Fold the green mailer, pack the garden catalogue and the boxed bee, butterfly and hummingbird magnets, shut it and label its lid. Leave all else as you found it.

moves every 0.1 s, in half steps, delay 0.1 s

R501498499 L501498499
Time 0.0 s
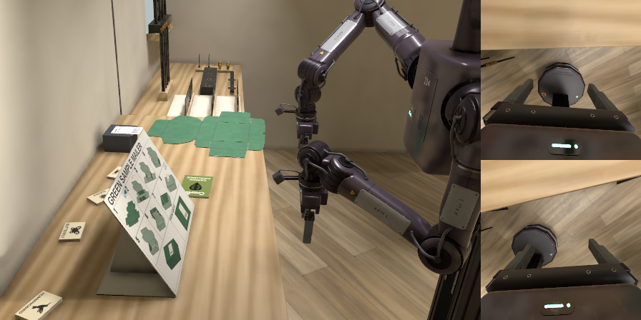C526 R558663600500600500509500600110e607544628 L552675506500600500509500600110e620649454

R501494499 L501496499
R503486497e496488499 L501486499e499488501
R503474497e496474499 L503474497e499472501
R503462497e496462499 L503462497e499462501
R504452498e500458500 L503454497e497460503
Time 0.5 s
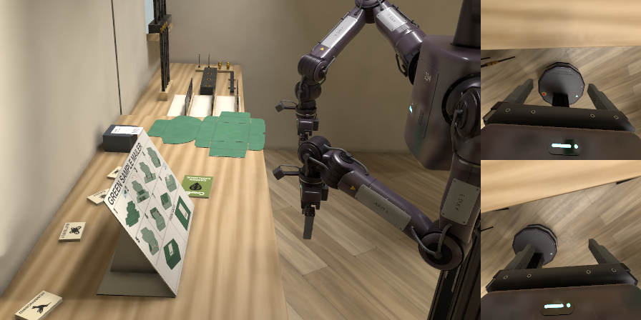C526 R558658600500600500509500600110e607539628 L552669506500600500509500600110e620644454

R503446500e503456500 L501446499e493458505
R501452499e500458500 L501452499e495458503
R501458499e496458499 L501458499e497458503
R501458499e496458499 L501460499e499458501
R501454499e499458499 L501456499e497458503
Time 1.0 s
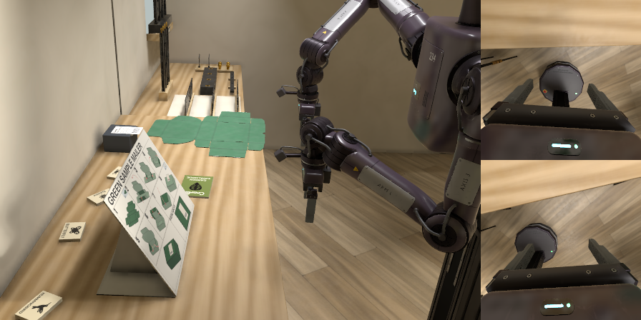C526 R558645601500600500509500600110e608527628 L552657506500600500509500600110e620632454

R503456497e496460499 L503460497e499460501
R503460497e496460499 L503460497e499460501
R503460497e494460498 L501460499e499460501
R501456499e496460499 L501458499e496460502
R501458499e496460499 L501460499e497460503
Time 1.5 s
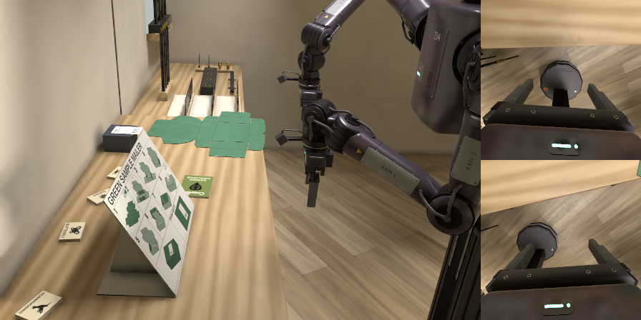C526 R558634601500600500509500600110e608515628 L552645506500600500509500600110e620621454

R501460499e496460499 L503460497e497460503
R503460497e496462499 L503460497e499460501
R503460497e496462499 L501462499e499460501
R503468497e491464498 L501468499e500460500
R501478499e489474498 L503478497e500468500
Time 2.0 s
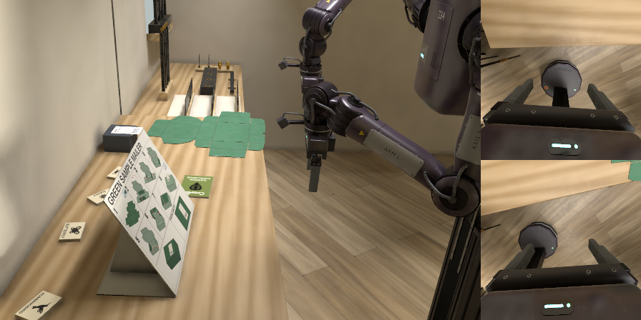C526 R558624600500600500509500600110e608505628 L552635506500600500509500600110e620610454

L503492497
hold
hold
hold
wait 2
B501498500
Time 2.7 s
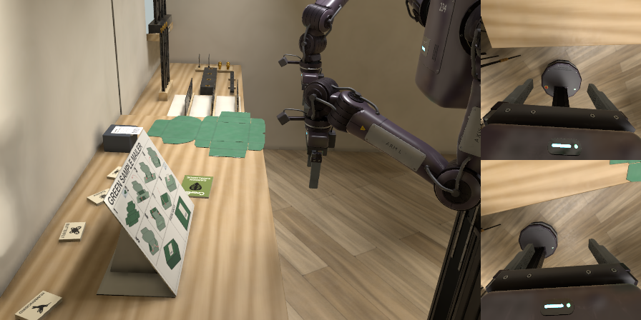C526 R558623601500600500509500600110e607503628 L552634506500600500509500600110e620608454

B502494501
B503489501
B504485501
R503500503 B506481501
B507477502
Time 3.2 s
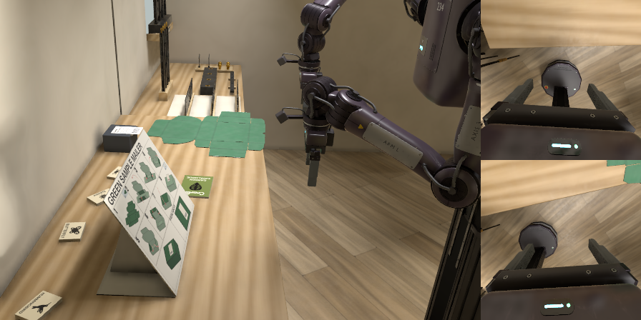C526 R557623605500600500508500600110e605503635 L551634511500600500508500600110e619608460

B508473503
B508470503
B510467503
B511463503
B512460504
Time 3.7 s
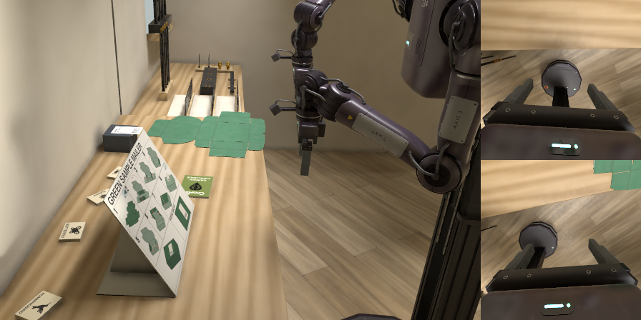C526 R553623621500600500507500600110e600503652 L548634527500600500507500600110e616608478

B512457504
B513454504
B514451504
B515449505
B516447505
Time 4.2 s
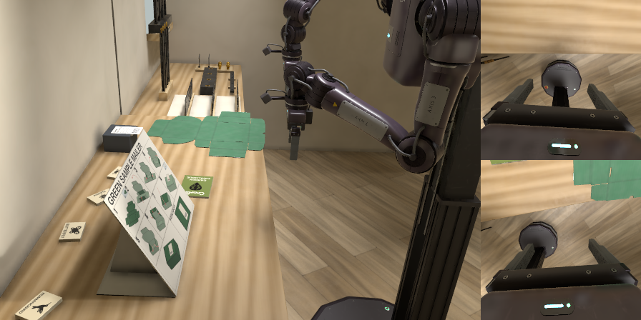C526 R546623645500600500506500600110e593503678 L542634551500600500506500600110e611608504

B517445505
B517443505
B517442505
B517441505
B518440505
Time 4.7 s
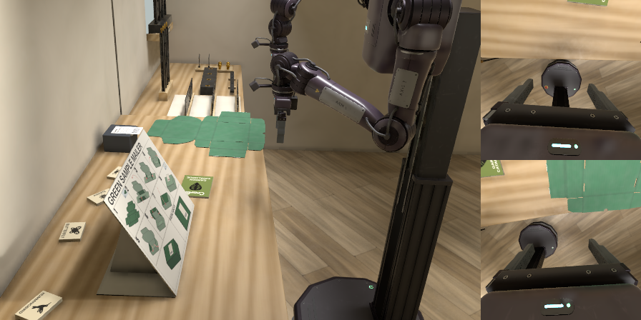C526 R536623675500600500504500600110e582503709 L534634581500600500504500600110e604608535

B518440506
B518440506
B518440505
B518440505
B517441505
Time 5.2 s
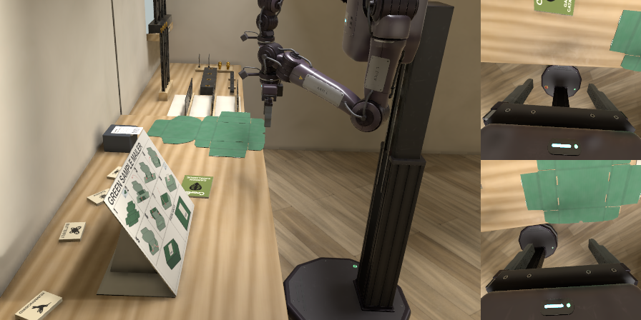C526 R525623707500600500502500600110e571503741 L526634612500600500502500600110e596608568

B517442505
B517443505
B517444505
B516446505
B515448505
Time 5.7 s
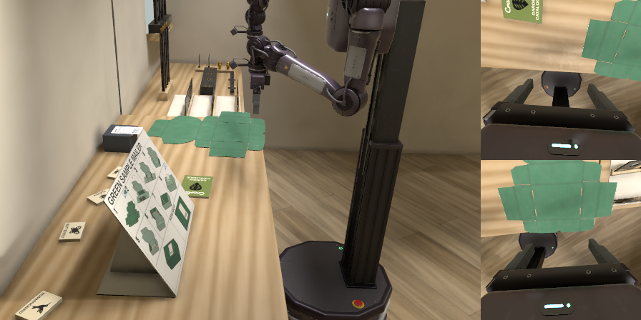C526 R515623737500600500500500600110e560503772 L517634643500600500500500600110e589608599

B514450505
B514453504
B513456504
B512459504
B511461504
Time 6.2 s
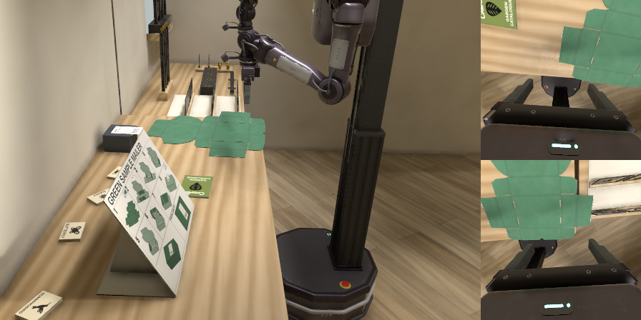C526 R505623762500600500498500600110e550503797 L509634667500600500498500600110e582608624

B510465503
B509469503
B509472502
B507475502
B506479502
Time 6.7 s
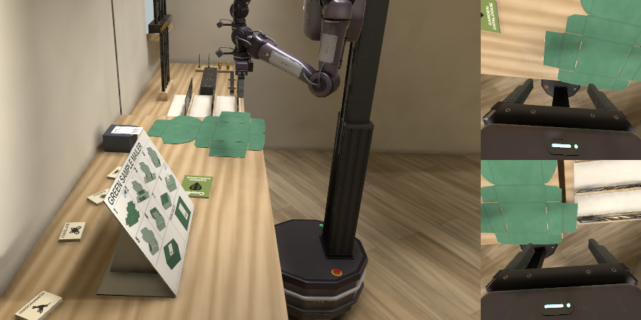C526 R499623778500600500497500600110e543503813 L503634684500600500497500600110e577608641

B505484502
B504488501
B502492500
B501496500
hold
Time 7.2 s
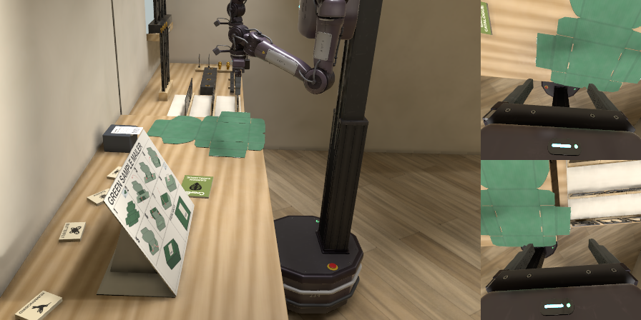C526 R496623785500600500496500600110e541503819 L501634691500600500496500600110e576608647

hold
hold
hold
hold
hold
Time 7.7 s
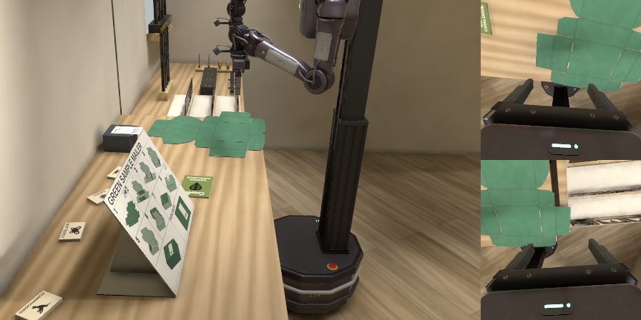C526 R496623785500600500496500600110e541503819 L501634690500600500496500600110e575608647

Re502514507
Re507526517
R507498498500502500460e511528518 L503504497500500500460
R539506510499512501460e536526526 L494538500500494506460
R578516521500526503460 L486578504498490511460
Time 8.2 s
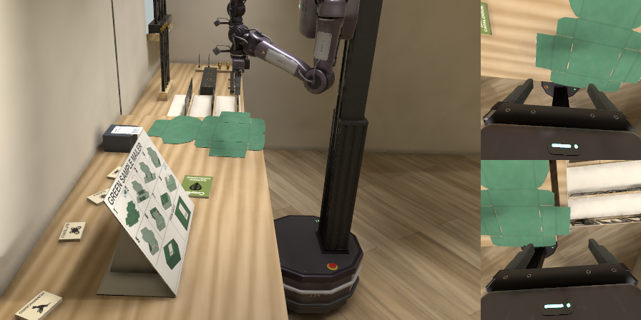C526 R497623785500600500498500600110e546509824 L501636691500600500496500600110e576608646

R588522519499528504500 L486588507497490513500
R576526511497520503460 L489574504499492510460
R561528506497516500460 L487564502501494508460
R554530505499514499460 L486564501502496507460
R538548496499506499460 L483574498503502503460
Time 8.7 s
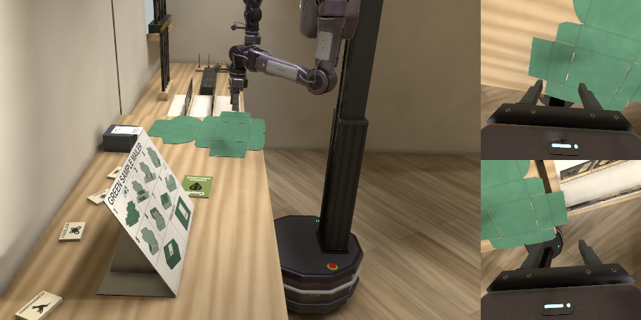C526 R517630790498600497519503598060e564517831 L497657692491600498488501599064e576608641

R516574482497498500460 L480588498504510496460
R500584476497494500461 L479590500507516493460
R487572478e542672495 L482576500507518493471
R477556474500494500500e513632479 L487564497505516491500
R467550465500492500500e490612469 L488562492505514491500
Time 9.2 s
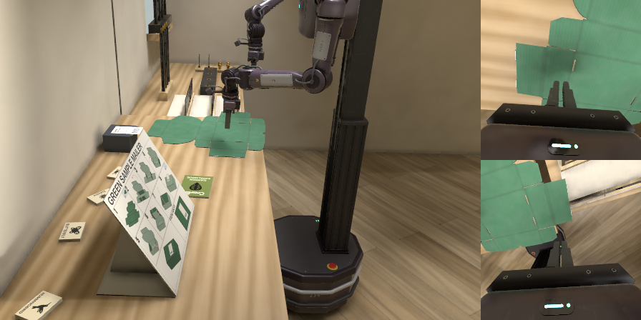C526 R518649785498600495517505598000e570552831 L491679692496600503499497600000e572608650

R455564457500492500500e477614456 L491560492505510494500
R439578451500492500500 L497558497
R433586449500492500500 L500546500
R436588449500492500500 L501532499
R443592455500492500500 L504516498
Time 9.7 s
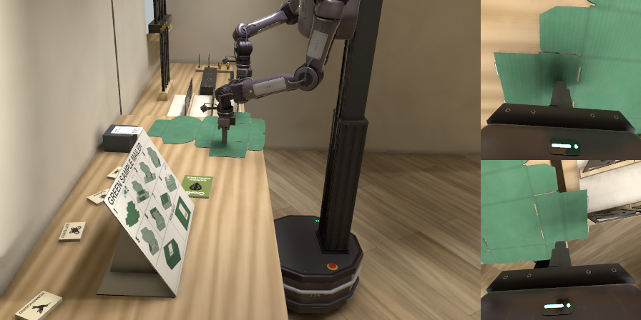C526 R502670773500600494509506599000e560581815 L489695692501600505505495600000e566607653

R452596463500494500500
R469586478501496501500
R487568491
R497548500
R501530501
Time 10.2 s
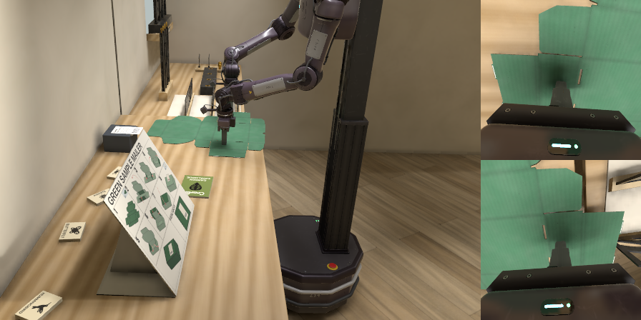C526 R493693766501600495504505600000e553590802 L489695692500600505505495600000e566607653

R503516500
hold
hold
hold
R501508499e516518485
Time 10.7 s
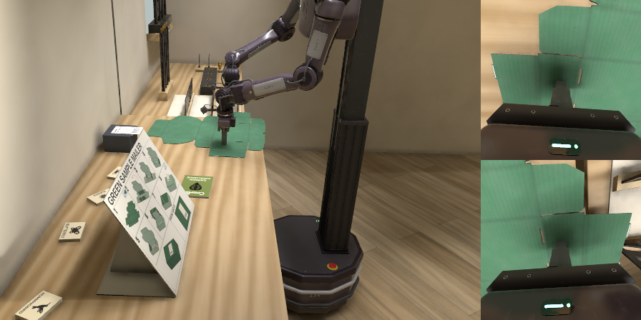C526 R493695766500600495505505600000e553591802 L489695692500600505505495600000e565607653

Re531530474
Re533532468
Re535530464
Re534528461
Re533528460
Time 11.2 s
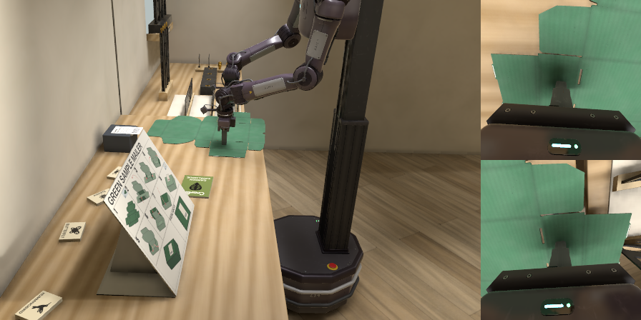C526 R493695766500600495504505600000e562598794 L489695692500600505505495600000e565607653

Re531526458
Re530524457
Re528522456
R501508499e523518459
Re514510475
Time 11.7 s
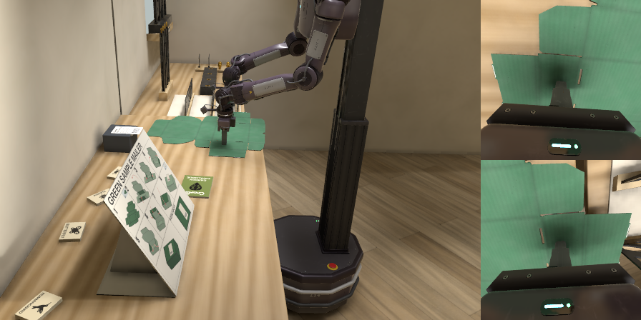C526 R493695767500600496504504600000e569604782 L489695692500600505505495600000e565607653

hold
hold
R502506483 L509506484
R502504467499498501500 L514504467500498500500
R504504456 L516506455499496499500
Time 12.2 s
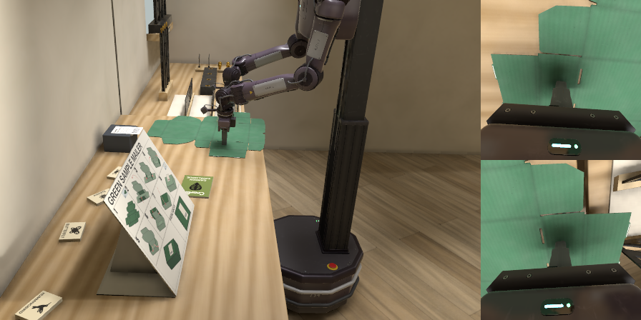C526 R493695764500600496504504600000e570605780 L490695689500600505505495600000e567608652

R507504453497498500500 L514506454
R507504453497498500500 L515506452500496500500
R507504456499498499500 L515506452
R506504457500496500500 L514506454499496499500
R505504459 L513506455
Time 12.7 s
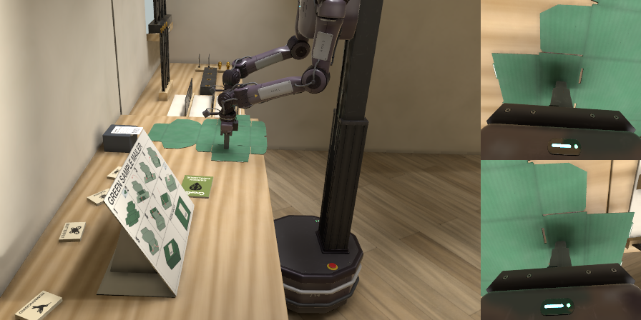C526 R494695753500600496501504600000e570606777 L492695679499600506502494600000e573608648

R505504459497498500500 L514506454499496499500
R505504459497498500500 L515506452
R505504459 L515506452499496499500
R505504459500496500500 L514506454
R505504459 L514506454499496499500
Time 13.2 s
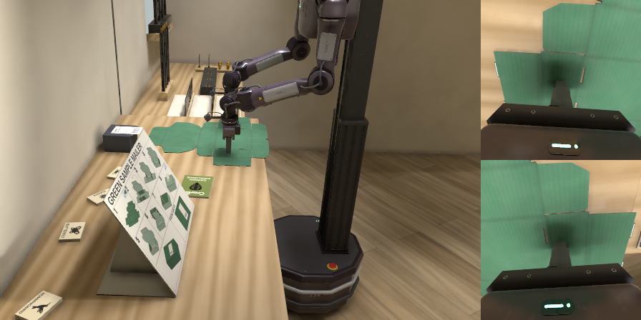C526 R494695743500600496499504600000e569607774 L495695669499600506499494600000e577609646

R505502461499498499500 L513504455
R503492476 L511494470
R502480489 L506480487
R500470500499500501500 L501470499
R503472503 L503472500
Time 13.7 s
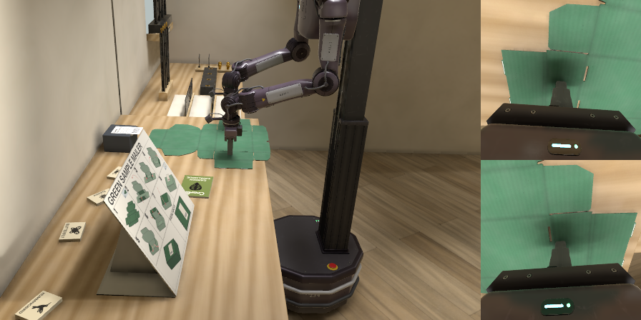C526 R494691737500600495497505600000e570607771 L496691662500600505498495600000e581609645

R503482503 L503482500
hold
hold
hold
R462504534506502500500 L459504477496500502500
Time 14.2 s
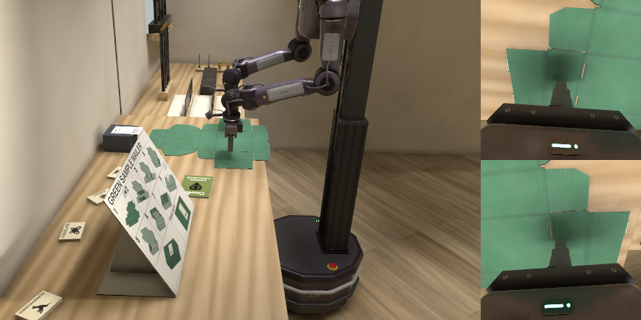C526 R494689737500600495497505600000e571607771 L496689663500600505498495600000e582609645

R426508566511502502500 L421508454490502502500
R410506575513502501500 L406506446487502499500
R418506569511500499500 L415504451489500498500
R441510552507500501500 L442510462493500499500
R471516530504500501500 L473518479496500502500
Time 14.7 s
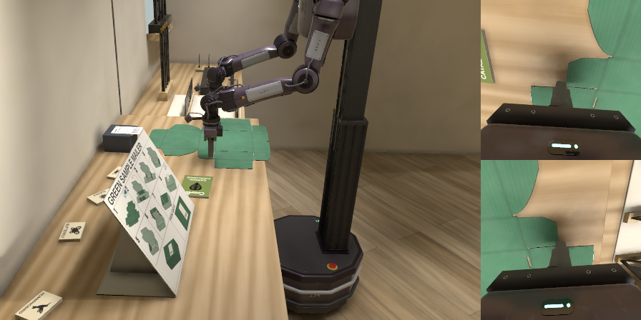C526 R474692755500600504498496600000e552604774 L475692650501600496499504600000e560606641

R491520513 L494520492
R500520503 L501518499499500501500
R501512501 L503512500
R500504500 L500504500
L500504500
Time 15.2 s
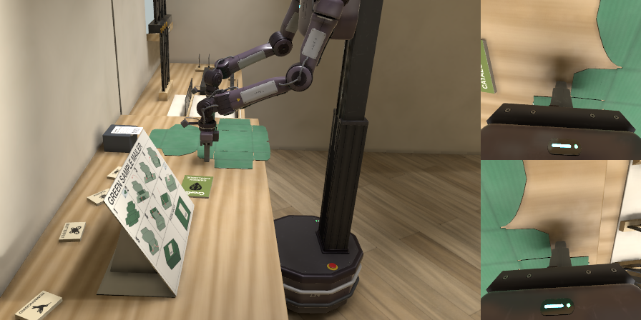C526 R472695756500600505498495600000e549602774 L474695649500600495499505600000e556605641

hold
R501504499 L499504501
R499502489 L498502511
R496500480 L494500522
R497500476500500500500 L496500523
R500498484 L500500518
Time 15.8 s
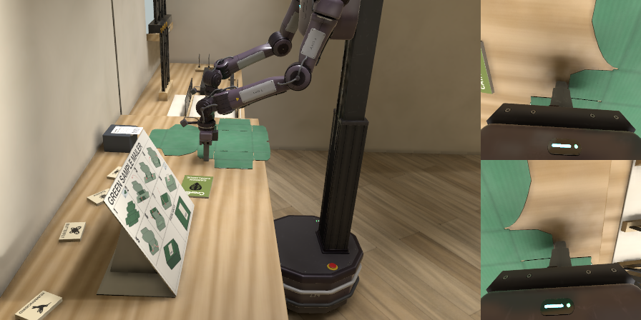C526 R472695754500600506499494600000e548602773 L473695652500600495499505600000e555605642

R502492489 L502494510
R502486494 L503486505
R504476493 L503476505
R504470490 L503470508
R503470487 L504468511
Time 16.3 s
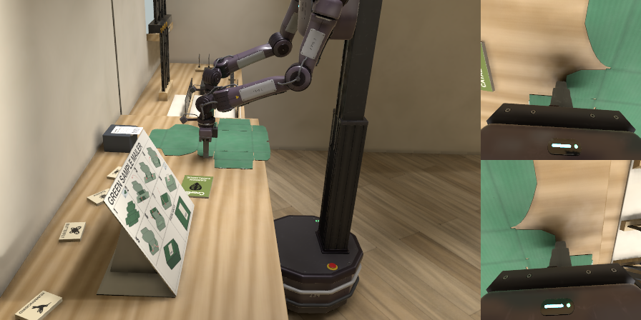C526 R471691753500600506499494600000e550603772 L473691653500600494498506600000e557605642

R502472489 L502472510
R502488504 L502490494
R503508521 L501508477
R502528525496500499500 L501528474506500500500
R501540514492500501500 L502540486508500499500
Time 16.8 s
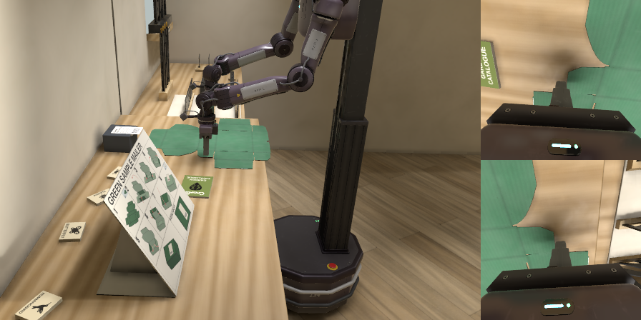C526 R472691755501600504498496600000e550603773 L473691650500600496499504600000e557605642

R503528497489500501500 L503530503511500499500
R502510486489500501500 L501510514511500502500
R503500481492500501500 L502500515509500502500
R505498486494500500500e491496498 L504498514506500500500
R503486487486500501500 L502486513514500499500
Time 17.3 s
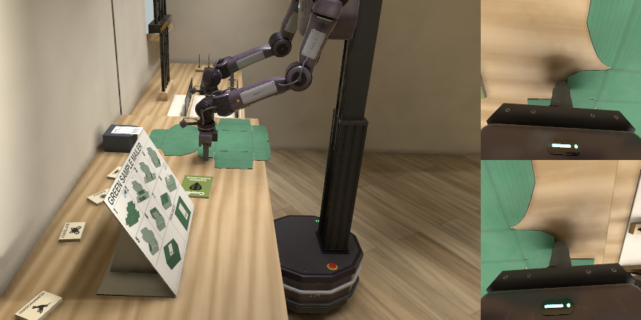C526 R472695753500600496499504600000e549602772 L473695653500600504499496600000e556605644

R501474487473500500500 L501474514526500501500
R502468480469500499500 L501468520531500501500
R503468476470500500500 L503468524531500501500
R504472469473500500500 L503472530527500500500
R504476466477498499500 L502478531521502500500
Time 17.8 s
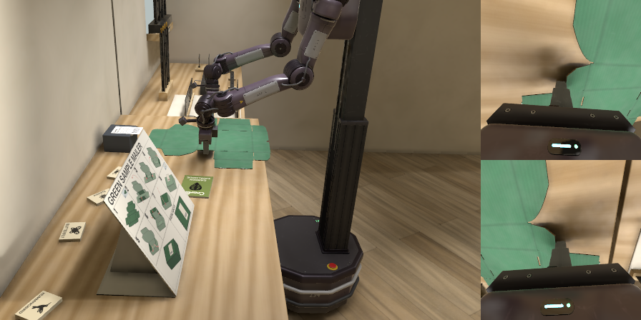C526 R471687750500596472499528596000e549603771 L473687656499596529498471596000e556605651

R503486473484498500500 L503488524513502501500
hold
hold
R504498498 L504498501
hold
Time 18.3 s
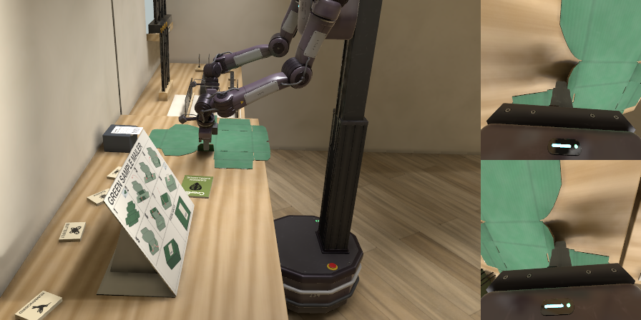C526 R471686747501594466499534594000e548603769 L473686659500594534499466594000e556605653

hold
hold
R503490484 L501490514
R504482466 L502482528
R503482457 L502482540
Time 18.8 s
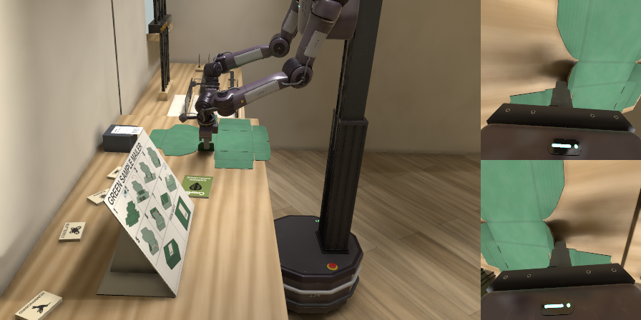C526 R472684743501594466499535594000e549603768 L473684663499594534499466594000e557605655

R504488456 L504490544
R503496457 L503496542e496500502
R503500457503500500500 L501500541e494500498
R503506452508500499500 L501506544493500499500e496500496
R503514452516500500500 L500514548484498500500e495498493
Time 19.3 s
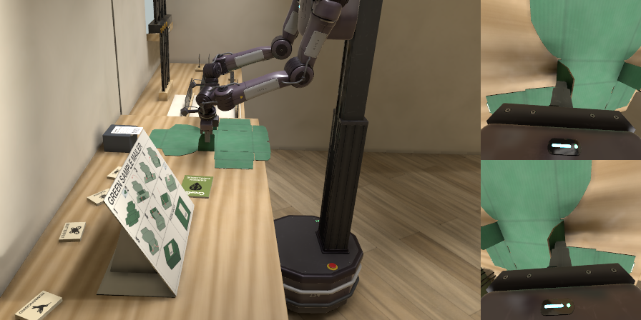C526 R472684731501595468499532595000e550604763 L473684675500595532499468595000e558605657

R503524454521500500500 L500526545479500500500e488498487
R503532460526500501500 L502532540476500500500e476494484
R501538472526500501500 L503536527473500500500e468490488
R502536483526500501500 L501536517475500502500
R501520493517500502500 L500522506483500501500
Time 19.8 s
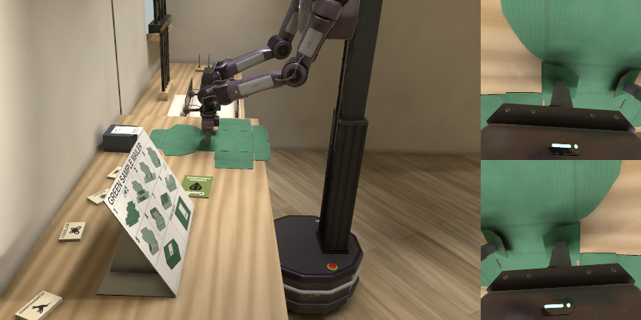C526 R472693722501600491499509600000e546603760 L473693684500600509498491600000e553603653

R503500500507500501500 L501500499
R503478508497500500500 L504480493503500500500
R503458518490500499500 L503458481508500499500
R502452534492500501500 L502452467508500499500
R503458545 L504458456
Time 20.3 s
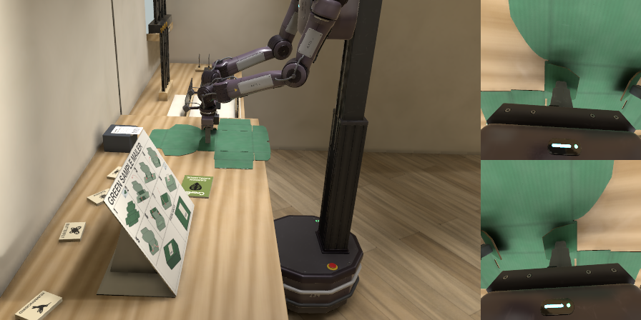C526 R472686726500599490499510599000e549604761 L473686680500599510498490599000e556605652

R502470555503500500500 L504470445497500500500
R507482559508500499500 L509482439492500501500
R537496554508500499500 L539494447492500501500
R572504545507500501500 L575506457494500500500
R592508541507500501500 L594508463494500500500
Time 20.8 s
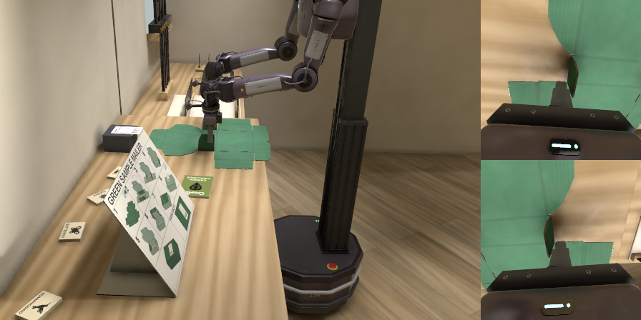C526 R479683740500600495499505600000e560606767 L481683666500600505498495600000e568608647

R596508539506500500500 L595508461493500499500
R592510541506500500500 L591510463493500499500
R587510540506500500500 L587512462494500500500
R586510539506500500500e567486548 L587510462494500500500
R589510538507500498500 L590510462493500499500
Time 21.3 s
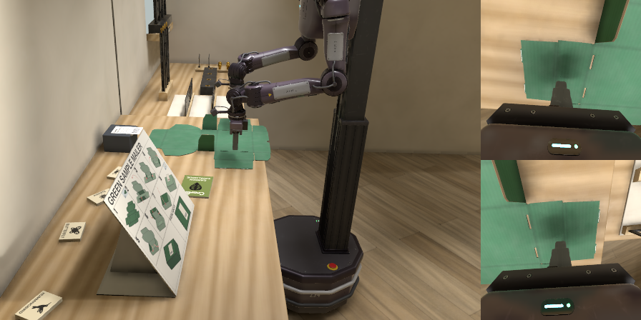C526 R505685751500600501498499600000e582605778 L506686655500600499498501600000e591607638

R589514538507500498500 L591514463493500499500
R584520534506500500500 L586520466494500500500
R565530523504500501500 L565530478497500500500
R543538511 L543538490
R523536504 L525536496
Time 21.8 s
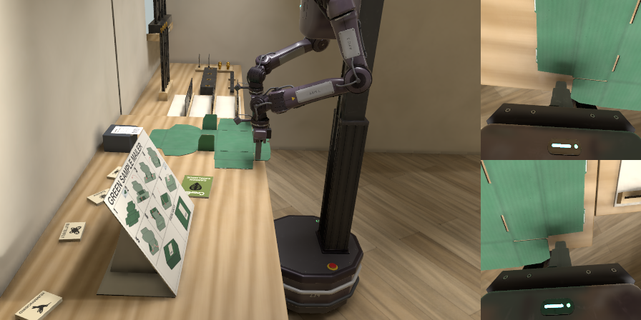C526 R524692759500600505498495600000e593598792 L526692649500600495498505600000e605602630

R513528501 L513528498
R506514500 L507514501
hold
hold
L503506500499500499500e494500489
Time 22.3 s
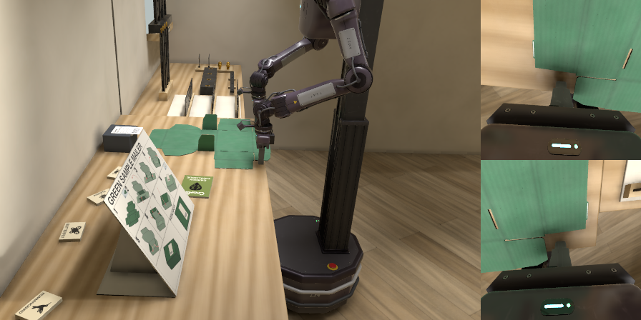C526 R525695759500600505499495600000e593598793 L527695648500600495498505600000e605601629

Le489500479
Le487498478
R508504494 L503506505
R513504479 L505506515500502500500e489500488
R517504469499502499500 L506504524
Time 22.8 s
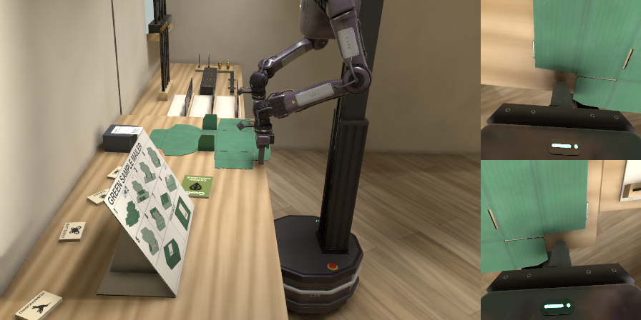C526 R526695758499600506499494600000e593597793 L527695648500600494498506600000e603601624

R512502471499502499500 L506502529
R507500477 L504502522503502500500
R505500483 L503500518
R502496489 L502498513
R501490493 L500492506
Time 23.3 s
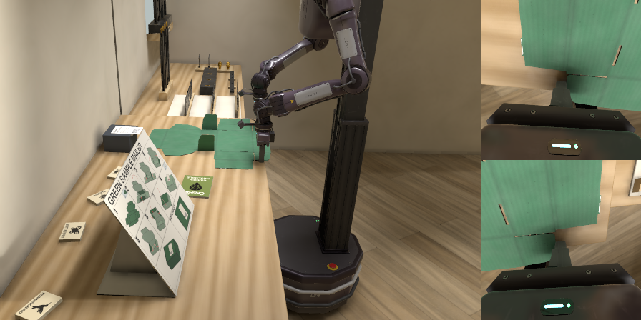C526 R527695754500600506500494600000e593598792 L528695653500600495499505600000e602601624

R501482493 L500482506
R502474491 L502474507
R502470489 L502470510
R501470487 L502470513
R501478496 L500478506
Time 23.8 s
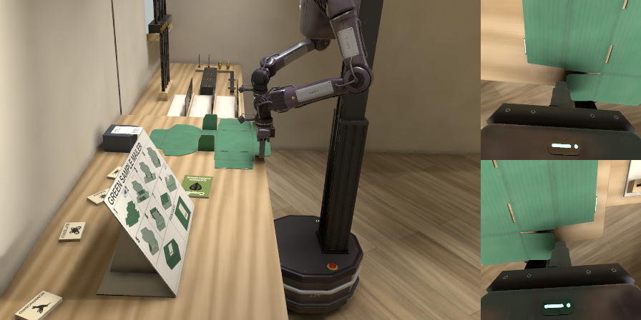C526 R527689752500600506500494600000e596598790 L528689654500600494499506600000e604601625

R501496514 L499496489
R500516524497500500500 L500516476
R500536521494500500500 L501536477506500500500
R502538507492500501500 L502538491510500501500
R504522493489500501500 L502522507513500501500
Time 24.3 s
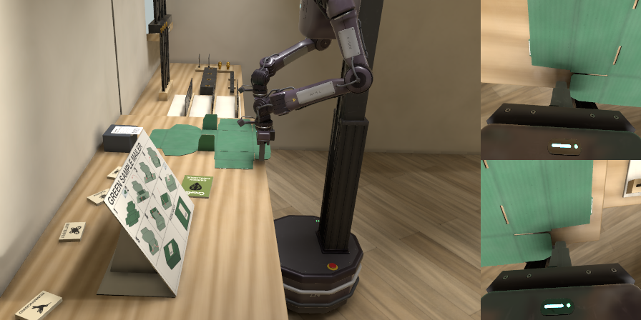C526 R527694756500600502500498600000e595598791 L527695650500600499499501600000e605601627

R503506484489500501500 L502506515510500501500
R503502484 L502502515
R501494487492500501500 L501494514508500499500
R499482489480500501500e509502490 L499482513521500500500
R500472484470500500500e512502487 L500472516528500501500
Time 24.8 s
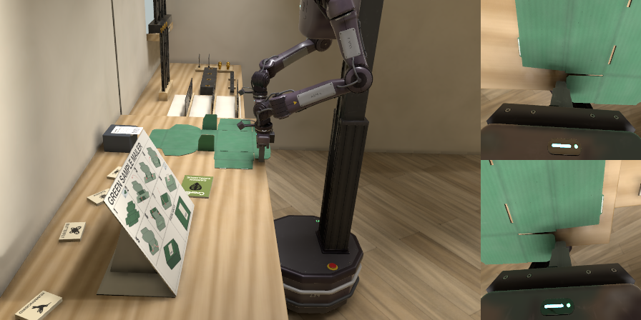C526 R527694753500600490500510600000e597598789 L527694654500599510499490599000e606602635

R501468477469500499500 L503468521531500501500
R503468473470500500500 L503470527530502500500
R502472467473500500500 L502474531524502500500
R504480469480500498500 L502480531518500500500
R504490477 L501492523511500499500
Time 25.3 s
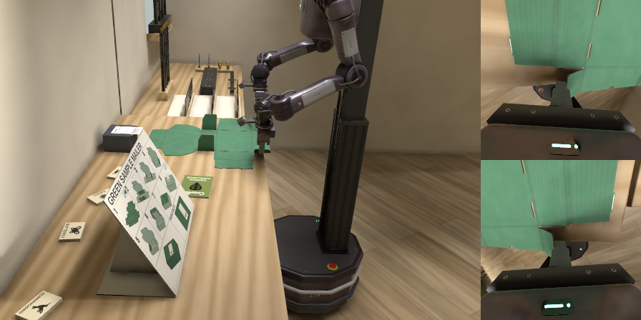C526 R527686747501594467500533594000e598599786 L527686659500595533499467594000e603604654

hold
R501498499
hold
hold
hold
R503500497 L503498500
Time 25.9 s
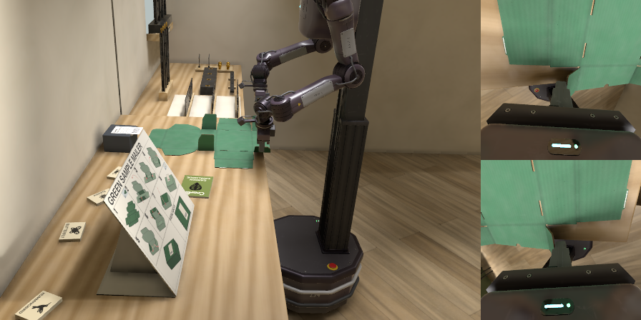C526 R527686747501594466500534594000e598599786 L527686660500594534499466594000e602604654

hold
hold
hold
R495490490499498501500 L501490520
R492482479499496501500 L501482541501498501500
R495484469 L500484548
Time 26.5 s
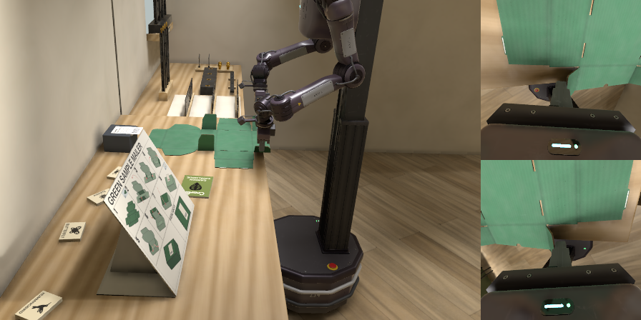C526 R526684745500594466499534594000e597600785 L527684663500594534499466594000e604603656

R500490460 L500492545
R502496456 L501496544500500500500
R502500456503500500500 L501500541497500500500
R501506453508500499500 L500508543492500501500
R502514449516500500500 L500516548486500501500
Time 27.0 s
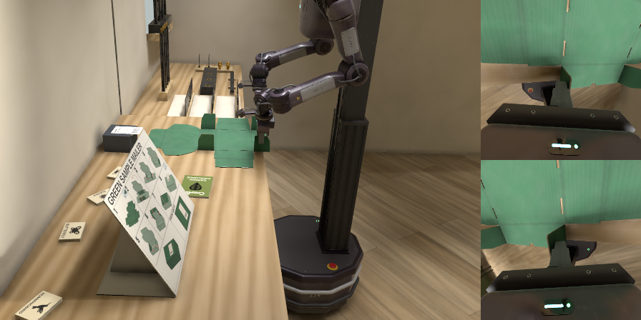C526 R526683735501595467498533594000e597602781 L527683675499595533498467595000e608602652

R501524453521500503500 L500526545479500500500
R500532460524500503500 L501532538476500500500
R503538473527500500500 L503538527474500499500
R503536484526500501500 L504536517476500500500
R502522494517500502500 L502522507483500501500
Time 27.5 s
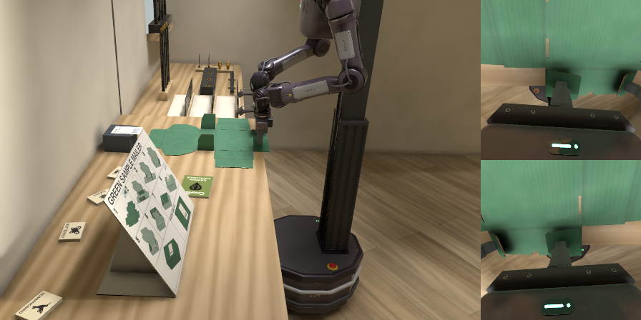C526 R526691724501599489498511599000e589604781 L527692685500599511498489599000e598605635

R501502501509500502500 L501502501492500503500
R501478508505502515500 L501476493494498516500
R500456516505502531500 L502454486495500530500
R501444523505500537500 L501444477495500536500
R503442530505500537500 L504442471492500536500
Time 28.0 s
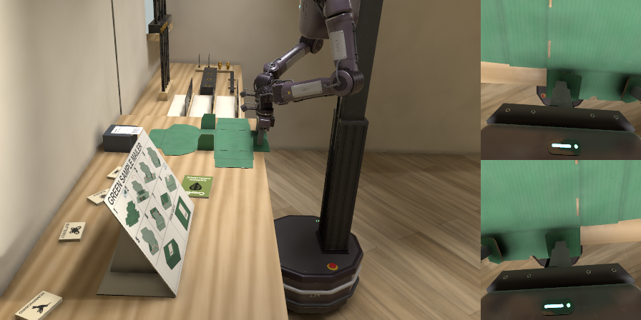C526 R526687726485599497498502600000e583597797 L527687683485599502499497600000e593601617

R512440532502502534500 L512440468495498533500
R519438533500502530500 L521438468499498528500
R522448527501500523500 L521448473499500523500
R514472515501500511500 L513474485e472486478
L505494497500500503500
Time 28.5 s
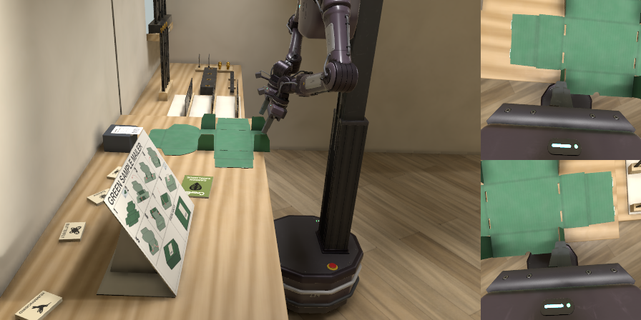C526 R529672734460592499498500600000e571586812 L530672675460592499498500600000e581593600

hold
hold
hold
hold
hold
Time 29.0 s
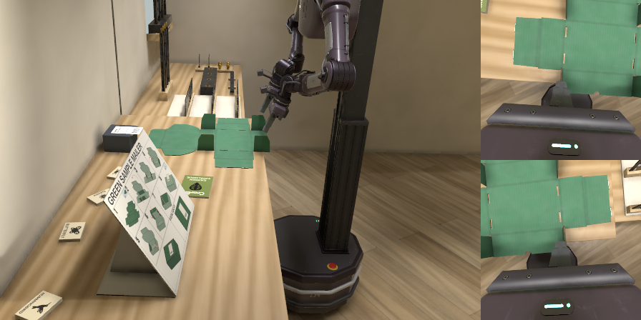C526 R529672734460592499498500600000e571586812 L530672675460592499498500600000e581593600

R500502503499500513540 L501500501499500513540
R499504504499498523540 L500502503499498523540
R498502506500498527540 L500502503500498527540
R496502507500500527540 L501502501500500527540
R493508507500500527533 L496508499497500527527
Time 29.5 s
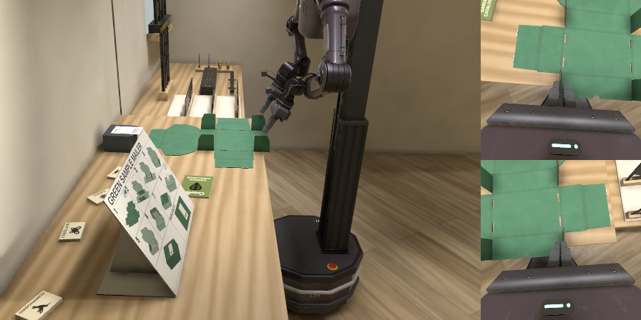C526 R528672735446584498497500600016e571589809 L530672676446584499497499600022e580595604

R489516504500498524500e500516482 L490516499497498524500
R482522500500500518500 L483522501500498518500
R475526502499500513500 L476528500499500513500
R476530500499500510500 L473530497499500510500
R477528499501500508500 L477526499501500508500
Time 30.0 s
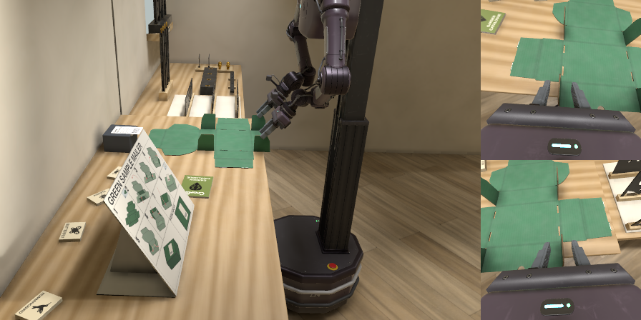C526 R523678736432573498497500600042e571593804 L525678676431573497497500600041e580599610

R487516497 L487514499
hold
R503498500 L503500500
hold
hold
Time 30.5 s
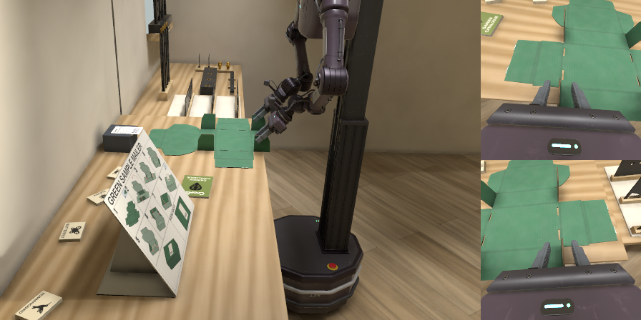C526 R521681736429571498497500600042e570594802 L523681676429571498497500600041e579600610

hold
R500500500500500500460 L501500499500500500460
R501498501499500501460 L503500500500500500460
R503498500499500501460 L503498500500500500460
R504500498500500500500 L503498500
R501500499500500500468
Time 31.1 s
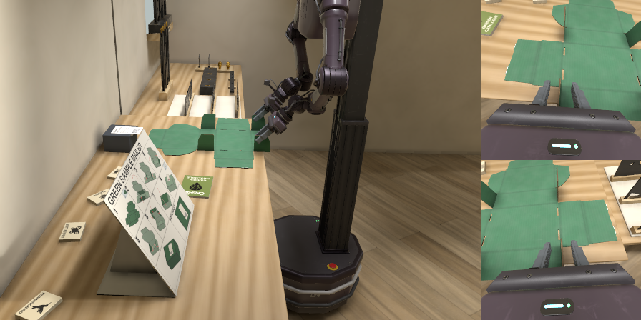C526 R521681736429571497497500600025e570594802 L523681676430571498497500600038e579599610

L501500499500500500469
hold
hold
R496500502502500489500 L497500500499500492500e487496494
R489500501502500470500 L489500504501498472500
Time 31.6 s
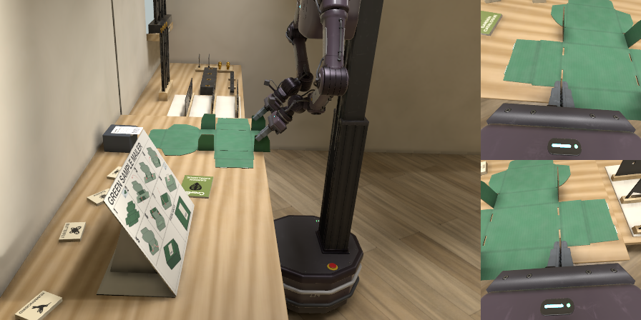C526 R521681735430571497496501600002e570593803 L523681676430572498497499600002e578599609

R482500500503500460500 L485500505500498460500
R482502500503500460500 L483502504500500460500e503490481
R483504498501500463500e515490516 L483504504501500463500e527498494
R484504497499500465500e541510496 L485504502502502464500e542508510
R486506495499500465500e551530470 L486504498502500464500
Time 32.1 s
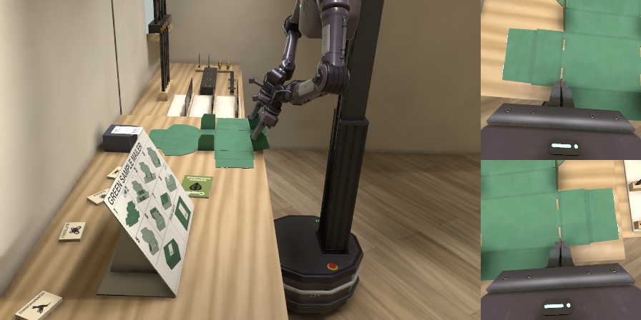C526 R516681735458591499496500600002e571589808 L518681677458591498496500600002e581597607

R485506492502500464500e547546443 L486506495502500464500
R487508491501500463500e540556415 L487506491502500464500
R487510491500502460500e527566382 L487508488502498462500
R485512492502502456500e506566345 L485512487502498456500
R484514491501502453500 L485514484501500453500
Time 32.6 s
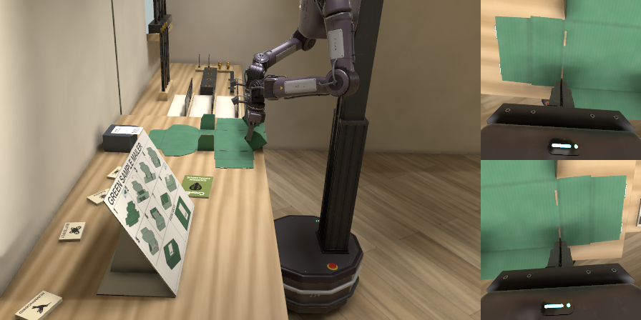C526 R511682734493600500495500600002e579605781 L513682675492600500496500600002e591606633

R482520490504502450500 L482520481500500449500
R483524483504502450500 L482524481499502446500
R484528478502500462500 L482528481499502459500
R486532477500502476500 L482532481499502477500
R487534481498504493500 L485534484498502493500
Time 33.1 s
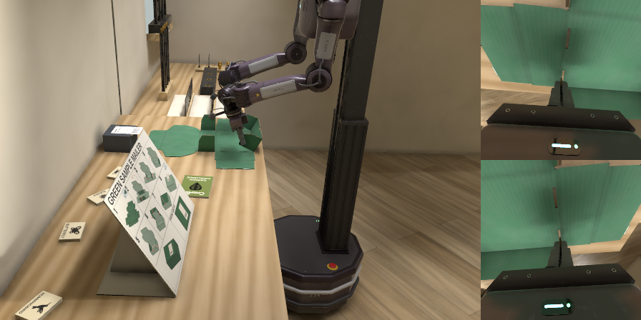C526 R506687731537593503494499600003e557606752 L509687673537593503495499600003e569607654

R493534486 L489532485
R498528490 L495526488
hold
hold
R508512491498504506500
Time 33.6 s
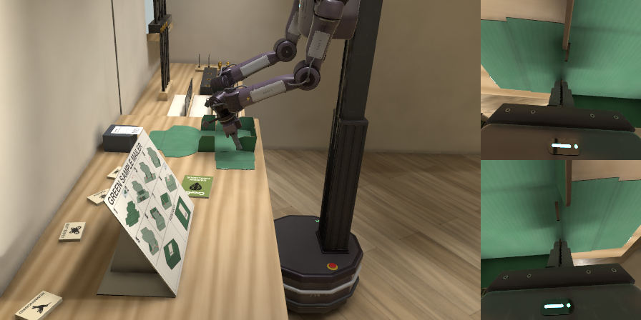C526 R503690730540592503494499600002e553605753 L506691672540592503495499600002e565607653

hold
R507512493499504504523 L502510491498502506523
hold
hold
hold
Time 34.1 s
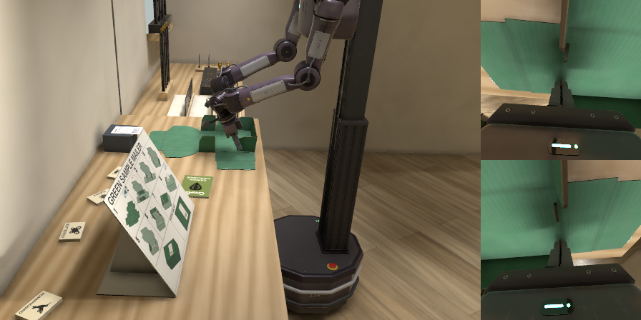C526 R503691730540592503495499600003e553605753 L507692671540592502496500600015e566607653

L496498496
hold
R499494501499500504500 L497494500500500503500
R482470508500500516500 L481470497500498516500
R464446516499500528500 L464446489499498531500
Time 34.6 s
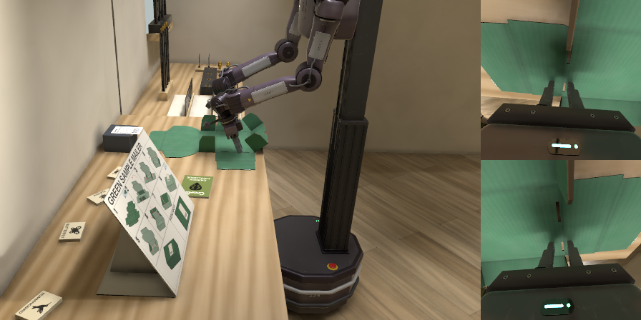C526 R503691730536593502496500600025e557606755 L506691671536593501496500600025e568608652

R460458542498498536500 L465458461497500537500
R465484570501498535500 L476484431496500534500
R480502589502498525500 L492504413496500523500
R495510597502500515500 L503512406495500514500
R502516600502500510500 L511514403496500510500
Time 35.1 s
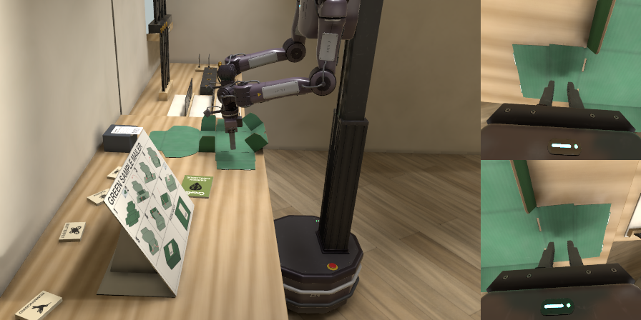C526 R495685747509600502495498600025e566607772 L499685655509600498495502600025e580608640

R506516602502500510500e516482576 L515514401496500510500
R509514601504500511500 L517514403496500510500
R507512594505500510500 L515514407496500510500
R504508562503500505500 L510508440
R501502523500500503500 L506502478499500501500
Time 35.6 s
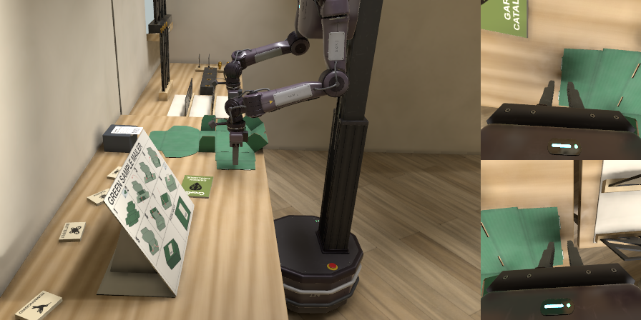C526 R496689773500600505495495600025e571602790 L503689629501600495495505600025e587607631

hold
L500500500
R503500500500500500475 L501502501500500500475
R504510498 L503512500
R504522498 L504522498
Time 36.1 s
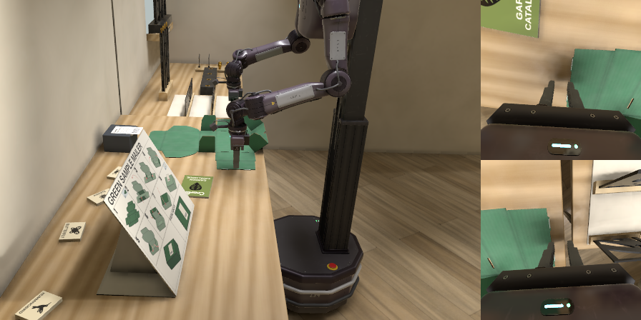C526 R496689774500600505495495600025e572601790 L503690629500600495495505600025e586606631

R501526499 L504526498e489498482
R501524499 L501524501
R502516494 L500516506
R503508487 L502506513
R503502484 L504502517
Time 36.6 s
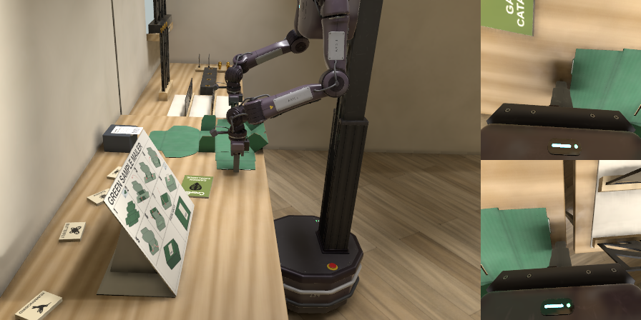C526 R496695773500600505495495600000e570602790 L503695629500600495495505600000e585606628

R503498481 L503500518
R503494484 L501494514
R502486489 L501488511
R502478486 L499480513
R503474484493498499500 L501474514506500500500
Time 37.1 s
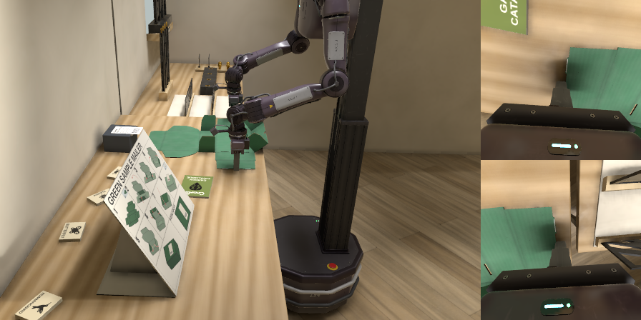C526 R496693771500600506496494600000e571602789 L503694631500600494495506600000e585606629

R503474481490498499500 L501472517510500501500
R502476483489500501500 L501474517511502502500
R501488501493500507500 L501488499506502508500
R500506521497500516500 L503506479500502516500
R501524523501498520500 L503526476497500519500
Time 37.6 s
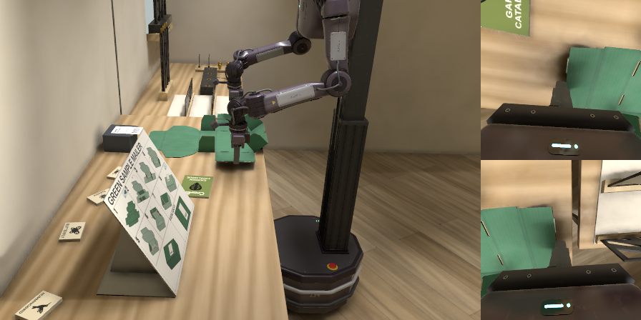C526 R496689771496600501495498600000e575601791 L503689631496600498495502600000e590606630

R501536514503498521500 L503538484497500521500
R501528501500500518500 L504530498500500518500
R502512491497500513500 L502512507502500513500
R503502484495500506500 L498502514505500507500
R503500484496500502500 L500500518
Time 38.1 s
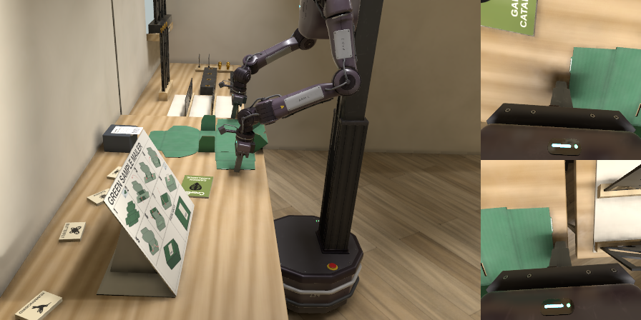C526 R496695772481598501495498600000e580598796 L503695630482598497495502600000e594604624

R501488487494500500500 L501488517507500501500
R501474490492500501500 L501474511510502501500
R503458484487500499500 L501458517513502501500
R504448480484500500500 L501448520514500502500
R503446473482498500500 L502446525517500502500
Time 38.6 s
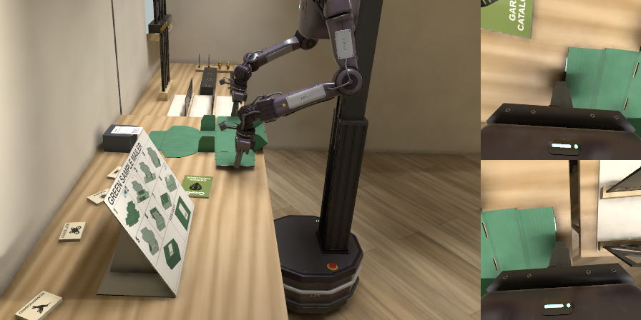C526 R496688770481598494496505600000e582598796 L503688632481598504495495600000e597604629

R504452471482498500500 L502452528518500500500
R504468477487500499500 L500470521513500501500
L502490510506502500500
L502498504
hold
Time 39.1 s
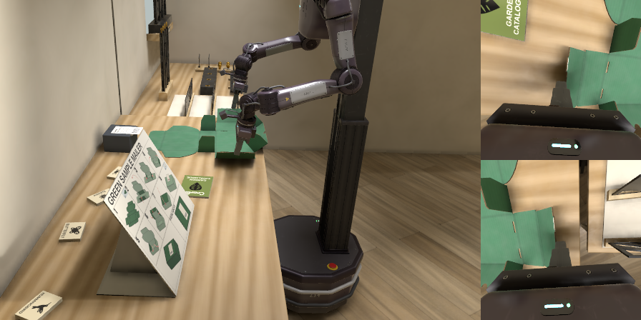C526 R496680766481597485495515599000e584598795 L503680636480597514495485599000e596606636

hold
hold
R502480480486500498500 L498480520513500501500
R502462462474500499500 L498460538524500500500
R501456448473498500500 L500456551526500501500e465510557
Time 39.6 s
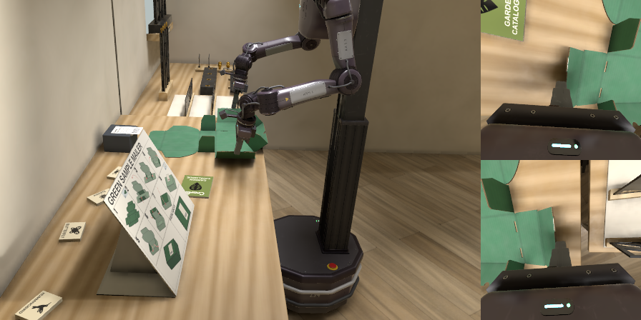C526 R496677764482596478496521598000e583599794 L503677639480596520495479598000e593607642

R503460442477498499500 L501460557523500501500
R505464437486500498500 L500466561516500500500
R506472436 L498472562506500500500
R507478429504500501500 L499480568496500499500
R506482436511500502500 L498484562489500501500
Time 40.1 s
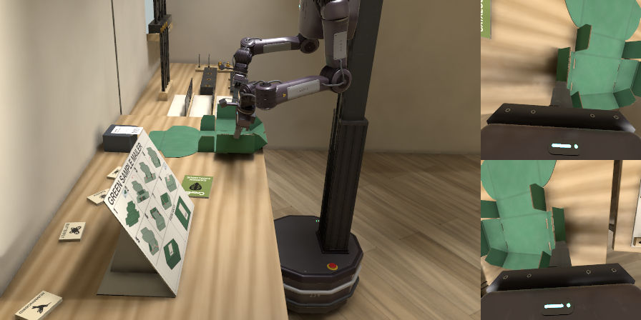C526 R497668748483593466495533594000e583602788 L502668655479593531495467594000e592607652

R502494491517500502500 L502494507484500500500
R499510555521500500500 L505510443480500498500
R497530591526500501500 L506530409474500499500
R495546600528500501500 L505546400472500499500
R498548597528500501500 L508548400472500499500
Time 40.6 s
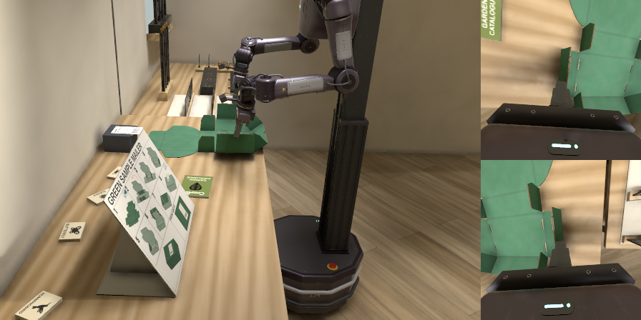C526 R497671756482597485495514599000e582599794 L502671647481597513495486599000e597606636

R498540587523500501500 L509540412476500500500
R501522554514500502500 L505522446486500501500
R503506518
L501500499
hold
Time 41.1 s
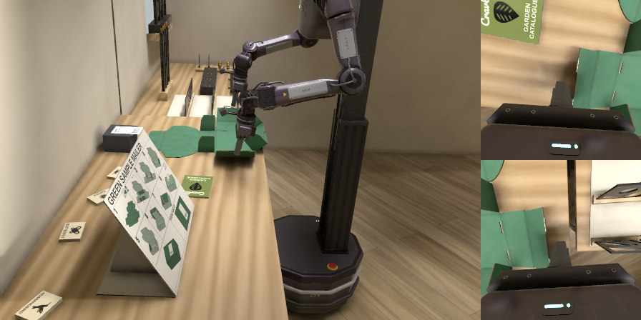C526 R496678771481598499495500600000e582596799 L503678632481598499495500600000e598603624

R494498500500500497540 L494498498500500497540
R459494507501500487540 L462492488501500487540
R423488515501500477540 L426486478500500479540
R402482515501500472540 L406484476503500473540
R403482507501500472529 L405484480503500473527
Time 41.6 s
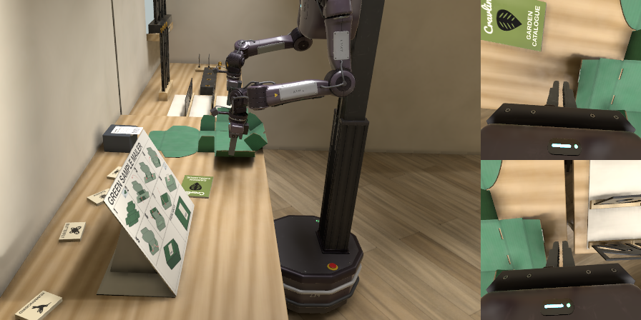C526 R485677773492600500495500600020e561601789 L492677628492600499495501600022e576607633

R414480488501500474500 L413480498501500474500
R433478467501500477500 L429478517500500476500
R462482434502500483500 L455482554502500483500
R486488407502500491500 L476490585501500490500
R498492397502500494500e475496435 L485494599500500494500
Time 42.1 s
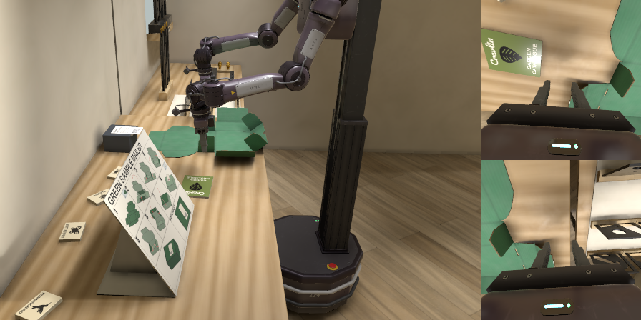C526 R466673763514599500495500600042e532594774 L472673635514599501495499600042e549602640

R498494397501500493500 L486492600500500494500
R494496396500500494500 L484494600500500494500
R492498400500502494500 L482500599500500494500
R500516412500500494500 L490518584501500496500
R507536432500500497500 L500536564501500496500
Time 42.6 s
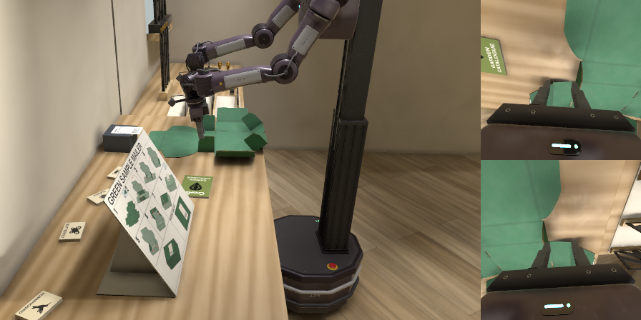C526 R464672735520598501495500600042e526590758 L467673662519598501495500600042e540598648

R513546464 L509546535
R512542489500500500500 L512542511
R510524501 L510524501
R504504501
hold
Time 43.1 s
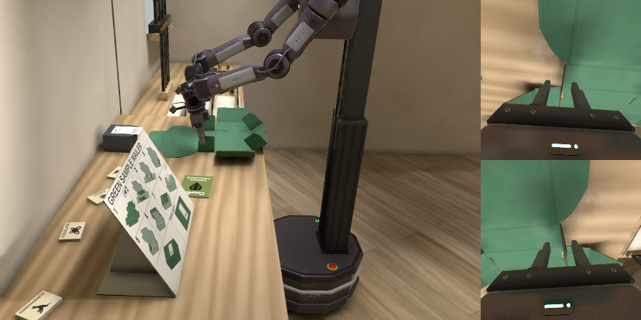C526 R465682728521598501495500600042e524589755 L469682669521598501495500600042e537596649

R504498501
R504498501
hold
R506496502 L504498498
L504496498
hold
R504496501
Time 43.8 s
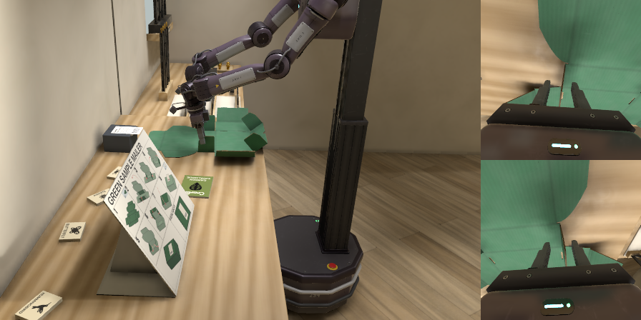C526 R466682729521598501495500600042e525589756 L469682668521598501495500600042e538596649

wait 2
R503496500500500500460 L503498500500500500460
R503496500500500500460 L503498500500500500460
R504496498500500500460 L503498500500500500460
R506498500 L504498501500500500462
R504498501499500501472
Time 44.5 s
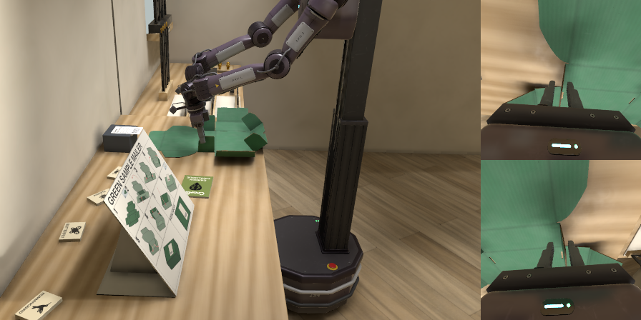C526 R466682729521598501495500600014e525589756 L469682668521598501495500600009e538596649

hold
hold
hold
R505494507503502508500 L505496497498500509500e511508488
R509488508503502524500e545538540 L511490502497500524500
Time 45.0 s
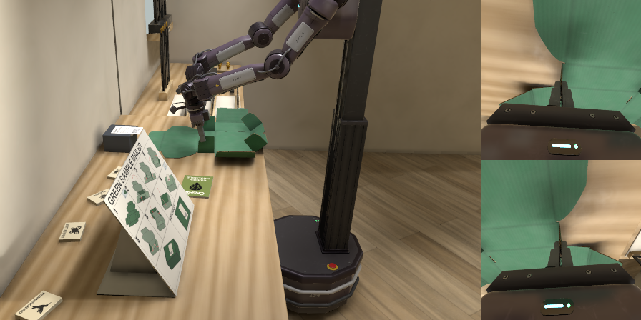C526 R466682728518598500495501600002e527591757 L469682669519598502495499600002e539597648

R515486510501500535500e570548562 L517486505495500536500
R523484510501500544500 L526486504494500543500
R527486505501502547500 L528486501496500547500
R529488504500500548500 L531490498495500549500
R528492501499500550500 L530494500495500551500
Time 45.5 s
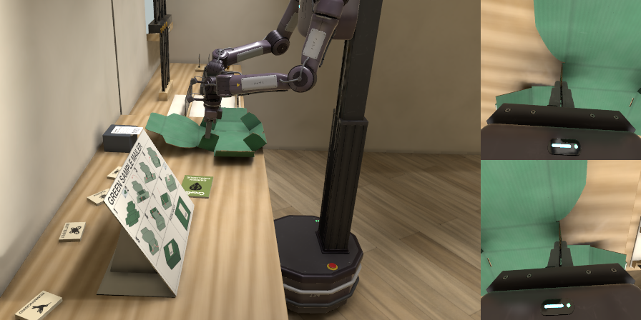C526 R471678729479598498495500600002e549601780 L474678671480598499494499600002e563605632

R531496501500500545500 L533498499496500547500
R534498501499500537500 L534500501498502538500
R536502502497500527500 L537504501499502528500
R536506502498500520500 L537508501498500520500e496478459
R538510502 L540514500498500511500
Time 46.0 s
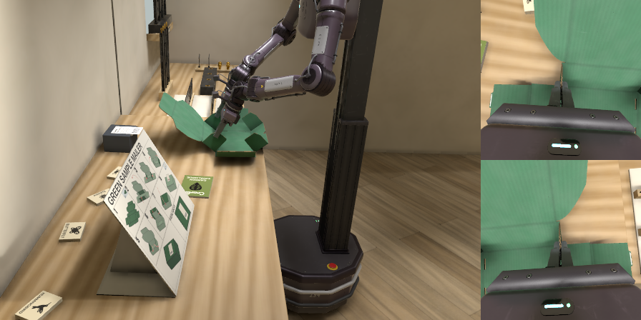C526 R480678730449586497495500600002e555593799 L482677671449586498495499600002e567598610

R538518502 L541522499
R538526502 L543530500
R543536503 L545540500499500492500
R543544503502498489500 L545548500
R537550503 L541554499499502486500
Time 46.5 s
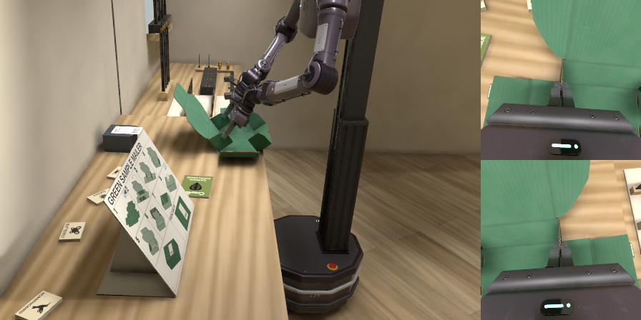C526 R488680730446584497495500600003e557592801 L491680672446584497494500600003e569597608

R523546501 L525550498
R513542501 L514546499
R501536501 L504540498
R494528500
hold
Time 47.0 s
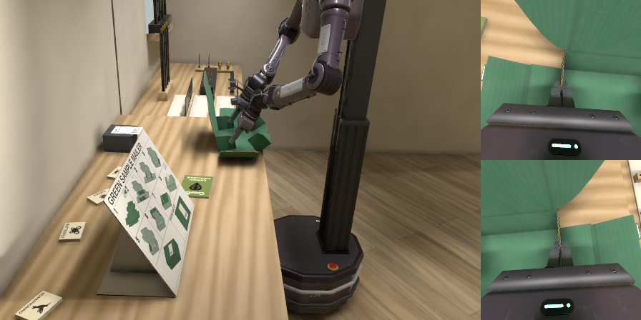C526 R493685730447585497495500600003e558594800 L496685672448585497495500600003e570598609

hold
hold
hold
R503516500 L501518496
R504518501 L503522497
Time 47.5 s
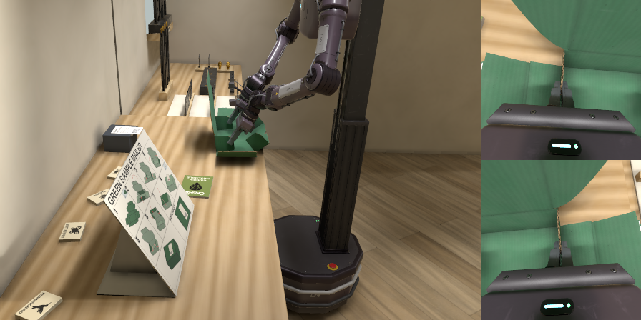C526 R492685730447585497495500600002e558594800 L495685672448585497495500600002e570598609

R507522501 L505524497
R507522501 L505524497500500494500
R506522500 L505526497
R506522500 L504524498
L503522497
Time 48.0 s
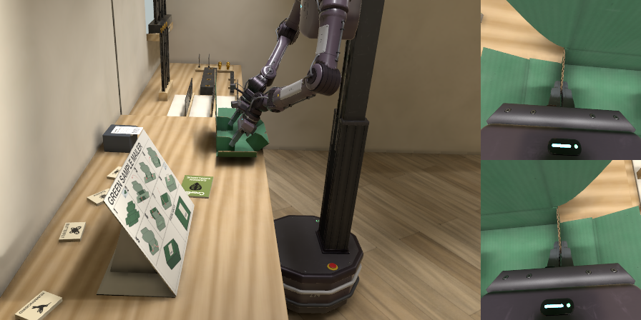C526 R494688730447585497495500600002e558594799 L497687672448585497495500600002e571598609

R500516500
hold
hold
L497514497500500494540
hold
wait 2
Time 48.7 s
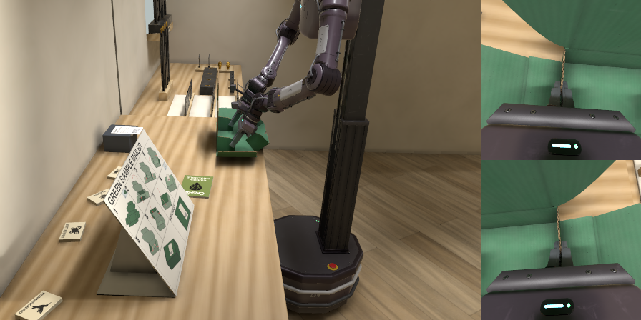C526 R494688730447585497495500600002e559594799 L497688672448586497495500600004e571599610

hold
R499512501
hold
hold
L510480501
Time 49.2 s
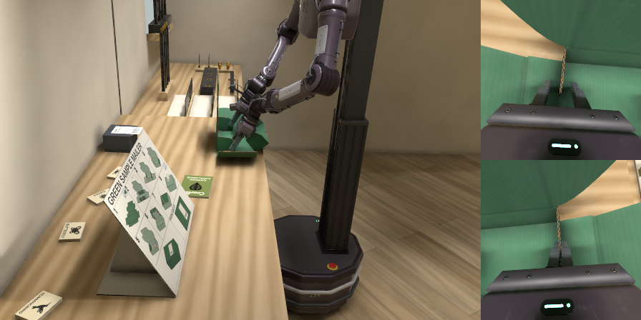C526 R494688730448585497495500600002e559594799 L497690672450587497495500600042e571599610

L527444503500502500500
L538432502494520495500
L540448503486552485500e502466449
L534466504480572480500
L533474502478580480500
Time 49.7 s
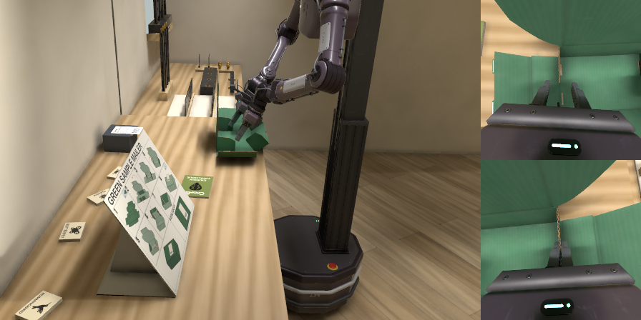C526 R494688730448585497495500600002e559594799 L505677672456590503521506598042e573592599

L533478502477584477500
L534480501477584477500
L535480499477584477500e472512520
Re494500498 L535480499476582476500e460518534
L532486497477580477500
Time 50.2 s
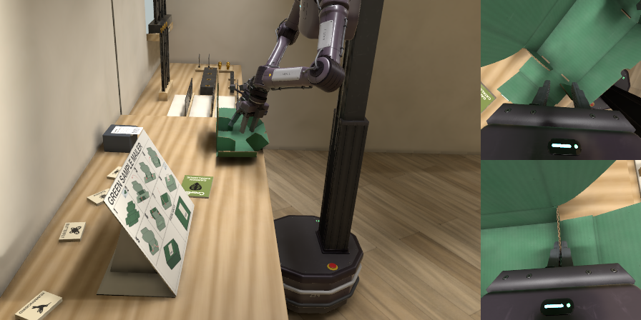C526 R494688730448585497495500600002e558594799 L514671673481598508585512552042e567593601

L530496497479574479500
L521508497483554483500e445504529
L511524499491526492500e462494509
L497526497
L486512498
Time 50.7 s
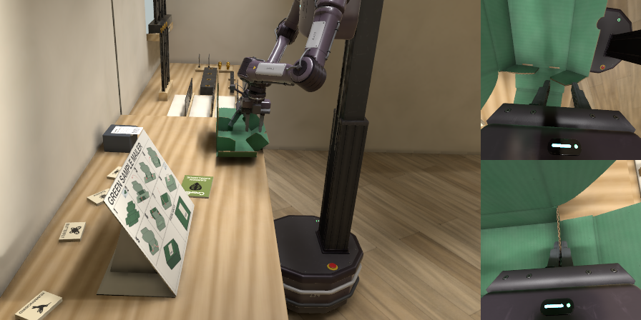C526 R494688730448585497495500600002e558594799 L519673672496600499600504506042e558594606

L476502500501500499500
L473504500
L472508499
L472510499
L473512497
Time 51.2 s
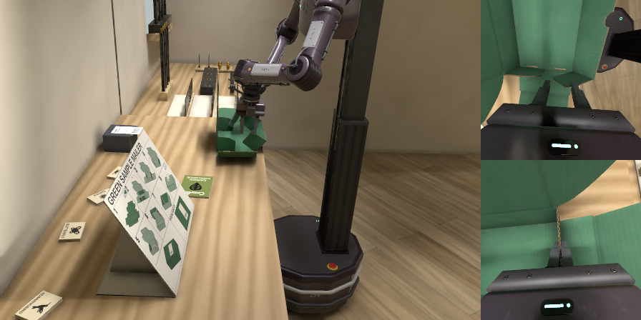C526 R494688730448586497495500600002e558594799 L512674671497600500600503506042e554594609

L473514497
L473518497
L473520497
L474522499
L473526497
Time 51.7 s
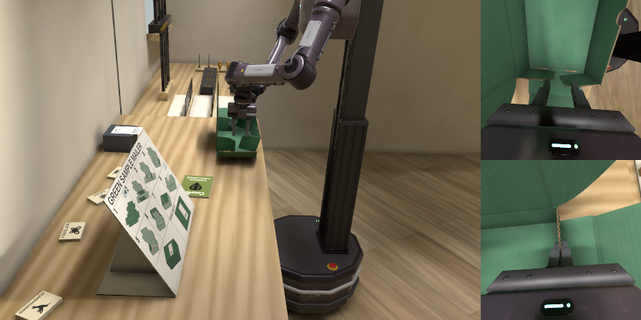C526 R494688730449586497495500600002e558594799 L505676671498600500600502505043e550594612

L474526496
hold
R503514500500502500500
hold
hold
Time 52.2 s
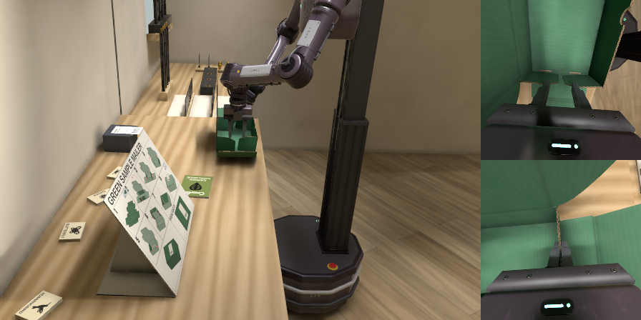C526 R494688730450586497494500600002e558594800 L502678671500600501600500505043e548594613

hold
L494512495
R501514501501500499540
R501514501501502499540
R500514500501502499540
R500514500501502499540
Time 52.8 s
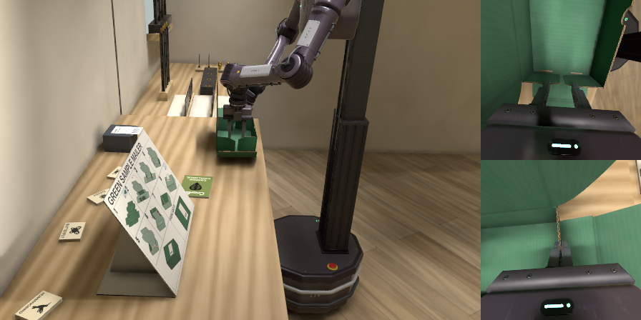C526 R494688730449586497494500600002e558594799 L502678671499600501600501505043e548594613

R500512500500502497540
R501500499500500500530
hold
R501498499500500500500
R501490501
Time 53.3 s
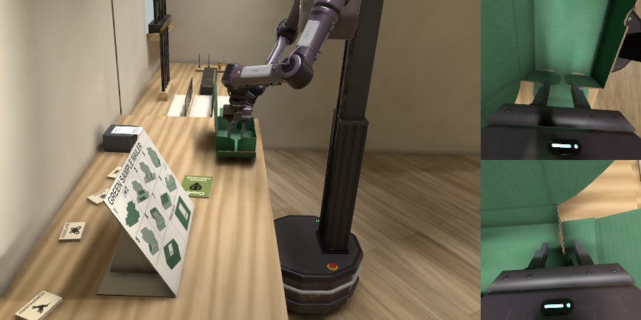C526 R494690731450587497494500600050e558594799 L501678671497600500600503506041e549593612

R511452512498500496500
R517420529497500492500
R511432557496500483500
R501460586494498476500e527458554
R498472605494496471500e513454549
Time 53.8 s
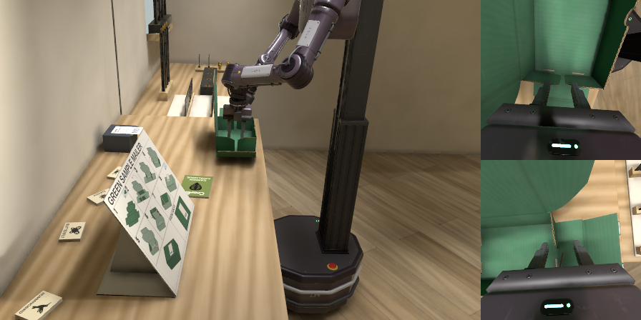C526 R496676740458591495494503600050e564585812 L501678671496600500600504505041e549594612

R500476612492496466500e500454540
R503490615491496462500e486462528
R503506615490498460500e474474514
R503532596491498462500
R502556571491498468500
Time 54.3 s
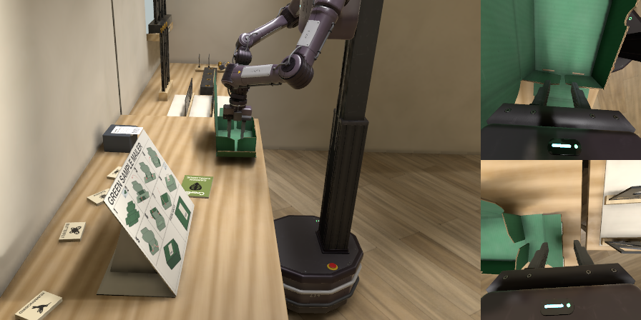C526 R496674770489598486493513599050e561577818 L501678671496600500600504506041e549593612

R504560535494500479500
R502548507
R501536496
R501526493
R501504474496500502500
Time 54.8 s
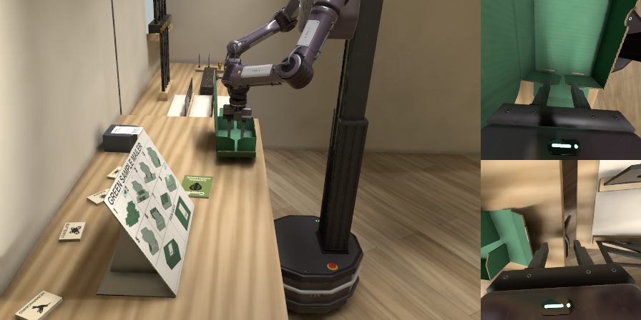C526 R496687777501598482495518598050e556583812 L501678671496600500600504506041e549593612

R503480452489500501500
R505456437484500500500
R504440432483500498500
R505442425480500498500
R505450422480500498500
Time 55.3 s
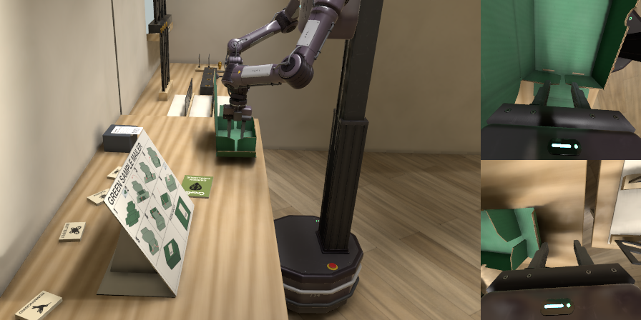C526 R497678763502595470495530595050e557582813 L501678671496600500600504506042e549593612

R506464420480500498500
R507478423480500498500
R505492427482498500500
R504504435484498500500
R505512440486500498500
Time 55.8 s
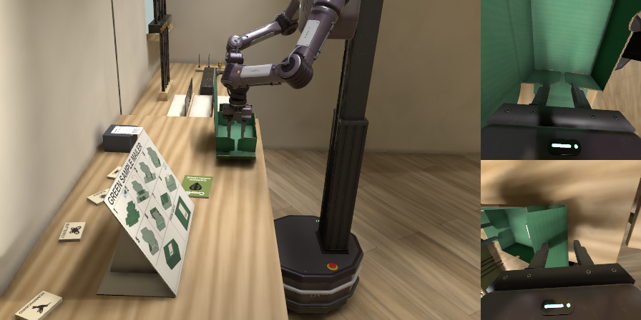C526 R498671743503589454495546589050e557587808 L501678671497600500600503506042e549593612

R504516447487500499500
R502512467492500501500
hold
hold
R500500497
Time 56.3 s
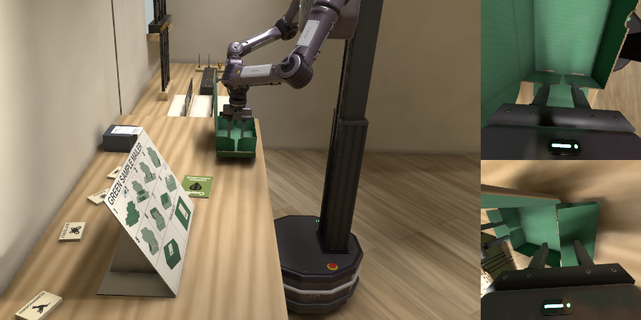C526 R499674734503585447495553585051e557590805 L501678671497600500600503505042e549593612

hold
R500504484
R501508472
R499514467505502507500
R498516472511504515500
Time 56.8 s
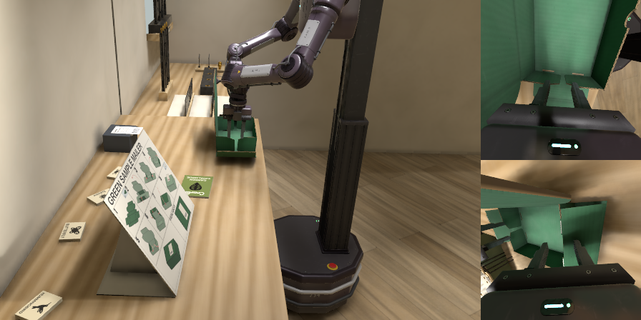C526 R499676730501586449495551586050e557591803 L501678671497600500600503506041e549593612

R499518477523506526500
R497524482532508533500
R490532484534510538500
R491538489534510538500e518512495
R490546494531510535500e505510491
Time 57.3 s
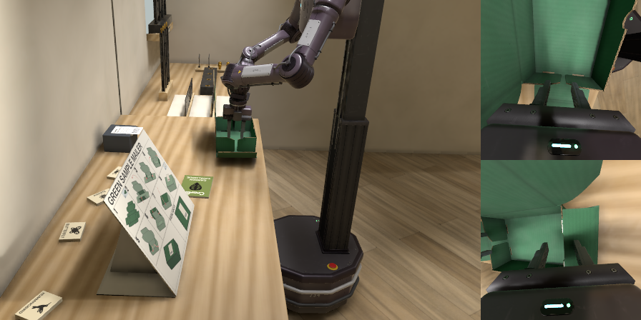C526 R496678728470593477491521597051e564593803 L501678671496600500600504506041e549593612

R492544501528508532500
R489528509523508531500
R495526514516506527500
R497526513508502521500
R498524511502502513500
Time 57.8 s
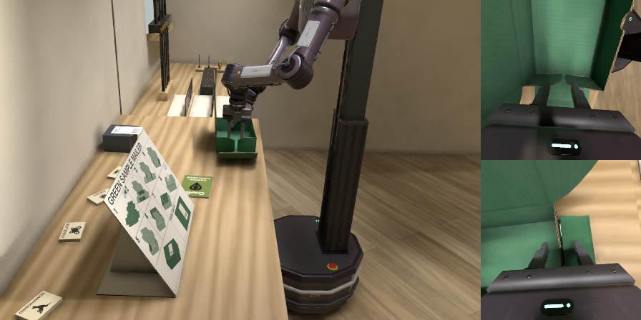C526 R494688729447584496494500600050e561595799 L501678671496600500600504506041e549594612

R499514507500500506500
hold
hold
R498502493500498500460 L515484492501466496508
R495502485500496500460 L524460479502434491500
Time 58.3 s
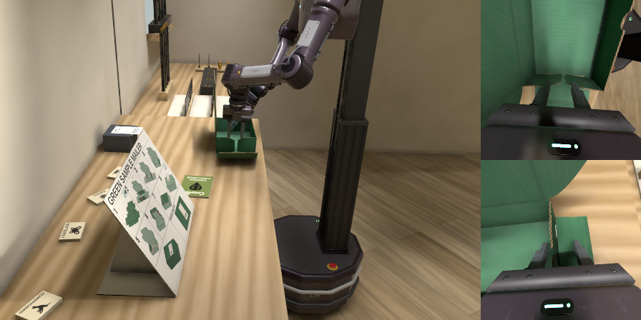C526 R494690730444583496493500600050e560596798 L502677670498600500599502516042e550594612

R496500486500498500460 L522462450504426493500e518486465
L518478420507426495500e518460428
L515488401510428495500e533456420
R504502498497498500460 L515492398510430495500
R504506498490496499500 L512494399510430495500
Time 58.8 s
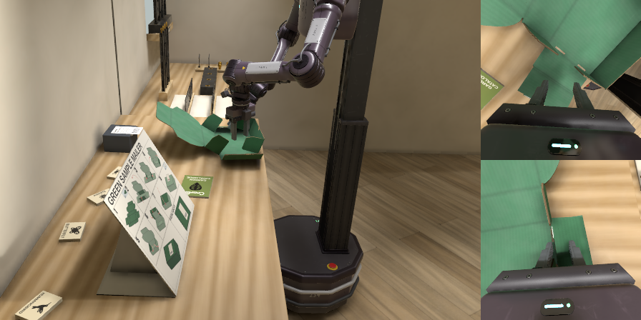C526 R493688728444583497493499600024e560596797 L506671649501600507566494575049e560586596

R504512498481494497500 L509496402508430494500
R503514500481494497500 L507500405507430495500
R503516500489494498500 L503512412507434495500
R503516500501496499500 L498548442507446495500
R503518500507498498500 L491578476507458495500
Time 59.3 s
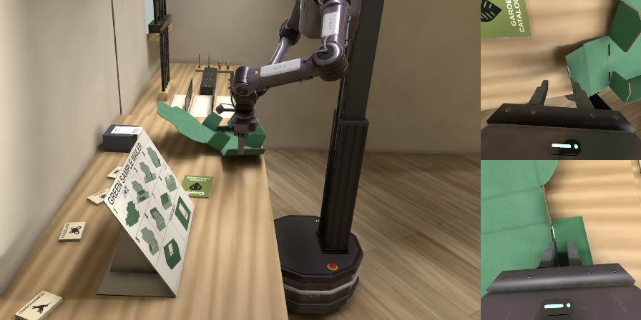C526 R493688728443582494492501600022e561596798 L508675625499599515509485599049e571579587

R503516500503500497500 L491578498505470497500
L493560502503480497500
L496532504
L499508504500498500500
hold
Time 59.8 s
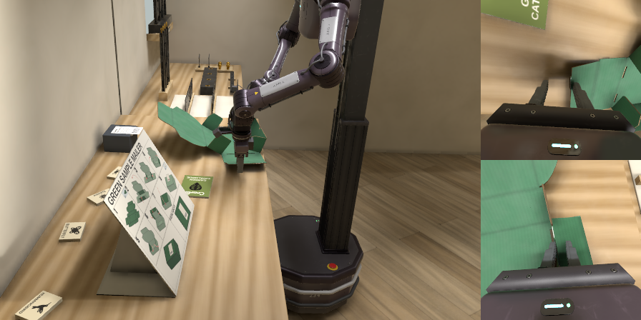C526 R493688728443582499494497600019e560597796 L506688624499598518492482598049e570585592

L501500501
hold
hold
R500514500486492495500
R500514500476490494500
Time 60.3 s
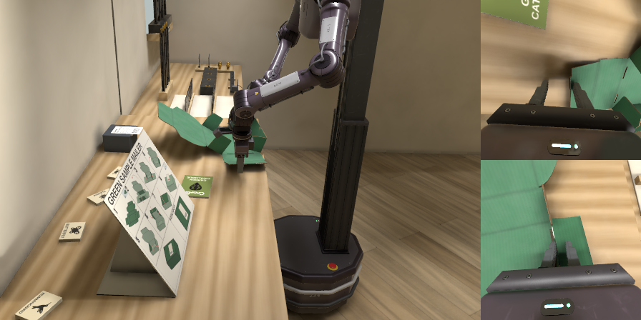C526 R493688728443582498494498600019e560597797 L506689624499598518492482598049e570585592

R500514500477490496500
hold
R501518499496496496500
R501518499505498497500
R501516499504498496500
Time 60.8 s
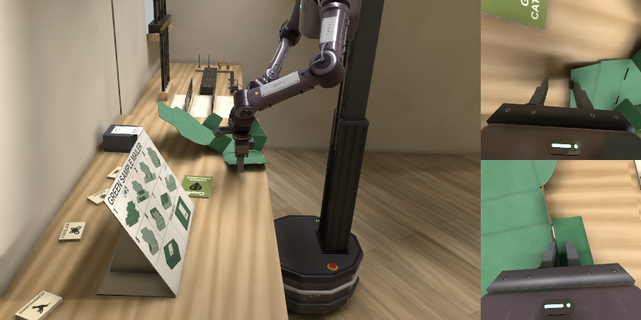C526 R493688728442582497493498600019e560597797 L506689624499598518492482598049e570585592

hold
hold
hold
hold
R500514500483494495500e504488517
R500514500476490494500
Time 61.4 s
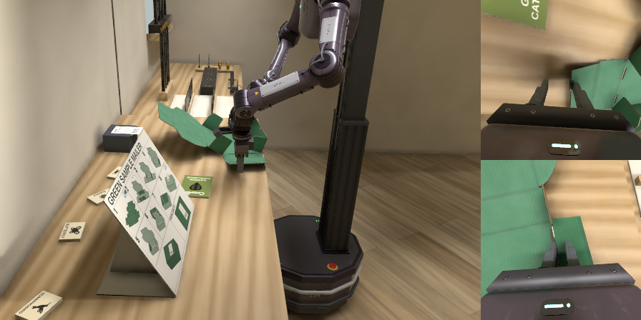C526 R493688728443582499494497600018e560596797 L506688624499598518492482598049e570585592

R500514500478490494500
hold
R503518497497498495500
R503518497507500495500
hold
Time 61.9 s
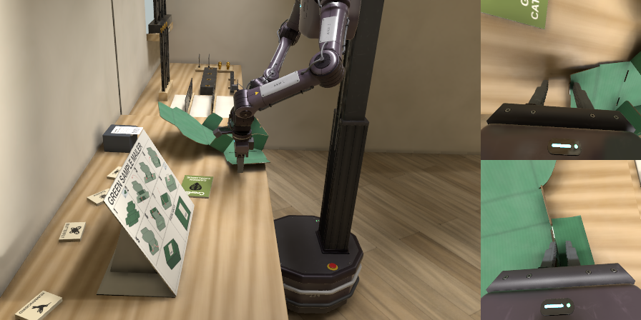C526 R493688728442581496493500600018e560596797 L506688624499598518492482598049e570585593

hold
hold
hold
R501514499484492494500
R501514499477490493500
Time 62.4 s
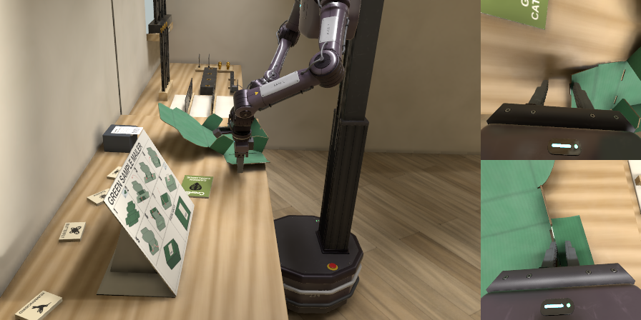C526 R493688728443582499494497600017e560596797 L506688624499598518492482598049e570585593

R501514499478492494500
hold
R503518497498496496500
R503518497505498497500
R503516497502498494500
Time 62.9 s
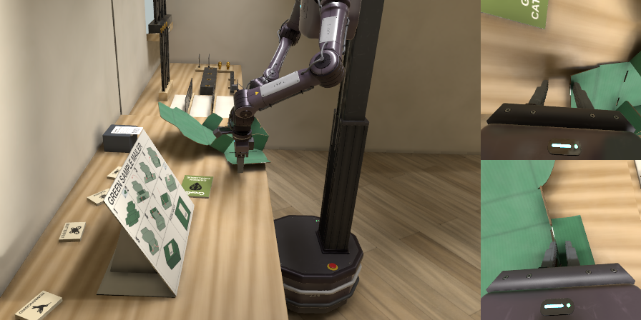C526 R493688728442582497494499600017e560596796 L506688624499598518492482598049e570585593

R501514499495496493500
hold
hold
hold
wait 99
R501512499493496496510 L500492503499500501475
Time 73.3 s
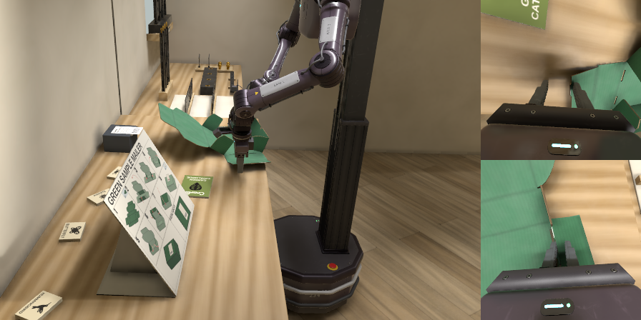C526 R493688728443582499494497600016e560596796 L506688624499598518492482598049e570585593

R501506499493496496509 L500458506
R501500499 L498422509
R501498499 L498406511
R501496499 L501410517
R503470500 L504428538501496501500
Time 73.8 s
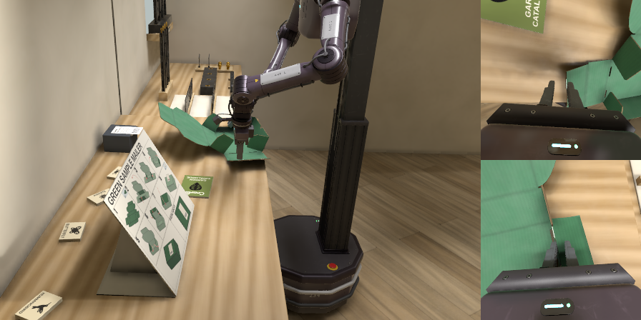C526 R493687728444583498493498600025e560596797 L505672626498599517492483598024e572579587

R503440500 L505450563500494503500
R501426501e498478533 L508478585502492504500
R503426500e496478529 L507500594502492504500
R502430494498498496500e503482524 L509510596500492506500
R506438487497496492500 L507510594502492507500
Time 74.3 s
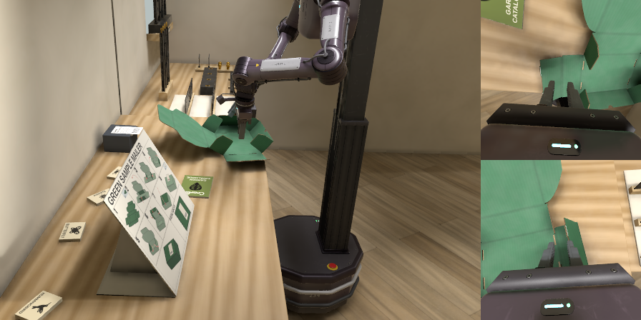C526 R493671728445583495492500600025e561590805 L506664646494598518487482597024e571585592

R511462472495492482500 L507510594502490507500
R516488461494490473500 L507510594500490506500
R517504459492488469500 L509510593500492506500
R519510461494486468500 L507510586502492507500
R520512462494486468500 L506506553
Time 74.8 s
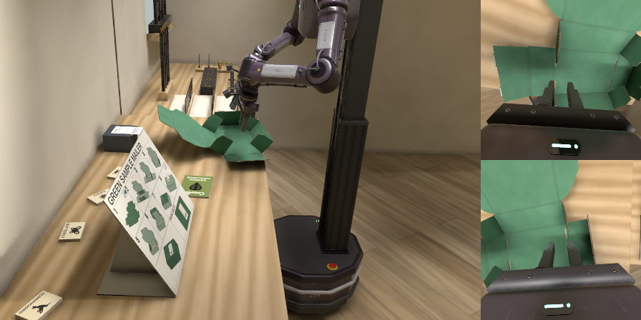C526 R496665719465593486484508598025e570600793 L508667672487598518480480596024e570596605

R520510459492488469500
R521510458492488469500
R519508461494486471500
R513504474496490480500e483510426
Re486502477
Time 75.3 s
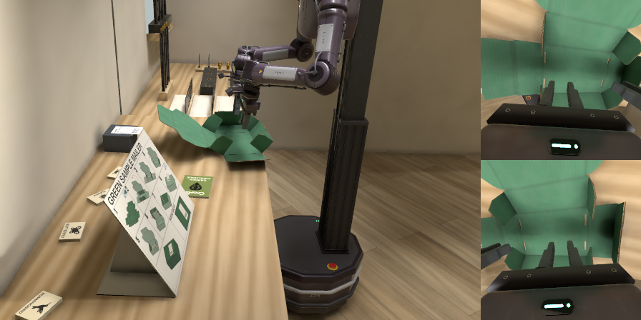C526 R501667708493597478477520595025e572608765 L508668676485597518479479595024e570596606

R503500503
hold
hold
hold
R500500500 L500500500
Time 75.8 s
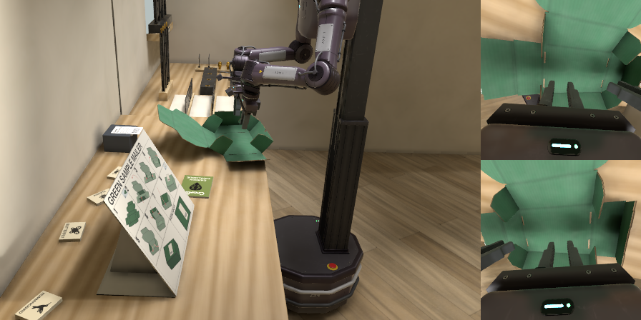C526 R501667708495597478476521595025e571608765 L508668676485597518479479595024e570596606

L499502501
R500500500
hold
R501500501
hold
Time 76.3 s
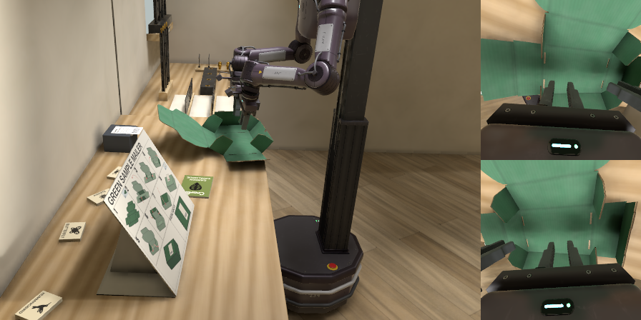C526 R501668708495597478476521595025e571608765 L508668676485597518479479595024e570596606

R501518499500500500475 L501516501500500500475
R501550496 L501550499
R502572494500502500500 L500572497
R504578496 L498578496e490502505
R503572497 L500572497e486502507
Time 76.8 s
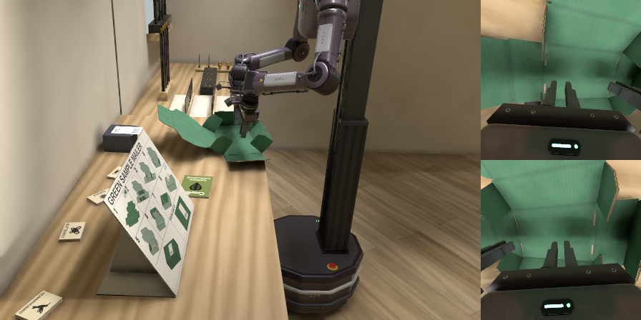C526 R501682706495597478477520595000e567607772 L508682676486597518479479595002e570597606

R503562497 L501562496499502501500e491506510
R501548496499502501500 L501548499e494506513
R503536497 L503536500
R499522501499504501500 L496522502501504501500
R492510506499510501500 L486508504501508501500
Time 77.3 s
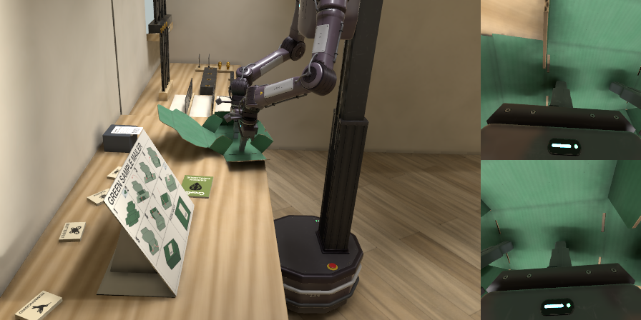C526 R501694706494597478479521595000e564606772 L507694675486597518481479596000e568598609

R488502511500516500500 L476502506500512500500
R487502512501518499500 L471502506500512500500
R484504512500518500500 L469502505500512500500
R485502511500518500500 L471502506500512500500
R491504510500514500500 L473502506500514500500
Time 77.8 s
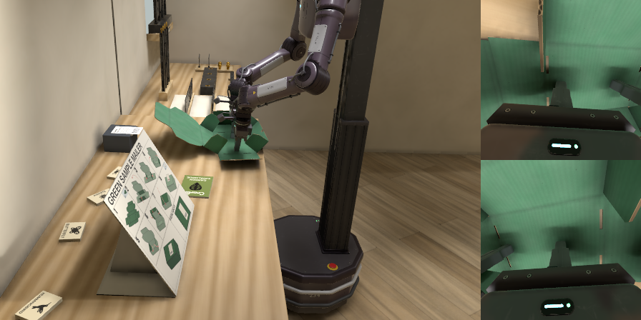C526 R497694708491597479494521598000e564607771 L501694677488597520492479597000e561598613

R498506506 L473502506500514500500
R500506503500502500500 L478496504500510503500
R504506501 L486486504
L497482503
hold
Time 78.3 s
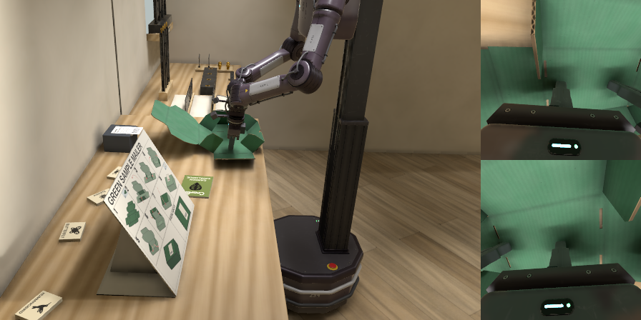C526 R496694709490597479497521598000e565607771 L496692678489597521499479598000e558598614

hold
hold
hold
R504508501 L502450494501500499500
L509408481504498498500
L518426446511496499500e530470436
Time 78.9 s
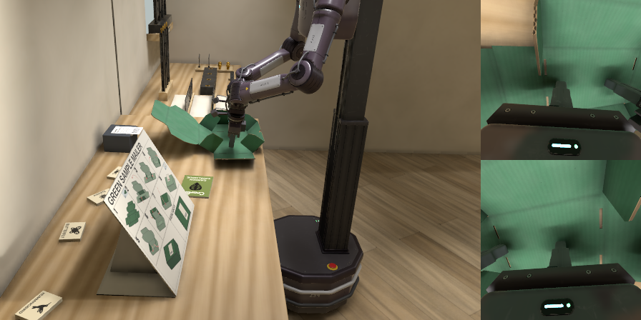C526 R496694709490597479497521598000e565607771 L497684677489597522499478598000e560596610

L530468412520496499500
L532486392524496497500
L527492391525496496500
L517490390525496496500
L509488390524496497500
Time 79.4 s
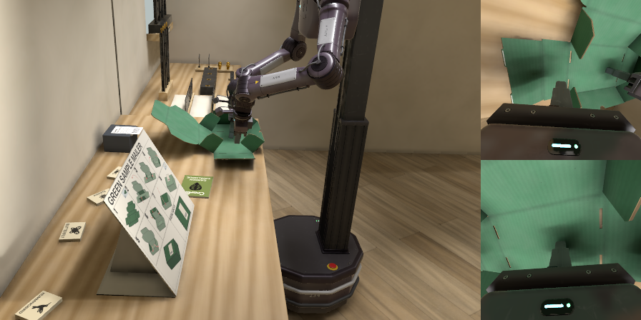C526 R496694709490597479497521598000e565607771 L504677651490591540494460591000e572583590

L503504396524500494500
L501528408524502494500
L497546449517500496500
L497554495508500497500
L498544517
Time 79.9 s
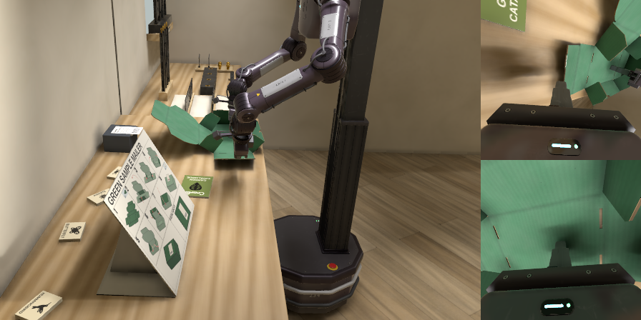C526 R496694709490597479497520598000e565607771 L504683629494582557492443582000e567583591

L499528523
L500512527
L498500533500500500500
L498486530
L499474526
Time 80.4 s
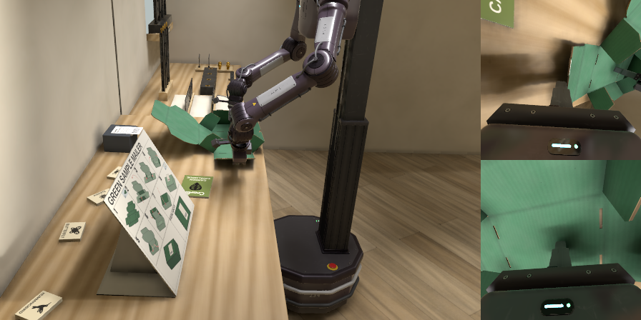C526 R496694709490597479497521598000e565607771 L503688636494582557492443581000e566586594

L500462527
L499454528
L498450536494500500500
L498450538489500498500
L497454543486500498500
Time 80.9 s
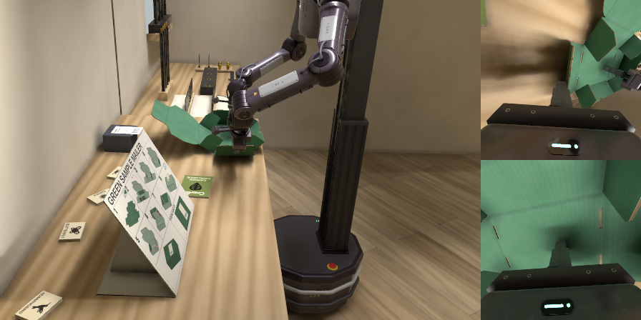C526 R496694709490597479497521598000e564607771 L502677644494584554492445583000e570583591

L496458547483500498500
L495464551486500498500
L495468554490500499500
L495474554492500501500
L495482557492500501500
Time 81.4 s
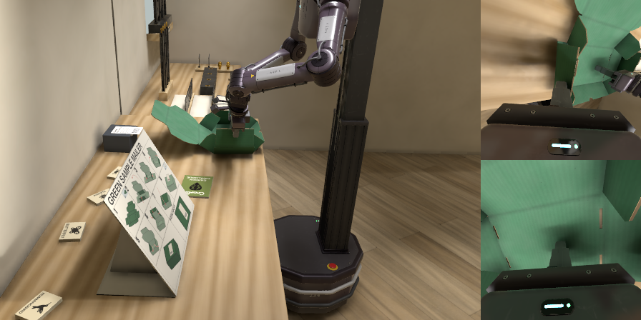C526 R496694709490597479497521598000e564607771 L501667656495590543491457590000e567585593

L495488560491500498500
L495494560491500498500
L495500560
L496504553e476516527
L499504531
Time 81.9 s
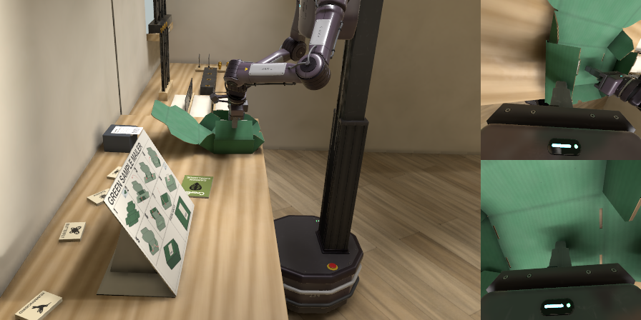C526 R496694709490597479497521598000e565607771 L499666672496593537490463592000e559591602

L501502511
hold
hold
L504496471494502500500
L506494439487502499500
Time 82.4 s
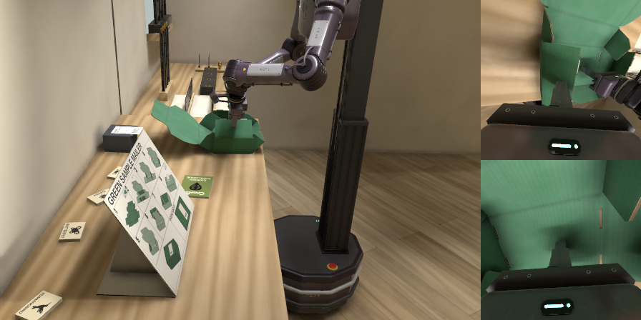C526 R496694709490597479497521598000e565607771 L499666674496593537490463592000e559591601

L506498420483500498500
L507508413479500497500
L510522407476500497500
R504502501 L510526407474500499500
R504464501 L503484439483500501500
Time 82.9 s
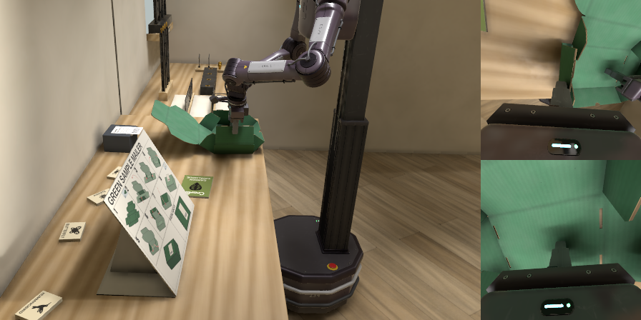C526 R496694709490597479497521598000e565607771 L501669650498598519490481598000e561585594

R499424504501500501500 L492440482492500503500e483472480
R472416523506498508500 L468458525491500513500e463486502
R446432546512498516500 L445502556489500522500
R428444557515498519500 L431520572487500523500
R421448559518496519500 L425516573486498525500
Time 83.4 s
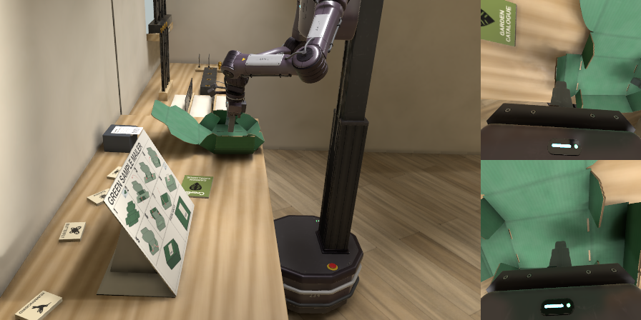C526 R488677715482597485495514599000e565606775 L493664652487599508492491599000e554585597

R421446559518496519500 L425510570485498526500
R430448553517496517500 L434508562486496525500
R459468531511498512500 L463504539492498515500
R489488509 L491500513498500506500
R503498500
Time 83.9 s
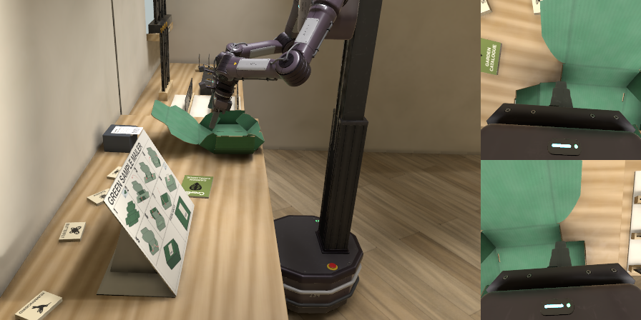C526 R471666727469595497491500600000e558603781 L476666667470595497491500600000e547590608

hold
hold
hold
L499500501
R501500501 L500500503
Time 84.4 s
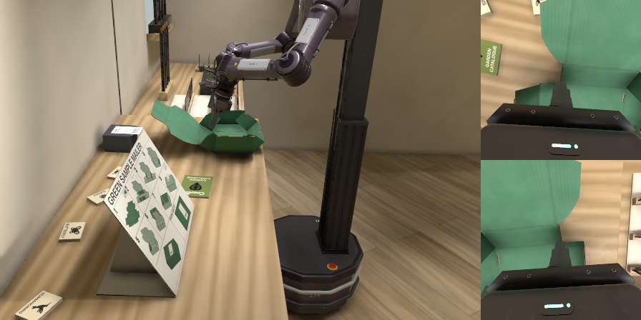C526 R471666727469595497491500600000e557603781 L476666667469595497491500600000e547590608

hold
hold
hold
R503506500500500500540 L501506501500500500540
R501514501500500500540 L501512501500500500540
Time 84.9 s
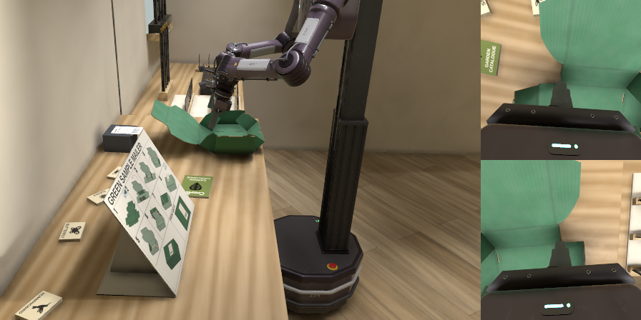C526 R471667727469595497491500600000e557603781 L476667667469595497491500600000e547590608

R501520501500498500540 L503520500500500500540
R503524500500498500540 L504526498500500500540
R503526500500500500540 L504528498500498500540
R503528500500500500536 L506526500500498500527
R503528500e486494504 L506526500
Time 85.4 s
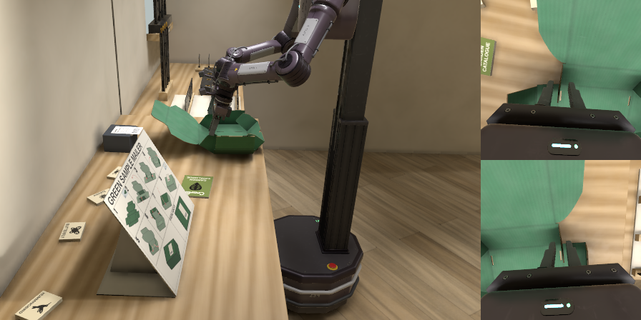C526 R471674727470595497490500600035e556602782 L477674667470595497490500599042e547590609

R503524500 L503524500
R501514501 L503514500
L503504500
R503498500
hold
hold
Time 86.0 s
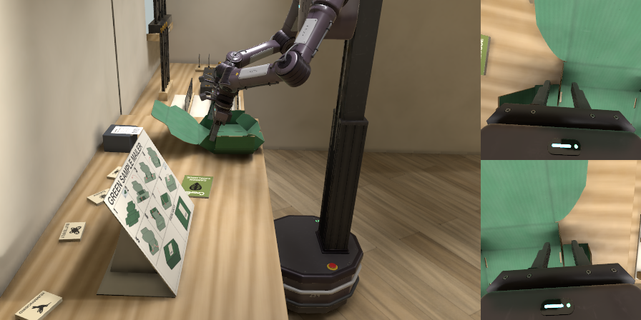C526 R471678727470595497490500599042e554602782 L477678667470595497490500599041e547590609

hold
hold
R503498500 L503496500
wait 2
R503498500
hold
R501498501500500500460 L501500501500500500460
R501498501500500500460 L501500501500500500460
R501498499500500500460 L501498501500500500460
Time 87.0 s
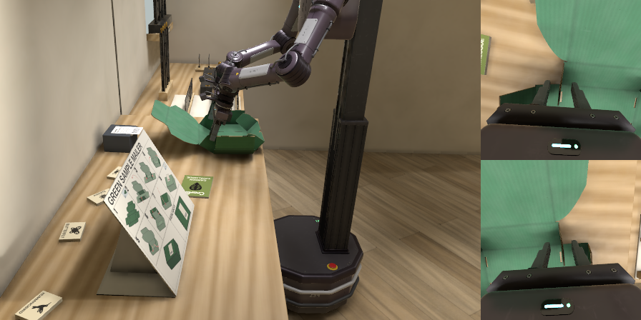C526 R471677727470595497490500599042e554602782 L477678667470595497490500599041e547591609

hold
L503498500500500500465
R501500501500500500466
hold
hold
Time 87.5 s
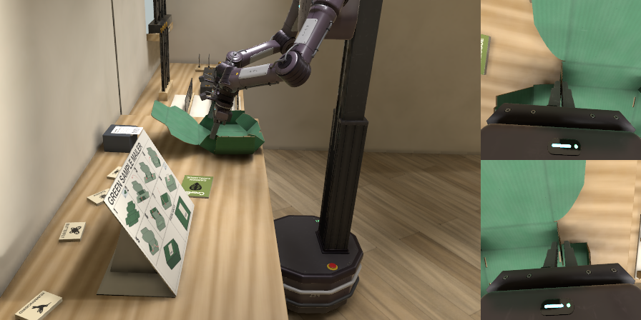C526 R471677726470595497490500599003e554602782 L477677667470595497490500599002e547591609

hold
hold
hold
hold
R506500505501502511500 L506500500496500510500
R517502505499502528500 L514502505496500529500
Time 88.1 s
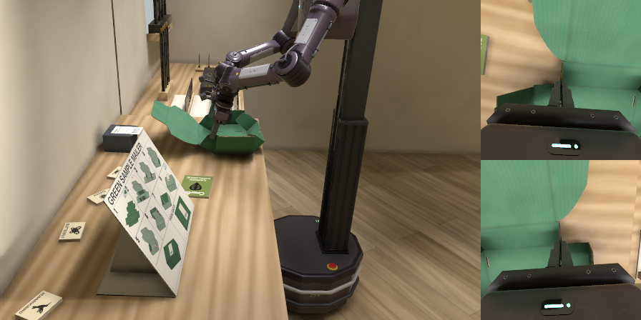C526 R471677726467594496490500599002e555601784 L477677667467594497490500600002e547590608

R532504507498502536500 L526504510496500534500
R540508509499502526500 L535508509496502526500
R540514509499502513500 L534514506499504513500
R540520506500502503500 L533520505500504503500
R543528506501502496500 L536528505501504496500
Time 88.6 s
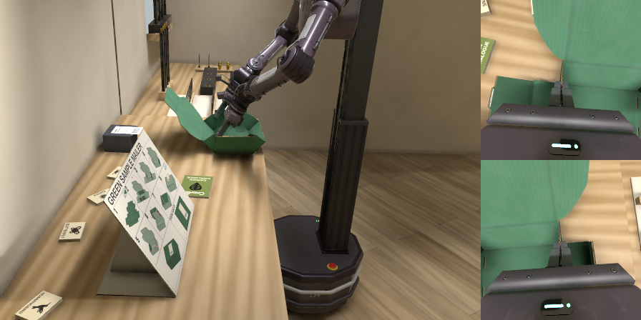C526 R479678728446584495492501600002e558596797 L483678669446584495491500600002e548586602

R546536506502502489500 L541536505501504490500
R547542507503502487500 L540542503502506489500
R542546507502504489500 L531546504
R534544506 L520544504501506493500
R526542507501504490500 L510540504501506493500
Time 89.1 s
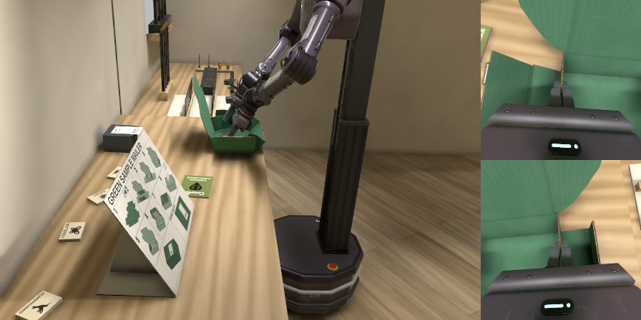C526 R488683728447585497495500600003e561597797 L492683670447585497494500600003e549587602

R516534506 L504532504501506493500e496504507
R509524505
R503518505
hold
L499512504
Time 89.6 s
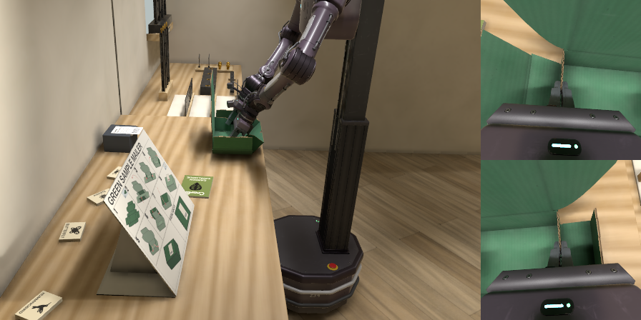C526 R491685728448585498496500600002e562597796 L493686670448585497495500600002e549587603

R500514506501500493540
hold
hold
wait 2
R499502499
hold
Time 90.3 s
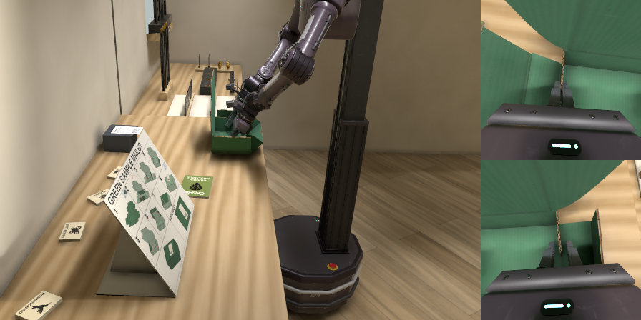C526 R490687729450587498496500600037e562597796 L492686670448585498496500600002e548587603

hold
R510484501
R523452501500498500500e503482530
R534434501505486497500
R535446499514456491500
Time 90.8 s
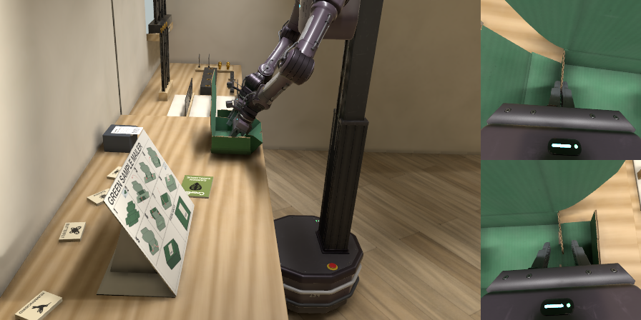C526 R494680729451587498494499600042e563594801 L492686670448585498496500600002e548587603

R534466498520430483500
R528478498523420480500
R527482500524416479500
R528484501524416479500e467500489
R528484501524416479500
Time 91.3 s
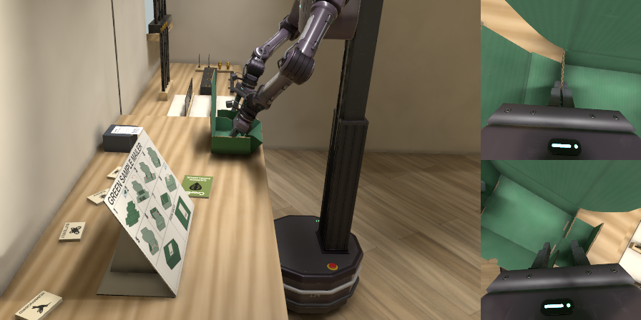C526 R502672729470595489432488572042e560590806 L492686670448585498496500600002e549587603

R527484503526416480500
R527488503526418480500
R526498504523424480500
R520508504520440483500e441498467
R511522502511468491500e456492483
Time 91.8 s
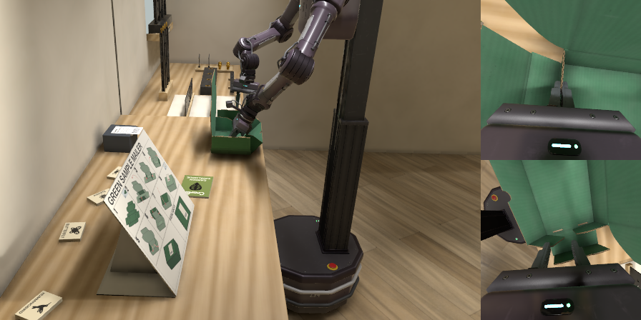C526 R509670730494600497400494504042e546591797 L492686670448585498496500600002e548587603

R501526501e481494494
R493516502e493500493
R484506500
R483506498
R483508498
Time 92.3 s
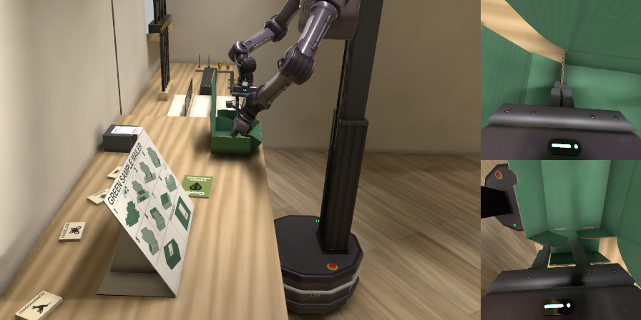C526 R507673730497600500400497496042e543591796 L492686670448585498496500600002e549587603

R483508498
R482510500
R477512499
R472514499
R472516499
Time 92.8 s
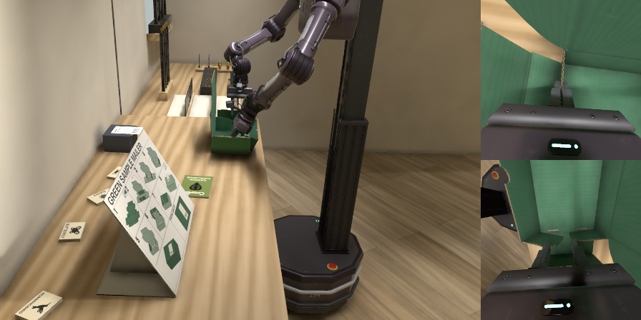C526 R501675729497600500400497496042e540591793 L492686670448585498496500600002e549587603

R474518499
R476520497
R480516498
hold
R496510502
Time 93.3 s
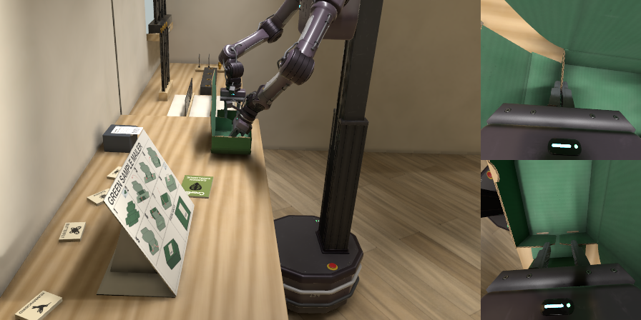C526 R495678729497600500400497495041e538591790 L492686670448585498496500600002e549587603

L506508500
hold
L506508500500502494540
L506508500500502494540
L506508500501500496540
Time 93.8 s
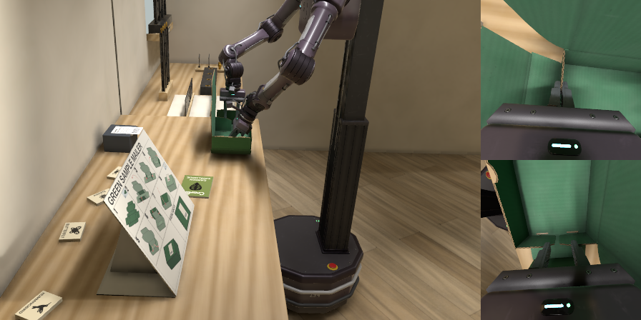C526 R495678729496600500400496495041e538591790 L492686670448586498497500600002e549587603

L506508500501500496540
L506508500500500494540
L503504500500500497535
hold
hold
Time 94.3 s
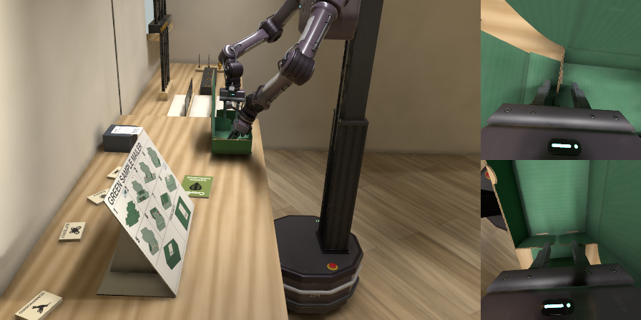C526 R494678729496600500400496495041e538591790 L492688670450586498496500600049e549588603

hold
hold
L506482500
L514438496500502497500
L516410488502502491500
L508418470505504483500e532468451
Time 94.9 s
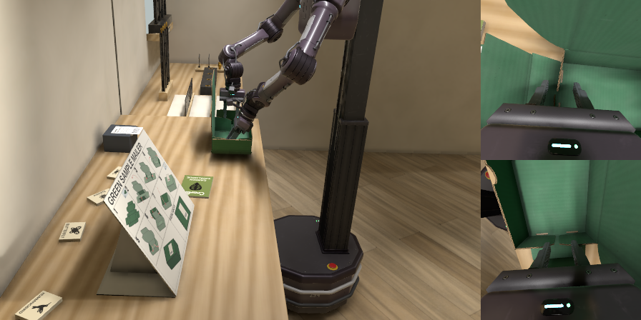C526 R494678729496600499400496495041e538591790 L494679670451587499497500600049e552584597

L500434455506508476500e525472463
L498440439508508470500e514472469
L504444420509508463500e502464470
L510462404512504460500
L515492393513500461500
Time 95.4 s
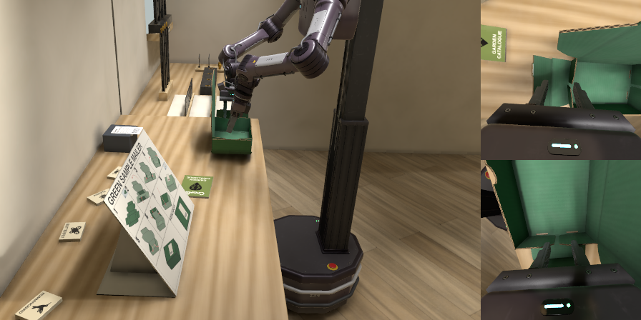C526 R494678729496600500400496495041e538590790 L495661653476597509503492600049e556574587

L515524401512500465500
L511548424510500474500
L507556458506498484500
L505550488
L502538504
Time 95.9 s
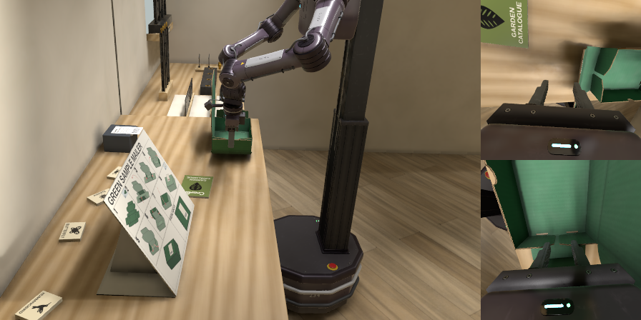C526 R494678729496600500400496496041e538590790 L498671633500598518499482598049e556573587

L500528506
L500516518504500498500
L501500538511500499500
L500486551520500502500
L502478555526500501500
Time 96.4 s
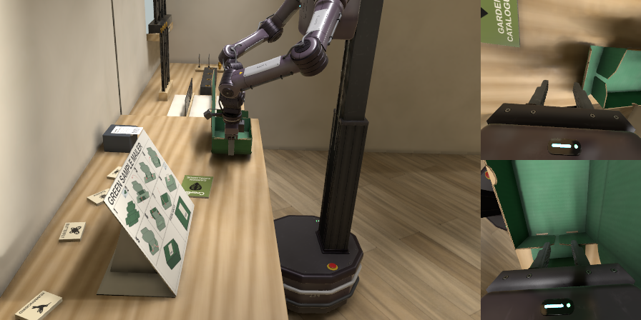C526 R494678729496600500400496496041e538590790 L498675639500597524499476597049e556576589

L499476558527500500500
L500480561527500500500
L500488548518500500500
L500494521508500499500
hold
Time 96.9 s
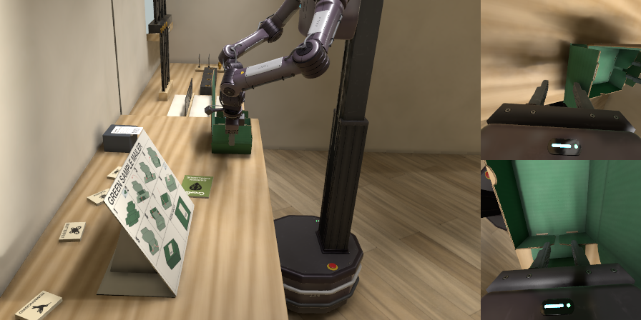C526 R494678729496600500400496496041e538590790 L498671653500590543499457590049e557578590

hold
hold
hold
L500500503
hold
hold
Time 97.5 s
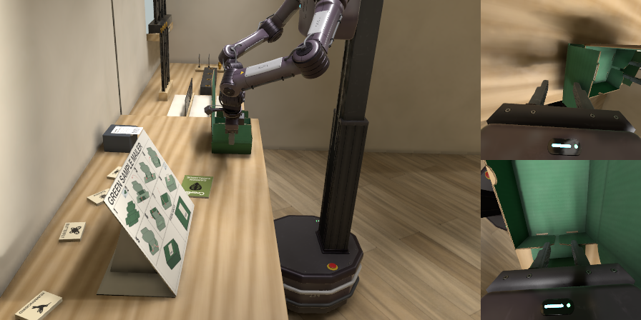C526 R494678729496600500400496495041e538590790 L498671653500590544499456590049e557578590

L501500508
L502500525504498501500
L501500544507498501500
L500506551508500499500
L500512548508500499500e487516518
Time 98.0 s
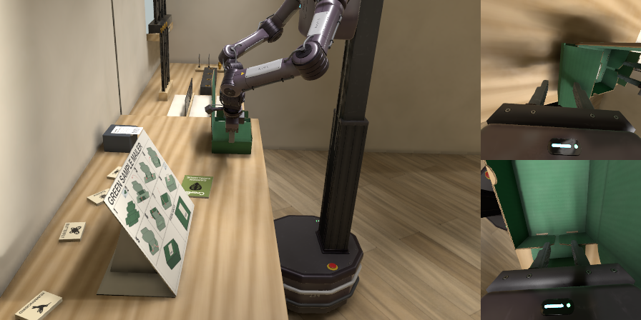C526 R494678729496600500400496495041e538590790 L497671660499588548499452588049e556580592

L501518541508500499500
L501518533507500501500
L501512520504500501500
hold
hold
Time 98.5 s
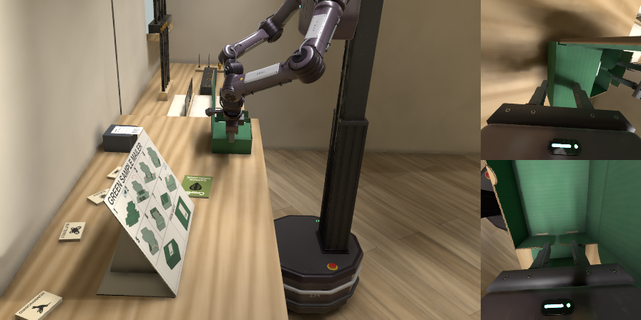C526 R494678729496600500400496495041e538591790 L497674667499585553499447585050e555583595

hold
L502506513
L500512524
L499516528493498507500
L497516524485496516500
L495518517473492524500
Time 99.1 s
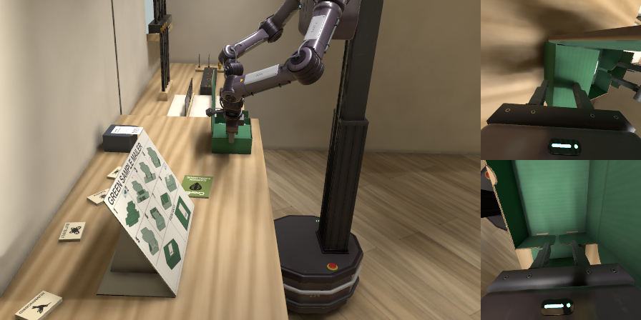C526 R494678729496600500400496495041e538591790 L497677672495586551500449586050e556586597

L492518509462490531500
L489518504460490534500
L486522501458490535500
L488526495462490534500
L491526492467490532500e488512519
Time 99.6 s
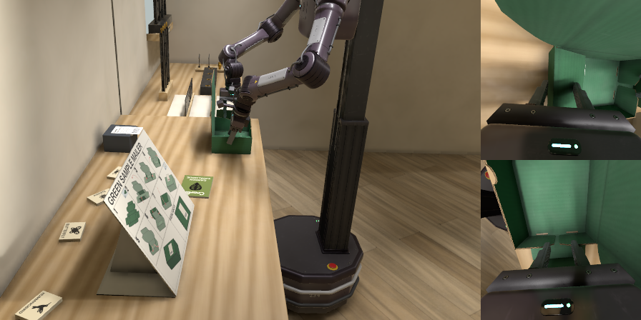C526 R494678729496600500400496496041e538591790 L494682673465592518502481598049e560590600

L492528485472492529500
L493528483479494524500
L495528485488496516500
L496524489495498512500
L497514492
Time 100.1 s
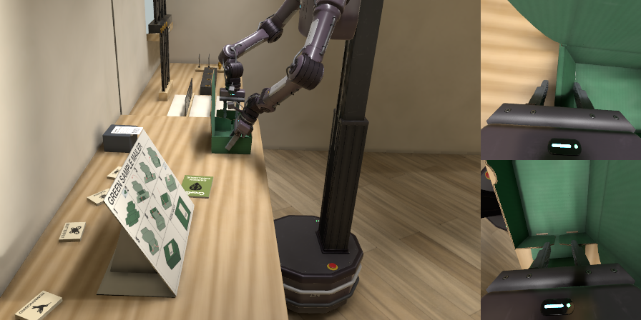C526 R494678729496600499400496495041e538591790 L493689670446584499498499600050e556592605

hold
hold
L499500499500500500460
L499500499500500500460
L500500500499500501460
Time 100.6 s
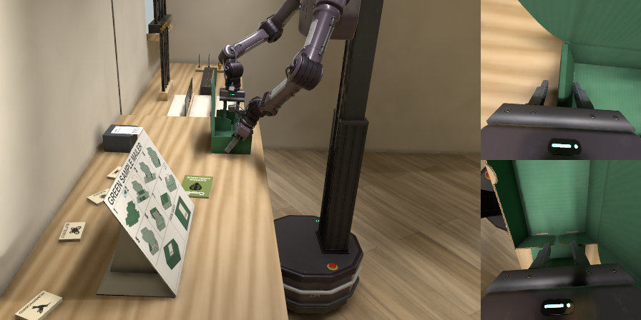C526 R494678729496600499400496495041e538591790 L492690670444583499498500600050e556592605

hold
L500500500500500500500
L501500496500500500460
hold
hold
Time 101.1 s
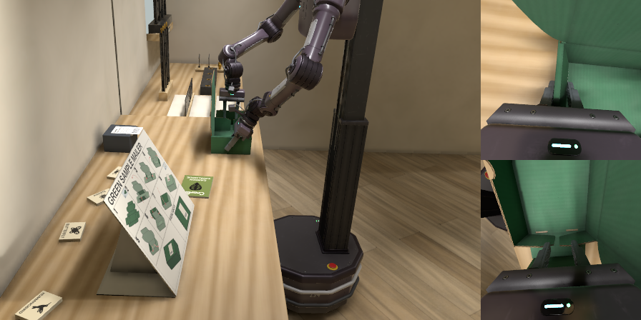C526 R494678729496600499400496496041e538591790 L492690670444583501498498600018e556592604

hold
hold
hold
hold
L502504507501500499500
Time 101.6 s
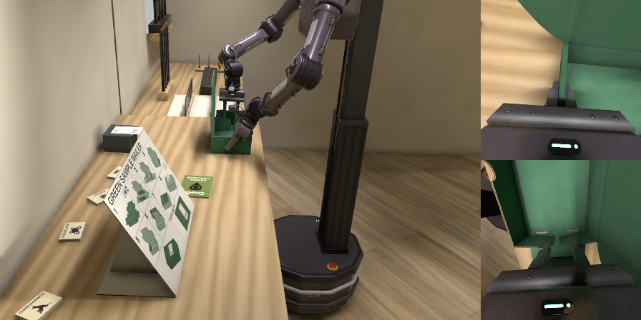C526 R494678729496600500400496496041e538591790 L492690669444583499498500600009e556592605

L502502507508504499500
L502502507517506499500
L502502507517506499500
L502502507514504499500
L502502507504502498500
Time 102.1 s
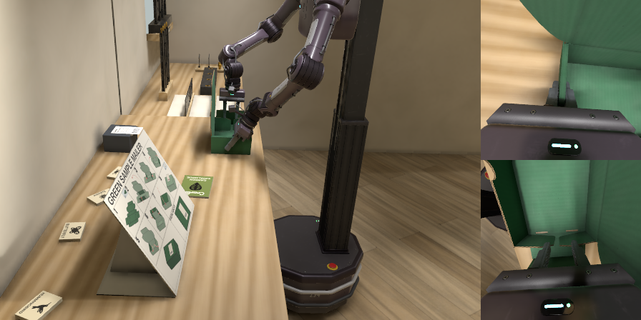C526 R494678729496600499400496495041e538591790 L492690669443582501498497600009e557592604

L502502507496500499500
L503502508497500497500
hold
hold
R504504490501500499460 L502504507501500499509
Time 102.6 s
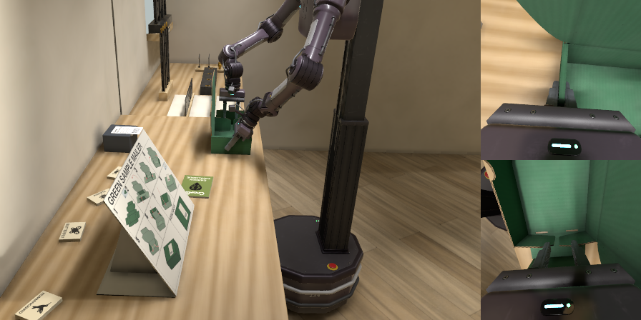C526 R494678729496600500400496496041e538591790 L492690669443582499498500600009e556592605

R503496479
R506484481 L502506507
R508468497497506500500 L502508507
R510446522494524500500 L502514504
R508436545493546499500e503470551 L502518504
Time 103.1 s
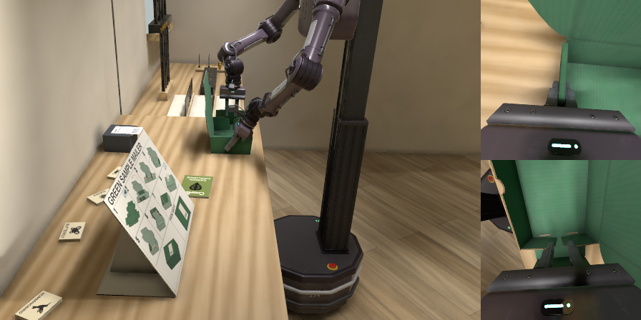C526 R495671728496600499400496503013e538591791 L492690669444583499498500600009e556592605

R503464566488572495500e506456569 L501522501
R495500581485590492500e530468569 L499526501
R495520581484598488500 L499530501
R496526574482598487500 L497532500
R498530562484598485500 L497532500
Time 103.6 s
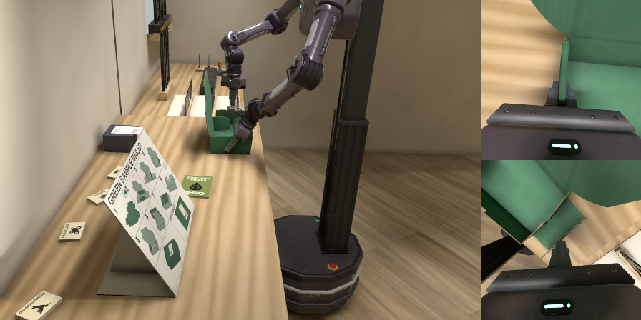C526 R495670748499599487435509575000e547583807 L492692669445584499498500600010e556593606

R502536549483594483500
R500556530485584481500 L497526500
R501578511488568484500 L497522500
R500578494494538489500 L497520500
R501566487500512497500
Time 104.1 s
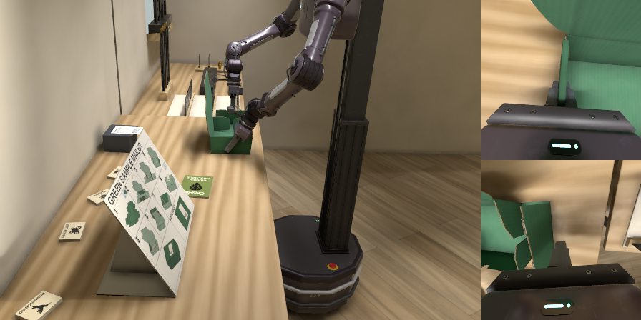C526 R496686755501597476499524597000e554589805 L492692669446584499498500600010e556593606

R499548486
R502532489
R500514494
hold
R500500500
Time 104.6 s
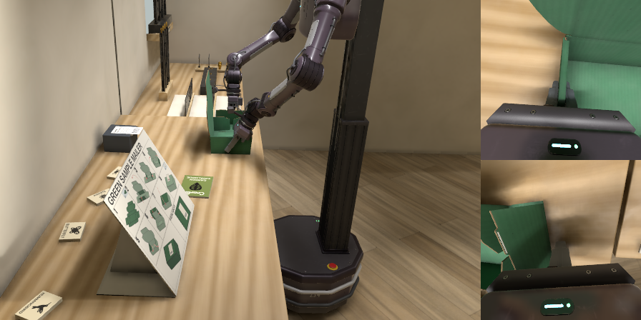C526 R496694753500597476499524597000e553591801 L492692669446584499498500600010e556593606

hold
hold
hold
R499500499
R497502500
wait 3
R496498489
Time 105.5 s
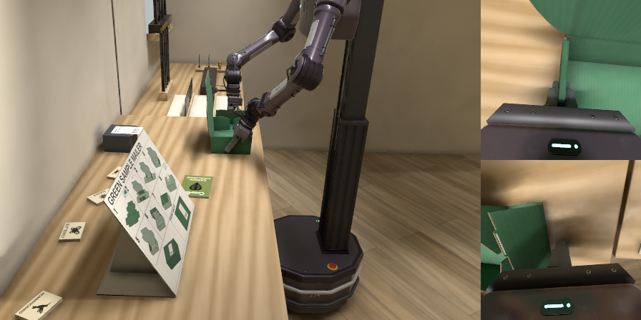C526 R496695753500597476499524597000e553591801 L492692669446584499498500600009e556593606

R494498479
R497500479500498500500
R499500486499498499500
R499494492493500499500
R499488489487500499500
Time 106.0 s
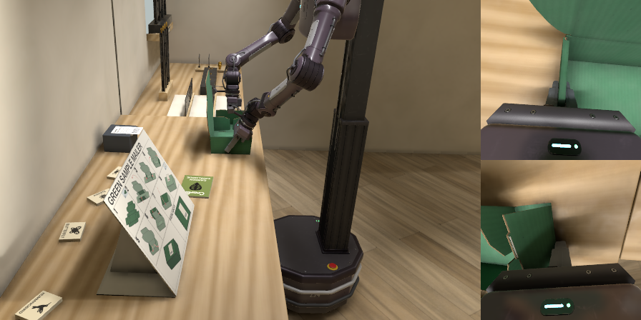C526 R495694749501597474499526597000e552592800 L492692669446584499498500600009e556593606

R499482486483500501500
R499476483482500500500
R500470479483500501500
R500468473486500501500
R501468463494500500500
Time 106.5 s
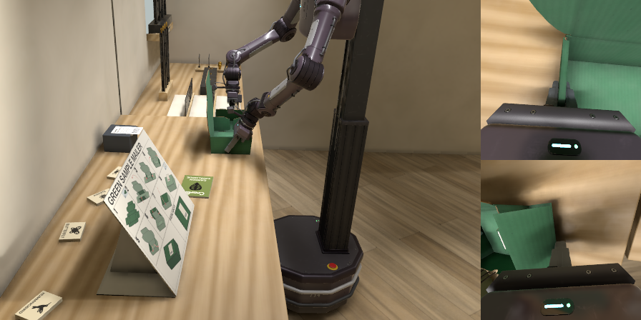C526 R495687747501592462499538592000e554591803 L492692669446584499498500600009e557593606

R500468455503500500500
R501470445508500499500
R500476449513500501500
R500494484503500500500
R500516527487500499500
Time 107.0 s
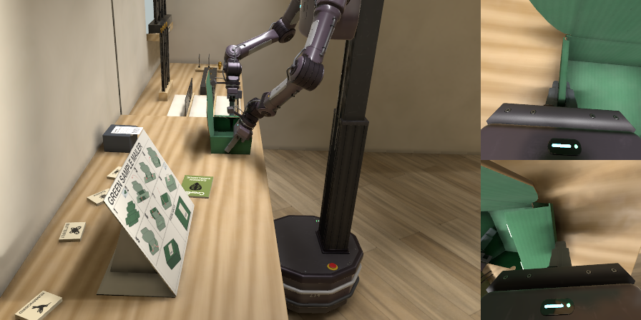C526 R495681737501594467498533594000e553592800 L492692669446584499498500600009e556593606

R501532554479500500500
R500536561473500500500
R498520565476500500500
R498502562482500500500
R500496540490500499500
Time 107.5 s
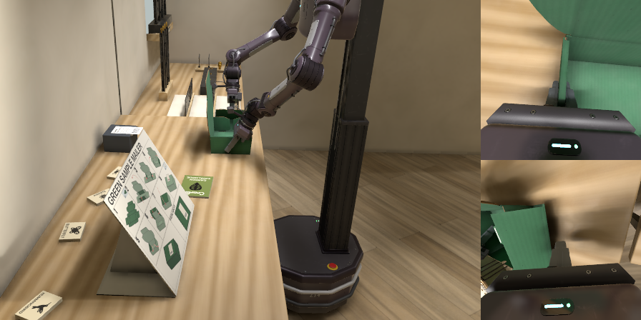C526 R495687753501586448499552586000e555589805 L492692669446584499498500600009e557593606

R499498513
R500500500500500500500
hold
R500498497500500500540
R501492490492500501540
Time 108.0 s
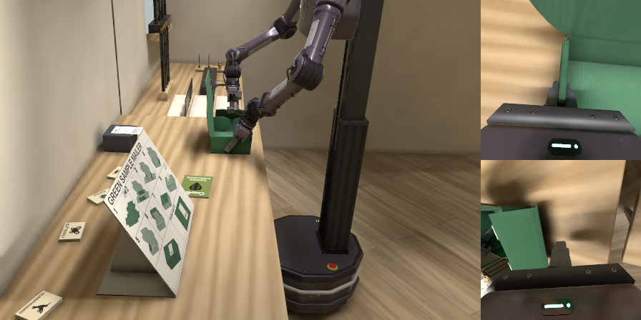C526 R495687755501585447499553585000e555589806 L492692669446584499498500600009e556593606

R502484483482500500540
R503482479477500499540
R500482476479500500540
R501488474487500499528
R501496472e497500497
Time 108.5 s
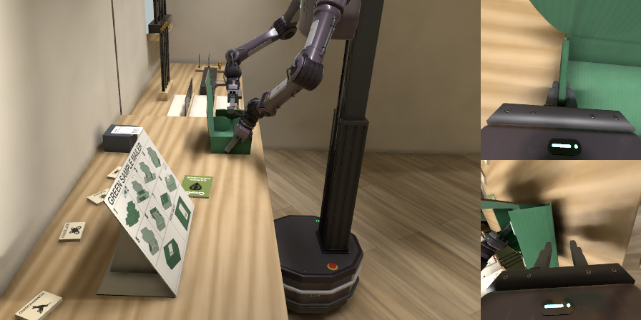C526 R495682750501575433499567575050e555589805 L492692669446584499498500600009e556593606

R501500466
R499500465
R500498460
R500492460
R501484466
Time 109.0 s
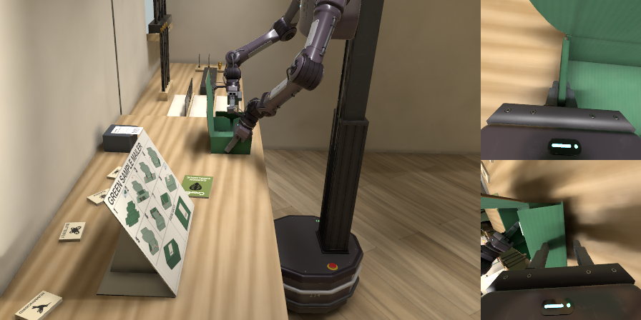C526 R495682740501574433499567574050e555591803 L492692669446584499498500600009e556593606

R500480476
R500480479503500500500
R501482477507500501500
R501484474510500501500
R501486472513500501500
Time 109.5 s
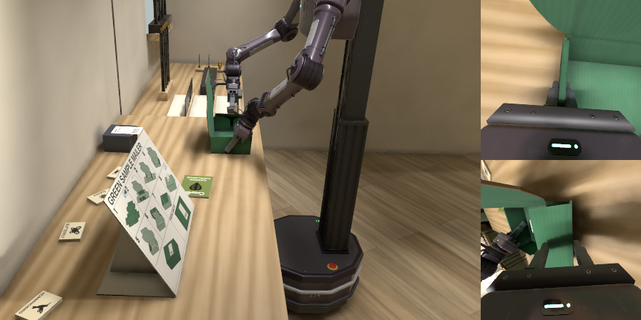C526 R496677734501578437499563578050e556591803 L492692669446584499498500600009e556593606

R499488467514500499500
R500492470511500499500
R500496482507500501500
hold
hold
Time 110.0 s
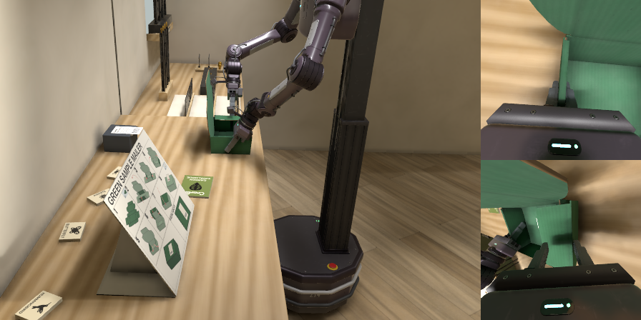C526 R496675728500583444499556583050e556592801 L492692669446584499498500600009e556593606

R499500499
hold
R498502496503500500500
R499506492507500501500
R499512483512502508500
R496516478515504516500
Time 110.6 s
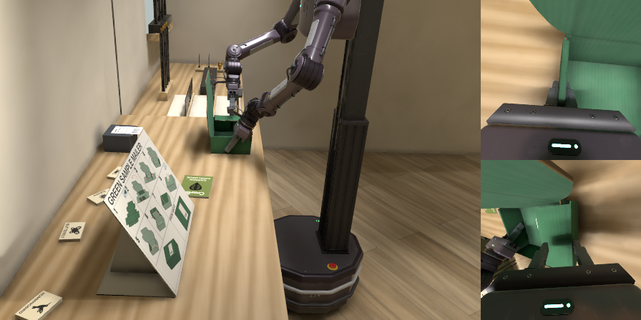C526 R495676727498586449498551586050e556593800 L492692669446584499498500600009e556593606

R495518482524506524500
R491518489533510532500
R490520494539512537500
R490522499539510537500
R490526505536510535500
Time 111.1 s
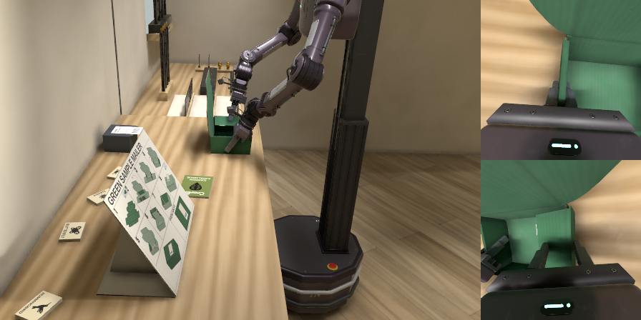C526 R493681724469592477494522597050e562595799 L492692669446584499498500600009e556593606

R491530510532510531500e480502490
R490532515526508528500
R490532520521506524500
R493528517513504519500
R495524514505502512500
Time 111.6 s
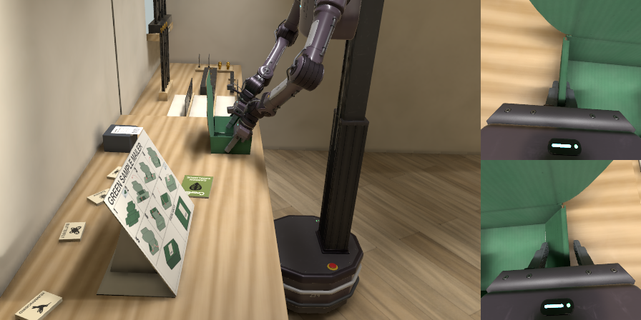C526 R491688726446584499498501600050e556596796 L492692669446584499498500600009e556593606

R498516509
hold
hold
hold
R500502503500500500460
R500502503500500500460
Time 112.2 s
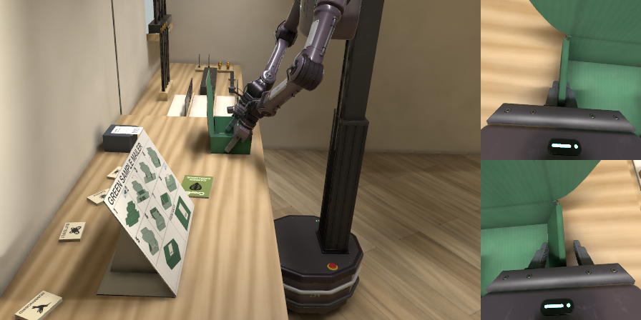C526 R491690727444583499499501600050e556596795 L492692669446584499498500600009e556593606

R499500501501500499460
hold
R497500503501500501462
hold
hold
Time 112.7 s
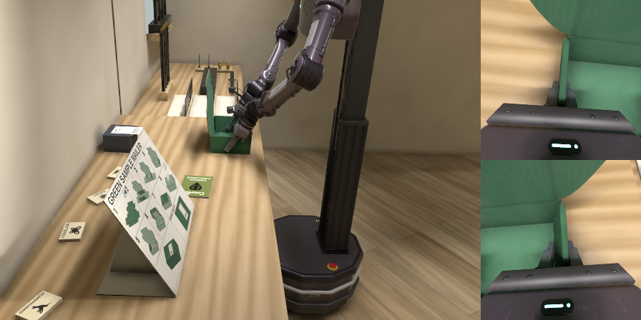C526 R491690727445583497498502600024e557596795 L492692670446584500499499600009e556593606

hold
hold
hold
hold
hold
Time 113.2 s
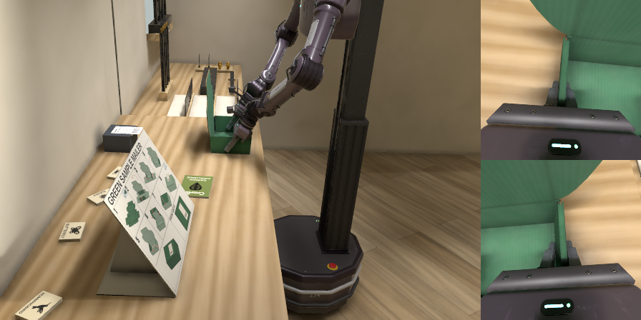C526 R491690727445583497498503600020e557596796 L492692670446584500499499600009e556593606

R497500503501500501500
R497500503492496501500
R499500501490496502500
R499500499496496502500
R500500497504498501500
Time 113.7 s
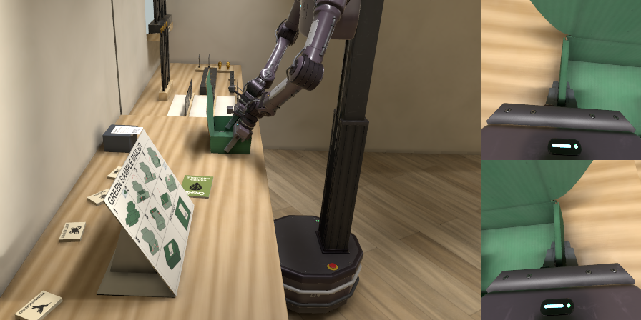C526 R491690728445583492497508600013e558595798 L492692670446584500498499600009e556593606

R500500497513502501500
R500500497514502502500
hold
hold
hold
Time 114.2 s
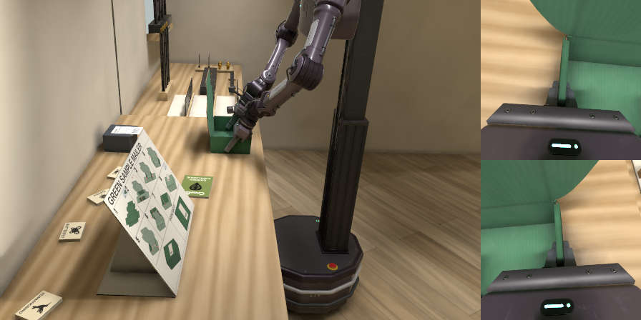C526 R491690728444583499499500600009e557596796 L492692670446584500498500600009e556593606

R500502494501500501497
R500504494
hold
R500506494
R500512494
R498518496500500500508
R498526496
R497528497
R497532497500498500500
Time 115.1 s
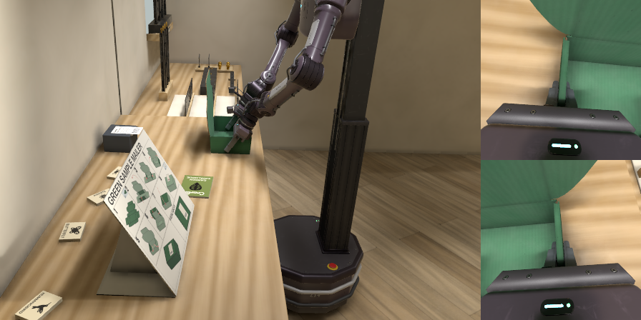C526 R491691729444583499499500600010e557597794 L492692670446584500498499600009e556593606

R496534499
R496534499
hold
hold
R494526498
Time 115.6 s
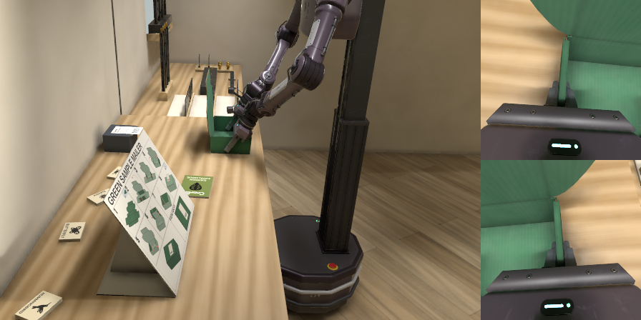C526 R491691729445584499499500600010e557597794 L492692670446584500498499600009e556593606

R494524498 L500522494
R494528498 L500528494
R493536499 L498534493
R493542499 L497540492
R492546501 L497546492
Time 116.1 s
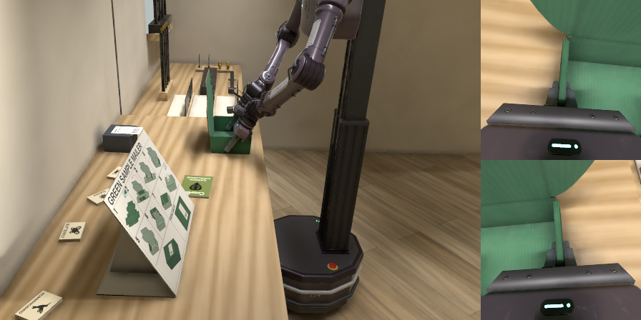C526 R491692729446584499499500600010e557597794 L492692670446584500498499600010e556593607

R490552499 L495550490
R489554501e490512478 L495554490e493514523
R490506499501500499500e501500501 L490506499501500499500e501500499
hold
R489506498 L489504498500500506500
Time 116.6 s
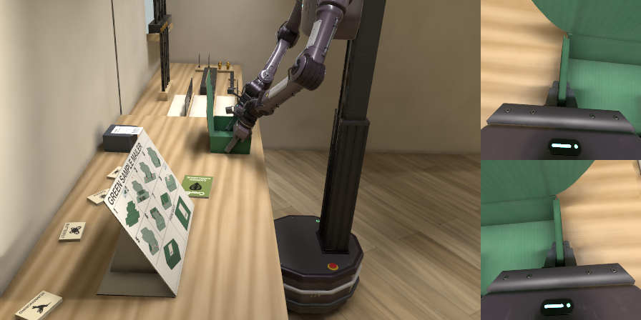C526 R489692728449586499499500600010e557597794 L491692670449586500498499600010e556593606

hold
hold
R504506498500500506490
R503506500499500504500
R504506501492500503500
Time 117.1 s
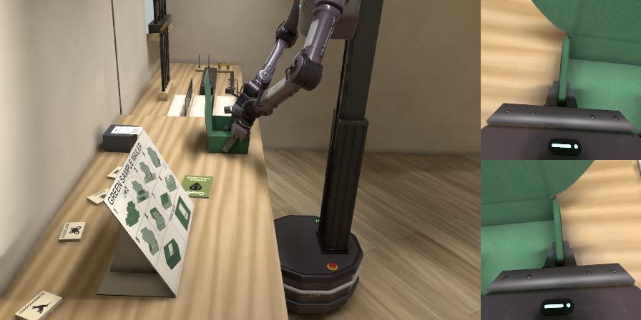C526 R489691728448585499499501600010e557597794 L490692670449586500498499600009e556593606

R504506501486500504500 L503506500
R504506501478498504500
R504506504473498503500
R504506504476496503500
hold
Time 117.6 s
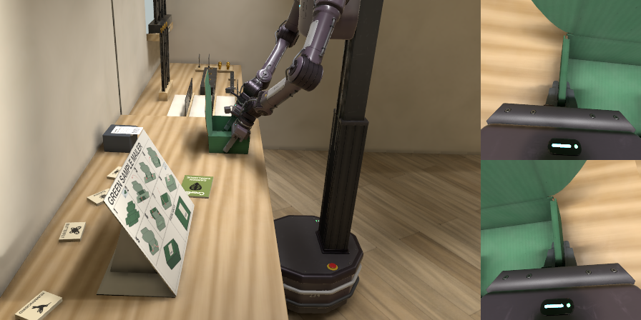C526 R489691728448585495501506600011e559596795 L491692670449586499498499600009e556593607

hold
hold
R504504501492496503500
R504504501502496504500
R503506500504496504500
R503506497504498504500
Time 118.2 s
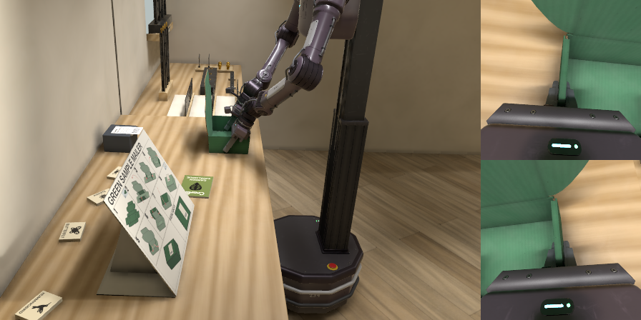C526 R489692729448585499500502600009e558597794 L491692670449586500498499600009e556593607

hold
hold
hold
R503504497499500504509
hold
hold
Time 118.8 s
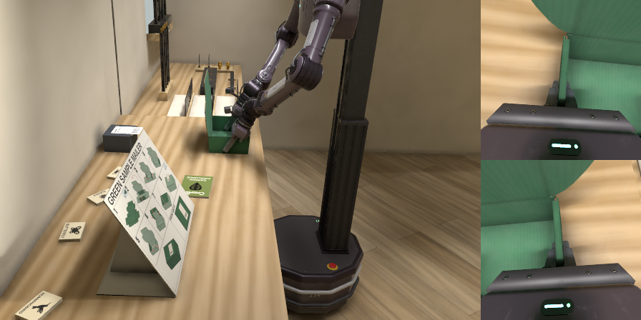C526 R489692729448586499499500600009e558597794 L491692670449586500498499600009e556593607

hold
R503506497499500507500 L501506499499500507500
R503510500501500511500 L501508499499502513500
R504516501501500514500 L501510499500502516500
R506524502 L504516498499502513500
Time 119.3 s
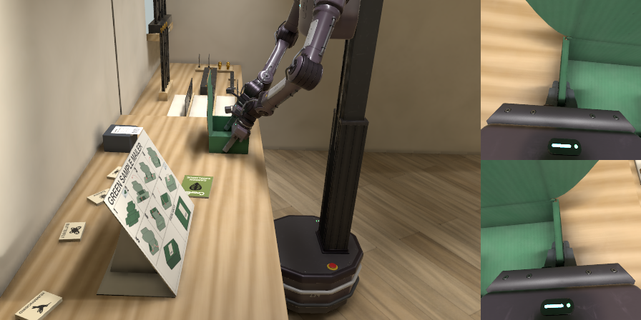C526 R489691729445583500500500600010e557597794 L490692670446584500499500600010e556593607

R506532502 L504522498
R504538504 L505524497
R503542505 L505526497
R503542505
R503544505
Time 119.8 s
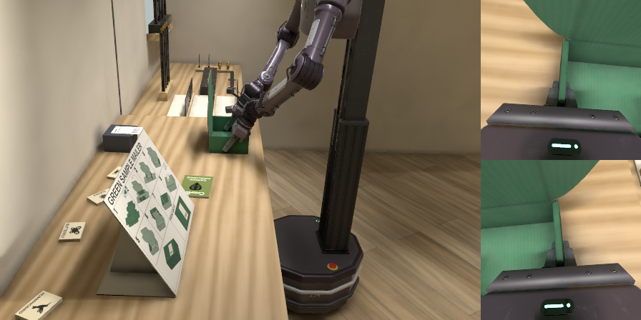C526 R489692729445584499500501600010e557597793 L490692670445583500499499600009e556593607

hold
R496502499500500500500 L496502499500500500500
hold
R493502499 L494502500
hold
hold
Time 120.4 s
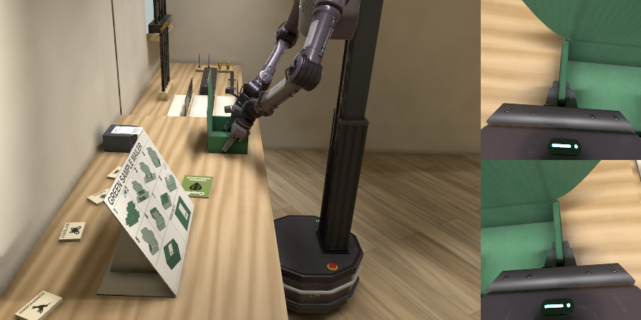C526 R488691729446584499499500600010e558597794 L489691670446584500499500600009e556593607

R500504500500500503520 L500504500500500503540
L500504500500500503540
L500504500500500503540
L500504500500500503540
L500504500500500503540
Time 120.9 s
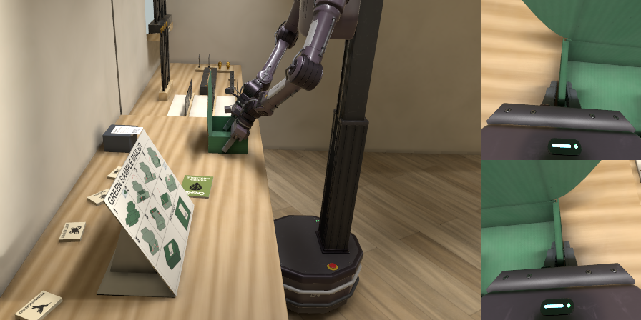C526 R488691729446584499499500600026e558597794 L489691670446584500499499600032e556593607

L500504500500500503540
L500504500499500501540
L500504500499500501540
L499504501501500501540
L499504501501500501528
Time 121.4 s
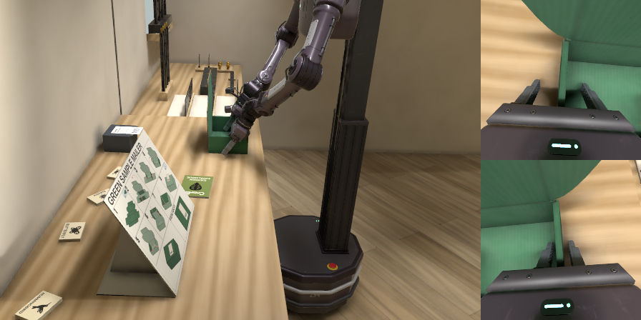C526 R488691729446584499499500600029e558597794 L489691670446584500499499600096e556593607

hold
hold
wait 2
R503492500 L501492501
R511452499 L510448501
R521412503 L519408493501496501500
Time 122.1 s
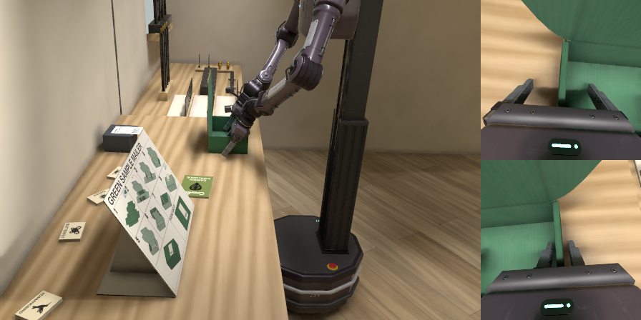C526 R489687729446584499499500600029e558596796 L490687670446584500499499600110e557592604

R532406521e511460557 L521406468510484495500e529460440
R539424540499502501500e514454563 L516430439518472489500e545462443
R544464565 L500468412524458481500e553474458
R546500586 L488502393527450476500e542486476
R547508598 L475514387527446476500e525494490
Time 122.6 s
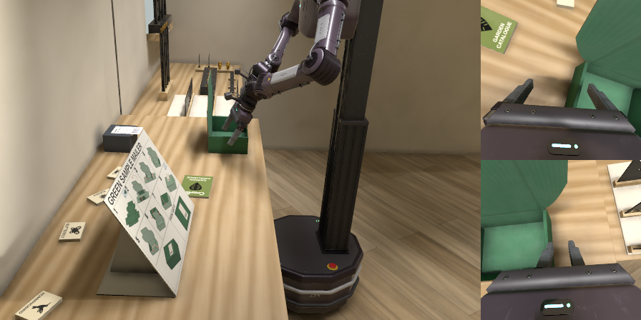C526 R500673742445584499500501600029e564583813 L491673651457590500468485593110e568583591

R545500591 L468510389523442477500e507502501
R530498553 L462504392520442478500e488508511
L457500395517442478500e470512519
L454496395516440476500e453514526
L454494395513438477500e439512529
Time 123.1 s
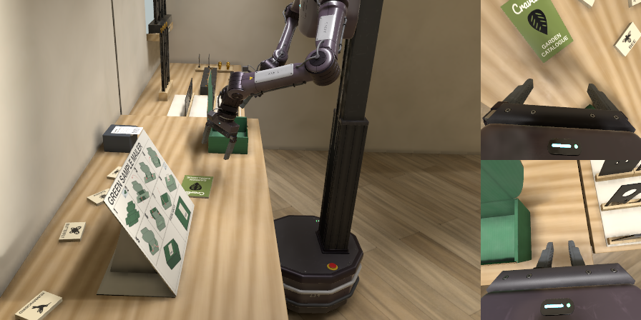C526 R506673755445584499500501600029e568575820 L480674622478597500420482558110e564585594

L452490397511434475500e424504532
L457492403508436475500
L467514423504448480500
L477536442500460484500
L489530467499476492500
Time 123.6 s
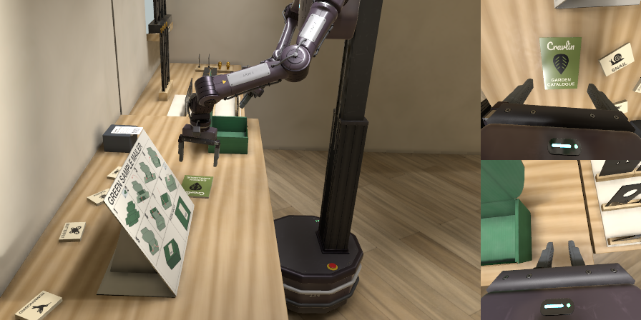C526 R505673754445584499500501600029e568575820 L469677598498600501400498507110e542583604

L501510487
hold
hold
hold
hold
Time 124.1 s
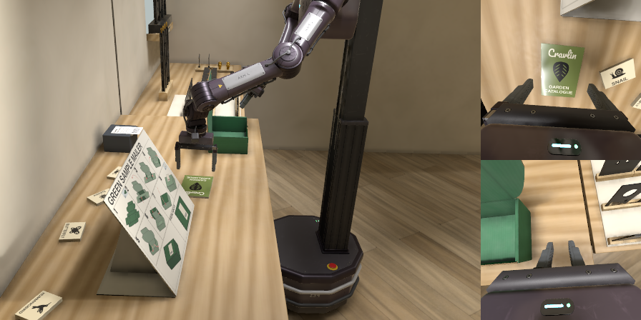C526 R506673755445584499500501600029e568575820 L469678597499600500400499504110e541583604

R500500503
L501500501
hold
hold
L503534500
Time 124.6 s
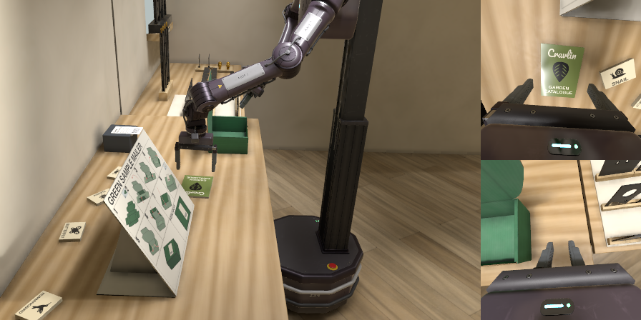C526 R505673755445584499500501600029e568575820 L468678597499600500400499504110e541583605

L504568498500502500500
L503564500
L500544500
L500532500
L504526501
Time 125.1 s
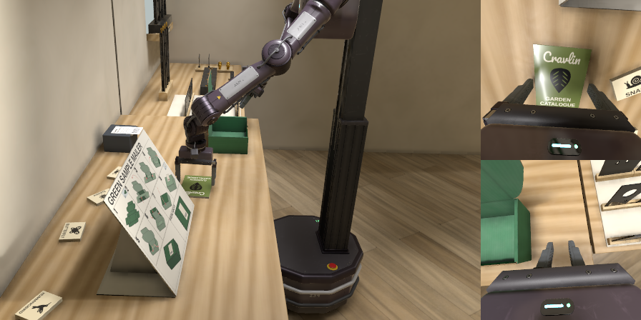C526 R505673755445584499500501600029e568575820 L468693596499600501400499505110e531582614

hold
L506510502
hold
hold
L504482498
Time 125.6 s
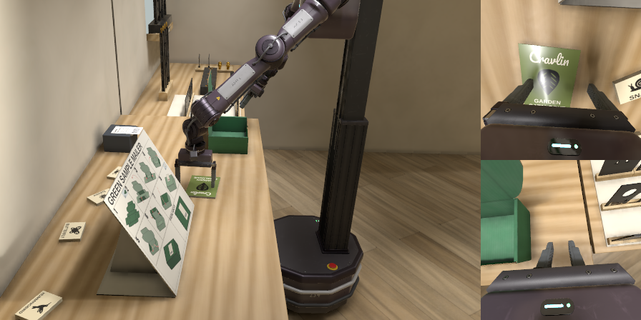C526 R506673755445584499500501600029e568575820 L468694596500600500400500505110e527580617

L513460501
L524454503
R506498500 L536478502501502501500
L534504501500504500500
L521524503
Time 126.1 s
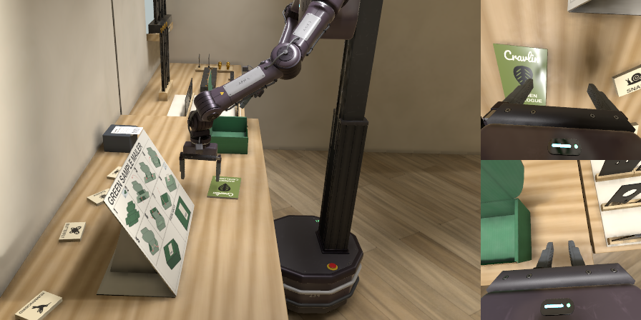C526 R506673755445584499500501600029e568575821 L474688596499600500400499506110e542584605

L506532502
L500530503
L500522500
L504510498
L504510498
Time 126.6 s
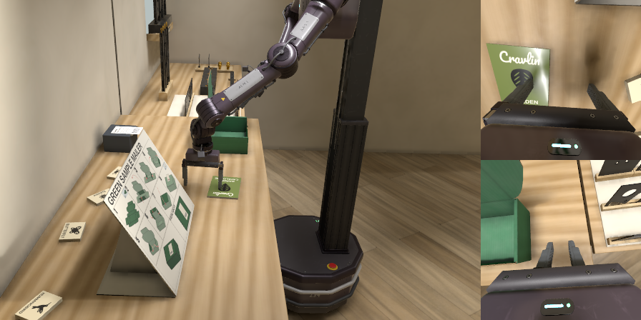C526 R506673755445584499500501600029e568575820 L474694596500600500400500507110e537584610

hold
hold
L514482499
L527454500e566502441
L551446497
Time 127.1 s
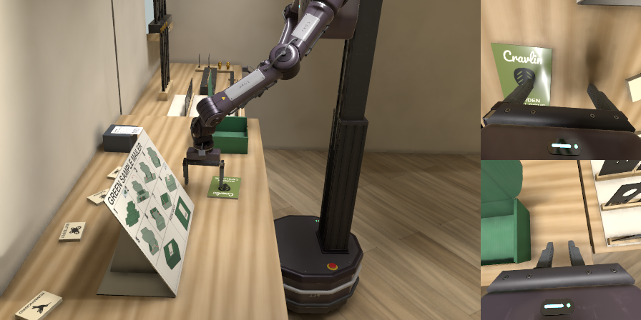C526 R505673755446584499500501600029e568575820 L477690596500600500400500507110e544585604

L578462502
L581488502
L565514502
L538532502
L514538502
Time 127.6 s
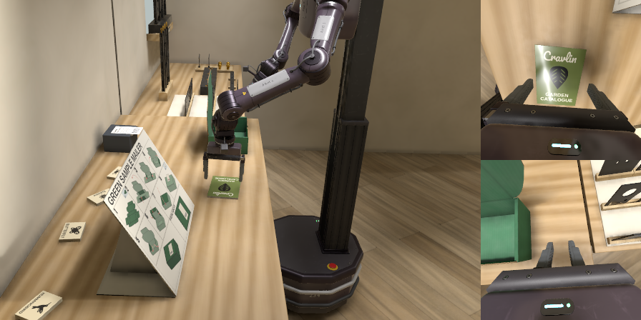C526 R506673755445584499500501600029e568575820 L494689596499600500400499507110e561585594

L501536501
L500528500
L503518503
hold
L503498500
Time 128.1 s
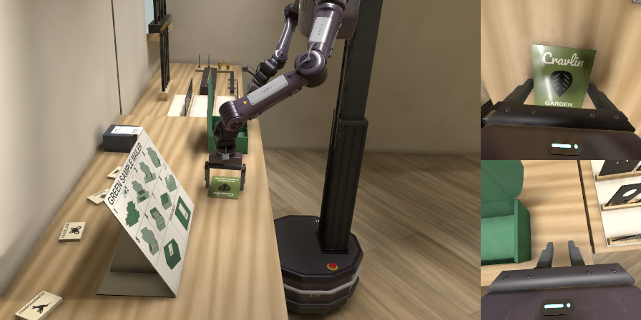C526 R506673755445584499500501600029e568575820 L494695597499600500400499507110e559587597

hold
hold
hold
L501498501500500500491
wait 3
L503484503500502503500
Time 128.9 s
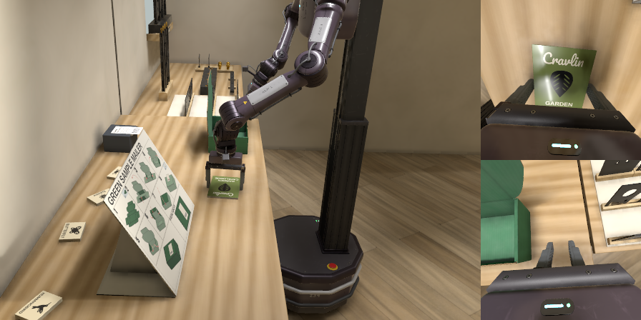C526 R506673755445584499500501600029e568575820 L494695597499600500400499507104e559587597

L505442512500504503500
L510410531502510504495
L520418568501520511500e546470463
L530442599502530515500
L533460614501534517500
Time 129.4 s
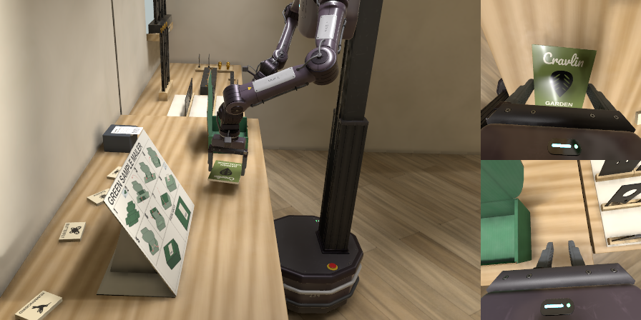C526 R506673755445584499500501600029e568575820 L497679607493600501402493518104e571581589

L531468616500534518500
L530472620500534518500
L529474619500532518500
L524476618500526516500e506516511
L520478619499518513500e496528523
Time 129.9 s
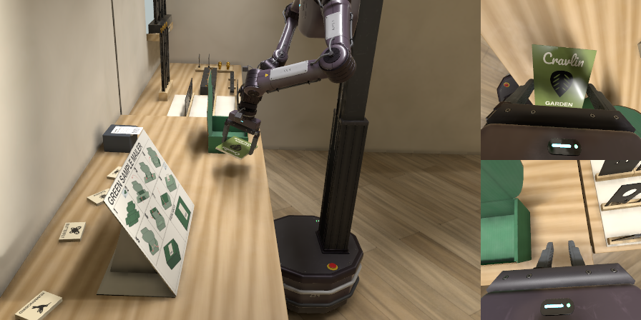C526 R506673755445584499500501600029e568575820 L504671639477597505415478547104e578581589

L513480621e490544542
L505482622502498504500e487558563
L496488622504484498500e502580598
L486494618505472491500e514590635
L476498615506460484500e509580662
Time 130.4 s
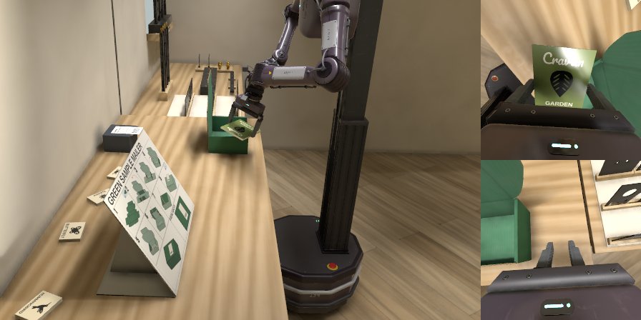C526 R506673755445584499500501600029e568575820 L505667672474597506414475545104e578600611

L466504608504450477500e486558669
L454510601501442469500
L450512587499444467500
L471504551500468482500
L492498515501490496500
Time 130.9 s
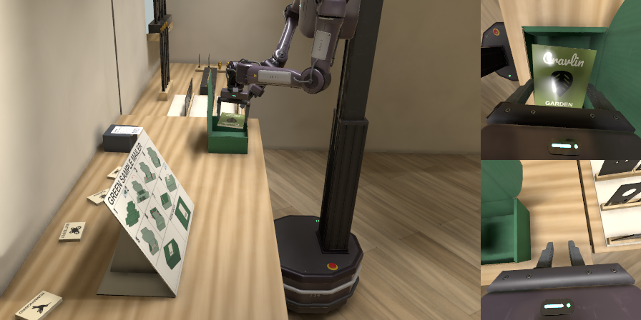C526 R505673755446584499500501600029e568575820 L494670699499600500400499500104e567607650

hold
hold
hold
L501506501
L499536501
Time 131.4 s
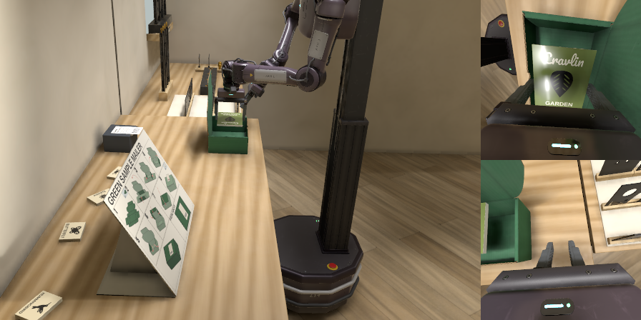C526 R506673755445584499500501600029e568575820 L494670699499600500400499498104e568607649

L499566499
L501576496500500500500
L503572497
L503558497
L503542497
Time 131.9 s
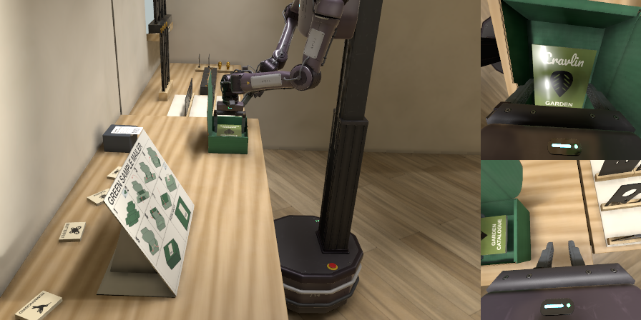C526 R505673755445584499500501600029e568575820 L494688699499600500400499498104e561606647

L501530499
L503522500
L501512499
hold
hold
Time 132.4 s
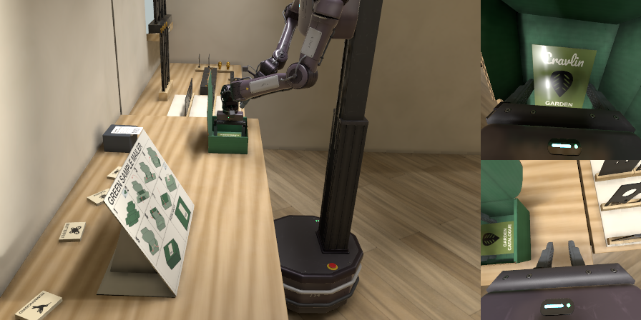C526 R506673755445584499500501600029e568575820 L494695699499600500400499498104e559606648

hold
hold
hold
L504498498
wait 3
L503498497500500500510
hold
hold
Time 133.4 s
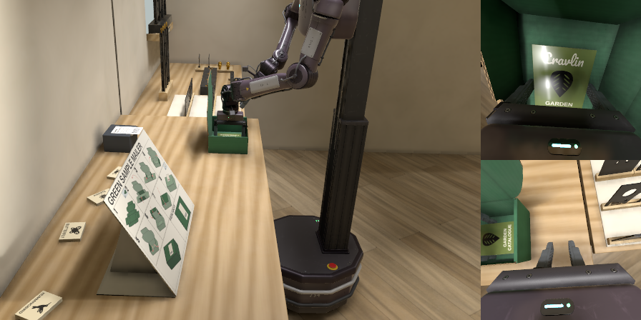C526 R506673755445584499500501600029e568575820 L494694699499600500400499498104e560606647

hold
hold
hold
L501472499
L503424500
L506398487500498500500
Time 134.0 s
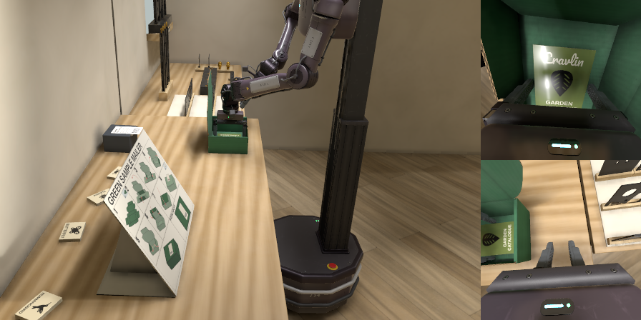C526 R505673755445584499500501600029e568575820 L494690699499600500400499498110e563606647

L515400462501492501500
L523424432501486501500
L528460405503480500500
L529484389503476500500
L523494384504476501500
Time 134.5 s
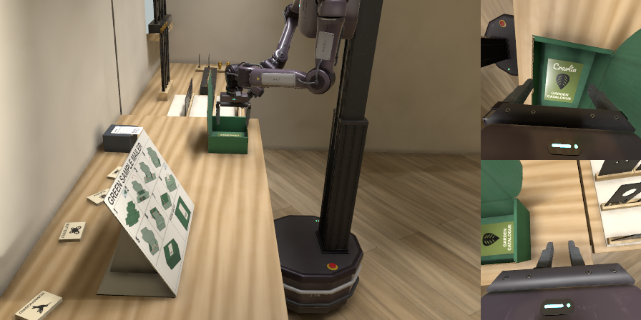C526 R506673755445584499500501600029e568575820 L499670683498600502401498486110e582608644

L508492385504474501500
L491488386504472501500
L479488388504474501500
L470492388503476503500
L466500390500478500500
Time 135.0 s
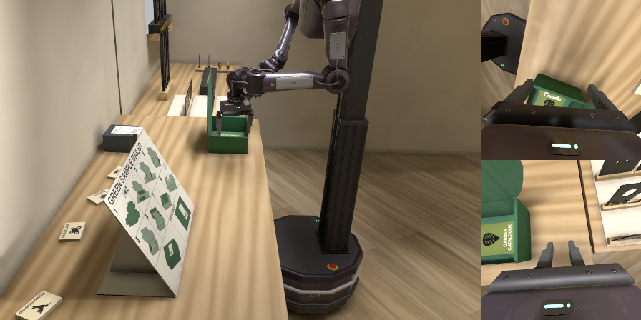C526 R506673755445584499500501600029e568575820 L498668652496600506407498462110e588607651

L469508387497480497500
L475518387494482495500
L477526387491484495500
L483522413493488496500
L493508459496494499500
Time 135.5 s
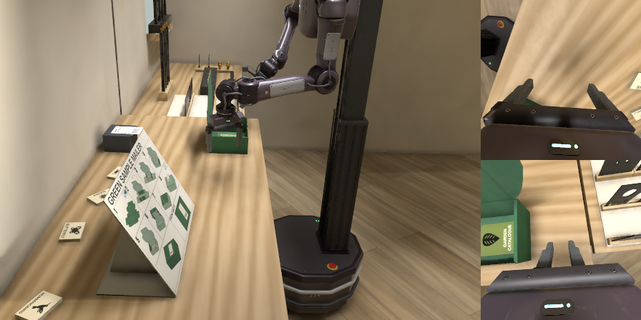C526 R505673755445584499500501600029e568575820 L490673622499600501415500447110e575608644

L499500492
hold
hold
hold
B501501499
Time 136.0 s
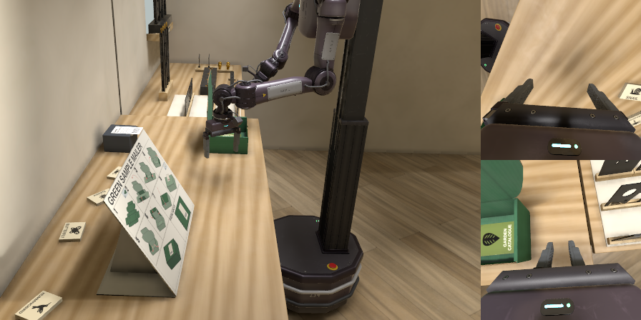C526 R506673755445584499500501600029e568575820 L489673619499600500416499445110e575608643

B505506493
B513515483
B523526471
B532535462
B538540456
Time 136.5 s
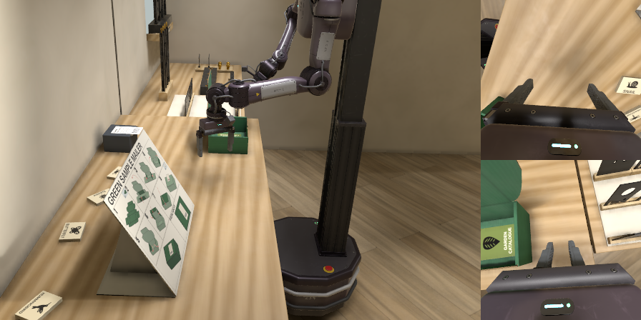C526 R503673753445584502507501600029e568575811 L478672619498600500413499451110e561608634

B541542452
B540542452
B537539455
B531533462
R509498502500498500500 B523525472
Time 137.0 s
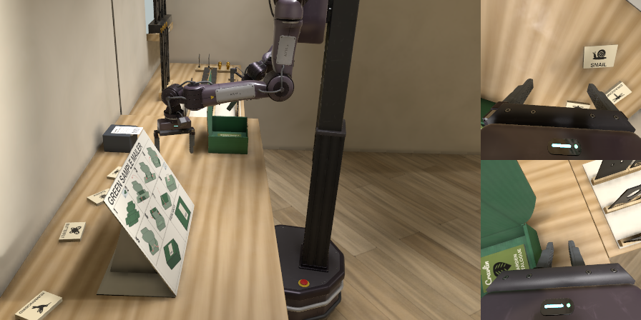C526 R490673745447584513524501597029e567575793 L442673617499600501406499467110e529608619

B513515483
hold
hold
hold
R500500500 L501498501
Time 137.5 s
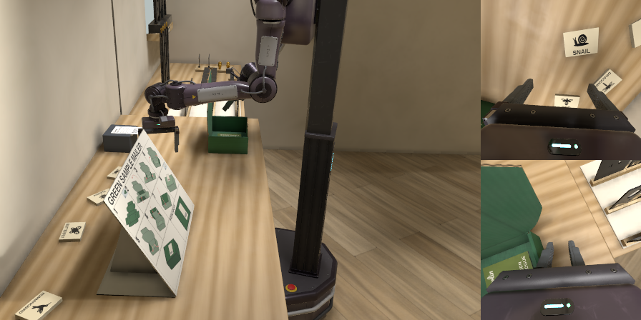C526 R489673744447584514527501596029e566574790 L435673618499600501404499471110e524608617

hold
hold
hold
hold
hold
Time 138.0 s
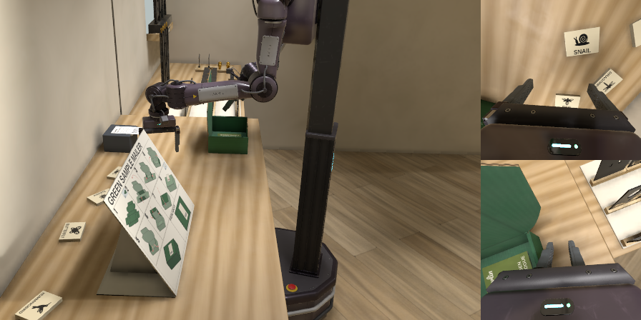C526 R487673744448584514527501596029e566575790 L434673618499600501404499471110e524608617

hold
L478496537500500500493
L452496572
L441492584
L446492583
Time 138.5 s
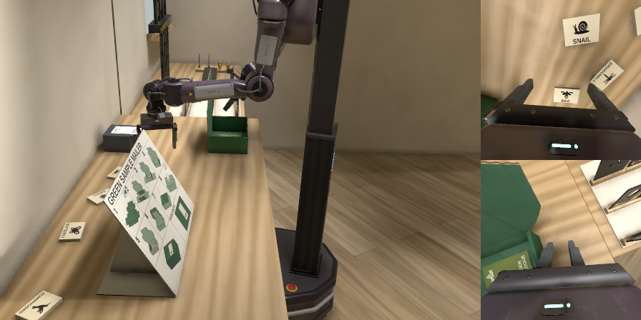C526 R488673744448584514527501596029e566575790 L428673628499600500404499471103e515607618

L456512568
L472534547
L487528521
hold
hold
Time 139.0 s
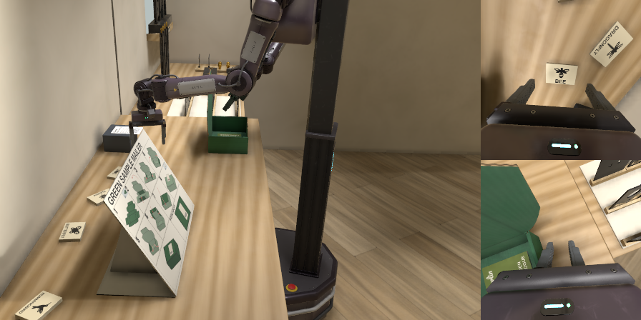C526 R488673744448584514527501596029e566575790 L419677642499600500404499471103e505605621

hold
L501538499
L500574500
L500570497
L500550497
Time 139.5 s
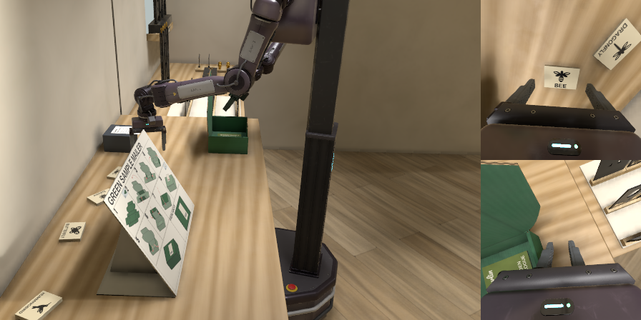C526 R488673744448584514527501596029e566575790 L419687642499600500404500471103e501603620

L501536499
L503526500
L503512500
hold
L501500499
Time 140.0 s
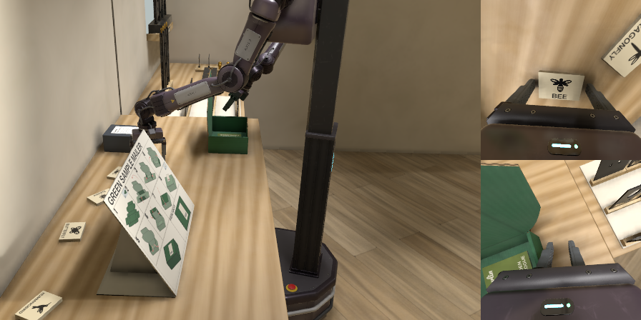C526 R488673744448584514527501596029e566575790 L418695642499600500404499471103e499602621

hold
hold
L501498499500502500478
hold
hold
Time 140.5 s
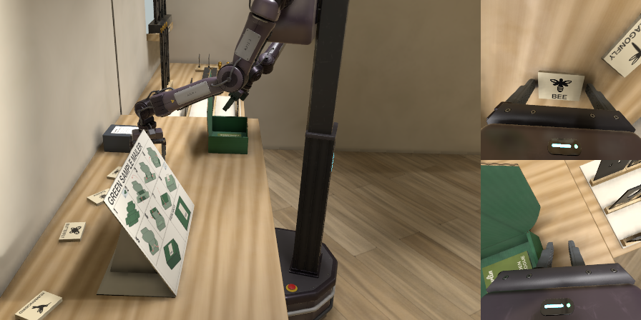C526 R488673744448584514527501596029e566575790 L418695642499600500404499472103e498602621

hold
hold
hold
R503498505 L504490498
R513500546 L507450498501500501497e523510489
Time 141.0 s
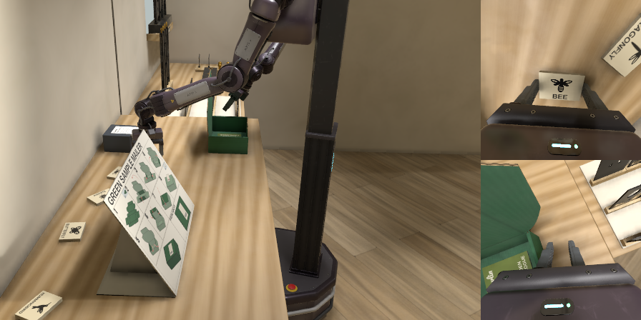C526 R488673744448584514527501596029e566574790 L418695642499600500404499472083e499602621

R521500582 L518412497501498501497
R518498564 L552410493500498503500
L587430492502498504500
R503498500 L606452489503498503500
L610464485503498503500
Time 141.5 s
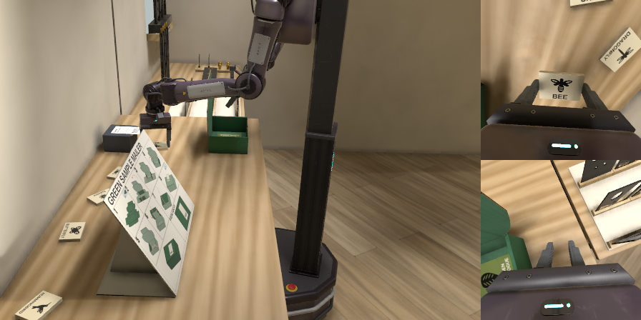C526 R491673757447584514527501596029e568567794 L432676641496600502405497471083e523608618

L613472490504500504500
L614476494504500504500
L615480500506502502500
L615480503509504502500
L615482508510504501500e605456486
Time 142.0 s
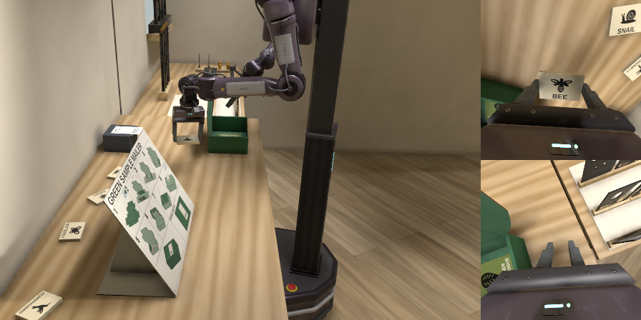C526 R491673757448584514527501596029e568567794 L462669640493600506404495471083e557602615

L614486513509506502500e594448469
L607490527507510501500e573446439
L598494549506512500500e532456406
L573500578501514499500e465486386
L550506597496518496500
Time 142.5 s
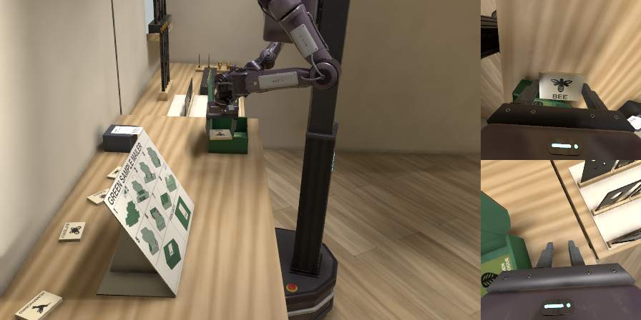C526 R491673757447584514527501596029e568567794 L491666649492599513402495479083e568591594

L529514603488518495500
L511516606486518495500
L497516609486516495500
L491514607488516495500
L494506564493510496500
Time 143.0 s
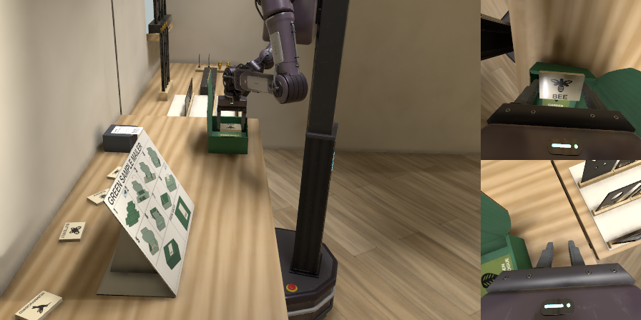C526 R490673757448584514527501596029e568567794 L495670678498600502400498495083e536605600

L498498520
hold
hold
hold
hold
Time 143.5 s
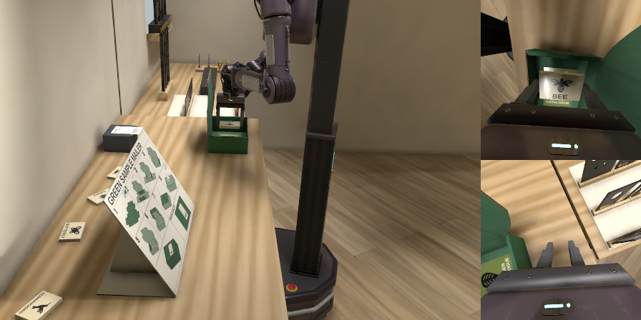C526 R491673756448584514527501596029e568567794 L495670683499600500400499498083e535606603

L500500500
L500500500
hold
hold
hold
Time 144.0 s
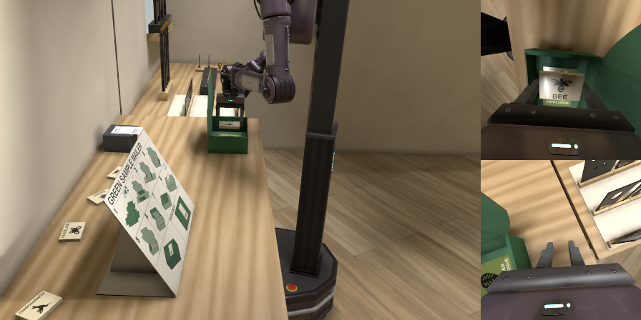C526 R491673757448584514527501596029e568567794 L494670684499600500400499498083e535606603

L501544496
L500586494
L500586497
L500568500e506504524
L501550499
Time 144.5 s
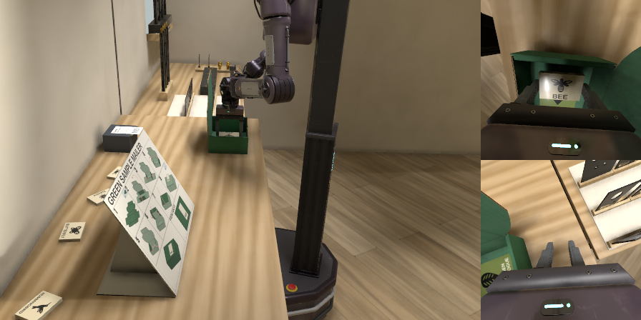C526 R491673757448584514527501596029e568567794 L494686683499600500400499498083e535607607

L503534497
L501516496
hold
hold
hold
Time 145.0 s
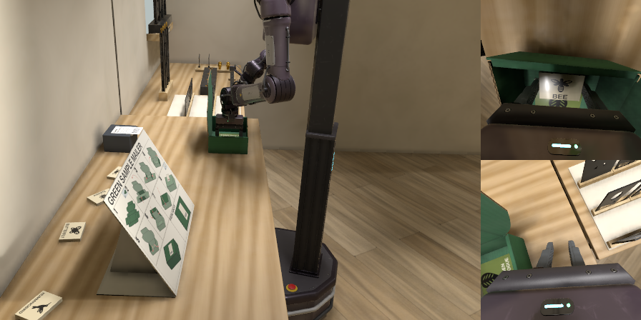C526 R491673757448584514527501596029e568567794 L494692683499600500400499498083e536607608

hold
hold
hold
L503498497
hold
hold
hold
L501500499500500500519
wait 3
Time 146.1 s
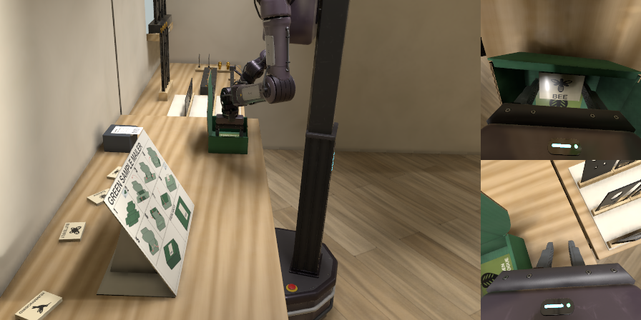C526 R491673757448584514527501596029e568567794 L494692683499600500400499498092e536607608

hold
hold
R501478499 L501472496
R503442500 L501424496
R504436498 L504400480501504501500
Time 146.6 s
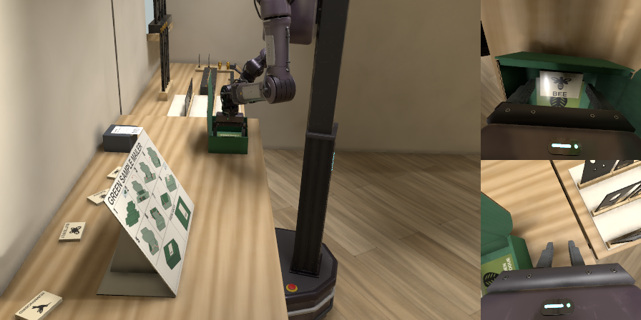C526 R491667757447584514528501596029e569563796 L494685683499600500400499498102e536606606

R504466496 L508408451501512501500
R501490496 L513436418501518501500
L515468396503524503500
L504490386503528503500
L489500386503532503500
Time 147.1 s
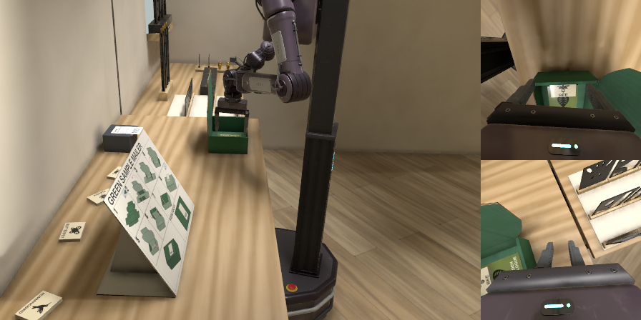C526 R491663757448584514527501596029e569560797 L496670661497600504401497516102e551597588

L469502390499534501500
L447502397496534499500e559496560
L428502407496534499500
L415502415494534498500
L407502424494534498500
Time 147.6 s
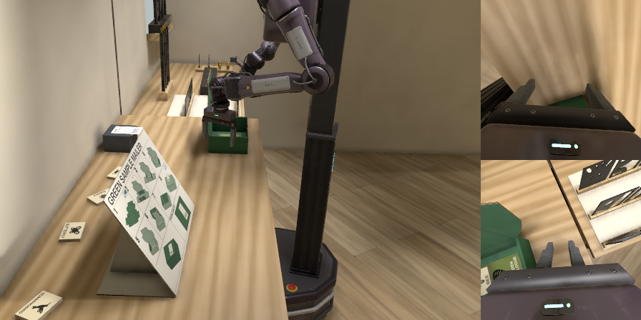C526 R491663757448584514527501596029e569560797 L481671635499600502412498547102e564598607

L404502431497536500500
L401502434497536500500
L401502437497536500500
L398502440499536501500
L397504441499538501500
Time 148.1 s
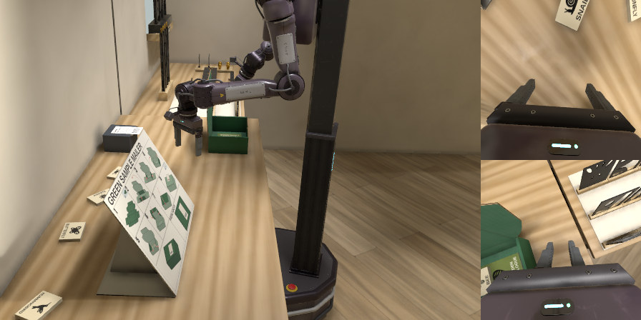C526 R491663757448584514527501596029e569559797 L453672618500600501433499574102e539607618

L397504444499538501500
L397502444500538503500
L422500455500528503500
L463500478
L496498496500502500500
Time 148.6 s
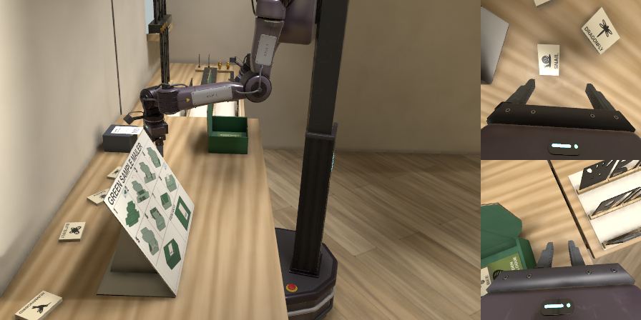C526 R491663757448584514527501596029e570559797 L431673606499600501456499590102e516607611

hold
L504498501
hold
hold
R500498497 L501502499
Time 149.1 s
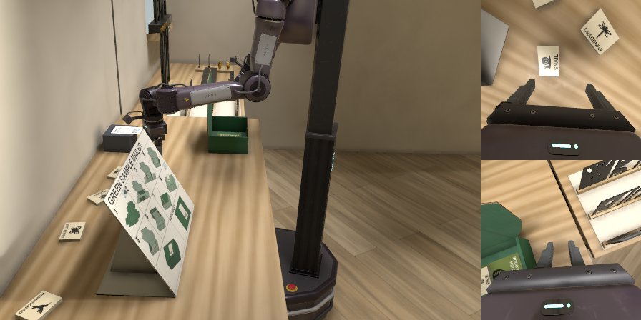C526 R491663757448584514527501596029e570559797 L431673606499600501456499590102e516607611

L503502500
R501498499 L503500500
hold
hold
B500503498
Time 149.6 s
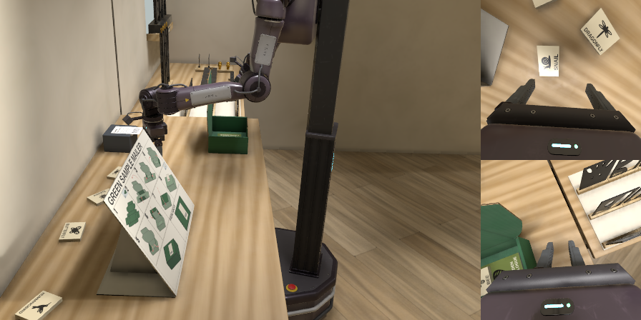C526 R491663757448584514527501596029e569559797 L431673606499600501456499590102e516607611

B500511494
B500523487
B500535479
B500544473
B500551469
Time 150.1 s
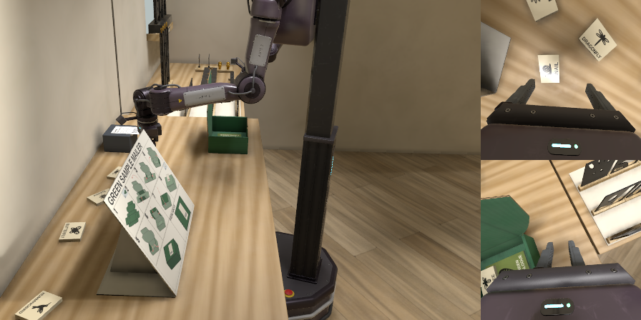C526 R493663747448584517533501594029e573560782 L424673600499600501462499592102e509607600

B500556467
B500558465
B501558465
B501554467
B500549470
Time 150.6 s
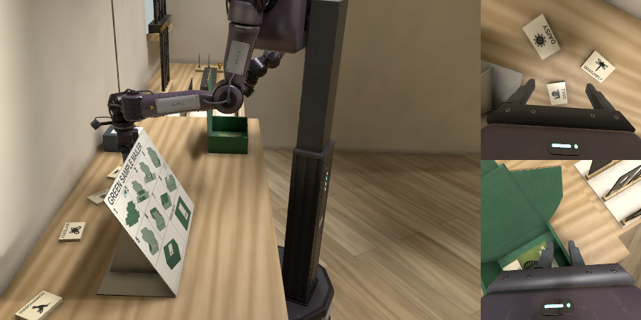C526 R494663724451584524545501589029e579559750 L407673588499600501474499597102e491607577

B500541475
B500531481
B500520488
B500508495
hold
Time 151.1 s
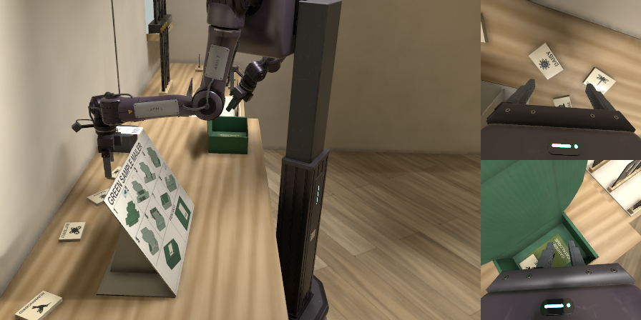C526 R494663713453584527551500586029e580559734 L398673583500600501480499598102e482607567

hold
hold
hold
hold
L496466475
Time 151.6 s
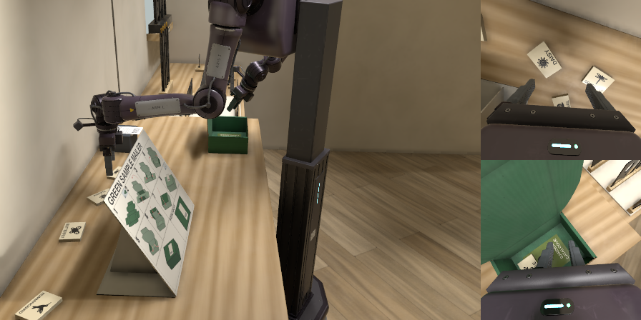C526 R494663715453584527551501586029e580559734 L399673584500600501480499598102e482607567

L491434452500502500500
L491444431
L489468416500502500500
L484488406500502500500
L483502405500502500500
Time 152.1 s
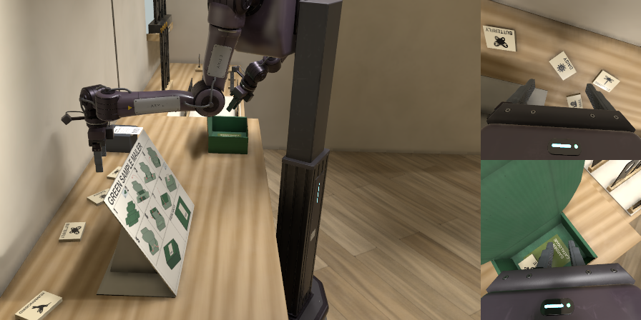C526 R494663715453584527551501586029e580559734 L396662565499600501482499598102e479606572

L483506402500502500500
L484506403500504500500
L484508406
L486514407499502501500
L485528412499502501500
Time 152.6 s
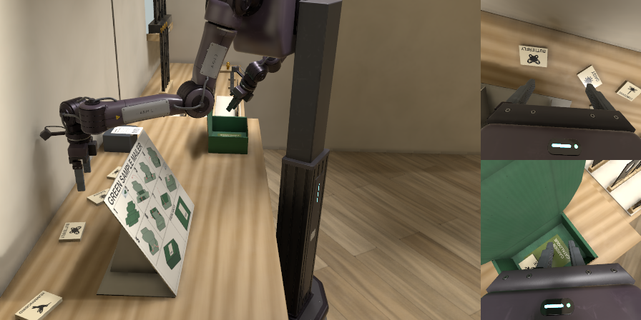C526 R494663714453584527551501586029e580559734 L391665539499600501485499599102e471603559

L486542416500502500500
L487554424500502500500
L489558437
L496536462
L499510489
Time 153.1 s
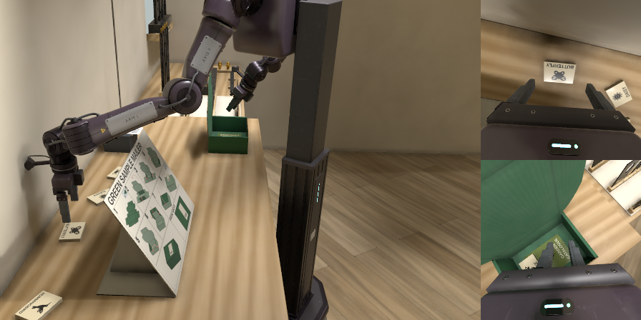C526 R494663714453584527551501586029e580559734 L387678520500600502486498599102e465595543

L503498503499502501500
L503496503
L503504503
L499534504
L498562506
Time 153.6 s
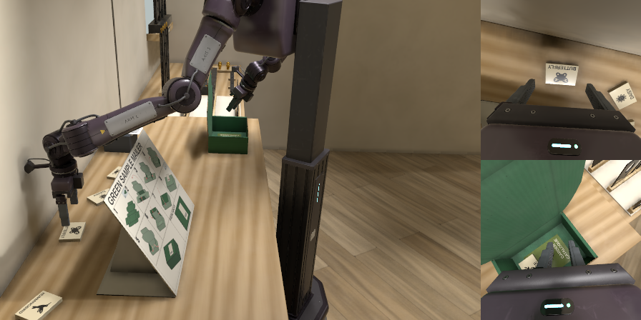C526 R494663714453584527551501586029e580559734 L387682521500600501487499599102e464594543

L500560503
L501546501
L501534501
L501524501
L503512500
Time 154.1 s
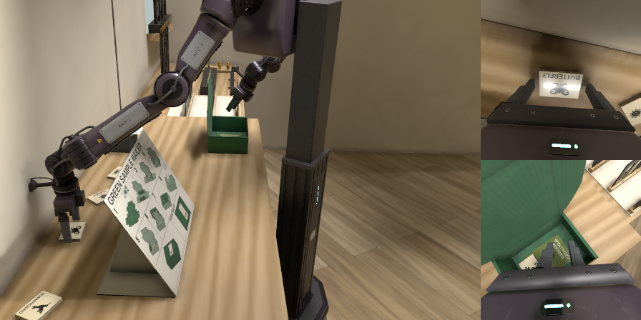C526 R494663714453584527551501586029e580559734 L387694521500600501487499599102e457591544

hold
hold
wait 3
L503496503
L504494504
hold
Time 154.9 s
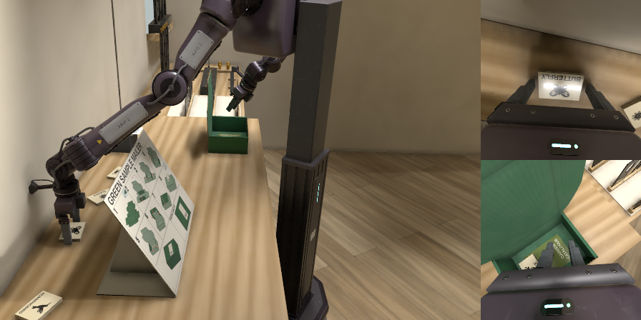C526 R494663714453584527551501586029e580559734 L387695521500600501487499599102e457591544

hold
hold
hold
L501498501500500500478
hold
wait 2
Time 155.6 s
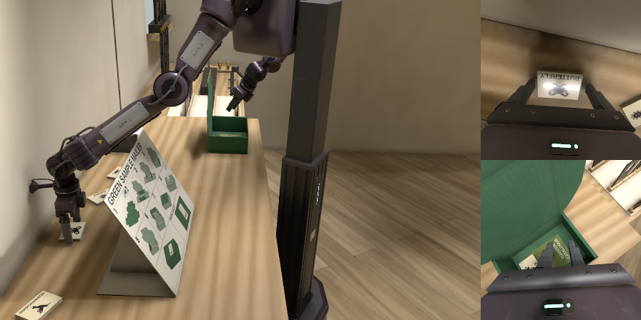C526 R494663714453584527551501586029e580559734 L387694522500600501487499599102e457591544

hold
hold
hold
hold
L503492500
L503472500
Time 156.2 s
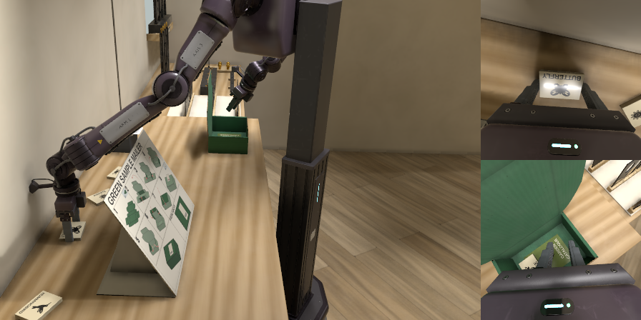C526 R494663714453584527551501586029e580559734 L387694522500600501487499599083e458591544

L503448503
L503430505
L502426515
L502442540501502499500
L500462567500504497500
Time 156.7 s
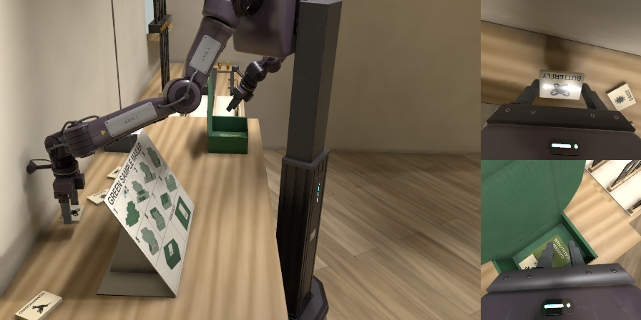C526 R494663714453584527551501586029e580559734 L387678526500600501487499599083e466597545

L497478591501504496500
R501500501 L497484604501504496500
L497482609500502497500
L498482608500500497500
L501482608499500499500
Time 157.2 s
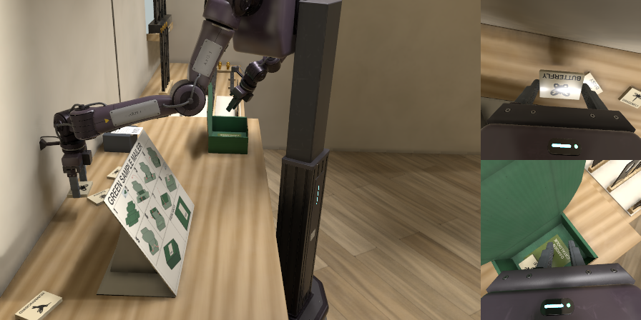C526 R494663714453584527551501586029e580559734 L386673553503600501489500599083e468601559

L502486606
L505492606
L507496607500498503500e505504528
L511502608503496505500e507504522
L512504596503496505500
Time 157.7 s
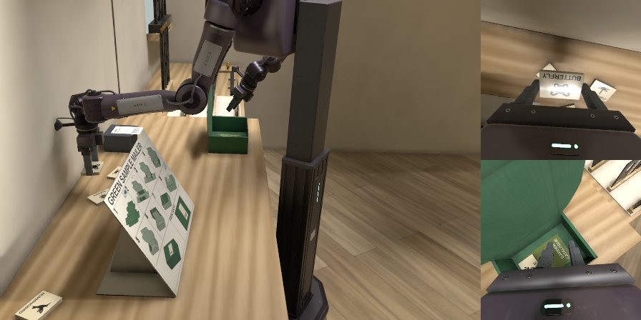C526 R494663715453584527551501586029e580559734 L387671583501600500488500599083e470603568

L509504556
L504500517501500501500
hold
hold
hold
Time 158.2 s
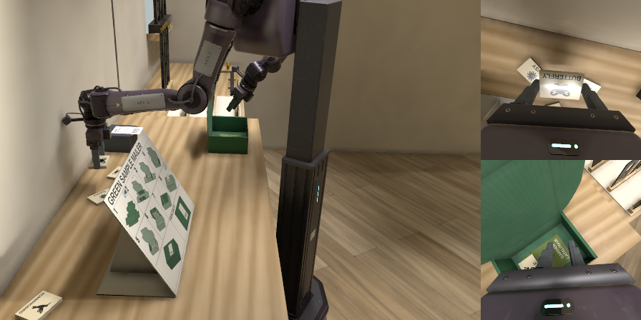C526 R494663714453584527551501586029e580559734 L388672591500600501487499599083e471604570

hold
L500500497
L500500494
hold
hold
hold
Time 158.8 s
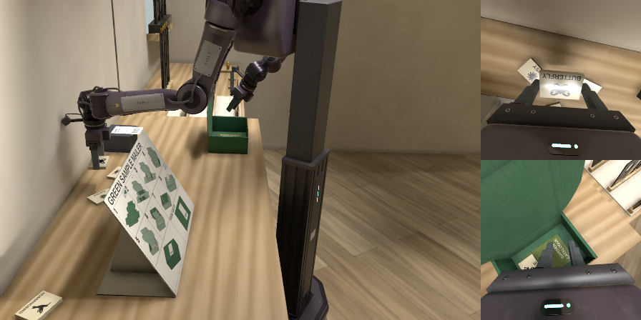C526 R494663715453584527551501586029e580559734 L388672590500600501487499599083e471604569

B500498501
B500492504
B501482511
B502471519
B502461526
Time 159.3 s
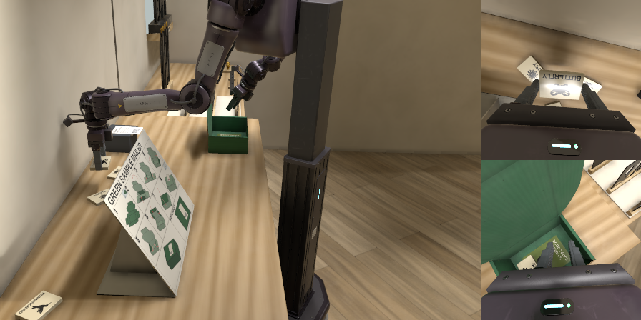C526 R494663718452584526548500588029e580559742 L391673591500600501484499599083e476604574

B503453531
B503447535
B504445537
B504445536
B504448534
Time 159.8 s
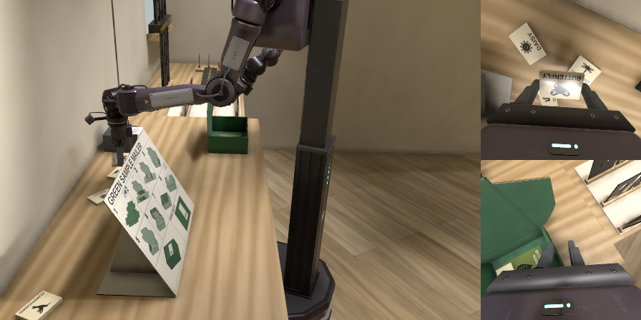C526 R492663739449584519536501593029e574559772 L407672599500600501471499596083e492604592

B503453531
B502460527
B502469521
B501481513
B500492505
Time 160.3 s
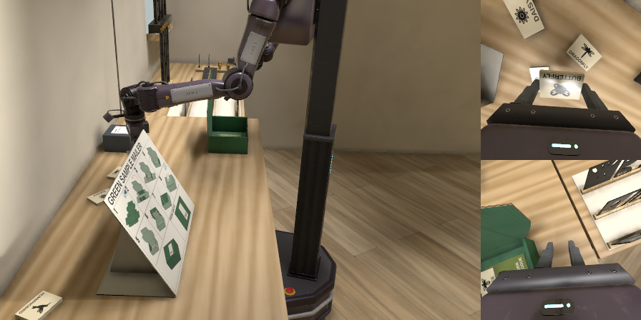C526 R489663754447584514527501596029e567560793 L417672606499600501463499593083e503604606

hold
hold
hold
hold
hold
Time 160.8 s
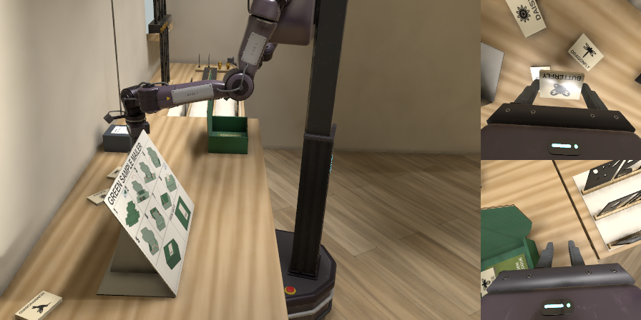C526 R488663752448584514527501596029e567559793 L417672605500600501462499593083e503604606

hold
hold
L501498499
hold
L507498501500498500500
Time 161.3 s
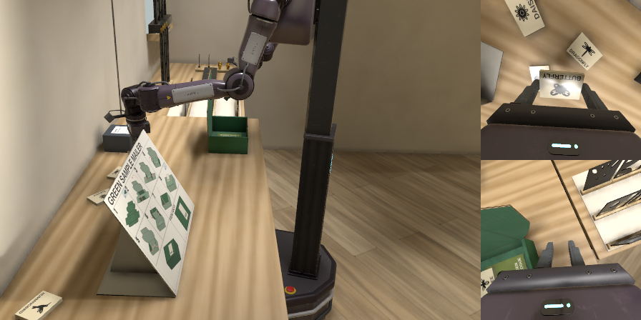C526 R489663753448584514527501596029e567559794 L417672606500600501462499593083e503604607

L546498514499490501500
L594498530499478504500
L620498539499472504500
L623496542500470503500
L618496545501470501500
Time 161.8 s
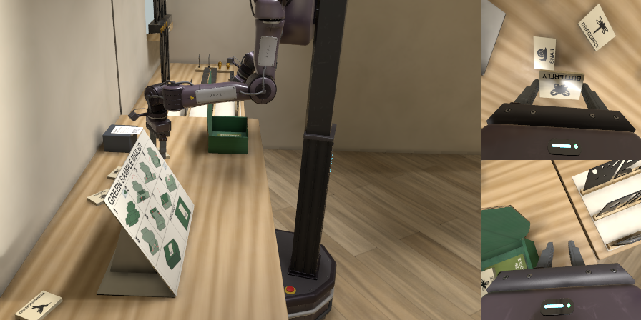C526 R489663753447584514527501596029e567559794 L440671614497600500445498583083e529608612

L613498544501472501500
L612498548501472501500
L612498551503470500500
L611496555506470500500
L609494561507470498500
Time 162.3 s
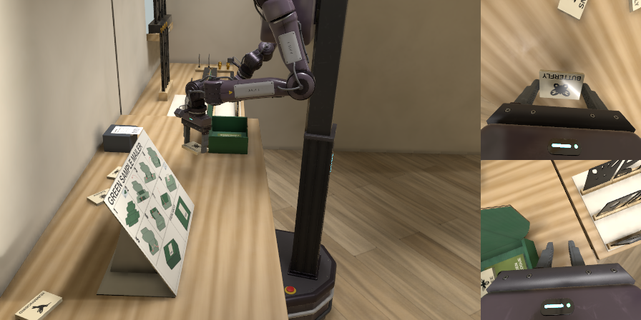C526 R489663753447584514527501596029e567560794 L471671628496600501424496565083e558600604

L601494570508470497500
L590494582508470497500
L575494596507468498500
L560494607505466497500
L541494614502466494500
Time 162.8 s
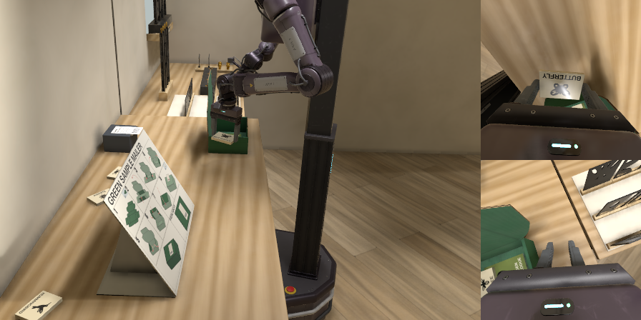C526 R489663753447584514527501596029e567560793 L494669653497600506408495538083e556595585

L524494618501468496500
L509494620500470497500
L498496623497470497500
L493506622496472499500
L492518615496474499500
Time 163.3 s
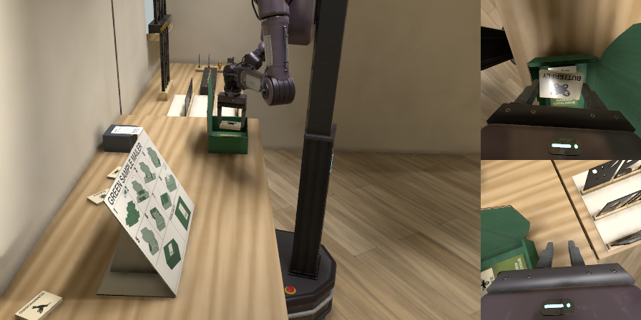C526 R489663753448584514527501596029e567560794 L495669686498600502400498509083e531607602

L493548590499478499500e478510595
L494574558500486500500
L499576526501494499500
L502560504
L504544496503500500500
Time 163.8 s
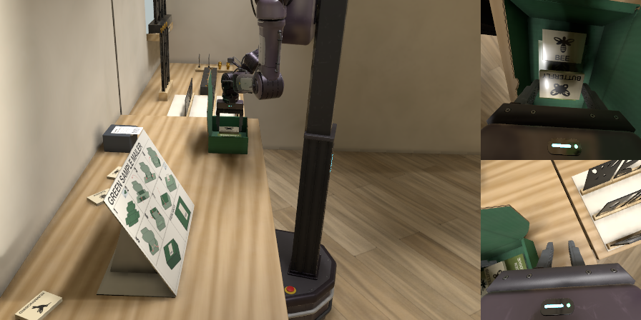C526 R489663753448584514527501596029e567560793 L494686701499600500400499497083e528608621

L503532497
L501518499
hold
hold
hold
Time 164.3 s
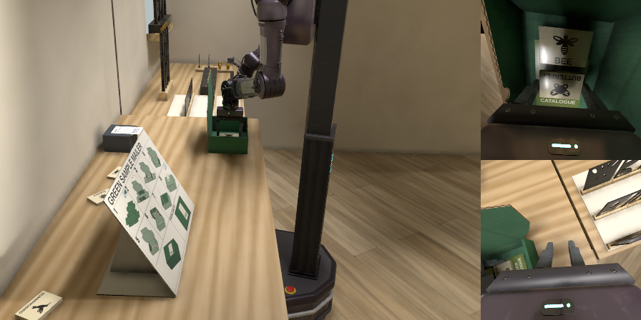C526 R489663753448584514527501596029e567560793 L494690701499600501400499497083e529608622

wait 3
L501498496
hold
L500498497
hold
hold
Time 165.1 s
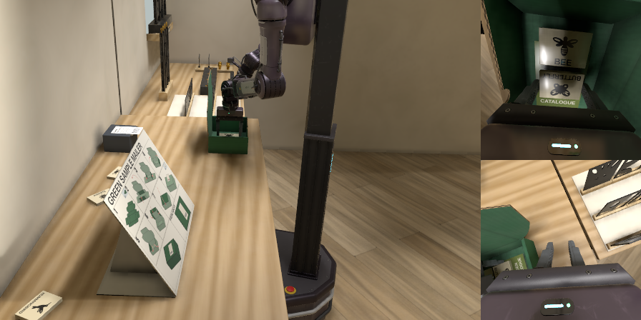C526 R489663753448584514527501596029e567560793 L494690700499600501400499497083e529608621

L503504497
L501508496
L501506496
hold
hold
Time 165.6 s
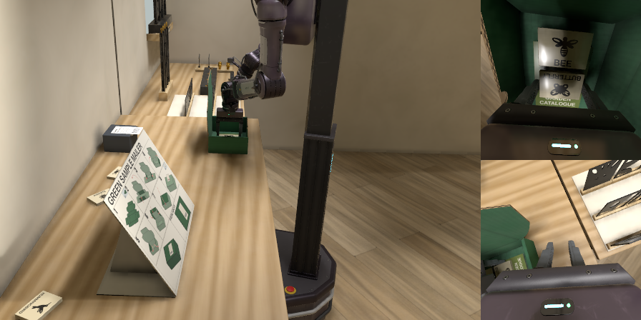C526 R489663753448584514527501596029e567560793 L494691700499600501400499497083e529608622

hold
L503498497500500500519
hold
hold
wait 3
L501472499
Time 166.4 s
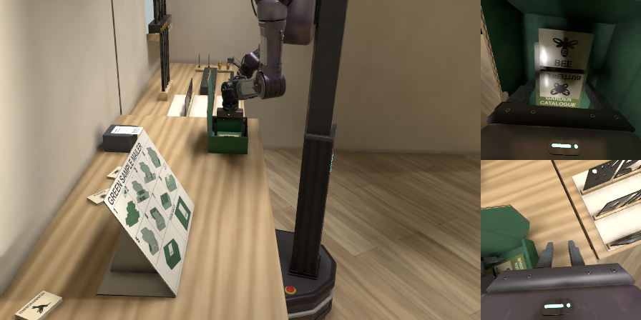C526 R489663753448584514527501596029e567560793 L494691700499600501400499497102e530608622

L500424497
L504400477
L511412443501498501500
L516436413503494503500
L519458394504492501500
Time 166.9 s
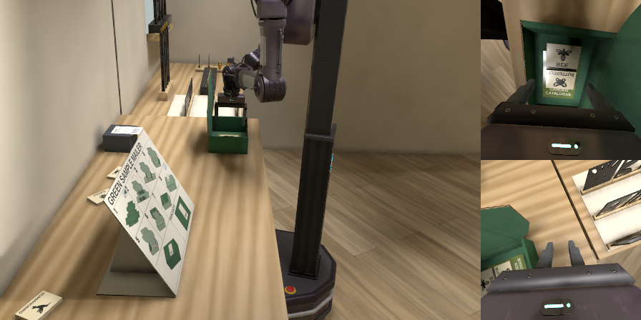C526 R489663753448584514527501596029e567560793 L496670690498600503400498495102e530607605

L516472386504494501500
L513480383503494503500
L501486384503494500500
L486488386501494499500
L465488392501494499500
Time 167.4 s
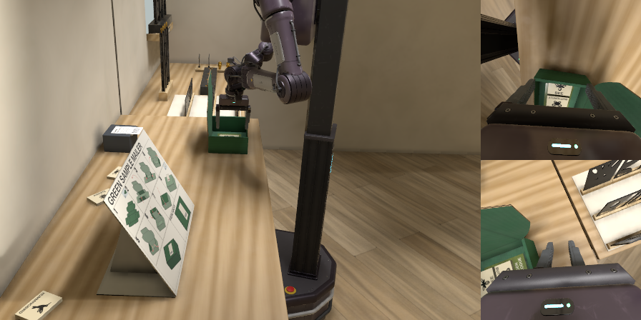C526 R489663753448584514527501596029e567560793 L496665659497600506401498489102e552596585

L443490399499496499500
L426496408496498496500
L410498423497500495500
L397500441497500495500
L391500457497502497500
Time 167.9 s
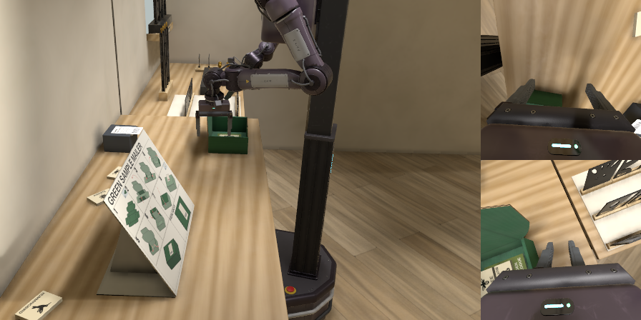C526 R489663753447584514527501596029e567560794 L475663637501600505401502488102e561599608

L385498470497504500500e405542541
L384498480497504500500
L384498486499504501500
L383498490497504503500
L384498496497506503500
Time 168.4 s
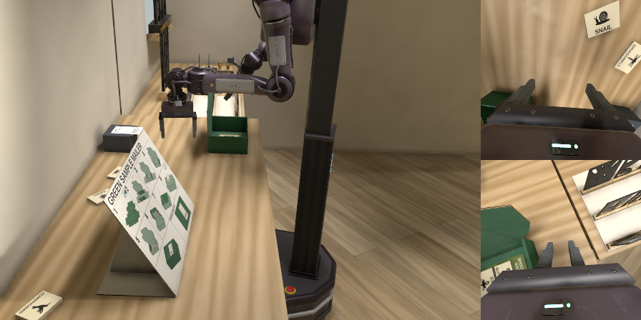C526 R489663753448584514527501596029e567559793 L443663632502600502400502491102e532608616

L384498499499506504500
L384498502499506504500
L384500504499506504500
L411498504499504504500
L462498501
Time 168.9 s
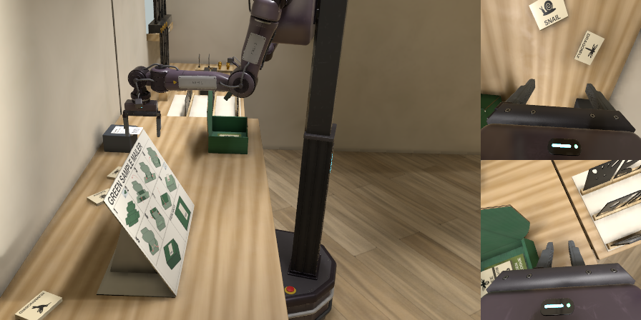C526 R488663753448584514527501596029e567559794 L412663632499600501400499497102e503604619

L496498499
hold
hold
hold
hold
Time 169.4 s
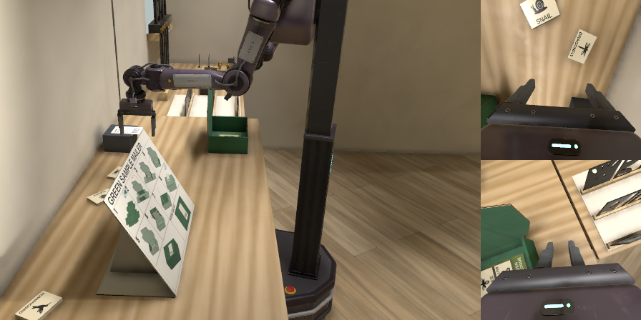C526 R489663753448584514527501596029e567559794 L412663632498600501400498497102e502604619

L500502500
hold
hold
hold
B500502500
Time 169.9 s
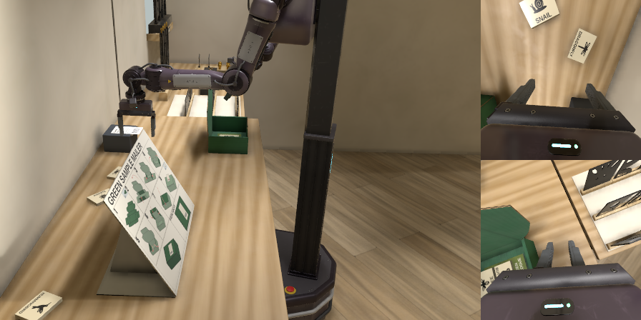C526 R489663753448584514527501596029e567559794 L411664633498600501400498497102e502604619

B499507499
B497514497
L501500493 B495522495
B493530494
B492537493
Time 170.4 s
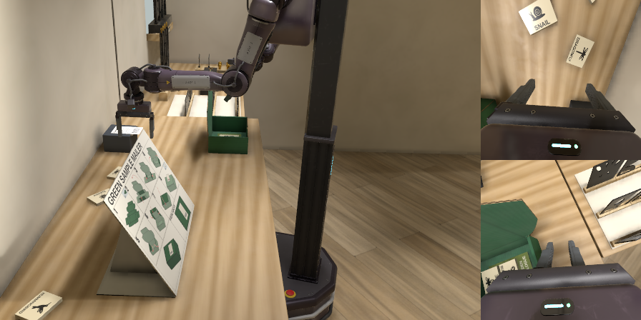C526 R489663745448584515528501596029e568560784 L411664626498600501400499498102e501604611

B491543492
B490548491
B488553490
B488557489
B487561489
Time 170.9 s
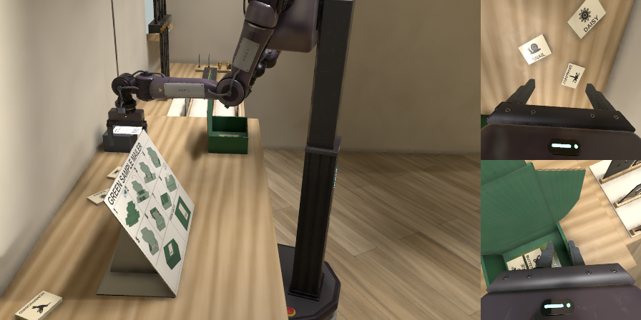C526 R491663719448584517532501595029e571559755 L408664603499600501400498502102e498604585

B487564488
B486566487
B486567487
B486568487
B486567488
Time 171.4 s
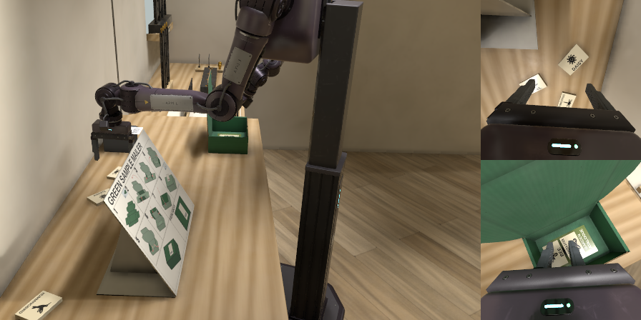C526 R492663685449584519536501593029e574559717 L403664572499600501400498507102e492604550

B486565488
B487562488
B488560488
B488556489
B489551490
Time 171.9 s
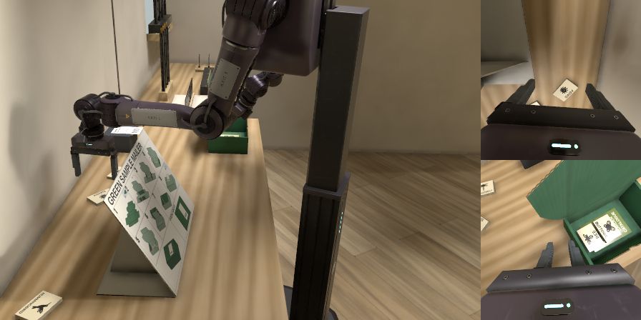C526 R491663653450584522541501591029e574559682 L397664544499600501401499511102e485604519

B490546492
B491540493
B493533494
B495527494
B496520496
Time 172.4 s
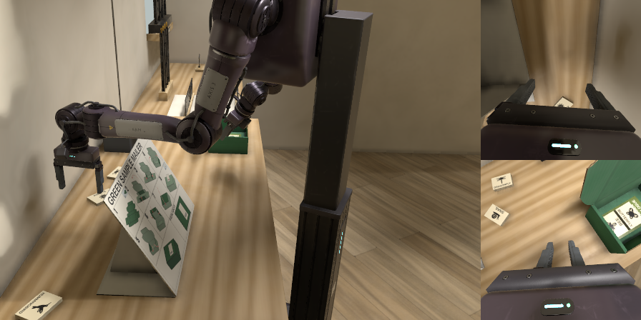C526 R490663633451584523543500590029e574559660 L393664527499600501401499514102e480604499

B497512498
hold
hold
hold
hold
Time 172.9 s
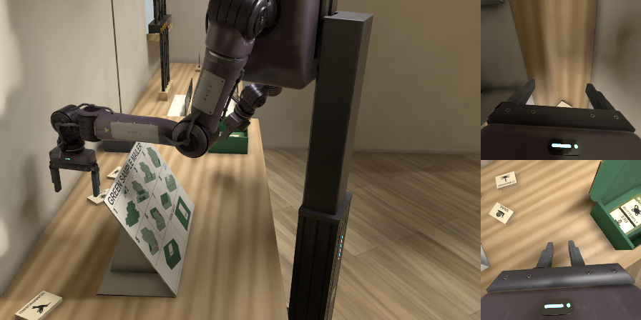C526 R489663631451584523543501590029e574559657 L393664525499600501401499514102e480604497

hold
hold
L508490448497530500500
L514480403496560499500
L513480383496572499500
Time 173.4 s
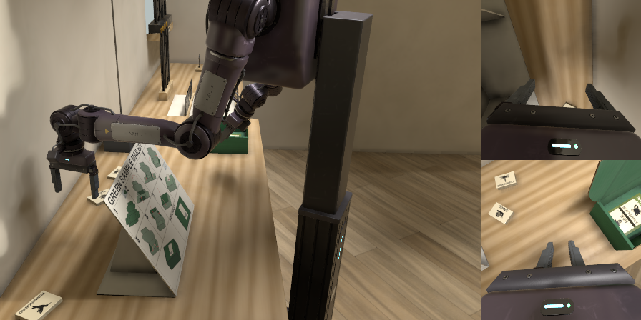C526 R489663630451584523543501590029e574559657 L394662515499600499407499536102e483605493

L511484385494574498500
L506490385496572496500
L498498384496572496500
L491506386496572496500
L489512386497572495500
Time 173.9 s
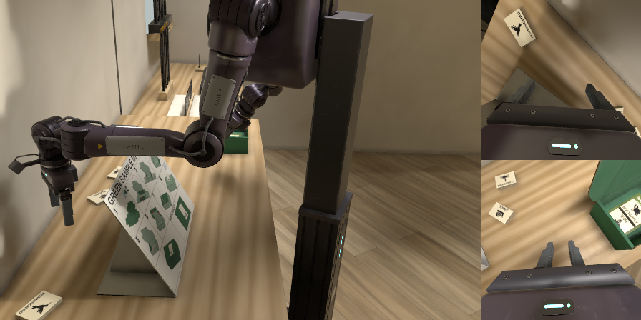C526 R489663630451584523543501590029e574559657 L395660484500600495452504587102e484605486

L490516387500572494500
L494522388501572496500
L497526391506572500500
L503532396508570499500e470474431
L506550417507558501500
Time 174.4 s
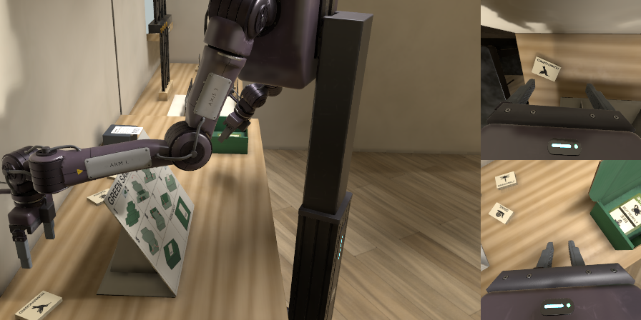C526 R489663630451584523543501590029e574559657 L393667454500600499519501598102e475601472

L506564439504540501500
L507546468501520501500
L504512490
hold
L503496503500500500500
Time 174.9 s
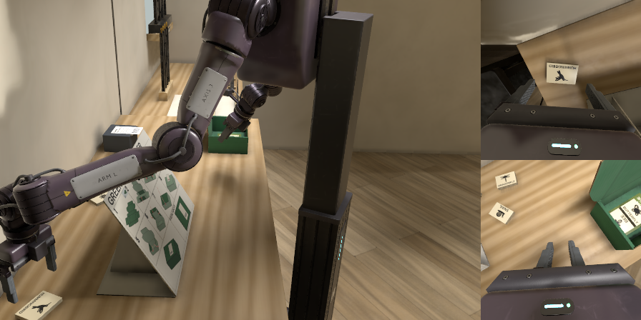C526 R489663630451584523543501590029e574559657 L394676445500600501537499593102e473597463

hold
hold
hold
hold
hold
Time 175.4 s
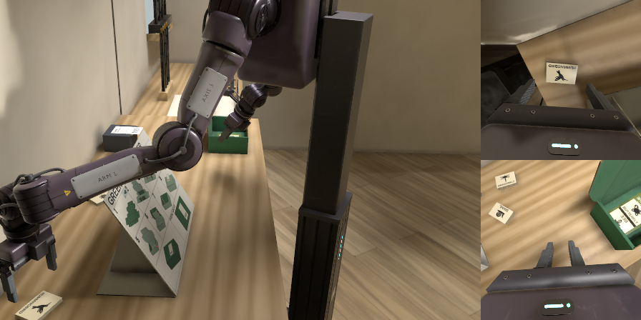C526 R489663630451584523543501590029e574559657 L394676445500600501537499593102e473597463

L503496503
hold
hold
hold
Le497496492
Le490488478
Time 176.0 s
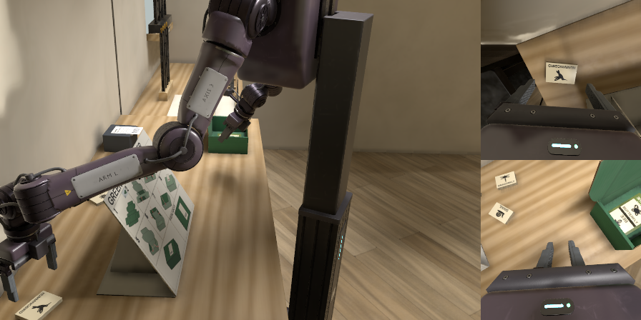C526 R489663630451584523543501590029e574559657 L394676446500600501537499593102e473597462

Le485480468
Le485474466
Le484472467
Le482472469
Le483472471
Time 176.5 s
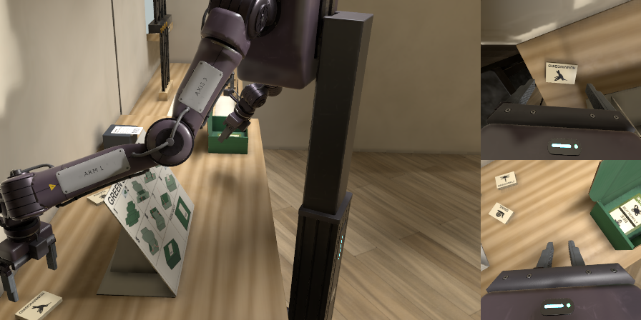C526 R489663630451584523543501590029e574559657 L394676445500600501537499593102e470590453

hold
Le494490492
hold
hold
hold
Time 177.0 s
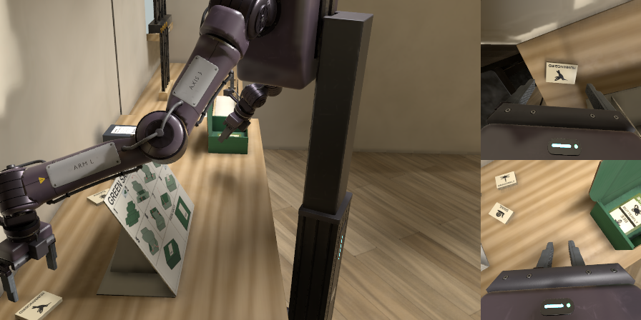C526 R489663630451584523543501590029e574559657 L394676445500600501537499593102e468588450

L503538503
L503576503
L501574501
L500552500
L501538501
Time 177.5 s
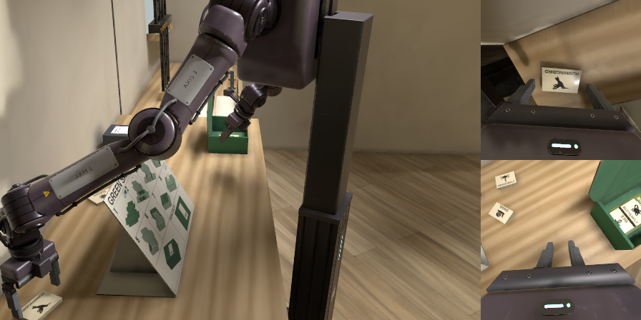C526 R489663630451584523543501590029e574559657 L394691446500600501537499593102e463588456

L504528501
L503514500
hold
hold
hold
L503498503500500500478
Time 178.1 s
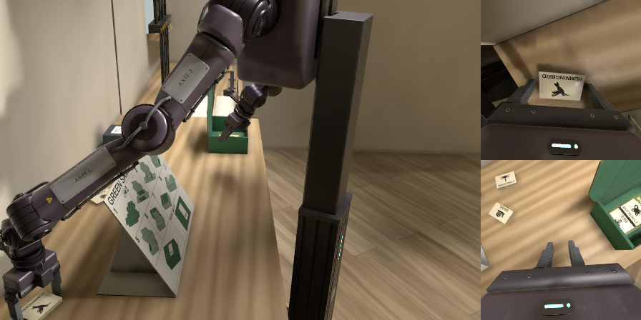C526 R489663630451584523543501590029e574559657 L394695446500600501537499593102e460587458

hold
L503498500
hold
hold
hold
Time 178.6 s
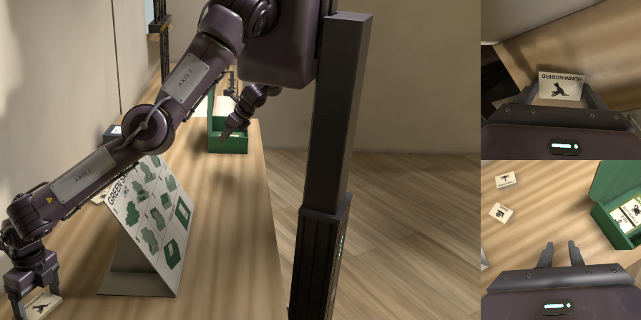C526 R489663630451584523543501590029e574559657 L394695446500600501537499593084e460587458

hold
hold
L500470503
L500422506500498500500
L504398525500488500500
L503414566500472500500
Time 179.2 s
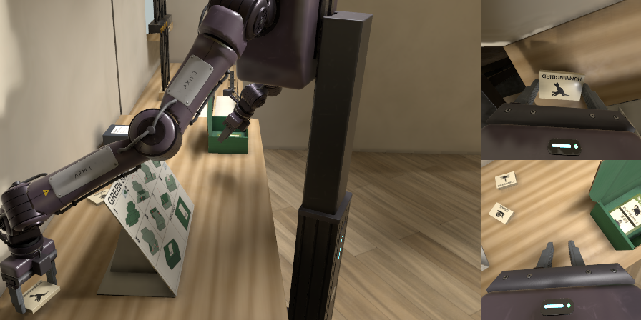C526 R489663630451584523543501590029e574559657 L393682448500600501533499594083e467589453

L498444605500458500500e515528534
L495464624500450500500
L494472628500448500500
L495472626500448500500
L498468623501450501500
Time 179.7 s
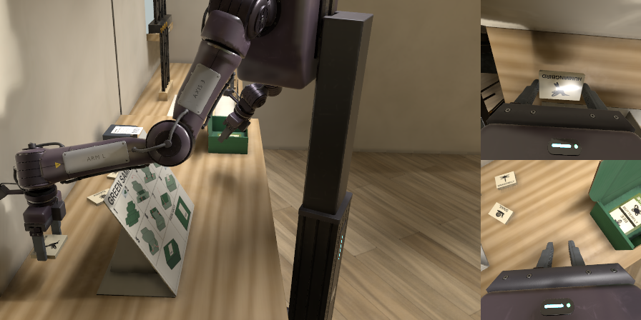C526 R489663630451584523543501590029e574559657 L392671480499600500489500599083e470597468

L499464622501450501500
L499462619500450500500
L499460619501450499500
L500458620501450499500
L499458619501452501500
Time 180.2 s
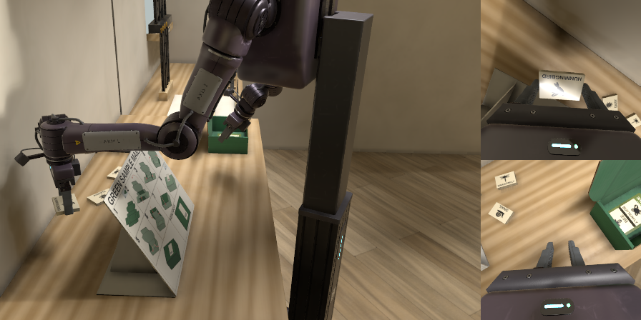C526 R489663630451584523543501590029e574559657 L391661514499600500444500583083e472601491

L500458618501452501500
L500458618503452500500
L500456618503452500500
L500456618501450499500
L500464594501460499500
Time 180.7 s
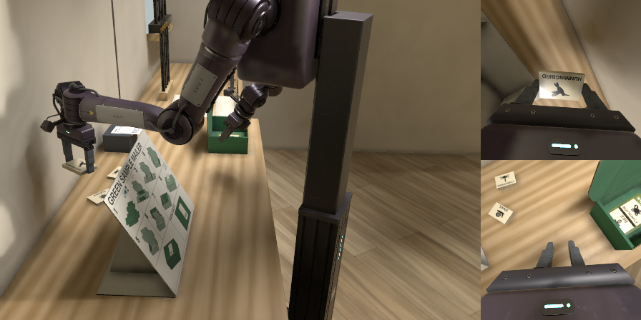C526 R490663630451584523543501590029e574559657 L390649547500600501412499548083e469598506

L501482544
L503496505501496501500
hold
hold
hold
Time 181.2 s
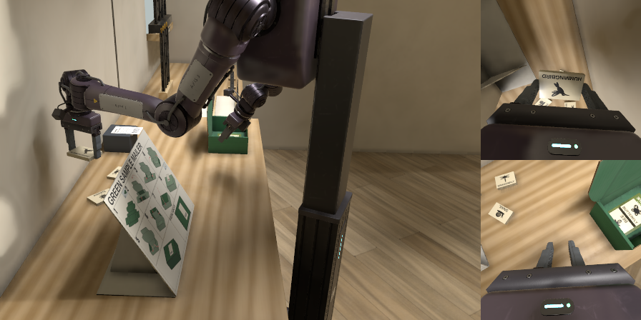C526 R490663630451584523543501590029e574559657 L391647553499600501408499540083e468596508

hold
L500500497
hold
hold
hold
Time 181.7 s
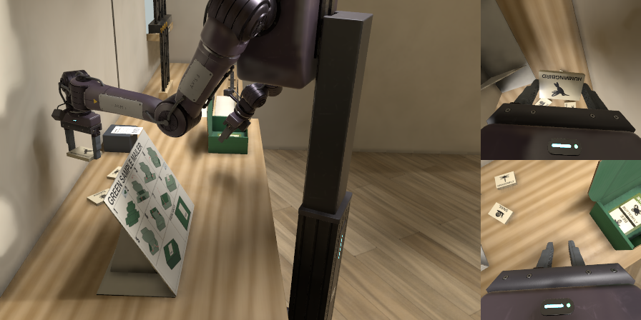C526 R489663631451584523543501590029e574559657 L390647553499600501409499541083e468596508

B500499500
B500496501
B499491503
B499486505
B499481507
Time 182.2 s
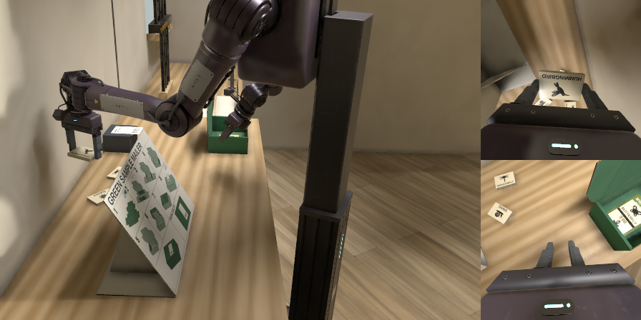C526 R490663633451584523543500590029e574559660 L392647554499600501408499540083e470596510

B499477508
B498473509
B498468511
B497464513
B497461514
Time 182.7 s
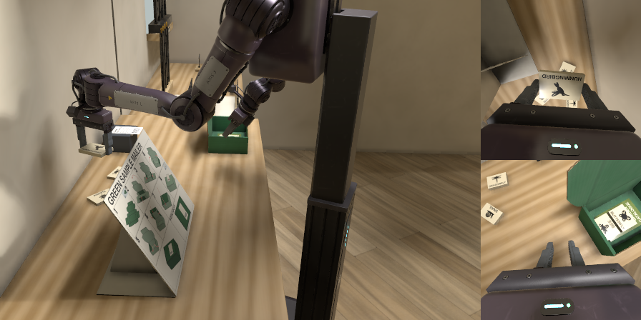C526 R494663645450584521539501592029e577559676 L398647563499600501407499536083e478596522

B497457515
B498454516
B498450518
B497448518
B496445519
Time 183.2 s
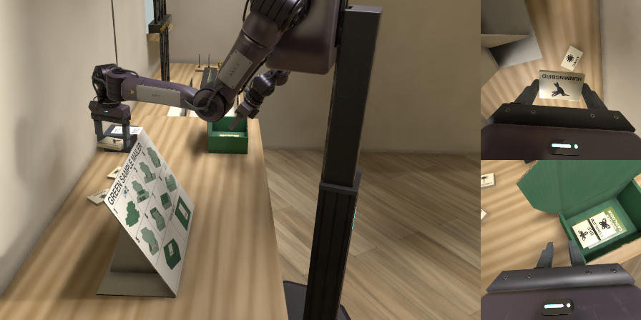C526 R498663665449584517533501594029e579559701 L408647577499600501405499530083e490596541

B497443520
B497441521
B497440521
B497439522
B497438522
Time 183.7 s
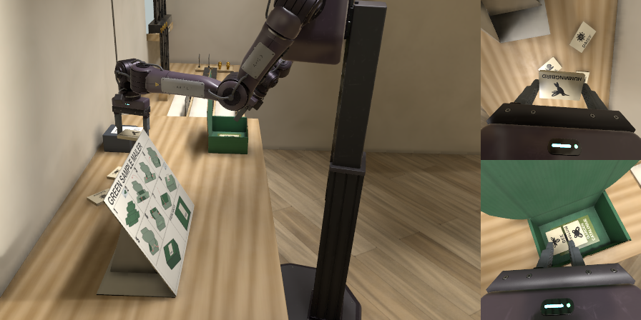C526 R502663691447584513525501597029e580559733 L420647596499600501403499522083e504596567

B496438522
B496438522
B497438522
B497439521
B497440521
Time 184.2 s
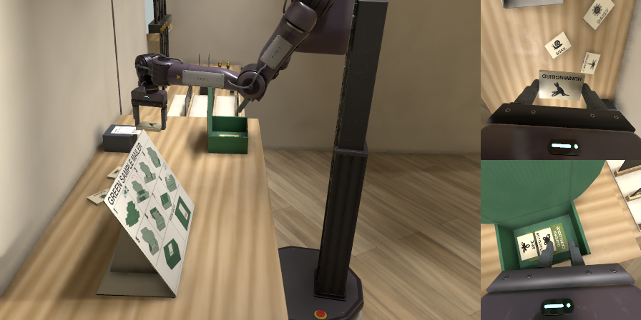C526 R504663718446584509517501599029e578559766 L430647616499600501401499514083e516596594

B497442520
B497444520
B496446519
B497449518
B497452517
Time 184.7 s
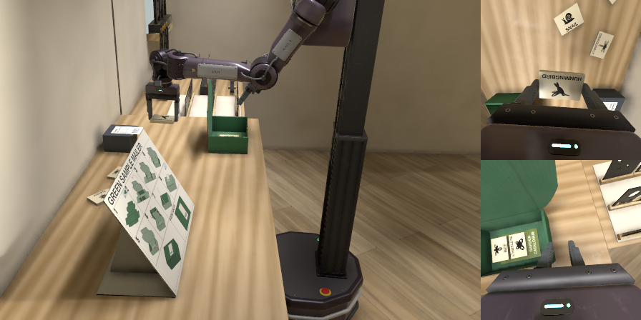C526 R504663742446584505510501600029e574559796 L437647635499600501400499507083e525596620

B497454516
B497458515
B498462514
B498465512
B498469511
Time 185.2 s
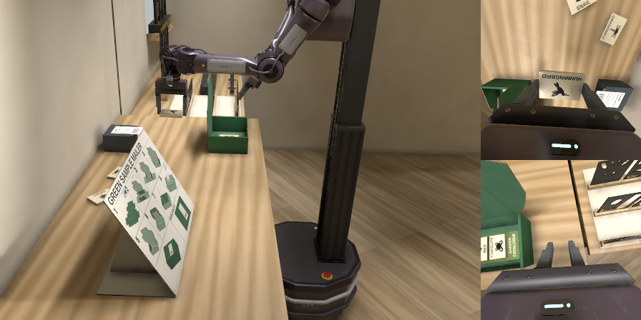C526 R502663760446584502504501600029e569559818 L442647650499600501400499501083e531596639

B498474509
B499479508
B499483506
B499488504
B499492503
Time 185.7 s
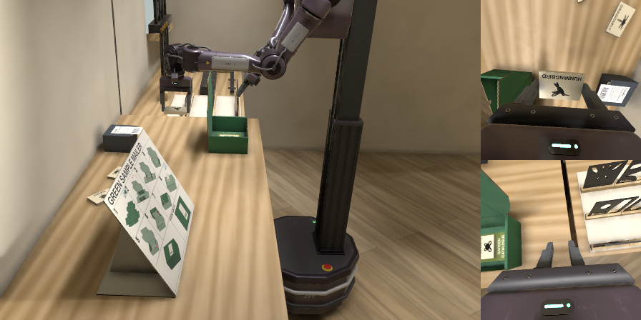C526 R501663769446584500501501600029e566560828 L444647657499600501400499498083e533596649

hold
hold
hold
hold
hold
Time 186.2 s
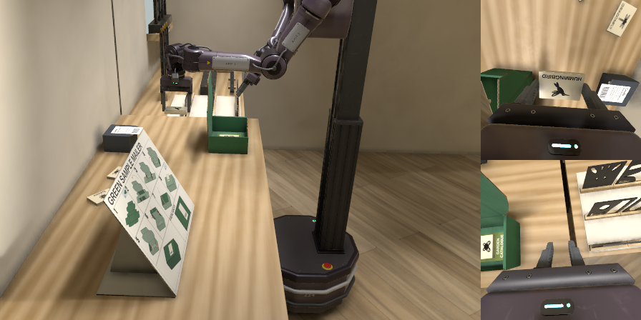C526 R501663769446584500501501600029e566559829 L444647657499600501400499498083e533596649

L501498501
hold
hold
hold
L536504462499514504500
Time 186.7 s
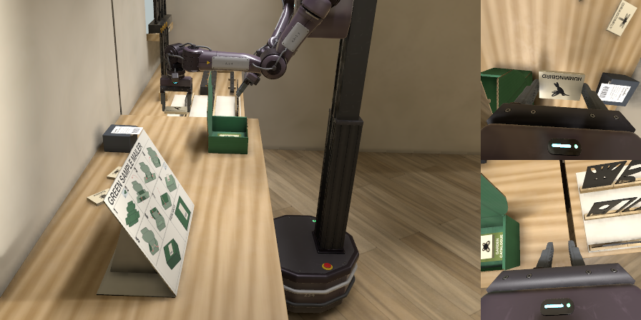C526 R501663770446584500501501600029e566559829 L444647657499600501400499498083e533596649

L572510428496528510500
L591514415496534510500
L593512422495532509500
L597518436495530509500
L600524453496528507500
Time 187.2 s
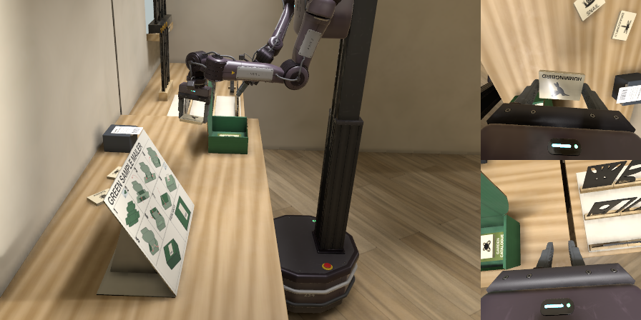C526 R501663769446584500501501600029e566559829 L467651638489599499404490526083e558606648

L603528487497520503500
L599532524
L583532563500498497500
L564530588502490494500
L546528602504484493500
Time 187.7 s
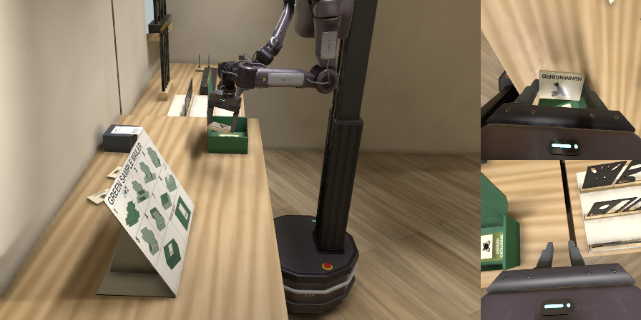C526 R501663769446584500501501600029e566559829 L490659648489599499406490532083e582607647

L538528608504482493500
L528526610505482494500
L521524612505482494500
L509520614504484496500
L501518613503484497500
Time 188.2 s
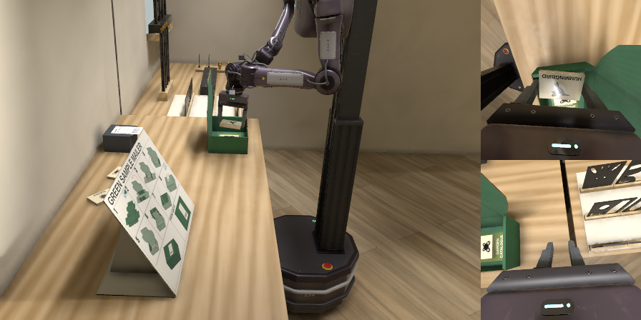C526 R501663769446584500501501600029e566559829 L497667679496600500401496515083e580607642

L494518615503484497500e432504523
L490520614503486497500
L486526610503486497500
L487538603501486499500
L492558576501490499500
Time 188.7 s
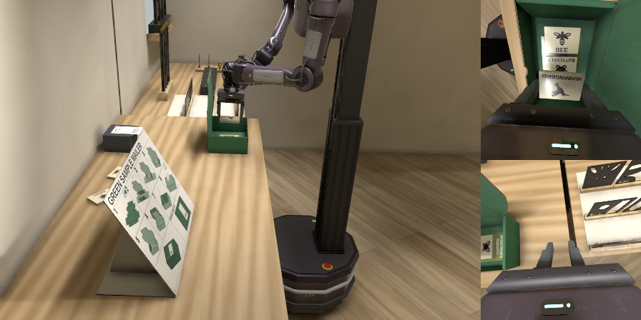C526 R501663770446584500501501600029e566559829 L493675710498600500400498501083e561607651

L496576544501494499500
L497570519
L499552504
L501536499
L503524497
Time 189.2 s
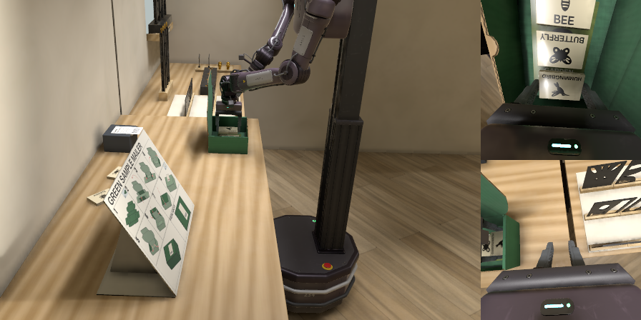C526 R501663769446584500501501600029e566560829 L492691716499600500400499498083e553605656

L501512499
hold
hold
R501498499500500500515 L501500499500500500519
hold
hold
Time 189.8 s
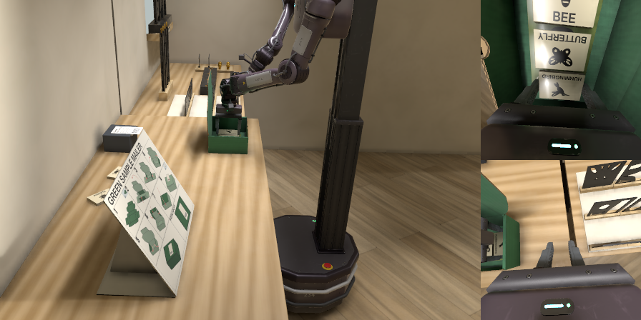C526 R501663770446584500501501600029e566559829 L492693716499600500400499498084e553604657

hold
hold
hold
L504490498
L504446498
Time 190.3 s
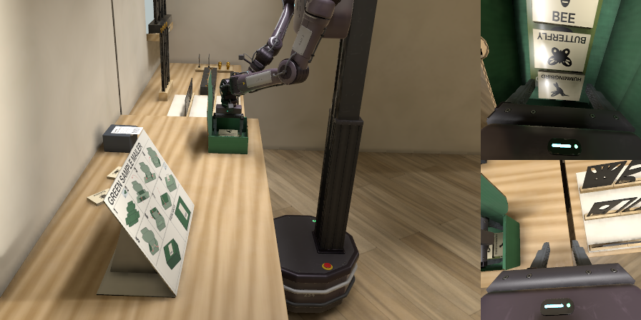C526 R501663770446584500501501600044e566559829 L492692716499600500400499498102e553604657

R495496493500494500500 L504404493501506501500
R458486466500468500500 L514396469505530510500
R421472438501438499500 L525414442508554518500
R405464427500424500500 L525444421509576524500
R406462425499424501500 L515468407506588529500
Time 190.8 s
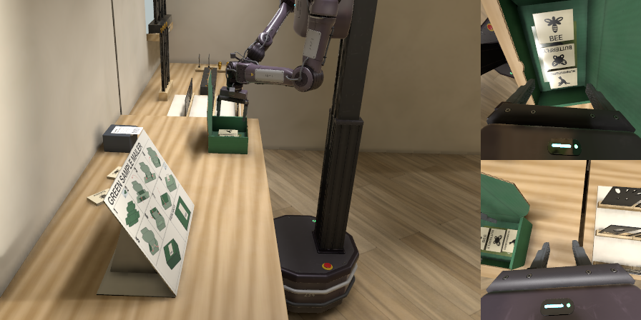C526 R486658759450584479463501593044e560561828 L496670706488599508407486534102e568608641

R425468415497440503500 L500476404501592533500e521482385
R452478409497460503500 L484474406498592533500e493468381
R478488440497480503500 L470472404494592534500
R494494479499494501500 L463472400489590536500
L460472400485588538500
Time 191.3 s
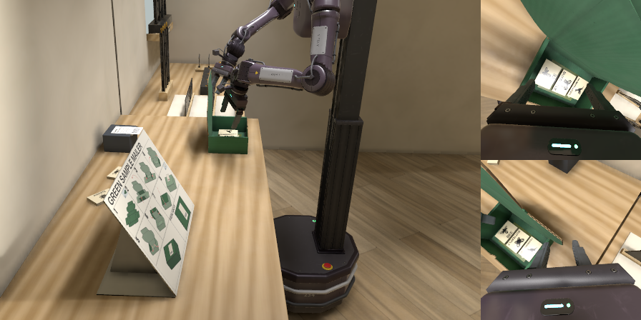C526 R474653742458582462434501575044e551568822 L490663679471593523474469591102e568597607

L457472398484586539500
L454472392481584542500
L453470400479580542500
L460474443481566537500
L468480488485550529500
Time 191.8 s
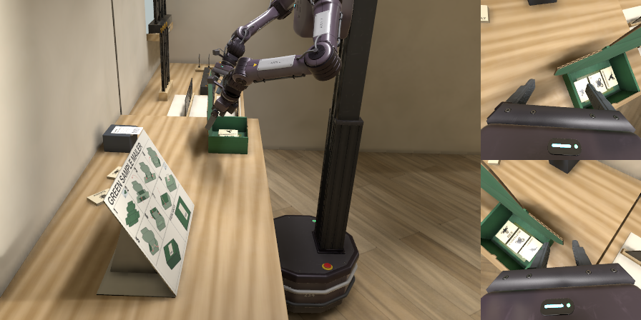C526 R474653742458582462434501576044e551568822 L478655655459584535553491585102e565577586

L485490508491528516500
hold
hold
hold
hold
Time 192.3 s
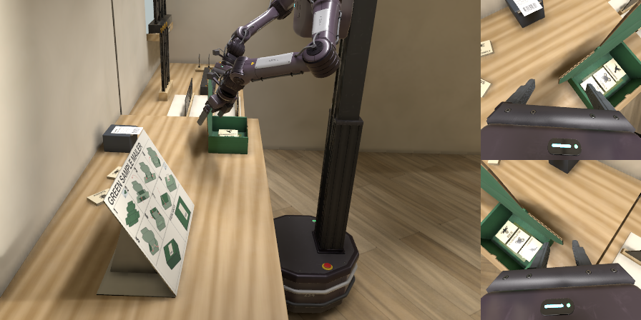C526 R474653742458582462435501576044e551568822 L476654656457583537563498578102e564576586

hold
R503500500
hold
R504498501
hold
hold
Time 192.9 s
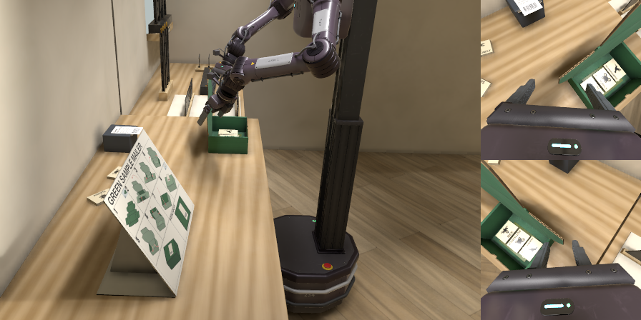C526 R474653742458582462435501576044e551568822 L476654656457583537563498578102e564576586

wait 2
Re509516492
Re521528489
R503500500e523532486
Re525534484
Re526534483
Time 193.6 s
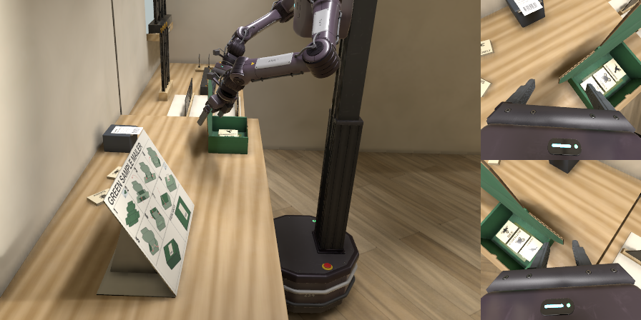C526 R474653742458582462435501576044e557574820 L476654656457583537563498578102e564576586

Re526534480
Re522528482
hold
hold
hold
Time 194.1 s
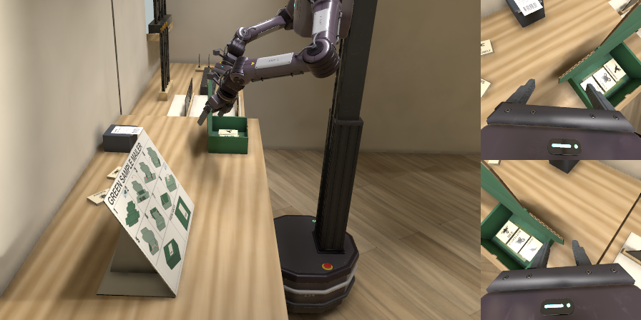C526 R474653742458582462435501576044e561580817 L476654656457583537563498578102e564576586

R498500490501500496500 L499498504500500500460
R494502479501500493500 L496496510500500497460
R495500472 L497498513500500494460
R500500473499502499500 L497498513
R509498481500512503500 L501498514500500497500
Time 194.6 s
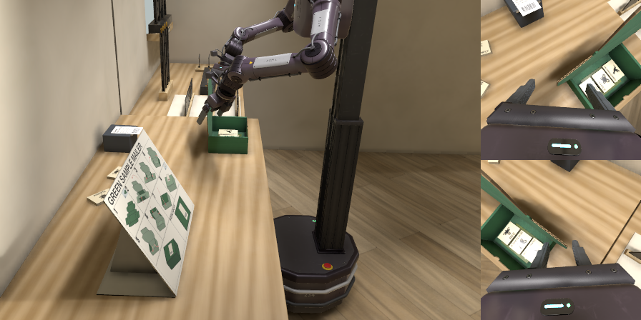C526 R473654737460584462435503576044e558583813 L475654658459584536563497578100e562578588

R518498489502524507500 L502496515501500499460
R524498491501530508500 L502496515500500500467
R526500491500530506500 L504498514499498501500
R525498490499530501500 L509500511499486504500
R523498486500530500500 L515500508499474507500
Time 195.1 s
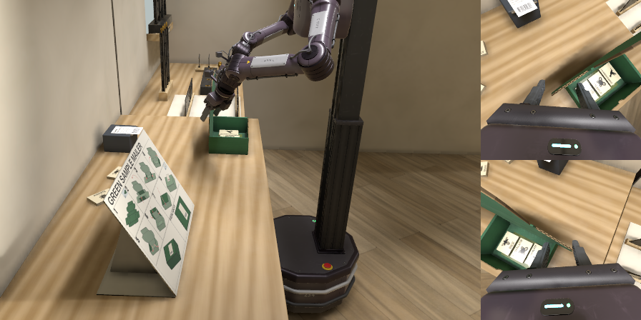C526 R478654735449582474454500589045e566586812 L475654662459584535561497579050e562580589

R523498483499530501500 L520498507499472507500
R525496474497528503500 L525498511500472506500
R522496472497526503500 L527498518503472503500
R518494471497524503500 L526496525503472500500
R513496477497526503500 L523498526501470501500
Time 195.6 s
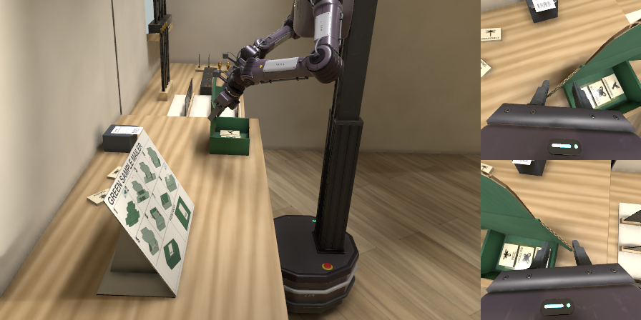C526 R483653730443582489481500598045e567590807 L480654663448582522538500593046e569583591

R509496481498526506500 L522496527501472501500
R507498483500526506500 L521496524501472501500
R505496483500526506500 L517496523500472503500
L513496519499472504500
R501498496500504503500 L510496519500474506500
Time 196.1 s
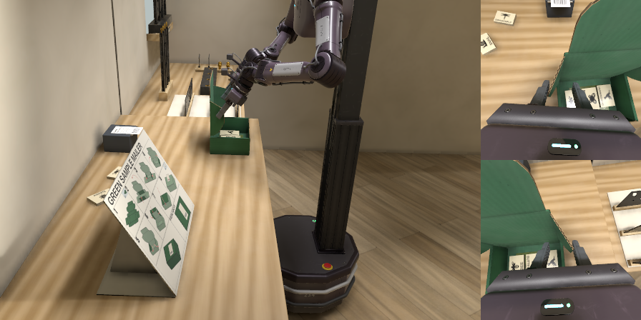C526 R485653726439579502504500600045e557594800 L485653669443582507511499599046e570588596

L508496521500474506500
R503498500500500500500 L505496518499474504500e445516526
R500498500 L504496511497484503500e457508518
L502498504499494501500e482502508
Le497502503
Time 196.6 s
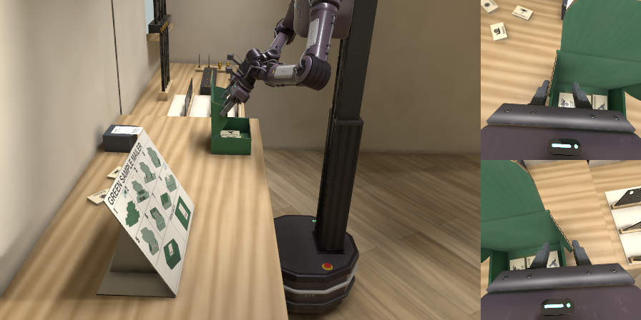C526 R485653726439579503505500600045e556594800 L486653673440580495492500600045e561591601

hold
hold
hold
R516498488500498503460 L519496490500498503460
R530498478499496507460 L536498484501496508460
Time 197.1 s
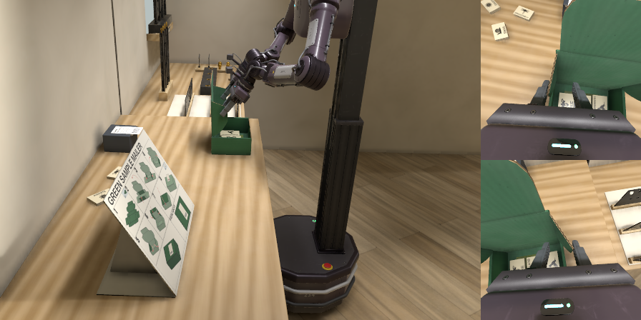C526 R485653726439579503505500600045e555594799 L487653672440580495491500600045e560590600

R534504482500498518460e467500486 L539506486500498518460
R532512494499500528500 L534512495499498528460
R528516501499500534463 L530518500498498533473
R527520503501500535500e538526472 L527520503498500536500
R526522501499500537500e555528471 L527522505498502536500e536532535
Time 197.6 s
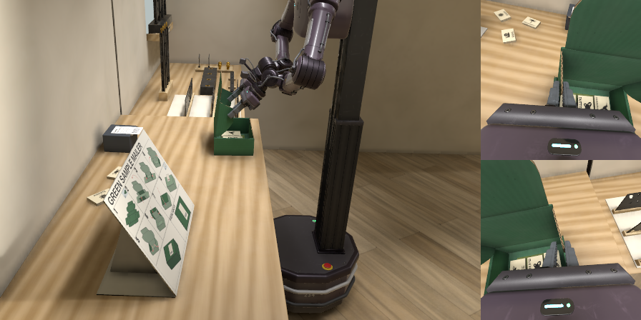C526 R493656723423564501503502600003e555597794 L495656669424564493489498599003e560593604

R524522503499502534500e555526471 L524524506499500534500e549532535
R521524503499502534500e550522467 L523526504501500533500e550528537
R520526502499500534500e547520462 L521528503501502533500e546526541
R517526502501498533500e546520457 L520530502499502531500e544524544
R516528503502498531500e544520451 L518530500499502531500e543524551
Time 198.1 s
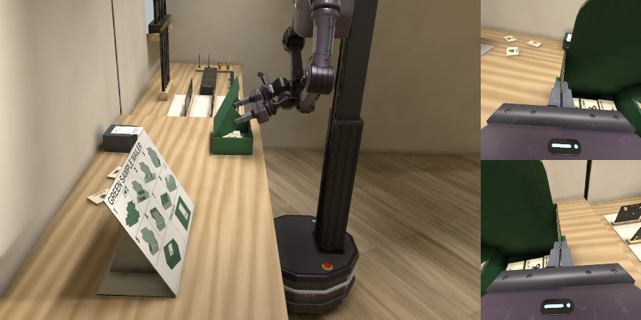C526 R499663723406534500502504600002e569603784 L501662670407535492491497600002e572601615

R514528502502498531500e540518439 L516532500498504530500e546522559
R513528503503498530500e538516430 L514530499496504529500e547518568
R510516501504498517500e524508452 L514522499500502516500e531510546
R506506500502500504500
hold
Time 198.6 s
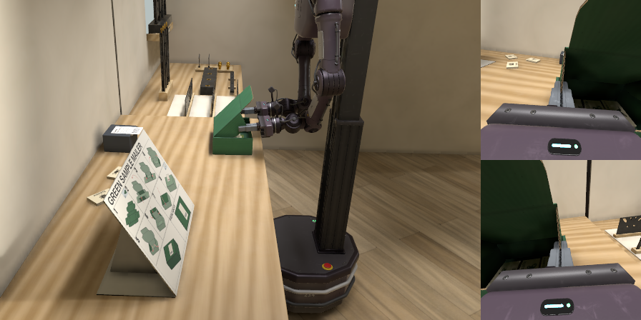C526 R502669724401510498498503600002e576606771 L504668670401511494494498600002e581605628

hold
R501500501501500499540 L503506500501502499500
R503500500501500499540
R503500500501502499540e509500502
R510498501500502497540e516498506
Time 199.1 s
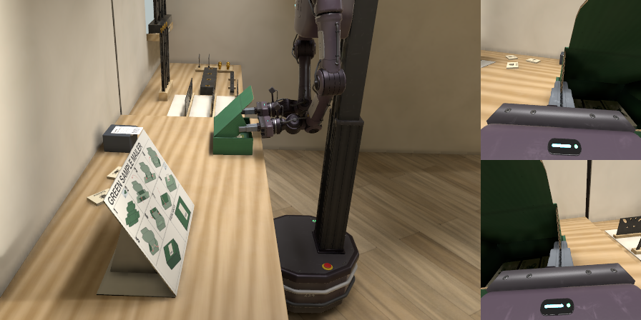C526 R502669724401510498498503600002e577607771 L504668670401511494494498600002e581605628

R553494507498500493540e549490520
R592490520496498489540e581476542
R570488551490496478532e558462591
R522490578484496467500e504450637
R483486589477496456500e470432652
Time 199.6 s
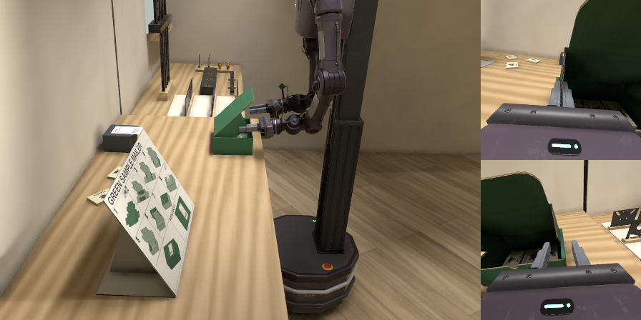C526 R516667731403523496498509600043e588599790 L504668670401511494494498600002e581605628

R456476584468500448500e452410647
R438454558463512446500e449408621
R436428515460524449500e455430578
R443412474459536453500e464466535
R454408446459546456500 L501504499
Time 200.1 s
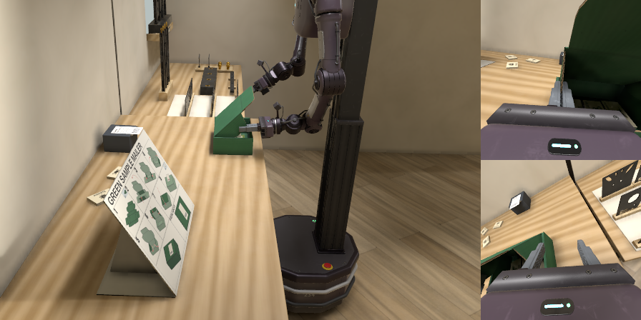C526 R502655746423563491520538590065e576580817 L504668670401511494494498600002e581605628

R470418434465550458500
R487440436471548464500
R500456439474546466500e440568423
R509464436475544465500e386538442
R514474435479542466500e373508463
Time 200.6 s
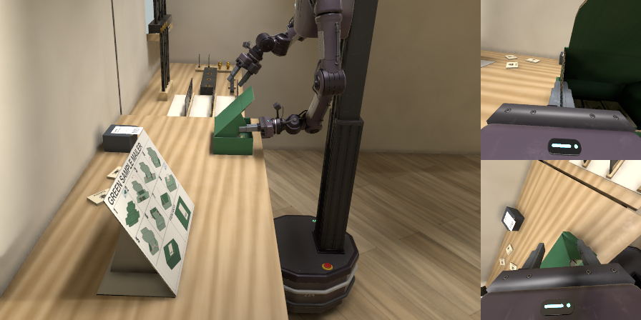C526 R497637728448585497570545556065e562594802 L504668670401511494494498600002e581605628

R518482444484542470500e403502459
R522484445485542471500e437514444
R525500439487544470500
R524532436488546468500
R522552450493534475500
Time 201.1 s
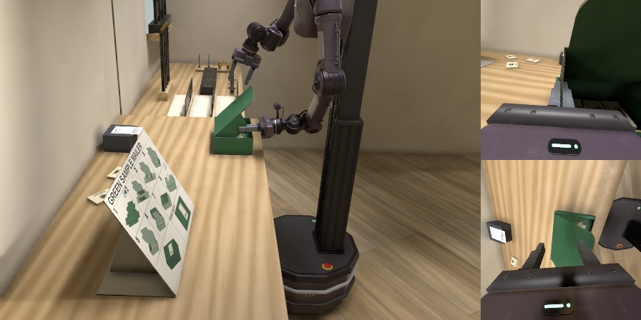C526 R502634712474596499595526515065e545599785 L504668670401511494494498600002e581605628

R521558479496516489500
R518556497
R516556503
R504552504
R495548503
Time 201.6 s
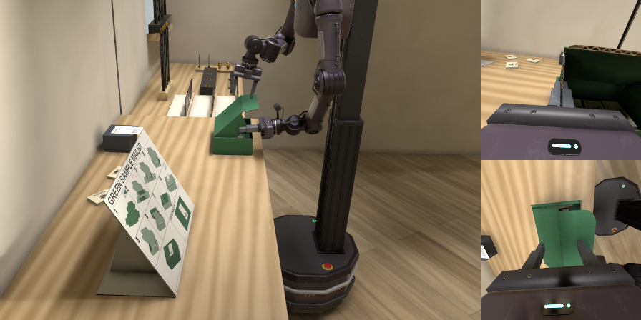C526 R506649707482598499598518503065e557604778 L504668670401510494494497600002e581605629

R489542504
R485538502
R483538501
R483538504500498506500
R486532504
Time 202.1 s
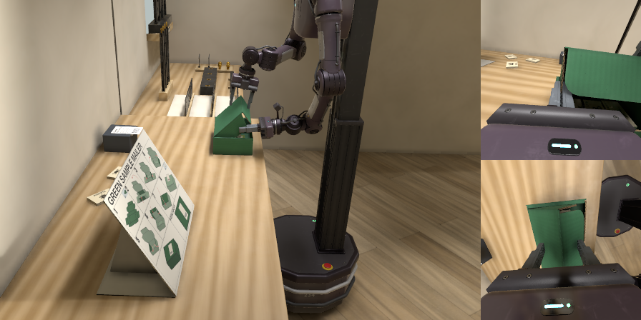C526 R503659706483599499598517503066e568607768 L504669670401511494494497600002e581605629

hold
hold
R496506504500500506497
hold
R498506506502500504509
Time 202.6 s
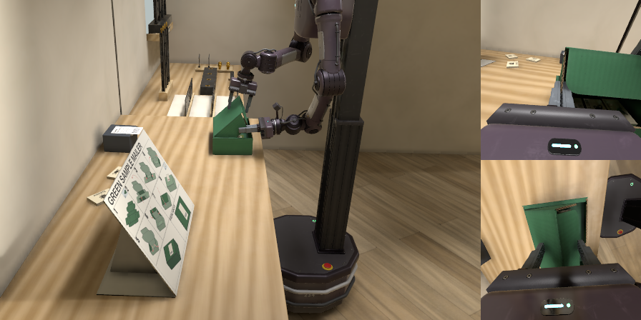C526 R502661706481598498598519503066e571608766 L504669669401512494494498600002e581605628

hold
R499504504
hold
hold
hold
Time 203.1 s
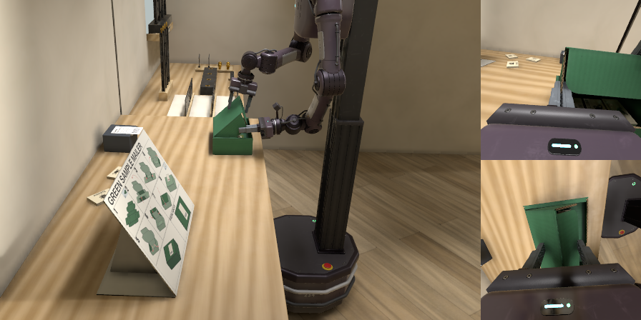C526 R502661706480598499598520503065e571608766 L504669670401512494494498600002e581605628

hold
L503498503503500500528
hold
hold
hold
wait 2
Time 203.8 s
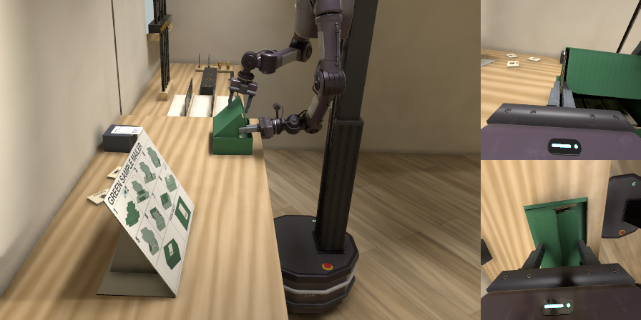C526 R501661707480598499598520503066e570608767 L504669669401512493493498600018e581605628

hold
hold
L519492506e517496499
L553490507e548492500
L581486508e570486503
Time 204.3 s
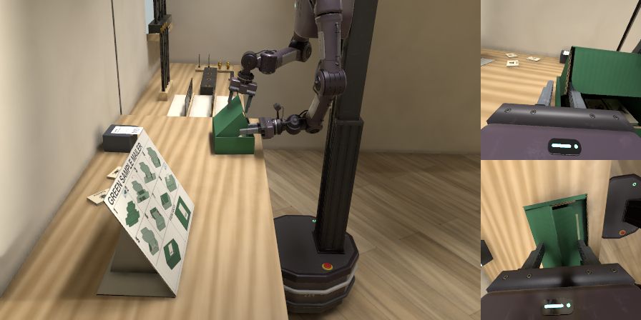C526 R502661707480598499598520503066e570608767 L507668670401512494494497600030e586605628

R500504503 L591488506e574482507
R501510501499498507500 L568490504e557484508
R507522501498496520500 L531496501
R511528499499496528500 L506498500
R511530499499498528500
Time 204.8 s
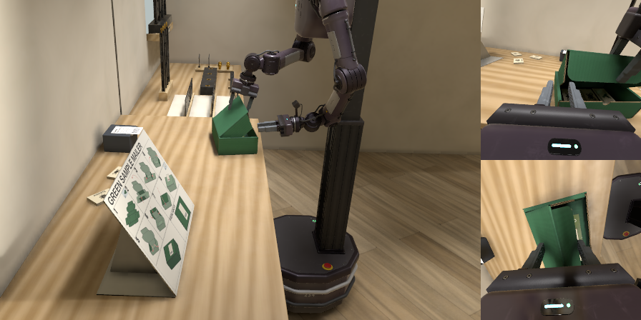C526 R503664707471596498595529505066e580607766 L523666671401512494494497600030e598602629

R511530499499498526500
R510528501498498520500
R510522501
R508516499498498496500
R508512499500498484500
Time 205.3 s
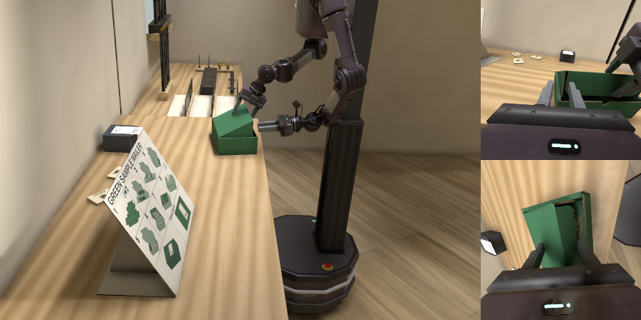C526 R506671707455589498589545505066e588605768 L523666671401512494494497600030e597602629

R507508501502498480500
R506506500502498483500
R503504500501498490500
hold
hold
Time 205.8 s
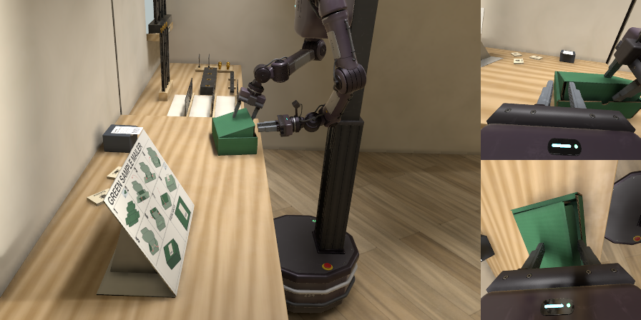C526 R507672707466594498594534505066e586606765 L523666671401512494494497600030e597602629

R515508510502486480529
R529514518505476461500
R525514514505482459500
R512512508505494464500
R503510503505498470500
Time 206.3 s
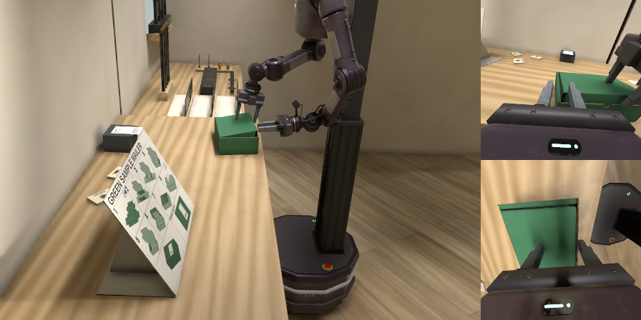C526 R511675709490599498598510516083e583607762 L523666671401512494494497600030e597602629

R501510501506498476500
R501510501503498484500
R501510501501500493500
R501506501500500497500
R500504503
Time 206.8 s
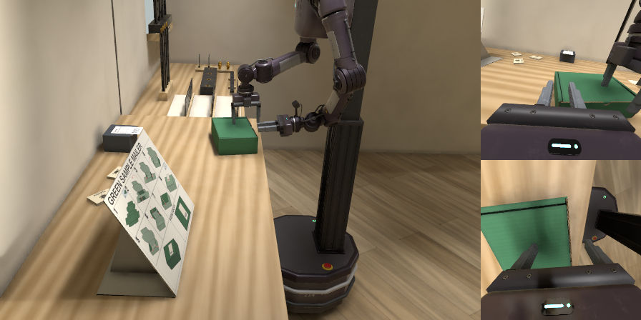C526 R512676709505600501599495516095e578607758 L523666671401512494494497600030e597602629

R500488503500498503500
R500470503500498506500
R500452503498498511500
R500446503497500516500
R503464503
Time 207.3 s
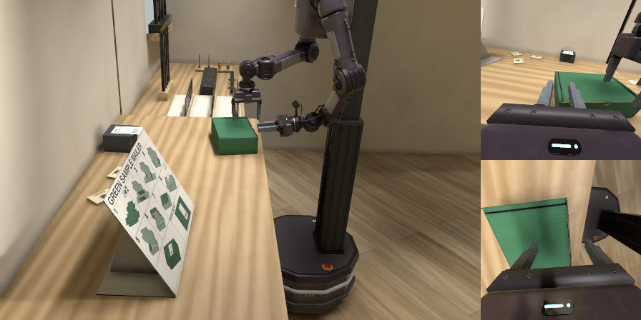C526 R511669709498600500599502517095e577607767 L523666671401512494494497600030e597602629

hold
hold
R501500499
L494498498506500500500
L461490481540496500500e514488478
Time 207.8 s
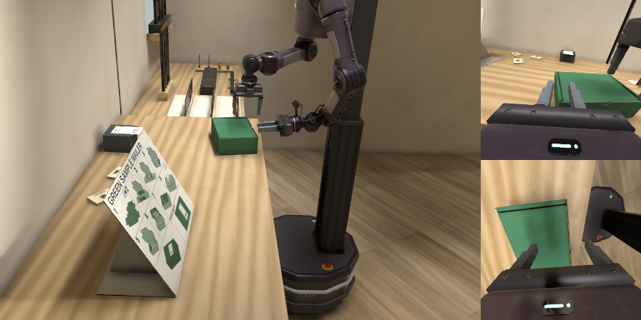C526 R512666709496600499599504517095e577607768 L523666671401512494494496600030e597602629

L421482462575490500500e528478466
L405478456591488500500e513482464
L404482461594488500500
L405492469593486497500
L403500473590486494500
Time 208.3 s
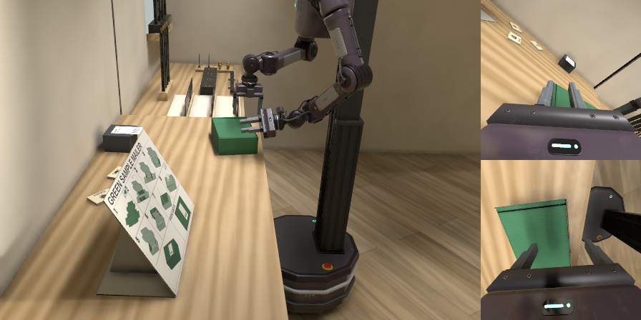C526 R512666709496600499599504517095e577607768 L500662661402517495485431570030e599599621

L402508466580486494500
L400514457570488493500
L398516450561488495500e450512493
L406516449552488495500e447512496
L444510469531494498500
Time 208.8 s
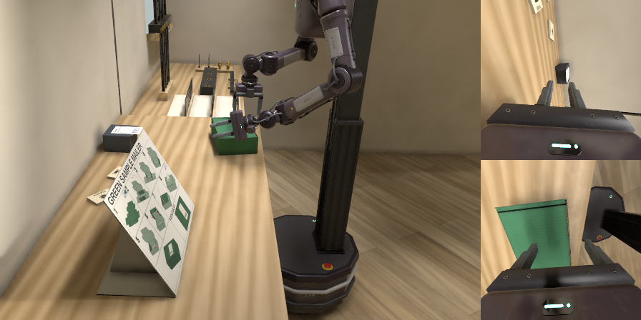C526 R512666709496600499599504517095e577607768 L472666650403525497475403508030e587602620

L484502491510498498500
hold
hold
hold
hold
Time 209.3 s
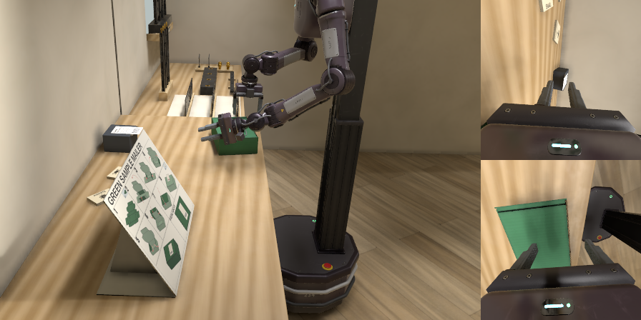C526 R512666709496600499599504517095e577607768 L467667647404526497474403499030e586602620

B503502496
B510509485
B520519469
B531527454
B539533442
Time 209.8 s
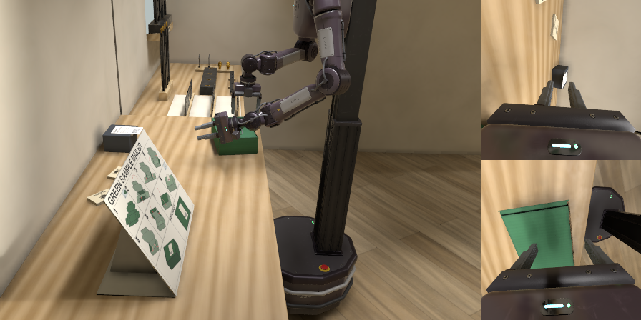C526 R507666710495600499599505510095e575607761 L459666651403526503474403501030e571602614

B544537435
B546539432
B545537434
B540533440
B533527451
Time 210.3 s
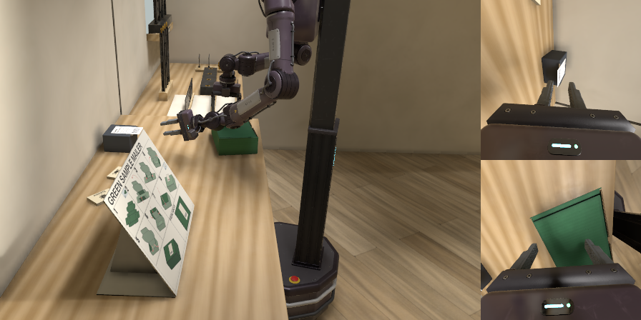C526 R485666709496600501599504486095e565607744 L423667664407526527474404507030e525602602

B523520464
B512511480
hold
hold
hold
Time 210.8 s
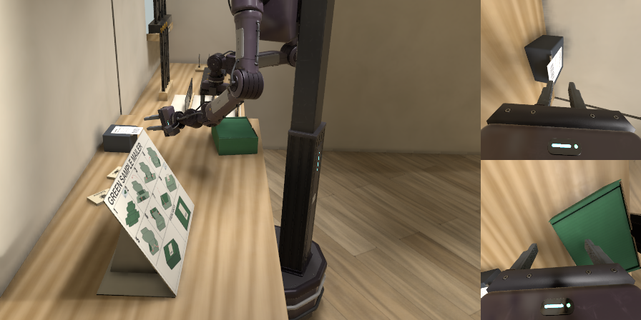C526 R478666712496600501597504476095e562607740 L413667672410526535475404509030e512602601

hold
hold
hold
hold
hold
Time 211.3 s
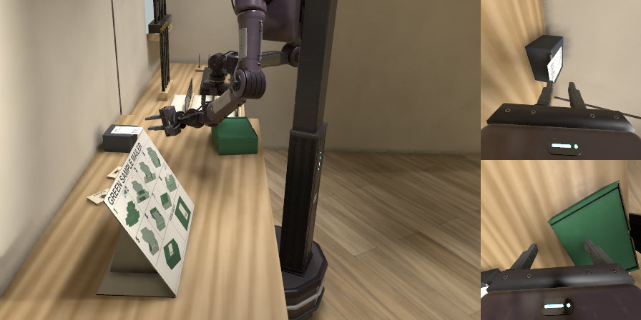C526 R477666712496600501597504477095e561607740 L412667672410526535475404509030e511602601

hold
hold
L494518500507500514500
L486538501512500526500
L482540505510502531500
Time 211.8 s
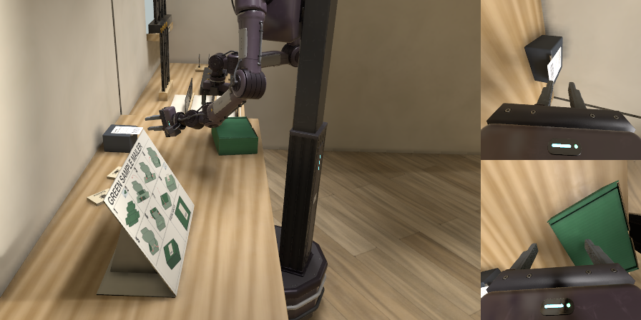C526 R478666711496600501597504477095e561607740 L412670672409519536482402506030e510605608

L481534507509502529500
L478524513508502518500
L475512516
L474504512
L478500507499500501500
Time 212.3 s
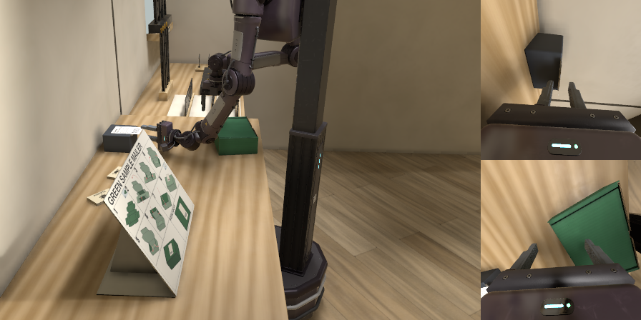C526 R478666712496600501597504477095e561607740 L405676675408501538499400499030e501607628

L486498504
hold
hold
hold
hold
L501498501500500500470
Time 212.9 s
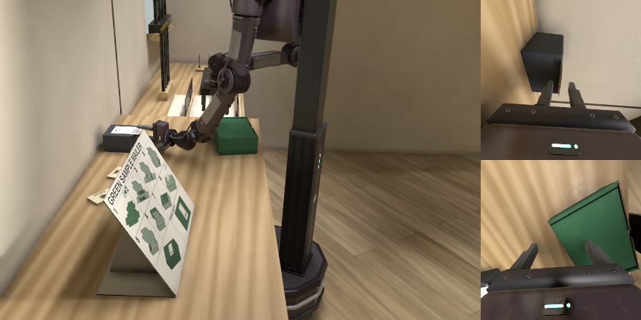C526 R478666712496600501597504477095e561607740 L402677676408500538500400500030e499607630

hold
hold
hold
hold
hold
L503496497
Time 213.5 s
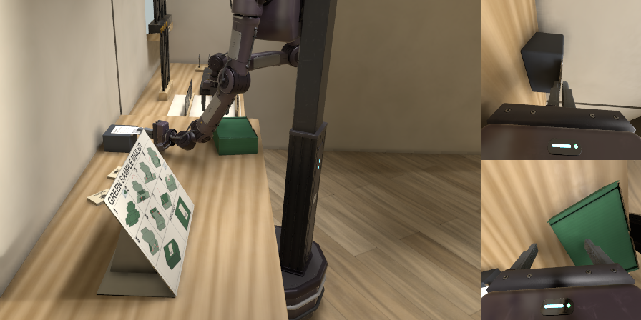C526 R478666712496600501597504477095e561607740 L402677676408500538500400500000e499607630

L511470494
L523438489
L546428482
L559434475
L563442471
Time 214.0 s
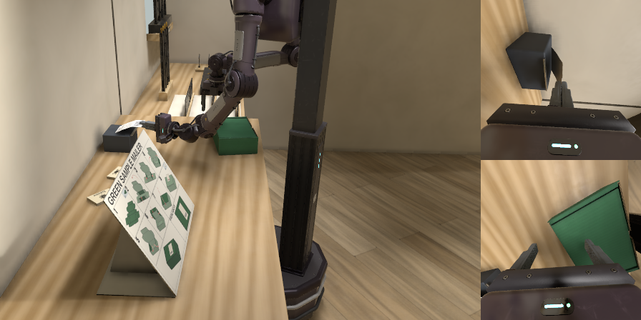C526 R478666712496600501597504477095e561607740 L408665673408501538499400500000e510605610

L562446469
L541464480
L517486493
hold
hold
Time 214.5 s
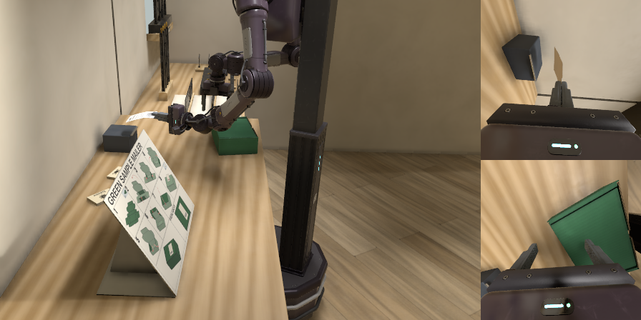C526 R478666712496600501597504477095e561607740 L419656668408501538499400500000e517601600

hold
hold
hold
L504498501
hold
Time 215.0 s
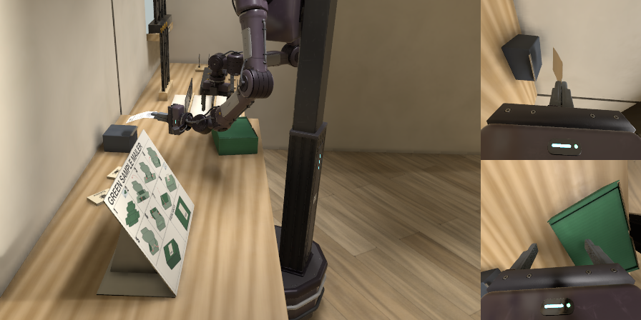C526 R478666712496600501597504477095e561607740 L419656668408500538500400500000e517601600

hold
hold
B497496506
B490487518
B481475534
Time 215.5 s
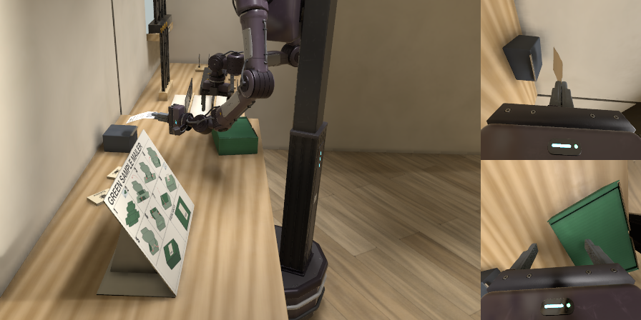C526 R478666711497600501598504479095e562607742 L421656666407500536499400500000e521601601

B473465547
L513492506 B468457556
B466452562
B465451564
B466453563
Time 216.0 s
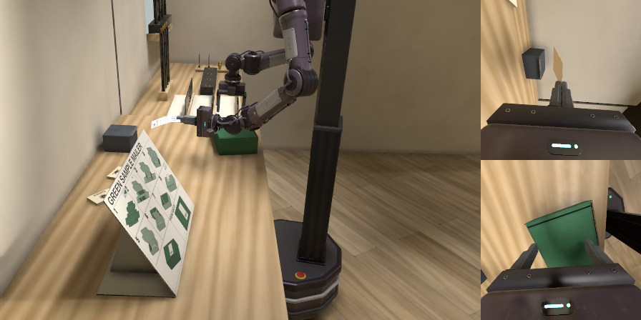C526 R498666713496600500600504500095e572607760 L451655657401500515500400500000e562601614

B470457557
B475464548
B481474536
B488485522
hold
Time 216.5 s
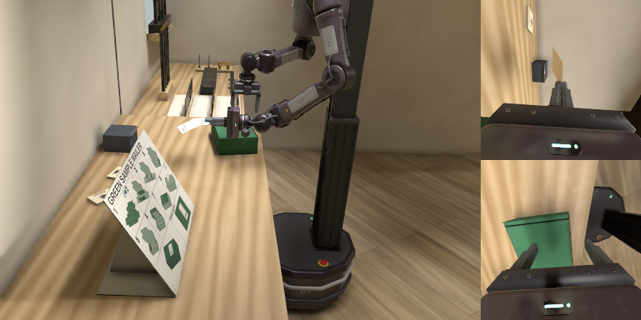C526 R510666717496600499599504516095e575607775 L473655654400500499500400500000e590601629

hold
hold
hold
hold
hold
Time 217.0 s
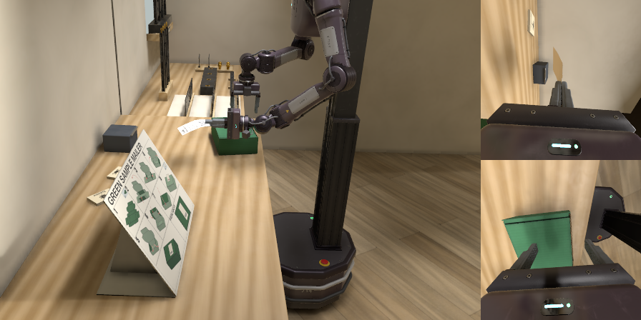C526 R509666716496600500599504516095e575607775 L472656652400500499500400500000e589601629

hold
hold
hold
hold
R468490512499496507460 L525496535500504500500
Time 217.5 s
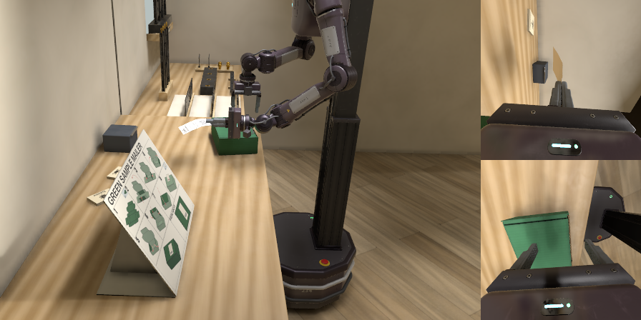C526 R510666716496600499599504516095e575607775 L472656653400500499500400500000e590601629

R433480524498492514460 L548492572500508500500
R420476528498490514460 L558492586500508503500
R420476528498490514460 L555492586500508503500
R420476528497492516460 L556496584500510500500
R425478525498492514460 L557500580500510497500e516498515
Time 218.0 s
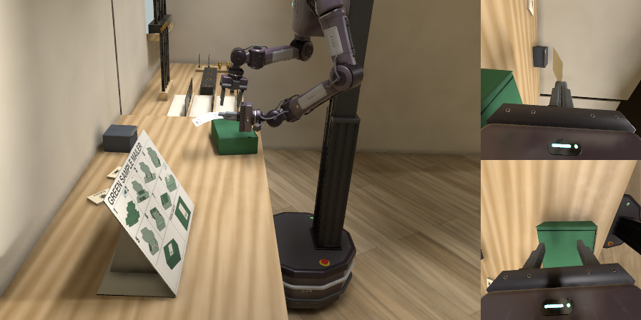C526 R488660723483598496595517524054e572608770 L486654674400500507500400500000e597600634

R456486514501494508460 L559504579500510497500
R485494505500498506460 L562508578500510497500
L563514577501510496500
L560520577500510497500
L551534572499508501500
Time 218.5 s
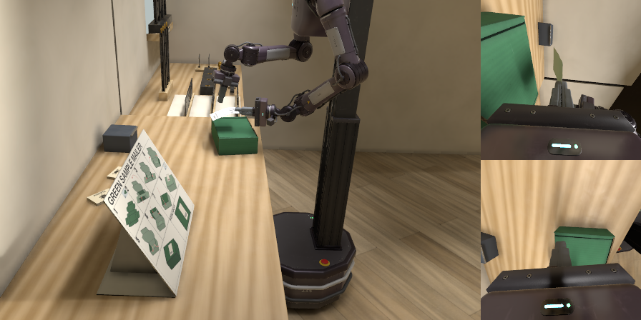C526 R482659725479598496594522527000e571608769 L503658696401503516497400500000e602600641

L539542564500504506500
L521528540500502506500
hold
hold
hold
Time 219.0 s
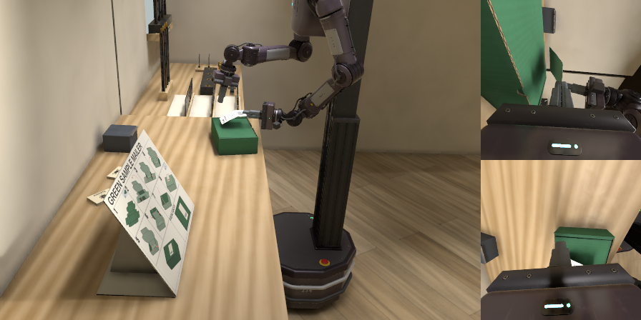C526 R482659725479598496594522527000e571608769 L508663705402500518500400500000e600602651

hold
hold
L500500500
hold
hold
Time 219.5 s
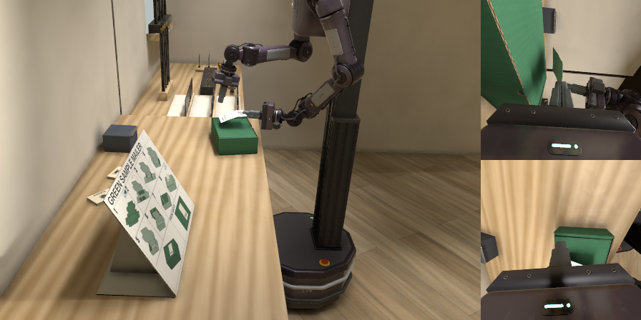C526 R482659725479598496594522527000e571608769 L508664704402500518500400500000e600602651

hold
L501510501
L499522504500498500500
L499526504500498497500
R502502494 L501526501498500496500
R510514461 L504522498498500496500
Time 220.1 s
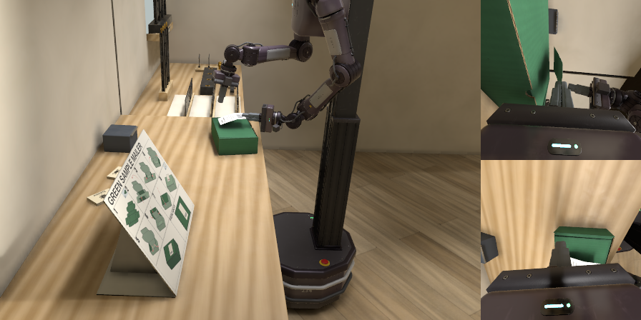C526 R482659725479598496594522527000e571608769 L507668705401501517499400500000e598602655

R517528427 L504516498501500496500
R517542417 L503512497501500496500
R515548428 L503510497498500496500
R510548455 L503504500
R505546483
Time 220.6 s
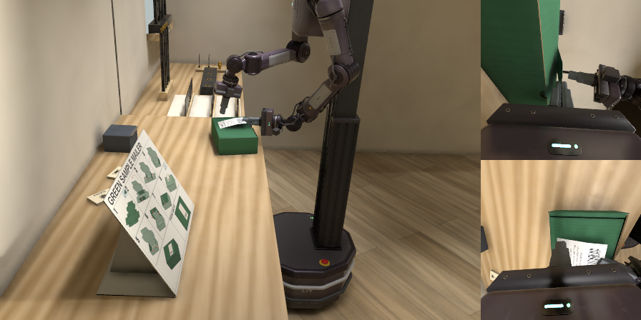C526 R486669707479598496594522527000e568607760 L508672705402505517495400501000e598603656

R503538497
R501526501
R501512501
hold
hold
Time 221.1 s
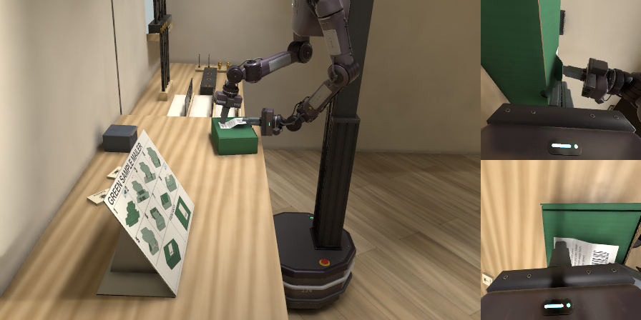C526 R486676706478598496594522527000e569607756 L508672705402505517495400501000e598603656

L503496500500500500513
L503494500
L503492500
hold
L500496500
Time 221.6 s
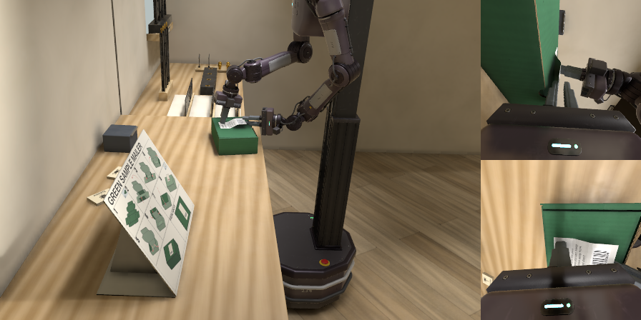C526 R486676706478598496594522527000e569607756 L508671705402505517495400501013e598602655

L503498500
L511498499
L522498496
L538498491e515494489
L549496484
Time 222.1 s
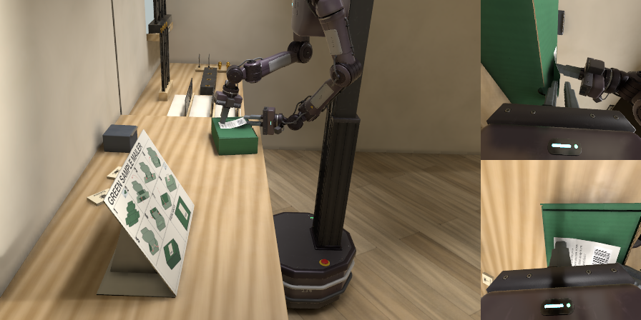C526 R486676706479598496594522527000e569607756 L511671704402505517495400501013e601602654

R503492503 L550492467
R507482498 L548488449
R526484483 L545480433
R543494469 L542470422
R543506479 L532462416
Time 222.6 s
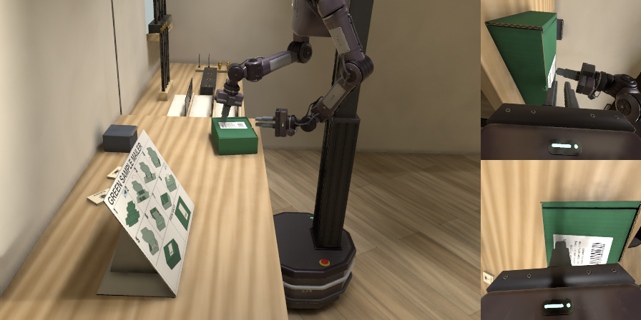C526 R489674704479598496594522527000e570607758 L524667691402506517494400501013e611595641

R529514494e512500508 L522458415e520462419
R514516502 L516456418
R504514504 L514454424
R500508503 L513458434
R500504503 L511466445
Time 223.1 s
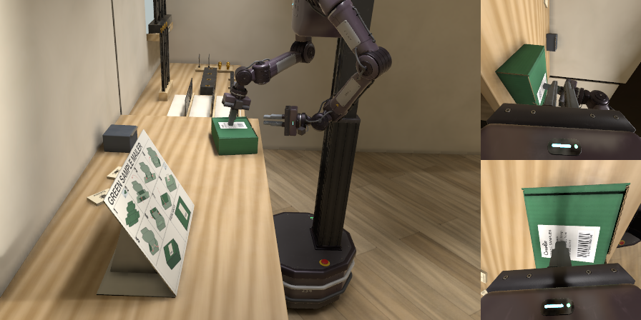C526 R495677702478598496594522527000e572607759 L529656669402506517494400501013e616583621

R500492503 L505480470
R504482504 L501494493
R529484510
R552494514 L502498504
R549506511
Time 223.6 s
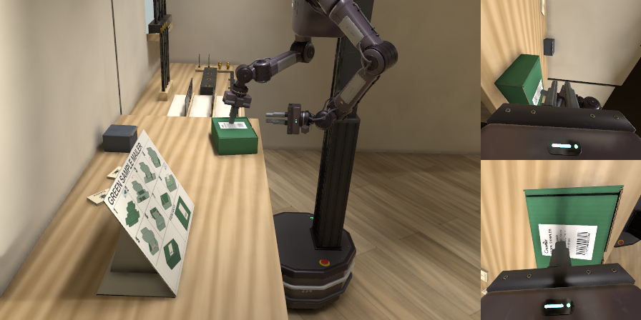C526 R499674703479598496594521527000e575608763 L530652663402505517495400501013e616581618

R533514505
R516516503
R503514503
R499508501
hold
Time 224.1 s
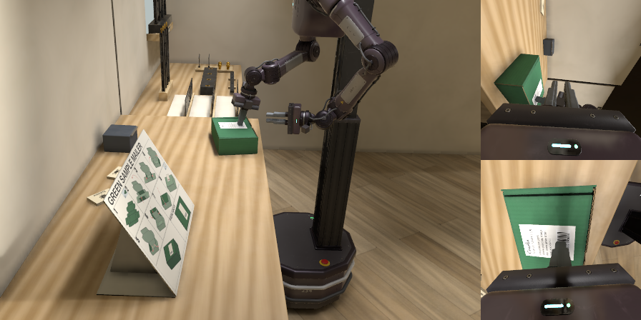C526 R505677704478598496594522527000e579607764 L530652663402505517495400501013e616581618

hold
hold
hold
L499500501
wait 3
R499492501500498500540 L499500501500500500540
R499474501501498499540 L499500501500500500540
R498444506500500500540 L500498503500500500540
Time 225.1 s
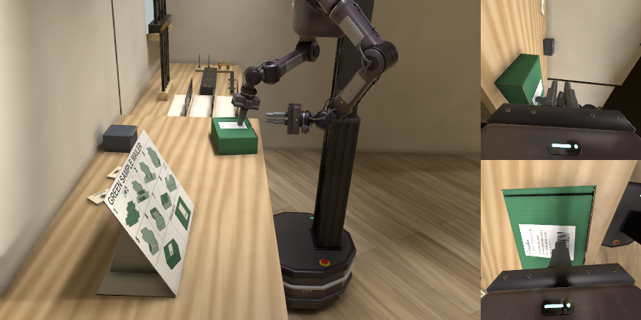C526 R505676704479598496594521527000e577607765 L530652663402505517495400501013e616581618

R499422510500500497540 L503498503500500500540
R499420526501500493540 L503498503500500500540
R497426543502500489540 L500500503500500500540
R495430554503500484538e450490557 L500500503500500500528
R495438557503500484500e463488548
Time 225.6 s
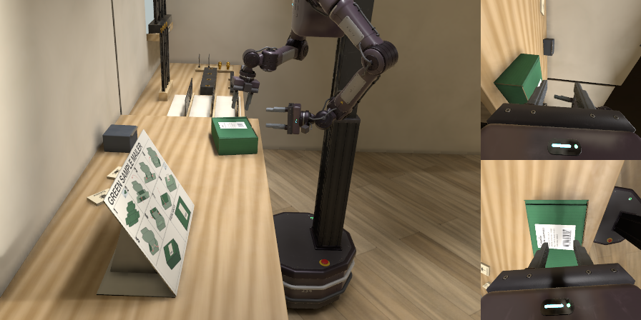C526 R504656710485599497595515528064e563607779 L530652663402505517495400500054e616581618

R498462538
R499488513501500496500
R501498501
hold
hold
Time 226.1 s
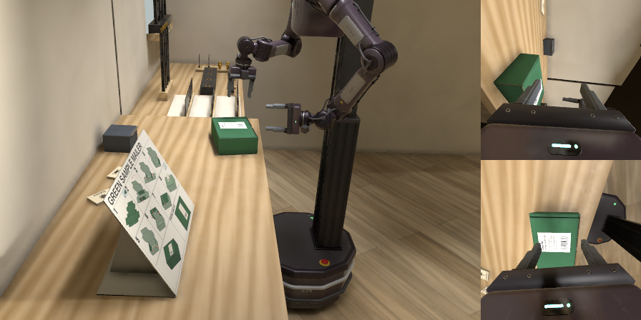C526 R503649716491600498596509528080e560605782 L530652663402505517495400500079e616581618

hold
hold
hold
R503500503
R502500504 L504498501
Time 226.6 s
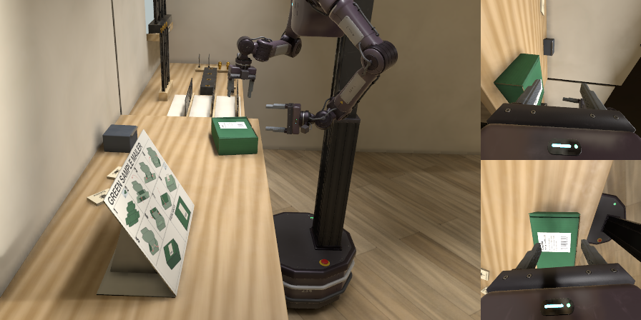C526 R503649717491600499596509528080e560605782 L530652663402505517495400500079e616581618

hold
hold
hold
hold
hold
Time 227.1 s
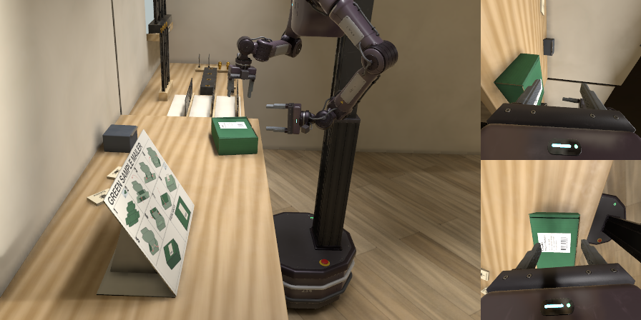C526 R503649717491600499596509528080e561605782 L530652663402505517495400500079e617581618

hold
hold
hold
hold
hold
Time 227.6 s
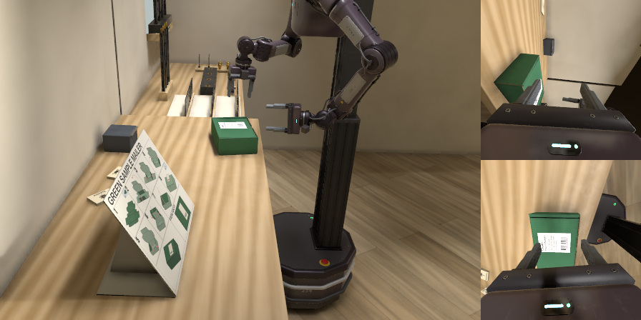C526 R503649717491600499596509528080e561605782 L530652663402505517495400500079e617581618

done
